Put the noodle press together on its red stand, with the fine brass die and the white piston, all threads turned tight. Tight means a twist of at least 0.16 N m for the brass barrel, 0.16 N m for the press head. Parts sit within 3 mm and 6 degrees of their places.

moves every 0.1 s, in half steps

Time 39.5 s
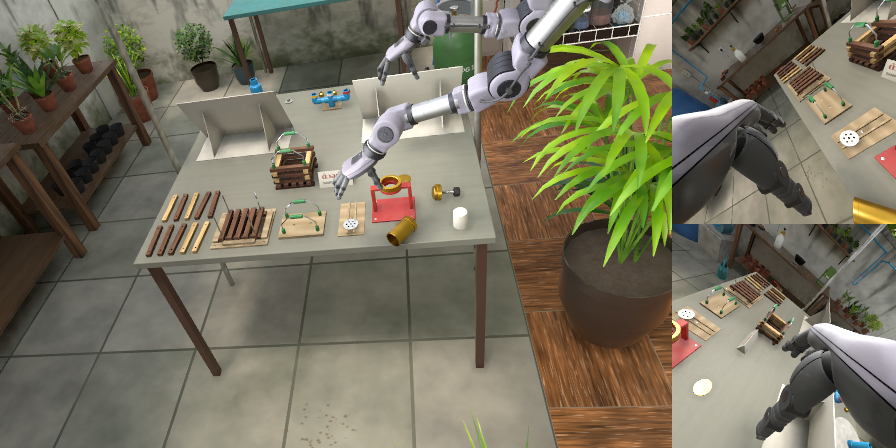C540 R521699660500600500400500508096t515488623i526605624m505606625r484606622l460602603e623659642 L478722546500600500600500492096t515512623i526395624m505394625r484394622l460398603e577647535

hold
L497494497
L491482493
L478460483500498504500
L465440473499498507500
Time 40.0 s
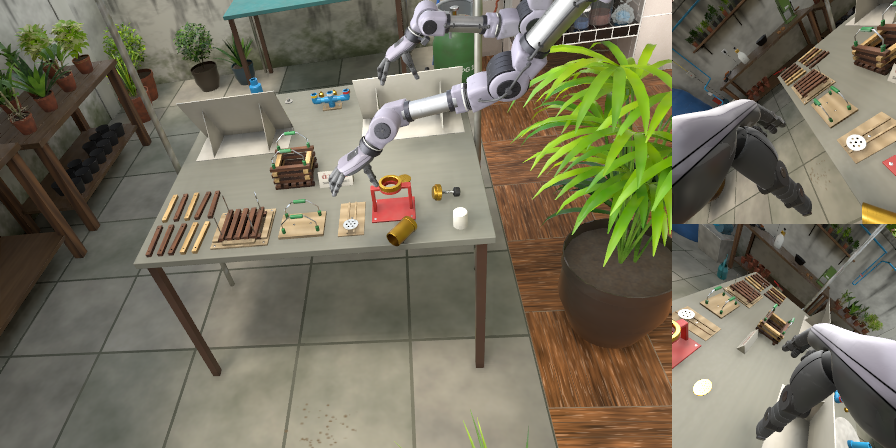C540 R521699660500600500400500508096t515488623i526605624m505606625r484606622l460602603e623659642 L474716544498600500600502493096t515512623i526395624m505394625r484394622l460398603e577647535

L453422465499496507500
L445406460497496508500
L439398458497496510500
L441398455497496510500
L441398455497496510500
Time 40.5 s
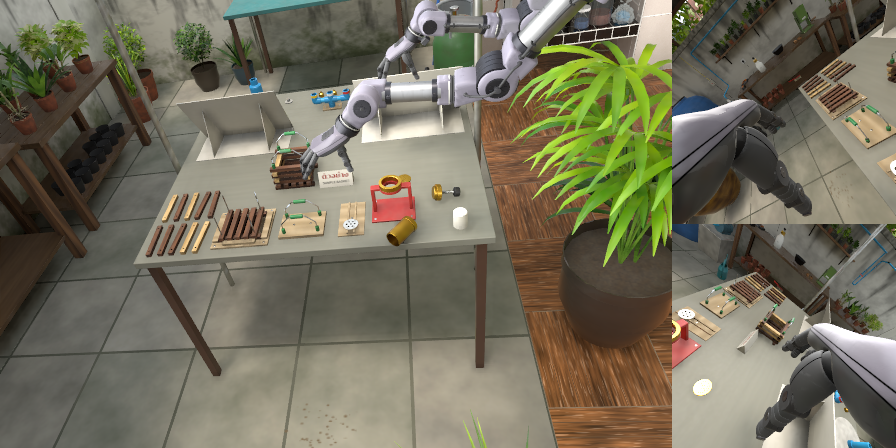C540 R521699660500600500400500508096t515488623i526605624m505606625r484606622l460602603e623659642 L459690532489599498599511496096t515512623i526395624m505394625r484394622l460398603e569643531

L441398457497496508500
L441396455497496508500
L441398455497496510500
L441398455497496510500
L439398456497496510500
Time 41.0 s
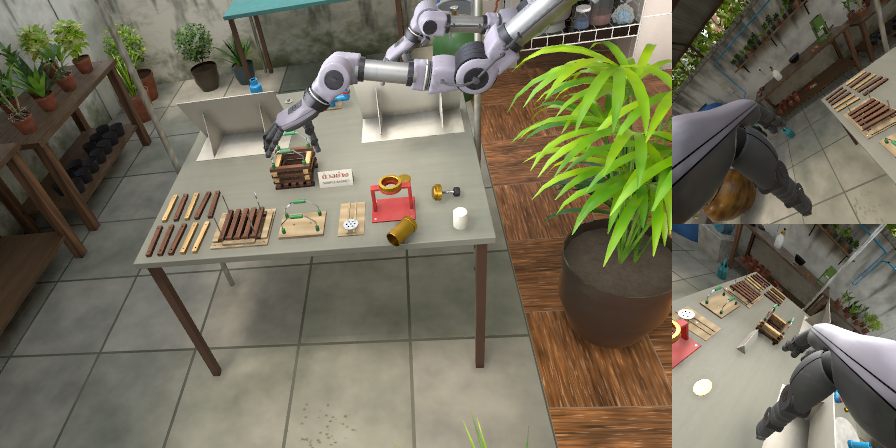C540 R521699660500600500400500508096t515488623i526605624m505606625r484606622l460602603e623659642 L442662520481598495598519499096t515512623i526395624m505394625r484394622l460398603e556633525

L441400457497496510500
L441398457497496510500
L447406459497496510500
L453416463497496508500
L465438473496496506500
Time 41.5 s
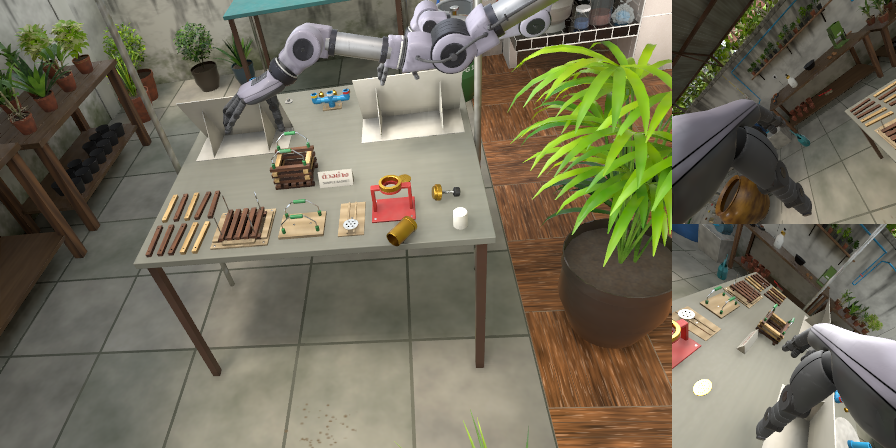C540 R521699660500600500400500508096t515488623i526605624m505606625r484606622l460602603e623659642 L427636509474596492596526502096t515512623i526395624m505394625r484394622l460398603e542615519

L475456482498498505500
L488480492
hold
hold
L500500500
hold
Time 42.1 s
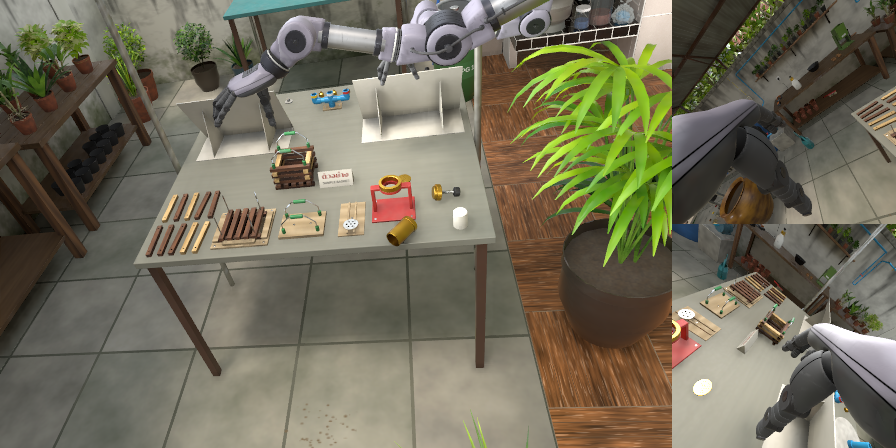C540 R521699660500600500400500508096t515488623i526605624m505606625r484606622l460602603e623659642 L424632508472596491596528503096t515512623i526395624m505394625r484394622l460398603e540610518

B500499503
B500497509
B499495518
B498492528
B498489537
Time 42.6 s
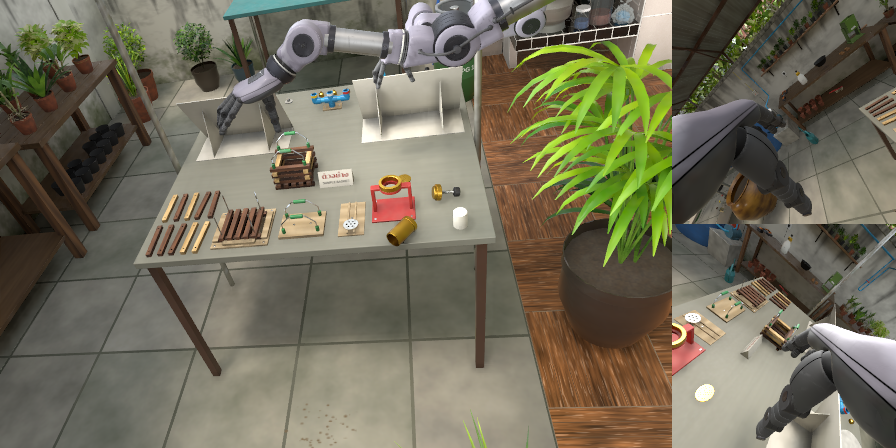C540 R515699655500600500400500502096t515488623i526605624m505606625r484606622l460602603e620659644 L430632496473596489596528509096t515512623i526395624m505394625r484394622l460398603e543610515

B498487545
B498485552
B498483559
B498481566
B498480570
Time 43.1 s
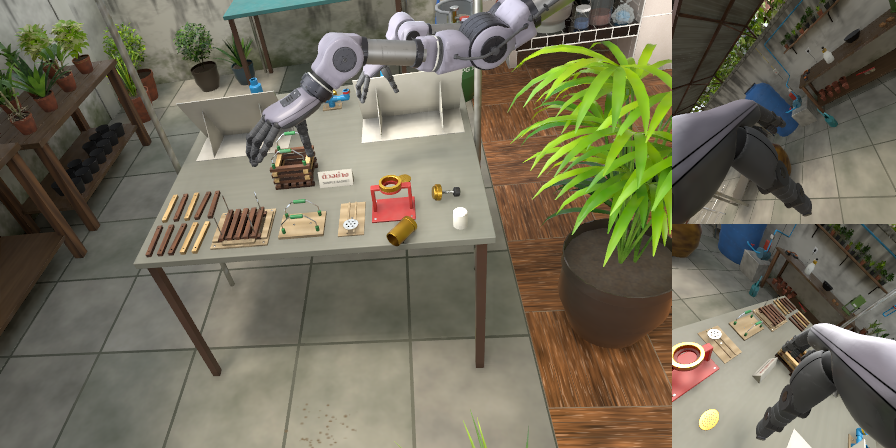C540 R500699636500600500402500479096t515488623i526605624m505606625r484606622l460602603e605659648 L451632463476596483591528530096t515512623i526395624m505394625r484394622l460398603e557610506

B497478574
B497477578
B497477581
B498477581
B498477579
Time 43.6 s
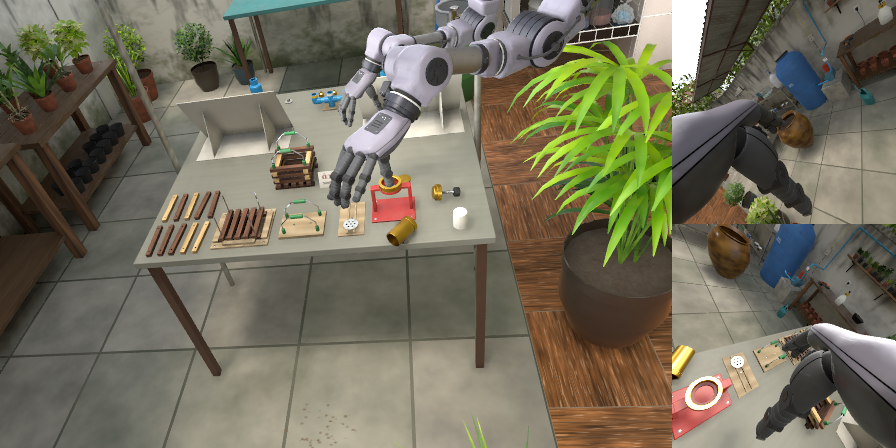C540 R486699606500600500413500451096t515488623i526605624m505606625r484606622l460602603e584659648 L492632426482596477578528556096t515512623i526395624m505394625r484394622l460398603e579610499

B497477577
B497477577
B497479571
B498481566
B498482563
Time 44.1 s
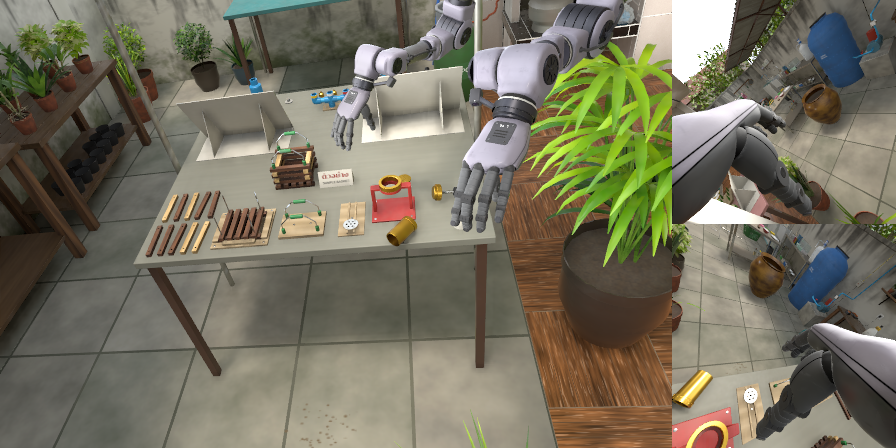C540 R482699576500600500429500429096t515488623i526605624m505606625r484606622l460602603e564659643 L537632404489596473560528575096t515512623i526395624m505394625r484394622l460398603e602610499

B498484557
B498486548
B498489540
B499491532
B499493523
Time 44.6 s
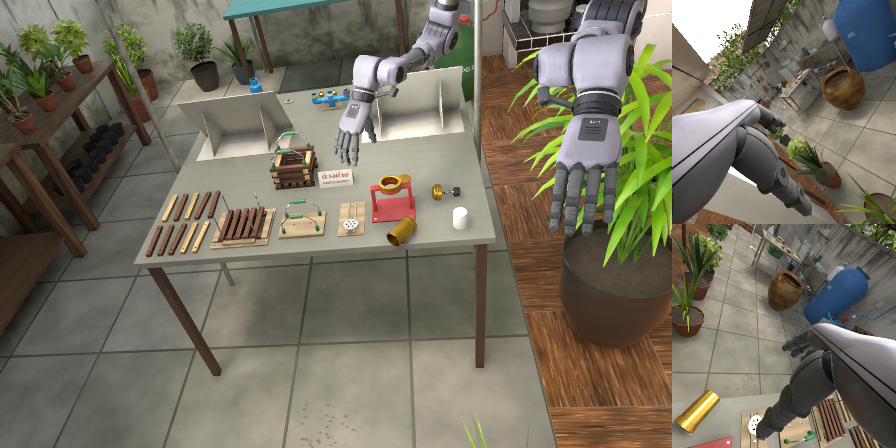C540 R484699558500600500442500419096t515488623i526605624m505606625r484606622l460602603e553659637 L566632397493596472547528584096t515512623i526395624m505394625r484394622l460398603e616610501

B499496514
hold
hold
hold
hold
hold
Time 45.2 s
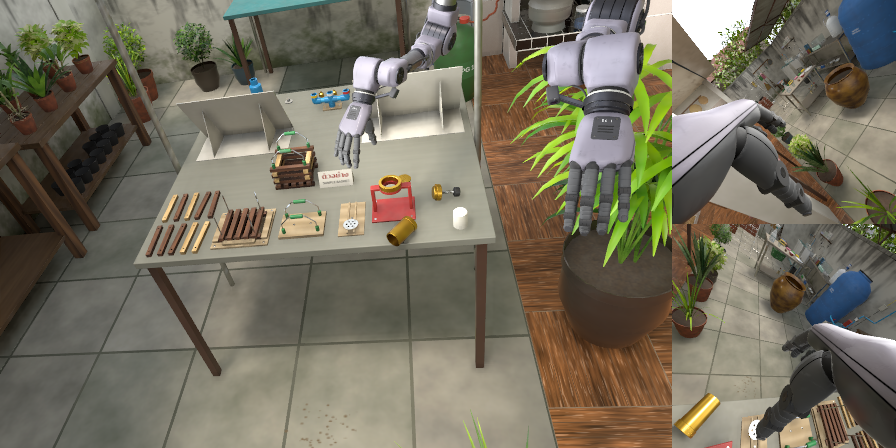C540 R484699557500600500443500418096t515488623i526605624m505606625r484606622l460602603e552659637 L569632397494596471546528585096t515512623i526395624m505394625r484394622l460398603e617610502

R500504500 L500504500
R500518500e500518500 L500518500e500518500
R500534500e500536500 L500536500e500536500
R501546502e500544500 L501548502e500546500
R500550500e502542499 L500548500e501544502
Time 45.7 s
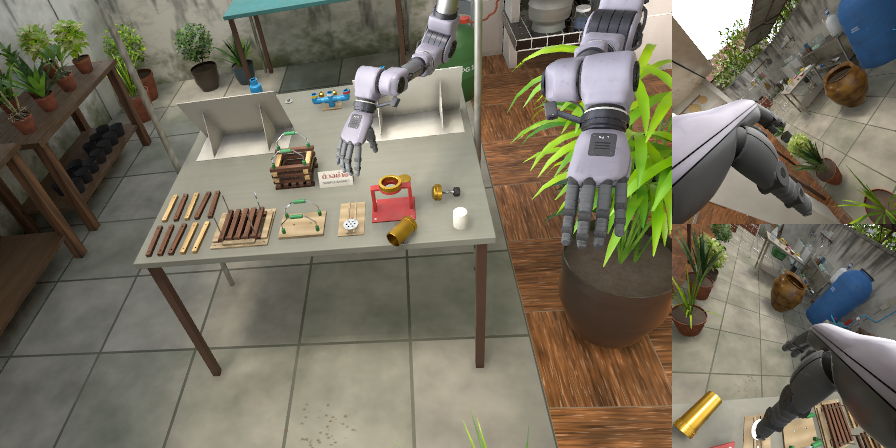C540 R484707557500600500443500418096t515488623i526605624m505606625r484606622l460602603e552665637 L569641397494596471545528585096t515512623i526395624m505394625r484394622l460398603e617616502

R500548500e502542499 L500548500e500542500
R500544500e502542499 L500544500e500542500
R500538500e500540500 L500538500e500540500
R500536500e500540500 L500536500e500538500
R500528500e498540501 L500530500e499536498
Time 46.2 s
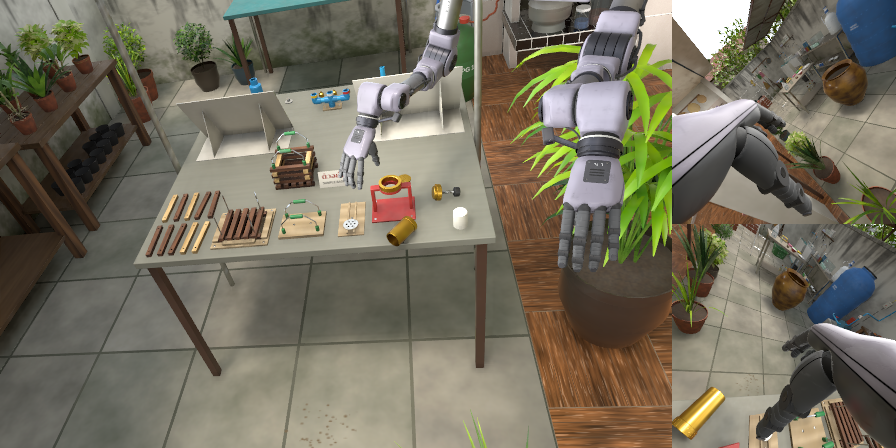C540 R485719557500600500443500418096t515488623i526605624m505606625r484606622l460602603e552676636 L569652397494596472545528585096t515512623i526395624m505394625r484394622l460398603e617628502

R500514500e498524501 Le499520498
hold
hold
hold
hold
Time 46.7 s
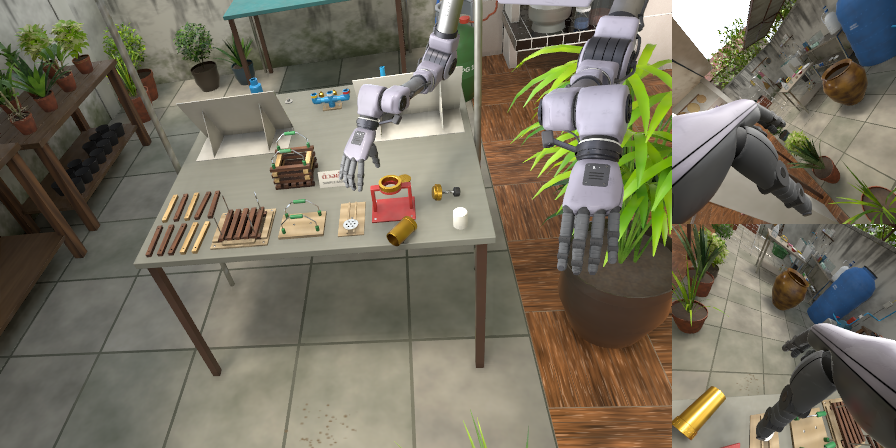C540 R484719557500600500443500418096t515488623i526605624m505606625r484606622l460602603e552679637 L569653397494596472545528585096t515512623i526395624m505394625r484394622l460398603e617630502

hold
Rm500493500r500499500
R500500500m500467494r502480500l502492504
Rm500445473r504448487l508464505
Ri500499500m500450457r505439457l512440485
Rm500474462r502461448l510448457
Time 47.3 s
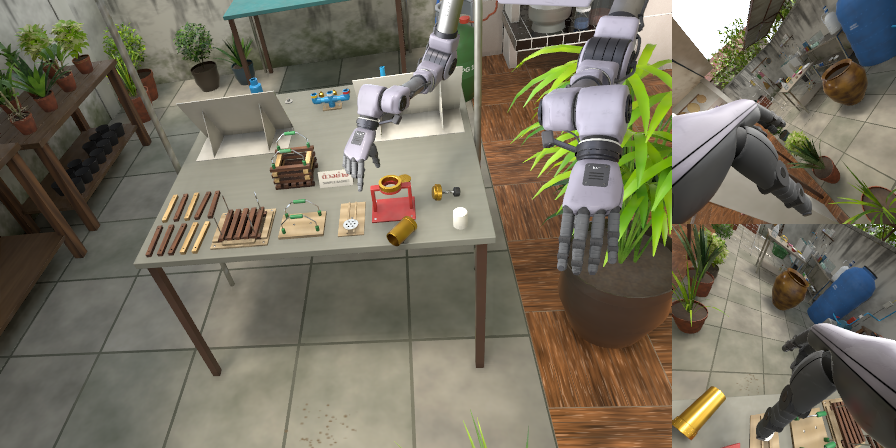C540 R484719557500600500443500418075t515488623i526605625m505551599r488552605l469562607e552679637 L569653397494596471545528585096t515512623i526395624m505394625r484394622l460398603e617630502

Rm500493479r500487464l504475456
Ri500501500m500498493r500499485
Rm500500495r500500495l500501491
R501500502t500501500i499494501m500500496l500501496
R505502511500494500500t500505501i499490501
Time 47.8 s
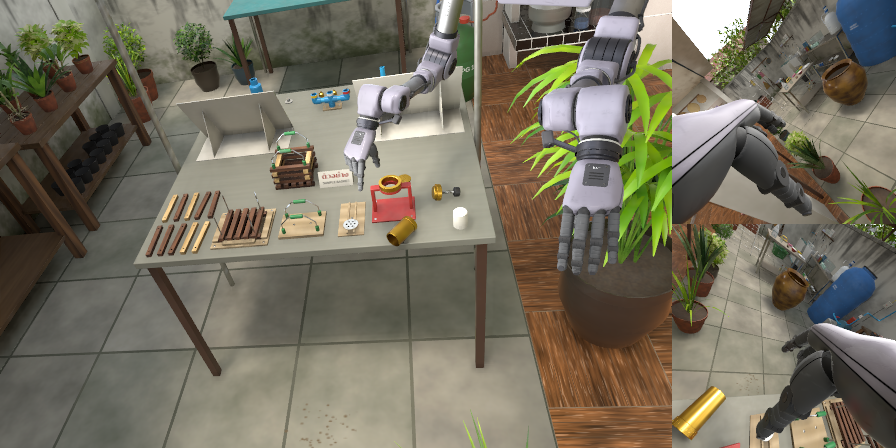C540 R485719557500600500443500417069t515489623i525601626m505544575r489540567l473537560e552679637 L569653397494596471545528585096t515512623i526395624m505394625r484394622l460398603e617630502

R510506524500484500500t500508501i499489500
R516512550500472500500t500510501i499490499
R524518570500460500500t500510500i499490494
R533526590500448500500t500510496
R538534599499440498500t500510491i500495493
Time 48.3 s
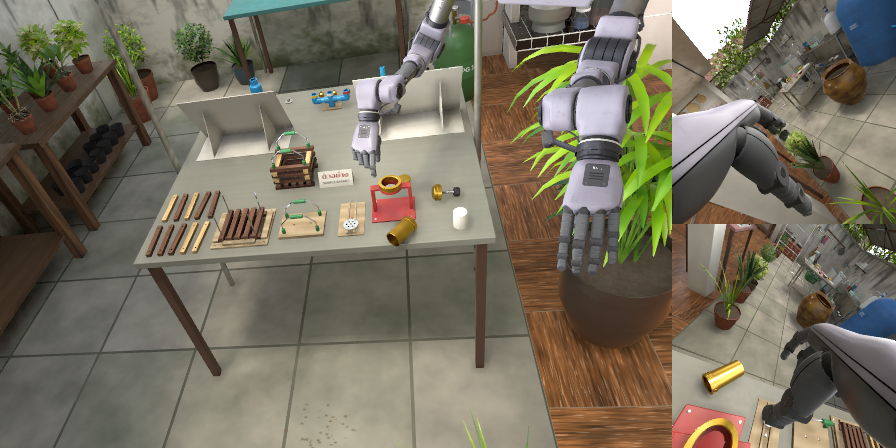C540 R491724574499600501476500403044t515505622i524584620m505544574r489540567l473537560e546673658 L569653397494596472546528585096t515512623i526395624m505394625r484394622l460398603e617630502

R539544605499438498500t500506493i500496493
R538550603497440499500t500504493i500497495
R538558599499442498500t500503500i500498500r500500499l500500499
R536566598499442498500t500508499i499493499m500500498r500500497l500500498
R533570592498446496500t500501500i500499500m500500501r500500499l500500499
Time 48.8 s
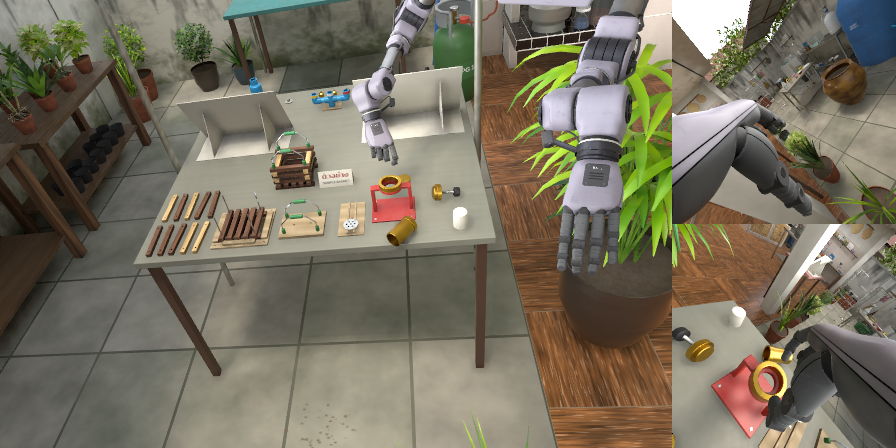C540 R502740601499600500531500405031t515515616i523577614m505544573r489540565l473537559e537657681 L569653397494596472545528585096t515512623i526395624m505394625r484394622l460398603e617630502

R533574590499446498500t500503498i500497498m500500499
R533580586499448498500t500506498i500495498m500500497r500500497l500500498
R532584582501452497500t500498498i500503500m500500501r500500501l500500501
R530586578502454499500m500500502
R528586573500456500500
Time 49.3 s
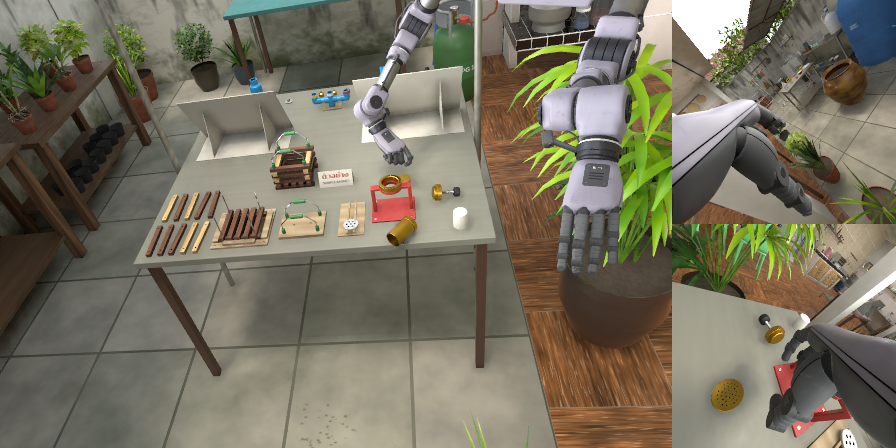C540 R510762624500600499570499428033t515513613i524579614m505543574r489540566l473537559e539661677 L569653397494596471545528585096t515512623i526395624m505394625r484394622l460398603e617630502

R523582562500462500500
R517570547502470499500
R512552530502482499500
R505534513502492499500
R502516504
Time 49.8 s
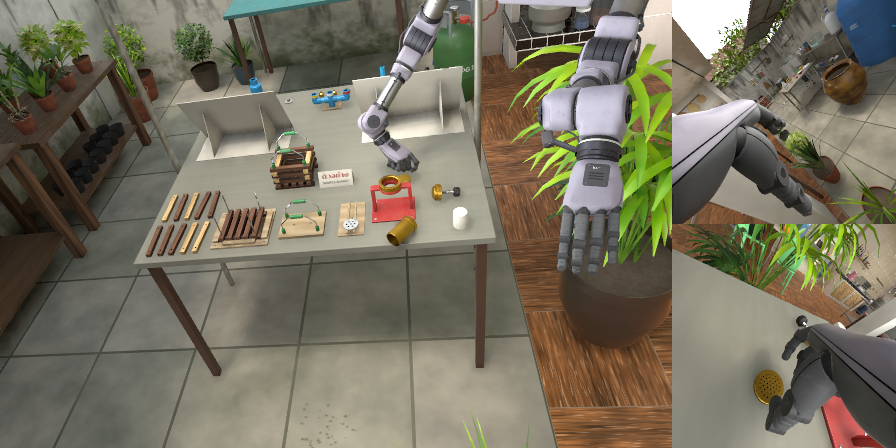C540 R514776633501600499582498443035t515512613i524580614m505544574r489540566l473537560e541669664 L569653397494596471545528585096t515512623i526395624m505394625r484394622l460398603e617630502

hold
hold
hold
R498508501
R498518501
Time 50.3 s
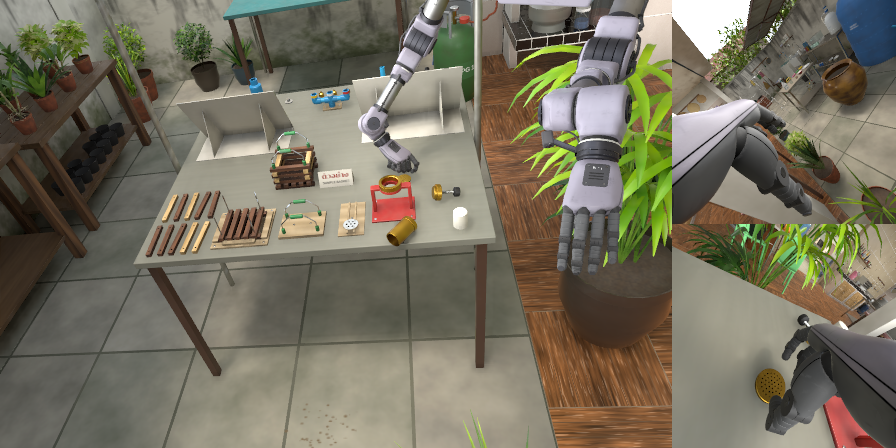C540 R514778633501600499582499443035t515512613i524580614m505544574r489540566l473537560e541669663 L569653397494596471545528585096t515512623i526395624m505394625r484394622l460398603e617630502

R498528501501500502500
R498536501
R500532500
R499522498
R499516503
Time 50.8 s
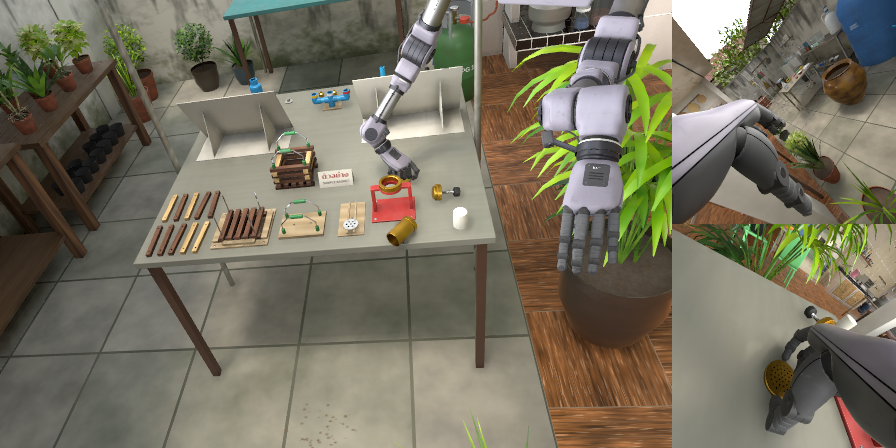C540 R513785633501600499582499443035t515512613i524580614m505544574r489540566l473537560e538672651 L569653397494596471545528585096t515512623i526395624m505394625r484394622l460398603e617630502

R500514500
hold
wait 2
Rt499498501
Rt500501498i500497498
R504510498t500505497i500494497
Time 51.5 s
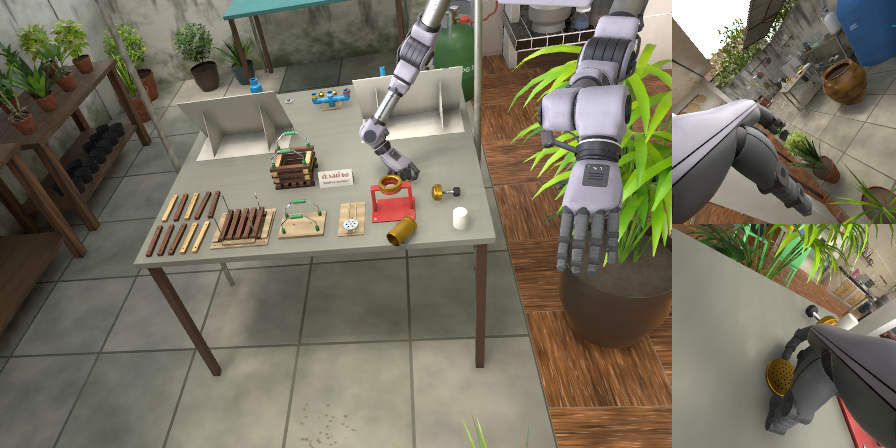C540 R513786633501600500582499443035t516513611i524581613m505544574r489540566l473537560e536672648 L569653397494596472545528585096t515512623i526395624m505394625r484394622l460398603e617631502

R502510499
Rt500502499i500500501
Rt500501500i500497500m500500499
Rt500503500i500495500m500500497r500500498l500500498
R502502499r500500497
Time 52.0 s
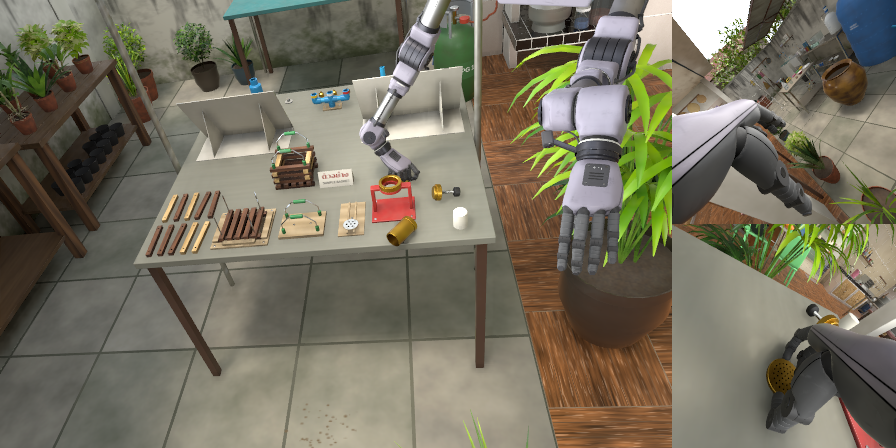C540 R513787633501600500582499443030t516516608i524577610m505544572r489540565l473538558e535672646 L569653397494596471545528585096t515512623i526395624m505394625r484394622l460398603e617630502

R502500499t500504500i500495499m500500497r500500497l500500497
R502498499m500500497r500500497
hold
R500498500t501505499m500500497r500501498l500501498
R500496500
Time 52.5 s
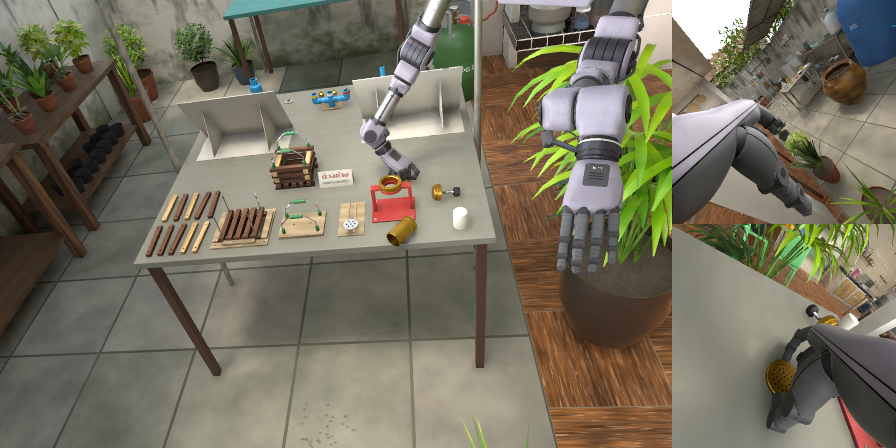C540 R513786633500600500582499443029t516516609i524576609m505544568r489541561l473538555e537672648 L569653397494596471545528585096t515512623i526395624m505394625r484394622l460398603e617630502

R500496500
R500496500
R500496500t500507499i499494499m500500499r500501498l500501499
R500492500t500508498i499493498m500501498l500501498
R500484500i499492498m500500497r500501497
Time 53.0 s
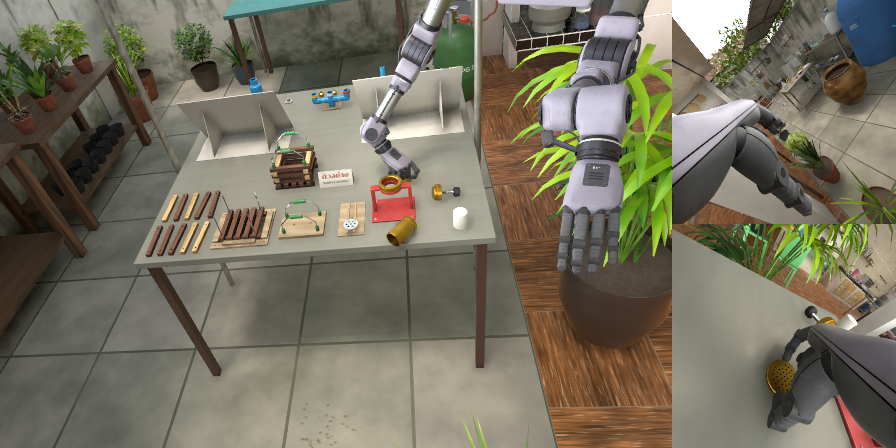C540 R513785633500600500582500443029t515517609i524576610m505544566r488542559l472539553e538672651 L569653397494596471545528585096t515512623i526395624m505394625r484394622l460398603e617630502

R497462497t501508498m500501497l500501498
R496440491r500501498
R493416477
R490398461
R485394448
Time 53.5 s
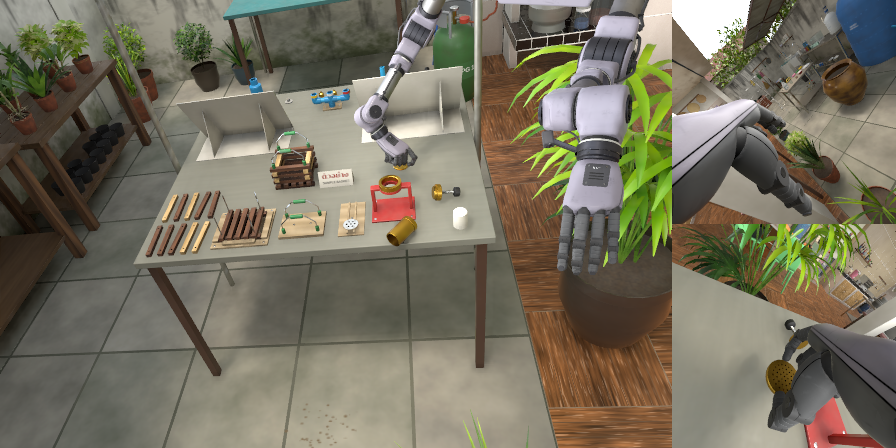C540 R512763627500600500582500443029t515517608i524577610m505545563r488543556l472540552e541665671 L569653397494596472546528585096t515512623i526395624m505394625r484394622l460398603e617630502

R481400439
R477412429
R473420418
R469444404
R467472399
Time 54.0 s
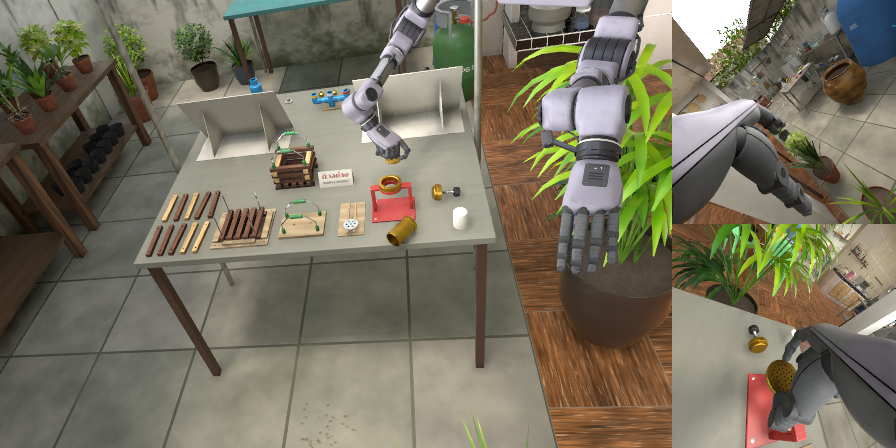C540 R505743605500600500582500443029t515517608i524577610m505545563r488543556l472540552e534662671 L569653397494596471545528585096t515512623i526395624m505394625r484394622l460398603e617630502

R472504410
R477526427
R488532460
R496526484
R499514498t502508499i499491497m500500499l500500499
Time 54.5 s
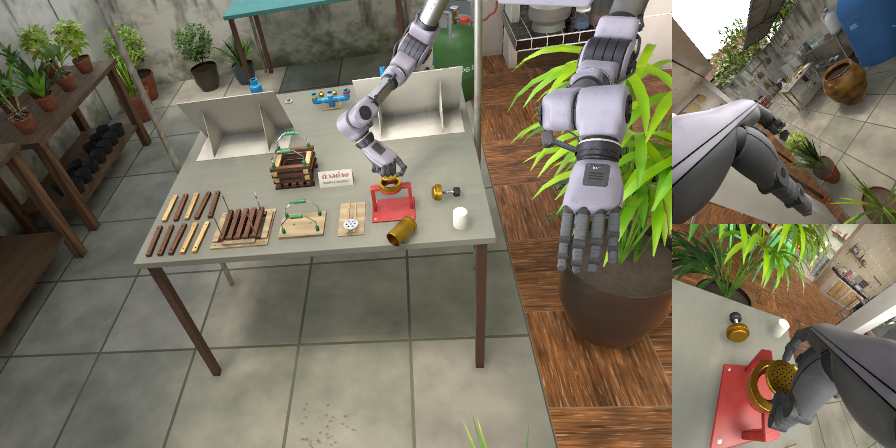C540 R500749592501600500582499443029t515517608i524577610m505545563r488543556l472540552e535671650 L569653397494596471545528585096t515512623i526395624m505394625r484394622l460398603e617630502

R500504500
hold
hold
R500504500504500498500
R498508501505500496500
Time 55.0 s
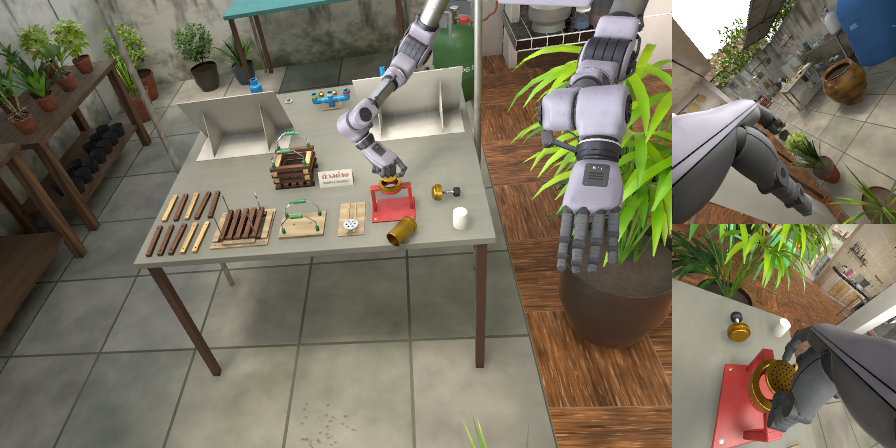C540 R500750592502600501582499443029t515517609i524576610m505545562r488543556l472540551e535671649 L569653397494596471545528585096t515512623i526395624m505394625r484394622l460398603e617630502

R497512499507500495500
R496514502509500496500
R500516500
R500514500
hold
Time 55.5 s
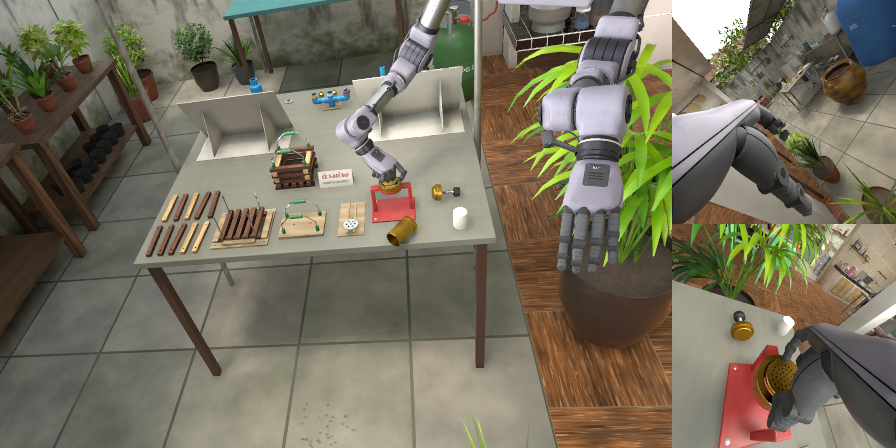C540 R500754592504600506582500443029t515517609i524576610m505545562r488543556l472540551e534672643 L569653397494596471545528585096t515512623i526395624m505394625r484394622l460398603e617630502

R500500500500500500500
R500500500
hold
R500500500t502506499i499494498
Rt501502500i500498500
R500498500t500499500i500501500
R500496500
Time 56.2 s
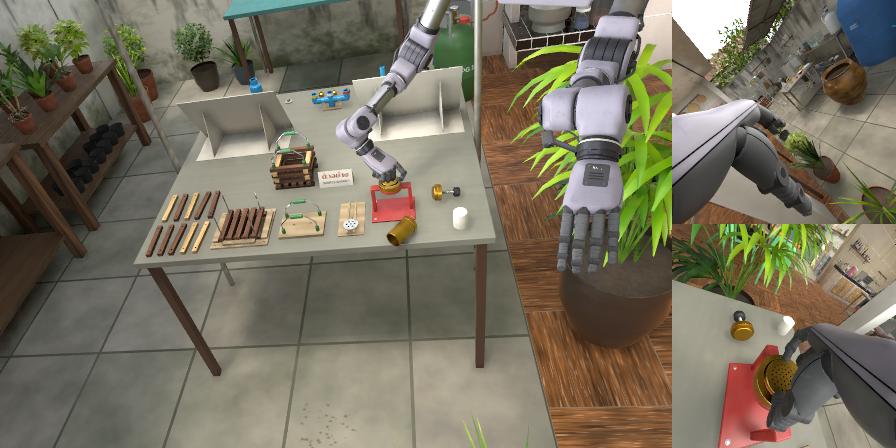C540 R500754592504600506582500443029t516517609i524576610m505545562r488543556l472540551e534672643 L569653397494596471545528585096t515512623i526395624m505394625r484394622l460398603e617630502

R498496501t499497500i500502500m500500501r500499501l500500501
R498496501t499495504i500505505m500499505r500498504l500499504
R500494500t500495505i500505506m500498507r500499505l500499504
R500486500i500503504m500498508r500499505l500499505
R501476497m500500506r500499505l500499504
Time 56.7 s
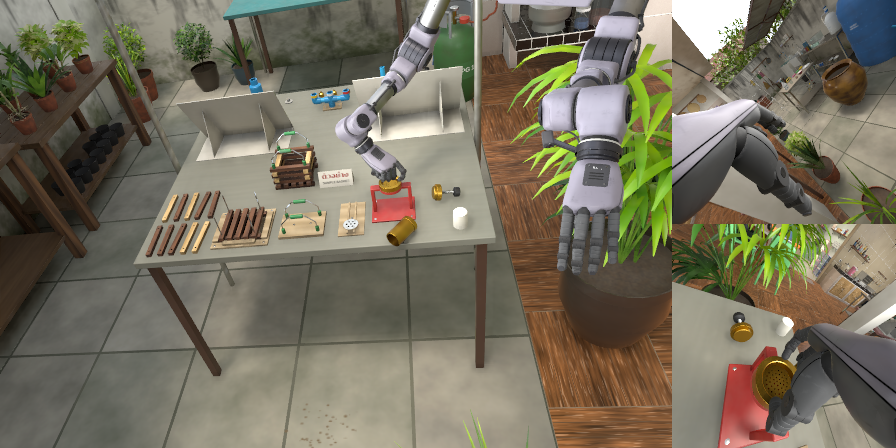C540 R500752592504600506582500443037t515511614i524582616m505543570r488541561l473539555e534672645 L569653397494596471545528585096t515512623i526395624m505394625r484394622l460398603e617630502

R507464484498502505500m500501504r500499504l500499504
R515458468496504510500r500499503
R527462444494506518500m500500501
R535472421493508525500m500500501
R539502411492508529500
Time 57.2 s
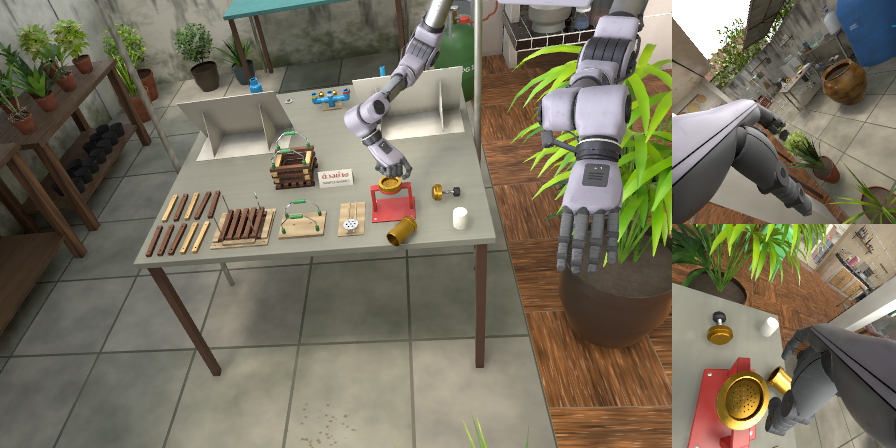C540 R504742580491600502579508439037t515511614i524582616m505544574r489540566l473538559e542675647 L569653397494596472545528585096t515512623i526395624m505394625r484394622l460398603e617630502

R537534411491508530500
R531564418490508528500
R524582432493506525500
R515582453495502519500
R508574471496500512500
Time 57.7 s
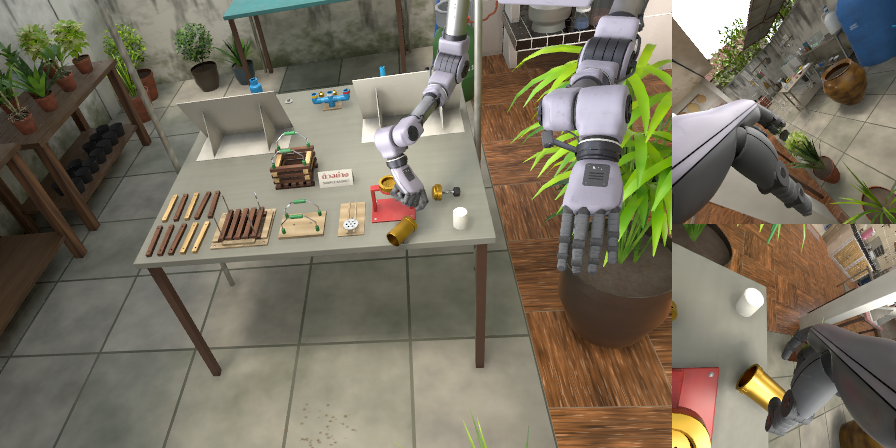C540 R511759560469595496572521434037t515511614i524582616m505544574r489540566l473538559e560681628 L569653397494596471545528585096t515512623i526395624m505394625r484394622l460398603e617631502

R500554489499500507500
R496534500
R496518502
R498506501498500501500
R500500500
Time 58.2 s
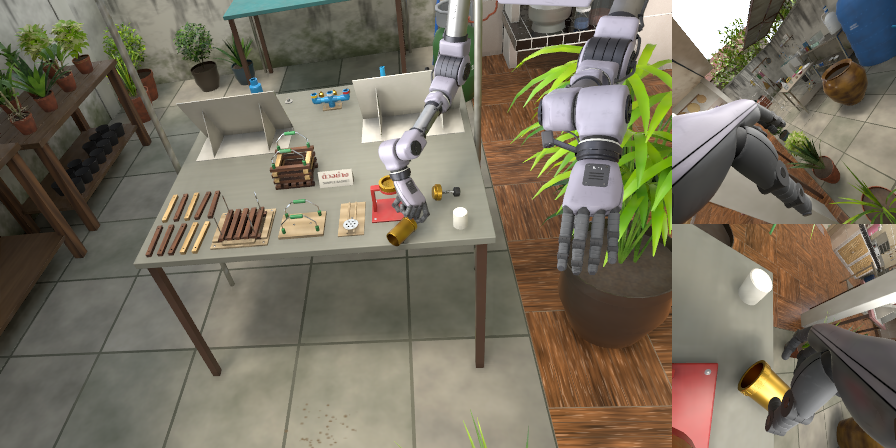C540 R510767558466594496571523433037t515511614i524582616m505544574r489540566l473538559e560681624 L569653397494596471545528585096t515512623i526395624m505394625r484394622l460398603e617630502

hold
hold
Rt500498503i500503503m500500504
Rt500492507i501511508m500505522
Rt500484509i501518509m500528544
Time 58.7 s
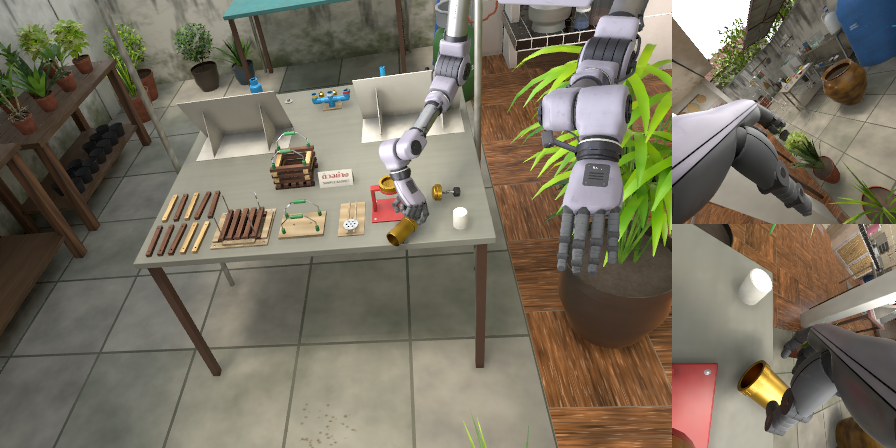C540 R510767559466594495571523433048t515505620i525591623m505545590r489540566l473538559e560681624 L569653397494596471545528585096t515512623i526395624m505394625r484394622l460398603e617630502

Rt500481505i502518504m500554543
Rt500487502m500551525
Rm500535506
Rt500498500m500515500
hold
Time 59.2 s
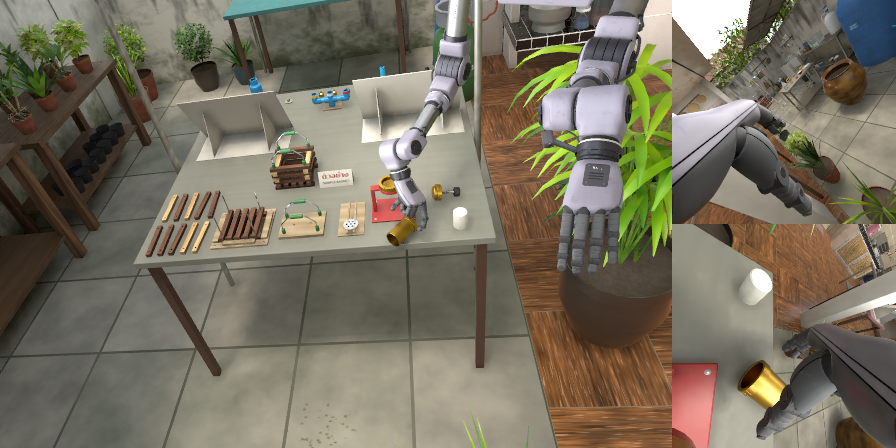C540 R510767559466594495571523433096t515488623i526605624m505605626r489540566l473538559e560681624 L569653397494596471545528585096t515512623i526395624m505394625r484394622l460398603e617630502

hold
R498512501t500502501i499495501m500499500
R494524502t500505501i499491501m500495500
R491536504500502500500t500509501m500492500
R489544505t500511501i500495500m500490500
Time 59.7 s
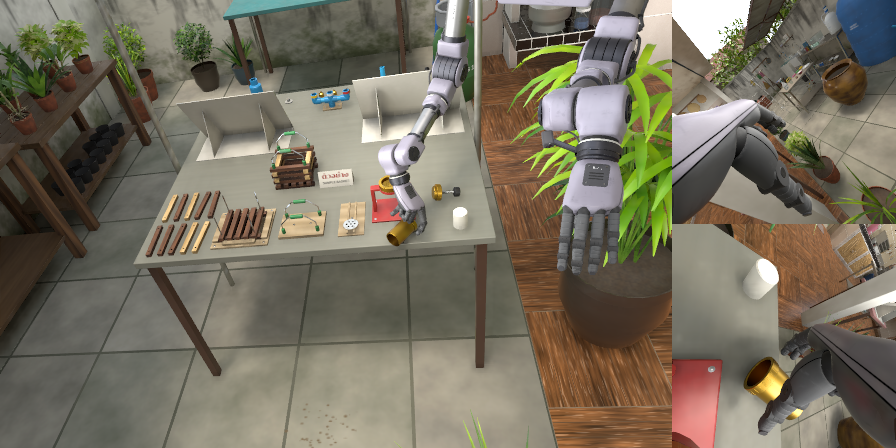C540 R509773559466594496570523433089t515494624i525596625m505600625r489540566l473538559e557680622 L569653397494596471545528585096t515512623i526395624m505394625r484394622l460398603e617630502

R492538506t500509501i500495500m500496500
R494526502t500506500m500495500
R498512501t500497500i500499501m500499500
Rt500507501i499493501m500491500r500500498l500500499
Rt500497499i500499500m500498500r500500501l500499500
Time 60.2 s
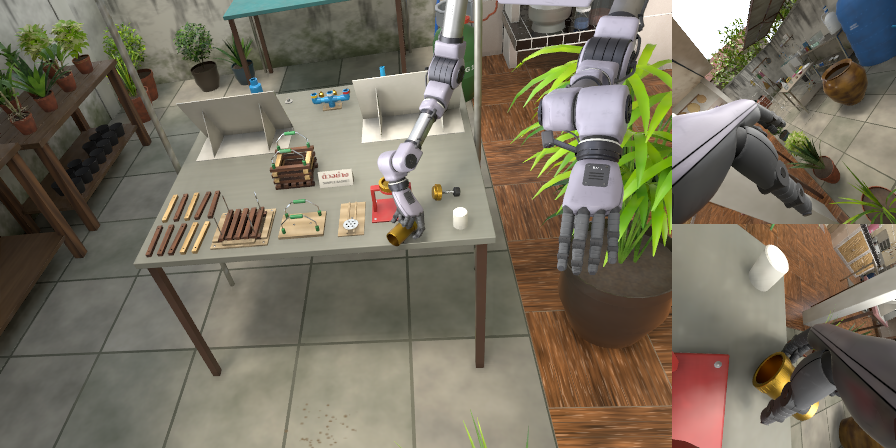C540 R508778560466594496570523433072t515503627i524589626m505591626r489540565l473538559e554679618 L569653397494596471545528585096t515512623i526395624m505394625r484394622l460398603e617630502

Rt500497498m500499500r500500501
Rt500495498l500500501
Rt500500499
Rt500504501i500498500m500497500r500500499
Rt500501500i500500499m500499500r500501500
Rt500503500i500497500m500496500r500501500
Rt500505499i499494500m500493500r500500501
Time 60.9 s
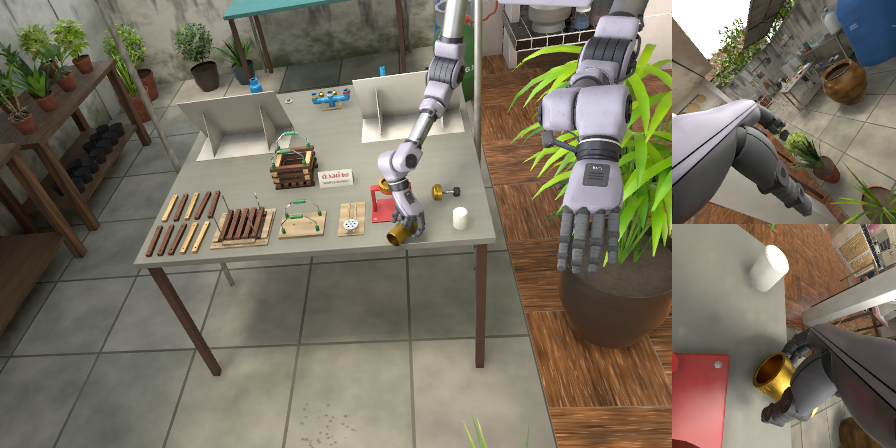C540 R508778560466594496570523433071t515503625i524589625m505588626r489541566l473538560e554679618 L569653397494596471545528585096t515512623i526395624m505394625r484394622l460398603e617630502

Rt500509500i499491500m500490500
Rt500510500i499490500m500490500
Rt500511500i499490500m500495500
Rt500510500i500495500r500500499
Rt500499500i500499500m500499500
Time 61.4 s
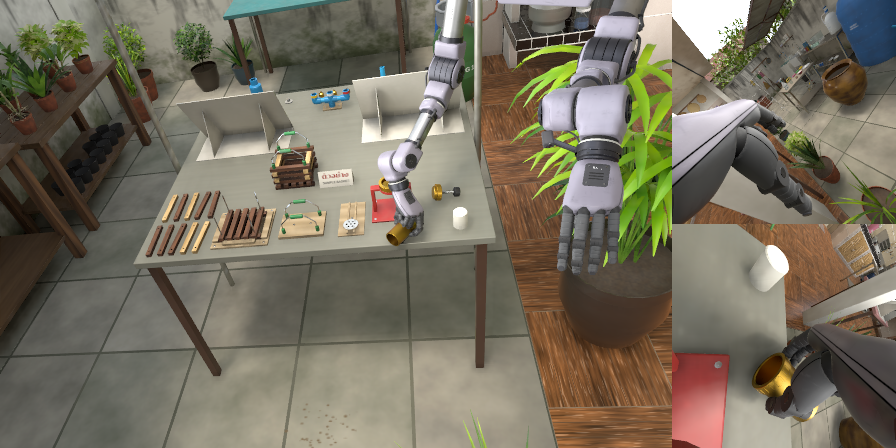C540 R508778560466594496570523433050t515513625i523578626m505579626r489540566l473538560e554679618 L569653397494596471545528585096t515512623i526395624m505394625r484394622l460398603e617630502

Rt501512498i499493499m500491498r500500498l500500499
Rt502526495i499486498m500485496r500500497l500500497
R498500501t503535491i499482496m500482494r500500497
R498498501r500500497l500500498
R498486501502500499500t503536490i498480496m500480494r500500497l500500498
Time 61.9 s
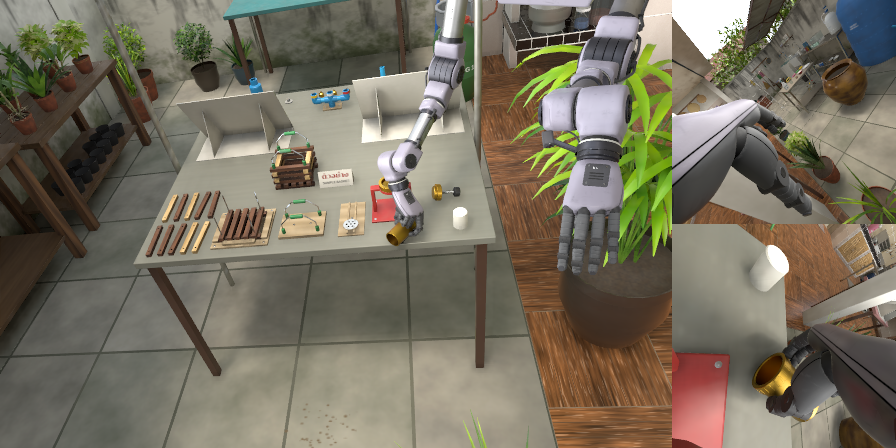C540 R508778560466594496570523433047t515515624i523577625m505577625r489540562l473538557e554679618 L569653397494596471545528585096t515512623i526395624m505394625r484394622l460398603e617630502

R498470501504502498500r500500497l500500498
R496442506507512491500t503534491m500481495r500500497l500500498
R494416511512522482500t503531492i499482496m500482494r500501497l500500498
R488394518517534473500t503528494i499484497m500484495l500501498
R485380521519542466500t502525495i499486498m500486496r500501498l500501498
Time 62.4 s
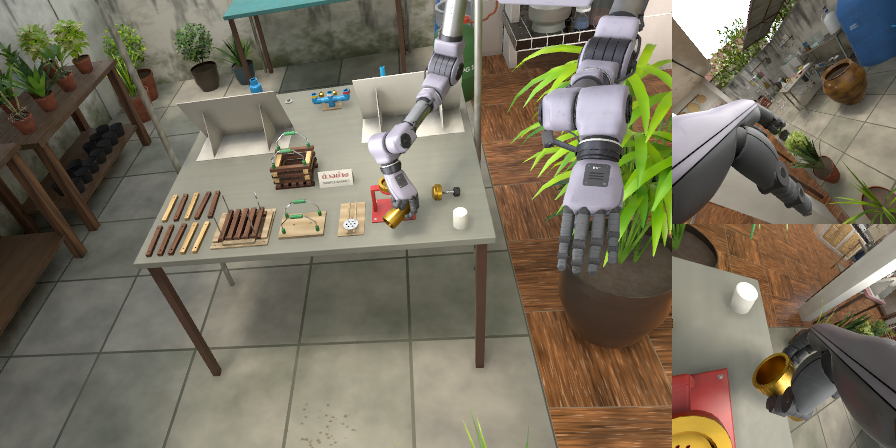C540 R507757564482598511559520422047t515515625i523577625m505577626r488541558l473538553e555680626 L569653397494596472546528585096t515512623i526395624m505394625r484394622l460398603e617630502

R481378527520546459500t502523496i499487498m500487496r500501498l500501498
R480388530519548456500t502521496i499488498
R479396532514552451500t502520496m500488496r500501499l500501499
R480412536512552450500
R480428541507552449500t502524495i499487497m500487496r500501500l500501499
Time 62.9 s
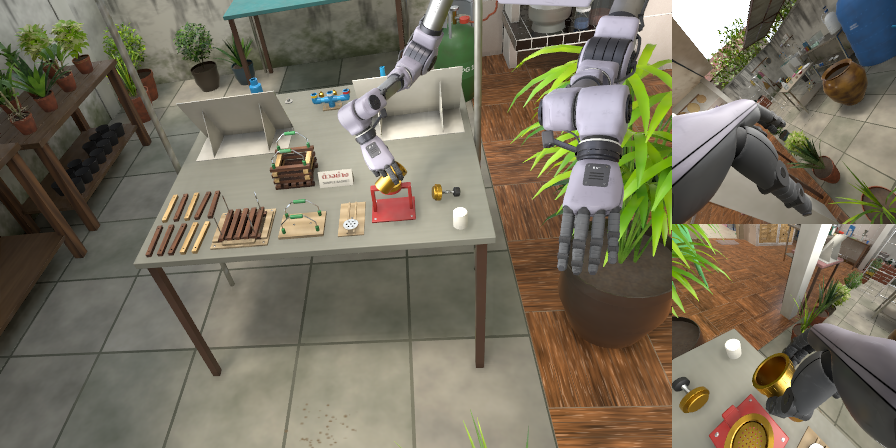C540 R504730573533592521525513404048t515514624i523576625m505576626r488543556l472540551e537674641 L569653397494596472546528585096t515512623i526395624m505394625r484394622l460398603e617630502

R482444540501552450500t503529494i499485497m500485495
R484460539496552448500t503532493i499484497m500484495
R483474542493552447500t504532493
R483490544490552450500
R484504545486554450500t505531493
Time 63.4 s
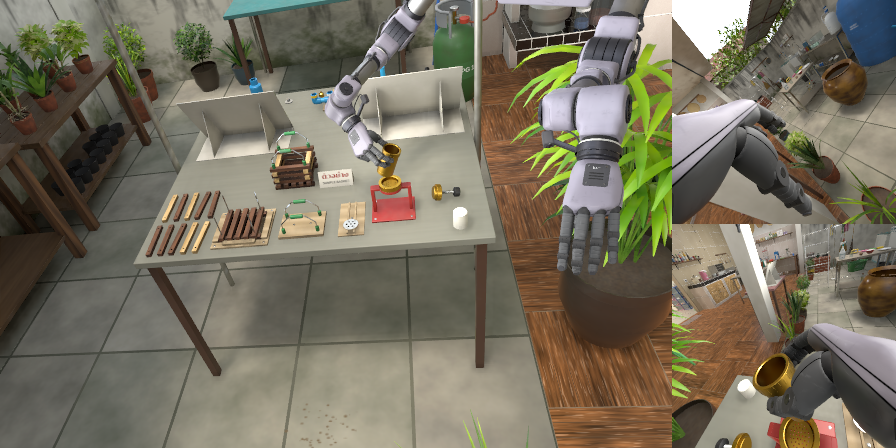C540 R502722583575566490482506402047t513514624i523576625m505576626r488543556l472540551e524660662 L569653397494596472545528585096t515512623i526395624m505394625r484394622l460398603e617630502

R486520545480552452500t505530493i499485497m500485495
R485534543478552457500t505528494i499486498m500485496
R488542539479546463500m500486496
R492546533479538470500t504527495
R497538519486522482500t504526495i499487497
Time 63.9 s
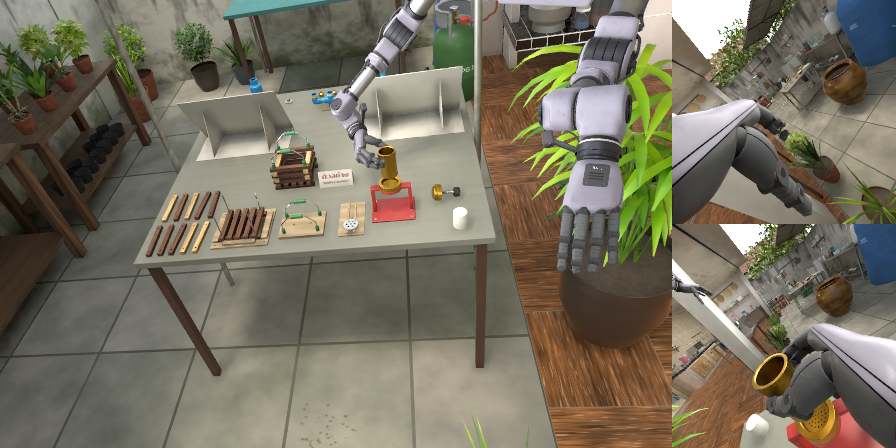C540 R500731592579531447444500417047t514514624i523576626m505576625r488543556l472540551e525661663 L569653397494596471545528585096t515512623i526395624m505394625r484394622l460398603e617630502

R498526505495508493500m500487496
R498512501t504525495
R500504500500500500500
R499500503t504526495
R498498501
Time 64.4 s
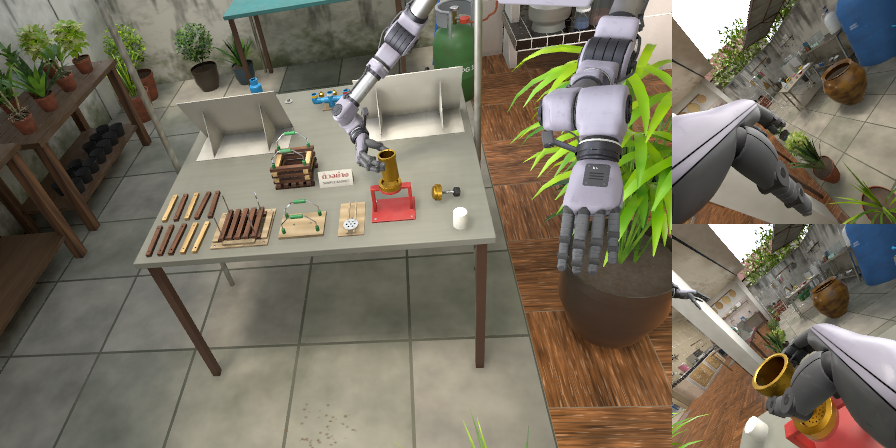C540 R500734593578529445443500418047t515513624i523576625m505576625r488543556l472540551e526663659 L569653397494596471545528585096t515512623i526395624m505394625r484394622l460398603e617630502

Rt504528494m500487496
hold
R497500499501500502500
R497504499504500505500
R498508496505500507500
R498510496505500507500
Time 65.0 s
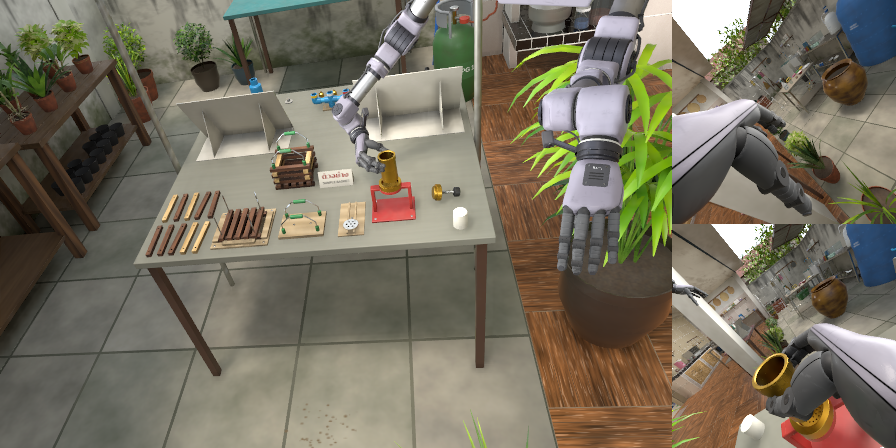C540 R499735592577533446443500418047t515514624i523576625m505576625r488543556l472540551e526663659 L569653397494596472545528585096t515512623i526395624m505394625r484394622l460398603e617630502

R497510497504500505500
R497512499503500503500
R500512500
R500510500
R500508500500502500500
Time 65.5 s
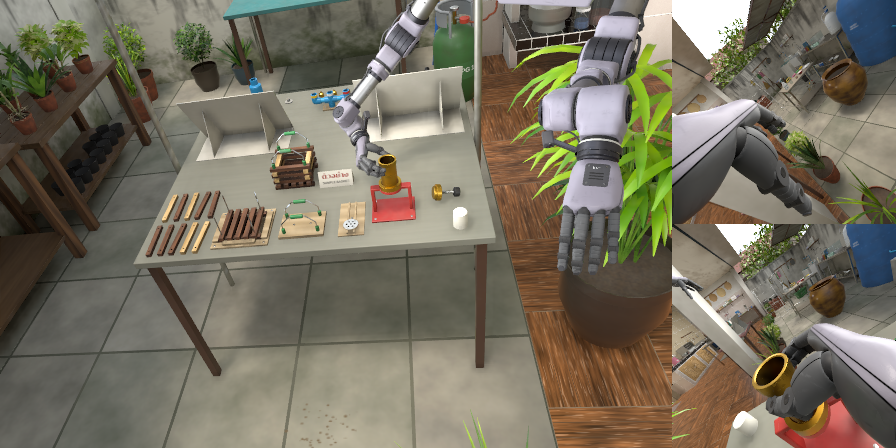C540 R499739592577536447443501418047t515514624i523576625m505576625r488543556l472540551e526664657 L569653397494596471545528585096t515512623i526395624m505394625r484394622l460398603e617630502

R498502501500504500500
R501502502500512500500
R502502504500524500500
R502500506500532500500t503529494i499486497m500487496
R502500506500532500500
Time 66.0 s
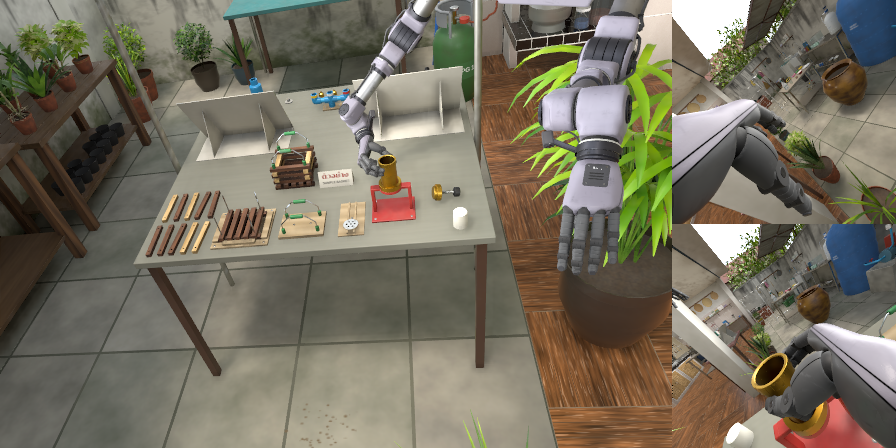C540 R499739592567536435431500428047t515513624i523576625m505575625r488543556l472540551e530663665 L569653397494596472546528585096t515512623i526395624m505394625r484394622l460398603e617630502

R502500504502522499500
R501500502502510499500
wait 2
Rt502522496i499490498m500490497
Rt501508499i500496499m500496499
R500498500t500499500i500501500m500501500
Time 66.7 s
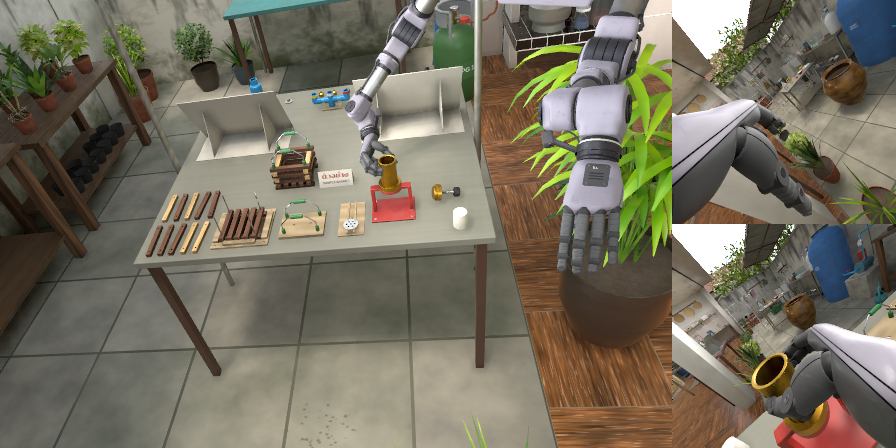C540 R499739592560537429424501435049t515512624i523576625m505576625r488543556l472540551e533662669 L569653397494596471545528585096t515512623i526395624m505394625r484394622l460398603e617630502

hold
R500496500i500501500m500501500
R500496500t501500500
R498496501502494504500t500498500i500503500m500503500
R497496499505484507500t500495500i501507500m500508500r500499503l500499502
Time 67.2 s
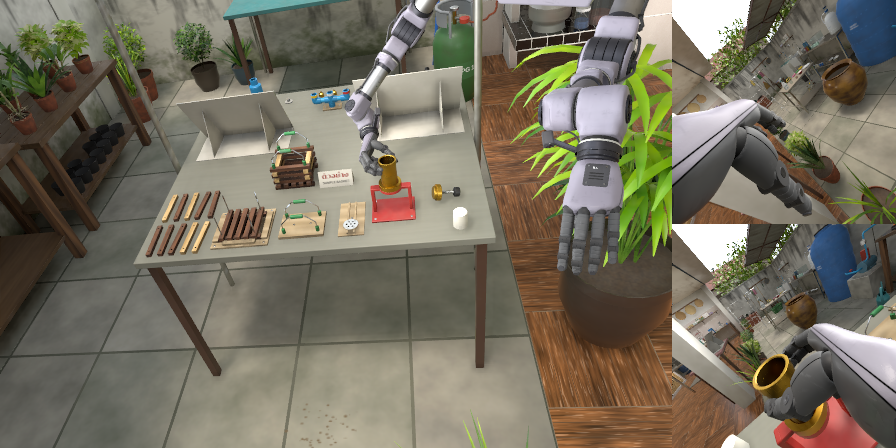C540 R499738592562538432426500433055t515510624i523580625m505579625r488543556l472540551e532662670 L569653397494596471545528585096t515512623i526395624m505394625r484394622l460398603e617630502

R496494495512468513500t500493500i501512500m500510500r500499505l500499504
R496492491517454519500t500495500i501509500m500508500r500499505l500499505
R497490488518442527500t500498500i500504500r500499505l500499505
R500490489518434534500r500499505l500499504
R500488489516428539500i500499500r500499504l500499503
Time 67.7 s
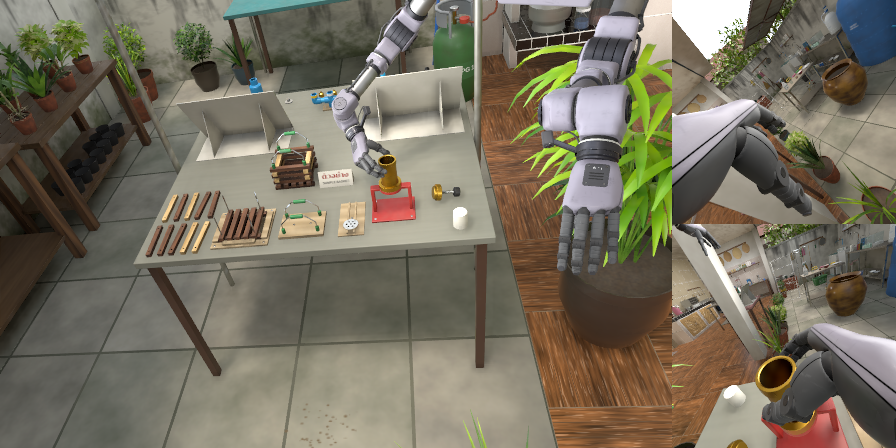C540 R499737592574563475468500405070t515504624i524589625m505589625r489541564l473538558e526661663 L569653397494596471545528585096t515512623i526395624m505394625r484394622l460398603e617630502

R502488488510428539500
R505490491503428540500r500499501
R508490493499428539500l500500501
R508490493493428540500
R510490494488428539500
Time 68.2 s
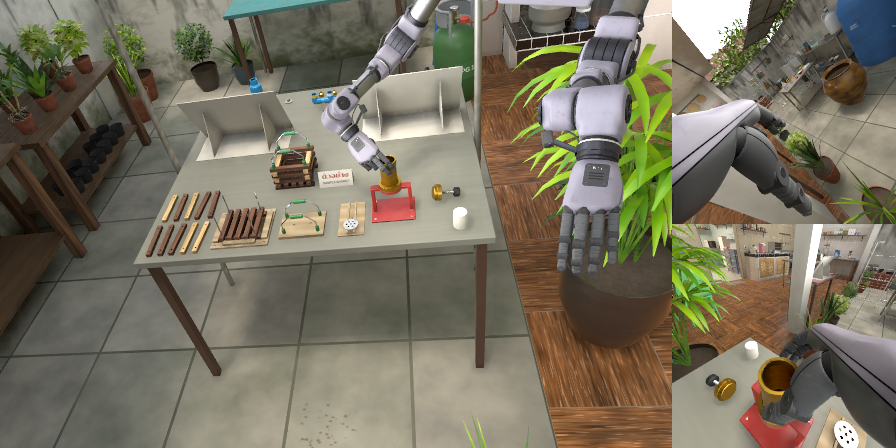C540 R499735591546587517535500406070t515504624i524589625m505589625r489540566l473538560e525665652 L569653397494596471545528585096t515512623i526395624m505394625r484394622l460398603e617630502

R512492497482428535500
R511492500479428532500
R509492501474428530500
R509494505471430525500
R507496506473438518500
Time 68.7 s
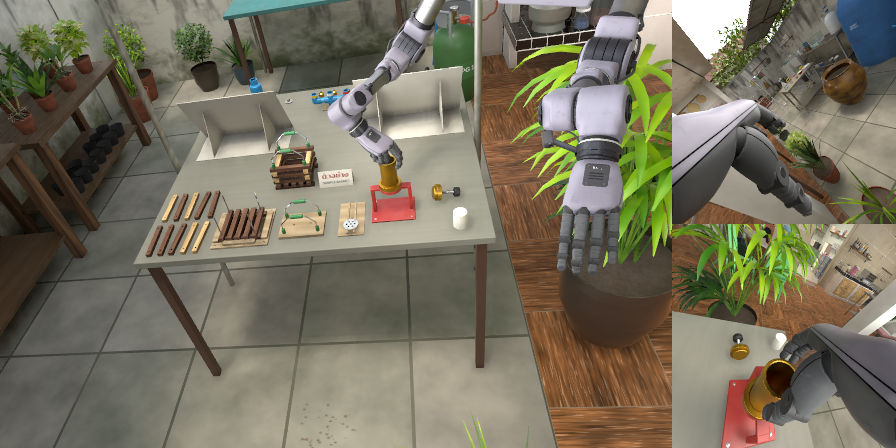C540 R500733592507599511586500449070t515504624i524589625m505589625r489540566l473538560e530669650 L569653397494596472545528585096t515512623i526395624m505394625r484394622l460398603e617630502

R504496505477450512500
R502496504481464508500
R501498502489476505500
hold
R502500499498498501500
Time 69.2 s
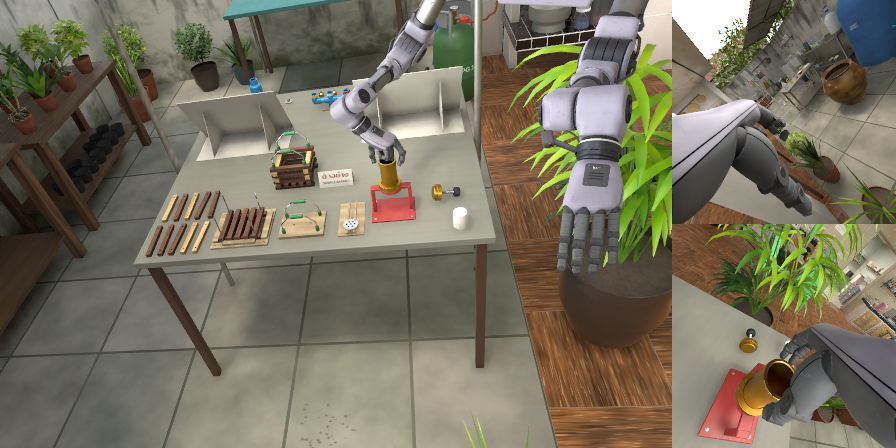C540 R500733592500600500596500471070t515504624i524589625m505589625r489540566l473538560e531669651 L569653397494596471545528585096t515512623i526395624m505394625r484394622l460398603e617630502

hold
hold
Rt500502500i500497500m500498500
R498500501500502500500t500505500i499494500m500495500
R498500501500504500500t500509500m500492500
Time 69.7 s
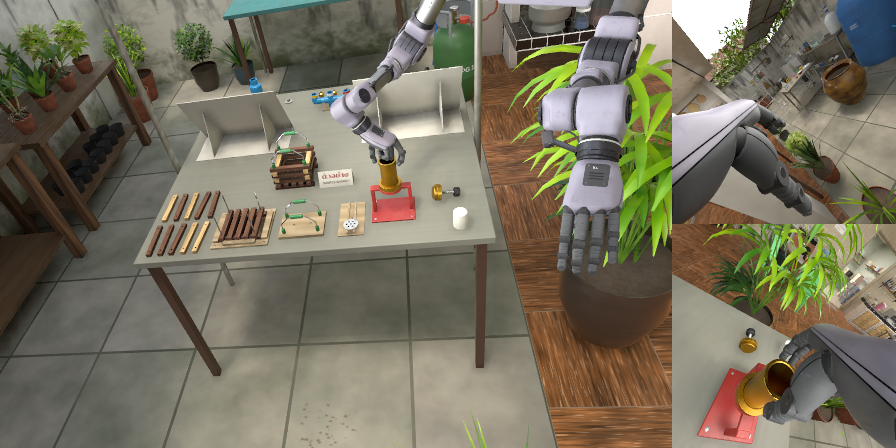C540 R500733592500600500595500470062t515508624i524584625m505585625r489540566l473538560e531669651 L569653397494596471545528585096t515512623i526395624m505394625r484394622l460398603e617630502

R500500500t500510500i499494500m500495500
R500502500500504500500t500504500i499495500m500495500
R500502500500506500500t500499500i500499500m500499500
R500500500500514500500t501512499i500494500m500494499r500500499l500500499
R500500500500526500500t502527495i499488499m500489497r500500497l500500497
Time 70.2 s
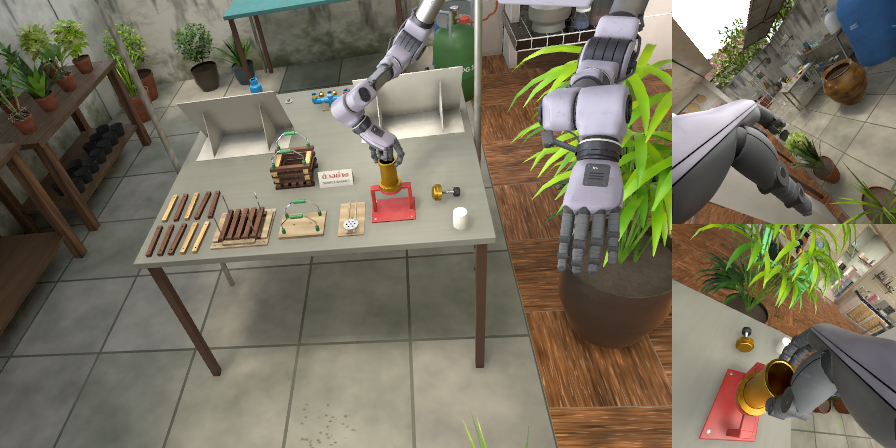C540 R500733592500600500592501461052t515513624i524580625m505580625r489540565l473538559e531668653 L569653397494596471545528585096t515512623i526395624m505394625r484394622l460398603e617630502

R500500500500546500500t503536491i499483498m500484496
R502500499500566500500t503533492m500485496r500500497l500500498
R502500499500582500500t503531493i499483497m500484496r500500497l500500498
R502500499498592501500t503527494i499485498m500486497l500500498
R500500500498598501500t503522496i499488498m500489498r500500497l500500498
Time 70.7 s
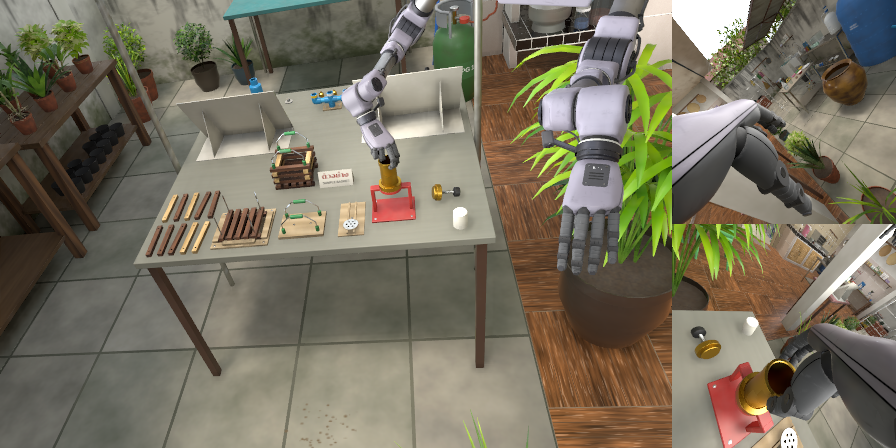C540 R500733592500600501545501411050t514514624i523580625m505579625r489540561l473538555e533661671 L569653397494596472546528585096t515512623i526395624m505394625r484394622l460398603e617630502

R500500500498598501500t503518497i499490499m500491499l500500498
R500500500498600501500t502515498i499492499m500493499r500501497l500501498
R502500499499598503500t502513498i499493499m500494499l500501498
R502500499499598503500t501512499r500501498l500501498
R502500499499598503500t501514498i499492499r500501499
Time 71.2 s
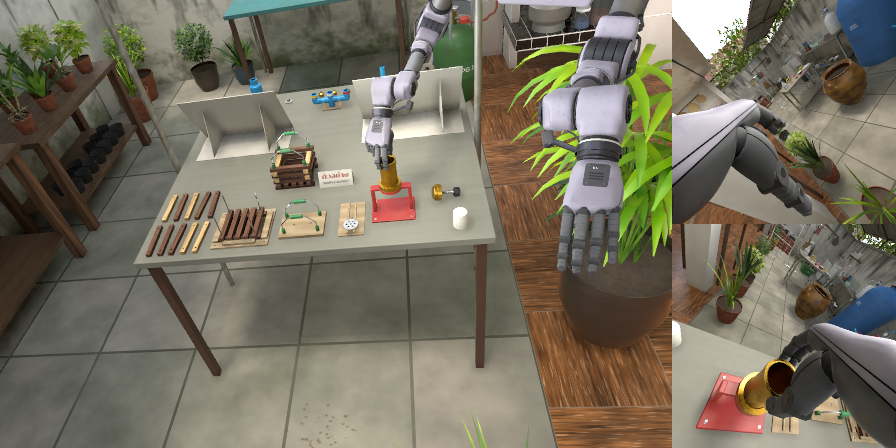C540 R500733592501600500455501410052t515513624i523580625m505580625r488541557l473539552e554665678 L569653397494596472545528585096t515512623i526395624m505394625r484394622l460398603e617630502

R502500499501600502500t502517498i499491499m500492498r500501499l500501499
R500500500501600502500t502519497i499490499m500491498r500502499
R500500500502598504500t502520497l500501499
R501500497502600504500m500491498
R499498498503598501500
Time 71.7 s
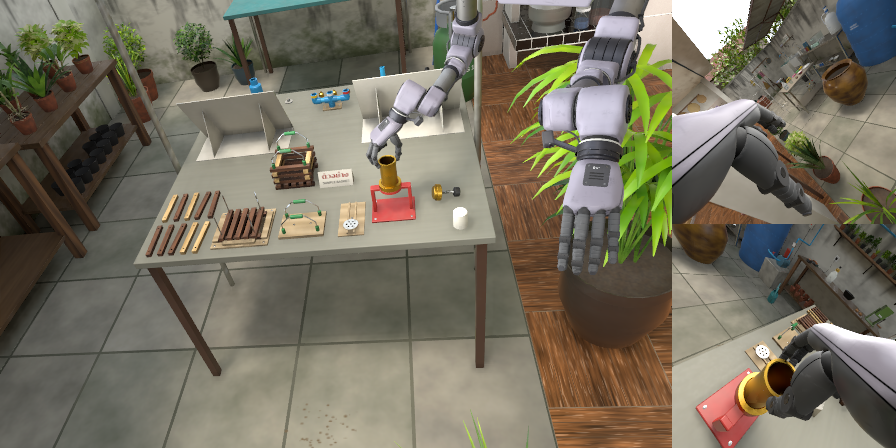C540 R501733592500600499401500483051t515514624i523580625m505580625r488543556l472540551e578676659 L569653397494596471545528585096t515512623i526395624m505394625r484394622l460398603e617631502

R500498500503598501500
R499498498503598501500
R499498498503602501500
R500498500503598501500t502519497
R500498500502594499500
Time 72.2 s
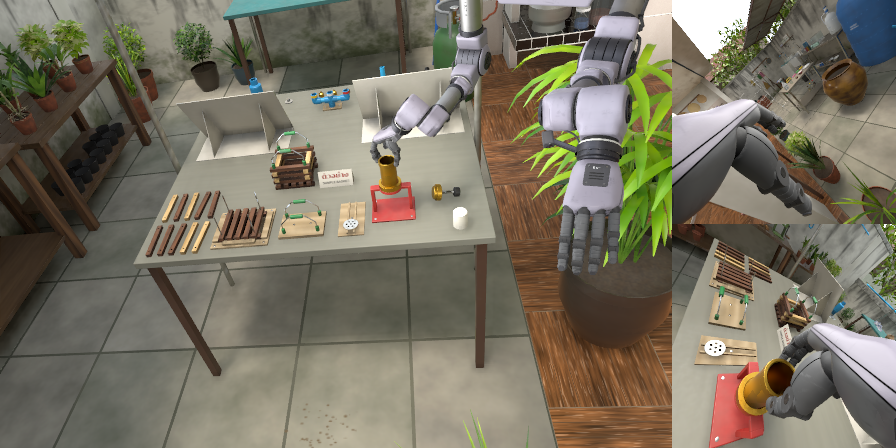C540 R501733592500600499427500569051t515514624i523580625m505579625r488543556l472540551e578681635 L569653397494596471545528585096t515512623i526395624m505394625r484394622l460398603e617631502

R500498500502576499500
R500498500502554499500
R500498500502530499500
hold
hold
hold
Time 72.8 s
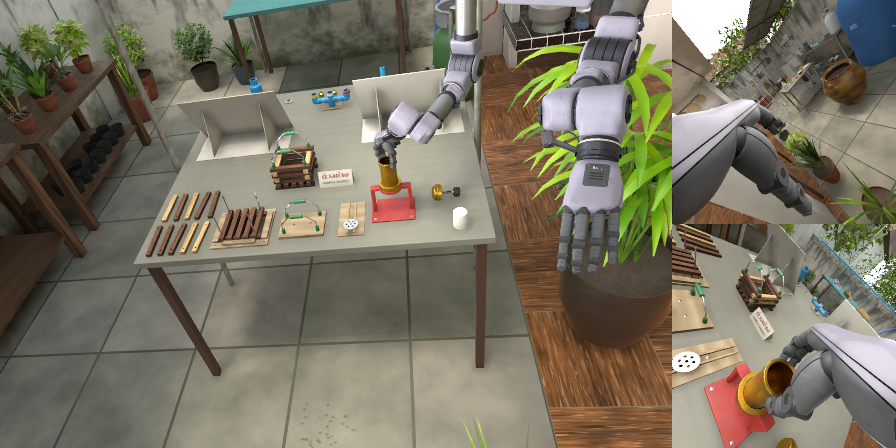C540 R501733592500600500454500589051t515514624i523580625m505579625r488543556l472540551e570681626 L569653397494596471545528585096t515512623i526395624m505394625r484394622l460398603e617630502

hold
hold
R498496501
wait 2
Rt501509499i500495499m500496499
R498496501500498500500t501500500i500500501m500499500
Rt500499500i500501500m500501500
R500498500501494502500
R500500500501486502500t500501500i500501500m500501500
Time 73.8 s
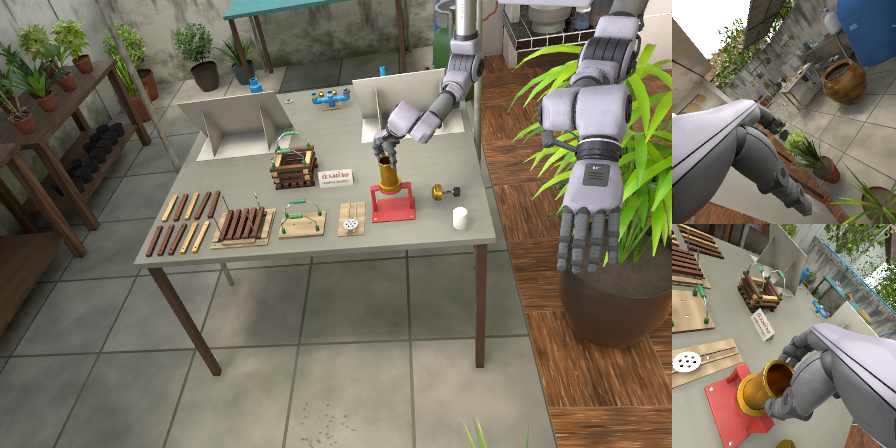C540 R500733592500600500452500588055t515511624i524581625m505581625r488543556l472540551e571681627 L569653397494596471545528585096t515512623i526395624m505394625r484394622l460398603e617630502

R500502500500474500500t500499500i500502500m500502500
R500502500499454498500t500496500i500505500m500505500
R503502501500434500500t500493500i501506500m500507500r500498504l500499504
R503500501500418500500t500495500m500505500r500499505l501497505
R500500500500408500500t500498500r500499505l501498506
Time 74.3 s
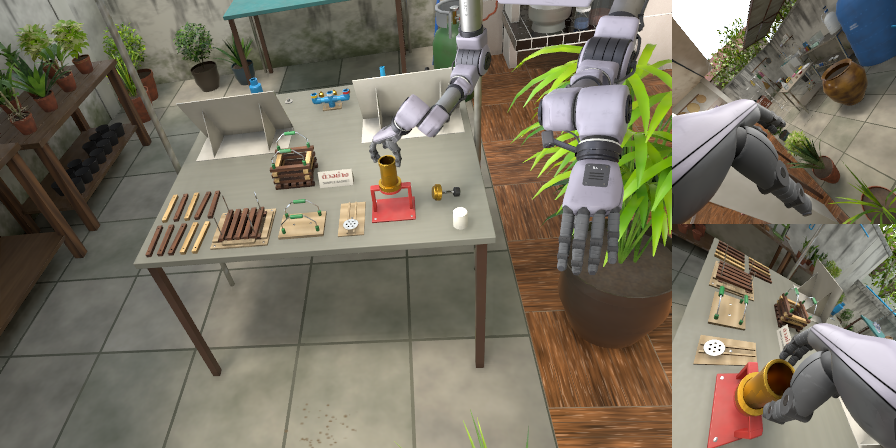C540 R500733592500600501416500555067t515505624i524587626m505587625r488542559l473539554e578681637 L569653397494596472546528585096t515512623i526395624m505394625r484394622l460398603e617630502

R500500500498400501500r500499505l500499505
R501500502498400501500r500499505
R501500502498402501500r500499504l500500502
R500500500498400501500
R500498500497402499500 L500500500
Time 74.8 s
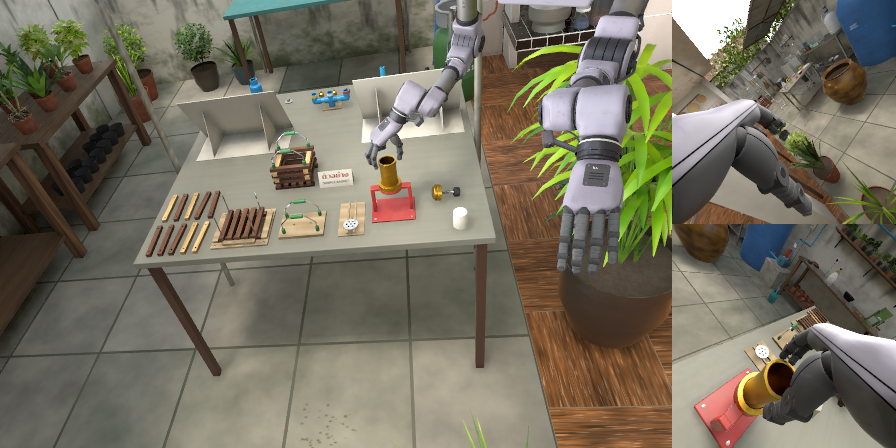C540 R500733592500600501407500464068t515505624i524588626m505588625r489540566l473538559e577675661 L569653397494596472546528585096t515512623i526395624m505394625r484394622l460398603e617630502

R500498500499404498500
R498498501499402498500
R500500500497402499500
R500498500497402499500
R500500500498402496500
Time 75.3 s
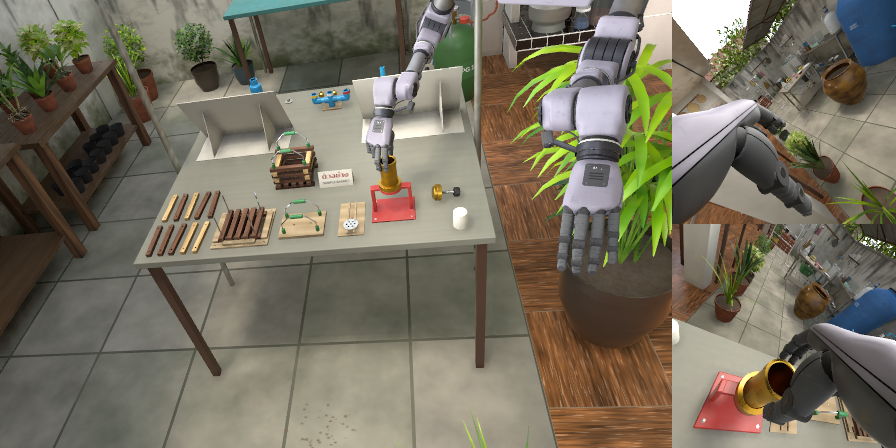C540 R501733592499600501472500404068t515505624i524588626m505588625r489540566l473538559e552664679 L569653397494596472546528585096t515512623i526395624m505394625r484394622l460398603e617630502

R498500501500400496500
R498498501499400498500
R500496500499400498500
R499498498500402496500
R499498498500402496500
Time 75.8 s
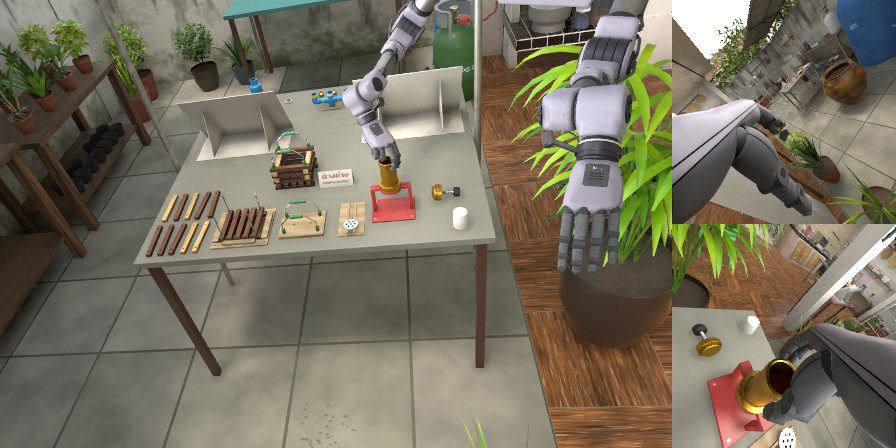C540 R500733592498600500561501421068t515505624i524588626m505588625r489540566l473538559e532662669 L569653397494596471545528585096t515512623i526395624m505394625r484394622l460398603e617630502

R501498497501406497500
R502498499501420497500
R501498497503446497500
R500500500504470498500
hold
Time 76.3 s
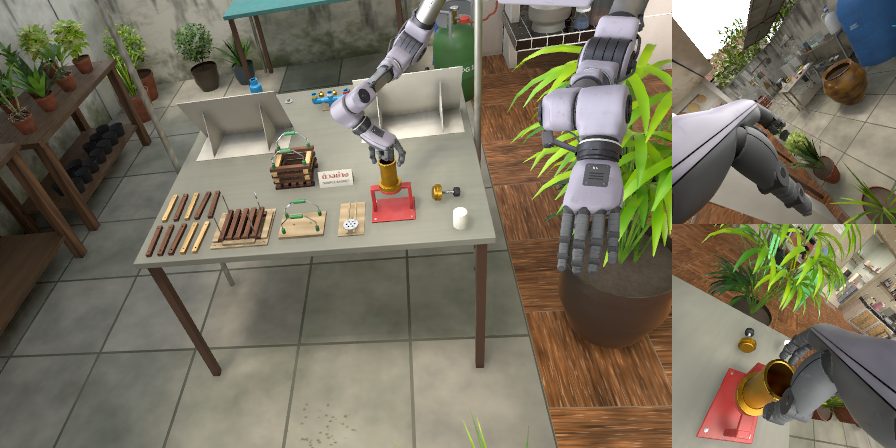C540 R500733592500600500596500471068t515505624i524588626m505588625r489540566l473538559e531669651 L569653397494596471545528585096t515512623i526395624m505394625r484394622l460398603e617630502

hold
hold
hold
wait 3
R502502499500502500500t500504500i500498500m500497500
Rt500507500i499494500m500493500
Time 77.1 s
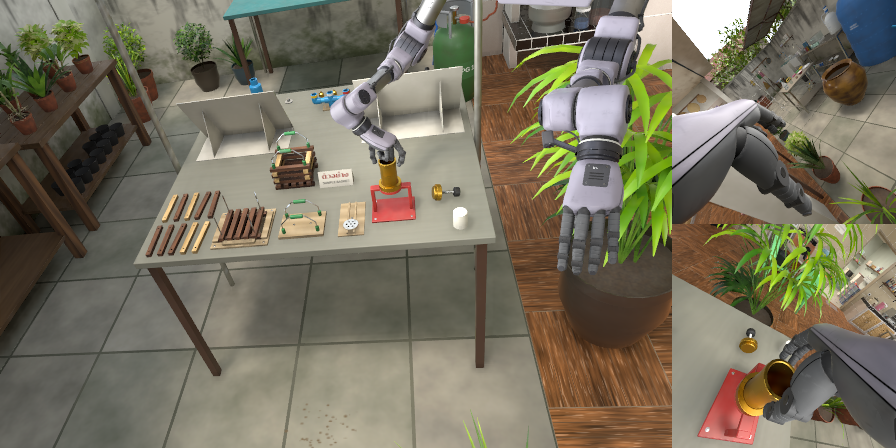C540 R501733592500600500595500470064t515507624i524587626m505586625r489540566l473538559e531669651 L569653397494596471545528585096t515512623i526395624m505394625r484394622l460398603e617630502

R500500500500502500500t500510500i499491500m500495500
R500500500500504500500t500504500i500496500m500495500
R500500500t500499500i500496500m500495500
R500500500500504500500t501506500m500497500
R500500500498514501500t502521497i499490499m500492498r500500498l500500498
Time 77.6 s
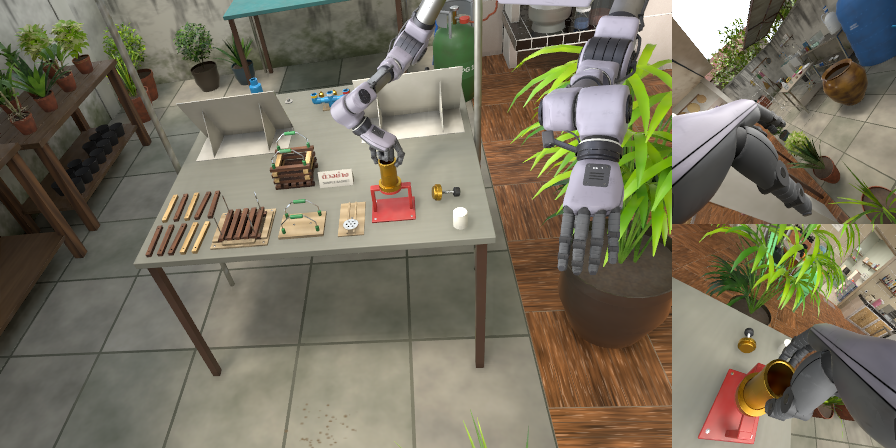C540 R501733591500600500594500466053t515511625i523580626m505579625r489540566l473538559e531669651 L569653397494596471545528585096t515512623i526395624m505394625r484394622l460398603e617630502

R498500501498526501500t503535492i499485497m500487496r500500497
R500500500500546500500t503535492i499484497m500486496r500500497l500500497
R500500500500566500500t503532493i499482497m500484496r500500497
R501500502500584500500t503528494i499485498m500487497r500500497l500500498
R501500502498594501500t503523496i499487499m500489498r500500497l500500498
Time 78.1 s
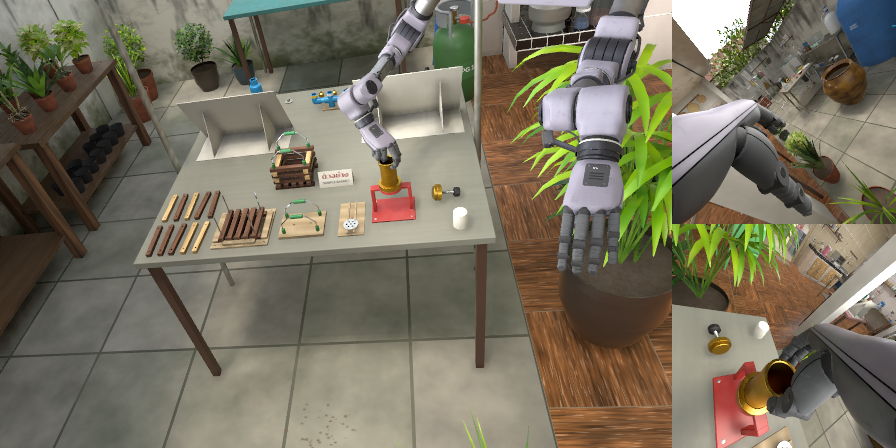C540 R500734592500600501567501426050t514514624i523579625m505579625r489540561l473538556e532663666 L569653397494596472546528585096t515512623i526395624m505394625r484394622l460398603e617630502

R501500502498598501500t503519497i499490499m500491498r500500497l500500498
R500500500498598501500t503516498i499491499m500492499r500501497l500501498
R502500499498598501500t502513499i499492499m500493499l500501498
R502500499499598503500t502512499i499493499m500494499r500501498l500501498
R502500499499598503500r500501498l500501498
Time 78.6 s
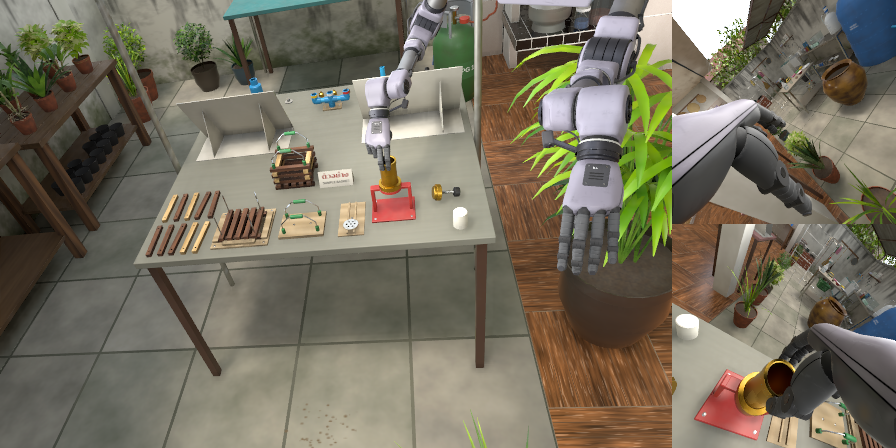C540 R500734592501600500472501404052t514513625i523579626m505579625r488542557l473539552e548663679 L569653397494596472545528585096t515512623i526395624m505394625r484394622l460398603e617630502

R502500499501598502500t502515498i499492499m500493498r500501499
R502500499501598502500t502517498i499491499r500501499l500501499
R502500499501598502500t502518498i499490499m500492498
R502500499501598502500t503518497m500491498
R502500499501598502500
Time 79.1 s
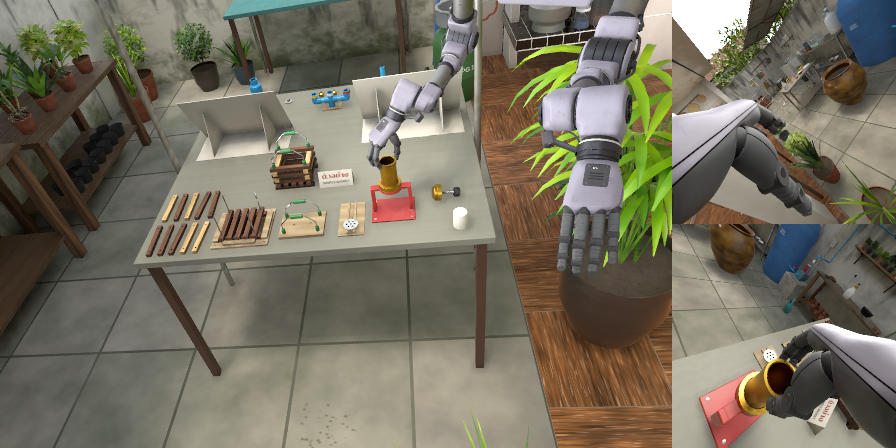C540 R500734592501600499407501465051t514514624i523580626m505579625r488543555l472540551e575674664 L569653397494596471545528585096t515512623i526395624m505394625r484394622l460398603e617631502

R502500499503598501500
R501500497503600501500
R501498497503598501500
R499498498503598501500
R499498498503602501500
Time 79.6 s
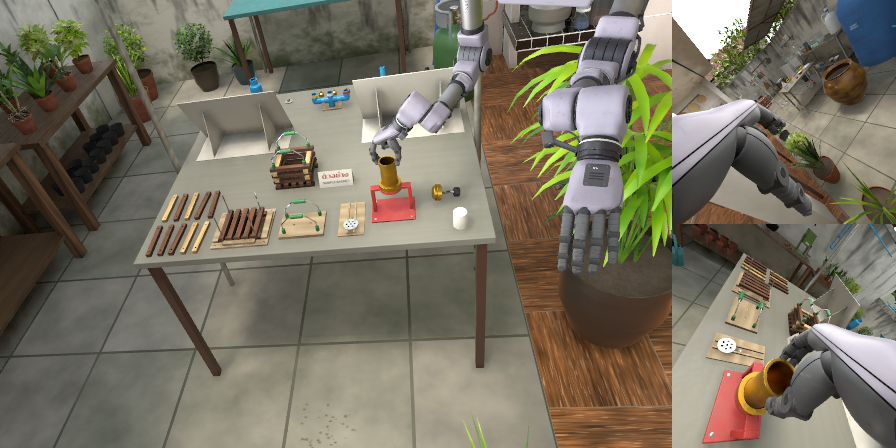C540 R501734592500600499416500554051t515513624i523580626m505579625r488543555l472540551e580680640 L569653397494596471545528585096t515512623i526395624m505394625r484394622l460398603e617631502

R499498498502596499500
R499498498502576499500
R499498498502554499500
R499498498502528499500
R499496498502510499500
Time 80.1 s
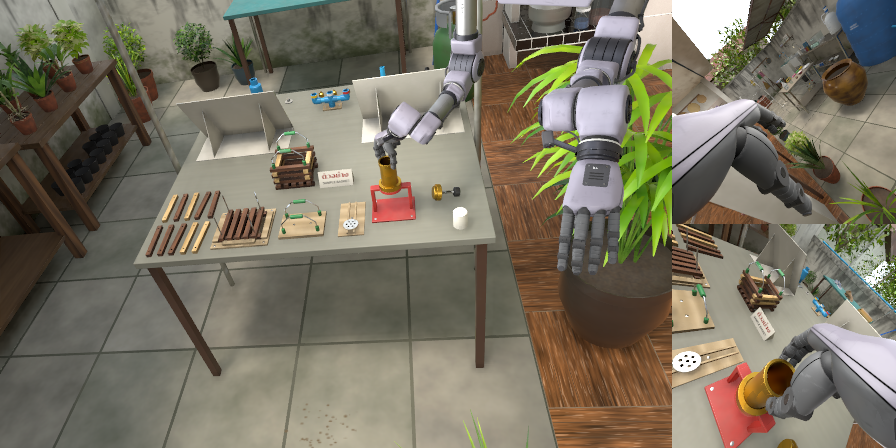C540 R501734592499600500454500589051t515513624i523579626m505579625r488543555l472540551e571681627 L569653397494596471545528585096t515512623i526395624m505394625r484394622l460398603e617630502

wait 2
Rt501517498m500492499
hold
R497496499
hold
R499496498
hold
Rt502516498i499491499
Rt501512499i500493499m500494498
Rt500504500i500498500m500498500
R497496499500498500500t500499500i500501500m500501500
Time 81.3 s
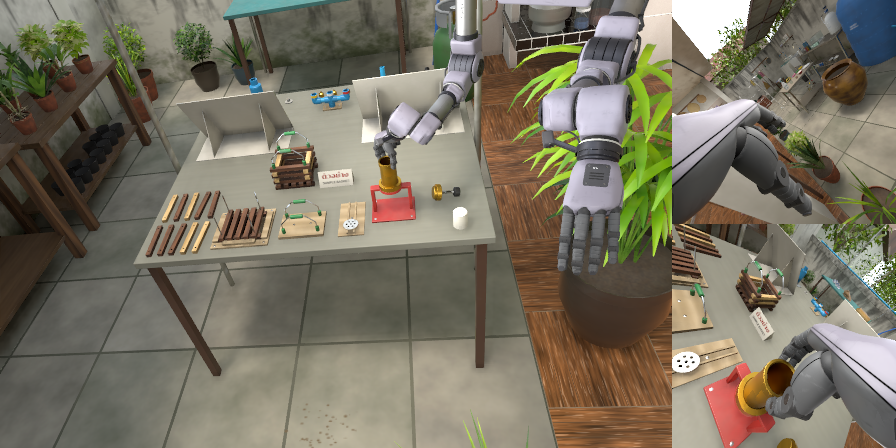C540 R501734592500600500454500589053t514512624i524580626m505580626r488543555l472540551e570681626 L569653397494596472545528585096t515512623i526395624m505394625r484394622l460398603e617630502

R497496499500496500500
R499498498500494500500i500501500m500501500
R502500499500486500500t500499500i500501500
R501502502500474500500t500497500i500503500m500503500
R501502502500454500500t500494500i501506500m500507499r500499503l500499502
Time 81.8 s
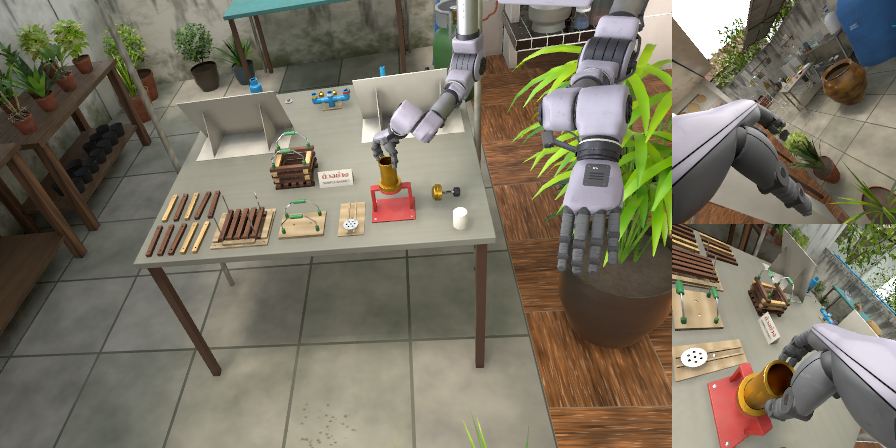C540 R500733592500600500440500580059t514510624i524583626m505583626r488543556l472540551e572681628 L569653397494596472545528585096t515512623i526395624m505394625r484394622l460398603e617630502

R500502500500434500500r500499505l500498505
R503502501500418500500t501497500r500499506l501498505
R501500502500406500500m500501500r500499506l500499505
R501500502500404500500r500499505l500500504
R500500500498400501500
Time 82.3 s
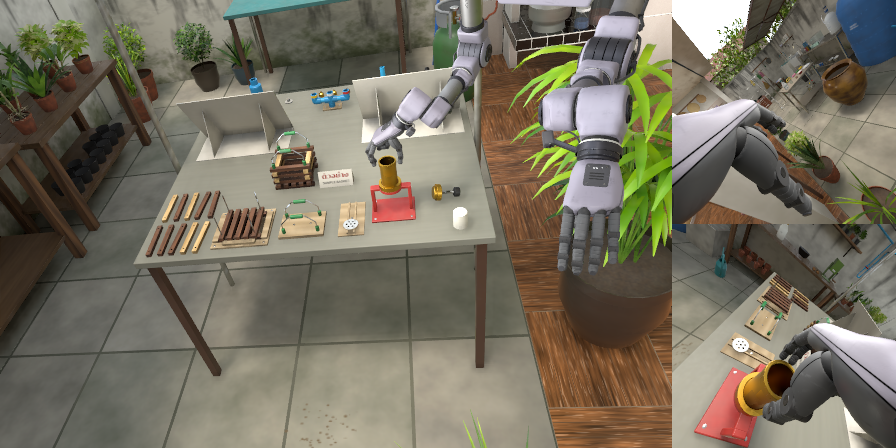C540 R500734591500600501401500510068t515506624i524588626m505588625r489541565l473538558e581680646 L569653397494596472546528585096t515512623i526395624m505394625r484394622l460398603e617630502

R500500500497400499500r500499502
R501498502497402499500
R500498500498402501500
R501500502498402501500
R500500500499400498500
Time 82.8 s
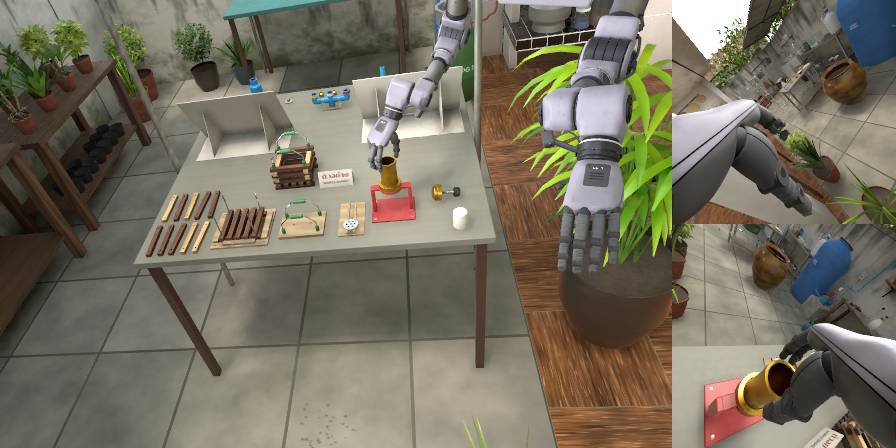C540 R500734592499600501433500426068t515505624i524588626m505588625r489540566l473538559e569672670 L569653397494596472546528585096t515512623i526395624m505394625r484394622l460398603e617630502

R498498501499404498500
R498498501498402496500
R501500502498402496500
R500498500499402498500
R499498498499402498500
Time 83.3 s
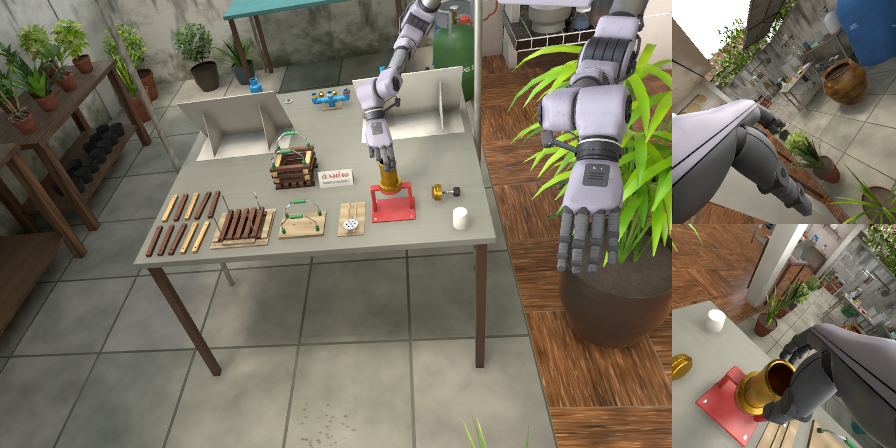C540 R500734592498600501519501402068t515505624i524588626m505588625r489540566l473538559e541661678 L569653397494596471545528585096t515512623i526395624m505394625r484394622l460398603e617630502

R497498499500402496500
R500498500500402496500
R500498500501400497500
R500498500501402497500
R499498498501422497500
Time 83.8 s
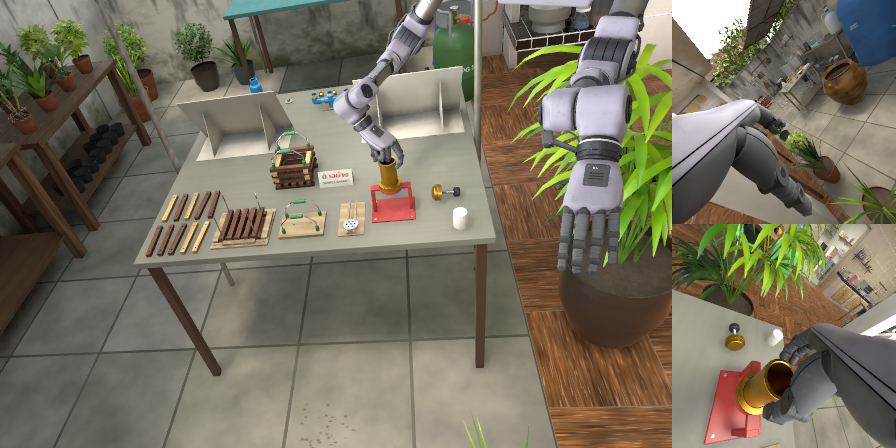C540 R500733592499600499589501454068t515505624i524588626m505588625r489540566l473538559e531666659 L569653397494596471545528585096t515512623i526395624m505394625r484394622l460398603e617630502

R499498498503444497500
R503500501504470498500
hold
hold
hold
hold
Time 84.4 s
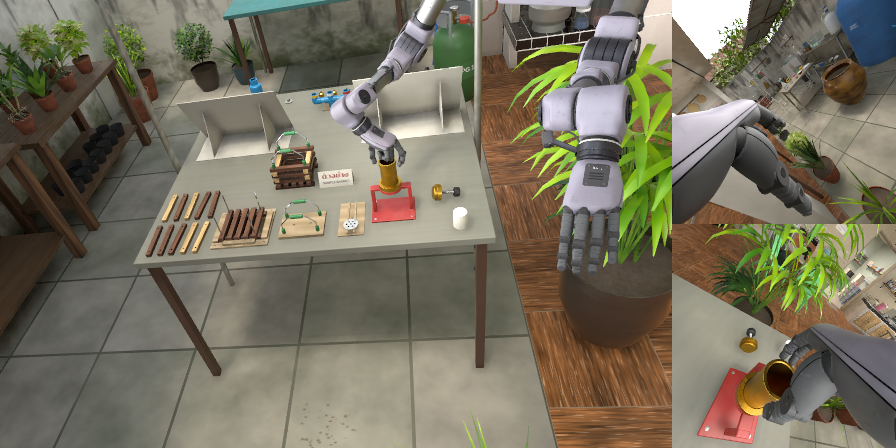C540 R500733592499600500596501471068t515505624i524588626m505588625r489540566l473538559e531669651 L569653397494596471545528585096t515512623i526395624m505394625r484394622l460398603e617630502

R500500500
R500502500
R501502502
R501502502
hold
hold
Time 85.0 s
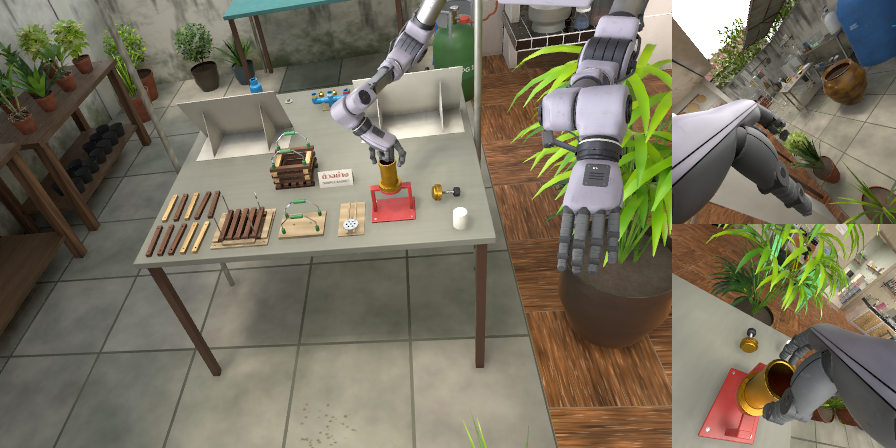C540 R500734592500600500596501471068t515505624i524588626m505588625r489540566l473538559e531669651 L569653397494596471545528585096t515512623i526395624m505394625r484394622l460398603e617630502

hold
Rt500504500i500498500m500497500
R500500500500502500500t500507500i500495500m500493500
Rt500510500i499492500m500490500
R500500500500504500500t500504500i500496500m500495500
Rt500499500i500496500m500496500
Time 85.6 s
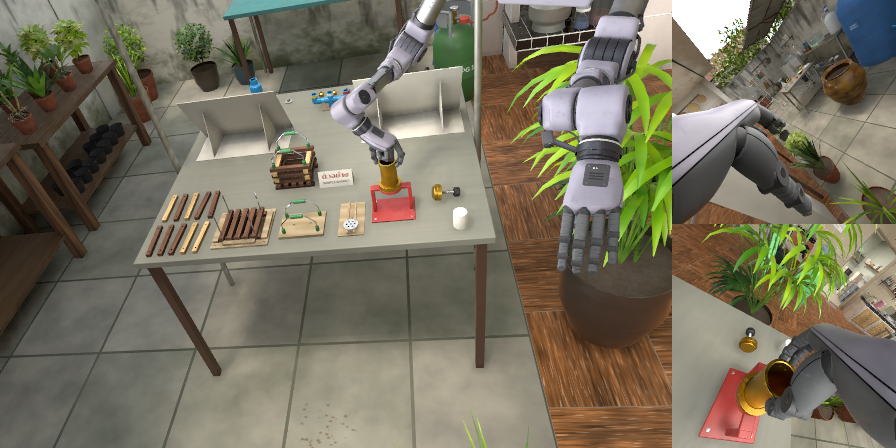C540 R500734592500600500595501469055t515511624i524581626m505581625r489540566l473538559e531669651 L569653397494596471545528585096t515512623i526395624m505394625r484394622l460398603e617630502

R500502500500506500500t500504499m500497499
R500500500500514500500t501520498i499491499m500491498r500501498l500500498
R498500501500526500500t502533493i499485497m500485496r500500497
R500500500500546500500t503535492i499484497m500484496r500500497l500500497
R500500500498566501500t503532493i499483497m500483496r500500497
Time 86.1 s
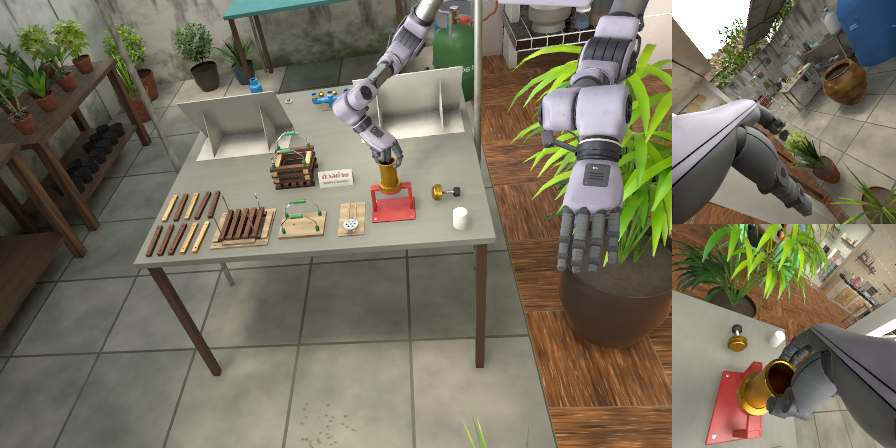C540 R500734592500600501583501444050t514514624i523579625m505579625r489540563l473538556e531667657 L569653397494596472546528585096t515512623i526395624m505394625r484394622l460398603e617630502

R500500500498582501500t503528494i499485498m500485497r500500497l500500498
R500500500498594501500t503524495i499488498m500487497r500500497l500500498
R500500500498596501500t503520497i499490499m500489498r500501497l500500498
R500500500498598501500t503516498i499492499m500491498r500501497l500501498
R500500500498598501500t502514498i499493499m500492498l500501498
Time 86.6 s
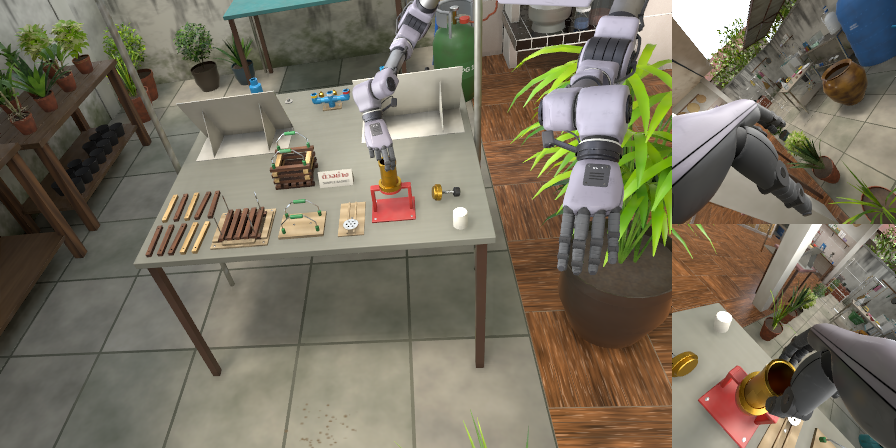C540 R500734592500600501508501400051t515513624i523580625m505579625r488541558l473539553e539660677 L569653397494596472545528585096t515512623i526395624m505394625r484394622l460398603e617630502

R500500500498596501500t501513499m500493499r500501498l500501498
R500500500499596503500l500501498
R500500500501600502500t501516498i499492499m500491498r500501499
R500500500501598502500t502518497i499491499m500490498r500501499l500501499
R500500500502598504500t502519497i499490499
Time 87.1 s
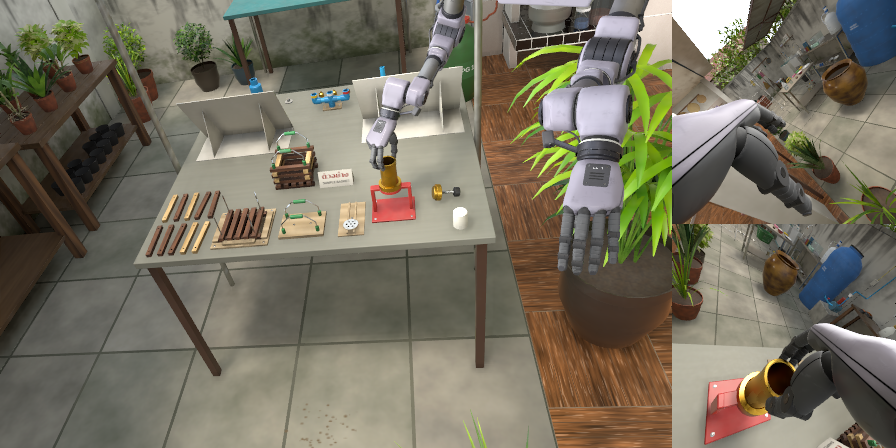C540 R500734592501600500426501433051t515513624i523580625m505579625r488543556l472540551e565670673 L569653397494596471545528585096t515512623i526395624m505394625r484394622l460398603e617630502

R500500500502600504500
R500498500501598502500
R500498500503598501500
R500500500503600501500
R500498500503598501500
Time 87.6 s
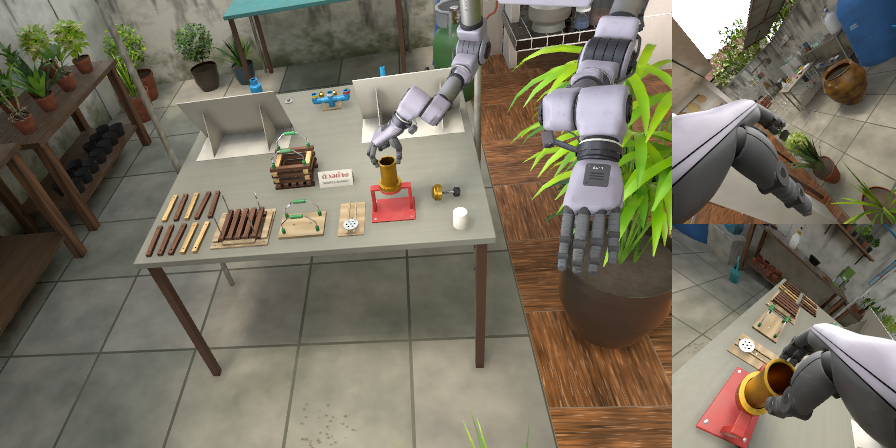C540 R500734592501600499402501520051t515513624i523580625m505579625r488543556l472540551e581679649 L569653397494596471545528585096t515512623i526395624m505394625r484394622l460398603e617631502

R500498500503598501500
R500498500503598501500
R500498500502594499500
R500498500504578498500t501518498i499491499
R500498500504554498500
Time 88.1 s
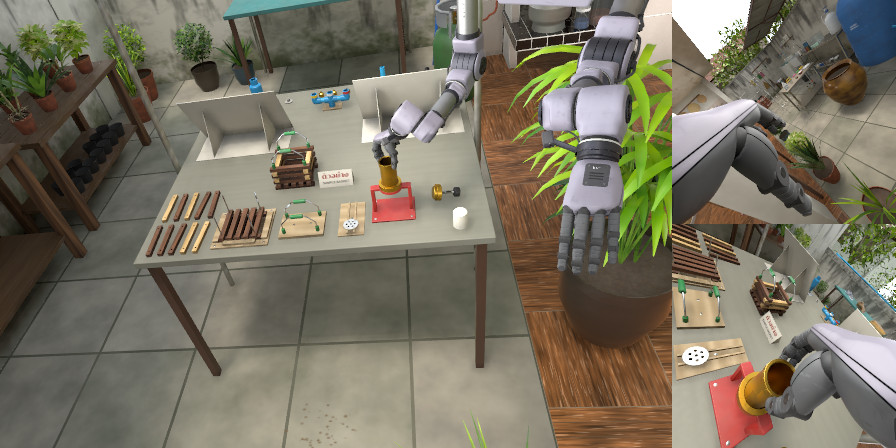C540 R500734592500600499447500585051t515513624i523579626m505579625r488543556l472540551e573681629 L569653397494596471545528585096t515512623i526395624m505394625r484394622l460398603e617631502

R500498500502530499500
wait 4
R500496500
hold
hold
Rt501513498i500494499m500493498
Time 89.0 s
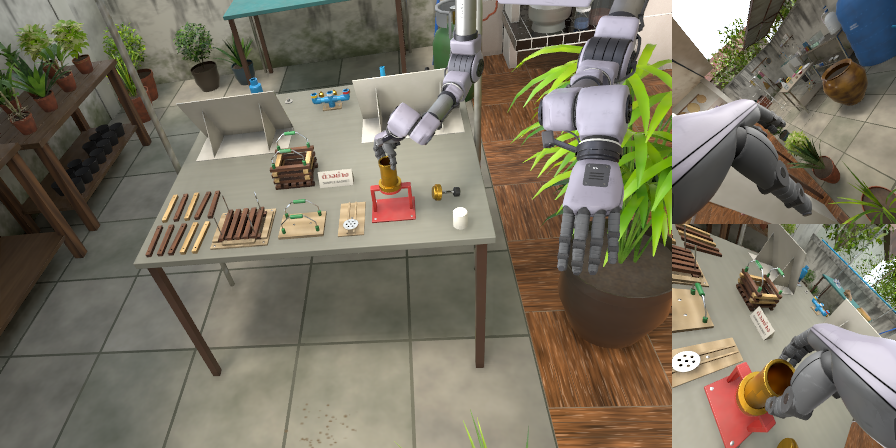C540 R500734592500600500454500589051t515513625i523579626m505579626r488543556l472540551e570681626 L569653397494596471545528585096t515512623i526395624m505394625r484394622l460398603e617630502

R500496500500498500500t500504500i500498500m500498500
R500496500500496500500t500499500i500501500m500501500
R500498500501494502500
R500500500501486502500i500501500m500501500
R500500500500474500500t500499500i500501500m500501500
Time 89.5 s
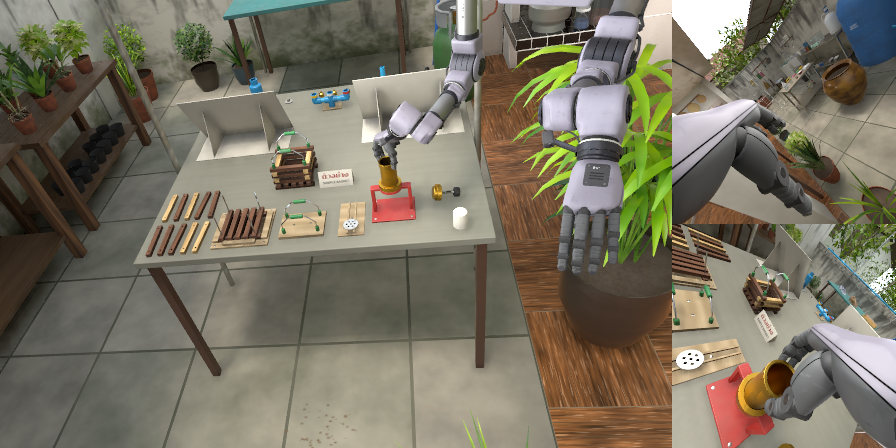C540 R500734592500600500447500585055t515511625i524581626m505581626r488543556l472540551e572681627 L569653397494596471545528585096t515512623i526395624m505394625r484394622l460398603e617630502

R500500500500454500500t500497500i500503500m500503500
R502502499500434500500t500494500i501506500m500507500r500499503l500499502
R503502501500418500500r500499505l500499504
R501500502500408500500t500497500r500499505l500499504
R501500502500402500500r500499506l500499505
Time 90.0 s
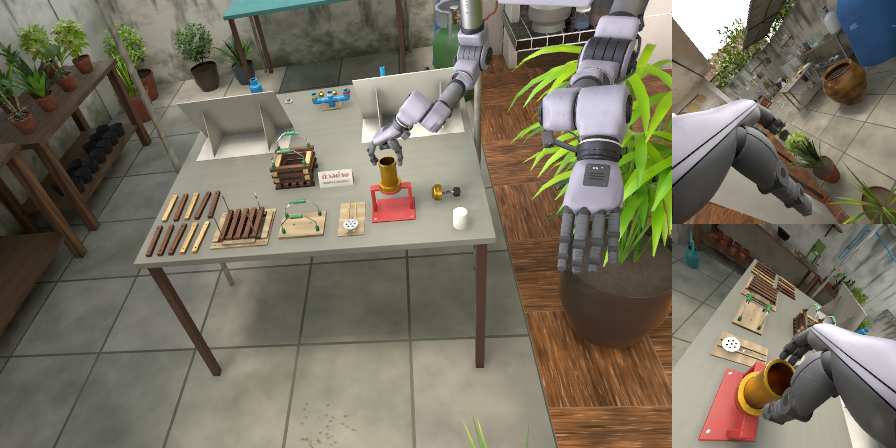C540 R500734592500600501404500529067t515505625i524587626m505588626r488542561l473539555e580680641 L569653397494596472546528585096t515512623i526395624m505394625r484394622l460398603e617630502

R501500502498402501500r500499505l500499504
R500500500498402501500t500501500r500499504l500499504
R500500500497400499500
R500498500497400499500
R498498501497402499500
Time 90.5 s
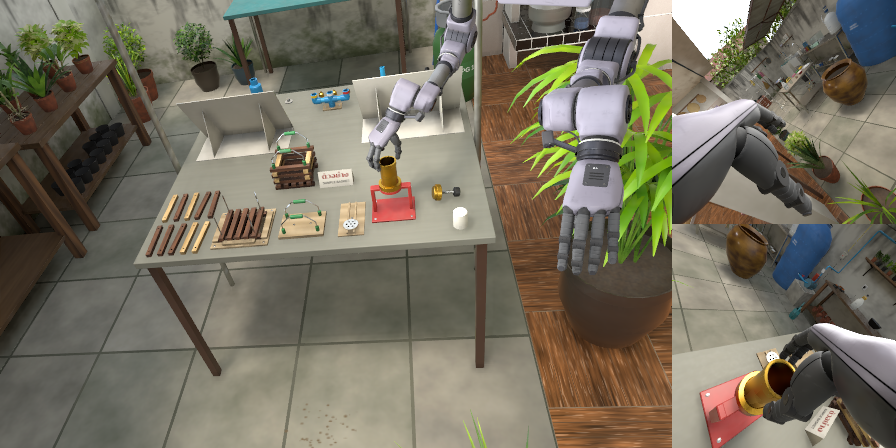C540 R501734592500600501420500440067t515506625i524587626m505588626r489540566l473538559e574674666 L569653397494596472546528585096t515512623i526395624m505394625r484394622l460398603e617630502

R500500500499402498500
R498498501499400498500
R500498500499402498500
R498498501499402498500
R500500500498402496500
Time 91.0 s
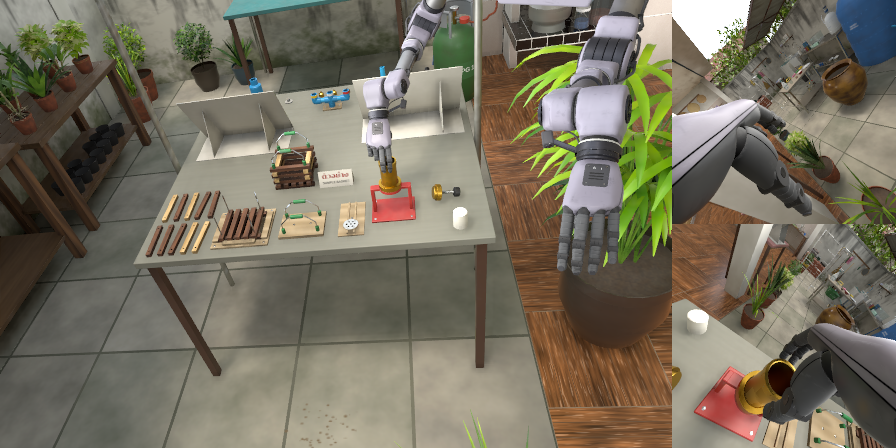C540 R500734592499600501500501400067t515506625i524587626m505588626r489540566l473538560e547663678 L569653397494596471545528585096t515512623i526395624m505394625r484394622l460398603e617630502

R500498500498400496500
R497496499498400496500
R500498500500400496500
R500498500501400497500
R499498498501406497500
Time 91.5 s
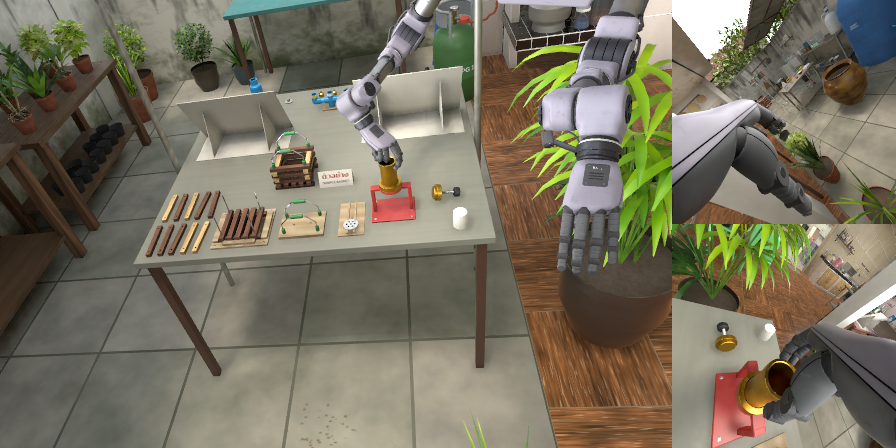C540 R500734592499600500580501440067t515506625i524587626m505588626r489540566l473538560e532664664 L569653397494596471545528585096t515512623i526395624m505394625r484394622l460398603e617630502

R499498498501424497500
R501498497501444497500
R501500502504472498500
R501500502502492499500
hold
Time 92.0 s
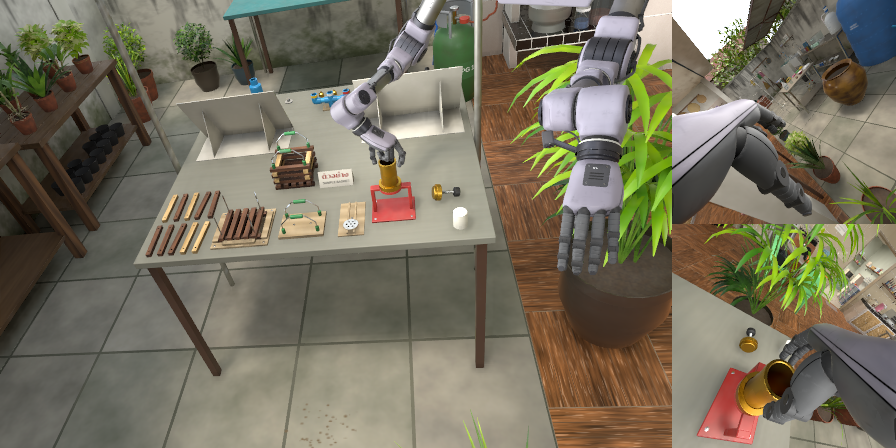C540 R500734592500600499596500471067t515506625i524587626m505588626r489540566l473538560e531669651 L569653397494596471545528585096t515512623i526395624m505394625r484394622l460398603e617630502

R500500500502500499500
hold
hold
hold
hold
R500502500
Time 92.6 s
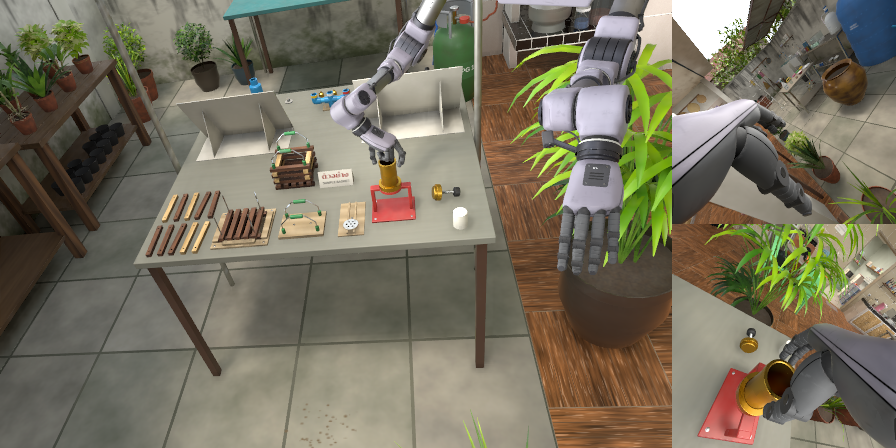C540 R500734592500600500596500471067t515506625i524587626m505588626r489540566l473538560e531669650 L569653397494596471545528585096t515512623i526395624m505394625r484394622l460398603e617630502

hold
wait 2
Rt500502500i500497500m500496500
R500500500500502500500t500506500i499494500m500493500
Rt500509500i499491500m500495500
R500500500500502500500t500504500i500496500m500495500
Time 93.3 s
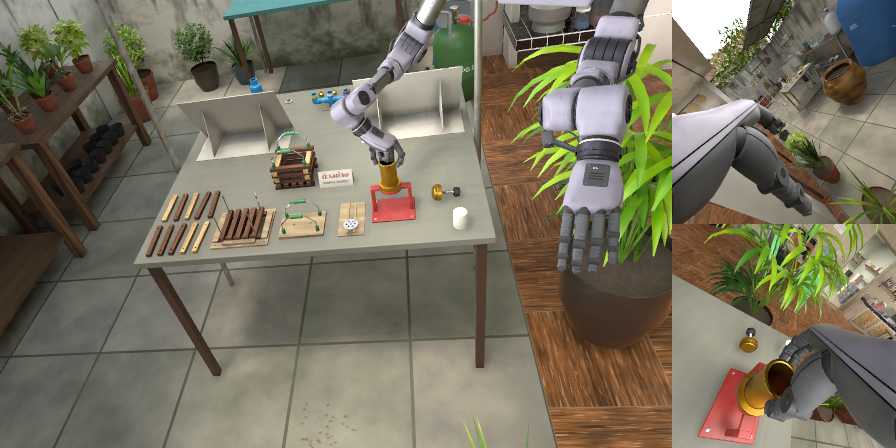C540 R500734592500600500595500470056t515511625i524581626m505582626r489540566l473538560e531669650 L569653397494596471545528585096t515512623i526395624m505394625r484394622l460398603e617630502

R500502500500504500500t500499500i500496500m500495500
R500502500500506500500t501511499i500494499m500494498r500500499l500500499
R500500500500514500500t502526495i499488498m500489496r500500497l500500497
R500500500500526500500t503537491i499484497m500485495
R500500500498546501500t503533492m500486496r500500497l500500498
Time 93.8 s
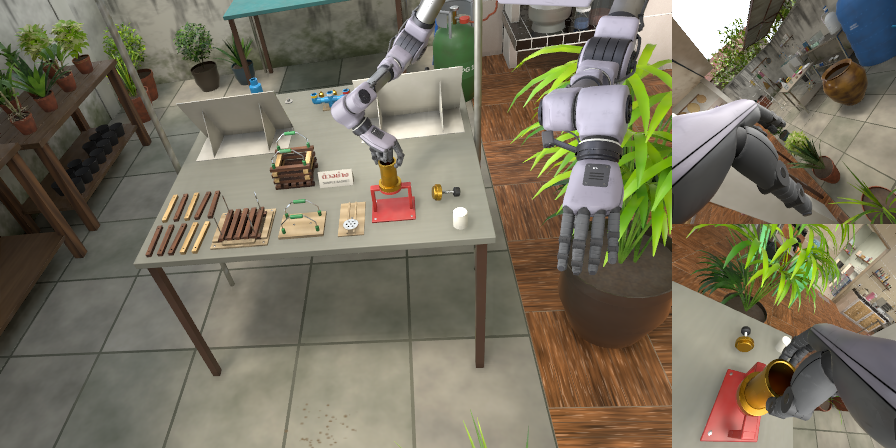C540 R500734592500600501591500459051t514514624i523579625m505579625r489540563l473538557e531668654 L569653397494596472545528585096t515512623i526395624m505394625r484394622l460398603e617630502

R500500500498566501500t503531493i499484497m500484496r500500497l500500498
R500500500500582500500t503526495i499486498m500486497l500500498
R500500500500592500500t502522496i499488499m500488498r500500497l500500498
R500500500498596501500t502518497i499491499m500491498l500501498
R500500500499598503500t502514498i499492499m500492499r500501497l500501498
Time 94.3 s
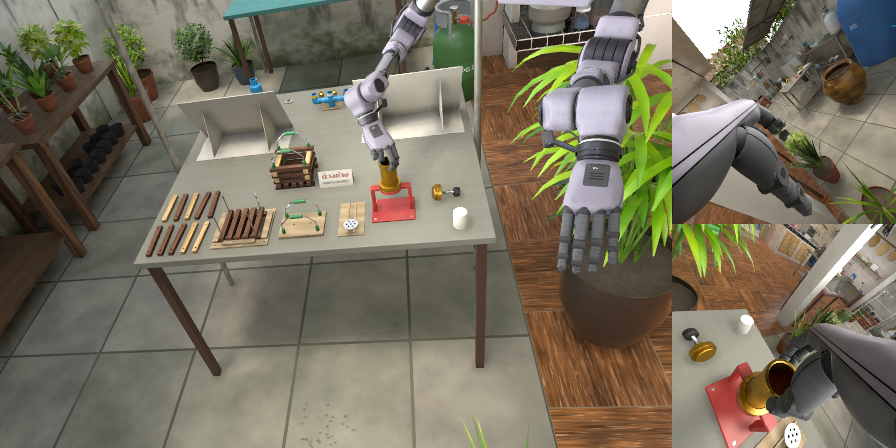C540 R501734592501600501537501407051t514513624i523579625m505579625r489540559l473538554e535661674 L569653397494596472545528585096t515512623i526395624m505394625r484394622l460398603e617630502

R500500500499600503500t502512499i499493499m500493499l500501498
R500500500499598503500r500501498l500501498
R500500500499600503500t501514499r500501499
R500500500501598502500t501517498i499491499m500492499r500501499l500501499
R501500502501596502500t501518497m500491498r500501499
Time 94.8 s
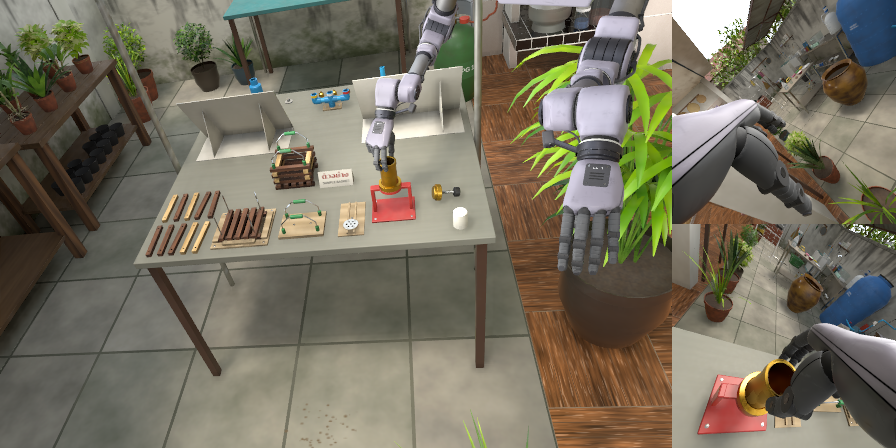C540 R500734592501600500447501415051t515513625i523579625m505579625r488542556l472540551e560668675 L569653397494596472545528585096t515512623i526395624m505394625r484394622l460398603e617630502

R501500502501598502500i499490499
R500500500503600503500
R500498500503600503500
R500498500503598501500
R500498500503600501500
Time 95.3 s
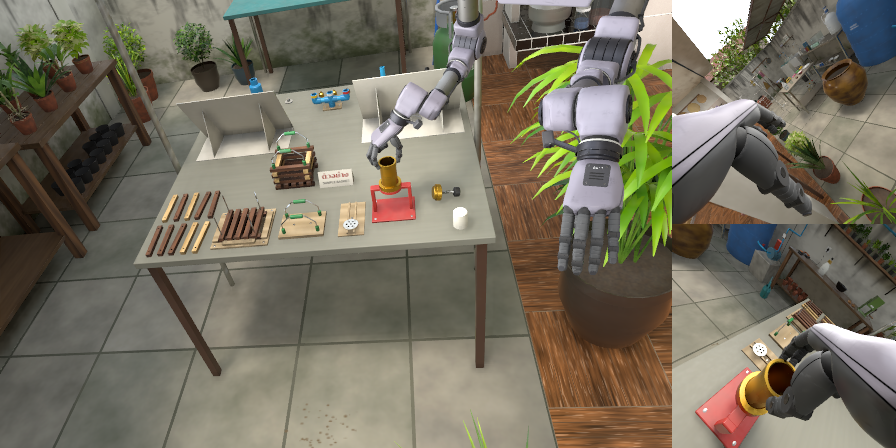C540 R500735592501600499400501491051t515513624i523579625m505580625r488543556l472540551e580678654 L569653397494596471545528585096t515512623i526395624m505394625r484394622l460398603e617631502

R500498500503600501500
R500498500503602501500
R501498502502600499500
R500498500502596499500
R500498500504576498500
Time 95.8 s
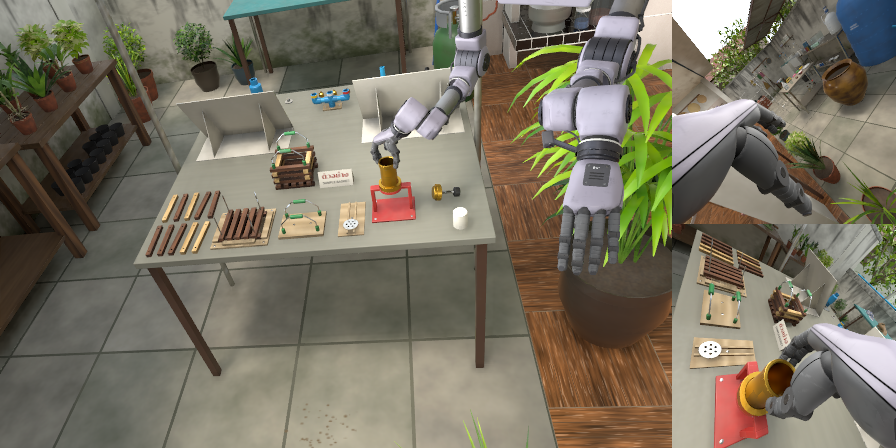C540 R500735592499600499434500575051t515513624i523579625m505579625r488543556l472540551e575681632 L569653397494596471545528585096t515512623i526395624m505394625r484394622l460398603e617631502

R502496499504554498500
R502496499502528499500
hold
Rt502516498i499491499
hold
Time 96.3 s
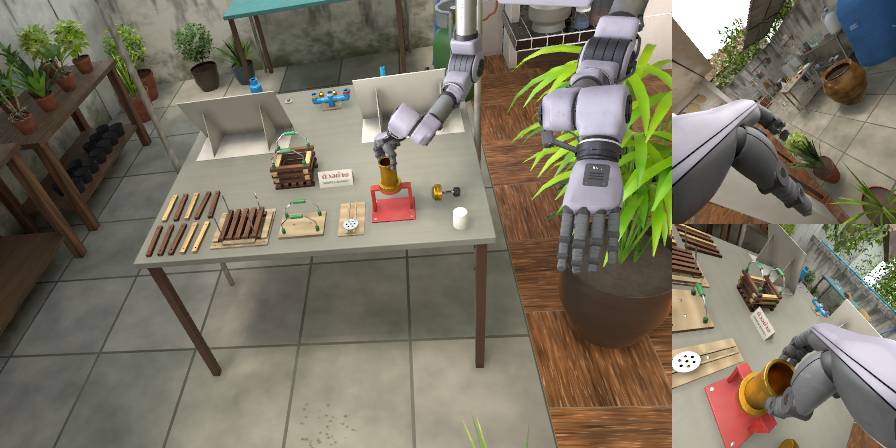C540 R500735592499600500454500589051t515513624i523579625m505579625r488543556l472540551e570681626 L569653397494596471545528585096t515512623i526395624m505394625r484394622l460398603e617630502

Rt501512499i500493499m500494499
R500498500t500504500i500498500m500498500
Rt499500500i500501500m500501500
R500498500500498500500t499500500
R500498500500494500500t500499500i500501500m500501500
R500500500500486500500i500501500m500501500
R501502502500474500500t500497500i500503500m500503500
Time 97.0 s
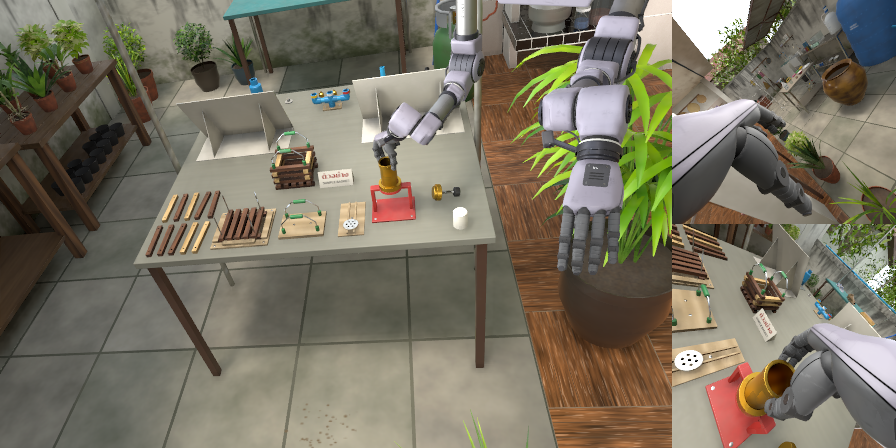C540 R500734592500600500449500586056t515511624i524581626m505581626r488543556l472540551e571681627 L569653397494596471545528585096t515512623i526395624m505394625r484394622l460398603e617630502

R503502501500454500500t500494500i501506500m500506500r500499503l500499502
R502500499500434500500m500506500r500499505l500498505
R500500500500416500500t500497500r500499505l501498506
R501500502500408500500r500499506l500499505
R501500502500404500500i500501500r500499505
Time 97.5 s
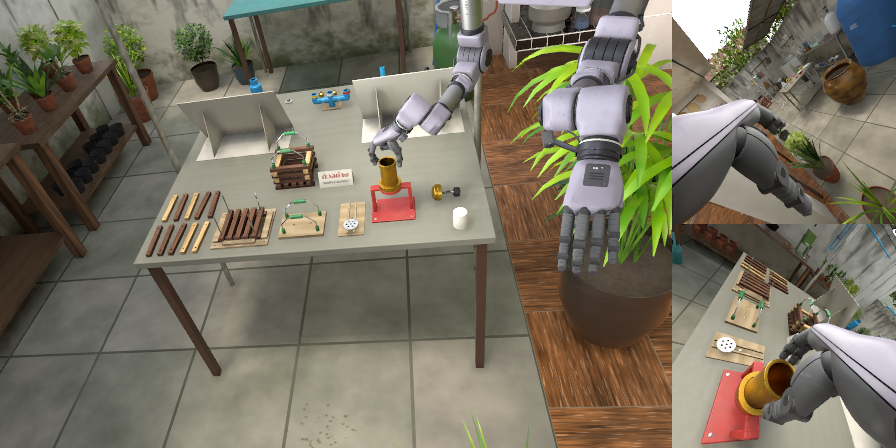C540 R500735592500600501407500537067t515505625i524587626m505588626r489541562l473538557e580680641 L569653397494596472546528585096t515512623i526395624m505394625r484394622l460398603e617630502

R500500500498402501500t500501500r500499504l500500502
R500500500497402499500
R501500502497400499500
R498498501498404501500
R498498501498402501500
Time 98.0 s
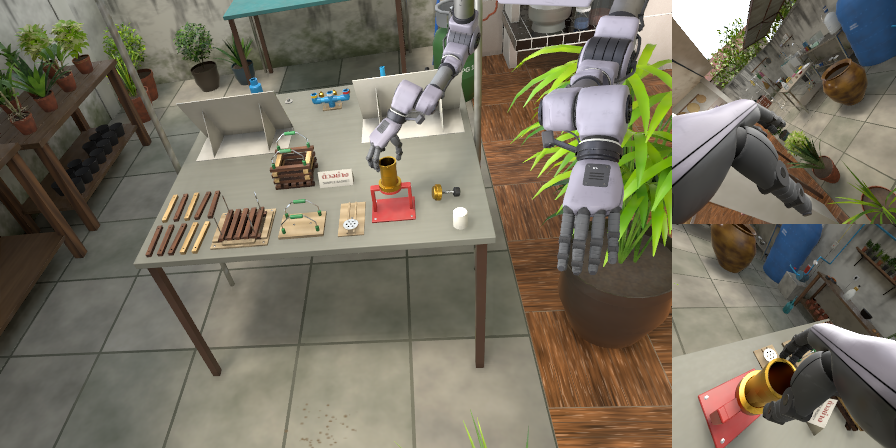C540 R501735592500600501415500448067t515506624i524588626m505588626r489540566l473538559e574674665 L569653397494596472546528585096t515512623i526395624m505394625r484394622l460398603e617630502

R500498500497402499500
R500498500499400498500
R498500501499400498500
R498500501498400496500
R498498501500402496500
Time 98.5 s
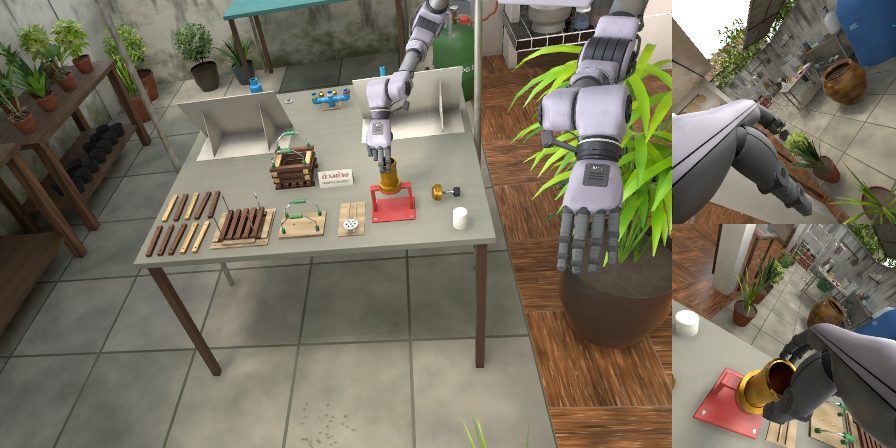C540 R501735592499600501491501400067t515506624i524588626m505588626r489540566l473538559e547663678 L569653397494596472545528585096t515512623i526395624m505394625r484394622l460398603e617630502

R499496498499400498500
R499498498499402498500
R500500500500402496500
R499498498500402496500
R499498498501406497500
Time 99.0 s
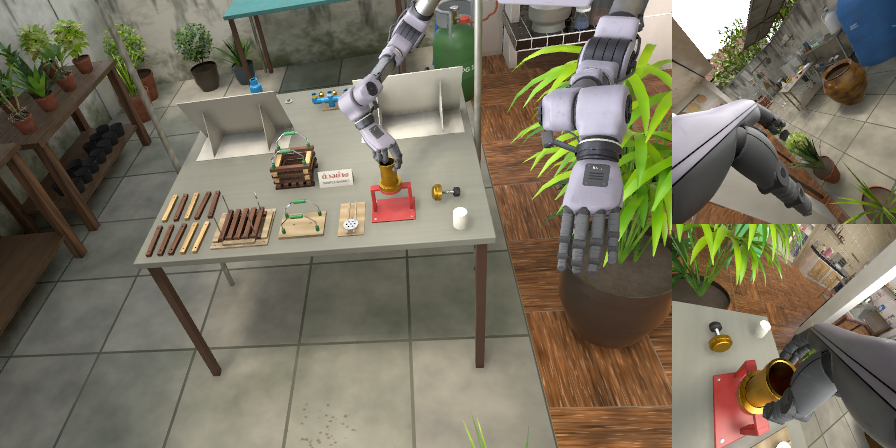C540 R500735592499600500575501434067t515506624i524588626m505588626r489540566l473538559e532665664 L569653397494596471545528585096t515512623i526395624m505394625r484394622l460398603e617630502

R500498500501424497500
R500498500504444498500
R500498500504470498500
hold
hold
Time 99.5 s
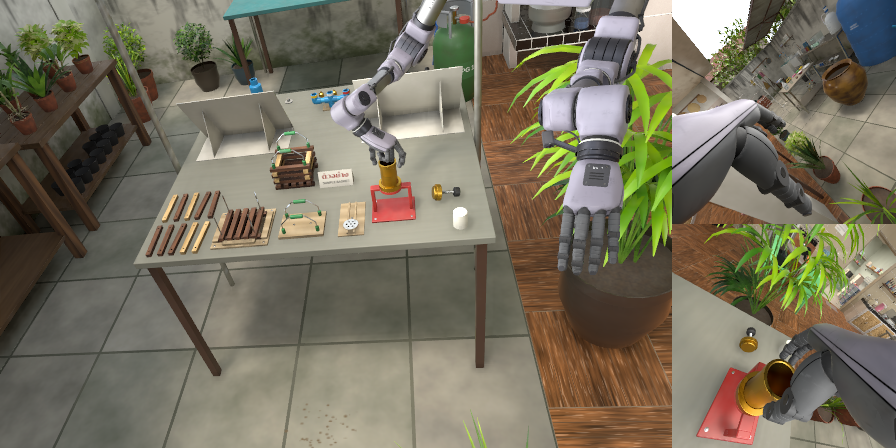C540 R500734592500600500596500471067t515506624i524588626m505588626r489540566l473538559e531669650 L569653397494596471545528585096t515512623i526395624m505394625r484394622l460398603e617630502

hold
R500500500t500501500i500499500m500498500
R500500500500502500500t500505500i500496500m500495500
Rt500508500i499492500m500492500
R500500500500502500500t500510500i499490500m500495500
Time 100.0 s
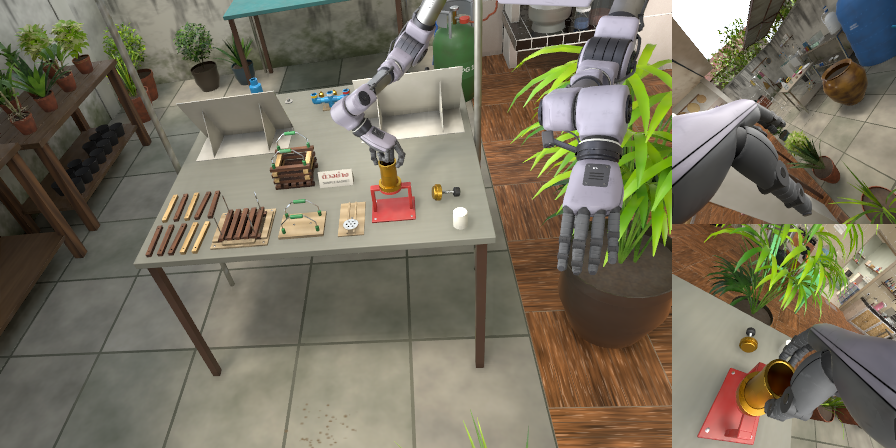C540 R500734592500600500595500470056t515511625i524582626m505582626r489540566l473538559e531669650 L569653397494596471545528585096t515512623i526395624m505394625r484394622l460398603e617630502

R500502500500504500500t500504500i500496500m500495500
R500502500500506500500t500499500m500499500
R500500500500514500500t501513498i500494499m500493498r500500499l500500499
R500500500500526500500t502527495i499487498m500487497r500500497l500500497
R500500500500546500500t503536491i499482497m500483495
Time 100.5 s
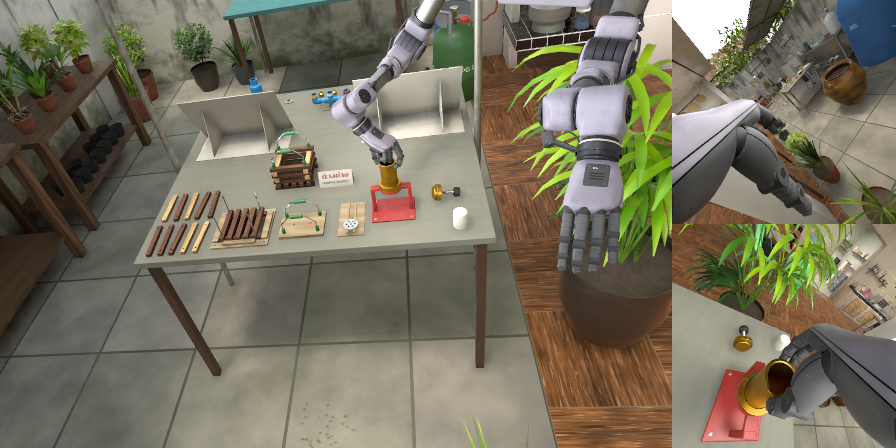C540 R500735592500600501589500455051t515513624i523579625m505579625r489540564l473538557e531668654 L569653397494596472545528585096t515512623i526395624m505394625r484394622l460398603e617630502

R500500500498566501500r500500497l500500498
R500500500498582501500t504536491i498481497m500482495r500500497l500500498
R500500500500596500500t504533492i499482497l500500498
R500500500500600500500t504530493i499484497m500484496r500500497l500500498
R501500502499598503500t503527495i499486498m500486497l500501498
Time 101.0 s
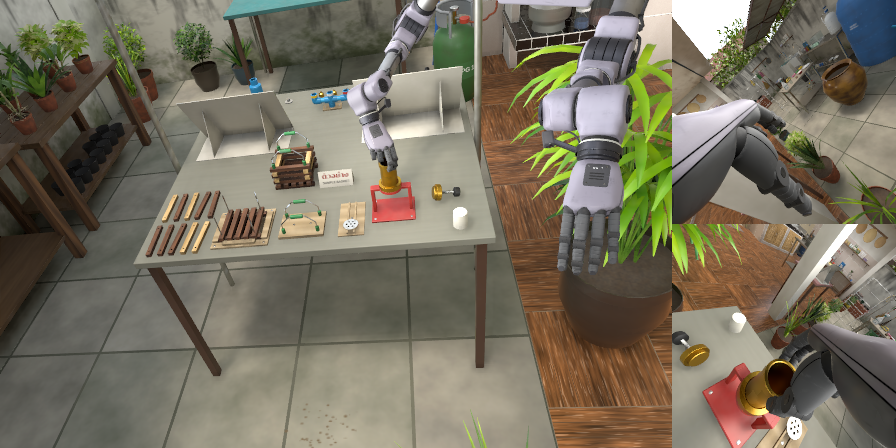C540 R500735592501600501526501404050t515514624i523579625m505579625r489540559l473538554e536661674 L569653397494596472545528585096t515512623i526395624m505394625r484394622l460398603e617630502

R501500502499600503500t503524495i499488498m500488497r500501497l500501498
R501500502499600503500t502521497m500489498l500501498
R500500500499600503500t502520497i499489499l500501498
R500500500499598503500t502519497m500489498r500501499
R500500500501600502500l500501499
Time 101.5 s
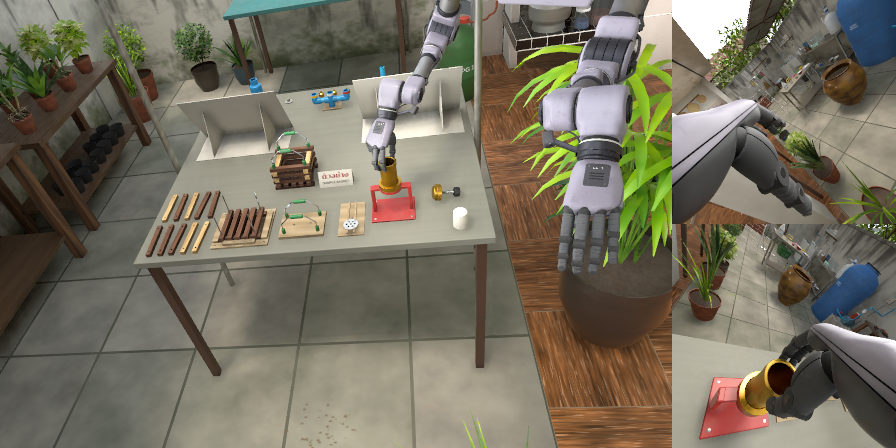C540 R500735592501600500438500422051t515513624i523579626m505579626r488542557l472540551e561668675 L569653397494596472545528585096t515512623i526395624m505394625r484394622l460398603e617630502

R500500500501600502500t503522496i499488498m500489497r500501499
R500500500502602504500t503524496i499487498m500488497r500501499
R500500500503602501500m500487497
R502498499503602501500t502525495
R500498500503598501500i499487498
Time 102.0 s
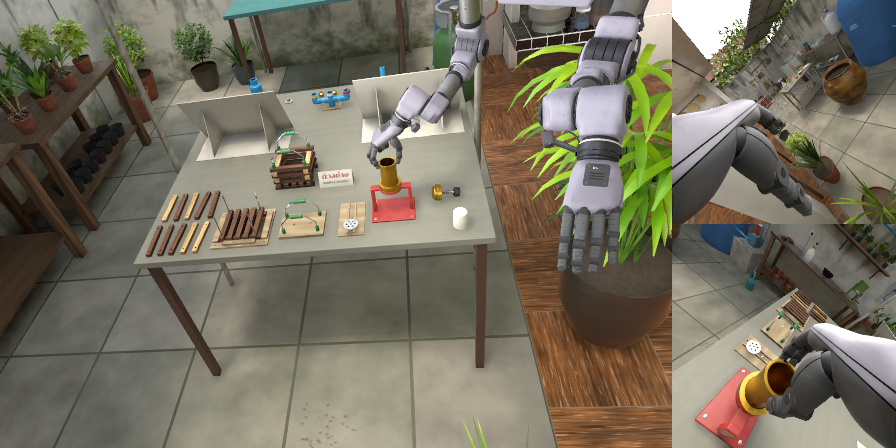C540 R500735592500600499400500497051t514514624i523579626m505579625r488543555l472540551e580678653 L569653397494596471545528585096t515512623i526395624m505394625r484394622l460398603e617631502

R500498500503588501500
R501498502503578501500t506525496
R501498502502566499500
R500498500502556499500t510523496m500489497
R498498494502546499500t511521497i499488498m500491498
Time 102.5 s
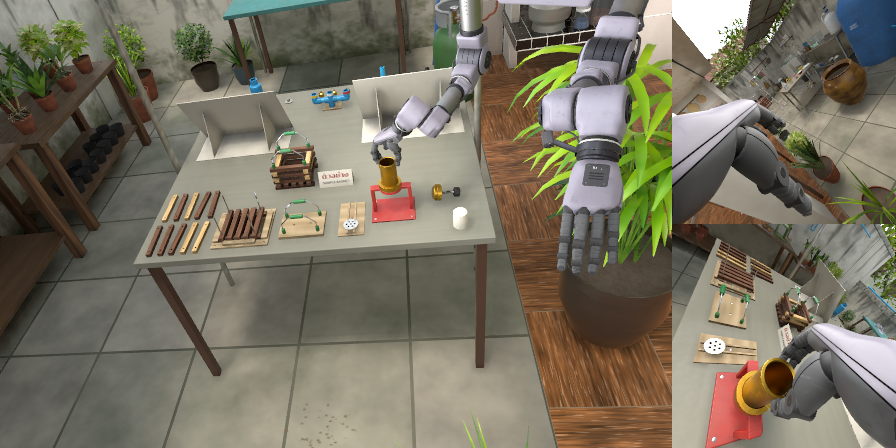C540 R501735593500600500423500564048t508515624i523579625m505576625r488543555l472540551e578681636 L569653397494596471546528585096t515512623i526395624m505394625r484394622l460398603e617630502

R497498493500542500500t513519498i499489499m500494499
R496496491500538500500t514517498m500496499
R494496492500534500500t515516498i499491499
R492498490498530501500t514514498m499497499
R493498492500526500500t511515498m499496499
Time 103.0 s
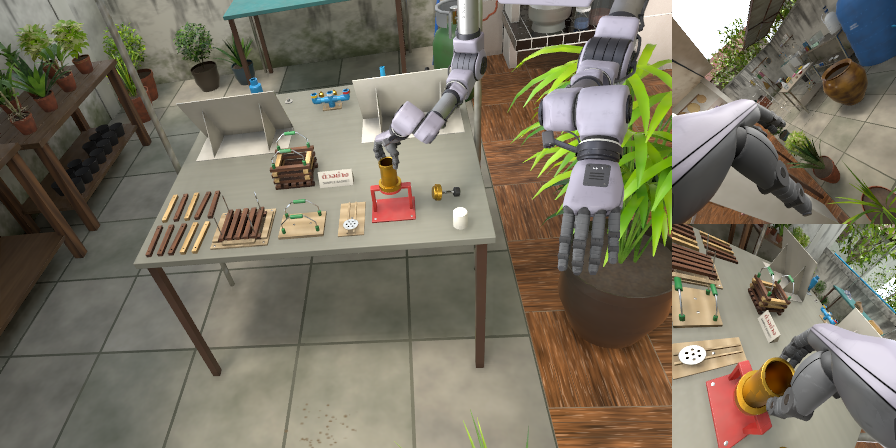C540 R501735592500600500446500584050t514513624i523580626m505577625r488543555l472540551e573681629 L569653397494596471545528585096t515512623i526395624m505394625r484394622l460398603e617630502

R493498494500522500500t509521497i498488498m499493499
R496498495500516500500t509526496i498486498m499491498
R497498497500508500500t505528494i498485497m499489497
R497498497500504500500
Rt505527495
Rt506526495
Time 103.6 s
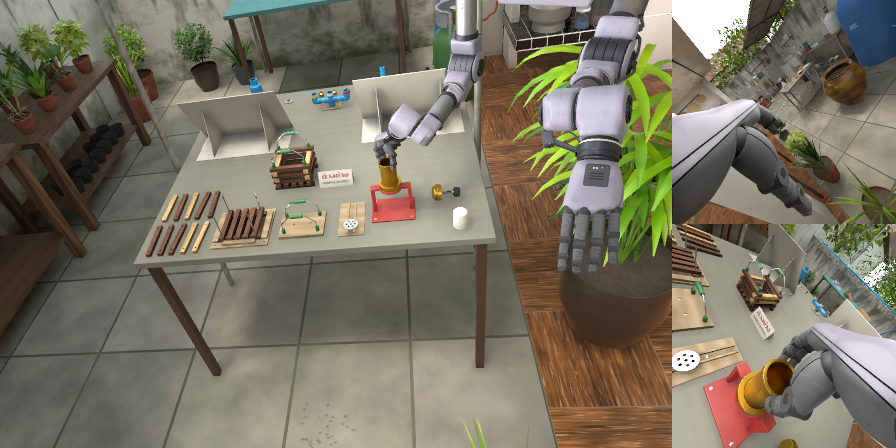C540 R501735592500600500454500589050t516513624i523579625m505578625r488543555l472540551e571681626 L569653397494596472545528585096t515512623i526395624m505394625r484394622l460398603e617630502

Rt504519497i499489498m500491498
R499496498t502507500i500496500m500497500
Rt501500500i500501500m500501500
R497496499t500499500
R497494499i500501500m500501500
Rt500499500
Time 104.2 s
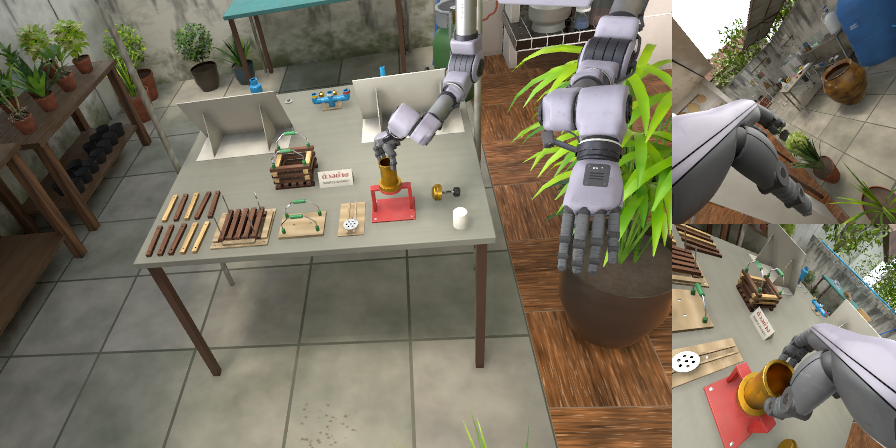C540 R500734592500600500454500589055t516511625i524581625m505580626r488543555l472540551e570681626 L569653397494596471545528585096t515512623i526395624m505394625r484394622l460398603e617630502

R500494500t500498500i500503500m500502500
R500486500t500494500i501506500m500507500r500499503l500499502
R502474499m500508500r500499505l501498505
R503454492500494496500t499497500m500505500r500499505l501498506
R504438483501484491500r500499506l500499505
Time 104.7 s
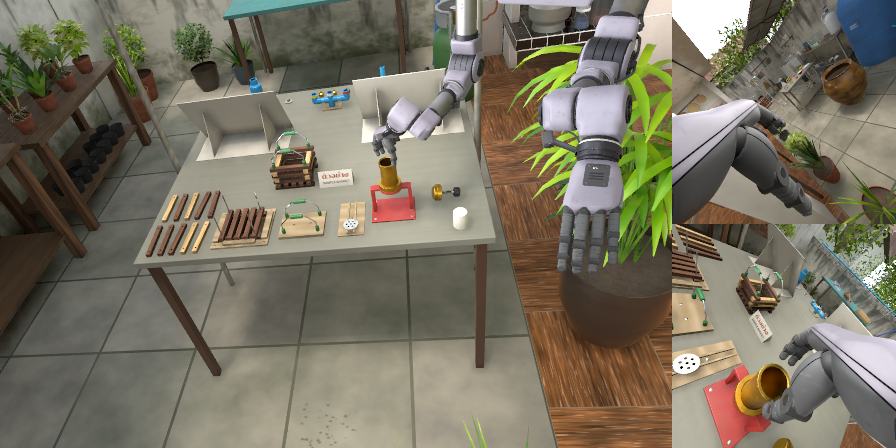C540 R501728591501600500452500588067t516506625i524587626m505588626r488542560l473538556e571681626 L569653397494596472545528585096t515512623i526395624m505394625r484394622l460398603e617630502

R506446467501466487500r500499505l500500503
R513464452501450480500r500499504l500500502
R516482444500440478500
R515496442499436477500
R518506445497434477500
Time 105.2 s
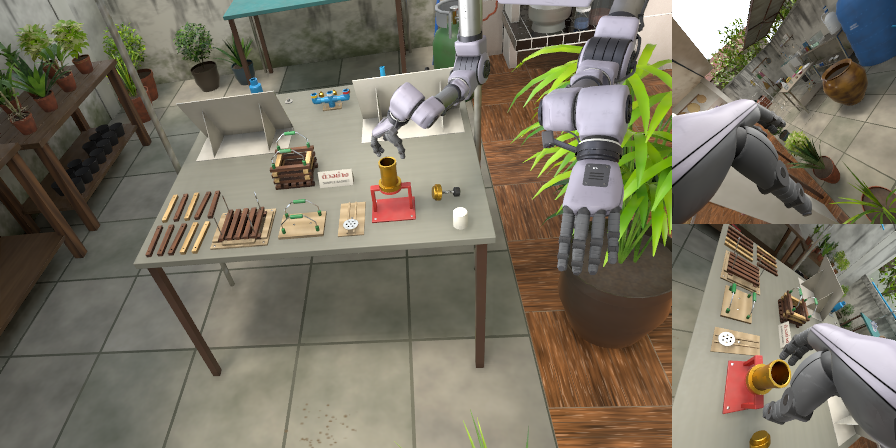C540 R504719579518598505419512557067t515506625i524587626m505588626r489540566l473538559e574681619 L569653397494596471545528585096t515512623i526395624m505394625r484394622l460398603e617630502

R521512450495434478500
R523516456496432480500
R523518460494434481500
R526520463492434481500
R526522468492432481500
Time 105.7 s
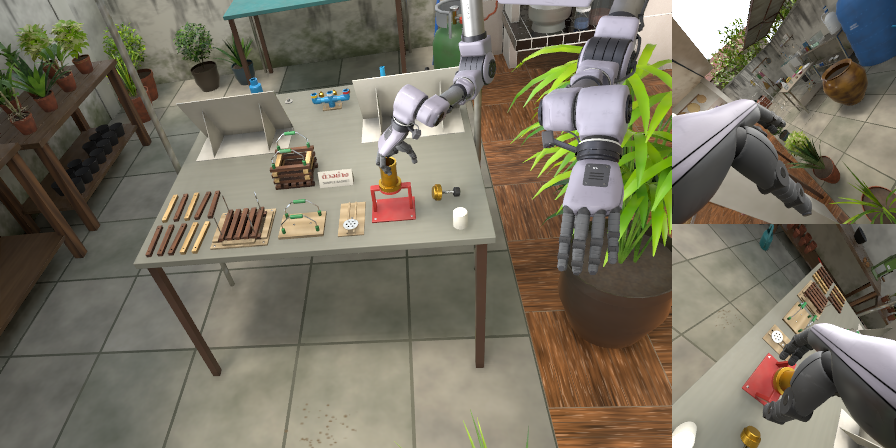C540 R511723567530594517405530498067t515506625i524587626m505588626r489540566l473538559e577680617 L569653397494596471545528585096t515512623i526395624m505394625r484394622l460398603e617630502

R527524472491432484500
R527524476489436485500
R530526477488434486500
R529528482486432486500
R531530487486434486500
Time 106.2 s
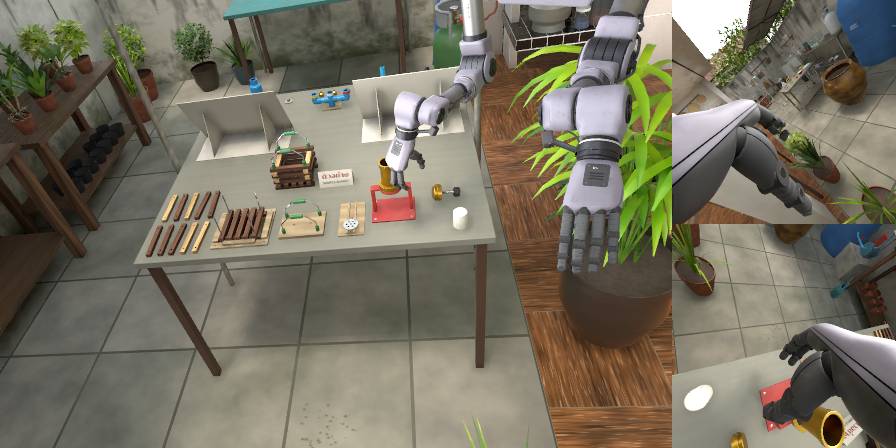C540 R518730560528592527430539440067t515506625i524587626m505588626r489540566l473538559e578681619 L569653397494596471545528585096t515512623i526395624m505394625r484394622l460398603e617630502

R535532490487432488500
R536532492485434489500
R537532496483434490500
R539536499482434492500
R542538502482434492500
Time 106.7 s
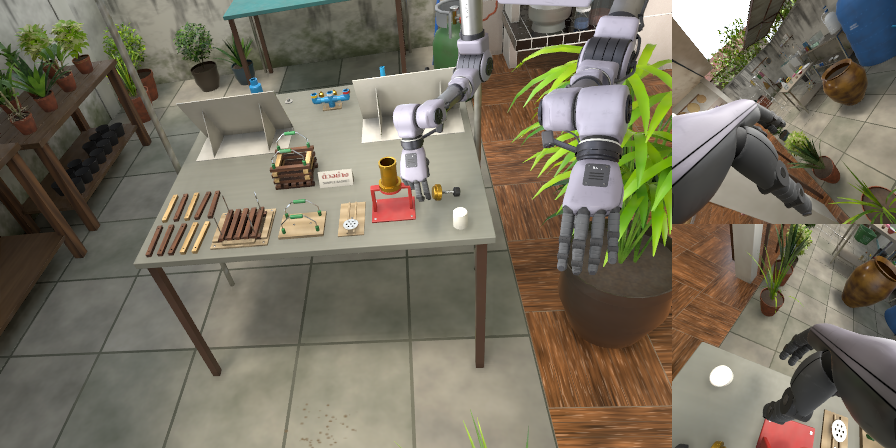C540 R528739558518594529486532406067t515506625i524587626m505588626r489540566l473538559e577681624 L569653397494596472545528585096t515512623i526395624m505394625r484394622l460398603e617630502

R545538503480434493500
R545540505481434495500
R548542511480436498500
R550544512478436498500
R554546515478436498500
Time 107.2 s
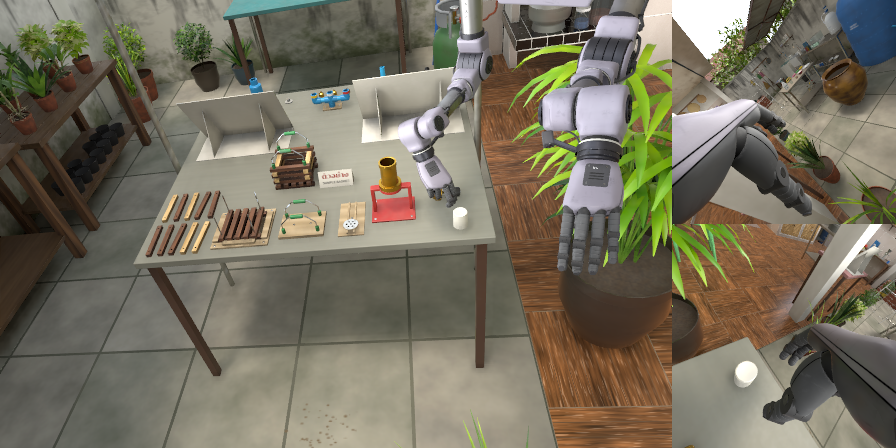C540 R541750559506598518546513412067t515506625i524587626m505588626r489540566l473538559e577681627 L569653397494596471545528585096t515512623i526395624m505394625r484394622l460398603e617630502

R554546515478438500500
R548544513479444502500
R541542511481452501500
R527536508487470501500
R513528505494486500500
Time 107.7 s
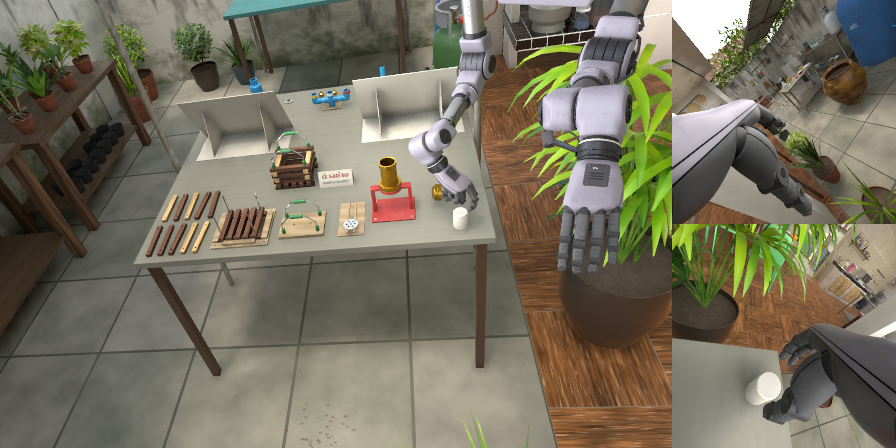C540 R552762562500600501581501441067t515506625i524587626m505588626r489540566l473538559e579681627 L569653397494596471545528585096t515512623i526395624m505394625r484394622l460398603e617630502

hold
R500504500
hold
hold
R499506498
R497516499
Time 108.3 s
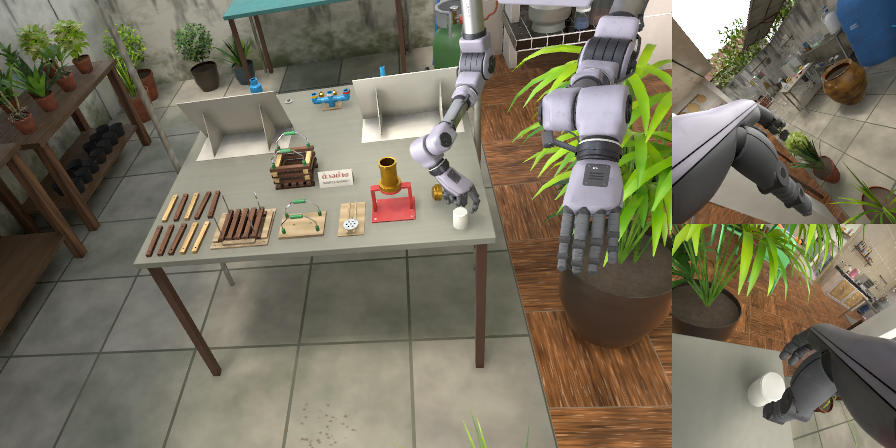C540 R553764562500600500582500443067t515506625i524587626m505588626r489540566l473538559e579681626 L569653397494596471545528585096t515512623i526395624m505394625r484394622l460398603e617630502

R497526499
R499532498
R499528498
R499520498
hold
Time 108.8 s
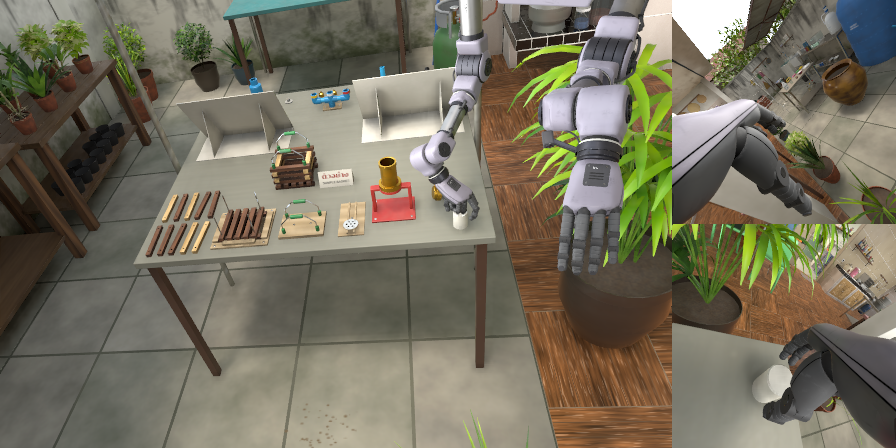C540 R552772561500600501582500443067t515506625i524587626m505588626r489540566l473538559e575681623 L569653397494596471545528585096t515512623i526395624m505394625r484394622l460398603e617630502

hold
R500500500
hold
Rt500501500i500499500m500498500
Rt500504500i500495500m500495500
Rt500508500i499492500m500492500
Rt500510500i499490500m500490500
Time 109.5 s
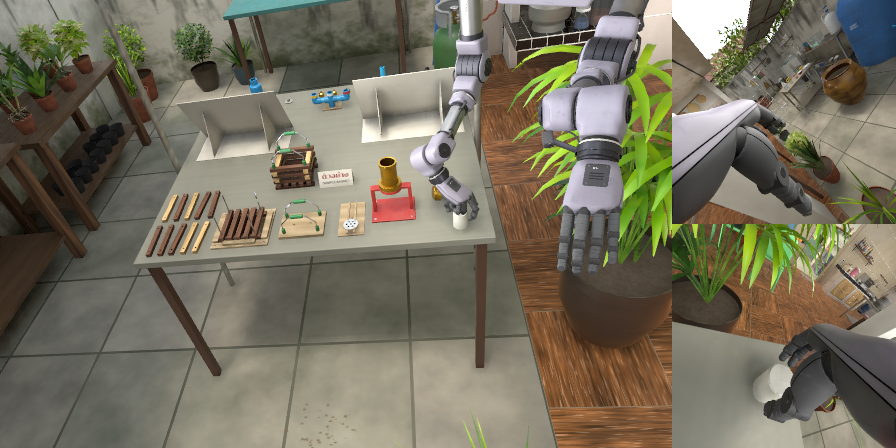C540 R552772561500600500582500443058t515510625i524582626m505583626r489540566l473538559e575681623 L569653397494596471545528585096t515512623i526395624m505394625r484394622l460398603e617630502

Rt500511500i499490500m500489500
Rt500508500i500495500m500494500
Rt500503500i500496500m500496500
Rt500503499i500497499m500497499
Rt501513497i499492498m500492497r500500498l500500498
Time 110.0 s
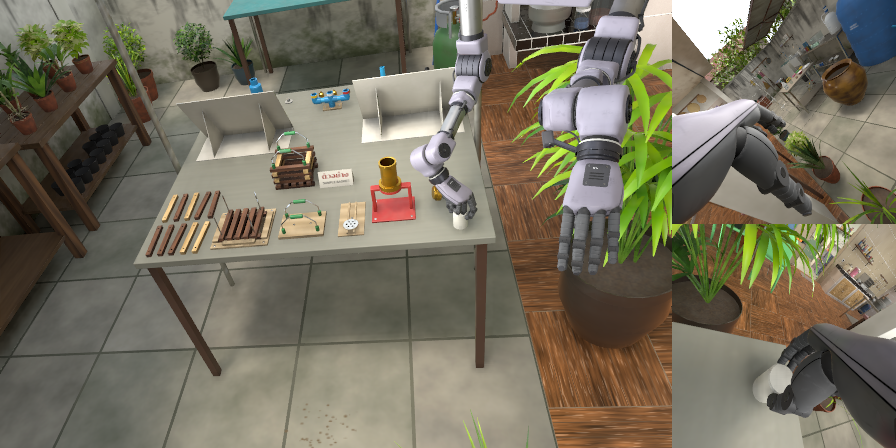C540 R552772561500600500582500443040t515518624i523573625m505573625r489540566l473538559e575681623 L569653397494596471545528585096t515512623i526395624m505394625r484394622l460398603e617630502

Rt502522495i499488498m500489496r500500497
R500498500t502520495i499490498m500491497r500500497l500500497
R500488500t501519496i499489498m500490498r500500497
R497472503500504500500t501517497i499490498m500491498r500500497l500500498
R487450510504514500500t501515497i499491498m500492498l500500498
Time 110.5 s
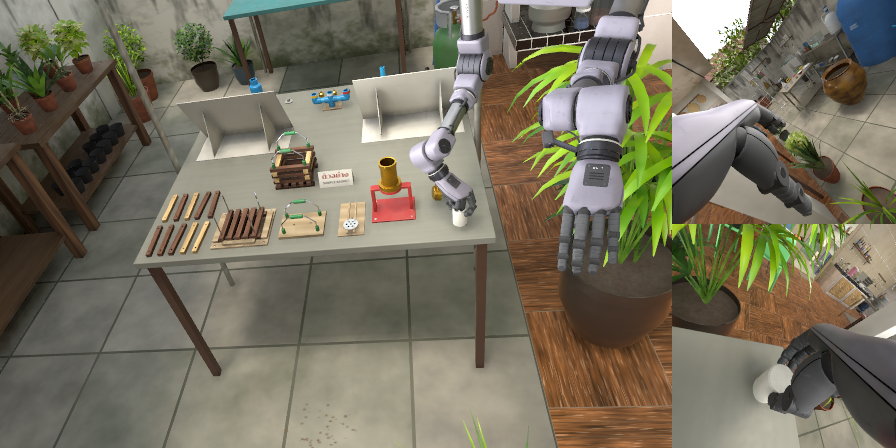C540 R552767562500600501581501441038t515519624i523573625m505572625r489540560l473538555e577681625 L569653397494596471545528585096t515512623i526395624m505394625r484394622l460398603e617630502

R475430517510526503500t501513498i499493499m500493498r500501497l500500498
R462412524512540504500t501510498i500494499m500495498l500501498
R456404531514550503500t501509499m500495499r500501497l500501498
R450398536515558505500t501508499i500495499m500496499r500501498l500501498
R445396535515562505500
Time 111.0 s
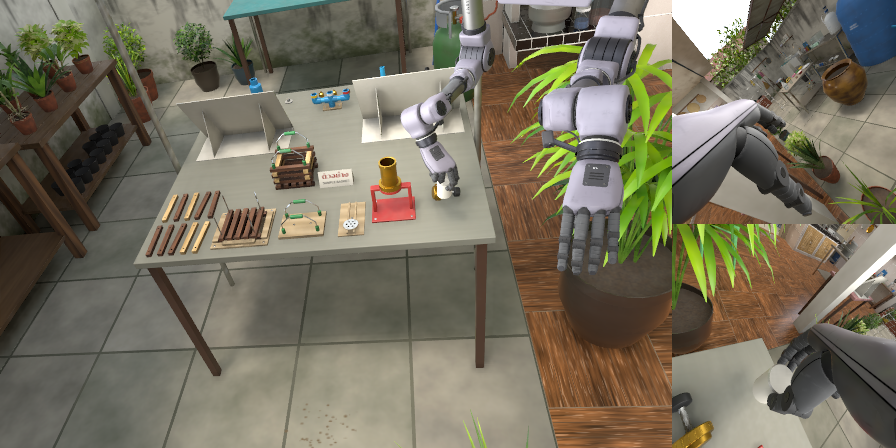C540 R541742570499599513548512413039t515518624i523573625m505572625r488542557l473539552e581680639 L569653397494596472546528585096t515512623i526395624m505394625r484394622l460398603e617630502

R445404534513566505500r500501499l500501499
R444412532512568508500
R446420533510568509500
R446428531507570508500
R447442528504568509500
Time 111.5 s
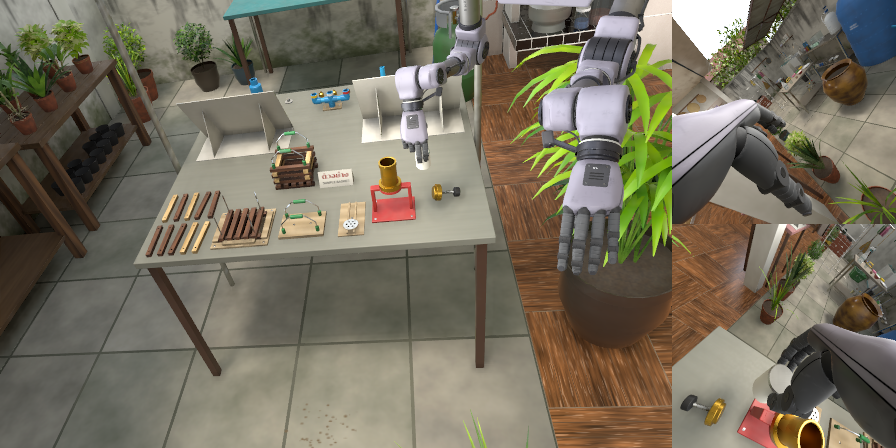C540 R526720579504598521485521403039t515518624i523573625m505572625r488543556l472540551e580679650 L569653397494596472545528585096t515512623i526395624m505394625r484394622l460398603e617630502

R447450528503570512500
R449460528500570511500
R449470523498568512500
R447478524495568513500
R449488523492568512500
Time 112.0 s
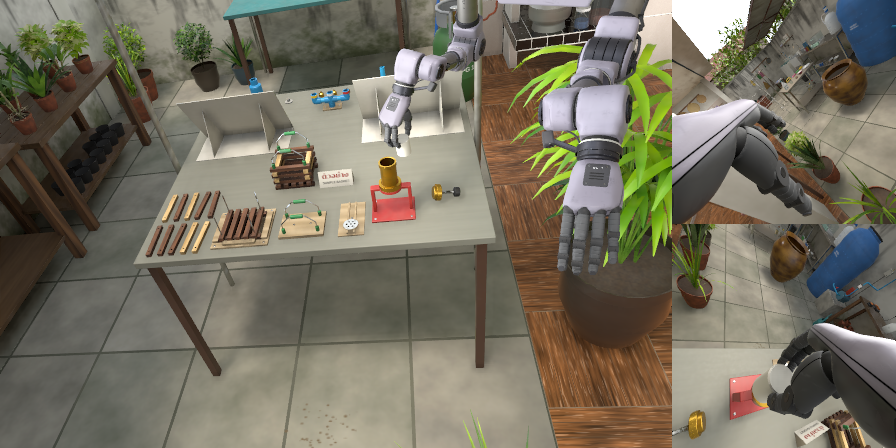C540 R512711586506599514427514433039t515518624i523573625m505572625r488543556l472540551e578677655 L569653397494596471545528585096t515512623i526395624m505394625r484394622l460398603e617630502

R452500524490566513500
R451506522488566513500
R458514519487558512500
R466520516489546511500
R479526511492530507500
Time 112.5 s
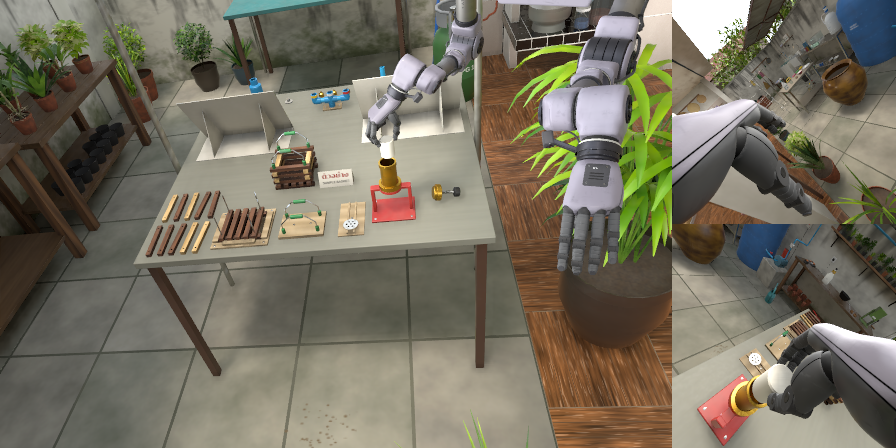C540 R501714591501600501402501478039t515518624i523573625m505572625r488543556l472540551e577677658 L569653397494596471545528585096t515512623i526395624m505394625r484394622l460398603e617630502

R489524505497516503500
R496514502
R500506500
hold
hold
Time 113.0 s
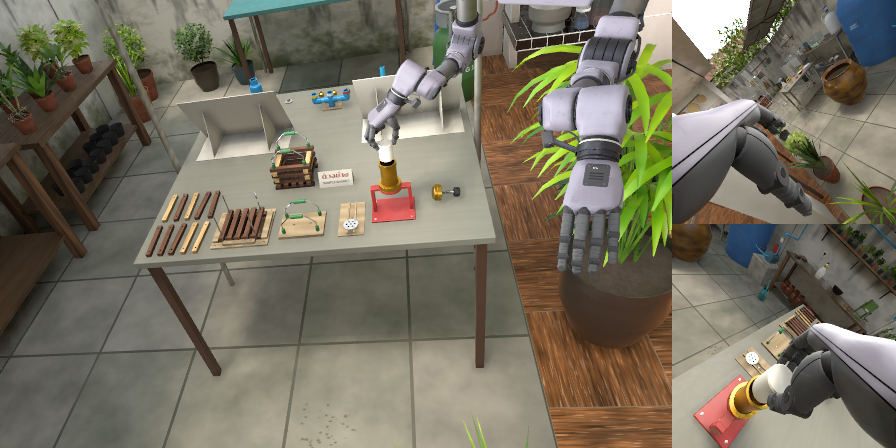C540 R500716591500600500402500482039t515518624i523573625m505572625r488543556l472540551e578677657 L569653397494596471545528585096t515512623i526395624m505394625r484394622l460398603e617630502

R498506501
R497514503
R499518503
R500518500
R500520500
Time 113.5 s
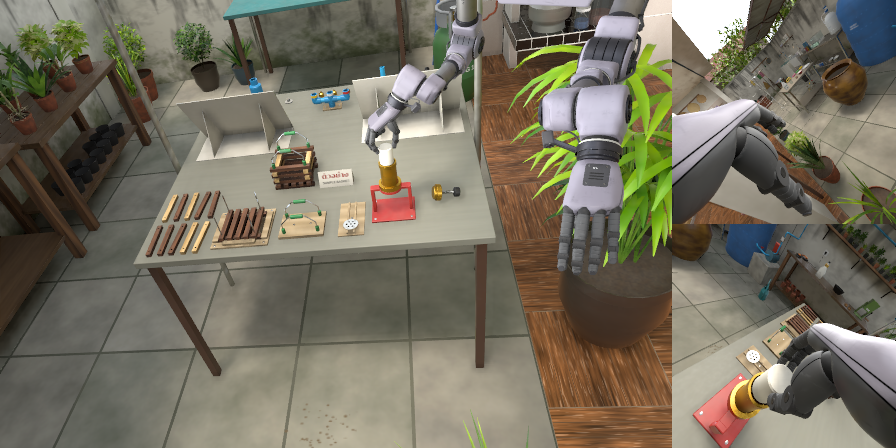C540 R500721592500600500402500482039t515518624i523573625m505572625r488543556l472540551e578677658 L569653397494596471545528585096t515512623i526395624m505394625r484394622l460398603e617630502

R498522501
R500532500
R500540500
R500536500
R500526500
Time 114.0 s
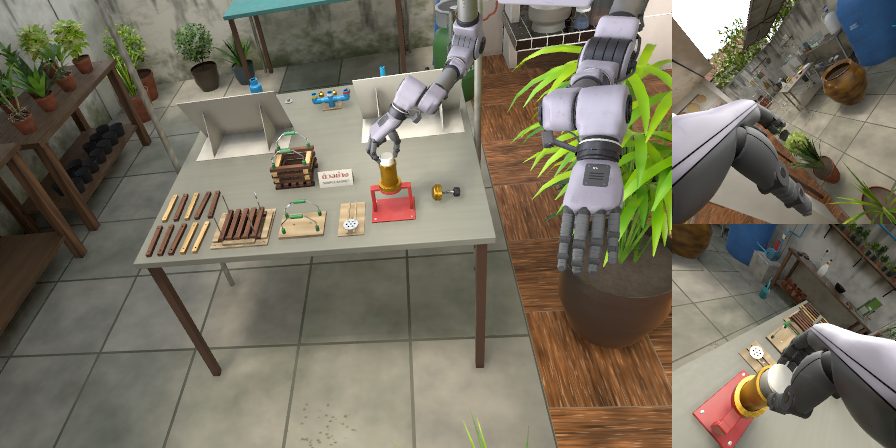C540 R500730592500600500402500482039t515518624i523573625m505572625r488543556l472540551e578677657 L569653397494596471545528585096t515512623i526395624m505394625r484394622l460398603e617630502

R500512500
hold
R500500500
hold
Rt500507499i500497500m500497499
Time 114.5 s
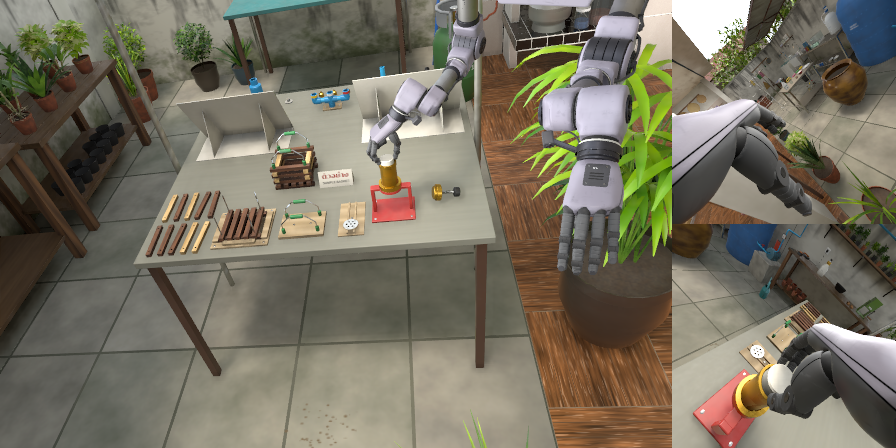C540 R500731592500600500402500482039t515518624i523573625m505572625r488543556l472540551e579677657 L569653397494596471545528585096t515512623i526395624m505394625r484394622l460398603e617630502

Rt500502500i500499500m500499500
R498498501t500499500i500501500m500501500
R498496501
R500494500t500499500i500501500m500501500
R500484500i500501500m500501500
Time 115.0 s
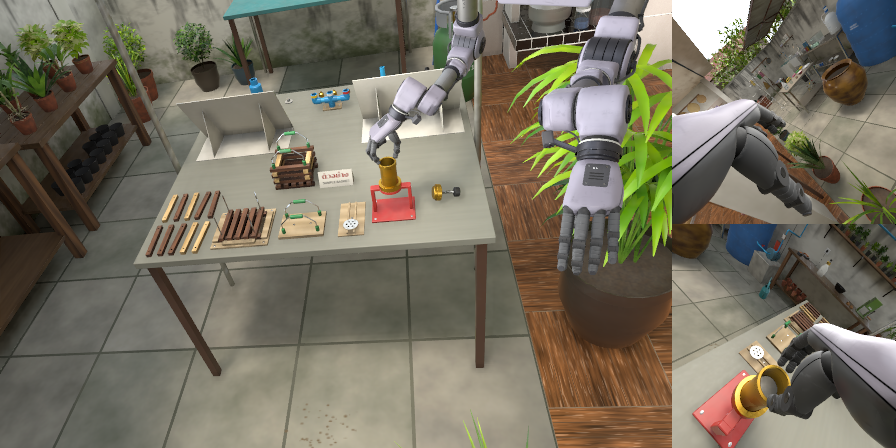C540 R500730592500600500402500482042t515516624i523574625m505573626r488543556l472540551e578677657 L569653397494596471545528585096t515512623i526395624m505394625r484394622l460398603e617630502

R499470503501500502500t500497500i500505500m500506500r500498504l500499503
R495454513509500511500t500494500i501508500m500509500r500499505l500499504
R489446526520498522500t500491500i501510500m500511500r500499505l500499505
R488454535531492535500t500489500i501510500m500511500r500499506l500499505
R492470538541486546500t500491500i501509500m500510500
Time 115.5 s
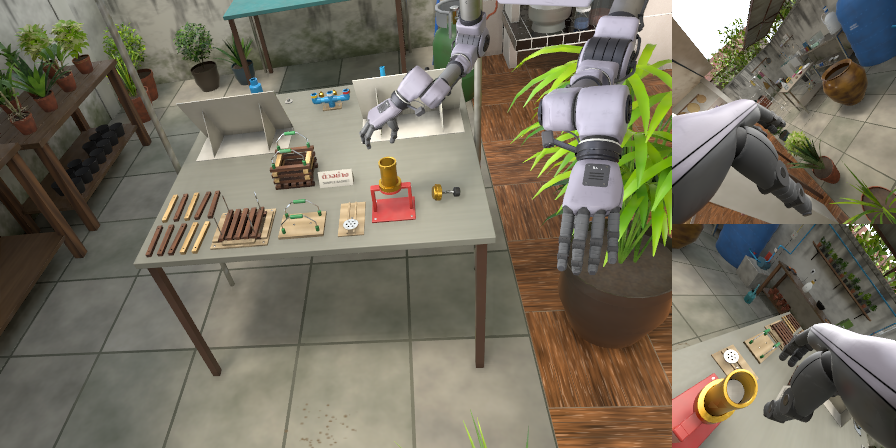C540 R497717598479596517404484477067t515505625i524587626m505587626r489540564l473538558e582676658 L569653397494596472545528585096t515512623i526395624m505394625r484394622l460398603e617630502

R507486527546476548500t500495500r500499503l500499502
R522500511549468545500l500500501
R536518494548460539500r500500501l500500501
R553534482547452530500
R570554476544448523500
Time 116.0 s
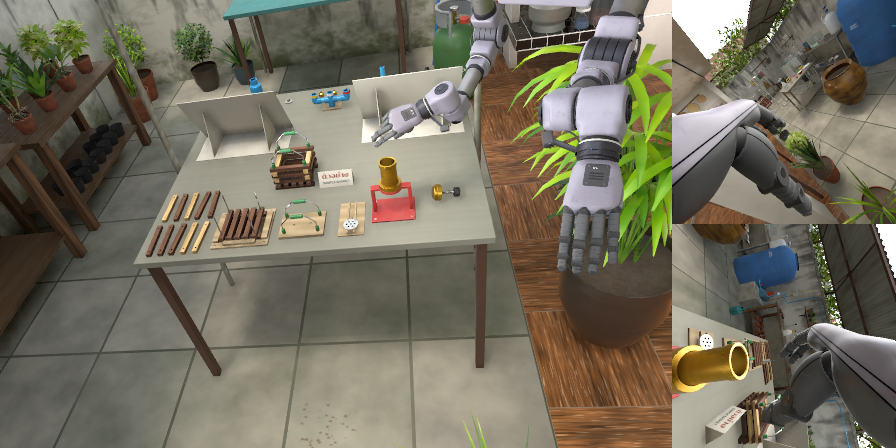C540 R504719599437567539430472435074t515502624i525591625m505592626r489540566l473538560e597672659 L569653397494596472545528585096t515512623i526395624m505394625r484394622l460398603e617630502

R583570470544444517500
R593582473542444509500
R596590480538446502500
R595594489533452497500
R594596496533456495500
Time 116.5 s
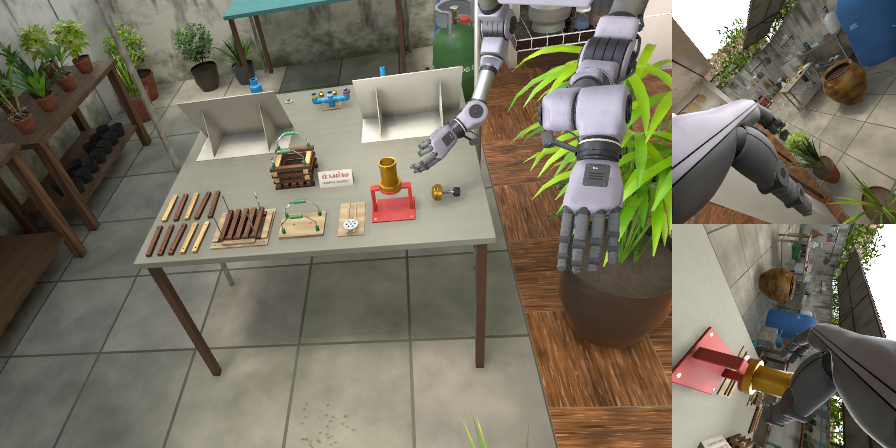C540 R528741593417550525470499405074t515502624i525591625m505592626r489540566l473538560e603668662 L569653397494596472545528585096t515512623i526395624m505394625r484394622l460398603e617630502

R592598503530458494500
R586598510529460490500
R568592518524466490500
R551586518519474492500
R523562514510486494500
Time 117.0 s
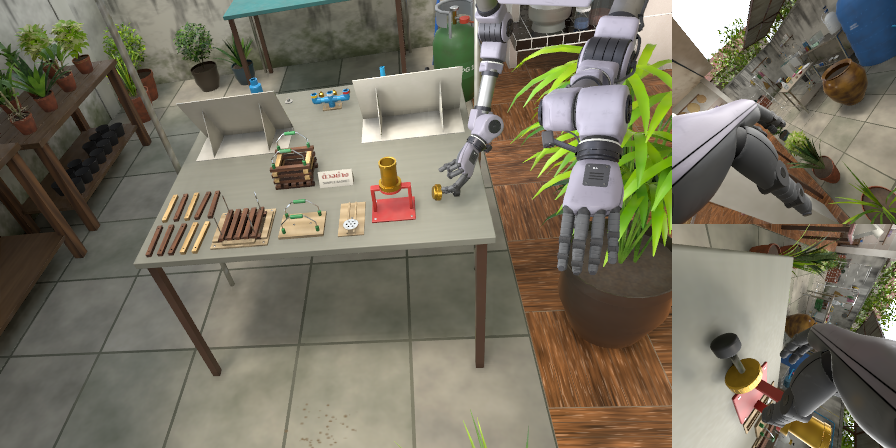C540 R547765596414550511500521402074t515502624i525591625m505592626r489540566l473538560e601670661 L569653397494596471545528585096t515512623i526395624m505394625r484394622l460398603e617630502

R502540510505494496500
R495520504
hold
hold
hold
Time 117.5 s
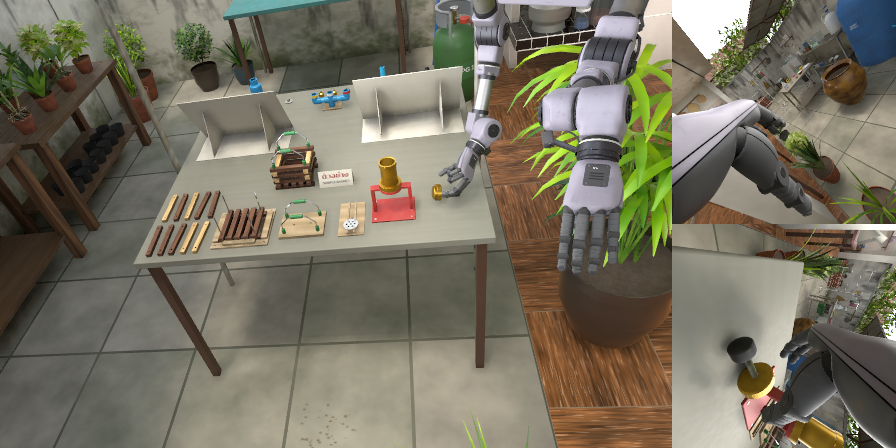C540 R546769596414551510502522402074t515502624i525591625m505592626r489540566l473538560e598671660 L569653397494596471545528585096t515512623i526395624m505394625r484394622l460398603e617630502

R495510504
R490520506499500498500
R484532509
R480540510
R483532507
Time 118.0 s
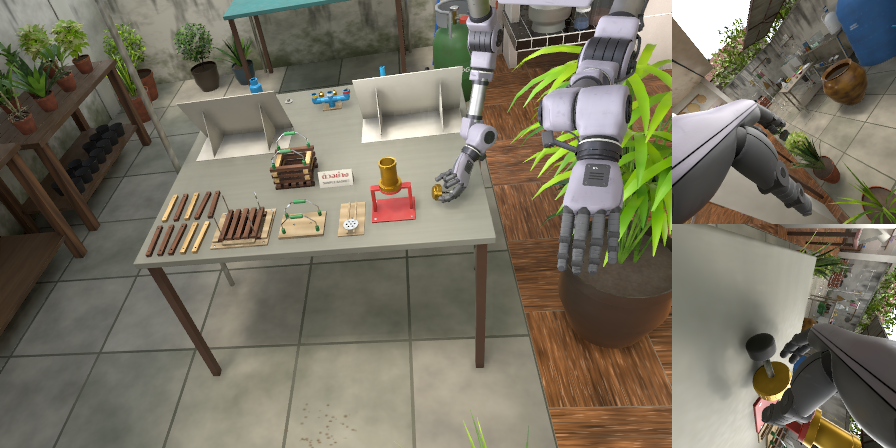C540 R542776598415551510502522402074t515502624i525591625m505592626r489540566l473538560e592674657 L569653397494596471545528585096t515512623i526395624m505394625r484394622l460398603e617630502

R487524505
hold
R498504501
hold
hold
Rt500501500i500499500m500498500
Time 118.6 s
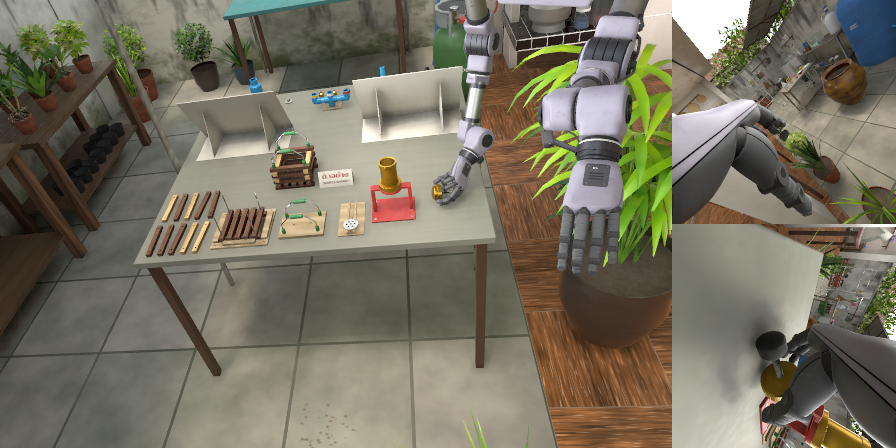C540 R541778599415551510502522402074t515502624i525591625m505592626r489540566l473538560e589676655 L569653397494596471545528585096t515512623i526395624m505394625r484394622l460398603e617630502

Rt500505500i500495500m500495500
Rt500508500i499492500m500492500
Rt500510500i499490500m500490500
Rt500511500i499490500m500489500
Rt500510500i500495500m500495500
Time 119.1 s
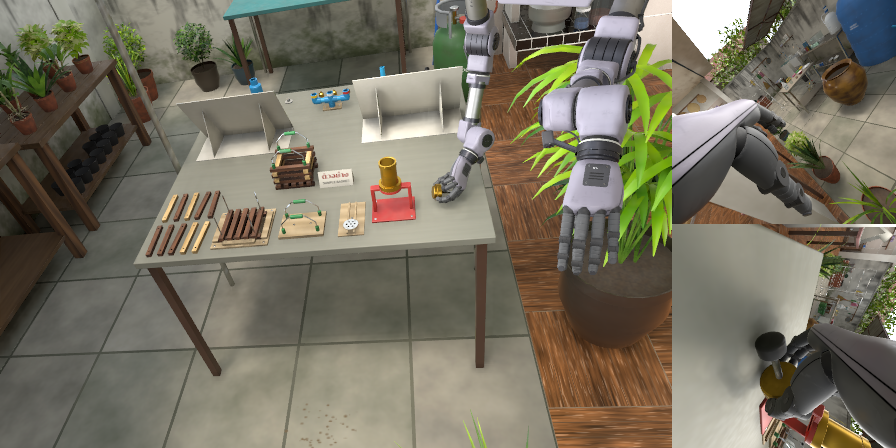C540 R541778599415552510502522402053t515512625i523580626m505580626r489540566l473538560e589676655 L569653397494596471545528585096t515512623i526395624m505394625r484394622l460398603e617630502

Rt500499500i500499500m500499500
Rt501513498i500494499m500494498r500500499l500500499
Rt502526495i499487498m500487496r500500497l500500497
Rt503536491i499482497m500482495
R502498499m500483495r500500497l500500498
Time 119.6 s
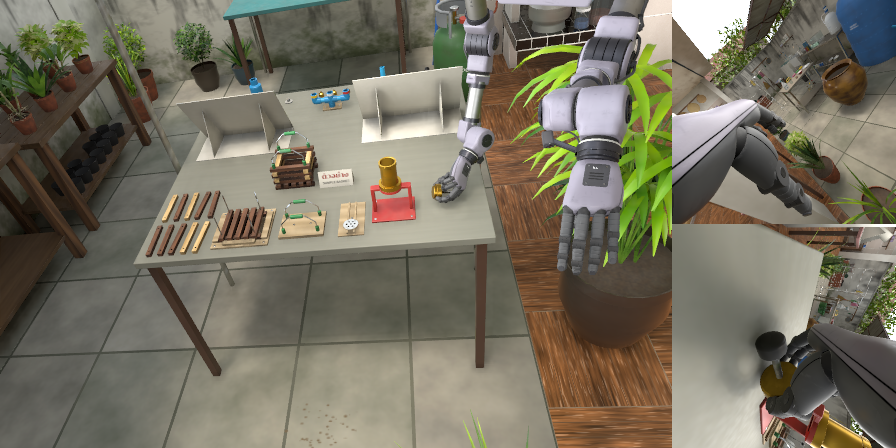C540 R541778599415552510502522402051t515514624i523579625m505579625r489540563l473538557e589676655 L569653397494596471545528585096t515512623i526395624m505394625r484394622l460398603e617630502

R502488495t503536490i498480496m500480494r500500497l500500498
R498476486l500500498
R490468461497498503500m500480495r500500497l500500498
R482462434492496506500t502534491m500481495l500501498
R468450416488498507500t502533492i499482497m500482496r500501497l500501498
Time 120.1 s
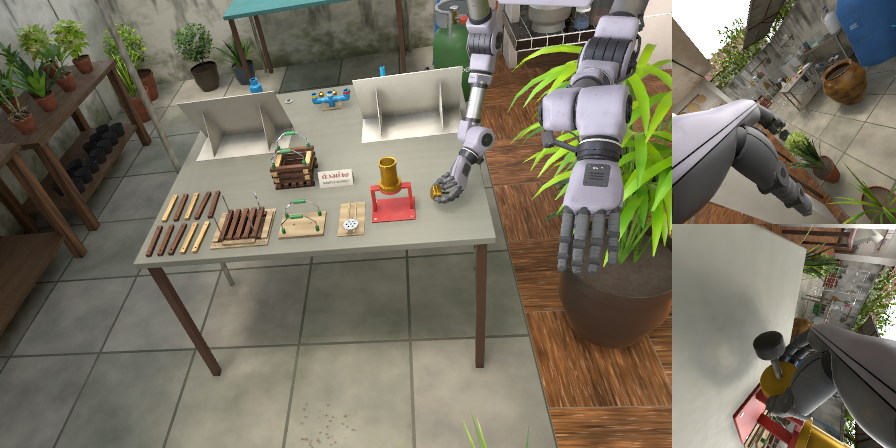C540 R538771588413550507503518402050t515514624i523579625m505579625r489540559l473538554e591675655 L569653397494596471545528585096t515512623i526395624m505394625r484394622l460398603e617630502

R457442416486500508500t502531493m500483496l500501498
R444432421484504509500t502530493i499483497m500484496r500501498l500501498
R433428432484508509500t502528494i499484497r500501499
R423424445483512507500t501527494m500485496r500501499l500501499
R415422457483516505500i499485498r500501499
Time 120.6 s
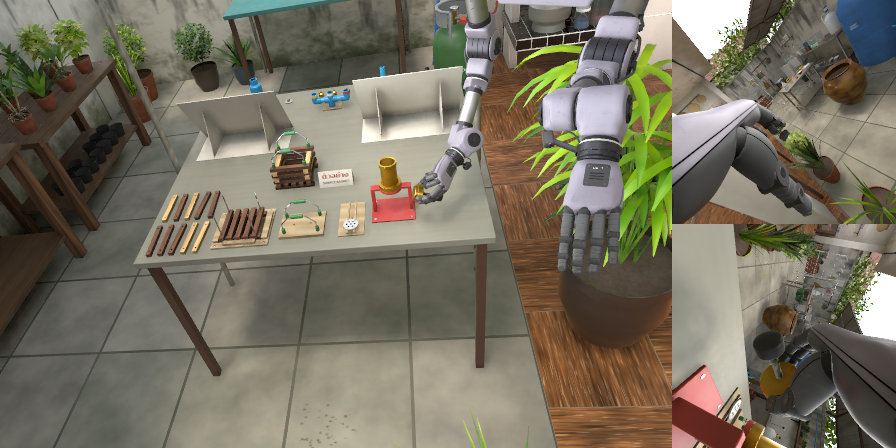C540 R521752570411544506495503400051t515513624i523579625m505579625r488542556l472540551e589677649 L569653397494596471545528585096t515512623i526395624m505394625r484394622l460398603e617630502

R408422471481518501500t501527495r500501499
R404422483478518500500
R402426497479520496500t501529494i499484498
R398428509477522492500
R395432519475524486500t501531493i499485497
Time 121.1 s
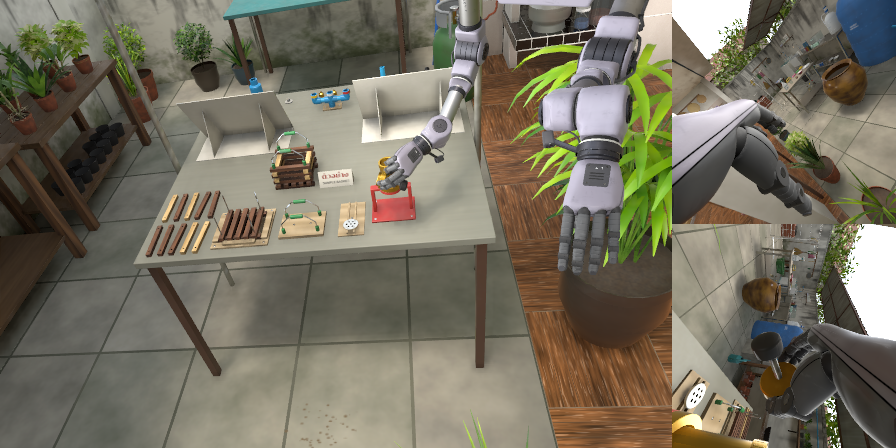C540 R494732568415551513476484404051t515513624i523578626m505578625r488543556l472540551e579679649 L569653397494596471545528585096t515512623i526395624m505394625r484394622l460398603e617630502

R399438528475524482500
R400448535475522476500
R405458537473520472500
R417472534474516469500
R432484530477510464500
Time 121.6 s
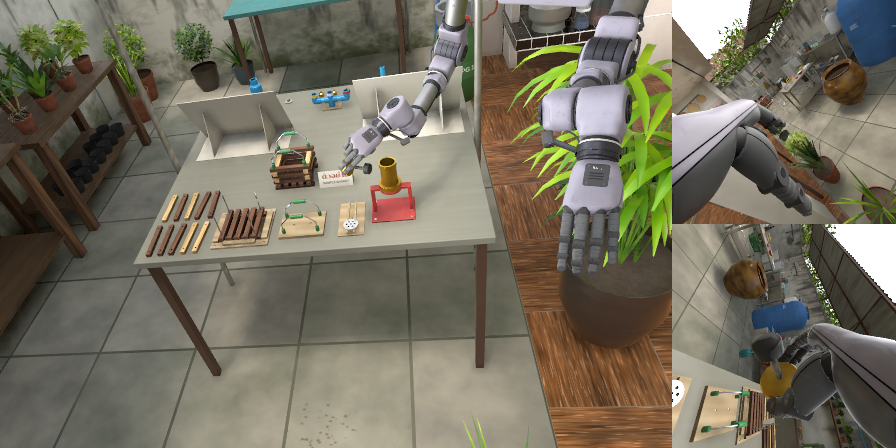C540 R469722578434574511454471416051t514513624i523578625m505579625r488543556l472540551e563678653 L569653397494596471545528585096t515512623i526395624m505394625r484394622l460398603e617630502

R445492525478506462500
R457498517479502459500
R476504510480496456500
R490506502482492456500
R505506496484490455500t504531493
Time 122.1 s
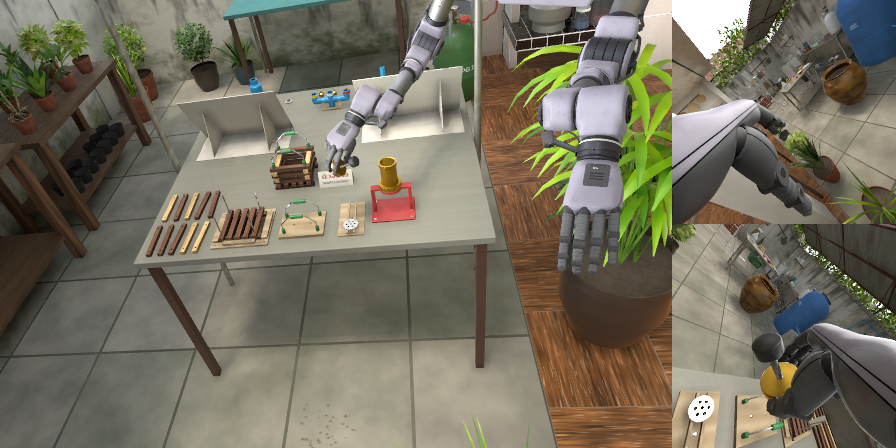C540 R463724580469595493445476420051t513513624i523578625m505579625r488543556l472540551e546672661 L569653397494596472545528585096t515512623i526395624m505394625r484394622l460398603e617630502

R517504493483486453500
R531500492482482451500
R542494491481480449500
R555486492482478447500
R563480496482476447500
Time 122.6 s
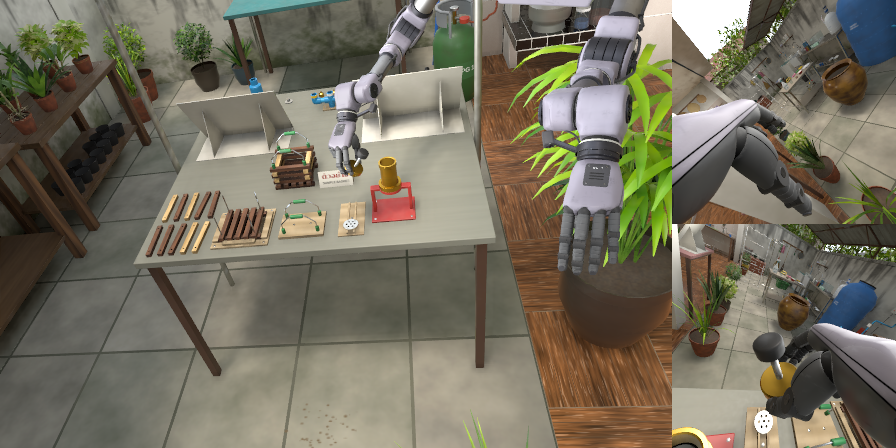C540 R476723577517596476453487413051t514513624i523578625m505579625r488543556l472540551e532662669 L569653397494596472545528585096t515512623i526395624m505394625r484394622l460398603e617630502

R571474503482476447500
R574470513483476449500
R571476531487480451500
R560490547493484455500
R543512558500490468500
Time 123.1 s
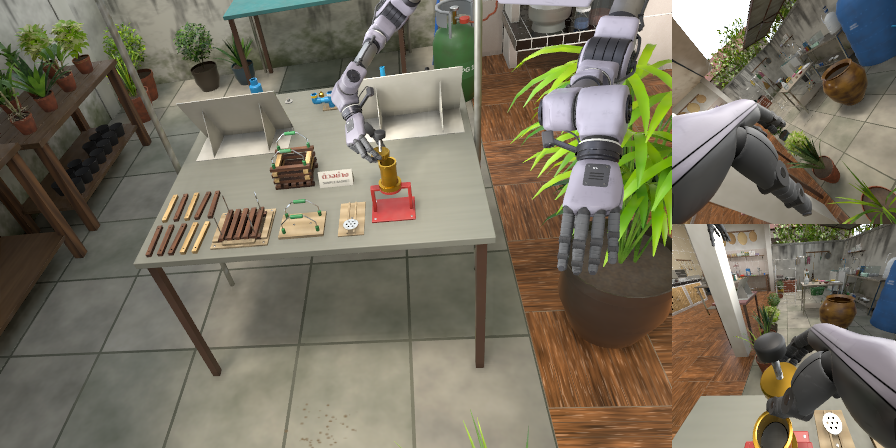C540 R496718584559576472465493407051t514513624i523578625m505579625r488543556l472540551e522649676 L569653397494596472545528585096t515512623i526395624m505394625r484394622l460398603e617630502

R524530557507496480500
R512534545508498488500
R506526526507498495500
R502514510
R500504504502500499500
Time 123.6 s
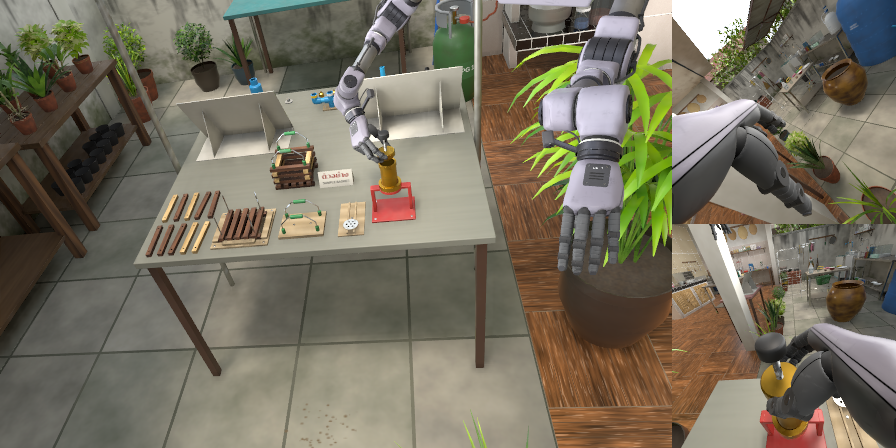C540 R500725592564573477466500406051t513513624i523578625m505579625r488543556l472540551e523649677 L569653397494596471545528585096t515512623i526395624m505394625r484394622l460398603e617630502

Rt505531494m500485497
hold
hold
R499508498
R498516496502500499500t504529494m500486497
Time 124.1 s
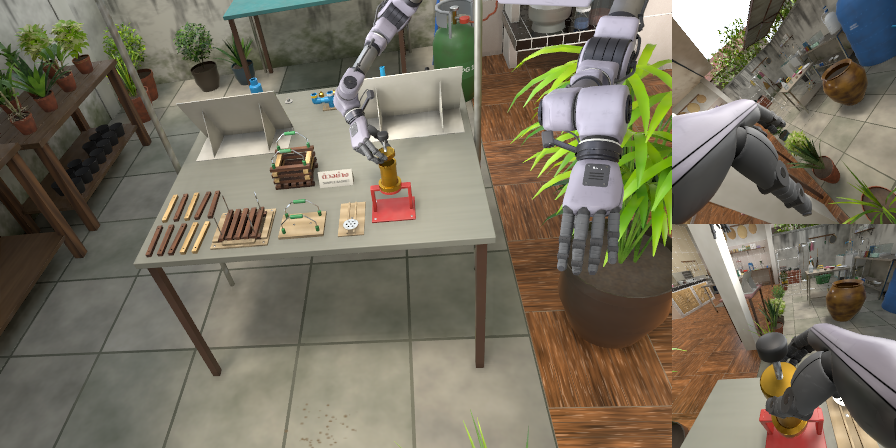C540 R500726592565573477466500406051t514513625i523578625m505578626r488543556l472540551e523650677 L569653397494596471545528585096t515512623i526395624m505394625r484394622l460398603e617630502

R499516498
R499512498
R498510501
R500510500
R500506500500502500500
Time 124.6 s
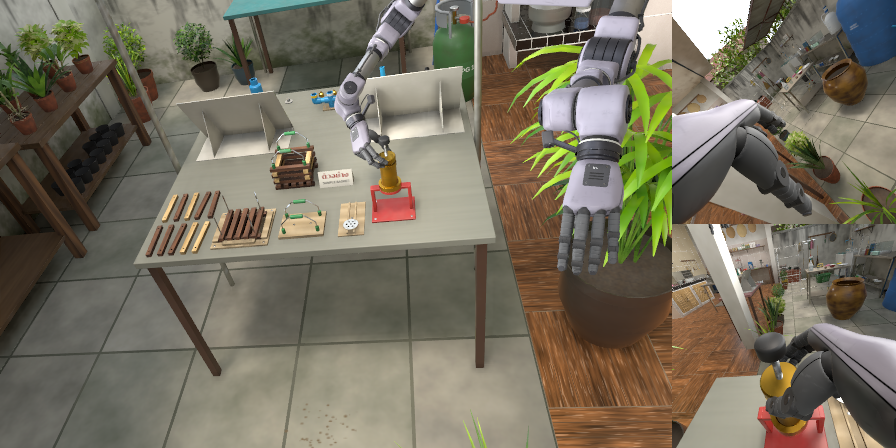C540 R500729592565573477466501406051t514513624i523578625m505578626r488543556l472540551e525654674 L569653397494596471545528585096t515512623i526395624m505394625r484394622l460398603e617630502

R501502502500508500500
R502500504500518500500
R502500504500528500500
R502500504502532499500
R502500504502528499500
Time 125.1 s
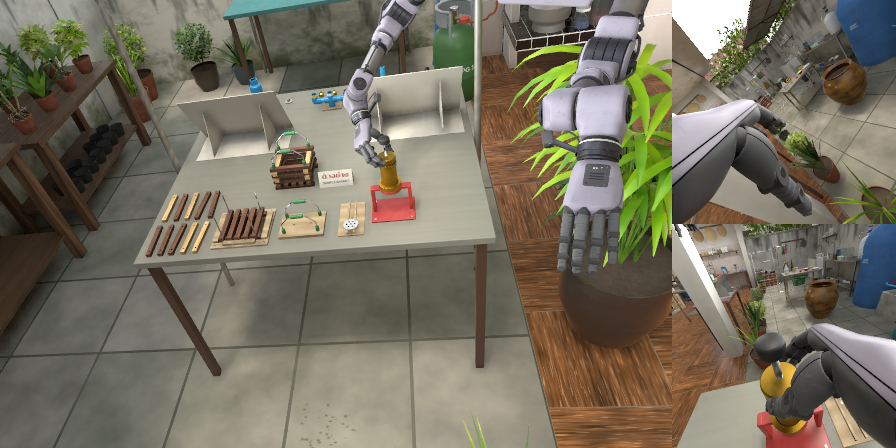C540 R499729592558573464447501415051t514513624i523578625m505578626r488543556l472540551e527650680 L569653397494596472546528585096t515512623i526395624m505394625r484394622l460398603e617630502

R501500502500516500500
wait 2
R500502500t503522497i499490499m500490498
R500500500t501508500i500497500m500496500
Rt499500500i500501500m500501500
R500498500t500500499
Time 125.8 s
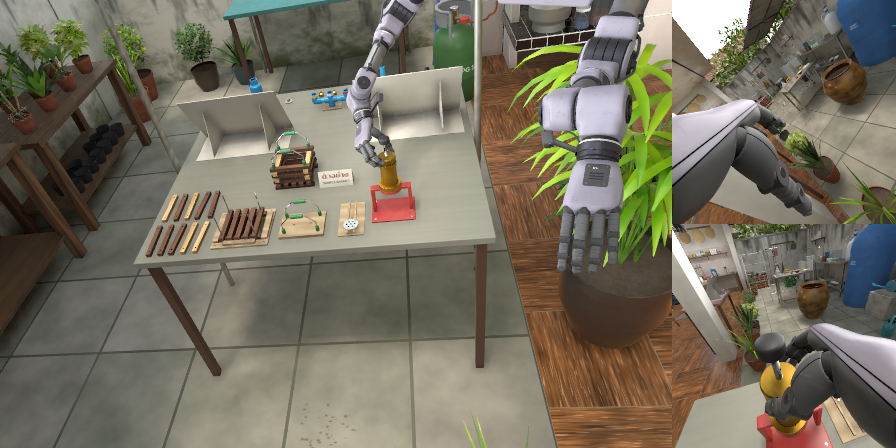C540 R499729592557573462443500418054t514511625i523579625m505580626r488543556l472540551e528649682 L569653397494596471545528585096t515512623i526395624m505394625r484394622l460398603e617630502

Rt500500499i500501500m500501500
R500496500t501500500m500501500
R500496500503492501500t500498500i500503500m500503500
R499498498504484505500t500495501i501506500m500506500r500499503l500499502
R500498496505470511500t500493500i501509500m500508499r500499505l500498505
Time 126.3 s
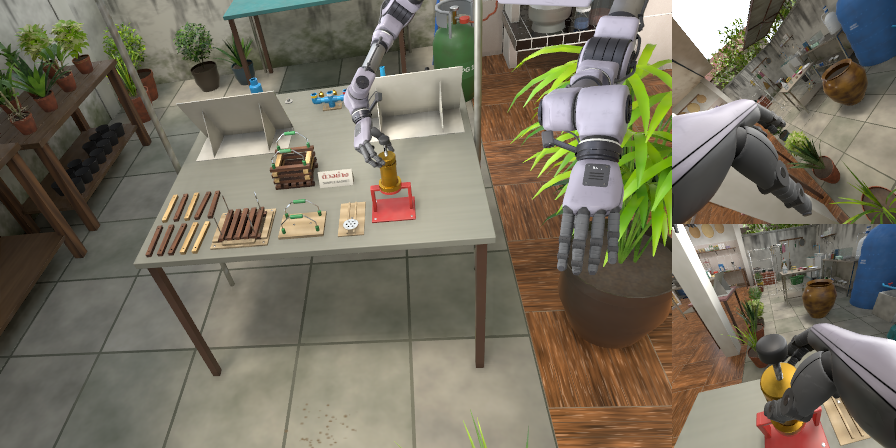C540 R500729592558575468451501413063t514506625i524584626m505585626r488542557l472539552e527649682 L569653397494596471545528585096t515512623i526395624m505394625r484394622l460398603e617630502

R500498494507454517500t501496500i501506500r500499505l501498506
R499496492507440523500m500503500r500499506l500499505
R503496490507430527500t500501500r500499505l500500503
R503496492503428529500r500499504l500500502
R504498494499426529500
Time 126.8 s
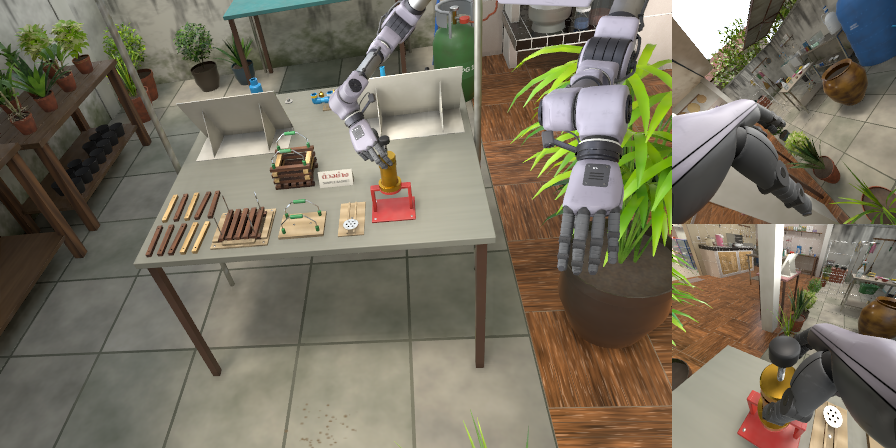C540 R500728591546589504509500400070t515505624i524589625m505589626r489540565l473538559e525657670 L569653397494596471545528585096t515512623i526395624m505394625r484394622l460398603e617630502

R505498496494424528500
R507498497492424527500
R508498499487424527500
R508498499484426524500
R507498501480426521500
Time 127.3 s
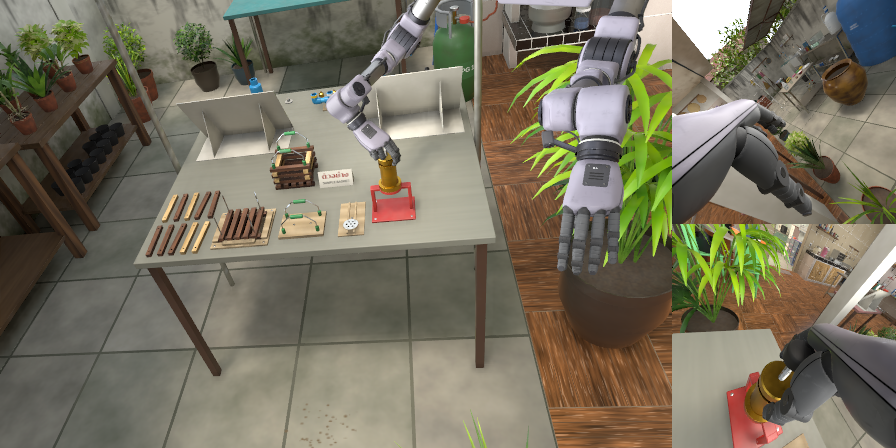C540 R500728591514598514572500430069t515505624i524589625m505589626r489540566l473538559e527665657 L569653397494596471545528585096t515512623i526395624m505394625r484394622l460398603e617630502

R505498502479428517500
R503500503479436513500
R503500503481446508500
R502500504487462505500
R501500502493478503500
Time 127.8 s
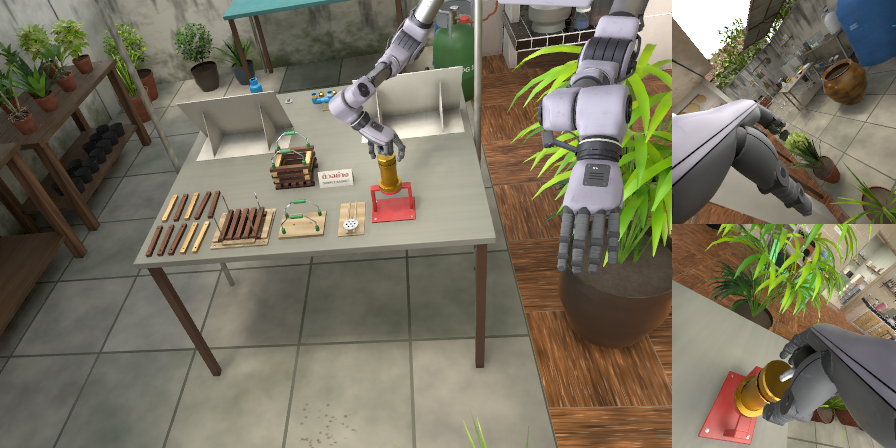C540 R500728592500600501596500473069t515505624i524589625m505589626r489540566l473538559e529668652 L569653397494596471545528585096t515512623i526395624m505394625r484394622l460398603e617630502

R500500500498490501500
hold
R500500500500500500500
hold
Rt500502500i500499500m500498500
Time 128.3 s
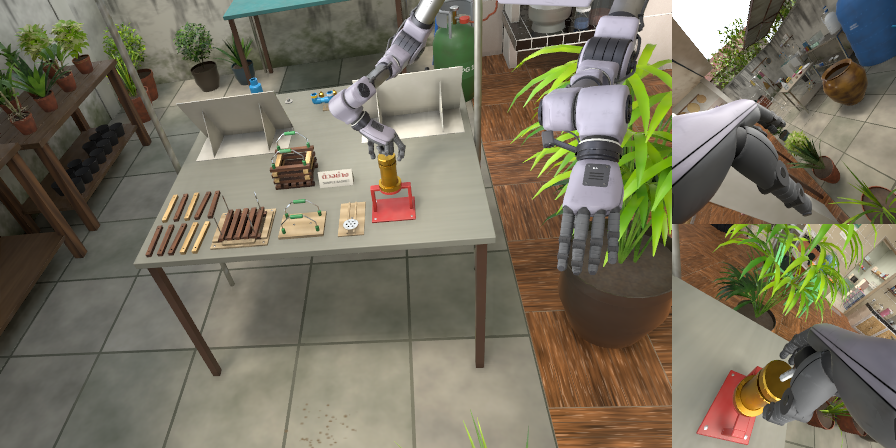C540 R500728592500600500597500475069t515505624i524589625m505589626r489540566l473538559e530668652 L569653397494596471545528585096t515512623i526395624m505394625r484394622l460398603e617630502

Rt500505500i500495500m500495500
R500500500500502500500t500508500i499492500m500492500
Rt500505500i499490500m500495500
R500500500500504500500t500504500i500495500m500495500
Rt500504500i500500499m500495500
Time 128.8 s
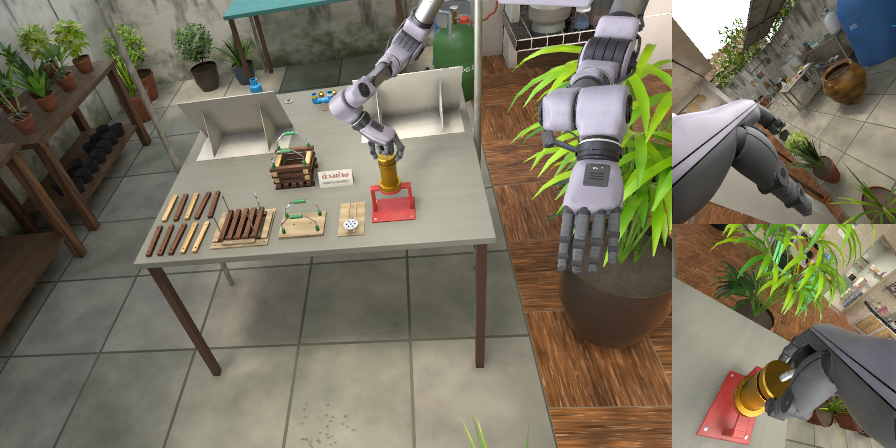C540 R500728592500600500596500473054t515512624i524581626m505581626r489540566l473538559e530668652 L569653397494596471545528585096t515512623i526395624m505394625r484394622l460398603e617630502

R500500500500506500500t500505500i500497500m500497499
R500500500500514500500t502518498i499490499m500492498r500500498l500500498
R500500500500526500500t503531493i499483498m500486496r500500497
R500500500500546500500t503533492i499483497m500485496r500500497l500500497
R500500500498566501500i499482497m500484496r500500497
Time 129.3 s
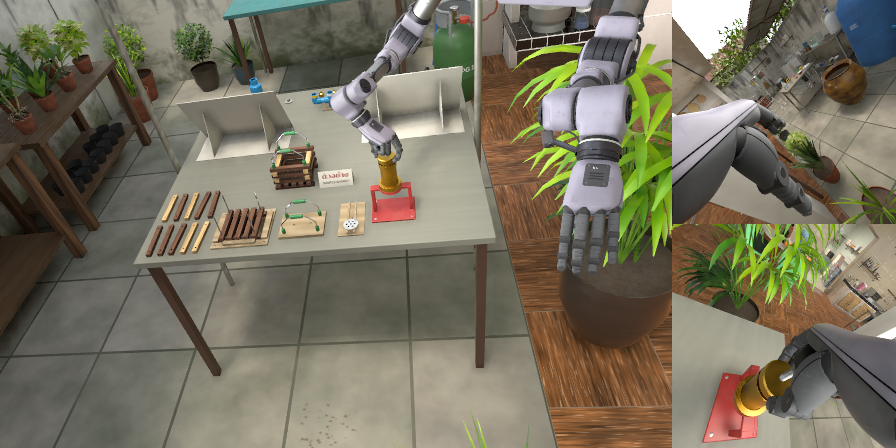C540 R500728592500600501585501448050t514514624i523579625m505579625r489540563l473538557e529665659 L569653397494596472545528585096t515512623i526395624m505394625r484394622l460398603e617630502

R500502500498588501500t503527495i499484498m500486497r500500497l500500498
R500502500498604501500t502522496i499487498m500488497l500500498
R500500500498610501500t502518497i499489499m500491498r500501497l500500498
R500500500498608501500t502514498i499491499m500493499l500501498
R500500500498610501500t501511499i499493499m500495499r500501497l500501498
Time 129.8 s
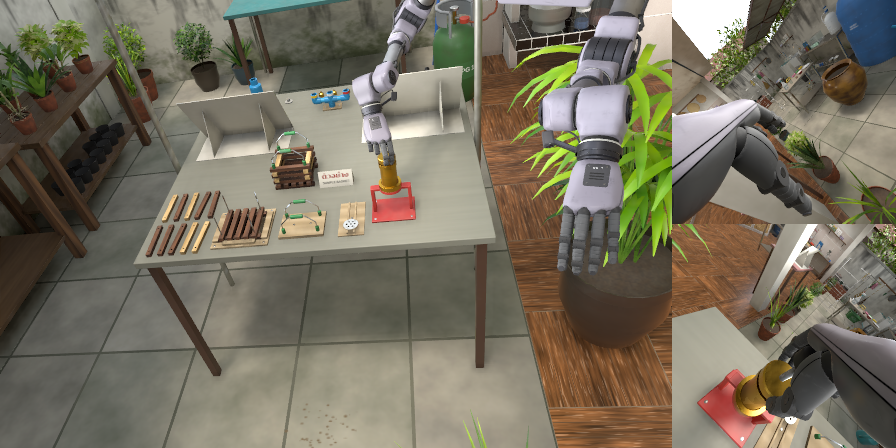C540 R500728592501600501504501400051t515513624i523580625m505579625r488541558l473538553e536657680 L569653397494596472545528585096t515512623i526395624m505394625r484394622l460398603e617630502

R500500500499612503500t501511499l500501498
R500500500499610503500t501512499i499492499m500494499r500501498l500501498
R500500500501610502500t501516498i499490499m500493499
R500500500502610504500t502518497m500492498r500501499l500501499
R502500499502612504500
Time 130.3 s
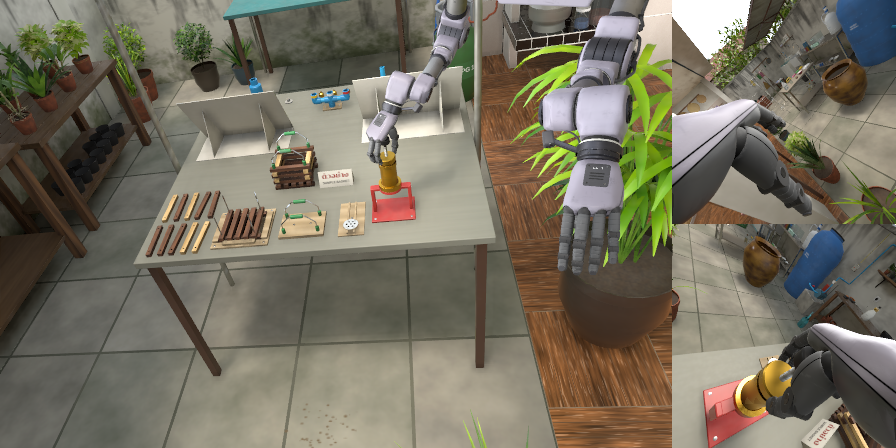C540 R500729592501600500416500446051t514514624i523579625m505579625r488543556l472540551e568671671 L569653397494596471545528585096t515512623i526395624m505394625r484394622l460398603e617631502

R500500500501610502500
R500500500503614501500t502517498
R500500500503612501500
R502498499503612501500
R502498499503610501500
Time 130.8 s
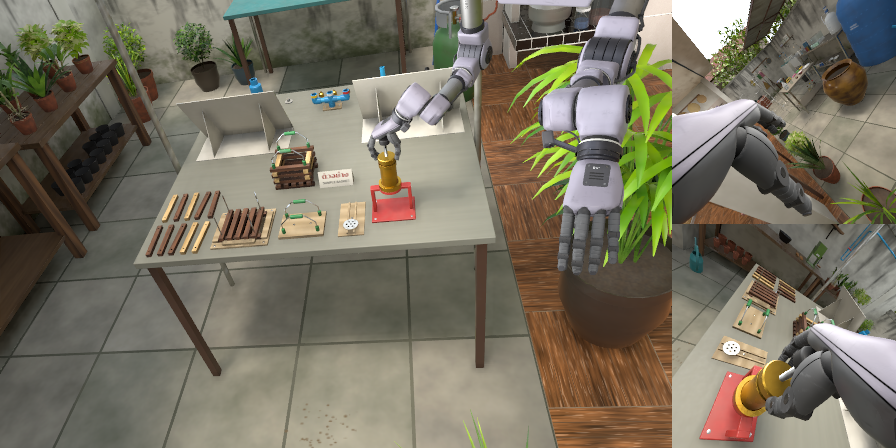C540 R500729592500600499407501536051t515513624i523579625m505579625r488543555l472540551e580680643 L569653397494596471545528585096t515512623i526395624m505394625r484394622l460398603e617631502

R501498497504608498500
R499498498504586498500
R499498498502560499500
R500498500502530499500
hold
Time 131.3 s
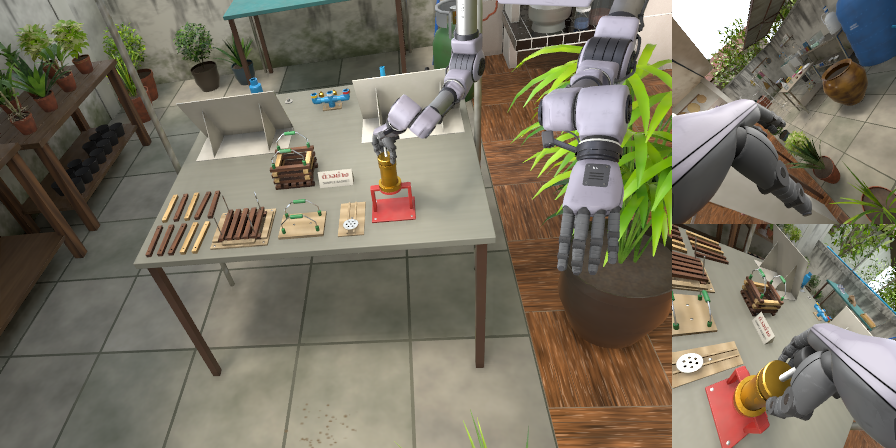C540 R500729592500600500450500587051t514513624i523579625m505579625r488543555l472540551e571681628 L569653397494596471545528585096t515512623i526395624m505394625r484394622l460398603e617631502

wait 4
R499496498
hold
hold
Rt501508499i500495499m500496499
R500496500500498500500t500499500i500499500m500499500
Ri500501500m500501500
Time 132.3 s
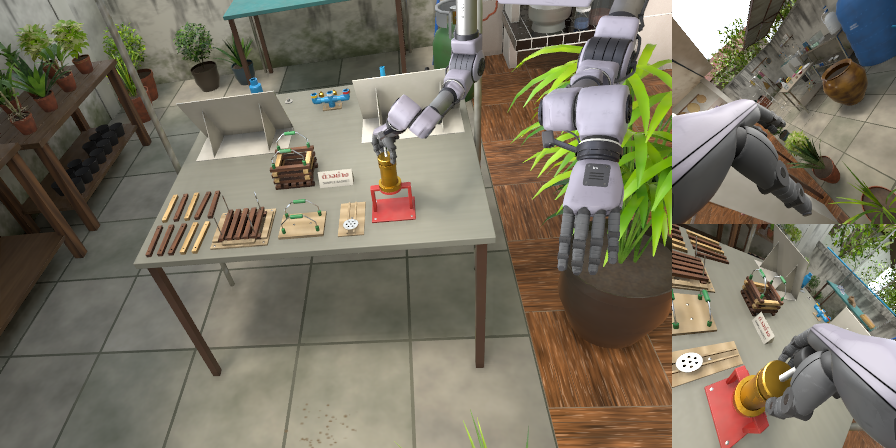C540 R500728592500600500449500586053t515512624i524580625m505580625r488543555l472540551e571681627 L569653397494596471545528585096t515512623i526395624m505394625r484394622l460398603e617630502

R500498500500496500500
R499500498500486500500t500499500i500501500m500501500
R500502500500474500500i500501500m500501500
R502502499500454500500t500495500i500505500m500505500r500500501
R503500501500434500500t500494500i501506500m500508500r500498505l500499504
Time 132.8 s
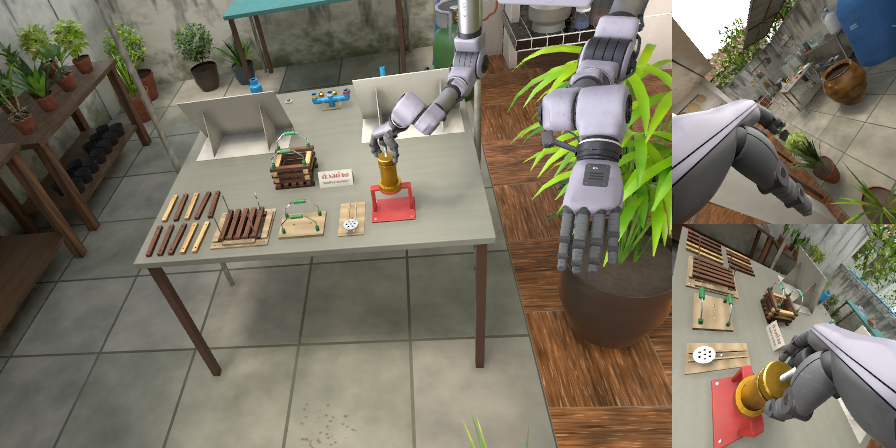C540 R500728591501600500427500569061t515508624i524584625m505584626r488543556l472540551e575681631 L569653397494596472545528585096t515512623i526395624m505394625r484394622l460398603e617630502

R501500502500418500500t500496500m500506500r500497506
R499500503500406500500m500502500r500498507l500499505
R501500502498404501500i500501500r500499505l500499504
R501500502498402501500r500500504l500499504
R500500500498400501500
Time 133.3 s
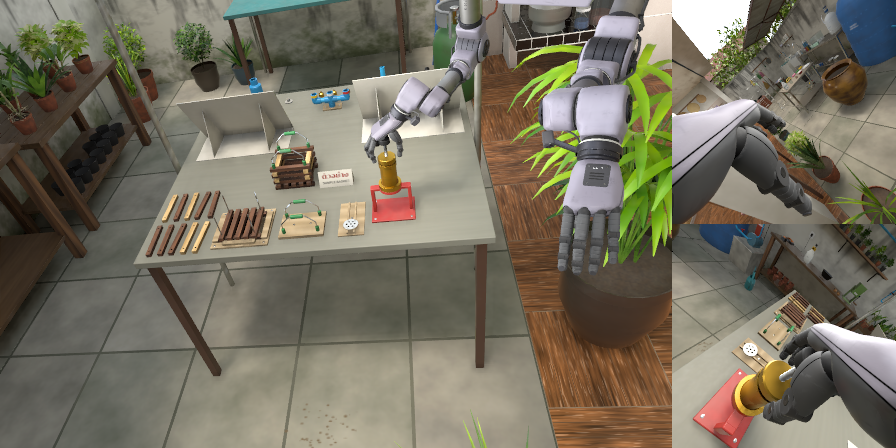C540 R500729592500600501401500487067t514506624i524587625m505588626r489540565l473538558e580678652 L569653397494596472546528585096t515512623i526395624m505394625r484394622l460398603e617630502

R500500500498402501500
R500500500497400499500
R499500503497400499500
R499498503497400499500
R500498500499402498500
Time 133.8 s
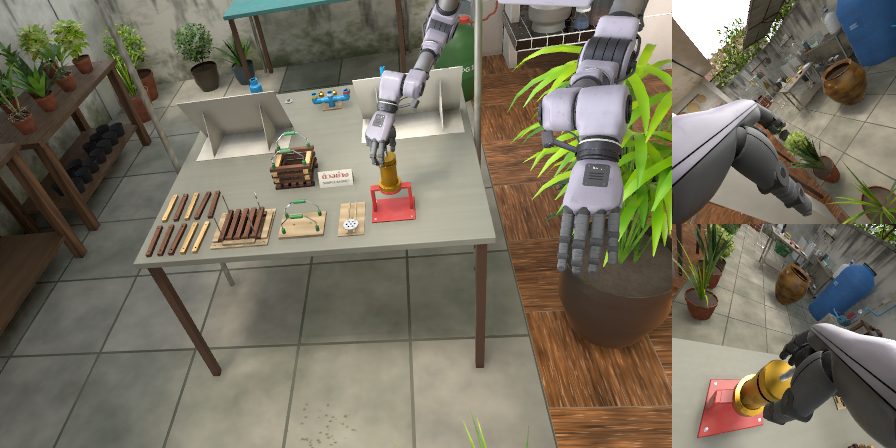C540 R501729592499600501452500412067t514506624i524587625m505588626r489540566l473538559e561667677 L569653397494596472546528585096t515512623i526395624m505394625r484394622l460398603e617630502

R499498498499402498500
R498500501499404498500
R499500503499400498500
R498498501500402496500
R499498498500402496500
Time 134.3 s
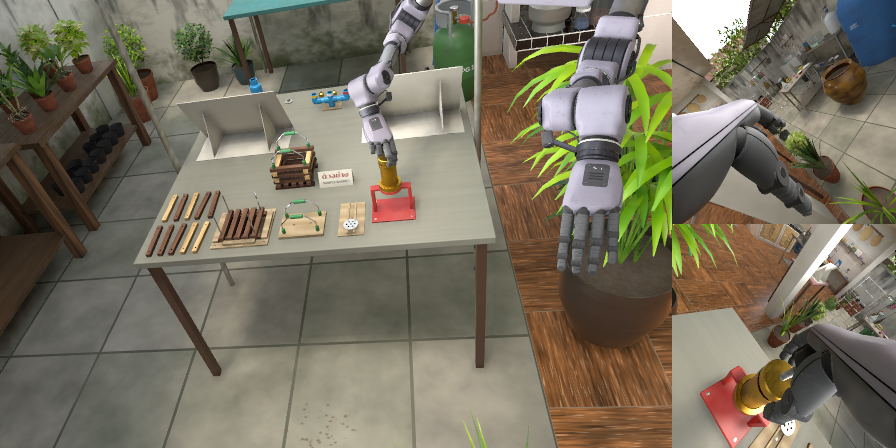C540 R500729592499600501541501409067t514506624i524588625m505588626r489540566l473538559e533657678 L569653397494596471545528585096t515512623i526395624m505394625r484394622l460398603e617630502

R499498498500400496500
R502498499501400497500
R502498499501404497500
R500498500501424497500
R499498498501446497500
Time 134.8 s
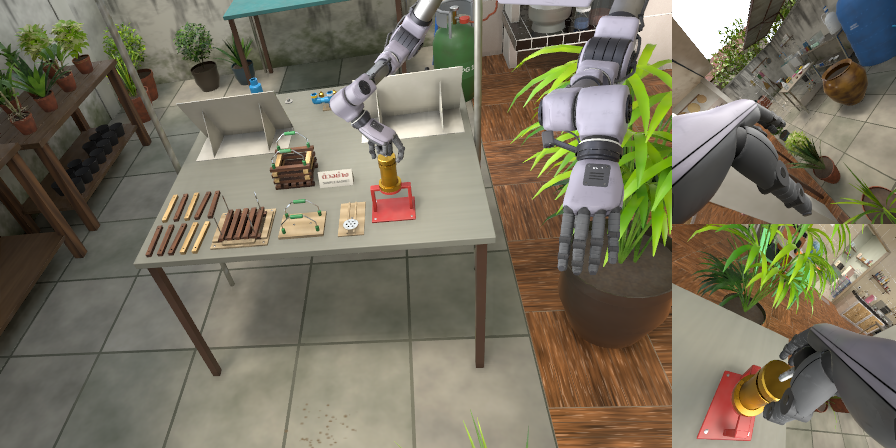C540 R500728591500600499595500468067t514506624i524588625m505588626r489540566l473538559e529666656 L569653397494596471545528585096t515512623i526395624m505394625r484394622l460398603e617631502

R500498500504470498500
hold
hold
hold
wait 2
R501502502
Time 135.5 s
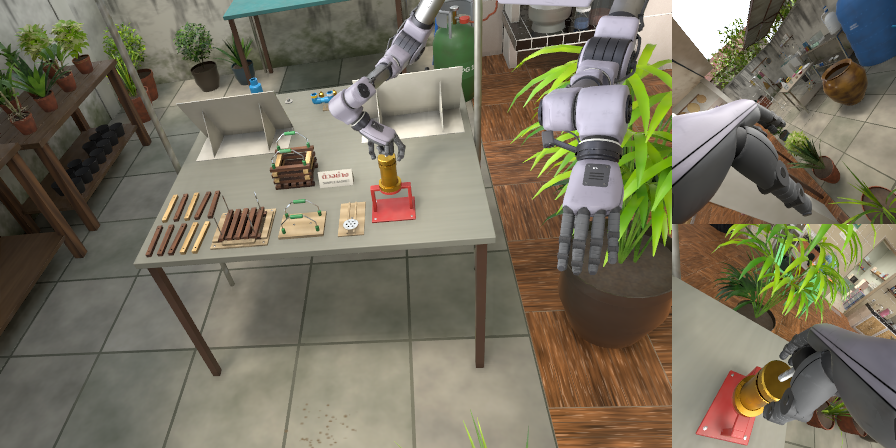C540 R500728592500600500597500475067t514506624i524588625m505588626r489540566l473538559e530668651 L569653397494596471545528585096t515512623i526395624m505394625r484394622l460398603e617630502

hold
R500502500
hold
hold
hold
Rt501503500i500497500m500496500
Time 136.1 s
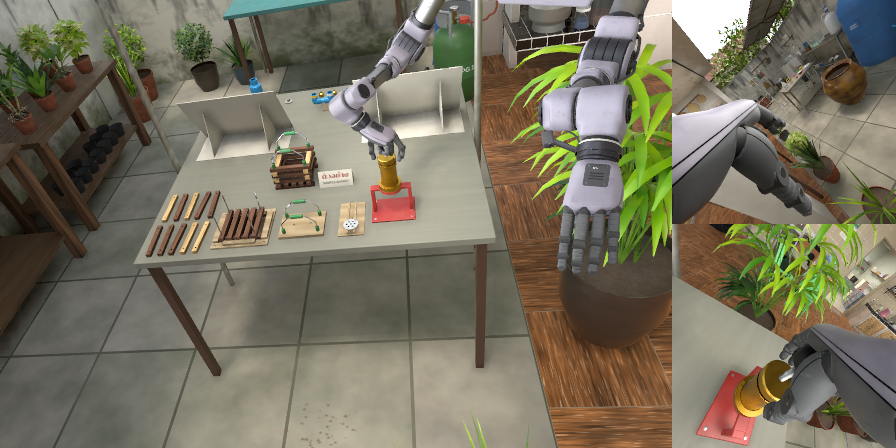C540 R500729592500600500597500475067t514506624i524587625m505588626r489540566l473538559e530668651 L569653397494596471545528585096t515512623i526395624m505394625r484394622l460398603e617630502

R500500500500502500500t501507500i499493500m500493500
R500500500500504500500t500510500i499495500m500495500
Rt500504500i500495500m500495500
R500500500500502500500t500499500i500499500m500498500
R500502500500506500500t501512499i500494500m500494499r500500499l500500499
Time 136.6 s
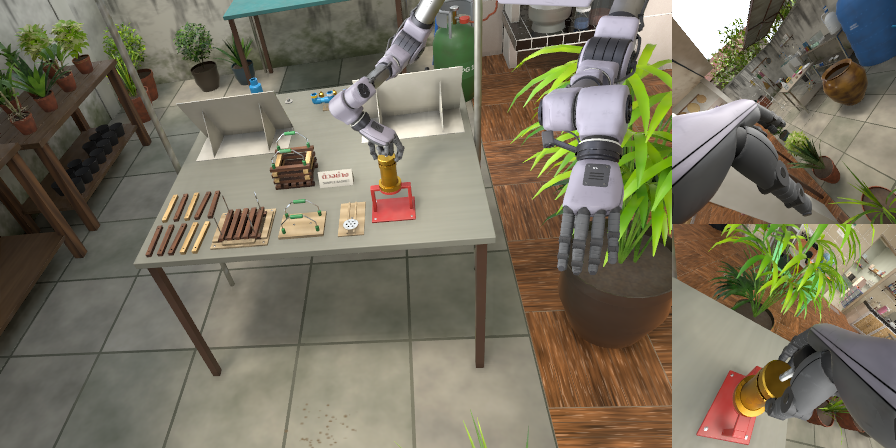C540 R500729592500600500596500473055t515511625i524581625m505580626r489540566l473538559e530668652 L569653397494596471545528585096t515512623i526395624m505394625r484394622l460398603e617630502

R500502500500514500500t502527495i499488498m500489497r500500497l500500497
R501500502500526500500t503536491i499483497m500484495
R501500502498546501500t503532493m500485496r500500497l500500498
R500500500498566501500t503530493m500484496r500500497l500500498
R500500500500588500500t503526494i499486498m500487497l500500498
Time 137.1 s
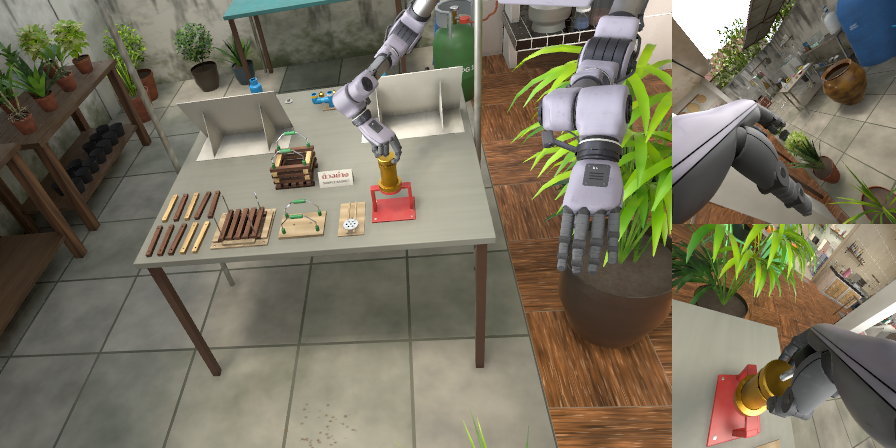C540 R500729592500600501576501434050t514514624i523580625m505579625r489540561l473538555e529663663 L569653397494596472546528585096t515512623i526395624m505394625r484394622l460398603e617630502

R500500500500602500500t503522496i499488499m500489498r500500497l500500498
R500500500498608501500t503518497i499490499m500491498l500501498
R500500500498610501500t502516498i499491499m500492499r500501497l500501498
R503500501499610503500t501514498i499492499m500493499l500501498
R502500499499612503500t501513499r500501498l500501498
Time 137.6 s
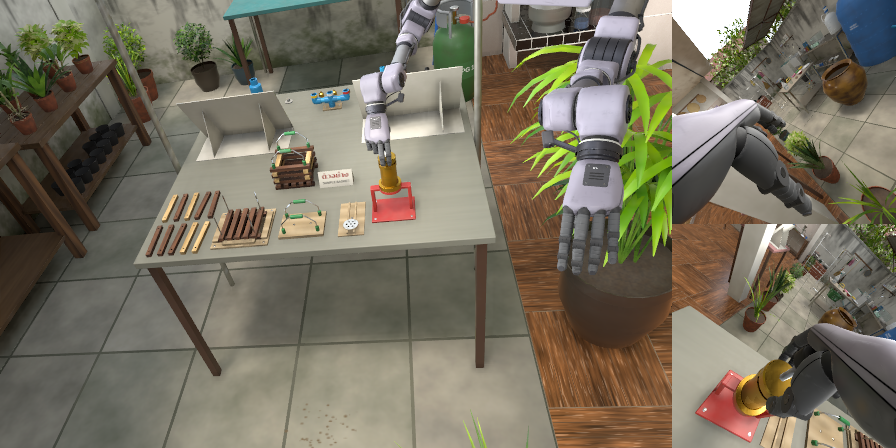C540 R500729592501600501483501401051t514514624i524580625m505579625r488541557l472539552e542659681 L569653397494596472545528585096t515512623i526395624m505394625r484394622l460398603e617630502

R502500499499608503500r500501499
R502500499499612503500t502515498r500501499l500501499
R500500500501612502500t503517497i499491499m500492498r500502499
R500498500502610504500t503518497m500491498
R502498499502610504500i499490499
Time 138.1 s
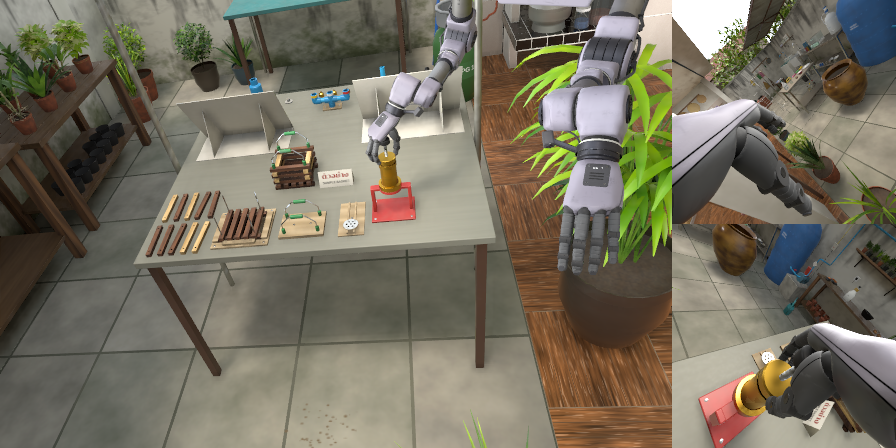C540 R500729592501600500407500465051t515514624i524580625m505579625r488543556l472540551e574674666 L569653397494596471545528585096t515512623i526395624m505394625r484394622l460398603e617631502

R501498497503612501500
R499498498503612501500
R499498498503612501500
R499498498503612501500
R499498498503608501500
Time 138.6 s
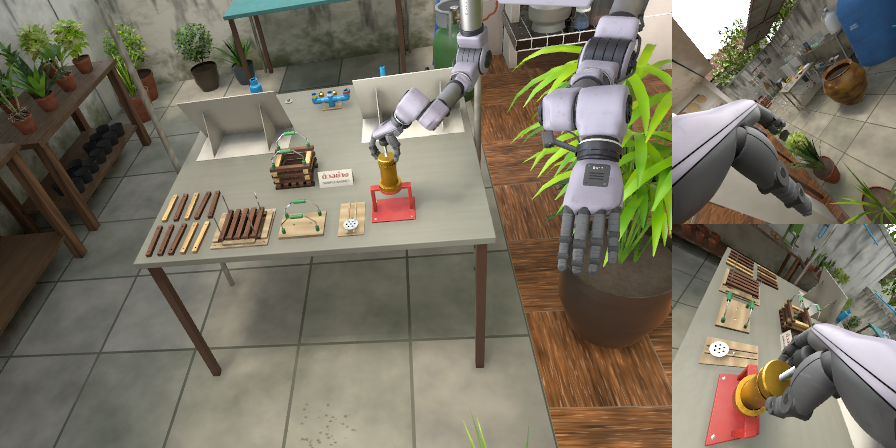C540 R500729592500600499423500564051t515514624i523580625m505579625r488543556l472540551e579681637 L569653397494596471545528585096t515512623i526395624m505394625r484394622l460398603e617631502

R499498498503584501500
R499496498502556499500
R499496498502530499500
hold
hold
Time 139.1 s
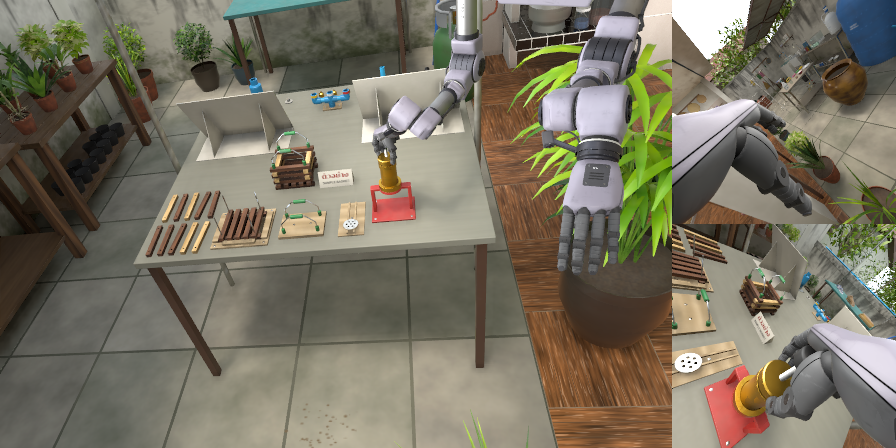C540 R501729592500600500450500587051t515514624i523580625m505579625r488543556l472540551e571681627 L569653397494596471545528585096t515512623i526395624m505394625r484394622l460398603e617630502

R499498498500500500500t501517498i499491499m500492498
hold
Rt501509499i500495499m500496499
R500498500500498500500t501500500i500499500m500499500
Rt500499500i500501500m500501500
R500498500500496500500
R499498498500490500500t500499500i500501500m500501500
R500500500500482500500i500501500m500501500
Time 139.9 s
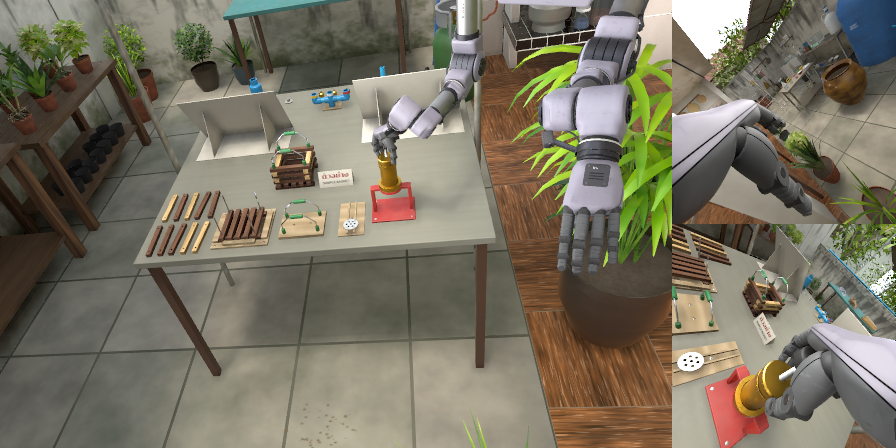C540 R500729592500600500447500585055t515512624i524582625m505581625r488543556l472540551e572681628 L569653397494596471545528585096t515512623i526395624m505394625r484394622l460398603e617630502

R500502500500464500500t500495500i500505500m500505500
R500502500500444500500t500494500i501506500m500508500r500498504l500499504
R501500502500426500500m500506500r500499505l501497505
R501500502500412500500t500498500r500499505l501498506
R501500502500402500500r500499505l500499505
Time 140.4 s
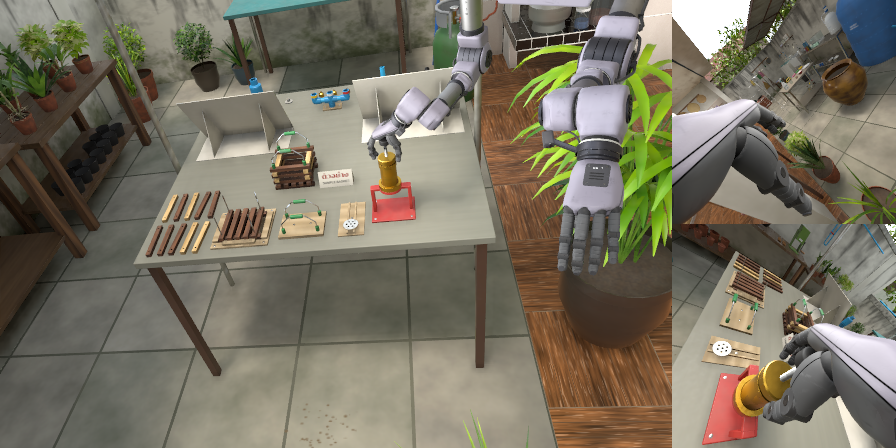C540 R500729592500600501409500542068t515506624i524588625m505588625r488542560l473538556e580680640 L569653397494596472545528585096t515512623i526395624m505394625r484394622l460398603e617630502

R500500500498400501500m500499500r500499505
R498500501498402501500r500499504
R501500502498402501500l500500501
R501498502497400499500r500499501
R501498502497402499500
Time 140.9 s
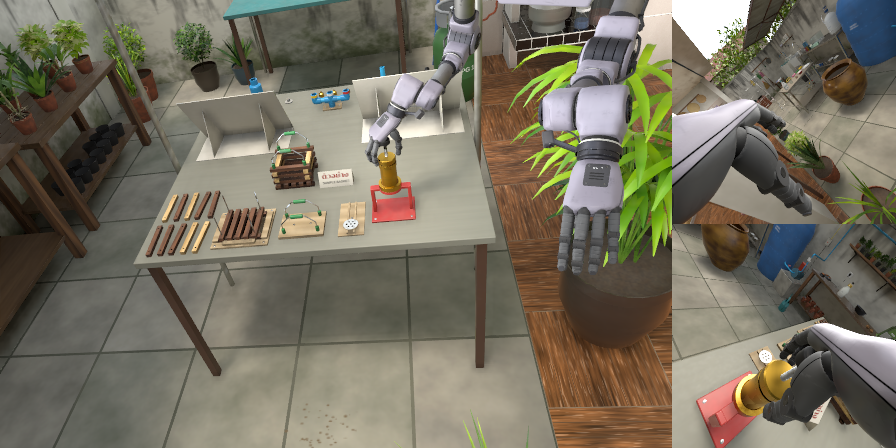C540 R501729592500600501413500451067t515506624i524588625m505588626r489540566l473538559e574674666 L569653397494596472546528585096t515512623i526395624m505394625r484394622l460398603e617630502

R498498501499402498500
R500500500499402498500
R498500501499400498500
R498498501499400498500
R498498501498402496500
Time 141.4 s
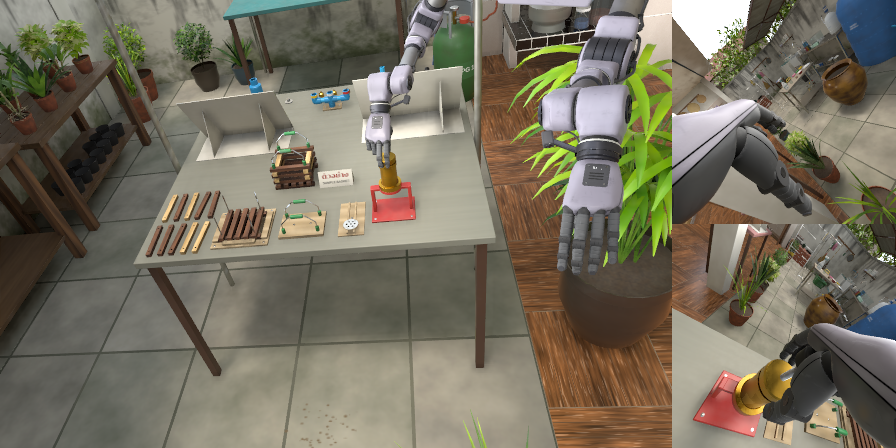C540 R500729592499600501486501401067t515506624i524588625m505588626r489540566l473538559e546660681 L569653397494596472545528585096t515512623i526395624m505394625r484394622l460398603e617630502

R500498500498402496500
R499498498499404498500
R499498498501402497500
R497498499501400497500
R500498500501400497500
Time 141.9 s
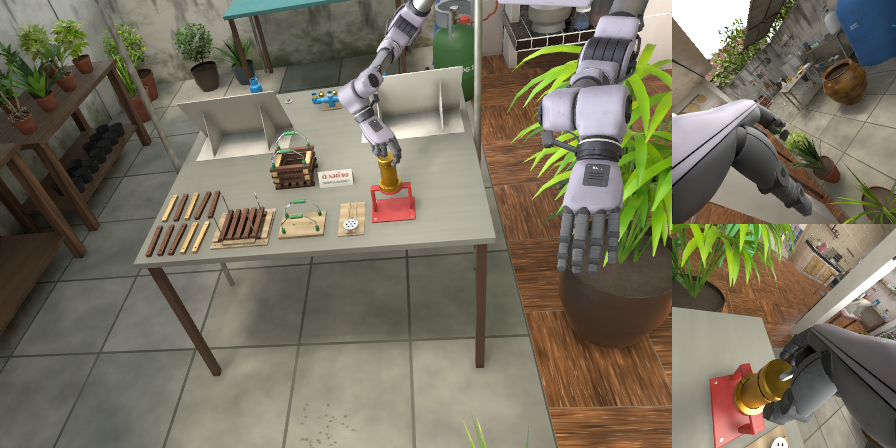C540 R500729592498600500565501424067t515506624i524588625m505588626r489540566l473538559e530661668 L569653397494596471545528585096t515512623i526395624m505394625r484394622l460398603e617630502

R502498499503414497500
R500498500503434497500
R500498500503458497500
R500500500502482499500
R500500500
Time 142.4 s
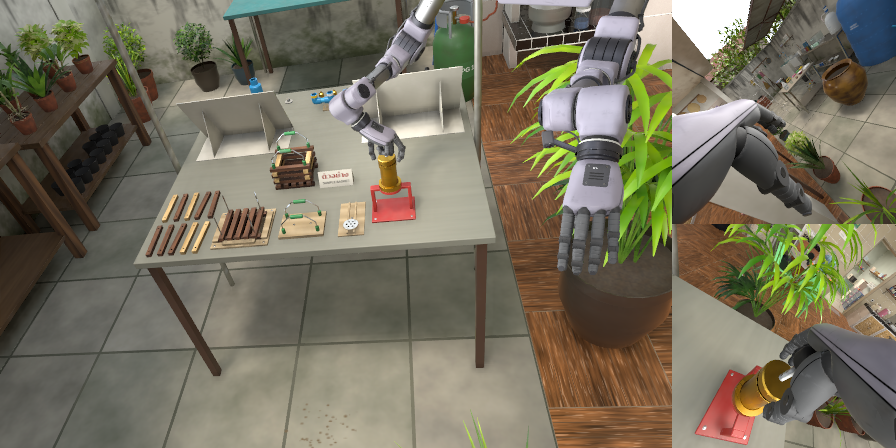C540 R500729591500600499597500476067t515506624i524588625m505588626r489540566l473538559e530668652 L569653397494596471545528585096t515512623i526395624m505394625r484394622l460398603e617630502

R501500502502500499500
hold
Rt500504500i500496500m500496500
R500500500500502500500t500507500i499493500m500493500
R500500500500504500500t500505500i499495500m500495500
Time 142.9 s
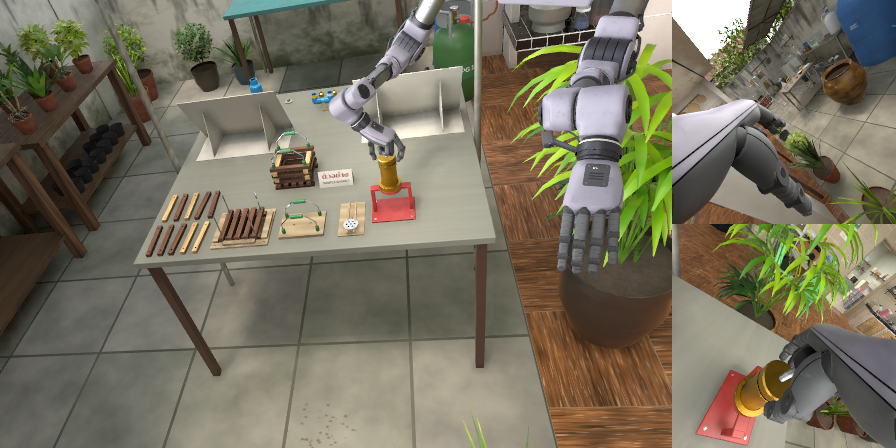C540 R500729592500600500597500475060t515509624i524584625m505584626r489540566l473538559e530668651 L569653397494596471545528585096t515512623i526395624m505394625r484394622l460398603e617630502

Rt500505500i500495500m500495500
R500500500500502500500t500504500i500495500m500495500
R500502500500504500500t500499500
R500502500500510500500t501512499i500495500m500495499r500500499l500500499
R498500501500518500500t502526496i499489499m500489497r500500497l500500497
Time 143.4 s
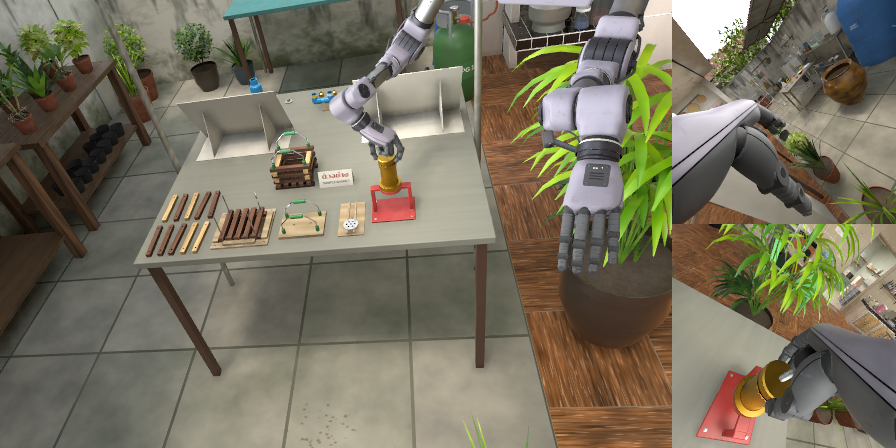C540 R501729592500600500595500470053t515512624i523580625m505579626r489540566l473538559e530668653 L569653397494596471545528585096t515512623i526395624m505394625r484394622l460398603e617630502

R498500501500536500500t503535492i499485498m500485496
R500500500500556500500t503530493m500486496r500500497l500500498
R500500500500578500500t503528494m500485496r500500497l500500498
R500502500498596501500t503524496i499487498m500487497l500500498
R501500502499608503500t502520497i499489499m500489498r500500497l500500498
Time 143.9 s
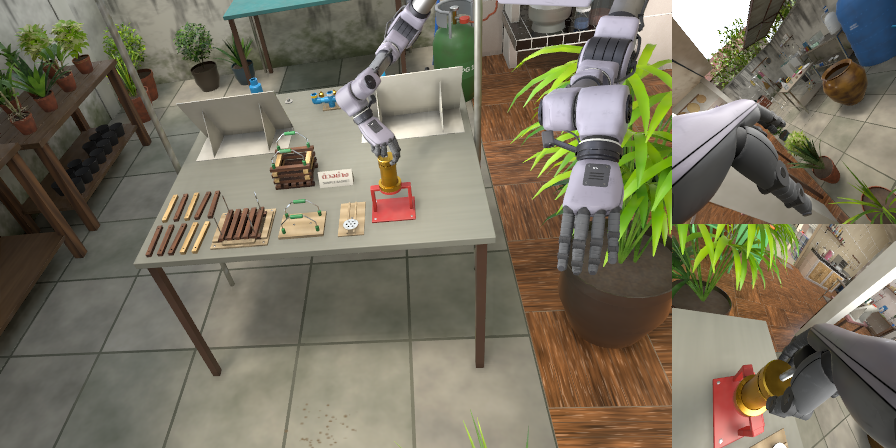C540 R500729592500600501569501428050t515514624i523580625m505579625r489540561l473538556e530660670 L569653397494596472545528585096t515512623i526395624m505394625r484394622l460398603e617630502

R501500502499610503500t502516498i499491499m500491498l500501498
R500502500498610501500t502513498i499492499m500493498r500501497l500501498
R500500500498612501500t501512499i499493500l500501498
R502500499499610503500t501511499m500494499r500501498l500501498
R502500499499610503500t501515498i499492499m500493499r500501499
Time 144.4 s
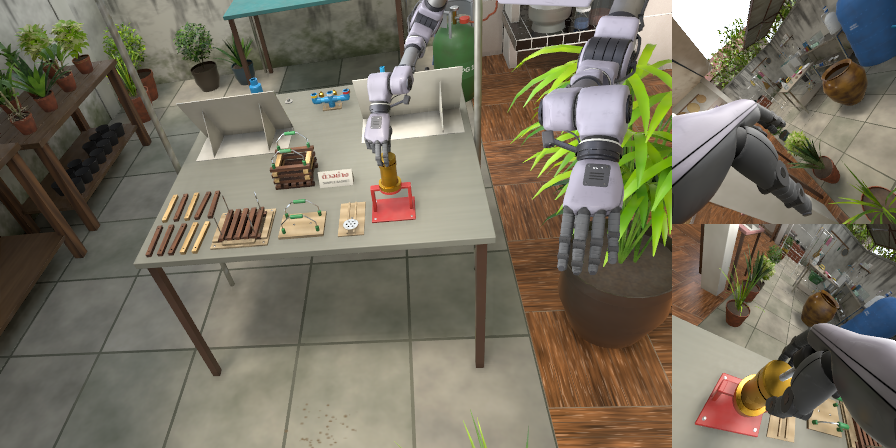C540 R500729592501600500463501407052t515513624i523580626m505579625r488541557l473539552e552663680 L569653397494596472545528585096t515512623i526395624m505394625r484394622l460398603e617630502

R500500500501610502500t502517498i499491499m500492499r500501499l500501499
R500500500501610502500t502518498m500491498r500502499
R502500499503612503500
R502500499503614503500t502517498m500492498
R502500499503614501500
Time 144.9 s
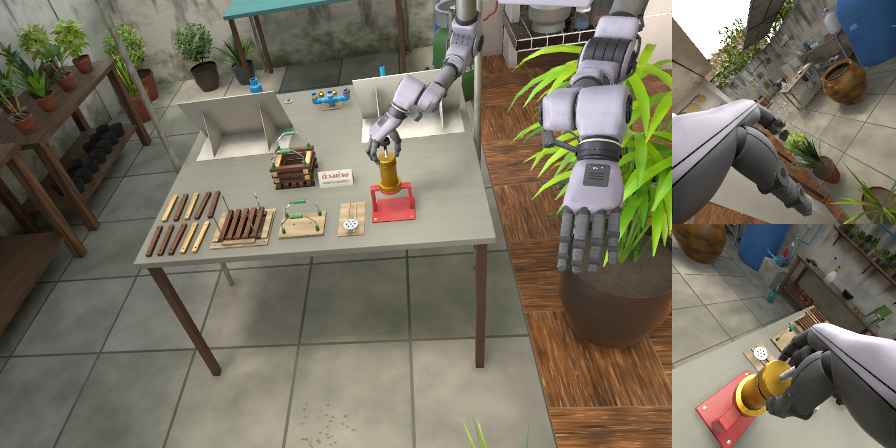C540 R500729592501600499401500485051t514513625i523580626m505579626r488543556l472540551e579677657 L569653397494596471545528585096t515512623i526395624m505394625r484394622l460398603e617631502

R500500500503612501500
R499500498503612501500
R501498497503610501500t502516498
R501498497502598499500
R499498498502572499500
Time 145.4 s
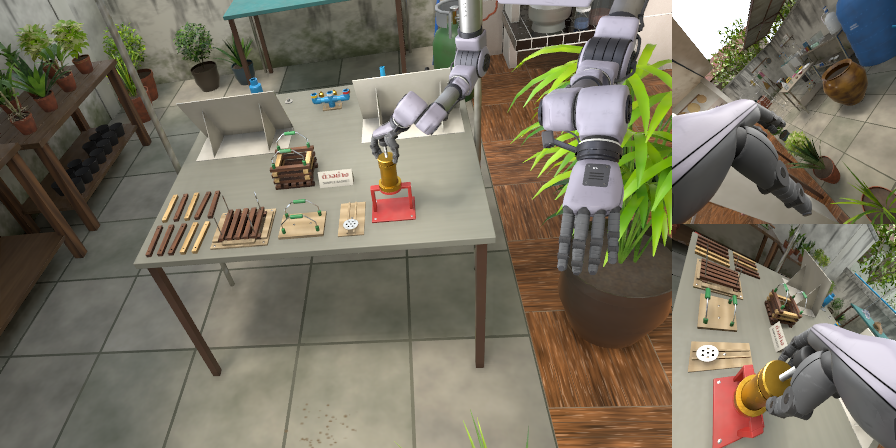C540 R500730592500600499434500576051t514513625i523580626m505579625r488543556l472540551e575681631 L569653397494596471545528585096t515512623i526395624m505394625r484394622l460398603e617631502

R499498498502542499500
R499498498502518499500
hold
hold
hold
Rt502512499i500494499m500494499
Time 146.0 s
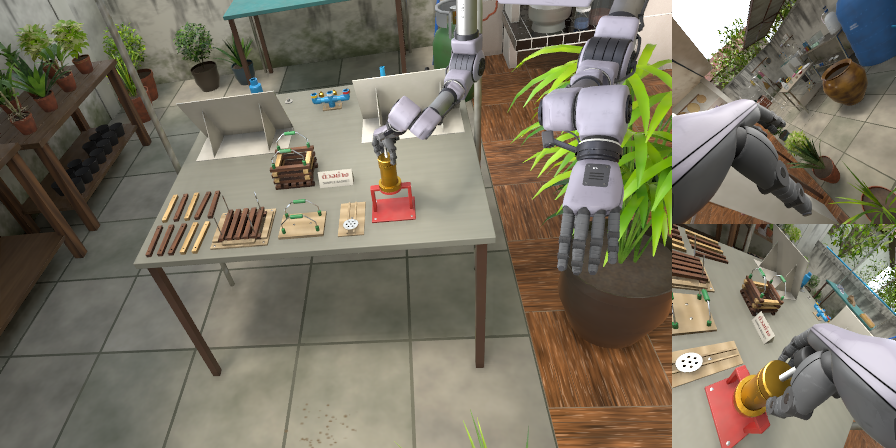C540 R500729592500600500450500587051t514513625i523580626m505579625r488543556l472540551e571681627 L569653397494596472545528585096t515512623i526395624m505394625r484394622l460398603e617630502

R500498500500498500500t501504500i500498500m500498500
Rt500499500i500501500m500501500
R499498498500496500500
R499500498500486500500i500501500m500501500
R500502500500474500500t500499500i500501500m500501500
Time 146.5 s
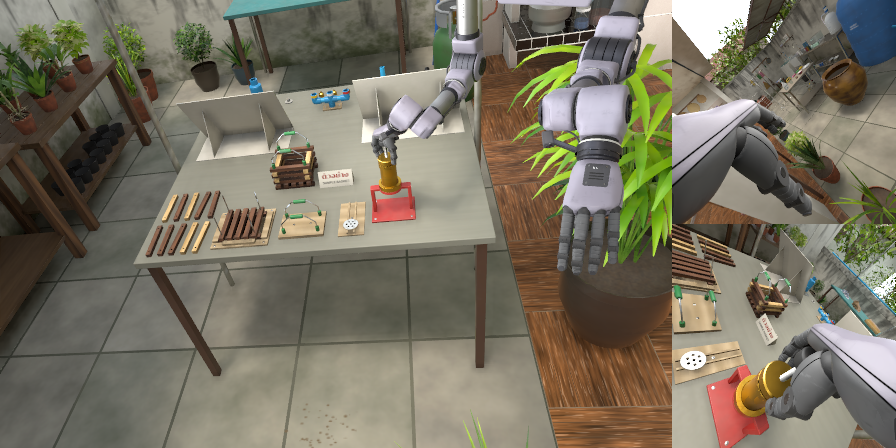C540 R500729592500600500443500582055t514512625i524582626m505581626r488543556l472540551e572681628 L569653397494596471545528585096t515512623i526395624m505394625r484394622l460398603e617630502

R500502500500454500500t500497500i500503500m500503500
R501500502500434500500t500493500i501506500m500507500r500499503l500499502
R503500501500416500500r500498506l500498505
R501500502500408500500t501497500r500497507l501498505
R501500502500402500500r500498506l500499505
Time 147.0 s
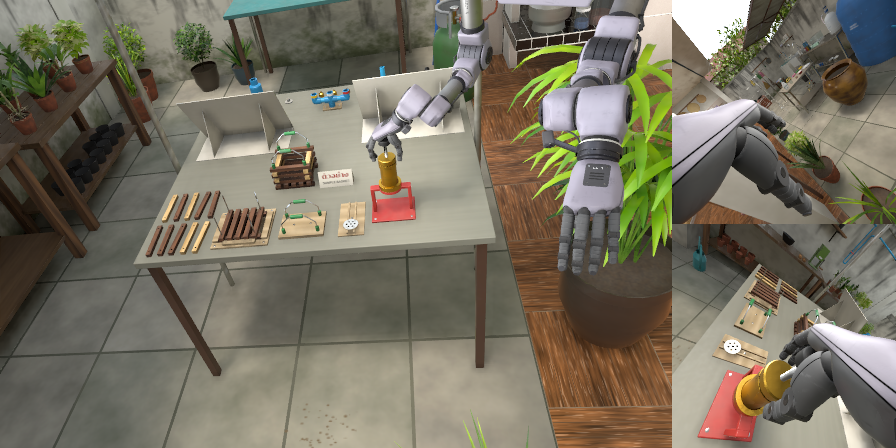C540 R500730592501600501403500524068t515505625i524587626m505588626r489540562l473538556e580680642 L569653397494596472546528585096t515512623i526395624m505394625r484394622l460398603e617630502

R499500503498400501500r500499504
R500500500498402501500l500500502
R500498500498400501500
R500498500497404499500r500500501l500500501
R501500502497402499500
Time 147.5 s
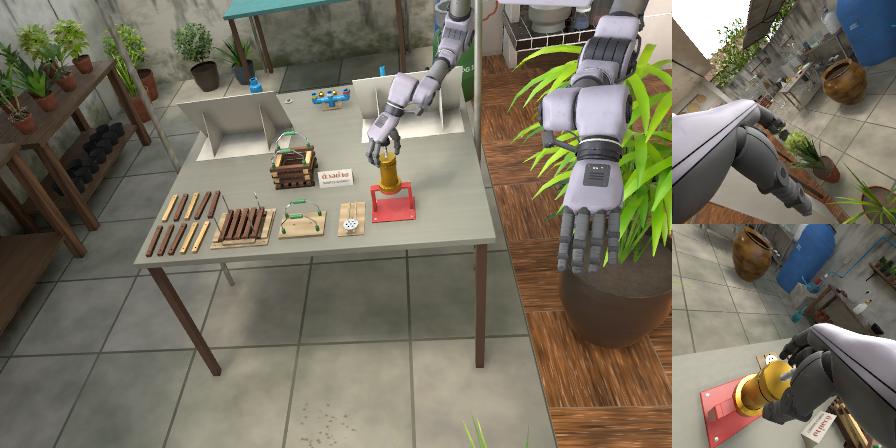C540 R500730592500600501423500437068t515505625i524588626m505588626r489540566l473538559e572673668 L569653397494596472546528585096t515512623i526395624m505394625r484394622l460398603e617630502

R499500503499400498500
R498498501499402498500
R499498498499400498500
R500500500498402496500
R498500501498400496500
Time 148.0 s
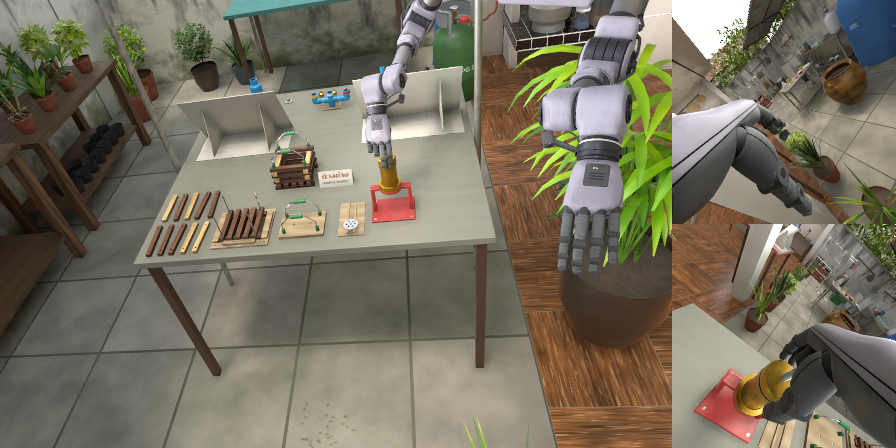C540 R500730592499600501506501400068t515505625i524588626m505588626r489540566l473538559e543659681 L569653397494596471545528585096t515512623i526395624m505394625r484394622l460398603e617630502

R498498501499402498500
R500498500501402497500
R500498500500400496500
R499496498500402496500
R500498500501406497500
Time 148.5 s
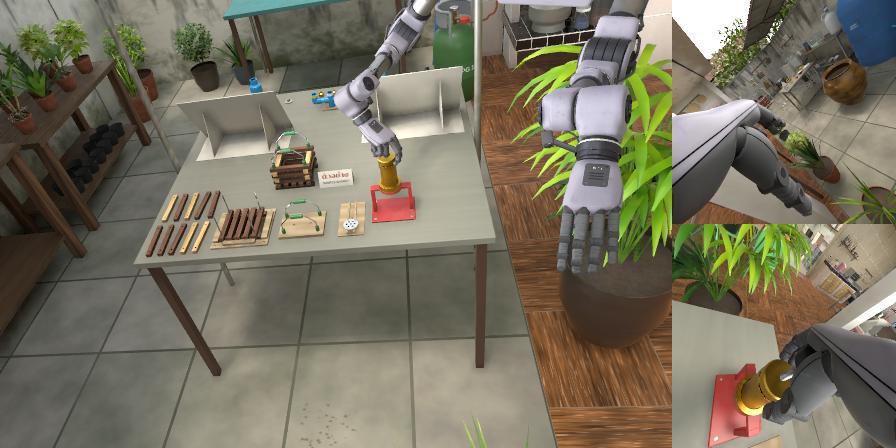C540 R500730592499600500578501437068t515505625i524588626m505588626r489540566l473538559e529663665 L569653397494596471545528585096t515512623i526395624m505394625r484394622l460398603e617630502

R501498497501422497500
R500498500502444499500
R501500502504470498500
hold
R500500500
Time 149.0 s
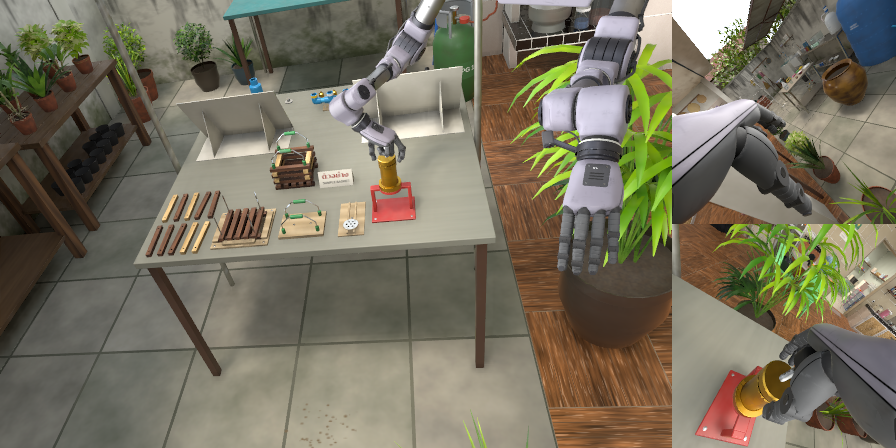C540 R501729592500600500597500476068t515505625i524588626m505588626r489540566l473538559e530668651 L569653397494596471545528585096t515512623i526395624m505394625r484394622l460398603e617630502

hold
Rt500501500m500498500
R500500500500502500500t500504500i500496500m500495500
Rt500508500i499493500m500491500
R500500500500502500500t500510500i499491500m500495500
R500500500500504500500t500504500i500496500m500494500
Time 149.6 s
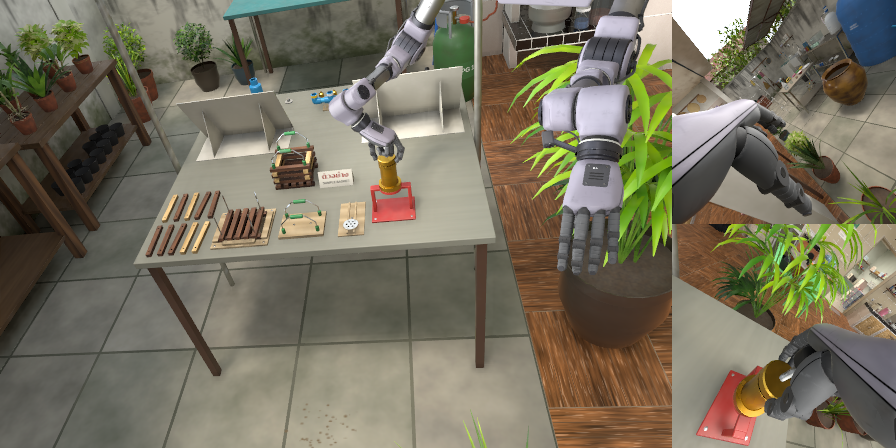C540 R500729592500600500597500474054t515512625i524581626m505581626r489540566l473538559e530668651 L569653397494596471545528585096t515512623i526395624m505394625r484394622l460398603e617630502

Rt500499500i500500499m500499500
R500502500500504500500t501512499i500494499m500493498r500500499l500500499
R500502500500514500500t502527495i499487498m500487496r500500497l500500497
R500500500500526500500t503536491i499482498m500483495
R500500500500546500500t503532493i499484498m500485496r500500497l500500498
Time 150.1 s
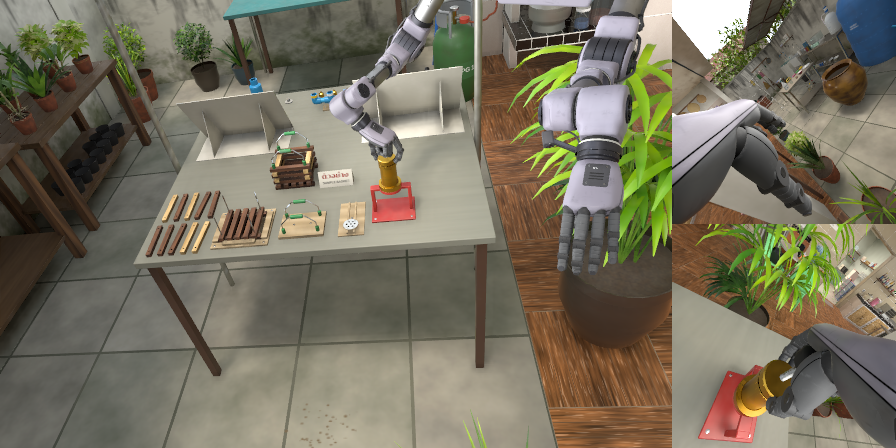C540 R500730592500600501593500463050t514514624i523580625m505579625r489540563l473538557e530667655 L569653397494596472545528585096t515512623i526395624m505394625r484394622l460398603e617630502

R500500500498568501500t503530493i499484498m500484496r500500497l500500498
R501500502499588503500t503525495i499486498m500486497l500500498
R500500500500602500500t503520497i499489499m500489498r500500497l500500498
R500500500498610501500t502516497i499491499m500491498l500501498
R501500502499612503500t502514498i499492499m500493498r500501497l500501498
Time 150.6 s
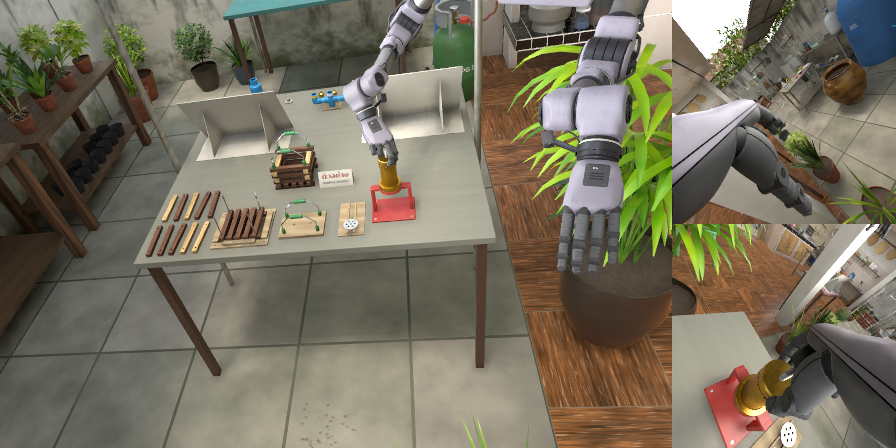C540 R500730592500600501534501406051t515513625i523580625m505578625r489540559l473538554e533658676 L569653397494596472546528585096t515512623i526395624m505394625r484394622l460398603e617630502

R501500502499610503500t501511499i499493500m500494499l500501498
R500500500499610503500m500493499r500501498l500501498
R502500499499608503500t502514498i499492499r500501499
R502500499501608502500t502516498m500492498r500501499l500501499
R500500500501612502500r500501499
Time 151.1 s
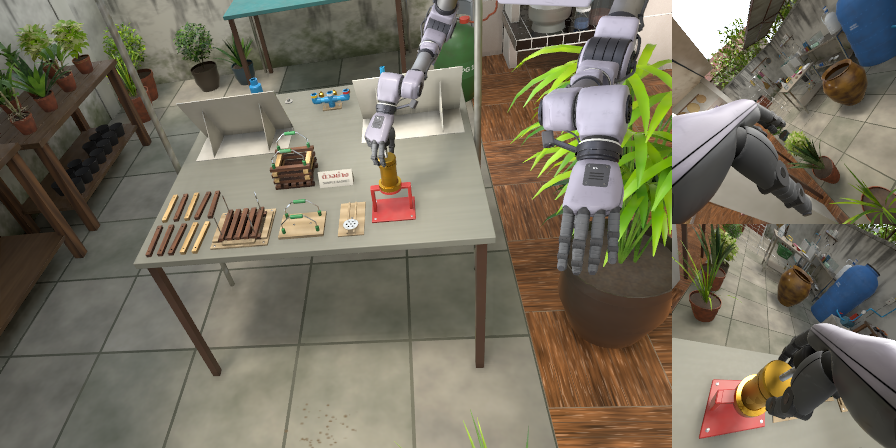C540 R500730592501600500437501423051t515513624i523580625m505579626r488542556l472540551e562668675 L569653397494596472545528585096t515512623i526395624m505394625r484394622l460398603e617630502

R500500500502612504500i499492499r500501499
R502498499503610503500
R502498499503612501500
R502500499503612501500t501517498i499491499m500491498
R501498497503612501500
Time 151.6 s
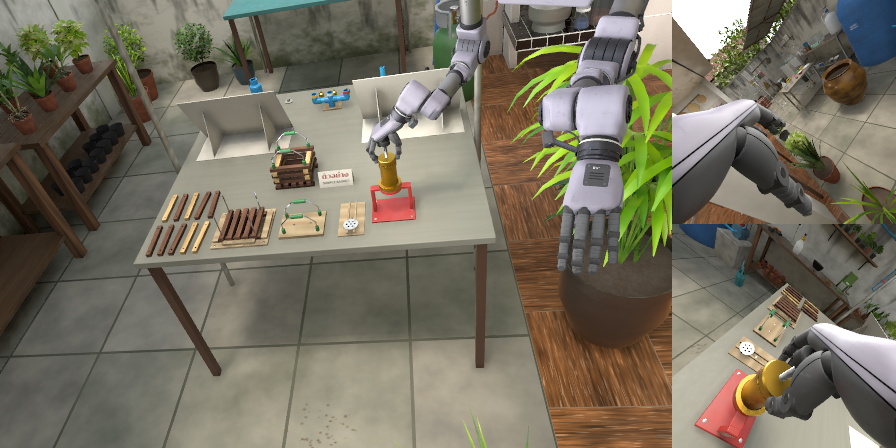C540 R500730592500600499401500517051t515513624i523580625m505578625r488543556l472540551e581679648 L569653397494596471545528585096t515512623i526395624m505394625r484394622l460398603e617631502

R501498497502610499500
R499498498502606499500
R499498498504584498500
R501498497504558498500
R501496497502530499500t503516498m500492498
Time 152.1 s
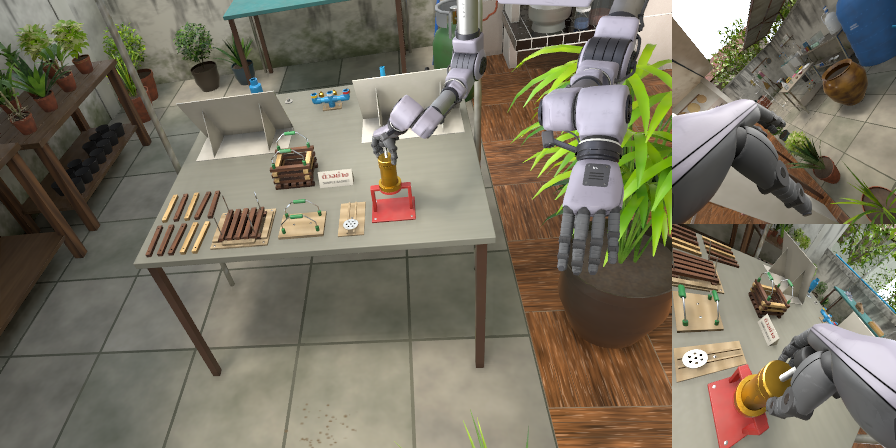C540 R500730592500600500446500584051t514513624i523579625m505578625r488543556l472540551e572681628 L569653397494596471545528585096t515512623i526395624m505394625r484394622l460398603e617631502

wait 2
R499498498
Rt502512499i499494500m500494499
Rt501504500i500498500m500498500
R499498498500498500500t500499500i500501500m500501500
hold
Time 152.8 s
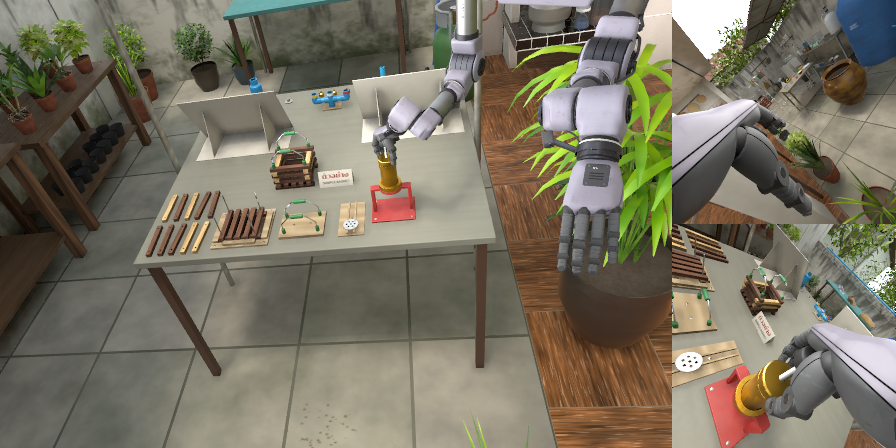C540 R500730592500600500449500586053t515512625i524581626m505580626r488543556l472540551e571681627 L569653397494596472545528585096t515512623i526395624m505394625r484394622l460398603e617630502

R500498500500496500500t500499500m500501500
R500500500500486500500t500499500i500501500
R500502500500474500500t500497500i500503500m500503500
R500502500500454500500t500494500i501506500m500508500r500499503l500499502
R500500500500434500500r500499505l501498505
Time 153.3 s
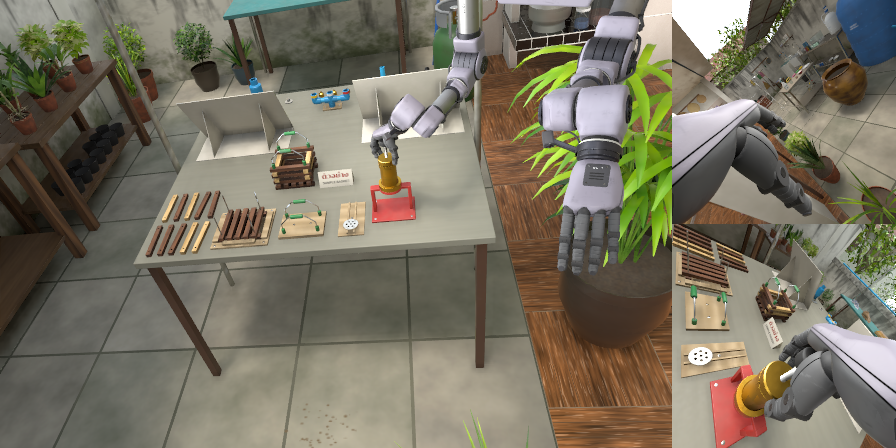C540 R500730592500600500432500574061t515508625i524585626m505584626r488542556l472540551e575681631 L569653397494596471545528585096t515512623i526395624m505394625r484394622l460398603e617630502

R503500501500418500500t500497500r500499505l501498506
R501500502500406500500m500501500r500499506l500499505
R501500502498400501500r500499505l500500503
R501500502498402501500r500499504l500500502
R501500502498404501500
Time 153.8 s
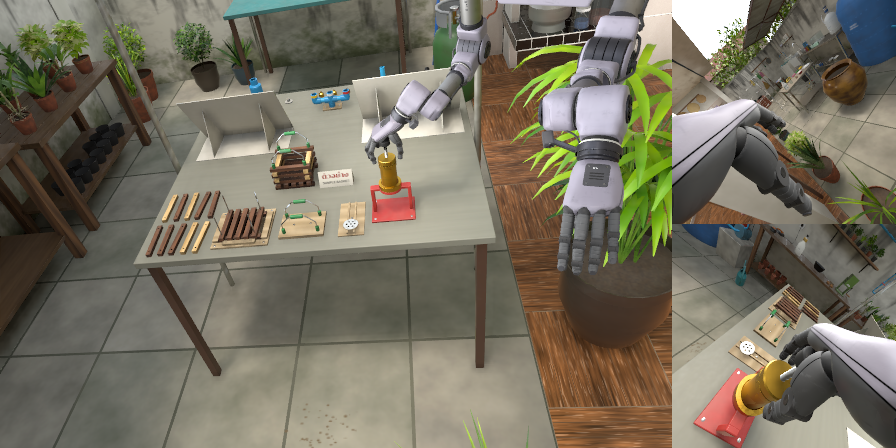C540 R501730592500600501400500496068t515505625i524587625m505588626r489540565l473538558e580678653 L569653397494596472546528585096t515512623i526395624m505394625r484394622l460398603e617630502

R498498501498404501500
R498498501497402499500
R500500500499402498500
R501500502499400498500
R500498500497400499500
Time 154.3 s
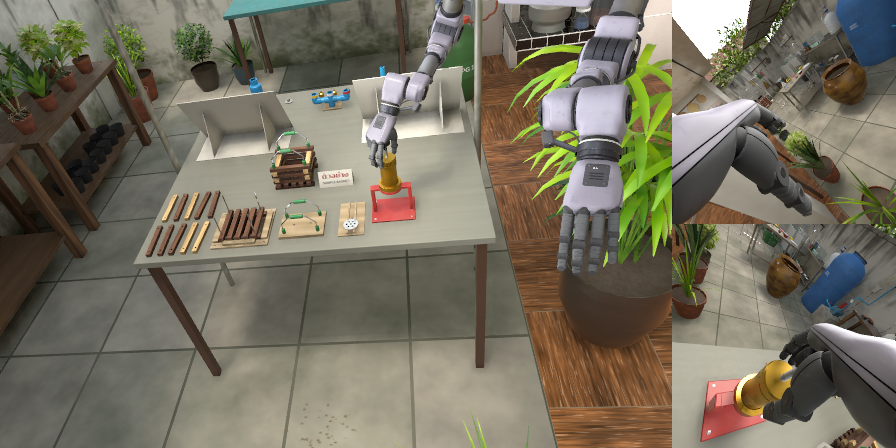C540 R501730592500600501443501418068t515505625i524587625m505588626r489540566l473538559e561668676 L569653397494596472546528585096t515512623i526395624m505394625r484394622l460398603e617630502

R498498501497400499500
R498498501499402498500
R498498501501404497500
R500498500500402496500
R500498500500400496500
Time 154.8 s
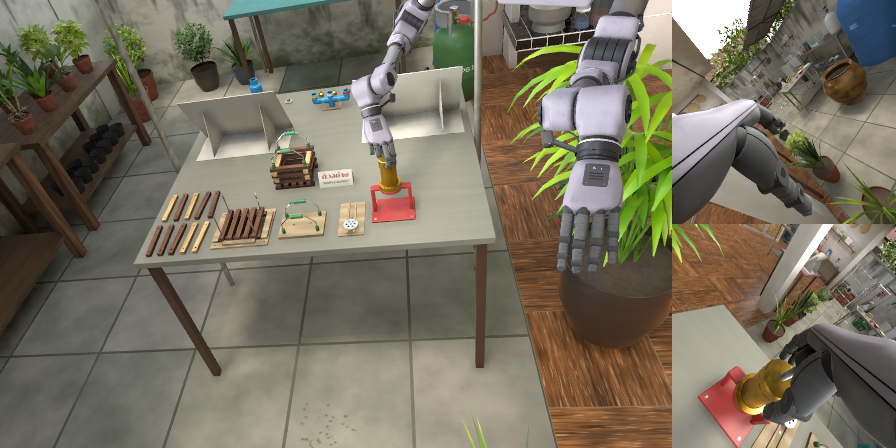C540 R500730592499600501532501405068t515505625i524587625m505588626r489540566l473538559e534658677 L569653397494596471545528585096t515512623i526395624m505394625r484394622l460398603e617630502

R499498498499400498500
R499498498501400497500
R500500500501404497500
R499498498501422497500
R500498500503446497500
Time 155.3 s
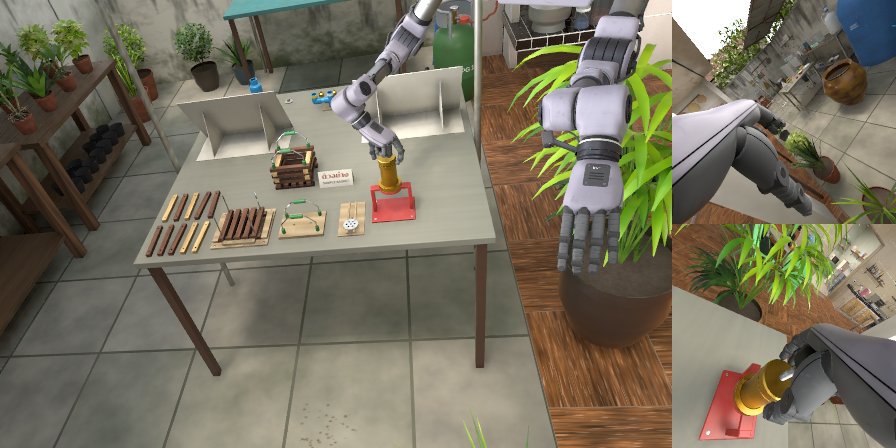C540 R500730591499600499593500463068t515505625i524587625m505588626r489540566l473538559e530667656 L569653397494596471545528585096t515512623i526395624m505394625r484394622l460398603e617630502

R501500502504470498500
hold
R501500502
hold
Ri500499500m500498500
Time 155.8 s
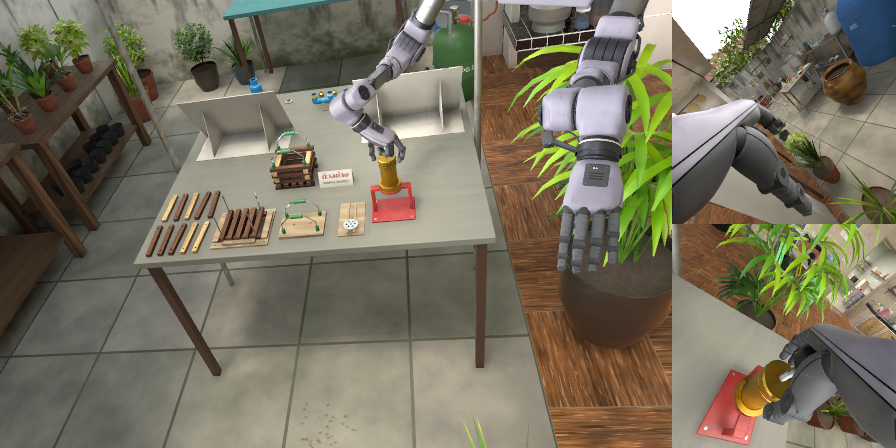C540 R500730592500600500597500476068t515505625i524587625m505588626r489540566l473538559e530669651 L569653397494596471545528585096t515512623i526395624m505394625r484394622l460398603e617630502

Rt500504500i500495500m500495500
R500500500500502500500t500508500i499492500m500492500
R500500500500504500500t500510500i499490500m500490500
Rt500509500i500495500m500494500
R500500500500502500500t501499500i500499500m500499500
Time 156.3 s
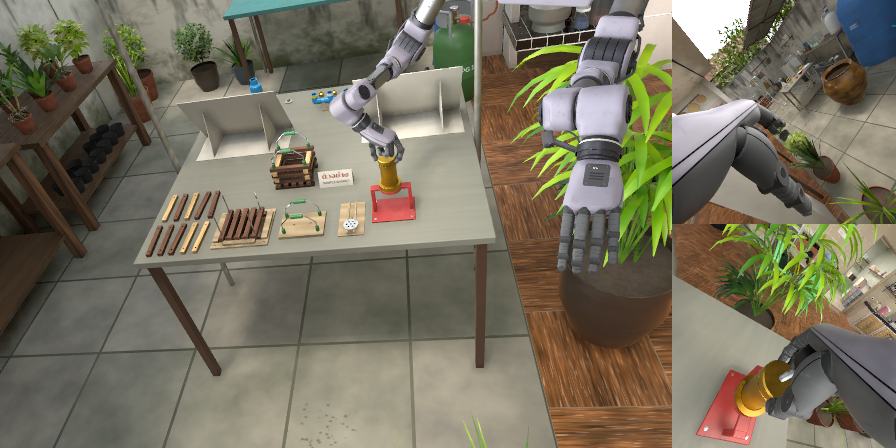C540 R501730592500600500596500474053t514512625i523580626m505579626r489540566l473538559e530668651 L569653397494596471545528585096t515512623i526395624m505394625r484394622l460398603e617630502

R498500501500506500500t502513498i500493499m500494498r500500499l500500499
R498502501500514500500t502526495i499486498m500488496r500500497l500500497
R500500500500526500500t503535491i499482496m500483494
R500500500500546500500i499482497m500484495r500500497l500500498
R500500500500566500500t504534491i498480496m500482495r500500497l500500498
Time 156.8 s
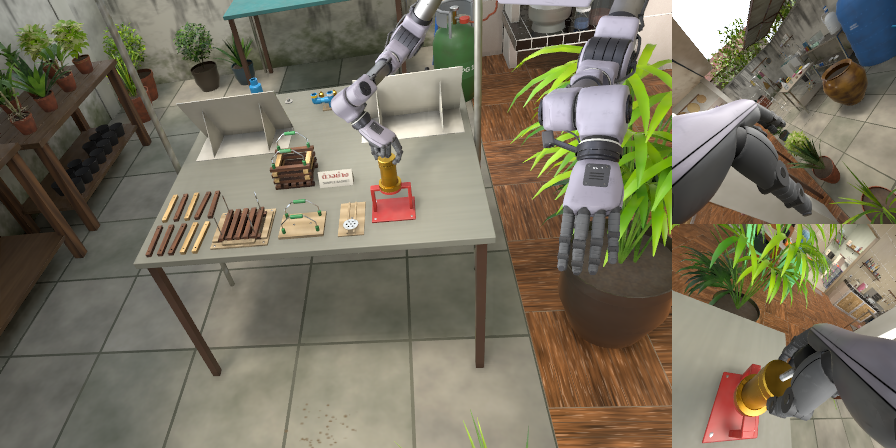C540 R500730592500600501585501448050t514514624i523579625m505578625r489540562l473538556e530666658 L569653397494596472545528585096t515512623i526395624m505394625r484394622l460398603e617630502

R500500500498584501500t504532492i499482497m500483496l500500498
R500500500498594501500t503529493i499483497m500485496r500500497l500500498
R501500502498598501500t503526495i499485498m500487497l500501498
R501500502498602501500t503523496i499487498m500488497r500501497l500501498
R501500502498600501500t503520497i499488499m500489498l500501498
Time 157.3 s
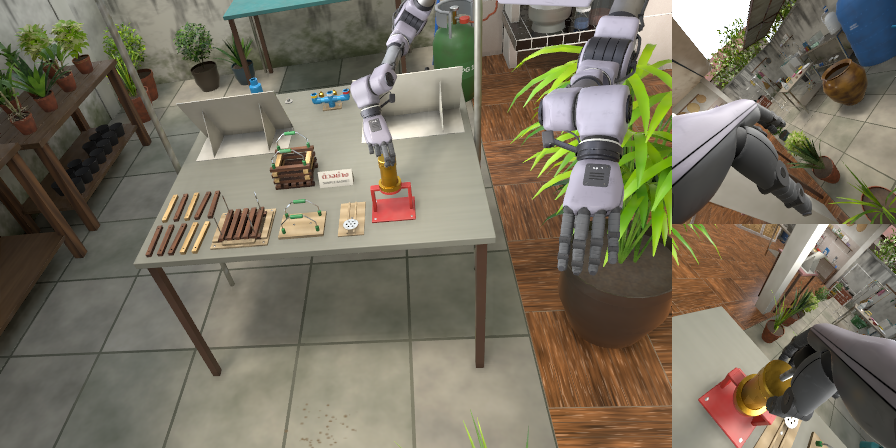C540 R500730592501600501512501401050t514514624i523579625m505578625r488541558l473539553e536658679 L569653397494596472545528585096t515512623i526395624m505394625r484394622l460398603e617630502

R500500500499598503500t502518498m500490498
R502500499499600503500i499489499r500501499l500501499
R503500501501600502500
R501500502501600502500t502521497i499488499r500501499l500501499
R500500500501600502500t503522496i499488498m500489497r500501499
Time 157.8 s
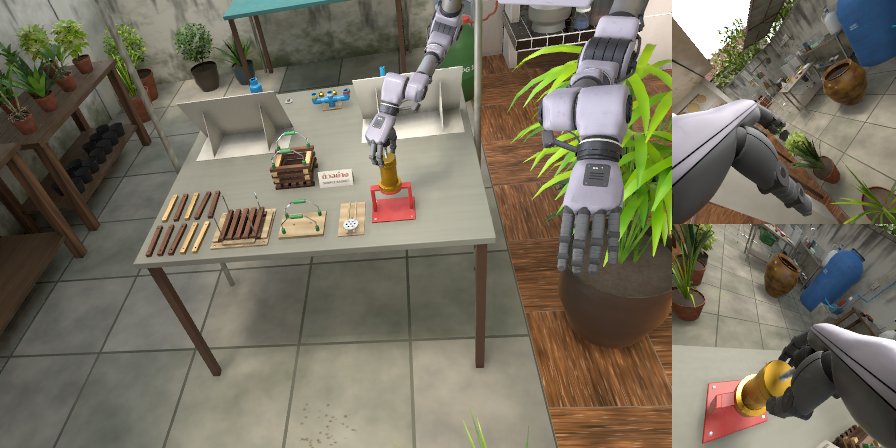C540 R500730592501600500427501432051t514513625i523579626m505578626r488542556l472540551e564669675 L569653397494596471545528585096t515512623i526395624m505394625r484394622l460398603e617630502

R502500499501602502500
R502500499501600502500i499487498
R502500499503602501500t503523496m500488497
R502498499503600501500t503525496i499486498
R500498500503588501500m500487497
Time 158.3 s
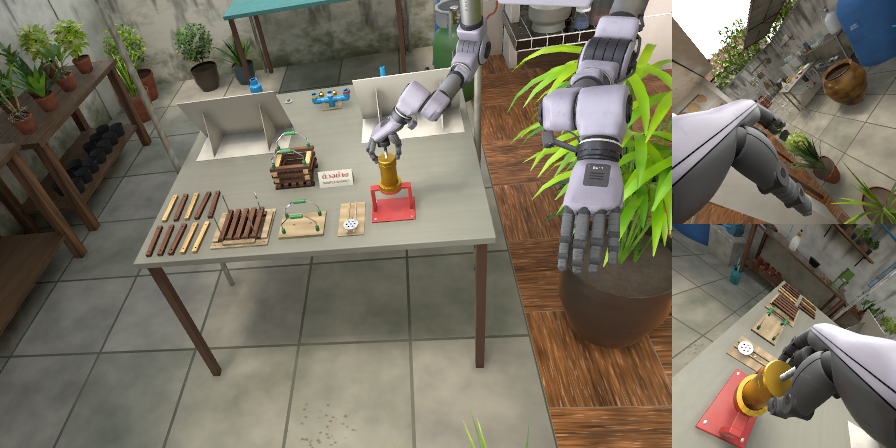C540 R500730592500600499402500518050t512514624i523579626m505579626r488543556l472540551e581679650 L569653397494596471545528585096t515512623i526395624m505394625r484394622l460398603e617631502

R500498500503578501500t506524496
R502498499503566501500t508524496i499487498
R501498497502556499500t511522496i499488498m500489497
R500498494500550500500t513520497m500492498
R496498491500542500500t515518498i499490499m500494499
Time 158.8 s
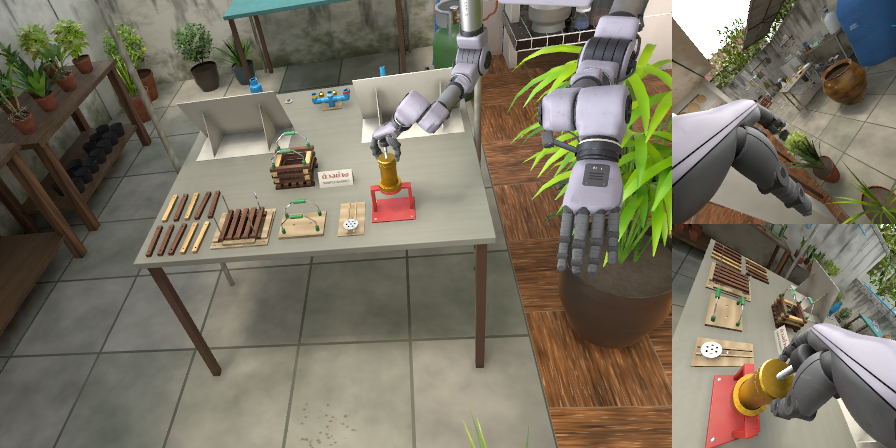C540 R501730593500600500424500565049t509514624i523579625m505576625r488543556l472540551e578681635 L569653397494596471545528585096t515512623i526395624m505394625r484394622l460398603e617630502

R496498491500538500500t514516498i499491499m500496499
R498498494500536500500i499490499m500494499
R498498494500532500500t513519497i499489498m499492498
R494496492500528500500t513520497i499488498
R496498495500522500500t507523497i498487498m499491498
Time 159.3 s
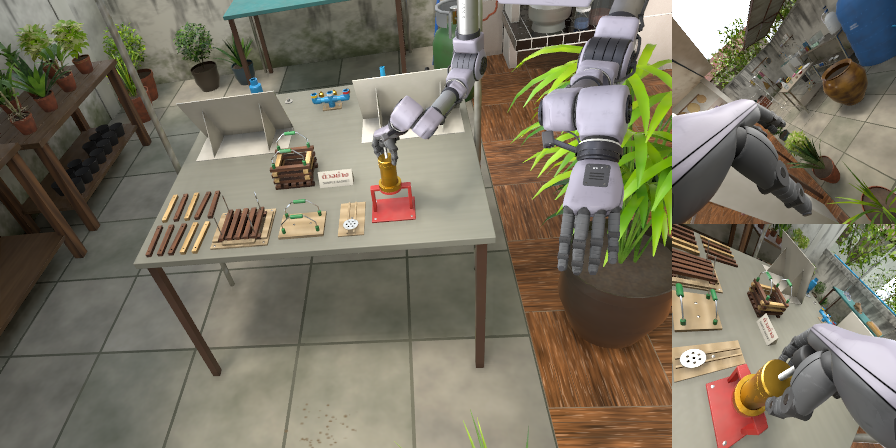C540 R501730592500600500445500583051t515513624i523579625m505578625r488543556l472540551e573681629 L569653397494596471545528585096t515512623i526395624m505394625r484394622l460398603e617630502

R497498497500516500500t507525496i498486498m499489497
R498498496500512500500t508526495m499488497
R498498496
hold
Rt510525496
Rt508519498i499490499m500491498
R499496498t503506500i500497500m500497500
Rt500499500i500501500m500501500
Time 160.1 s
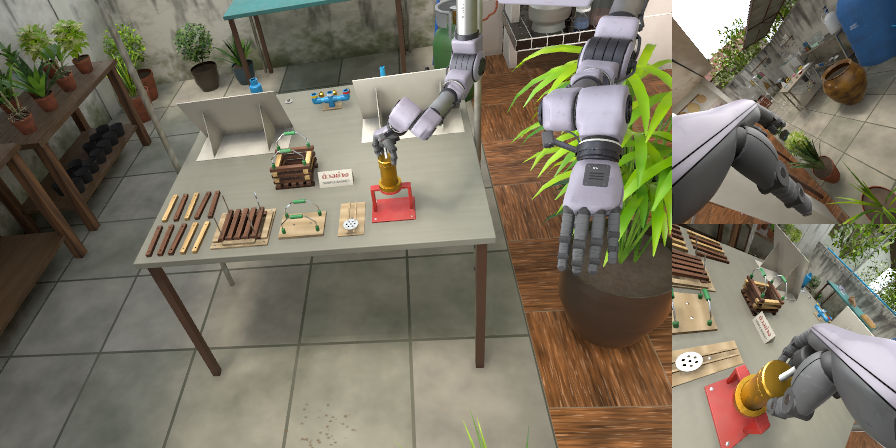C540 R501730592500600500449500586051t513512624i523579626m505578626r488543556l472540551e572681628 L569653397494596472545528585096t515512623i526395624m505394625r484394622l460398603e617630502

R498494496
Ri500501500m500501500
R499496498t500499500
R501496502500498500500t500497500i500503500m500502500
R504492505500486500500t501494500i501507500m500507499r500499503l500499502
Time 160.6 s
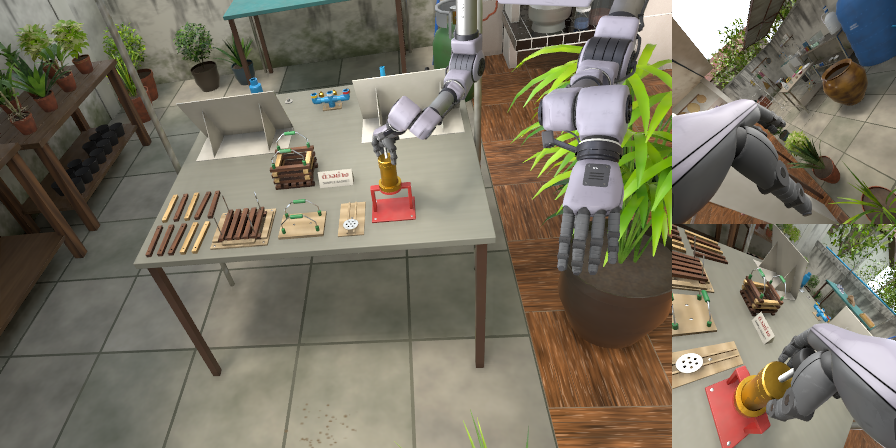C540 R500729592500600500450500586056t513510624i524581626m505581626r488543556l472540551e571681627 L569653397494596471545528585096t515512623i526395624m505394625r484394622l460398603e617630502

R508490510502472499500t502493500i501509500m500510499r500499505l500499504
R509490511500466500500r500499505l500499505
R509490511500462500500m500503500r500499506l500499505
R513486516500450500500r500499505l500499504
R517482519500438500500r500499504l500499503
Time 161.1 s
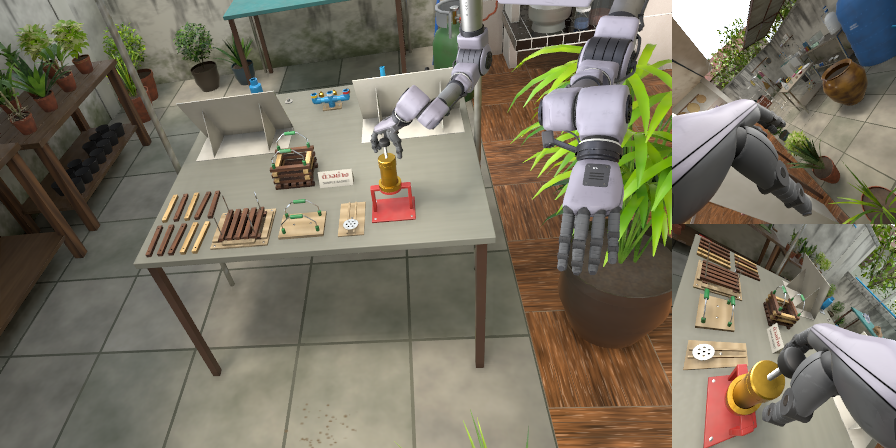C540 R503726595500600500423500564072t514503624i524590626m505591625r489541564l473538557e580681637 L569653397494596472545528585096t515512623i526395624m505394625r484394622l460398603e617630502

R516478524500432500500
R516474524498438501500
R524452533496464502500l500500501
R532426541493488505500
R517410519487498510500
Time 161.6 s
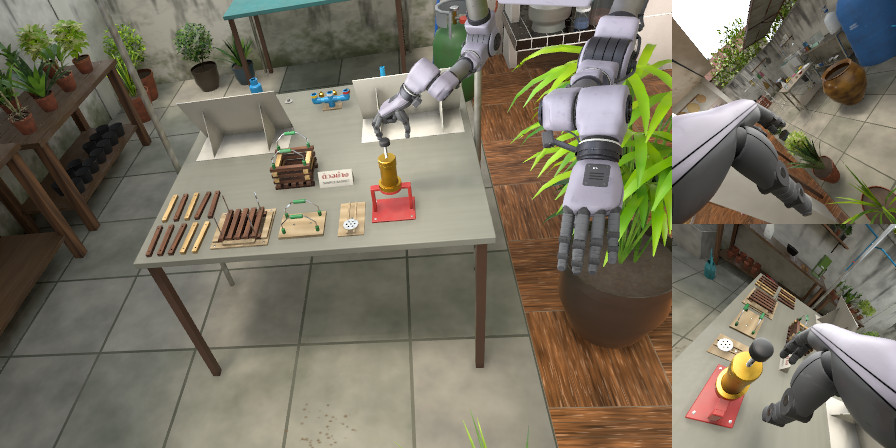C540 R509714603498600498403499526073t514503624i524590626m505590625r489540566l473538560e591675656 L569653397494596472546528585096t515512623i526395624m505394625r484394622l460398603e617630502

R494406492479500513500
R469414456476502516500
R455426437475502517500
R450440430475502517500
R453454437478500515500
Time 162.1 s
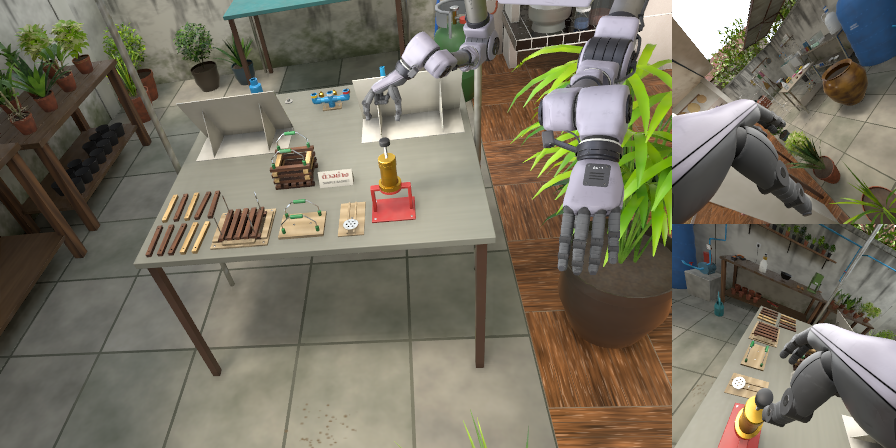C540 R500692591483596477404490528073t514503624i524590626m505590625r489540566l473538560e587678649 L569653397494596471545528585096t515512623i526395624m505394625r484394622l460398603e617630502

R465472452485500511500
R479484470492500506500
R491494489
R497500497498500501500
hold
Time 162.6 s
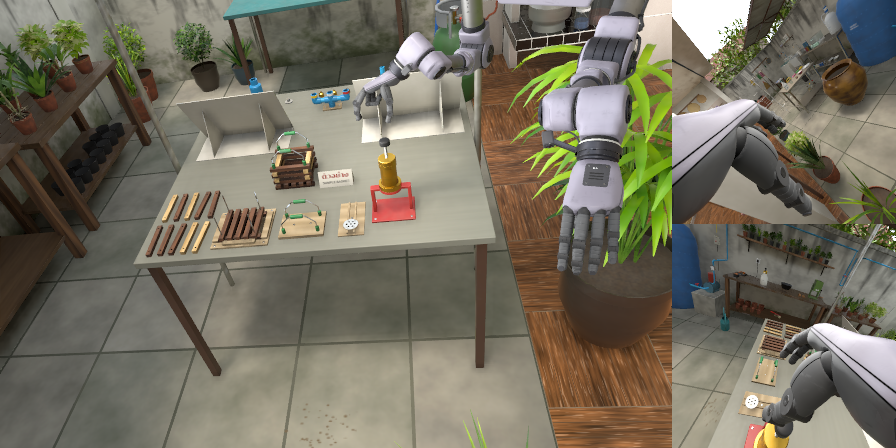C540 R495688583479593470405487529073t514503624i524590626m505590625r489540566l473538560e582680644 L569653397494596471545528585096t515512623i526395624m505394625r484394622l460398603e617630502

R500500500
hold
hold
hold
hold
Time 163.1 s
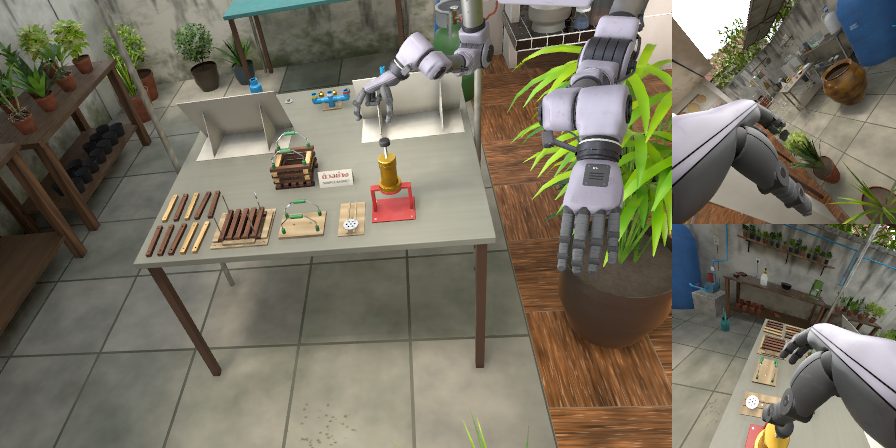C540 R495688583479593469405487529073t514503624i524590626m505590625r489540566l473538560e582680644 L569653397494596471545528585096t515512623i526395624m505394625r484394622l460398603e617630502

hold
hold
hold
hold
hold
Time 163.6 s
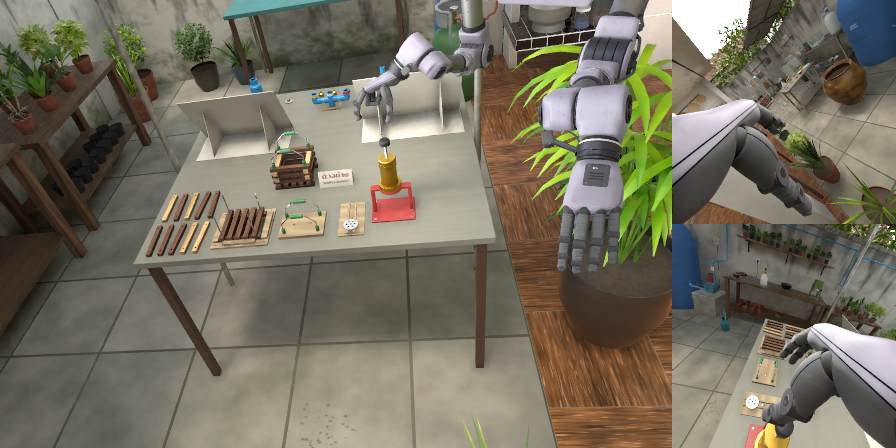C540 R495688583479593469405487529073t514503624i524590626m505590625r489540566l473538560e582680644 L569653397494596471545528585096t515512623i526395624m505394625r484394622l460398603e617630502

done
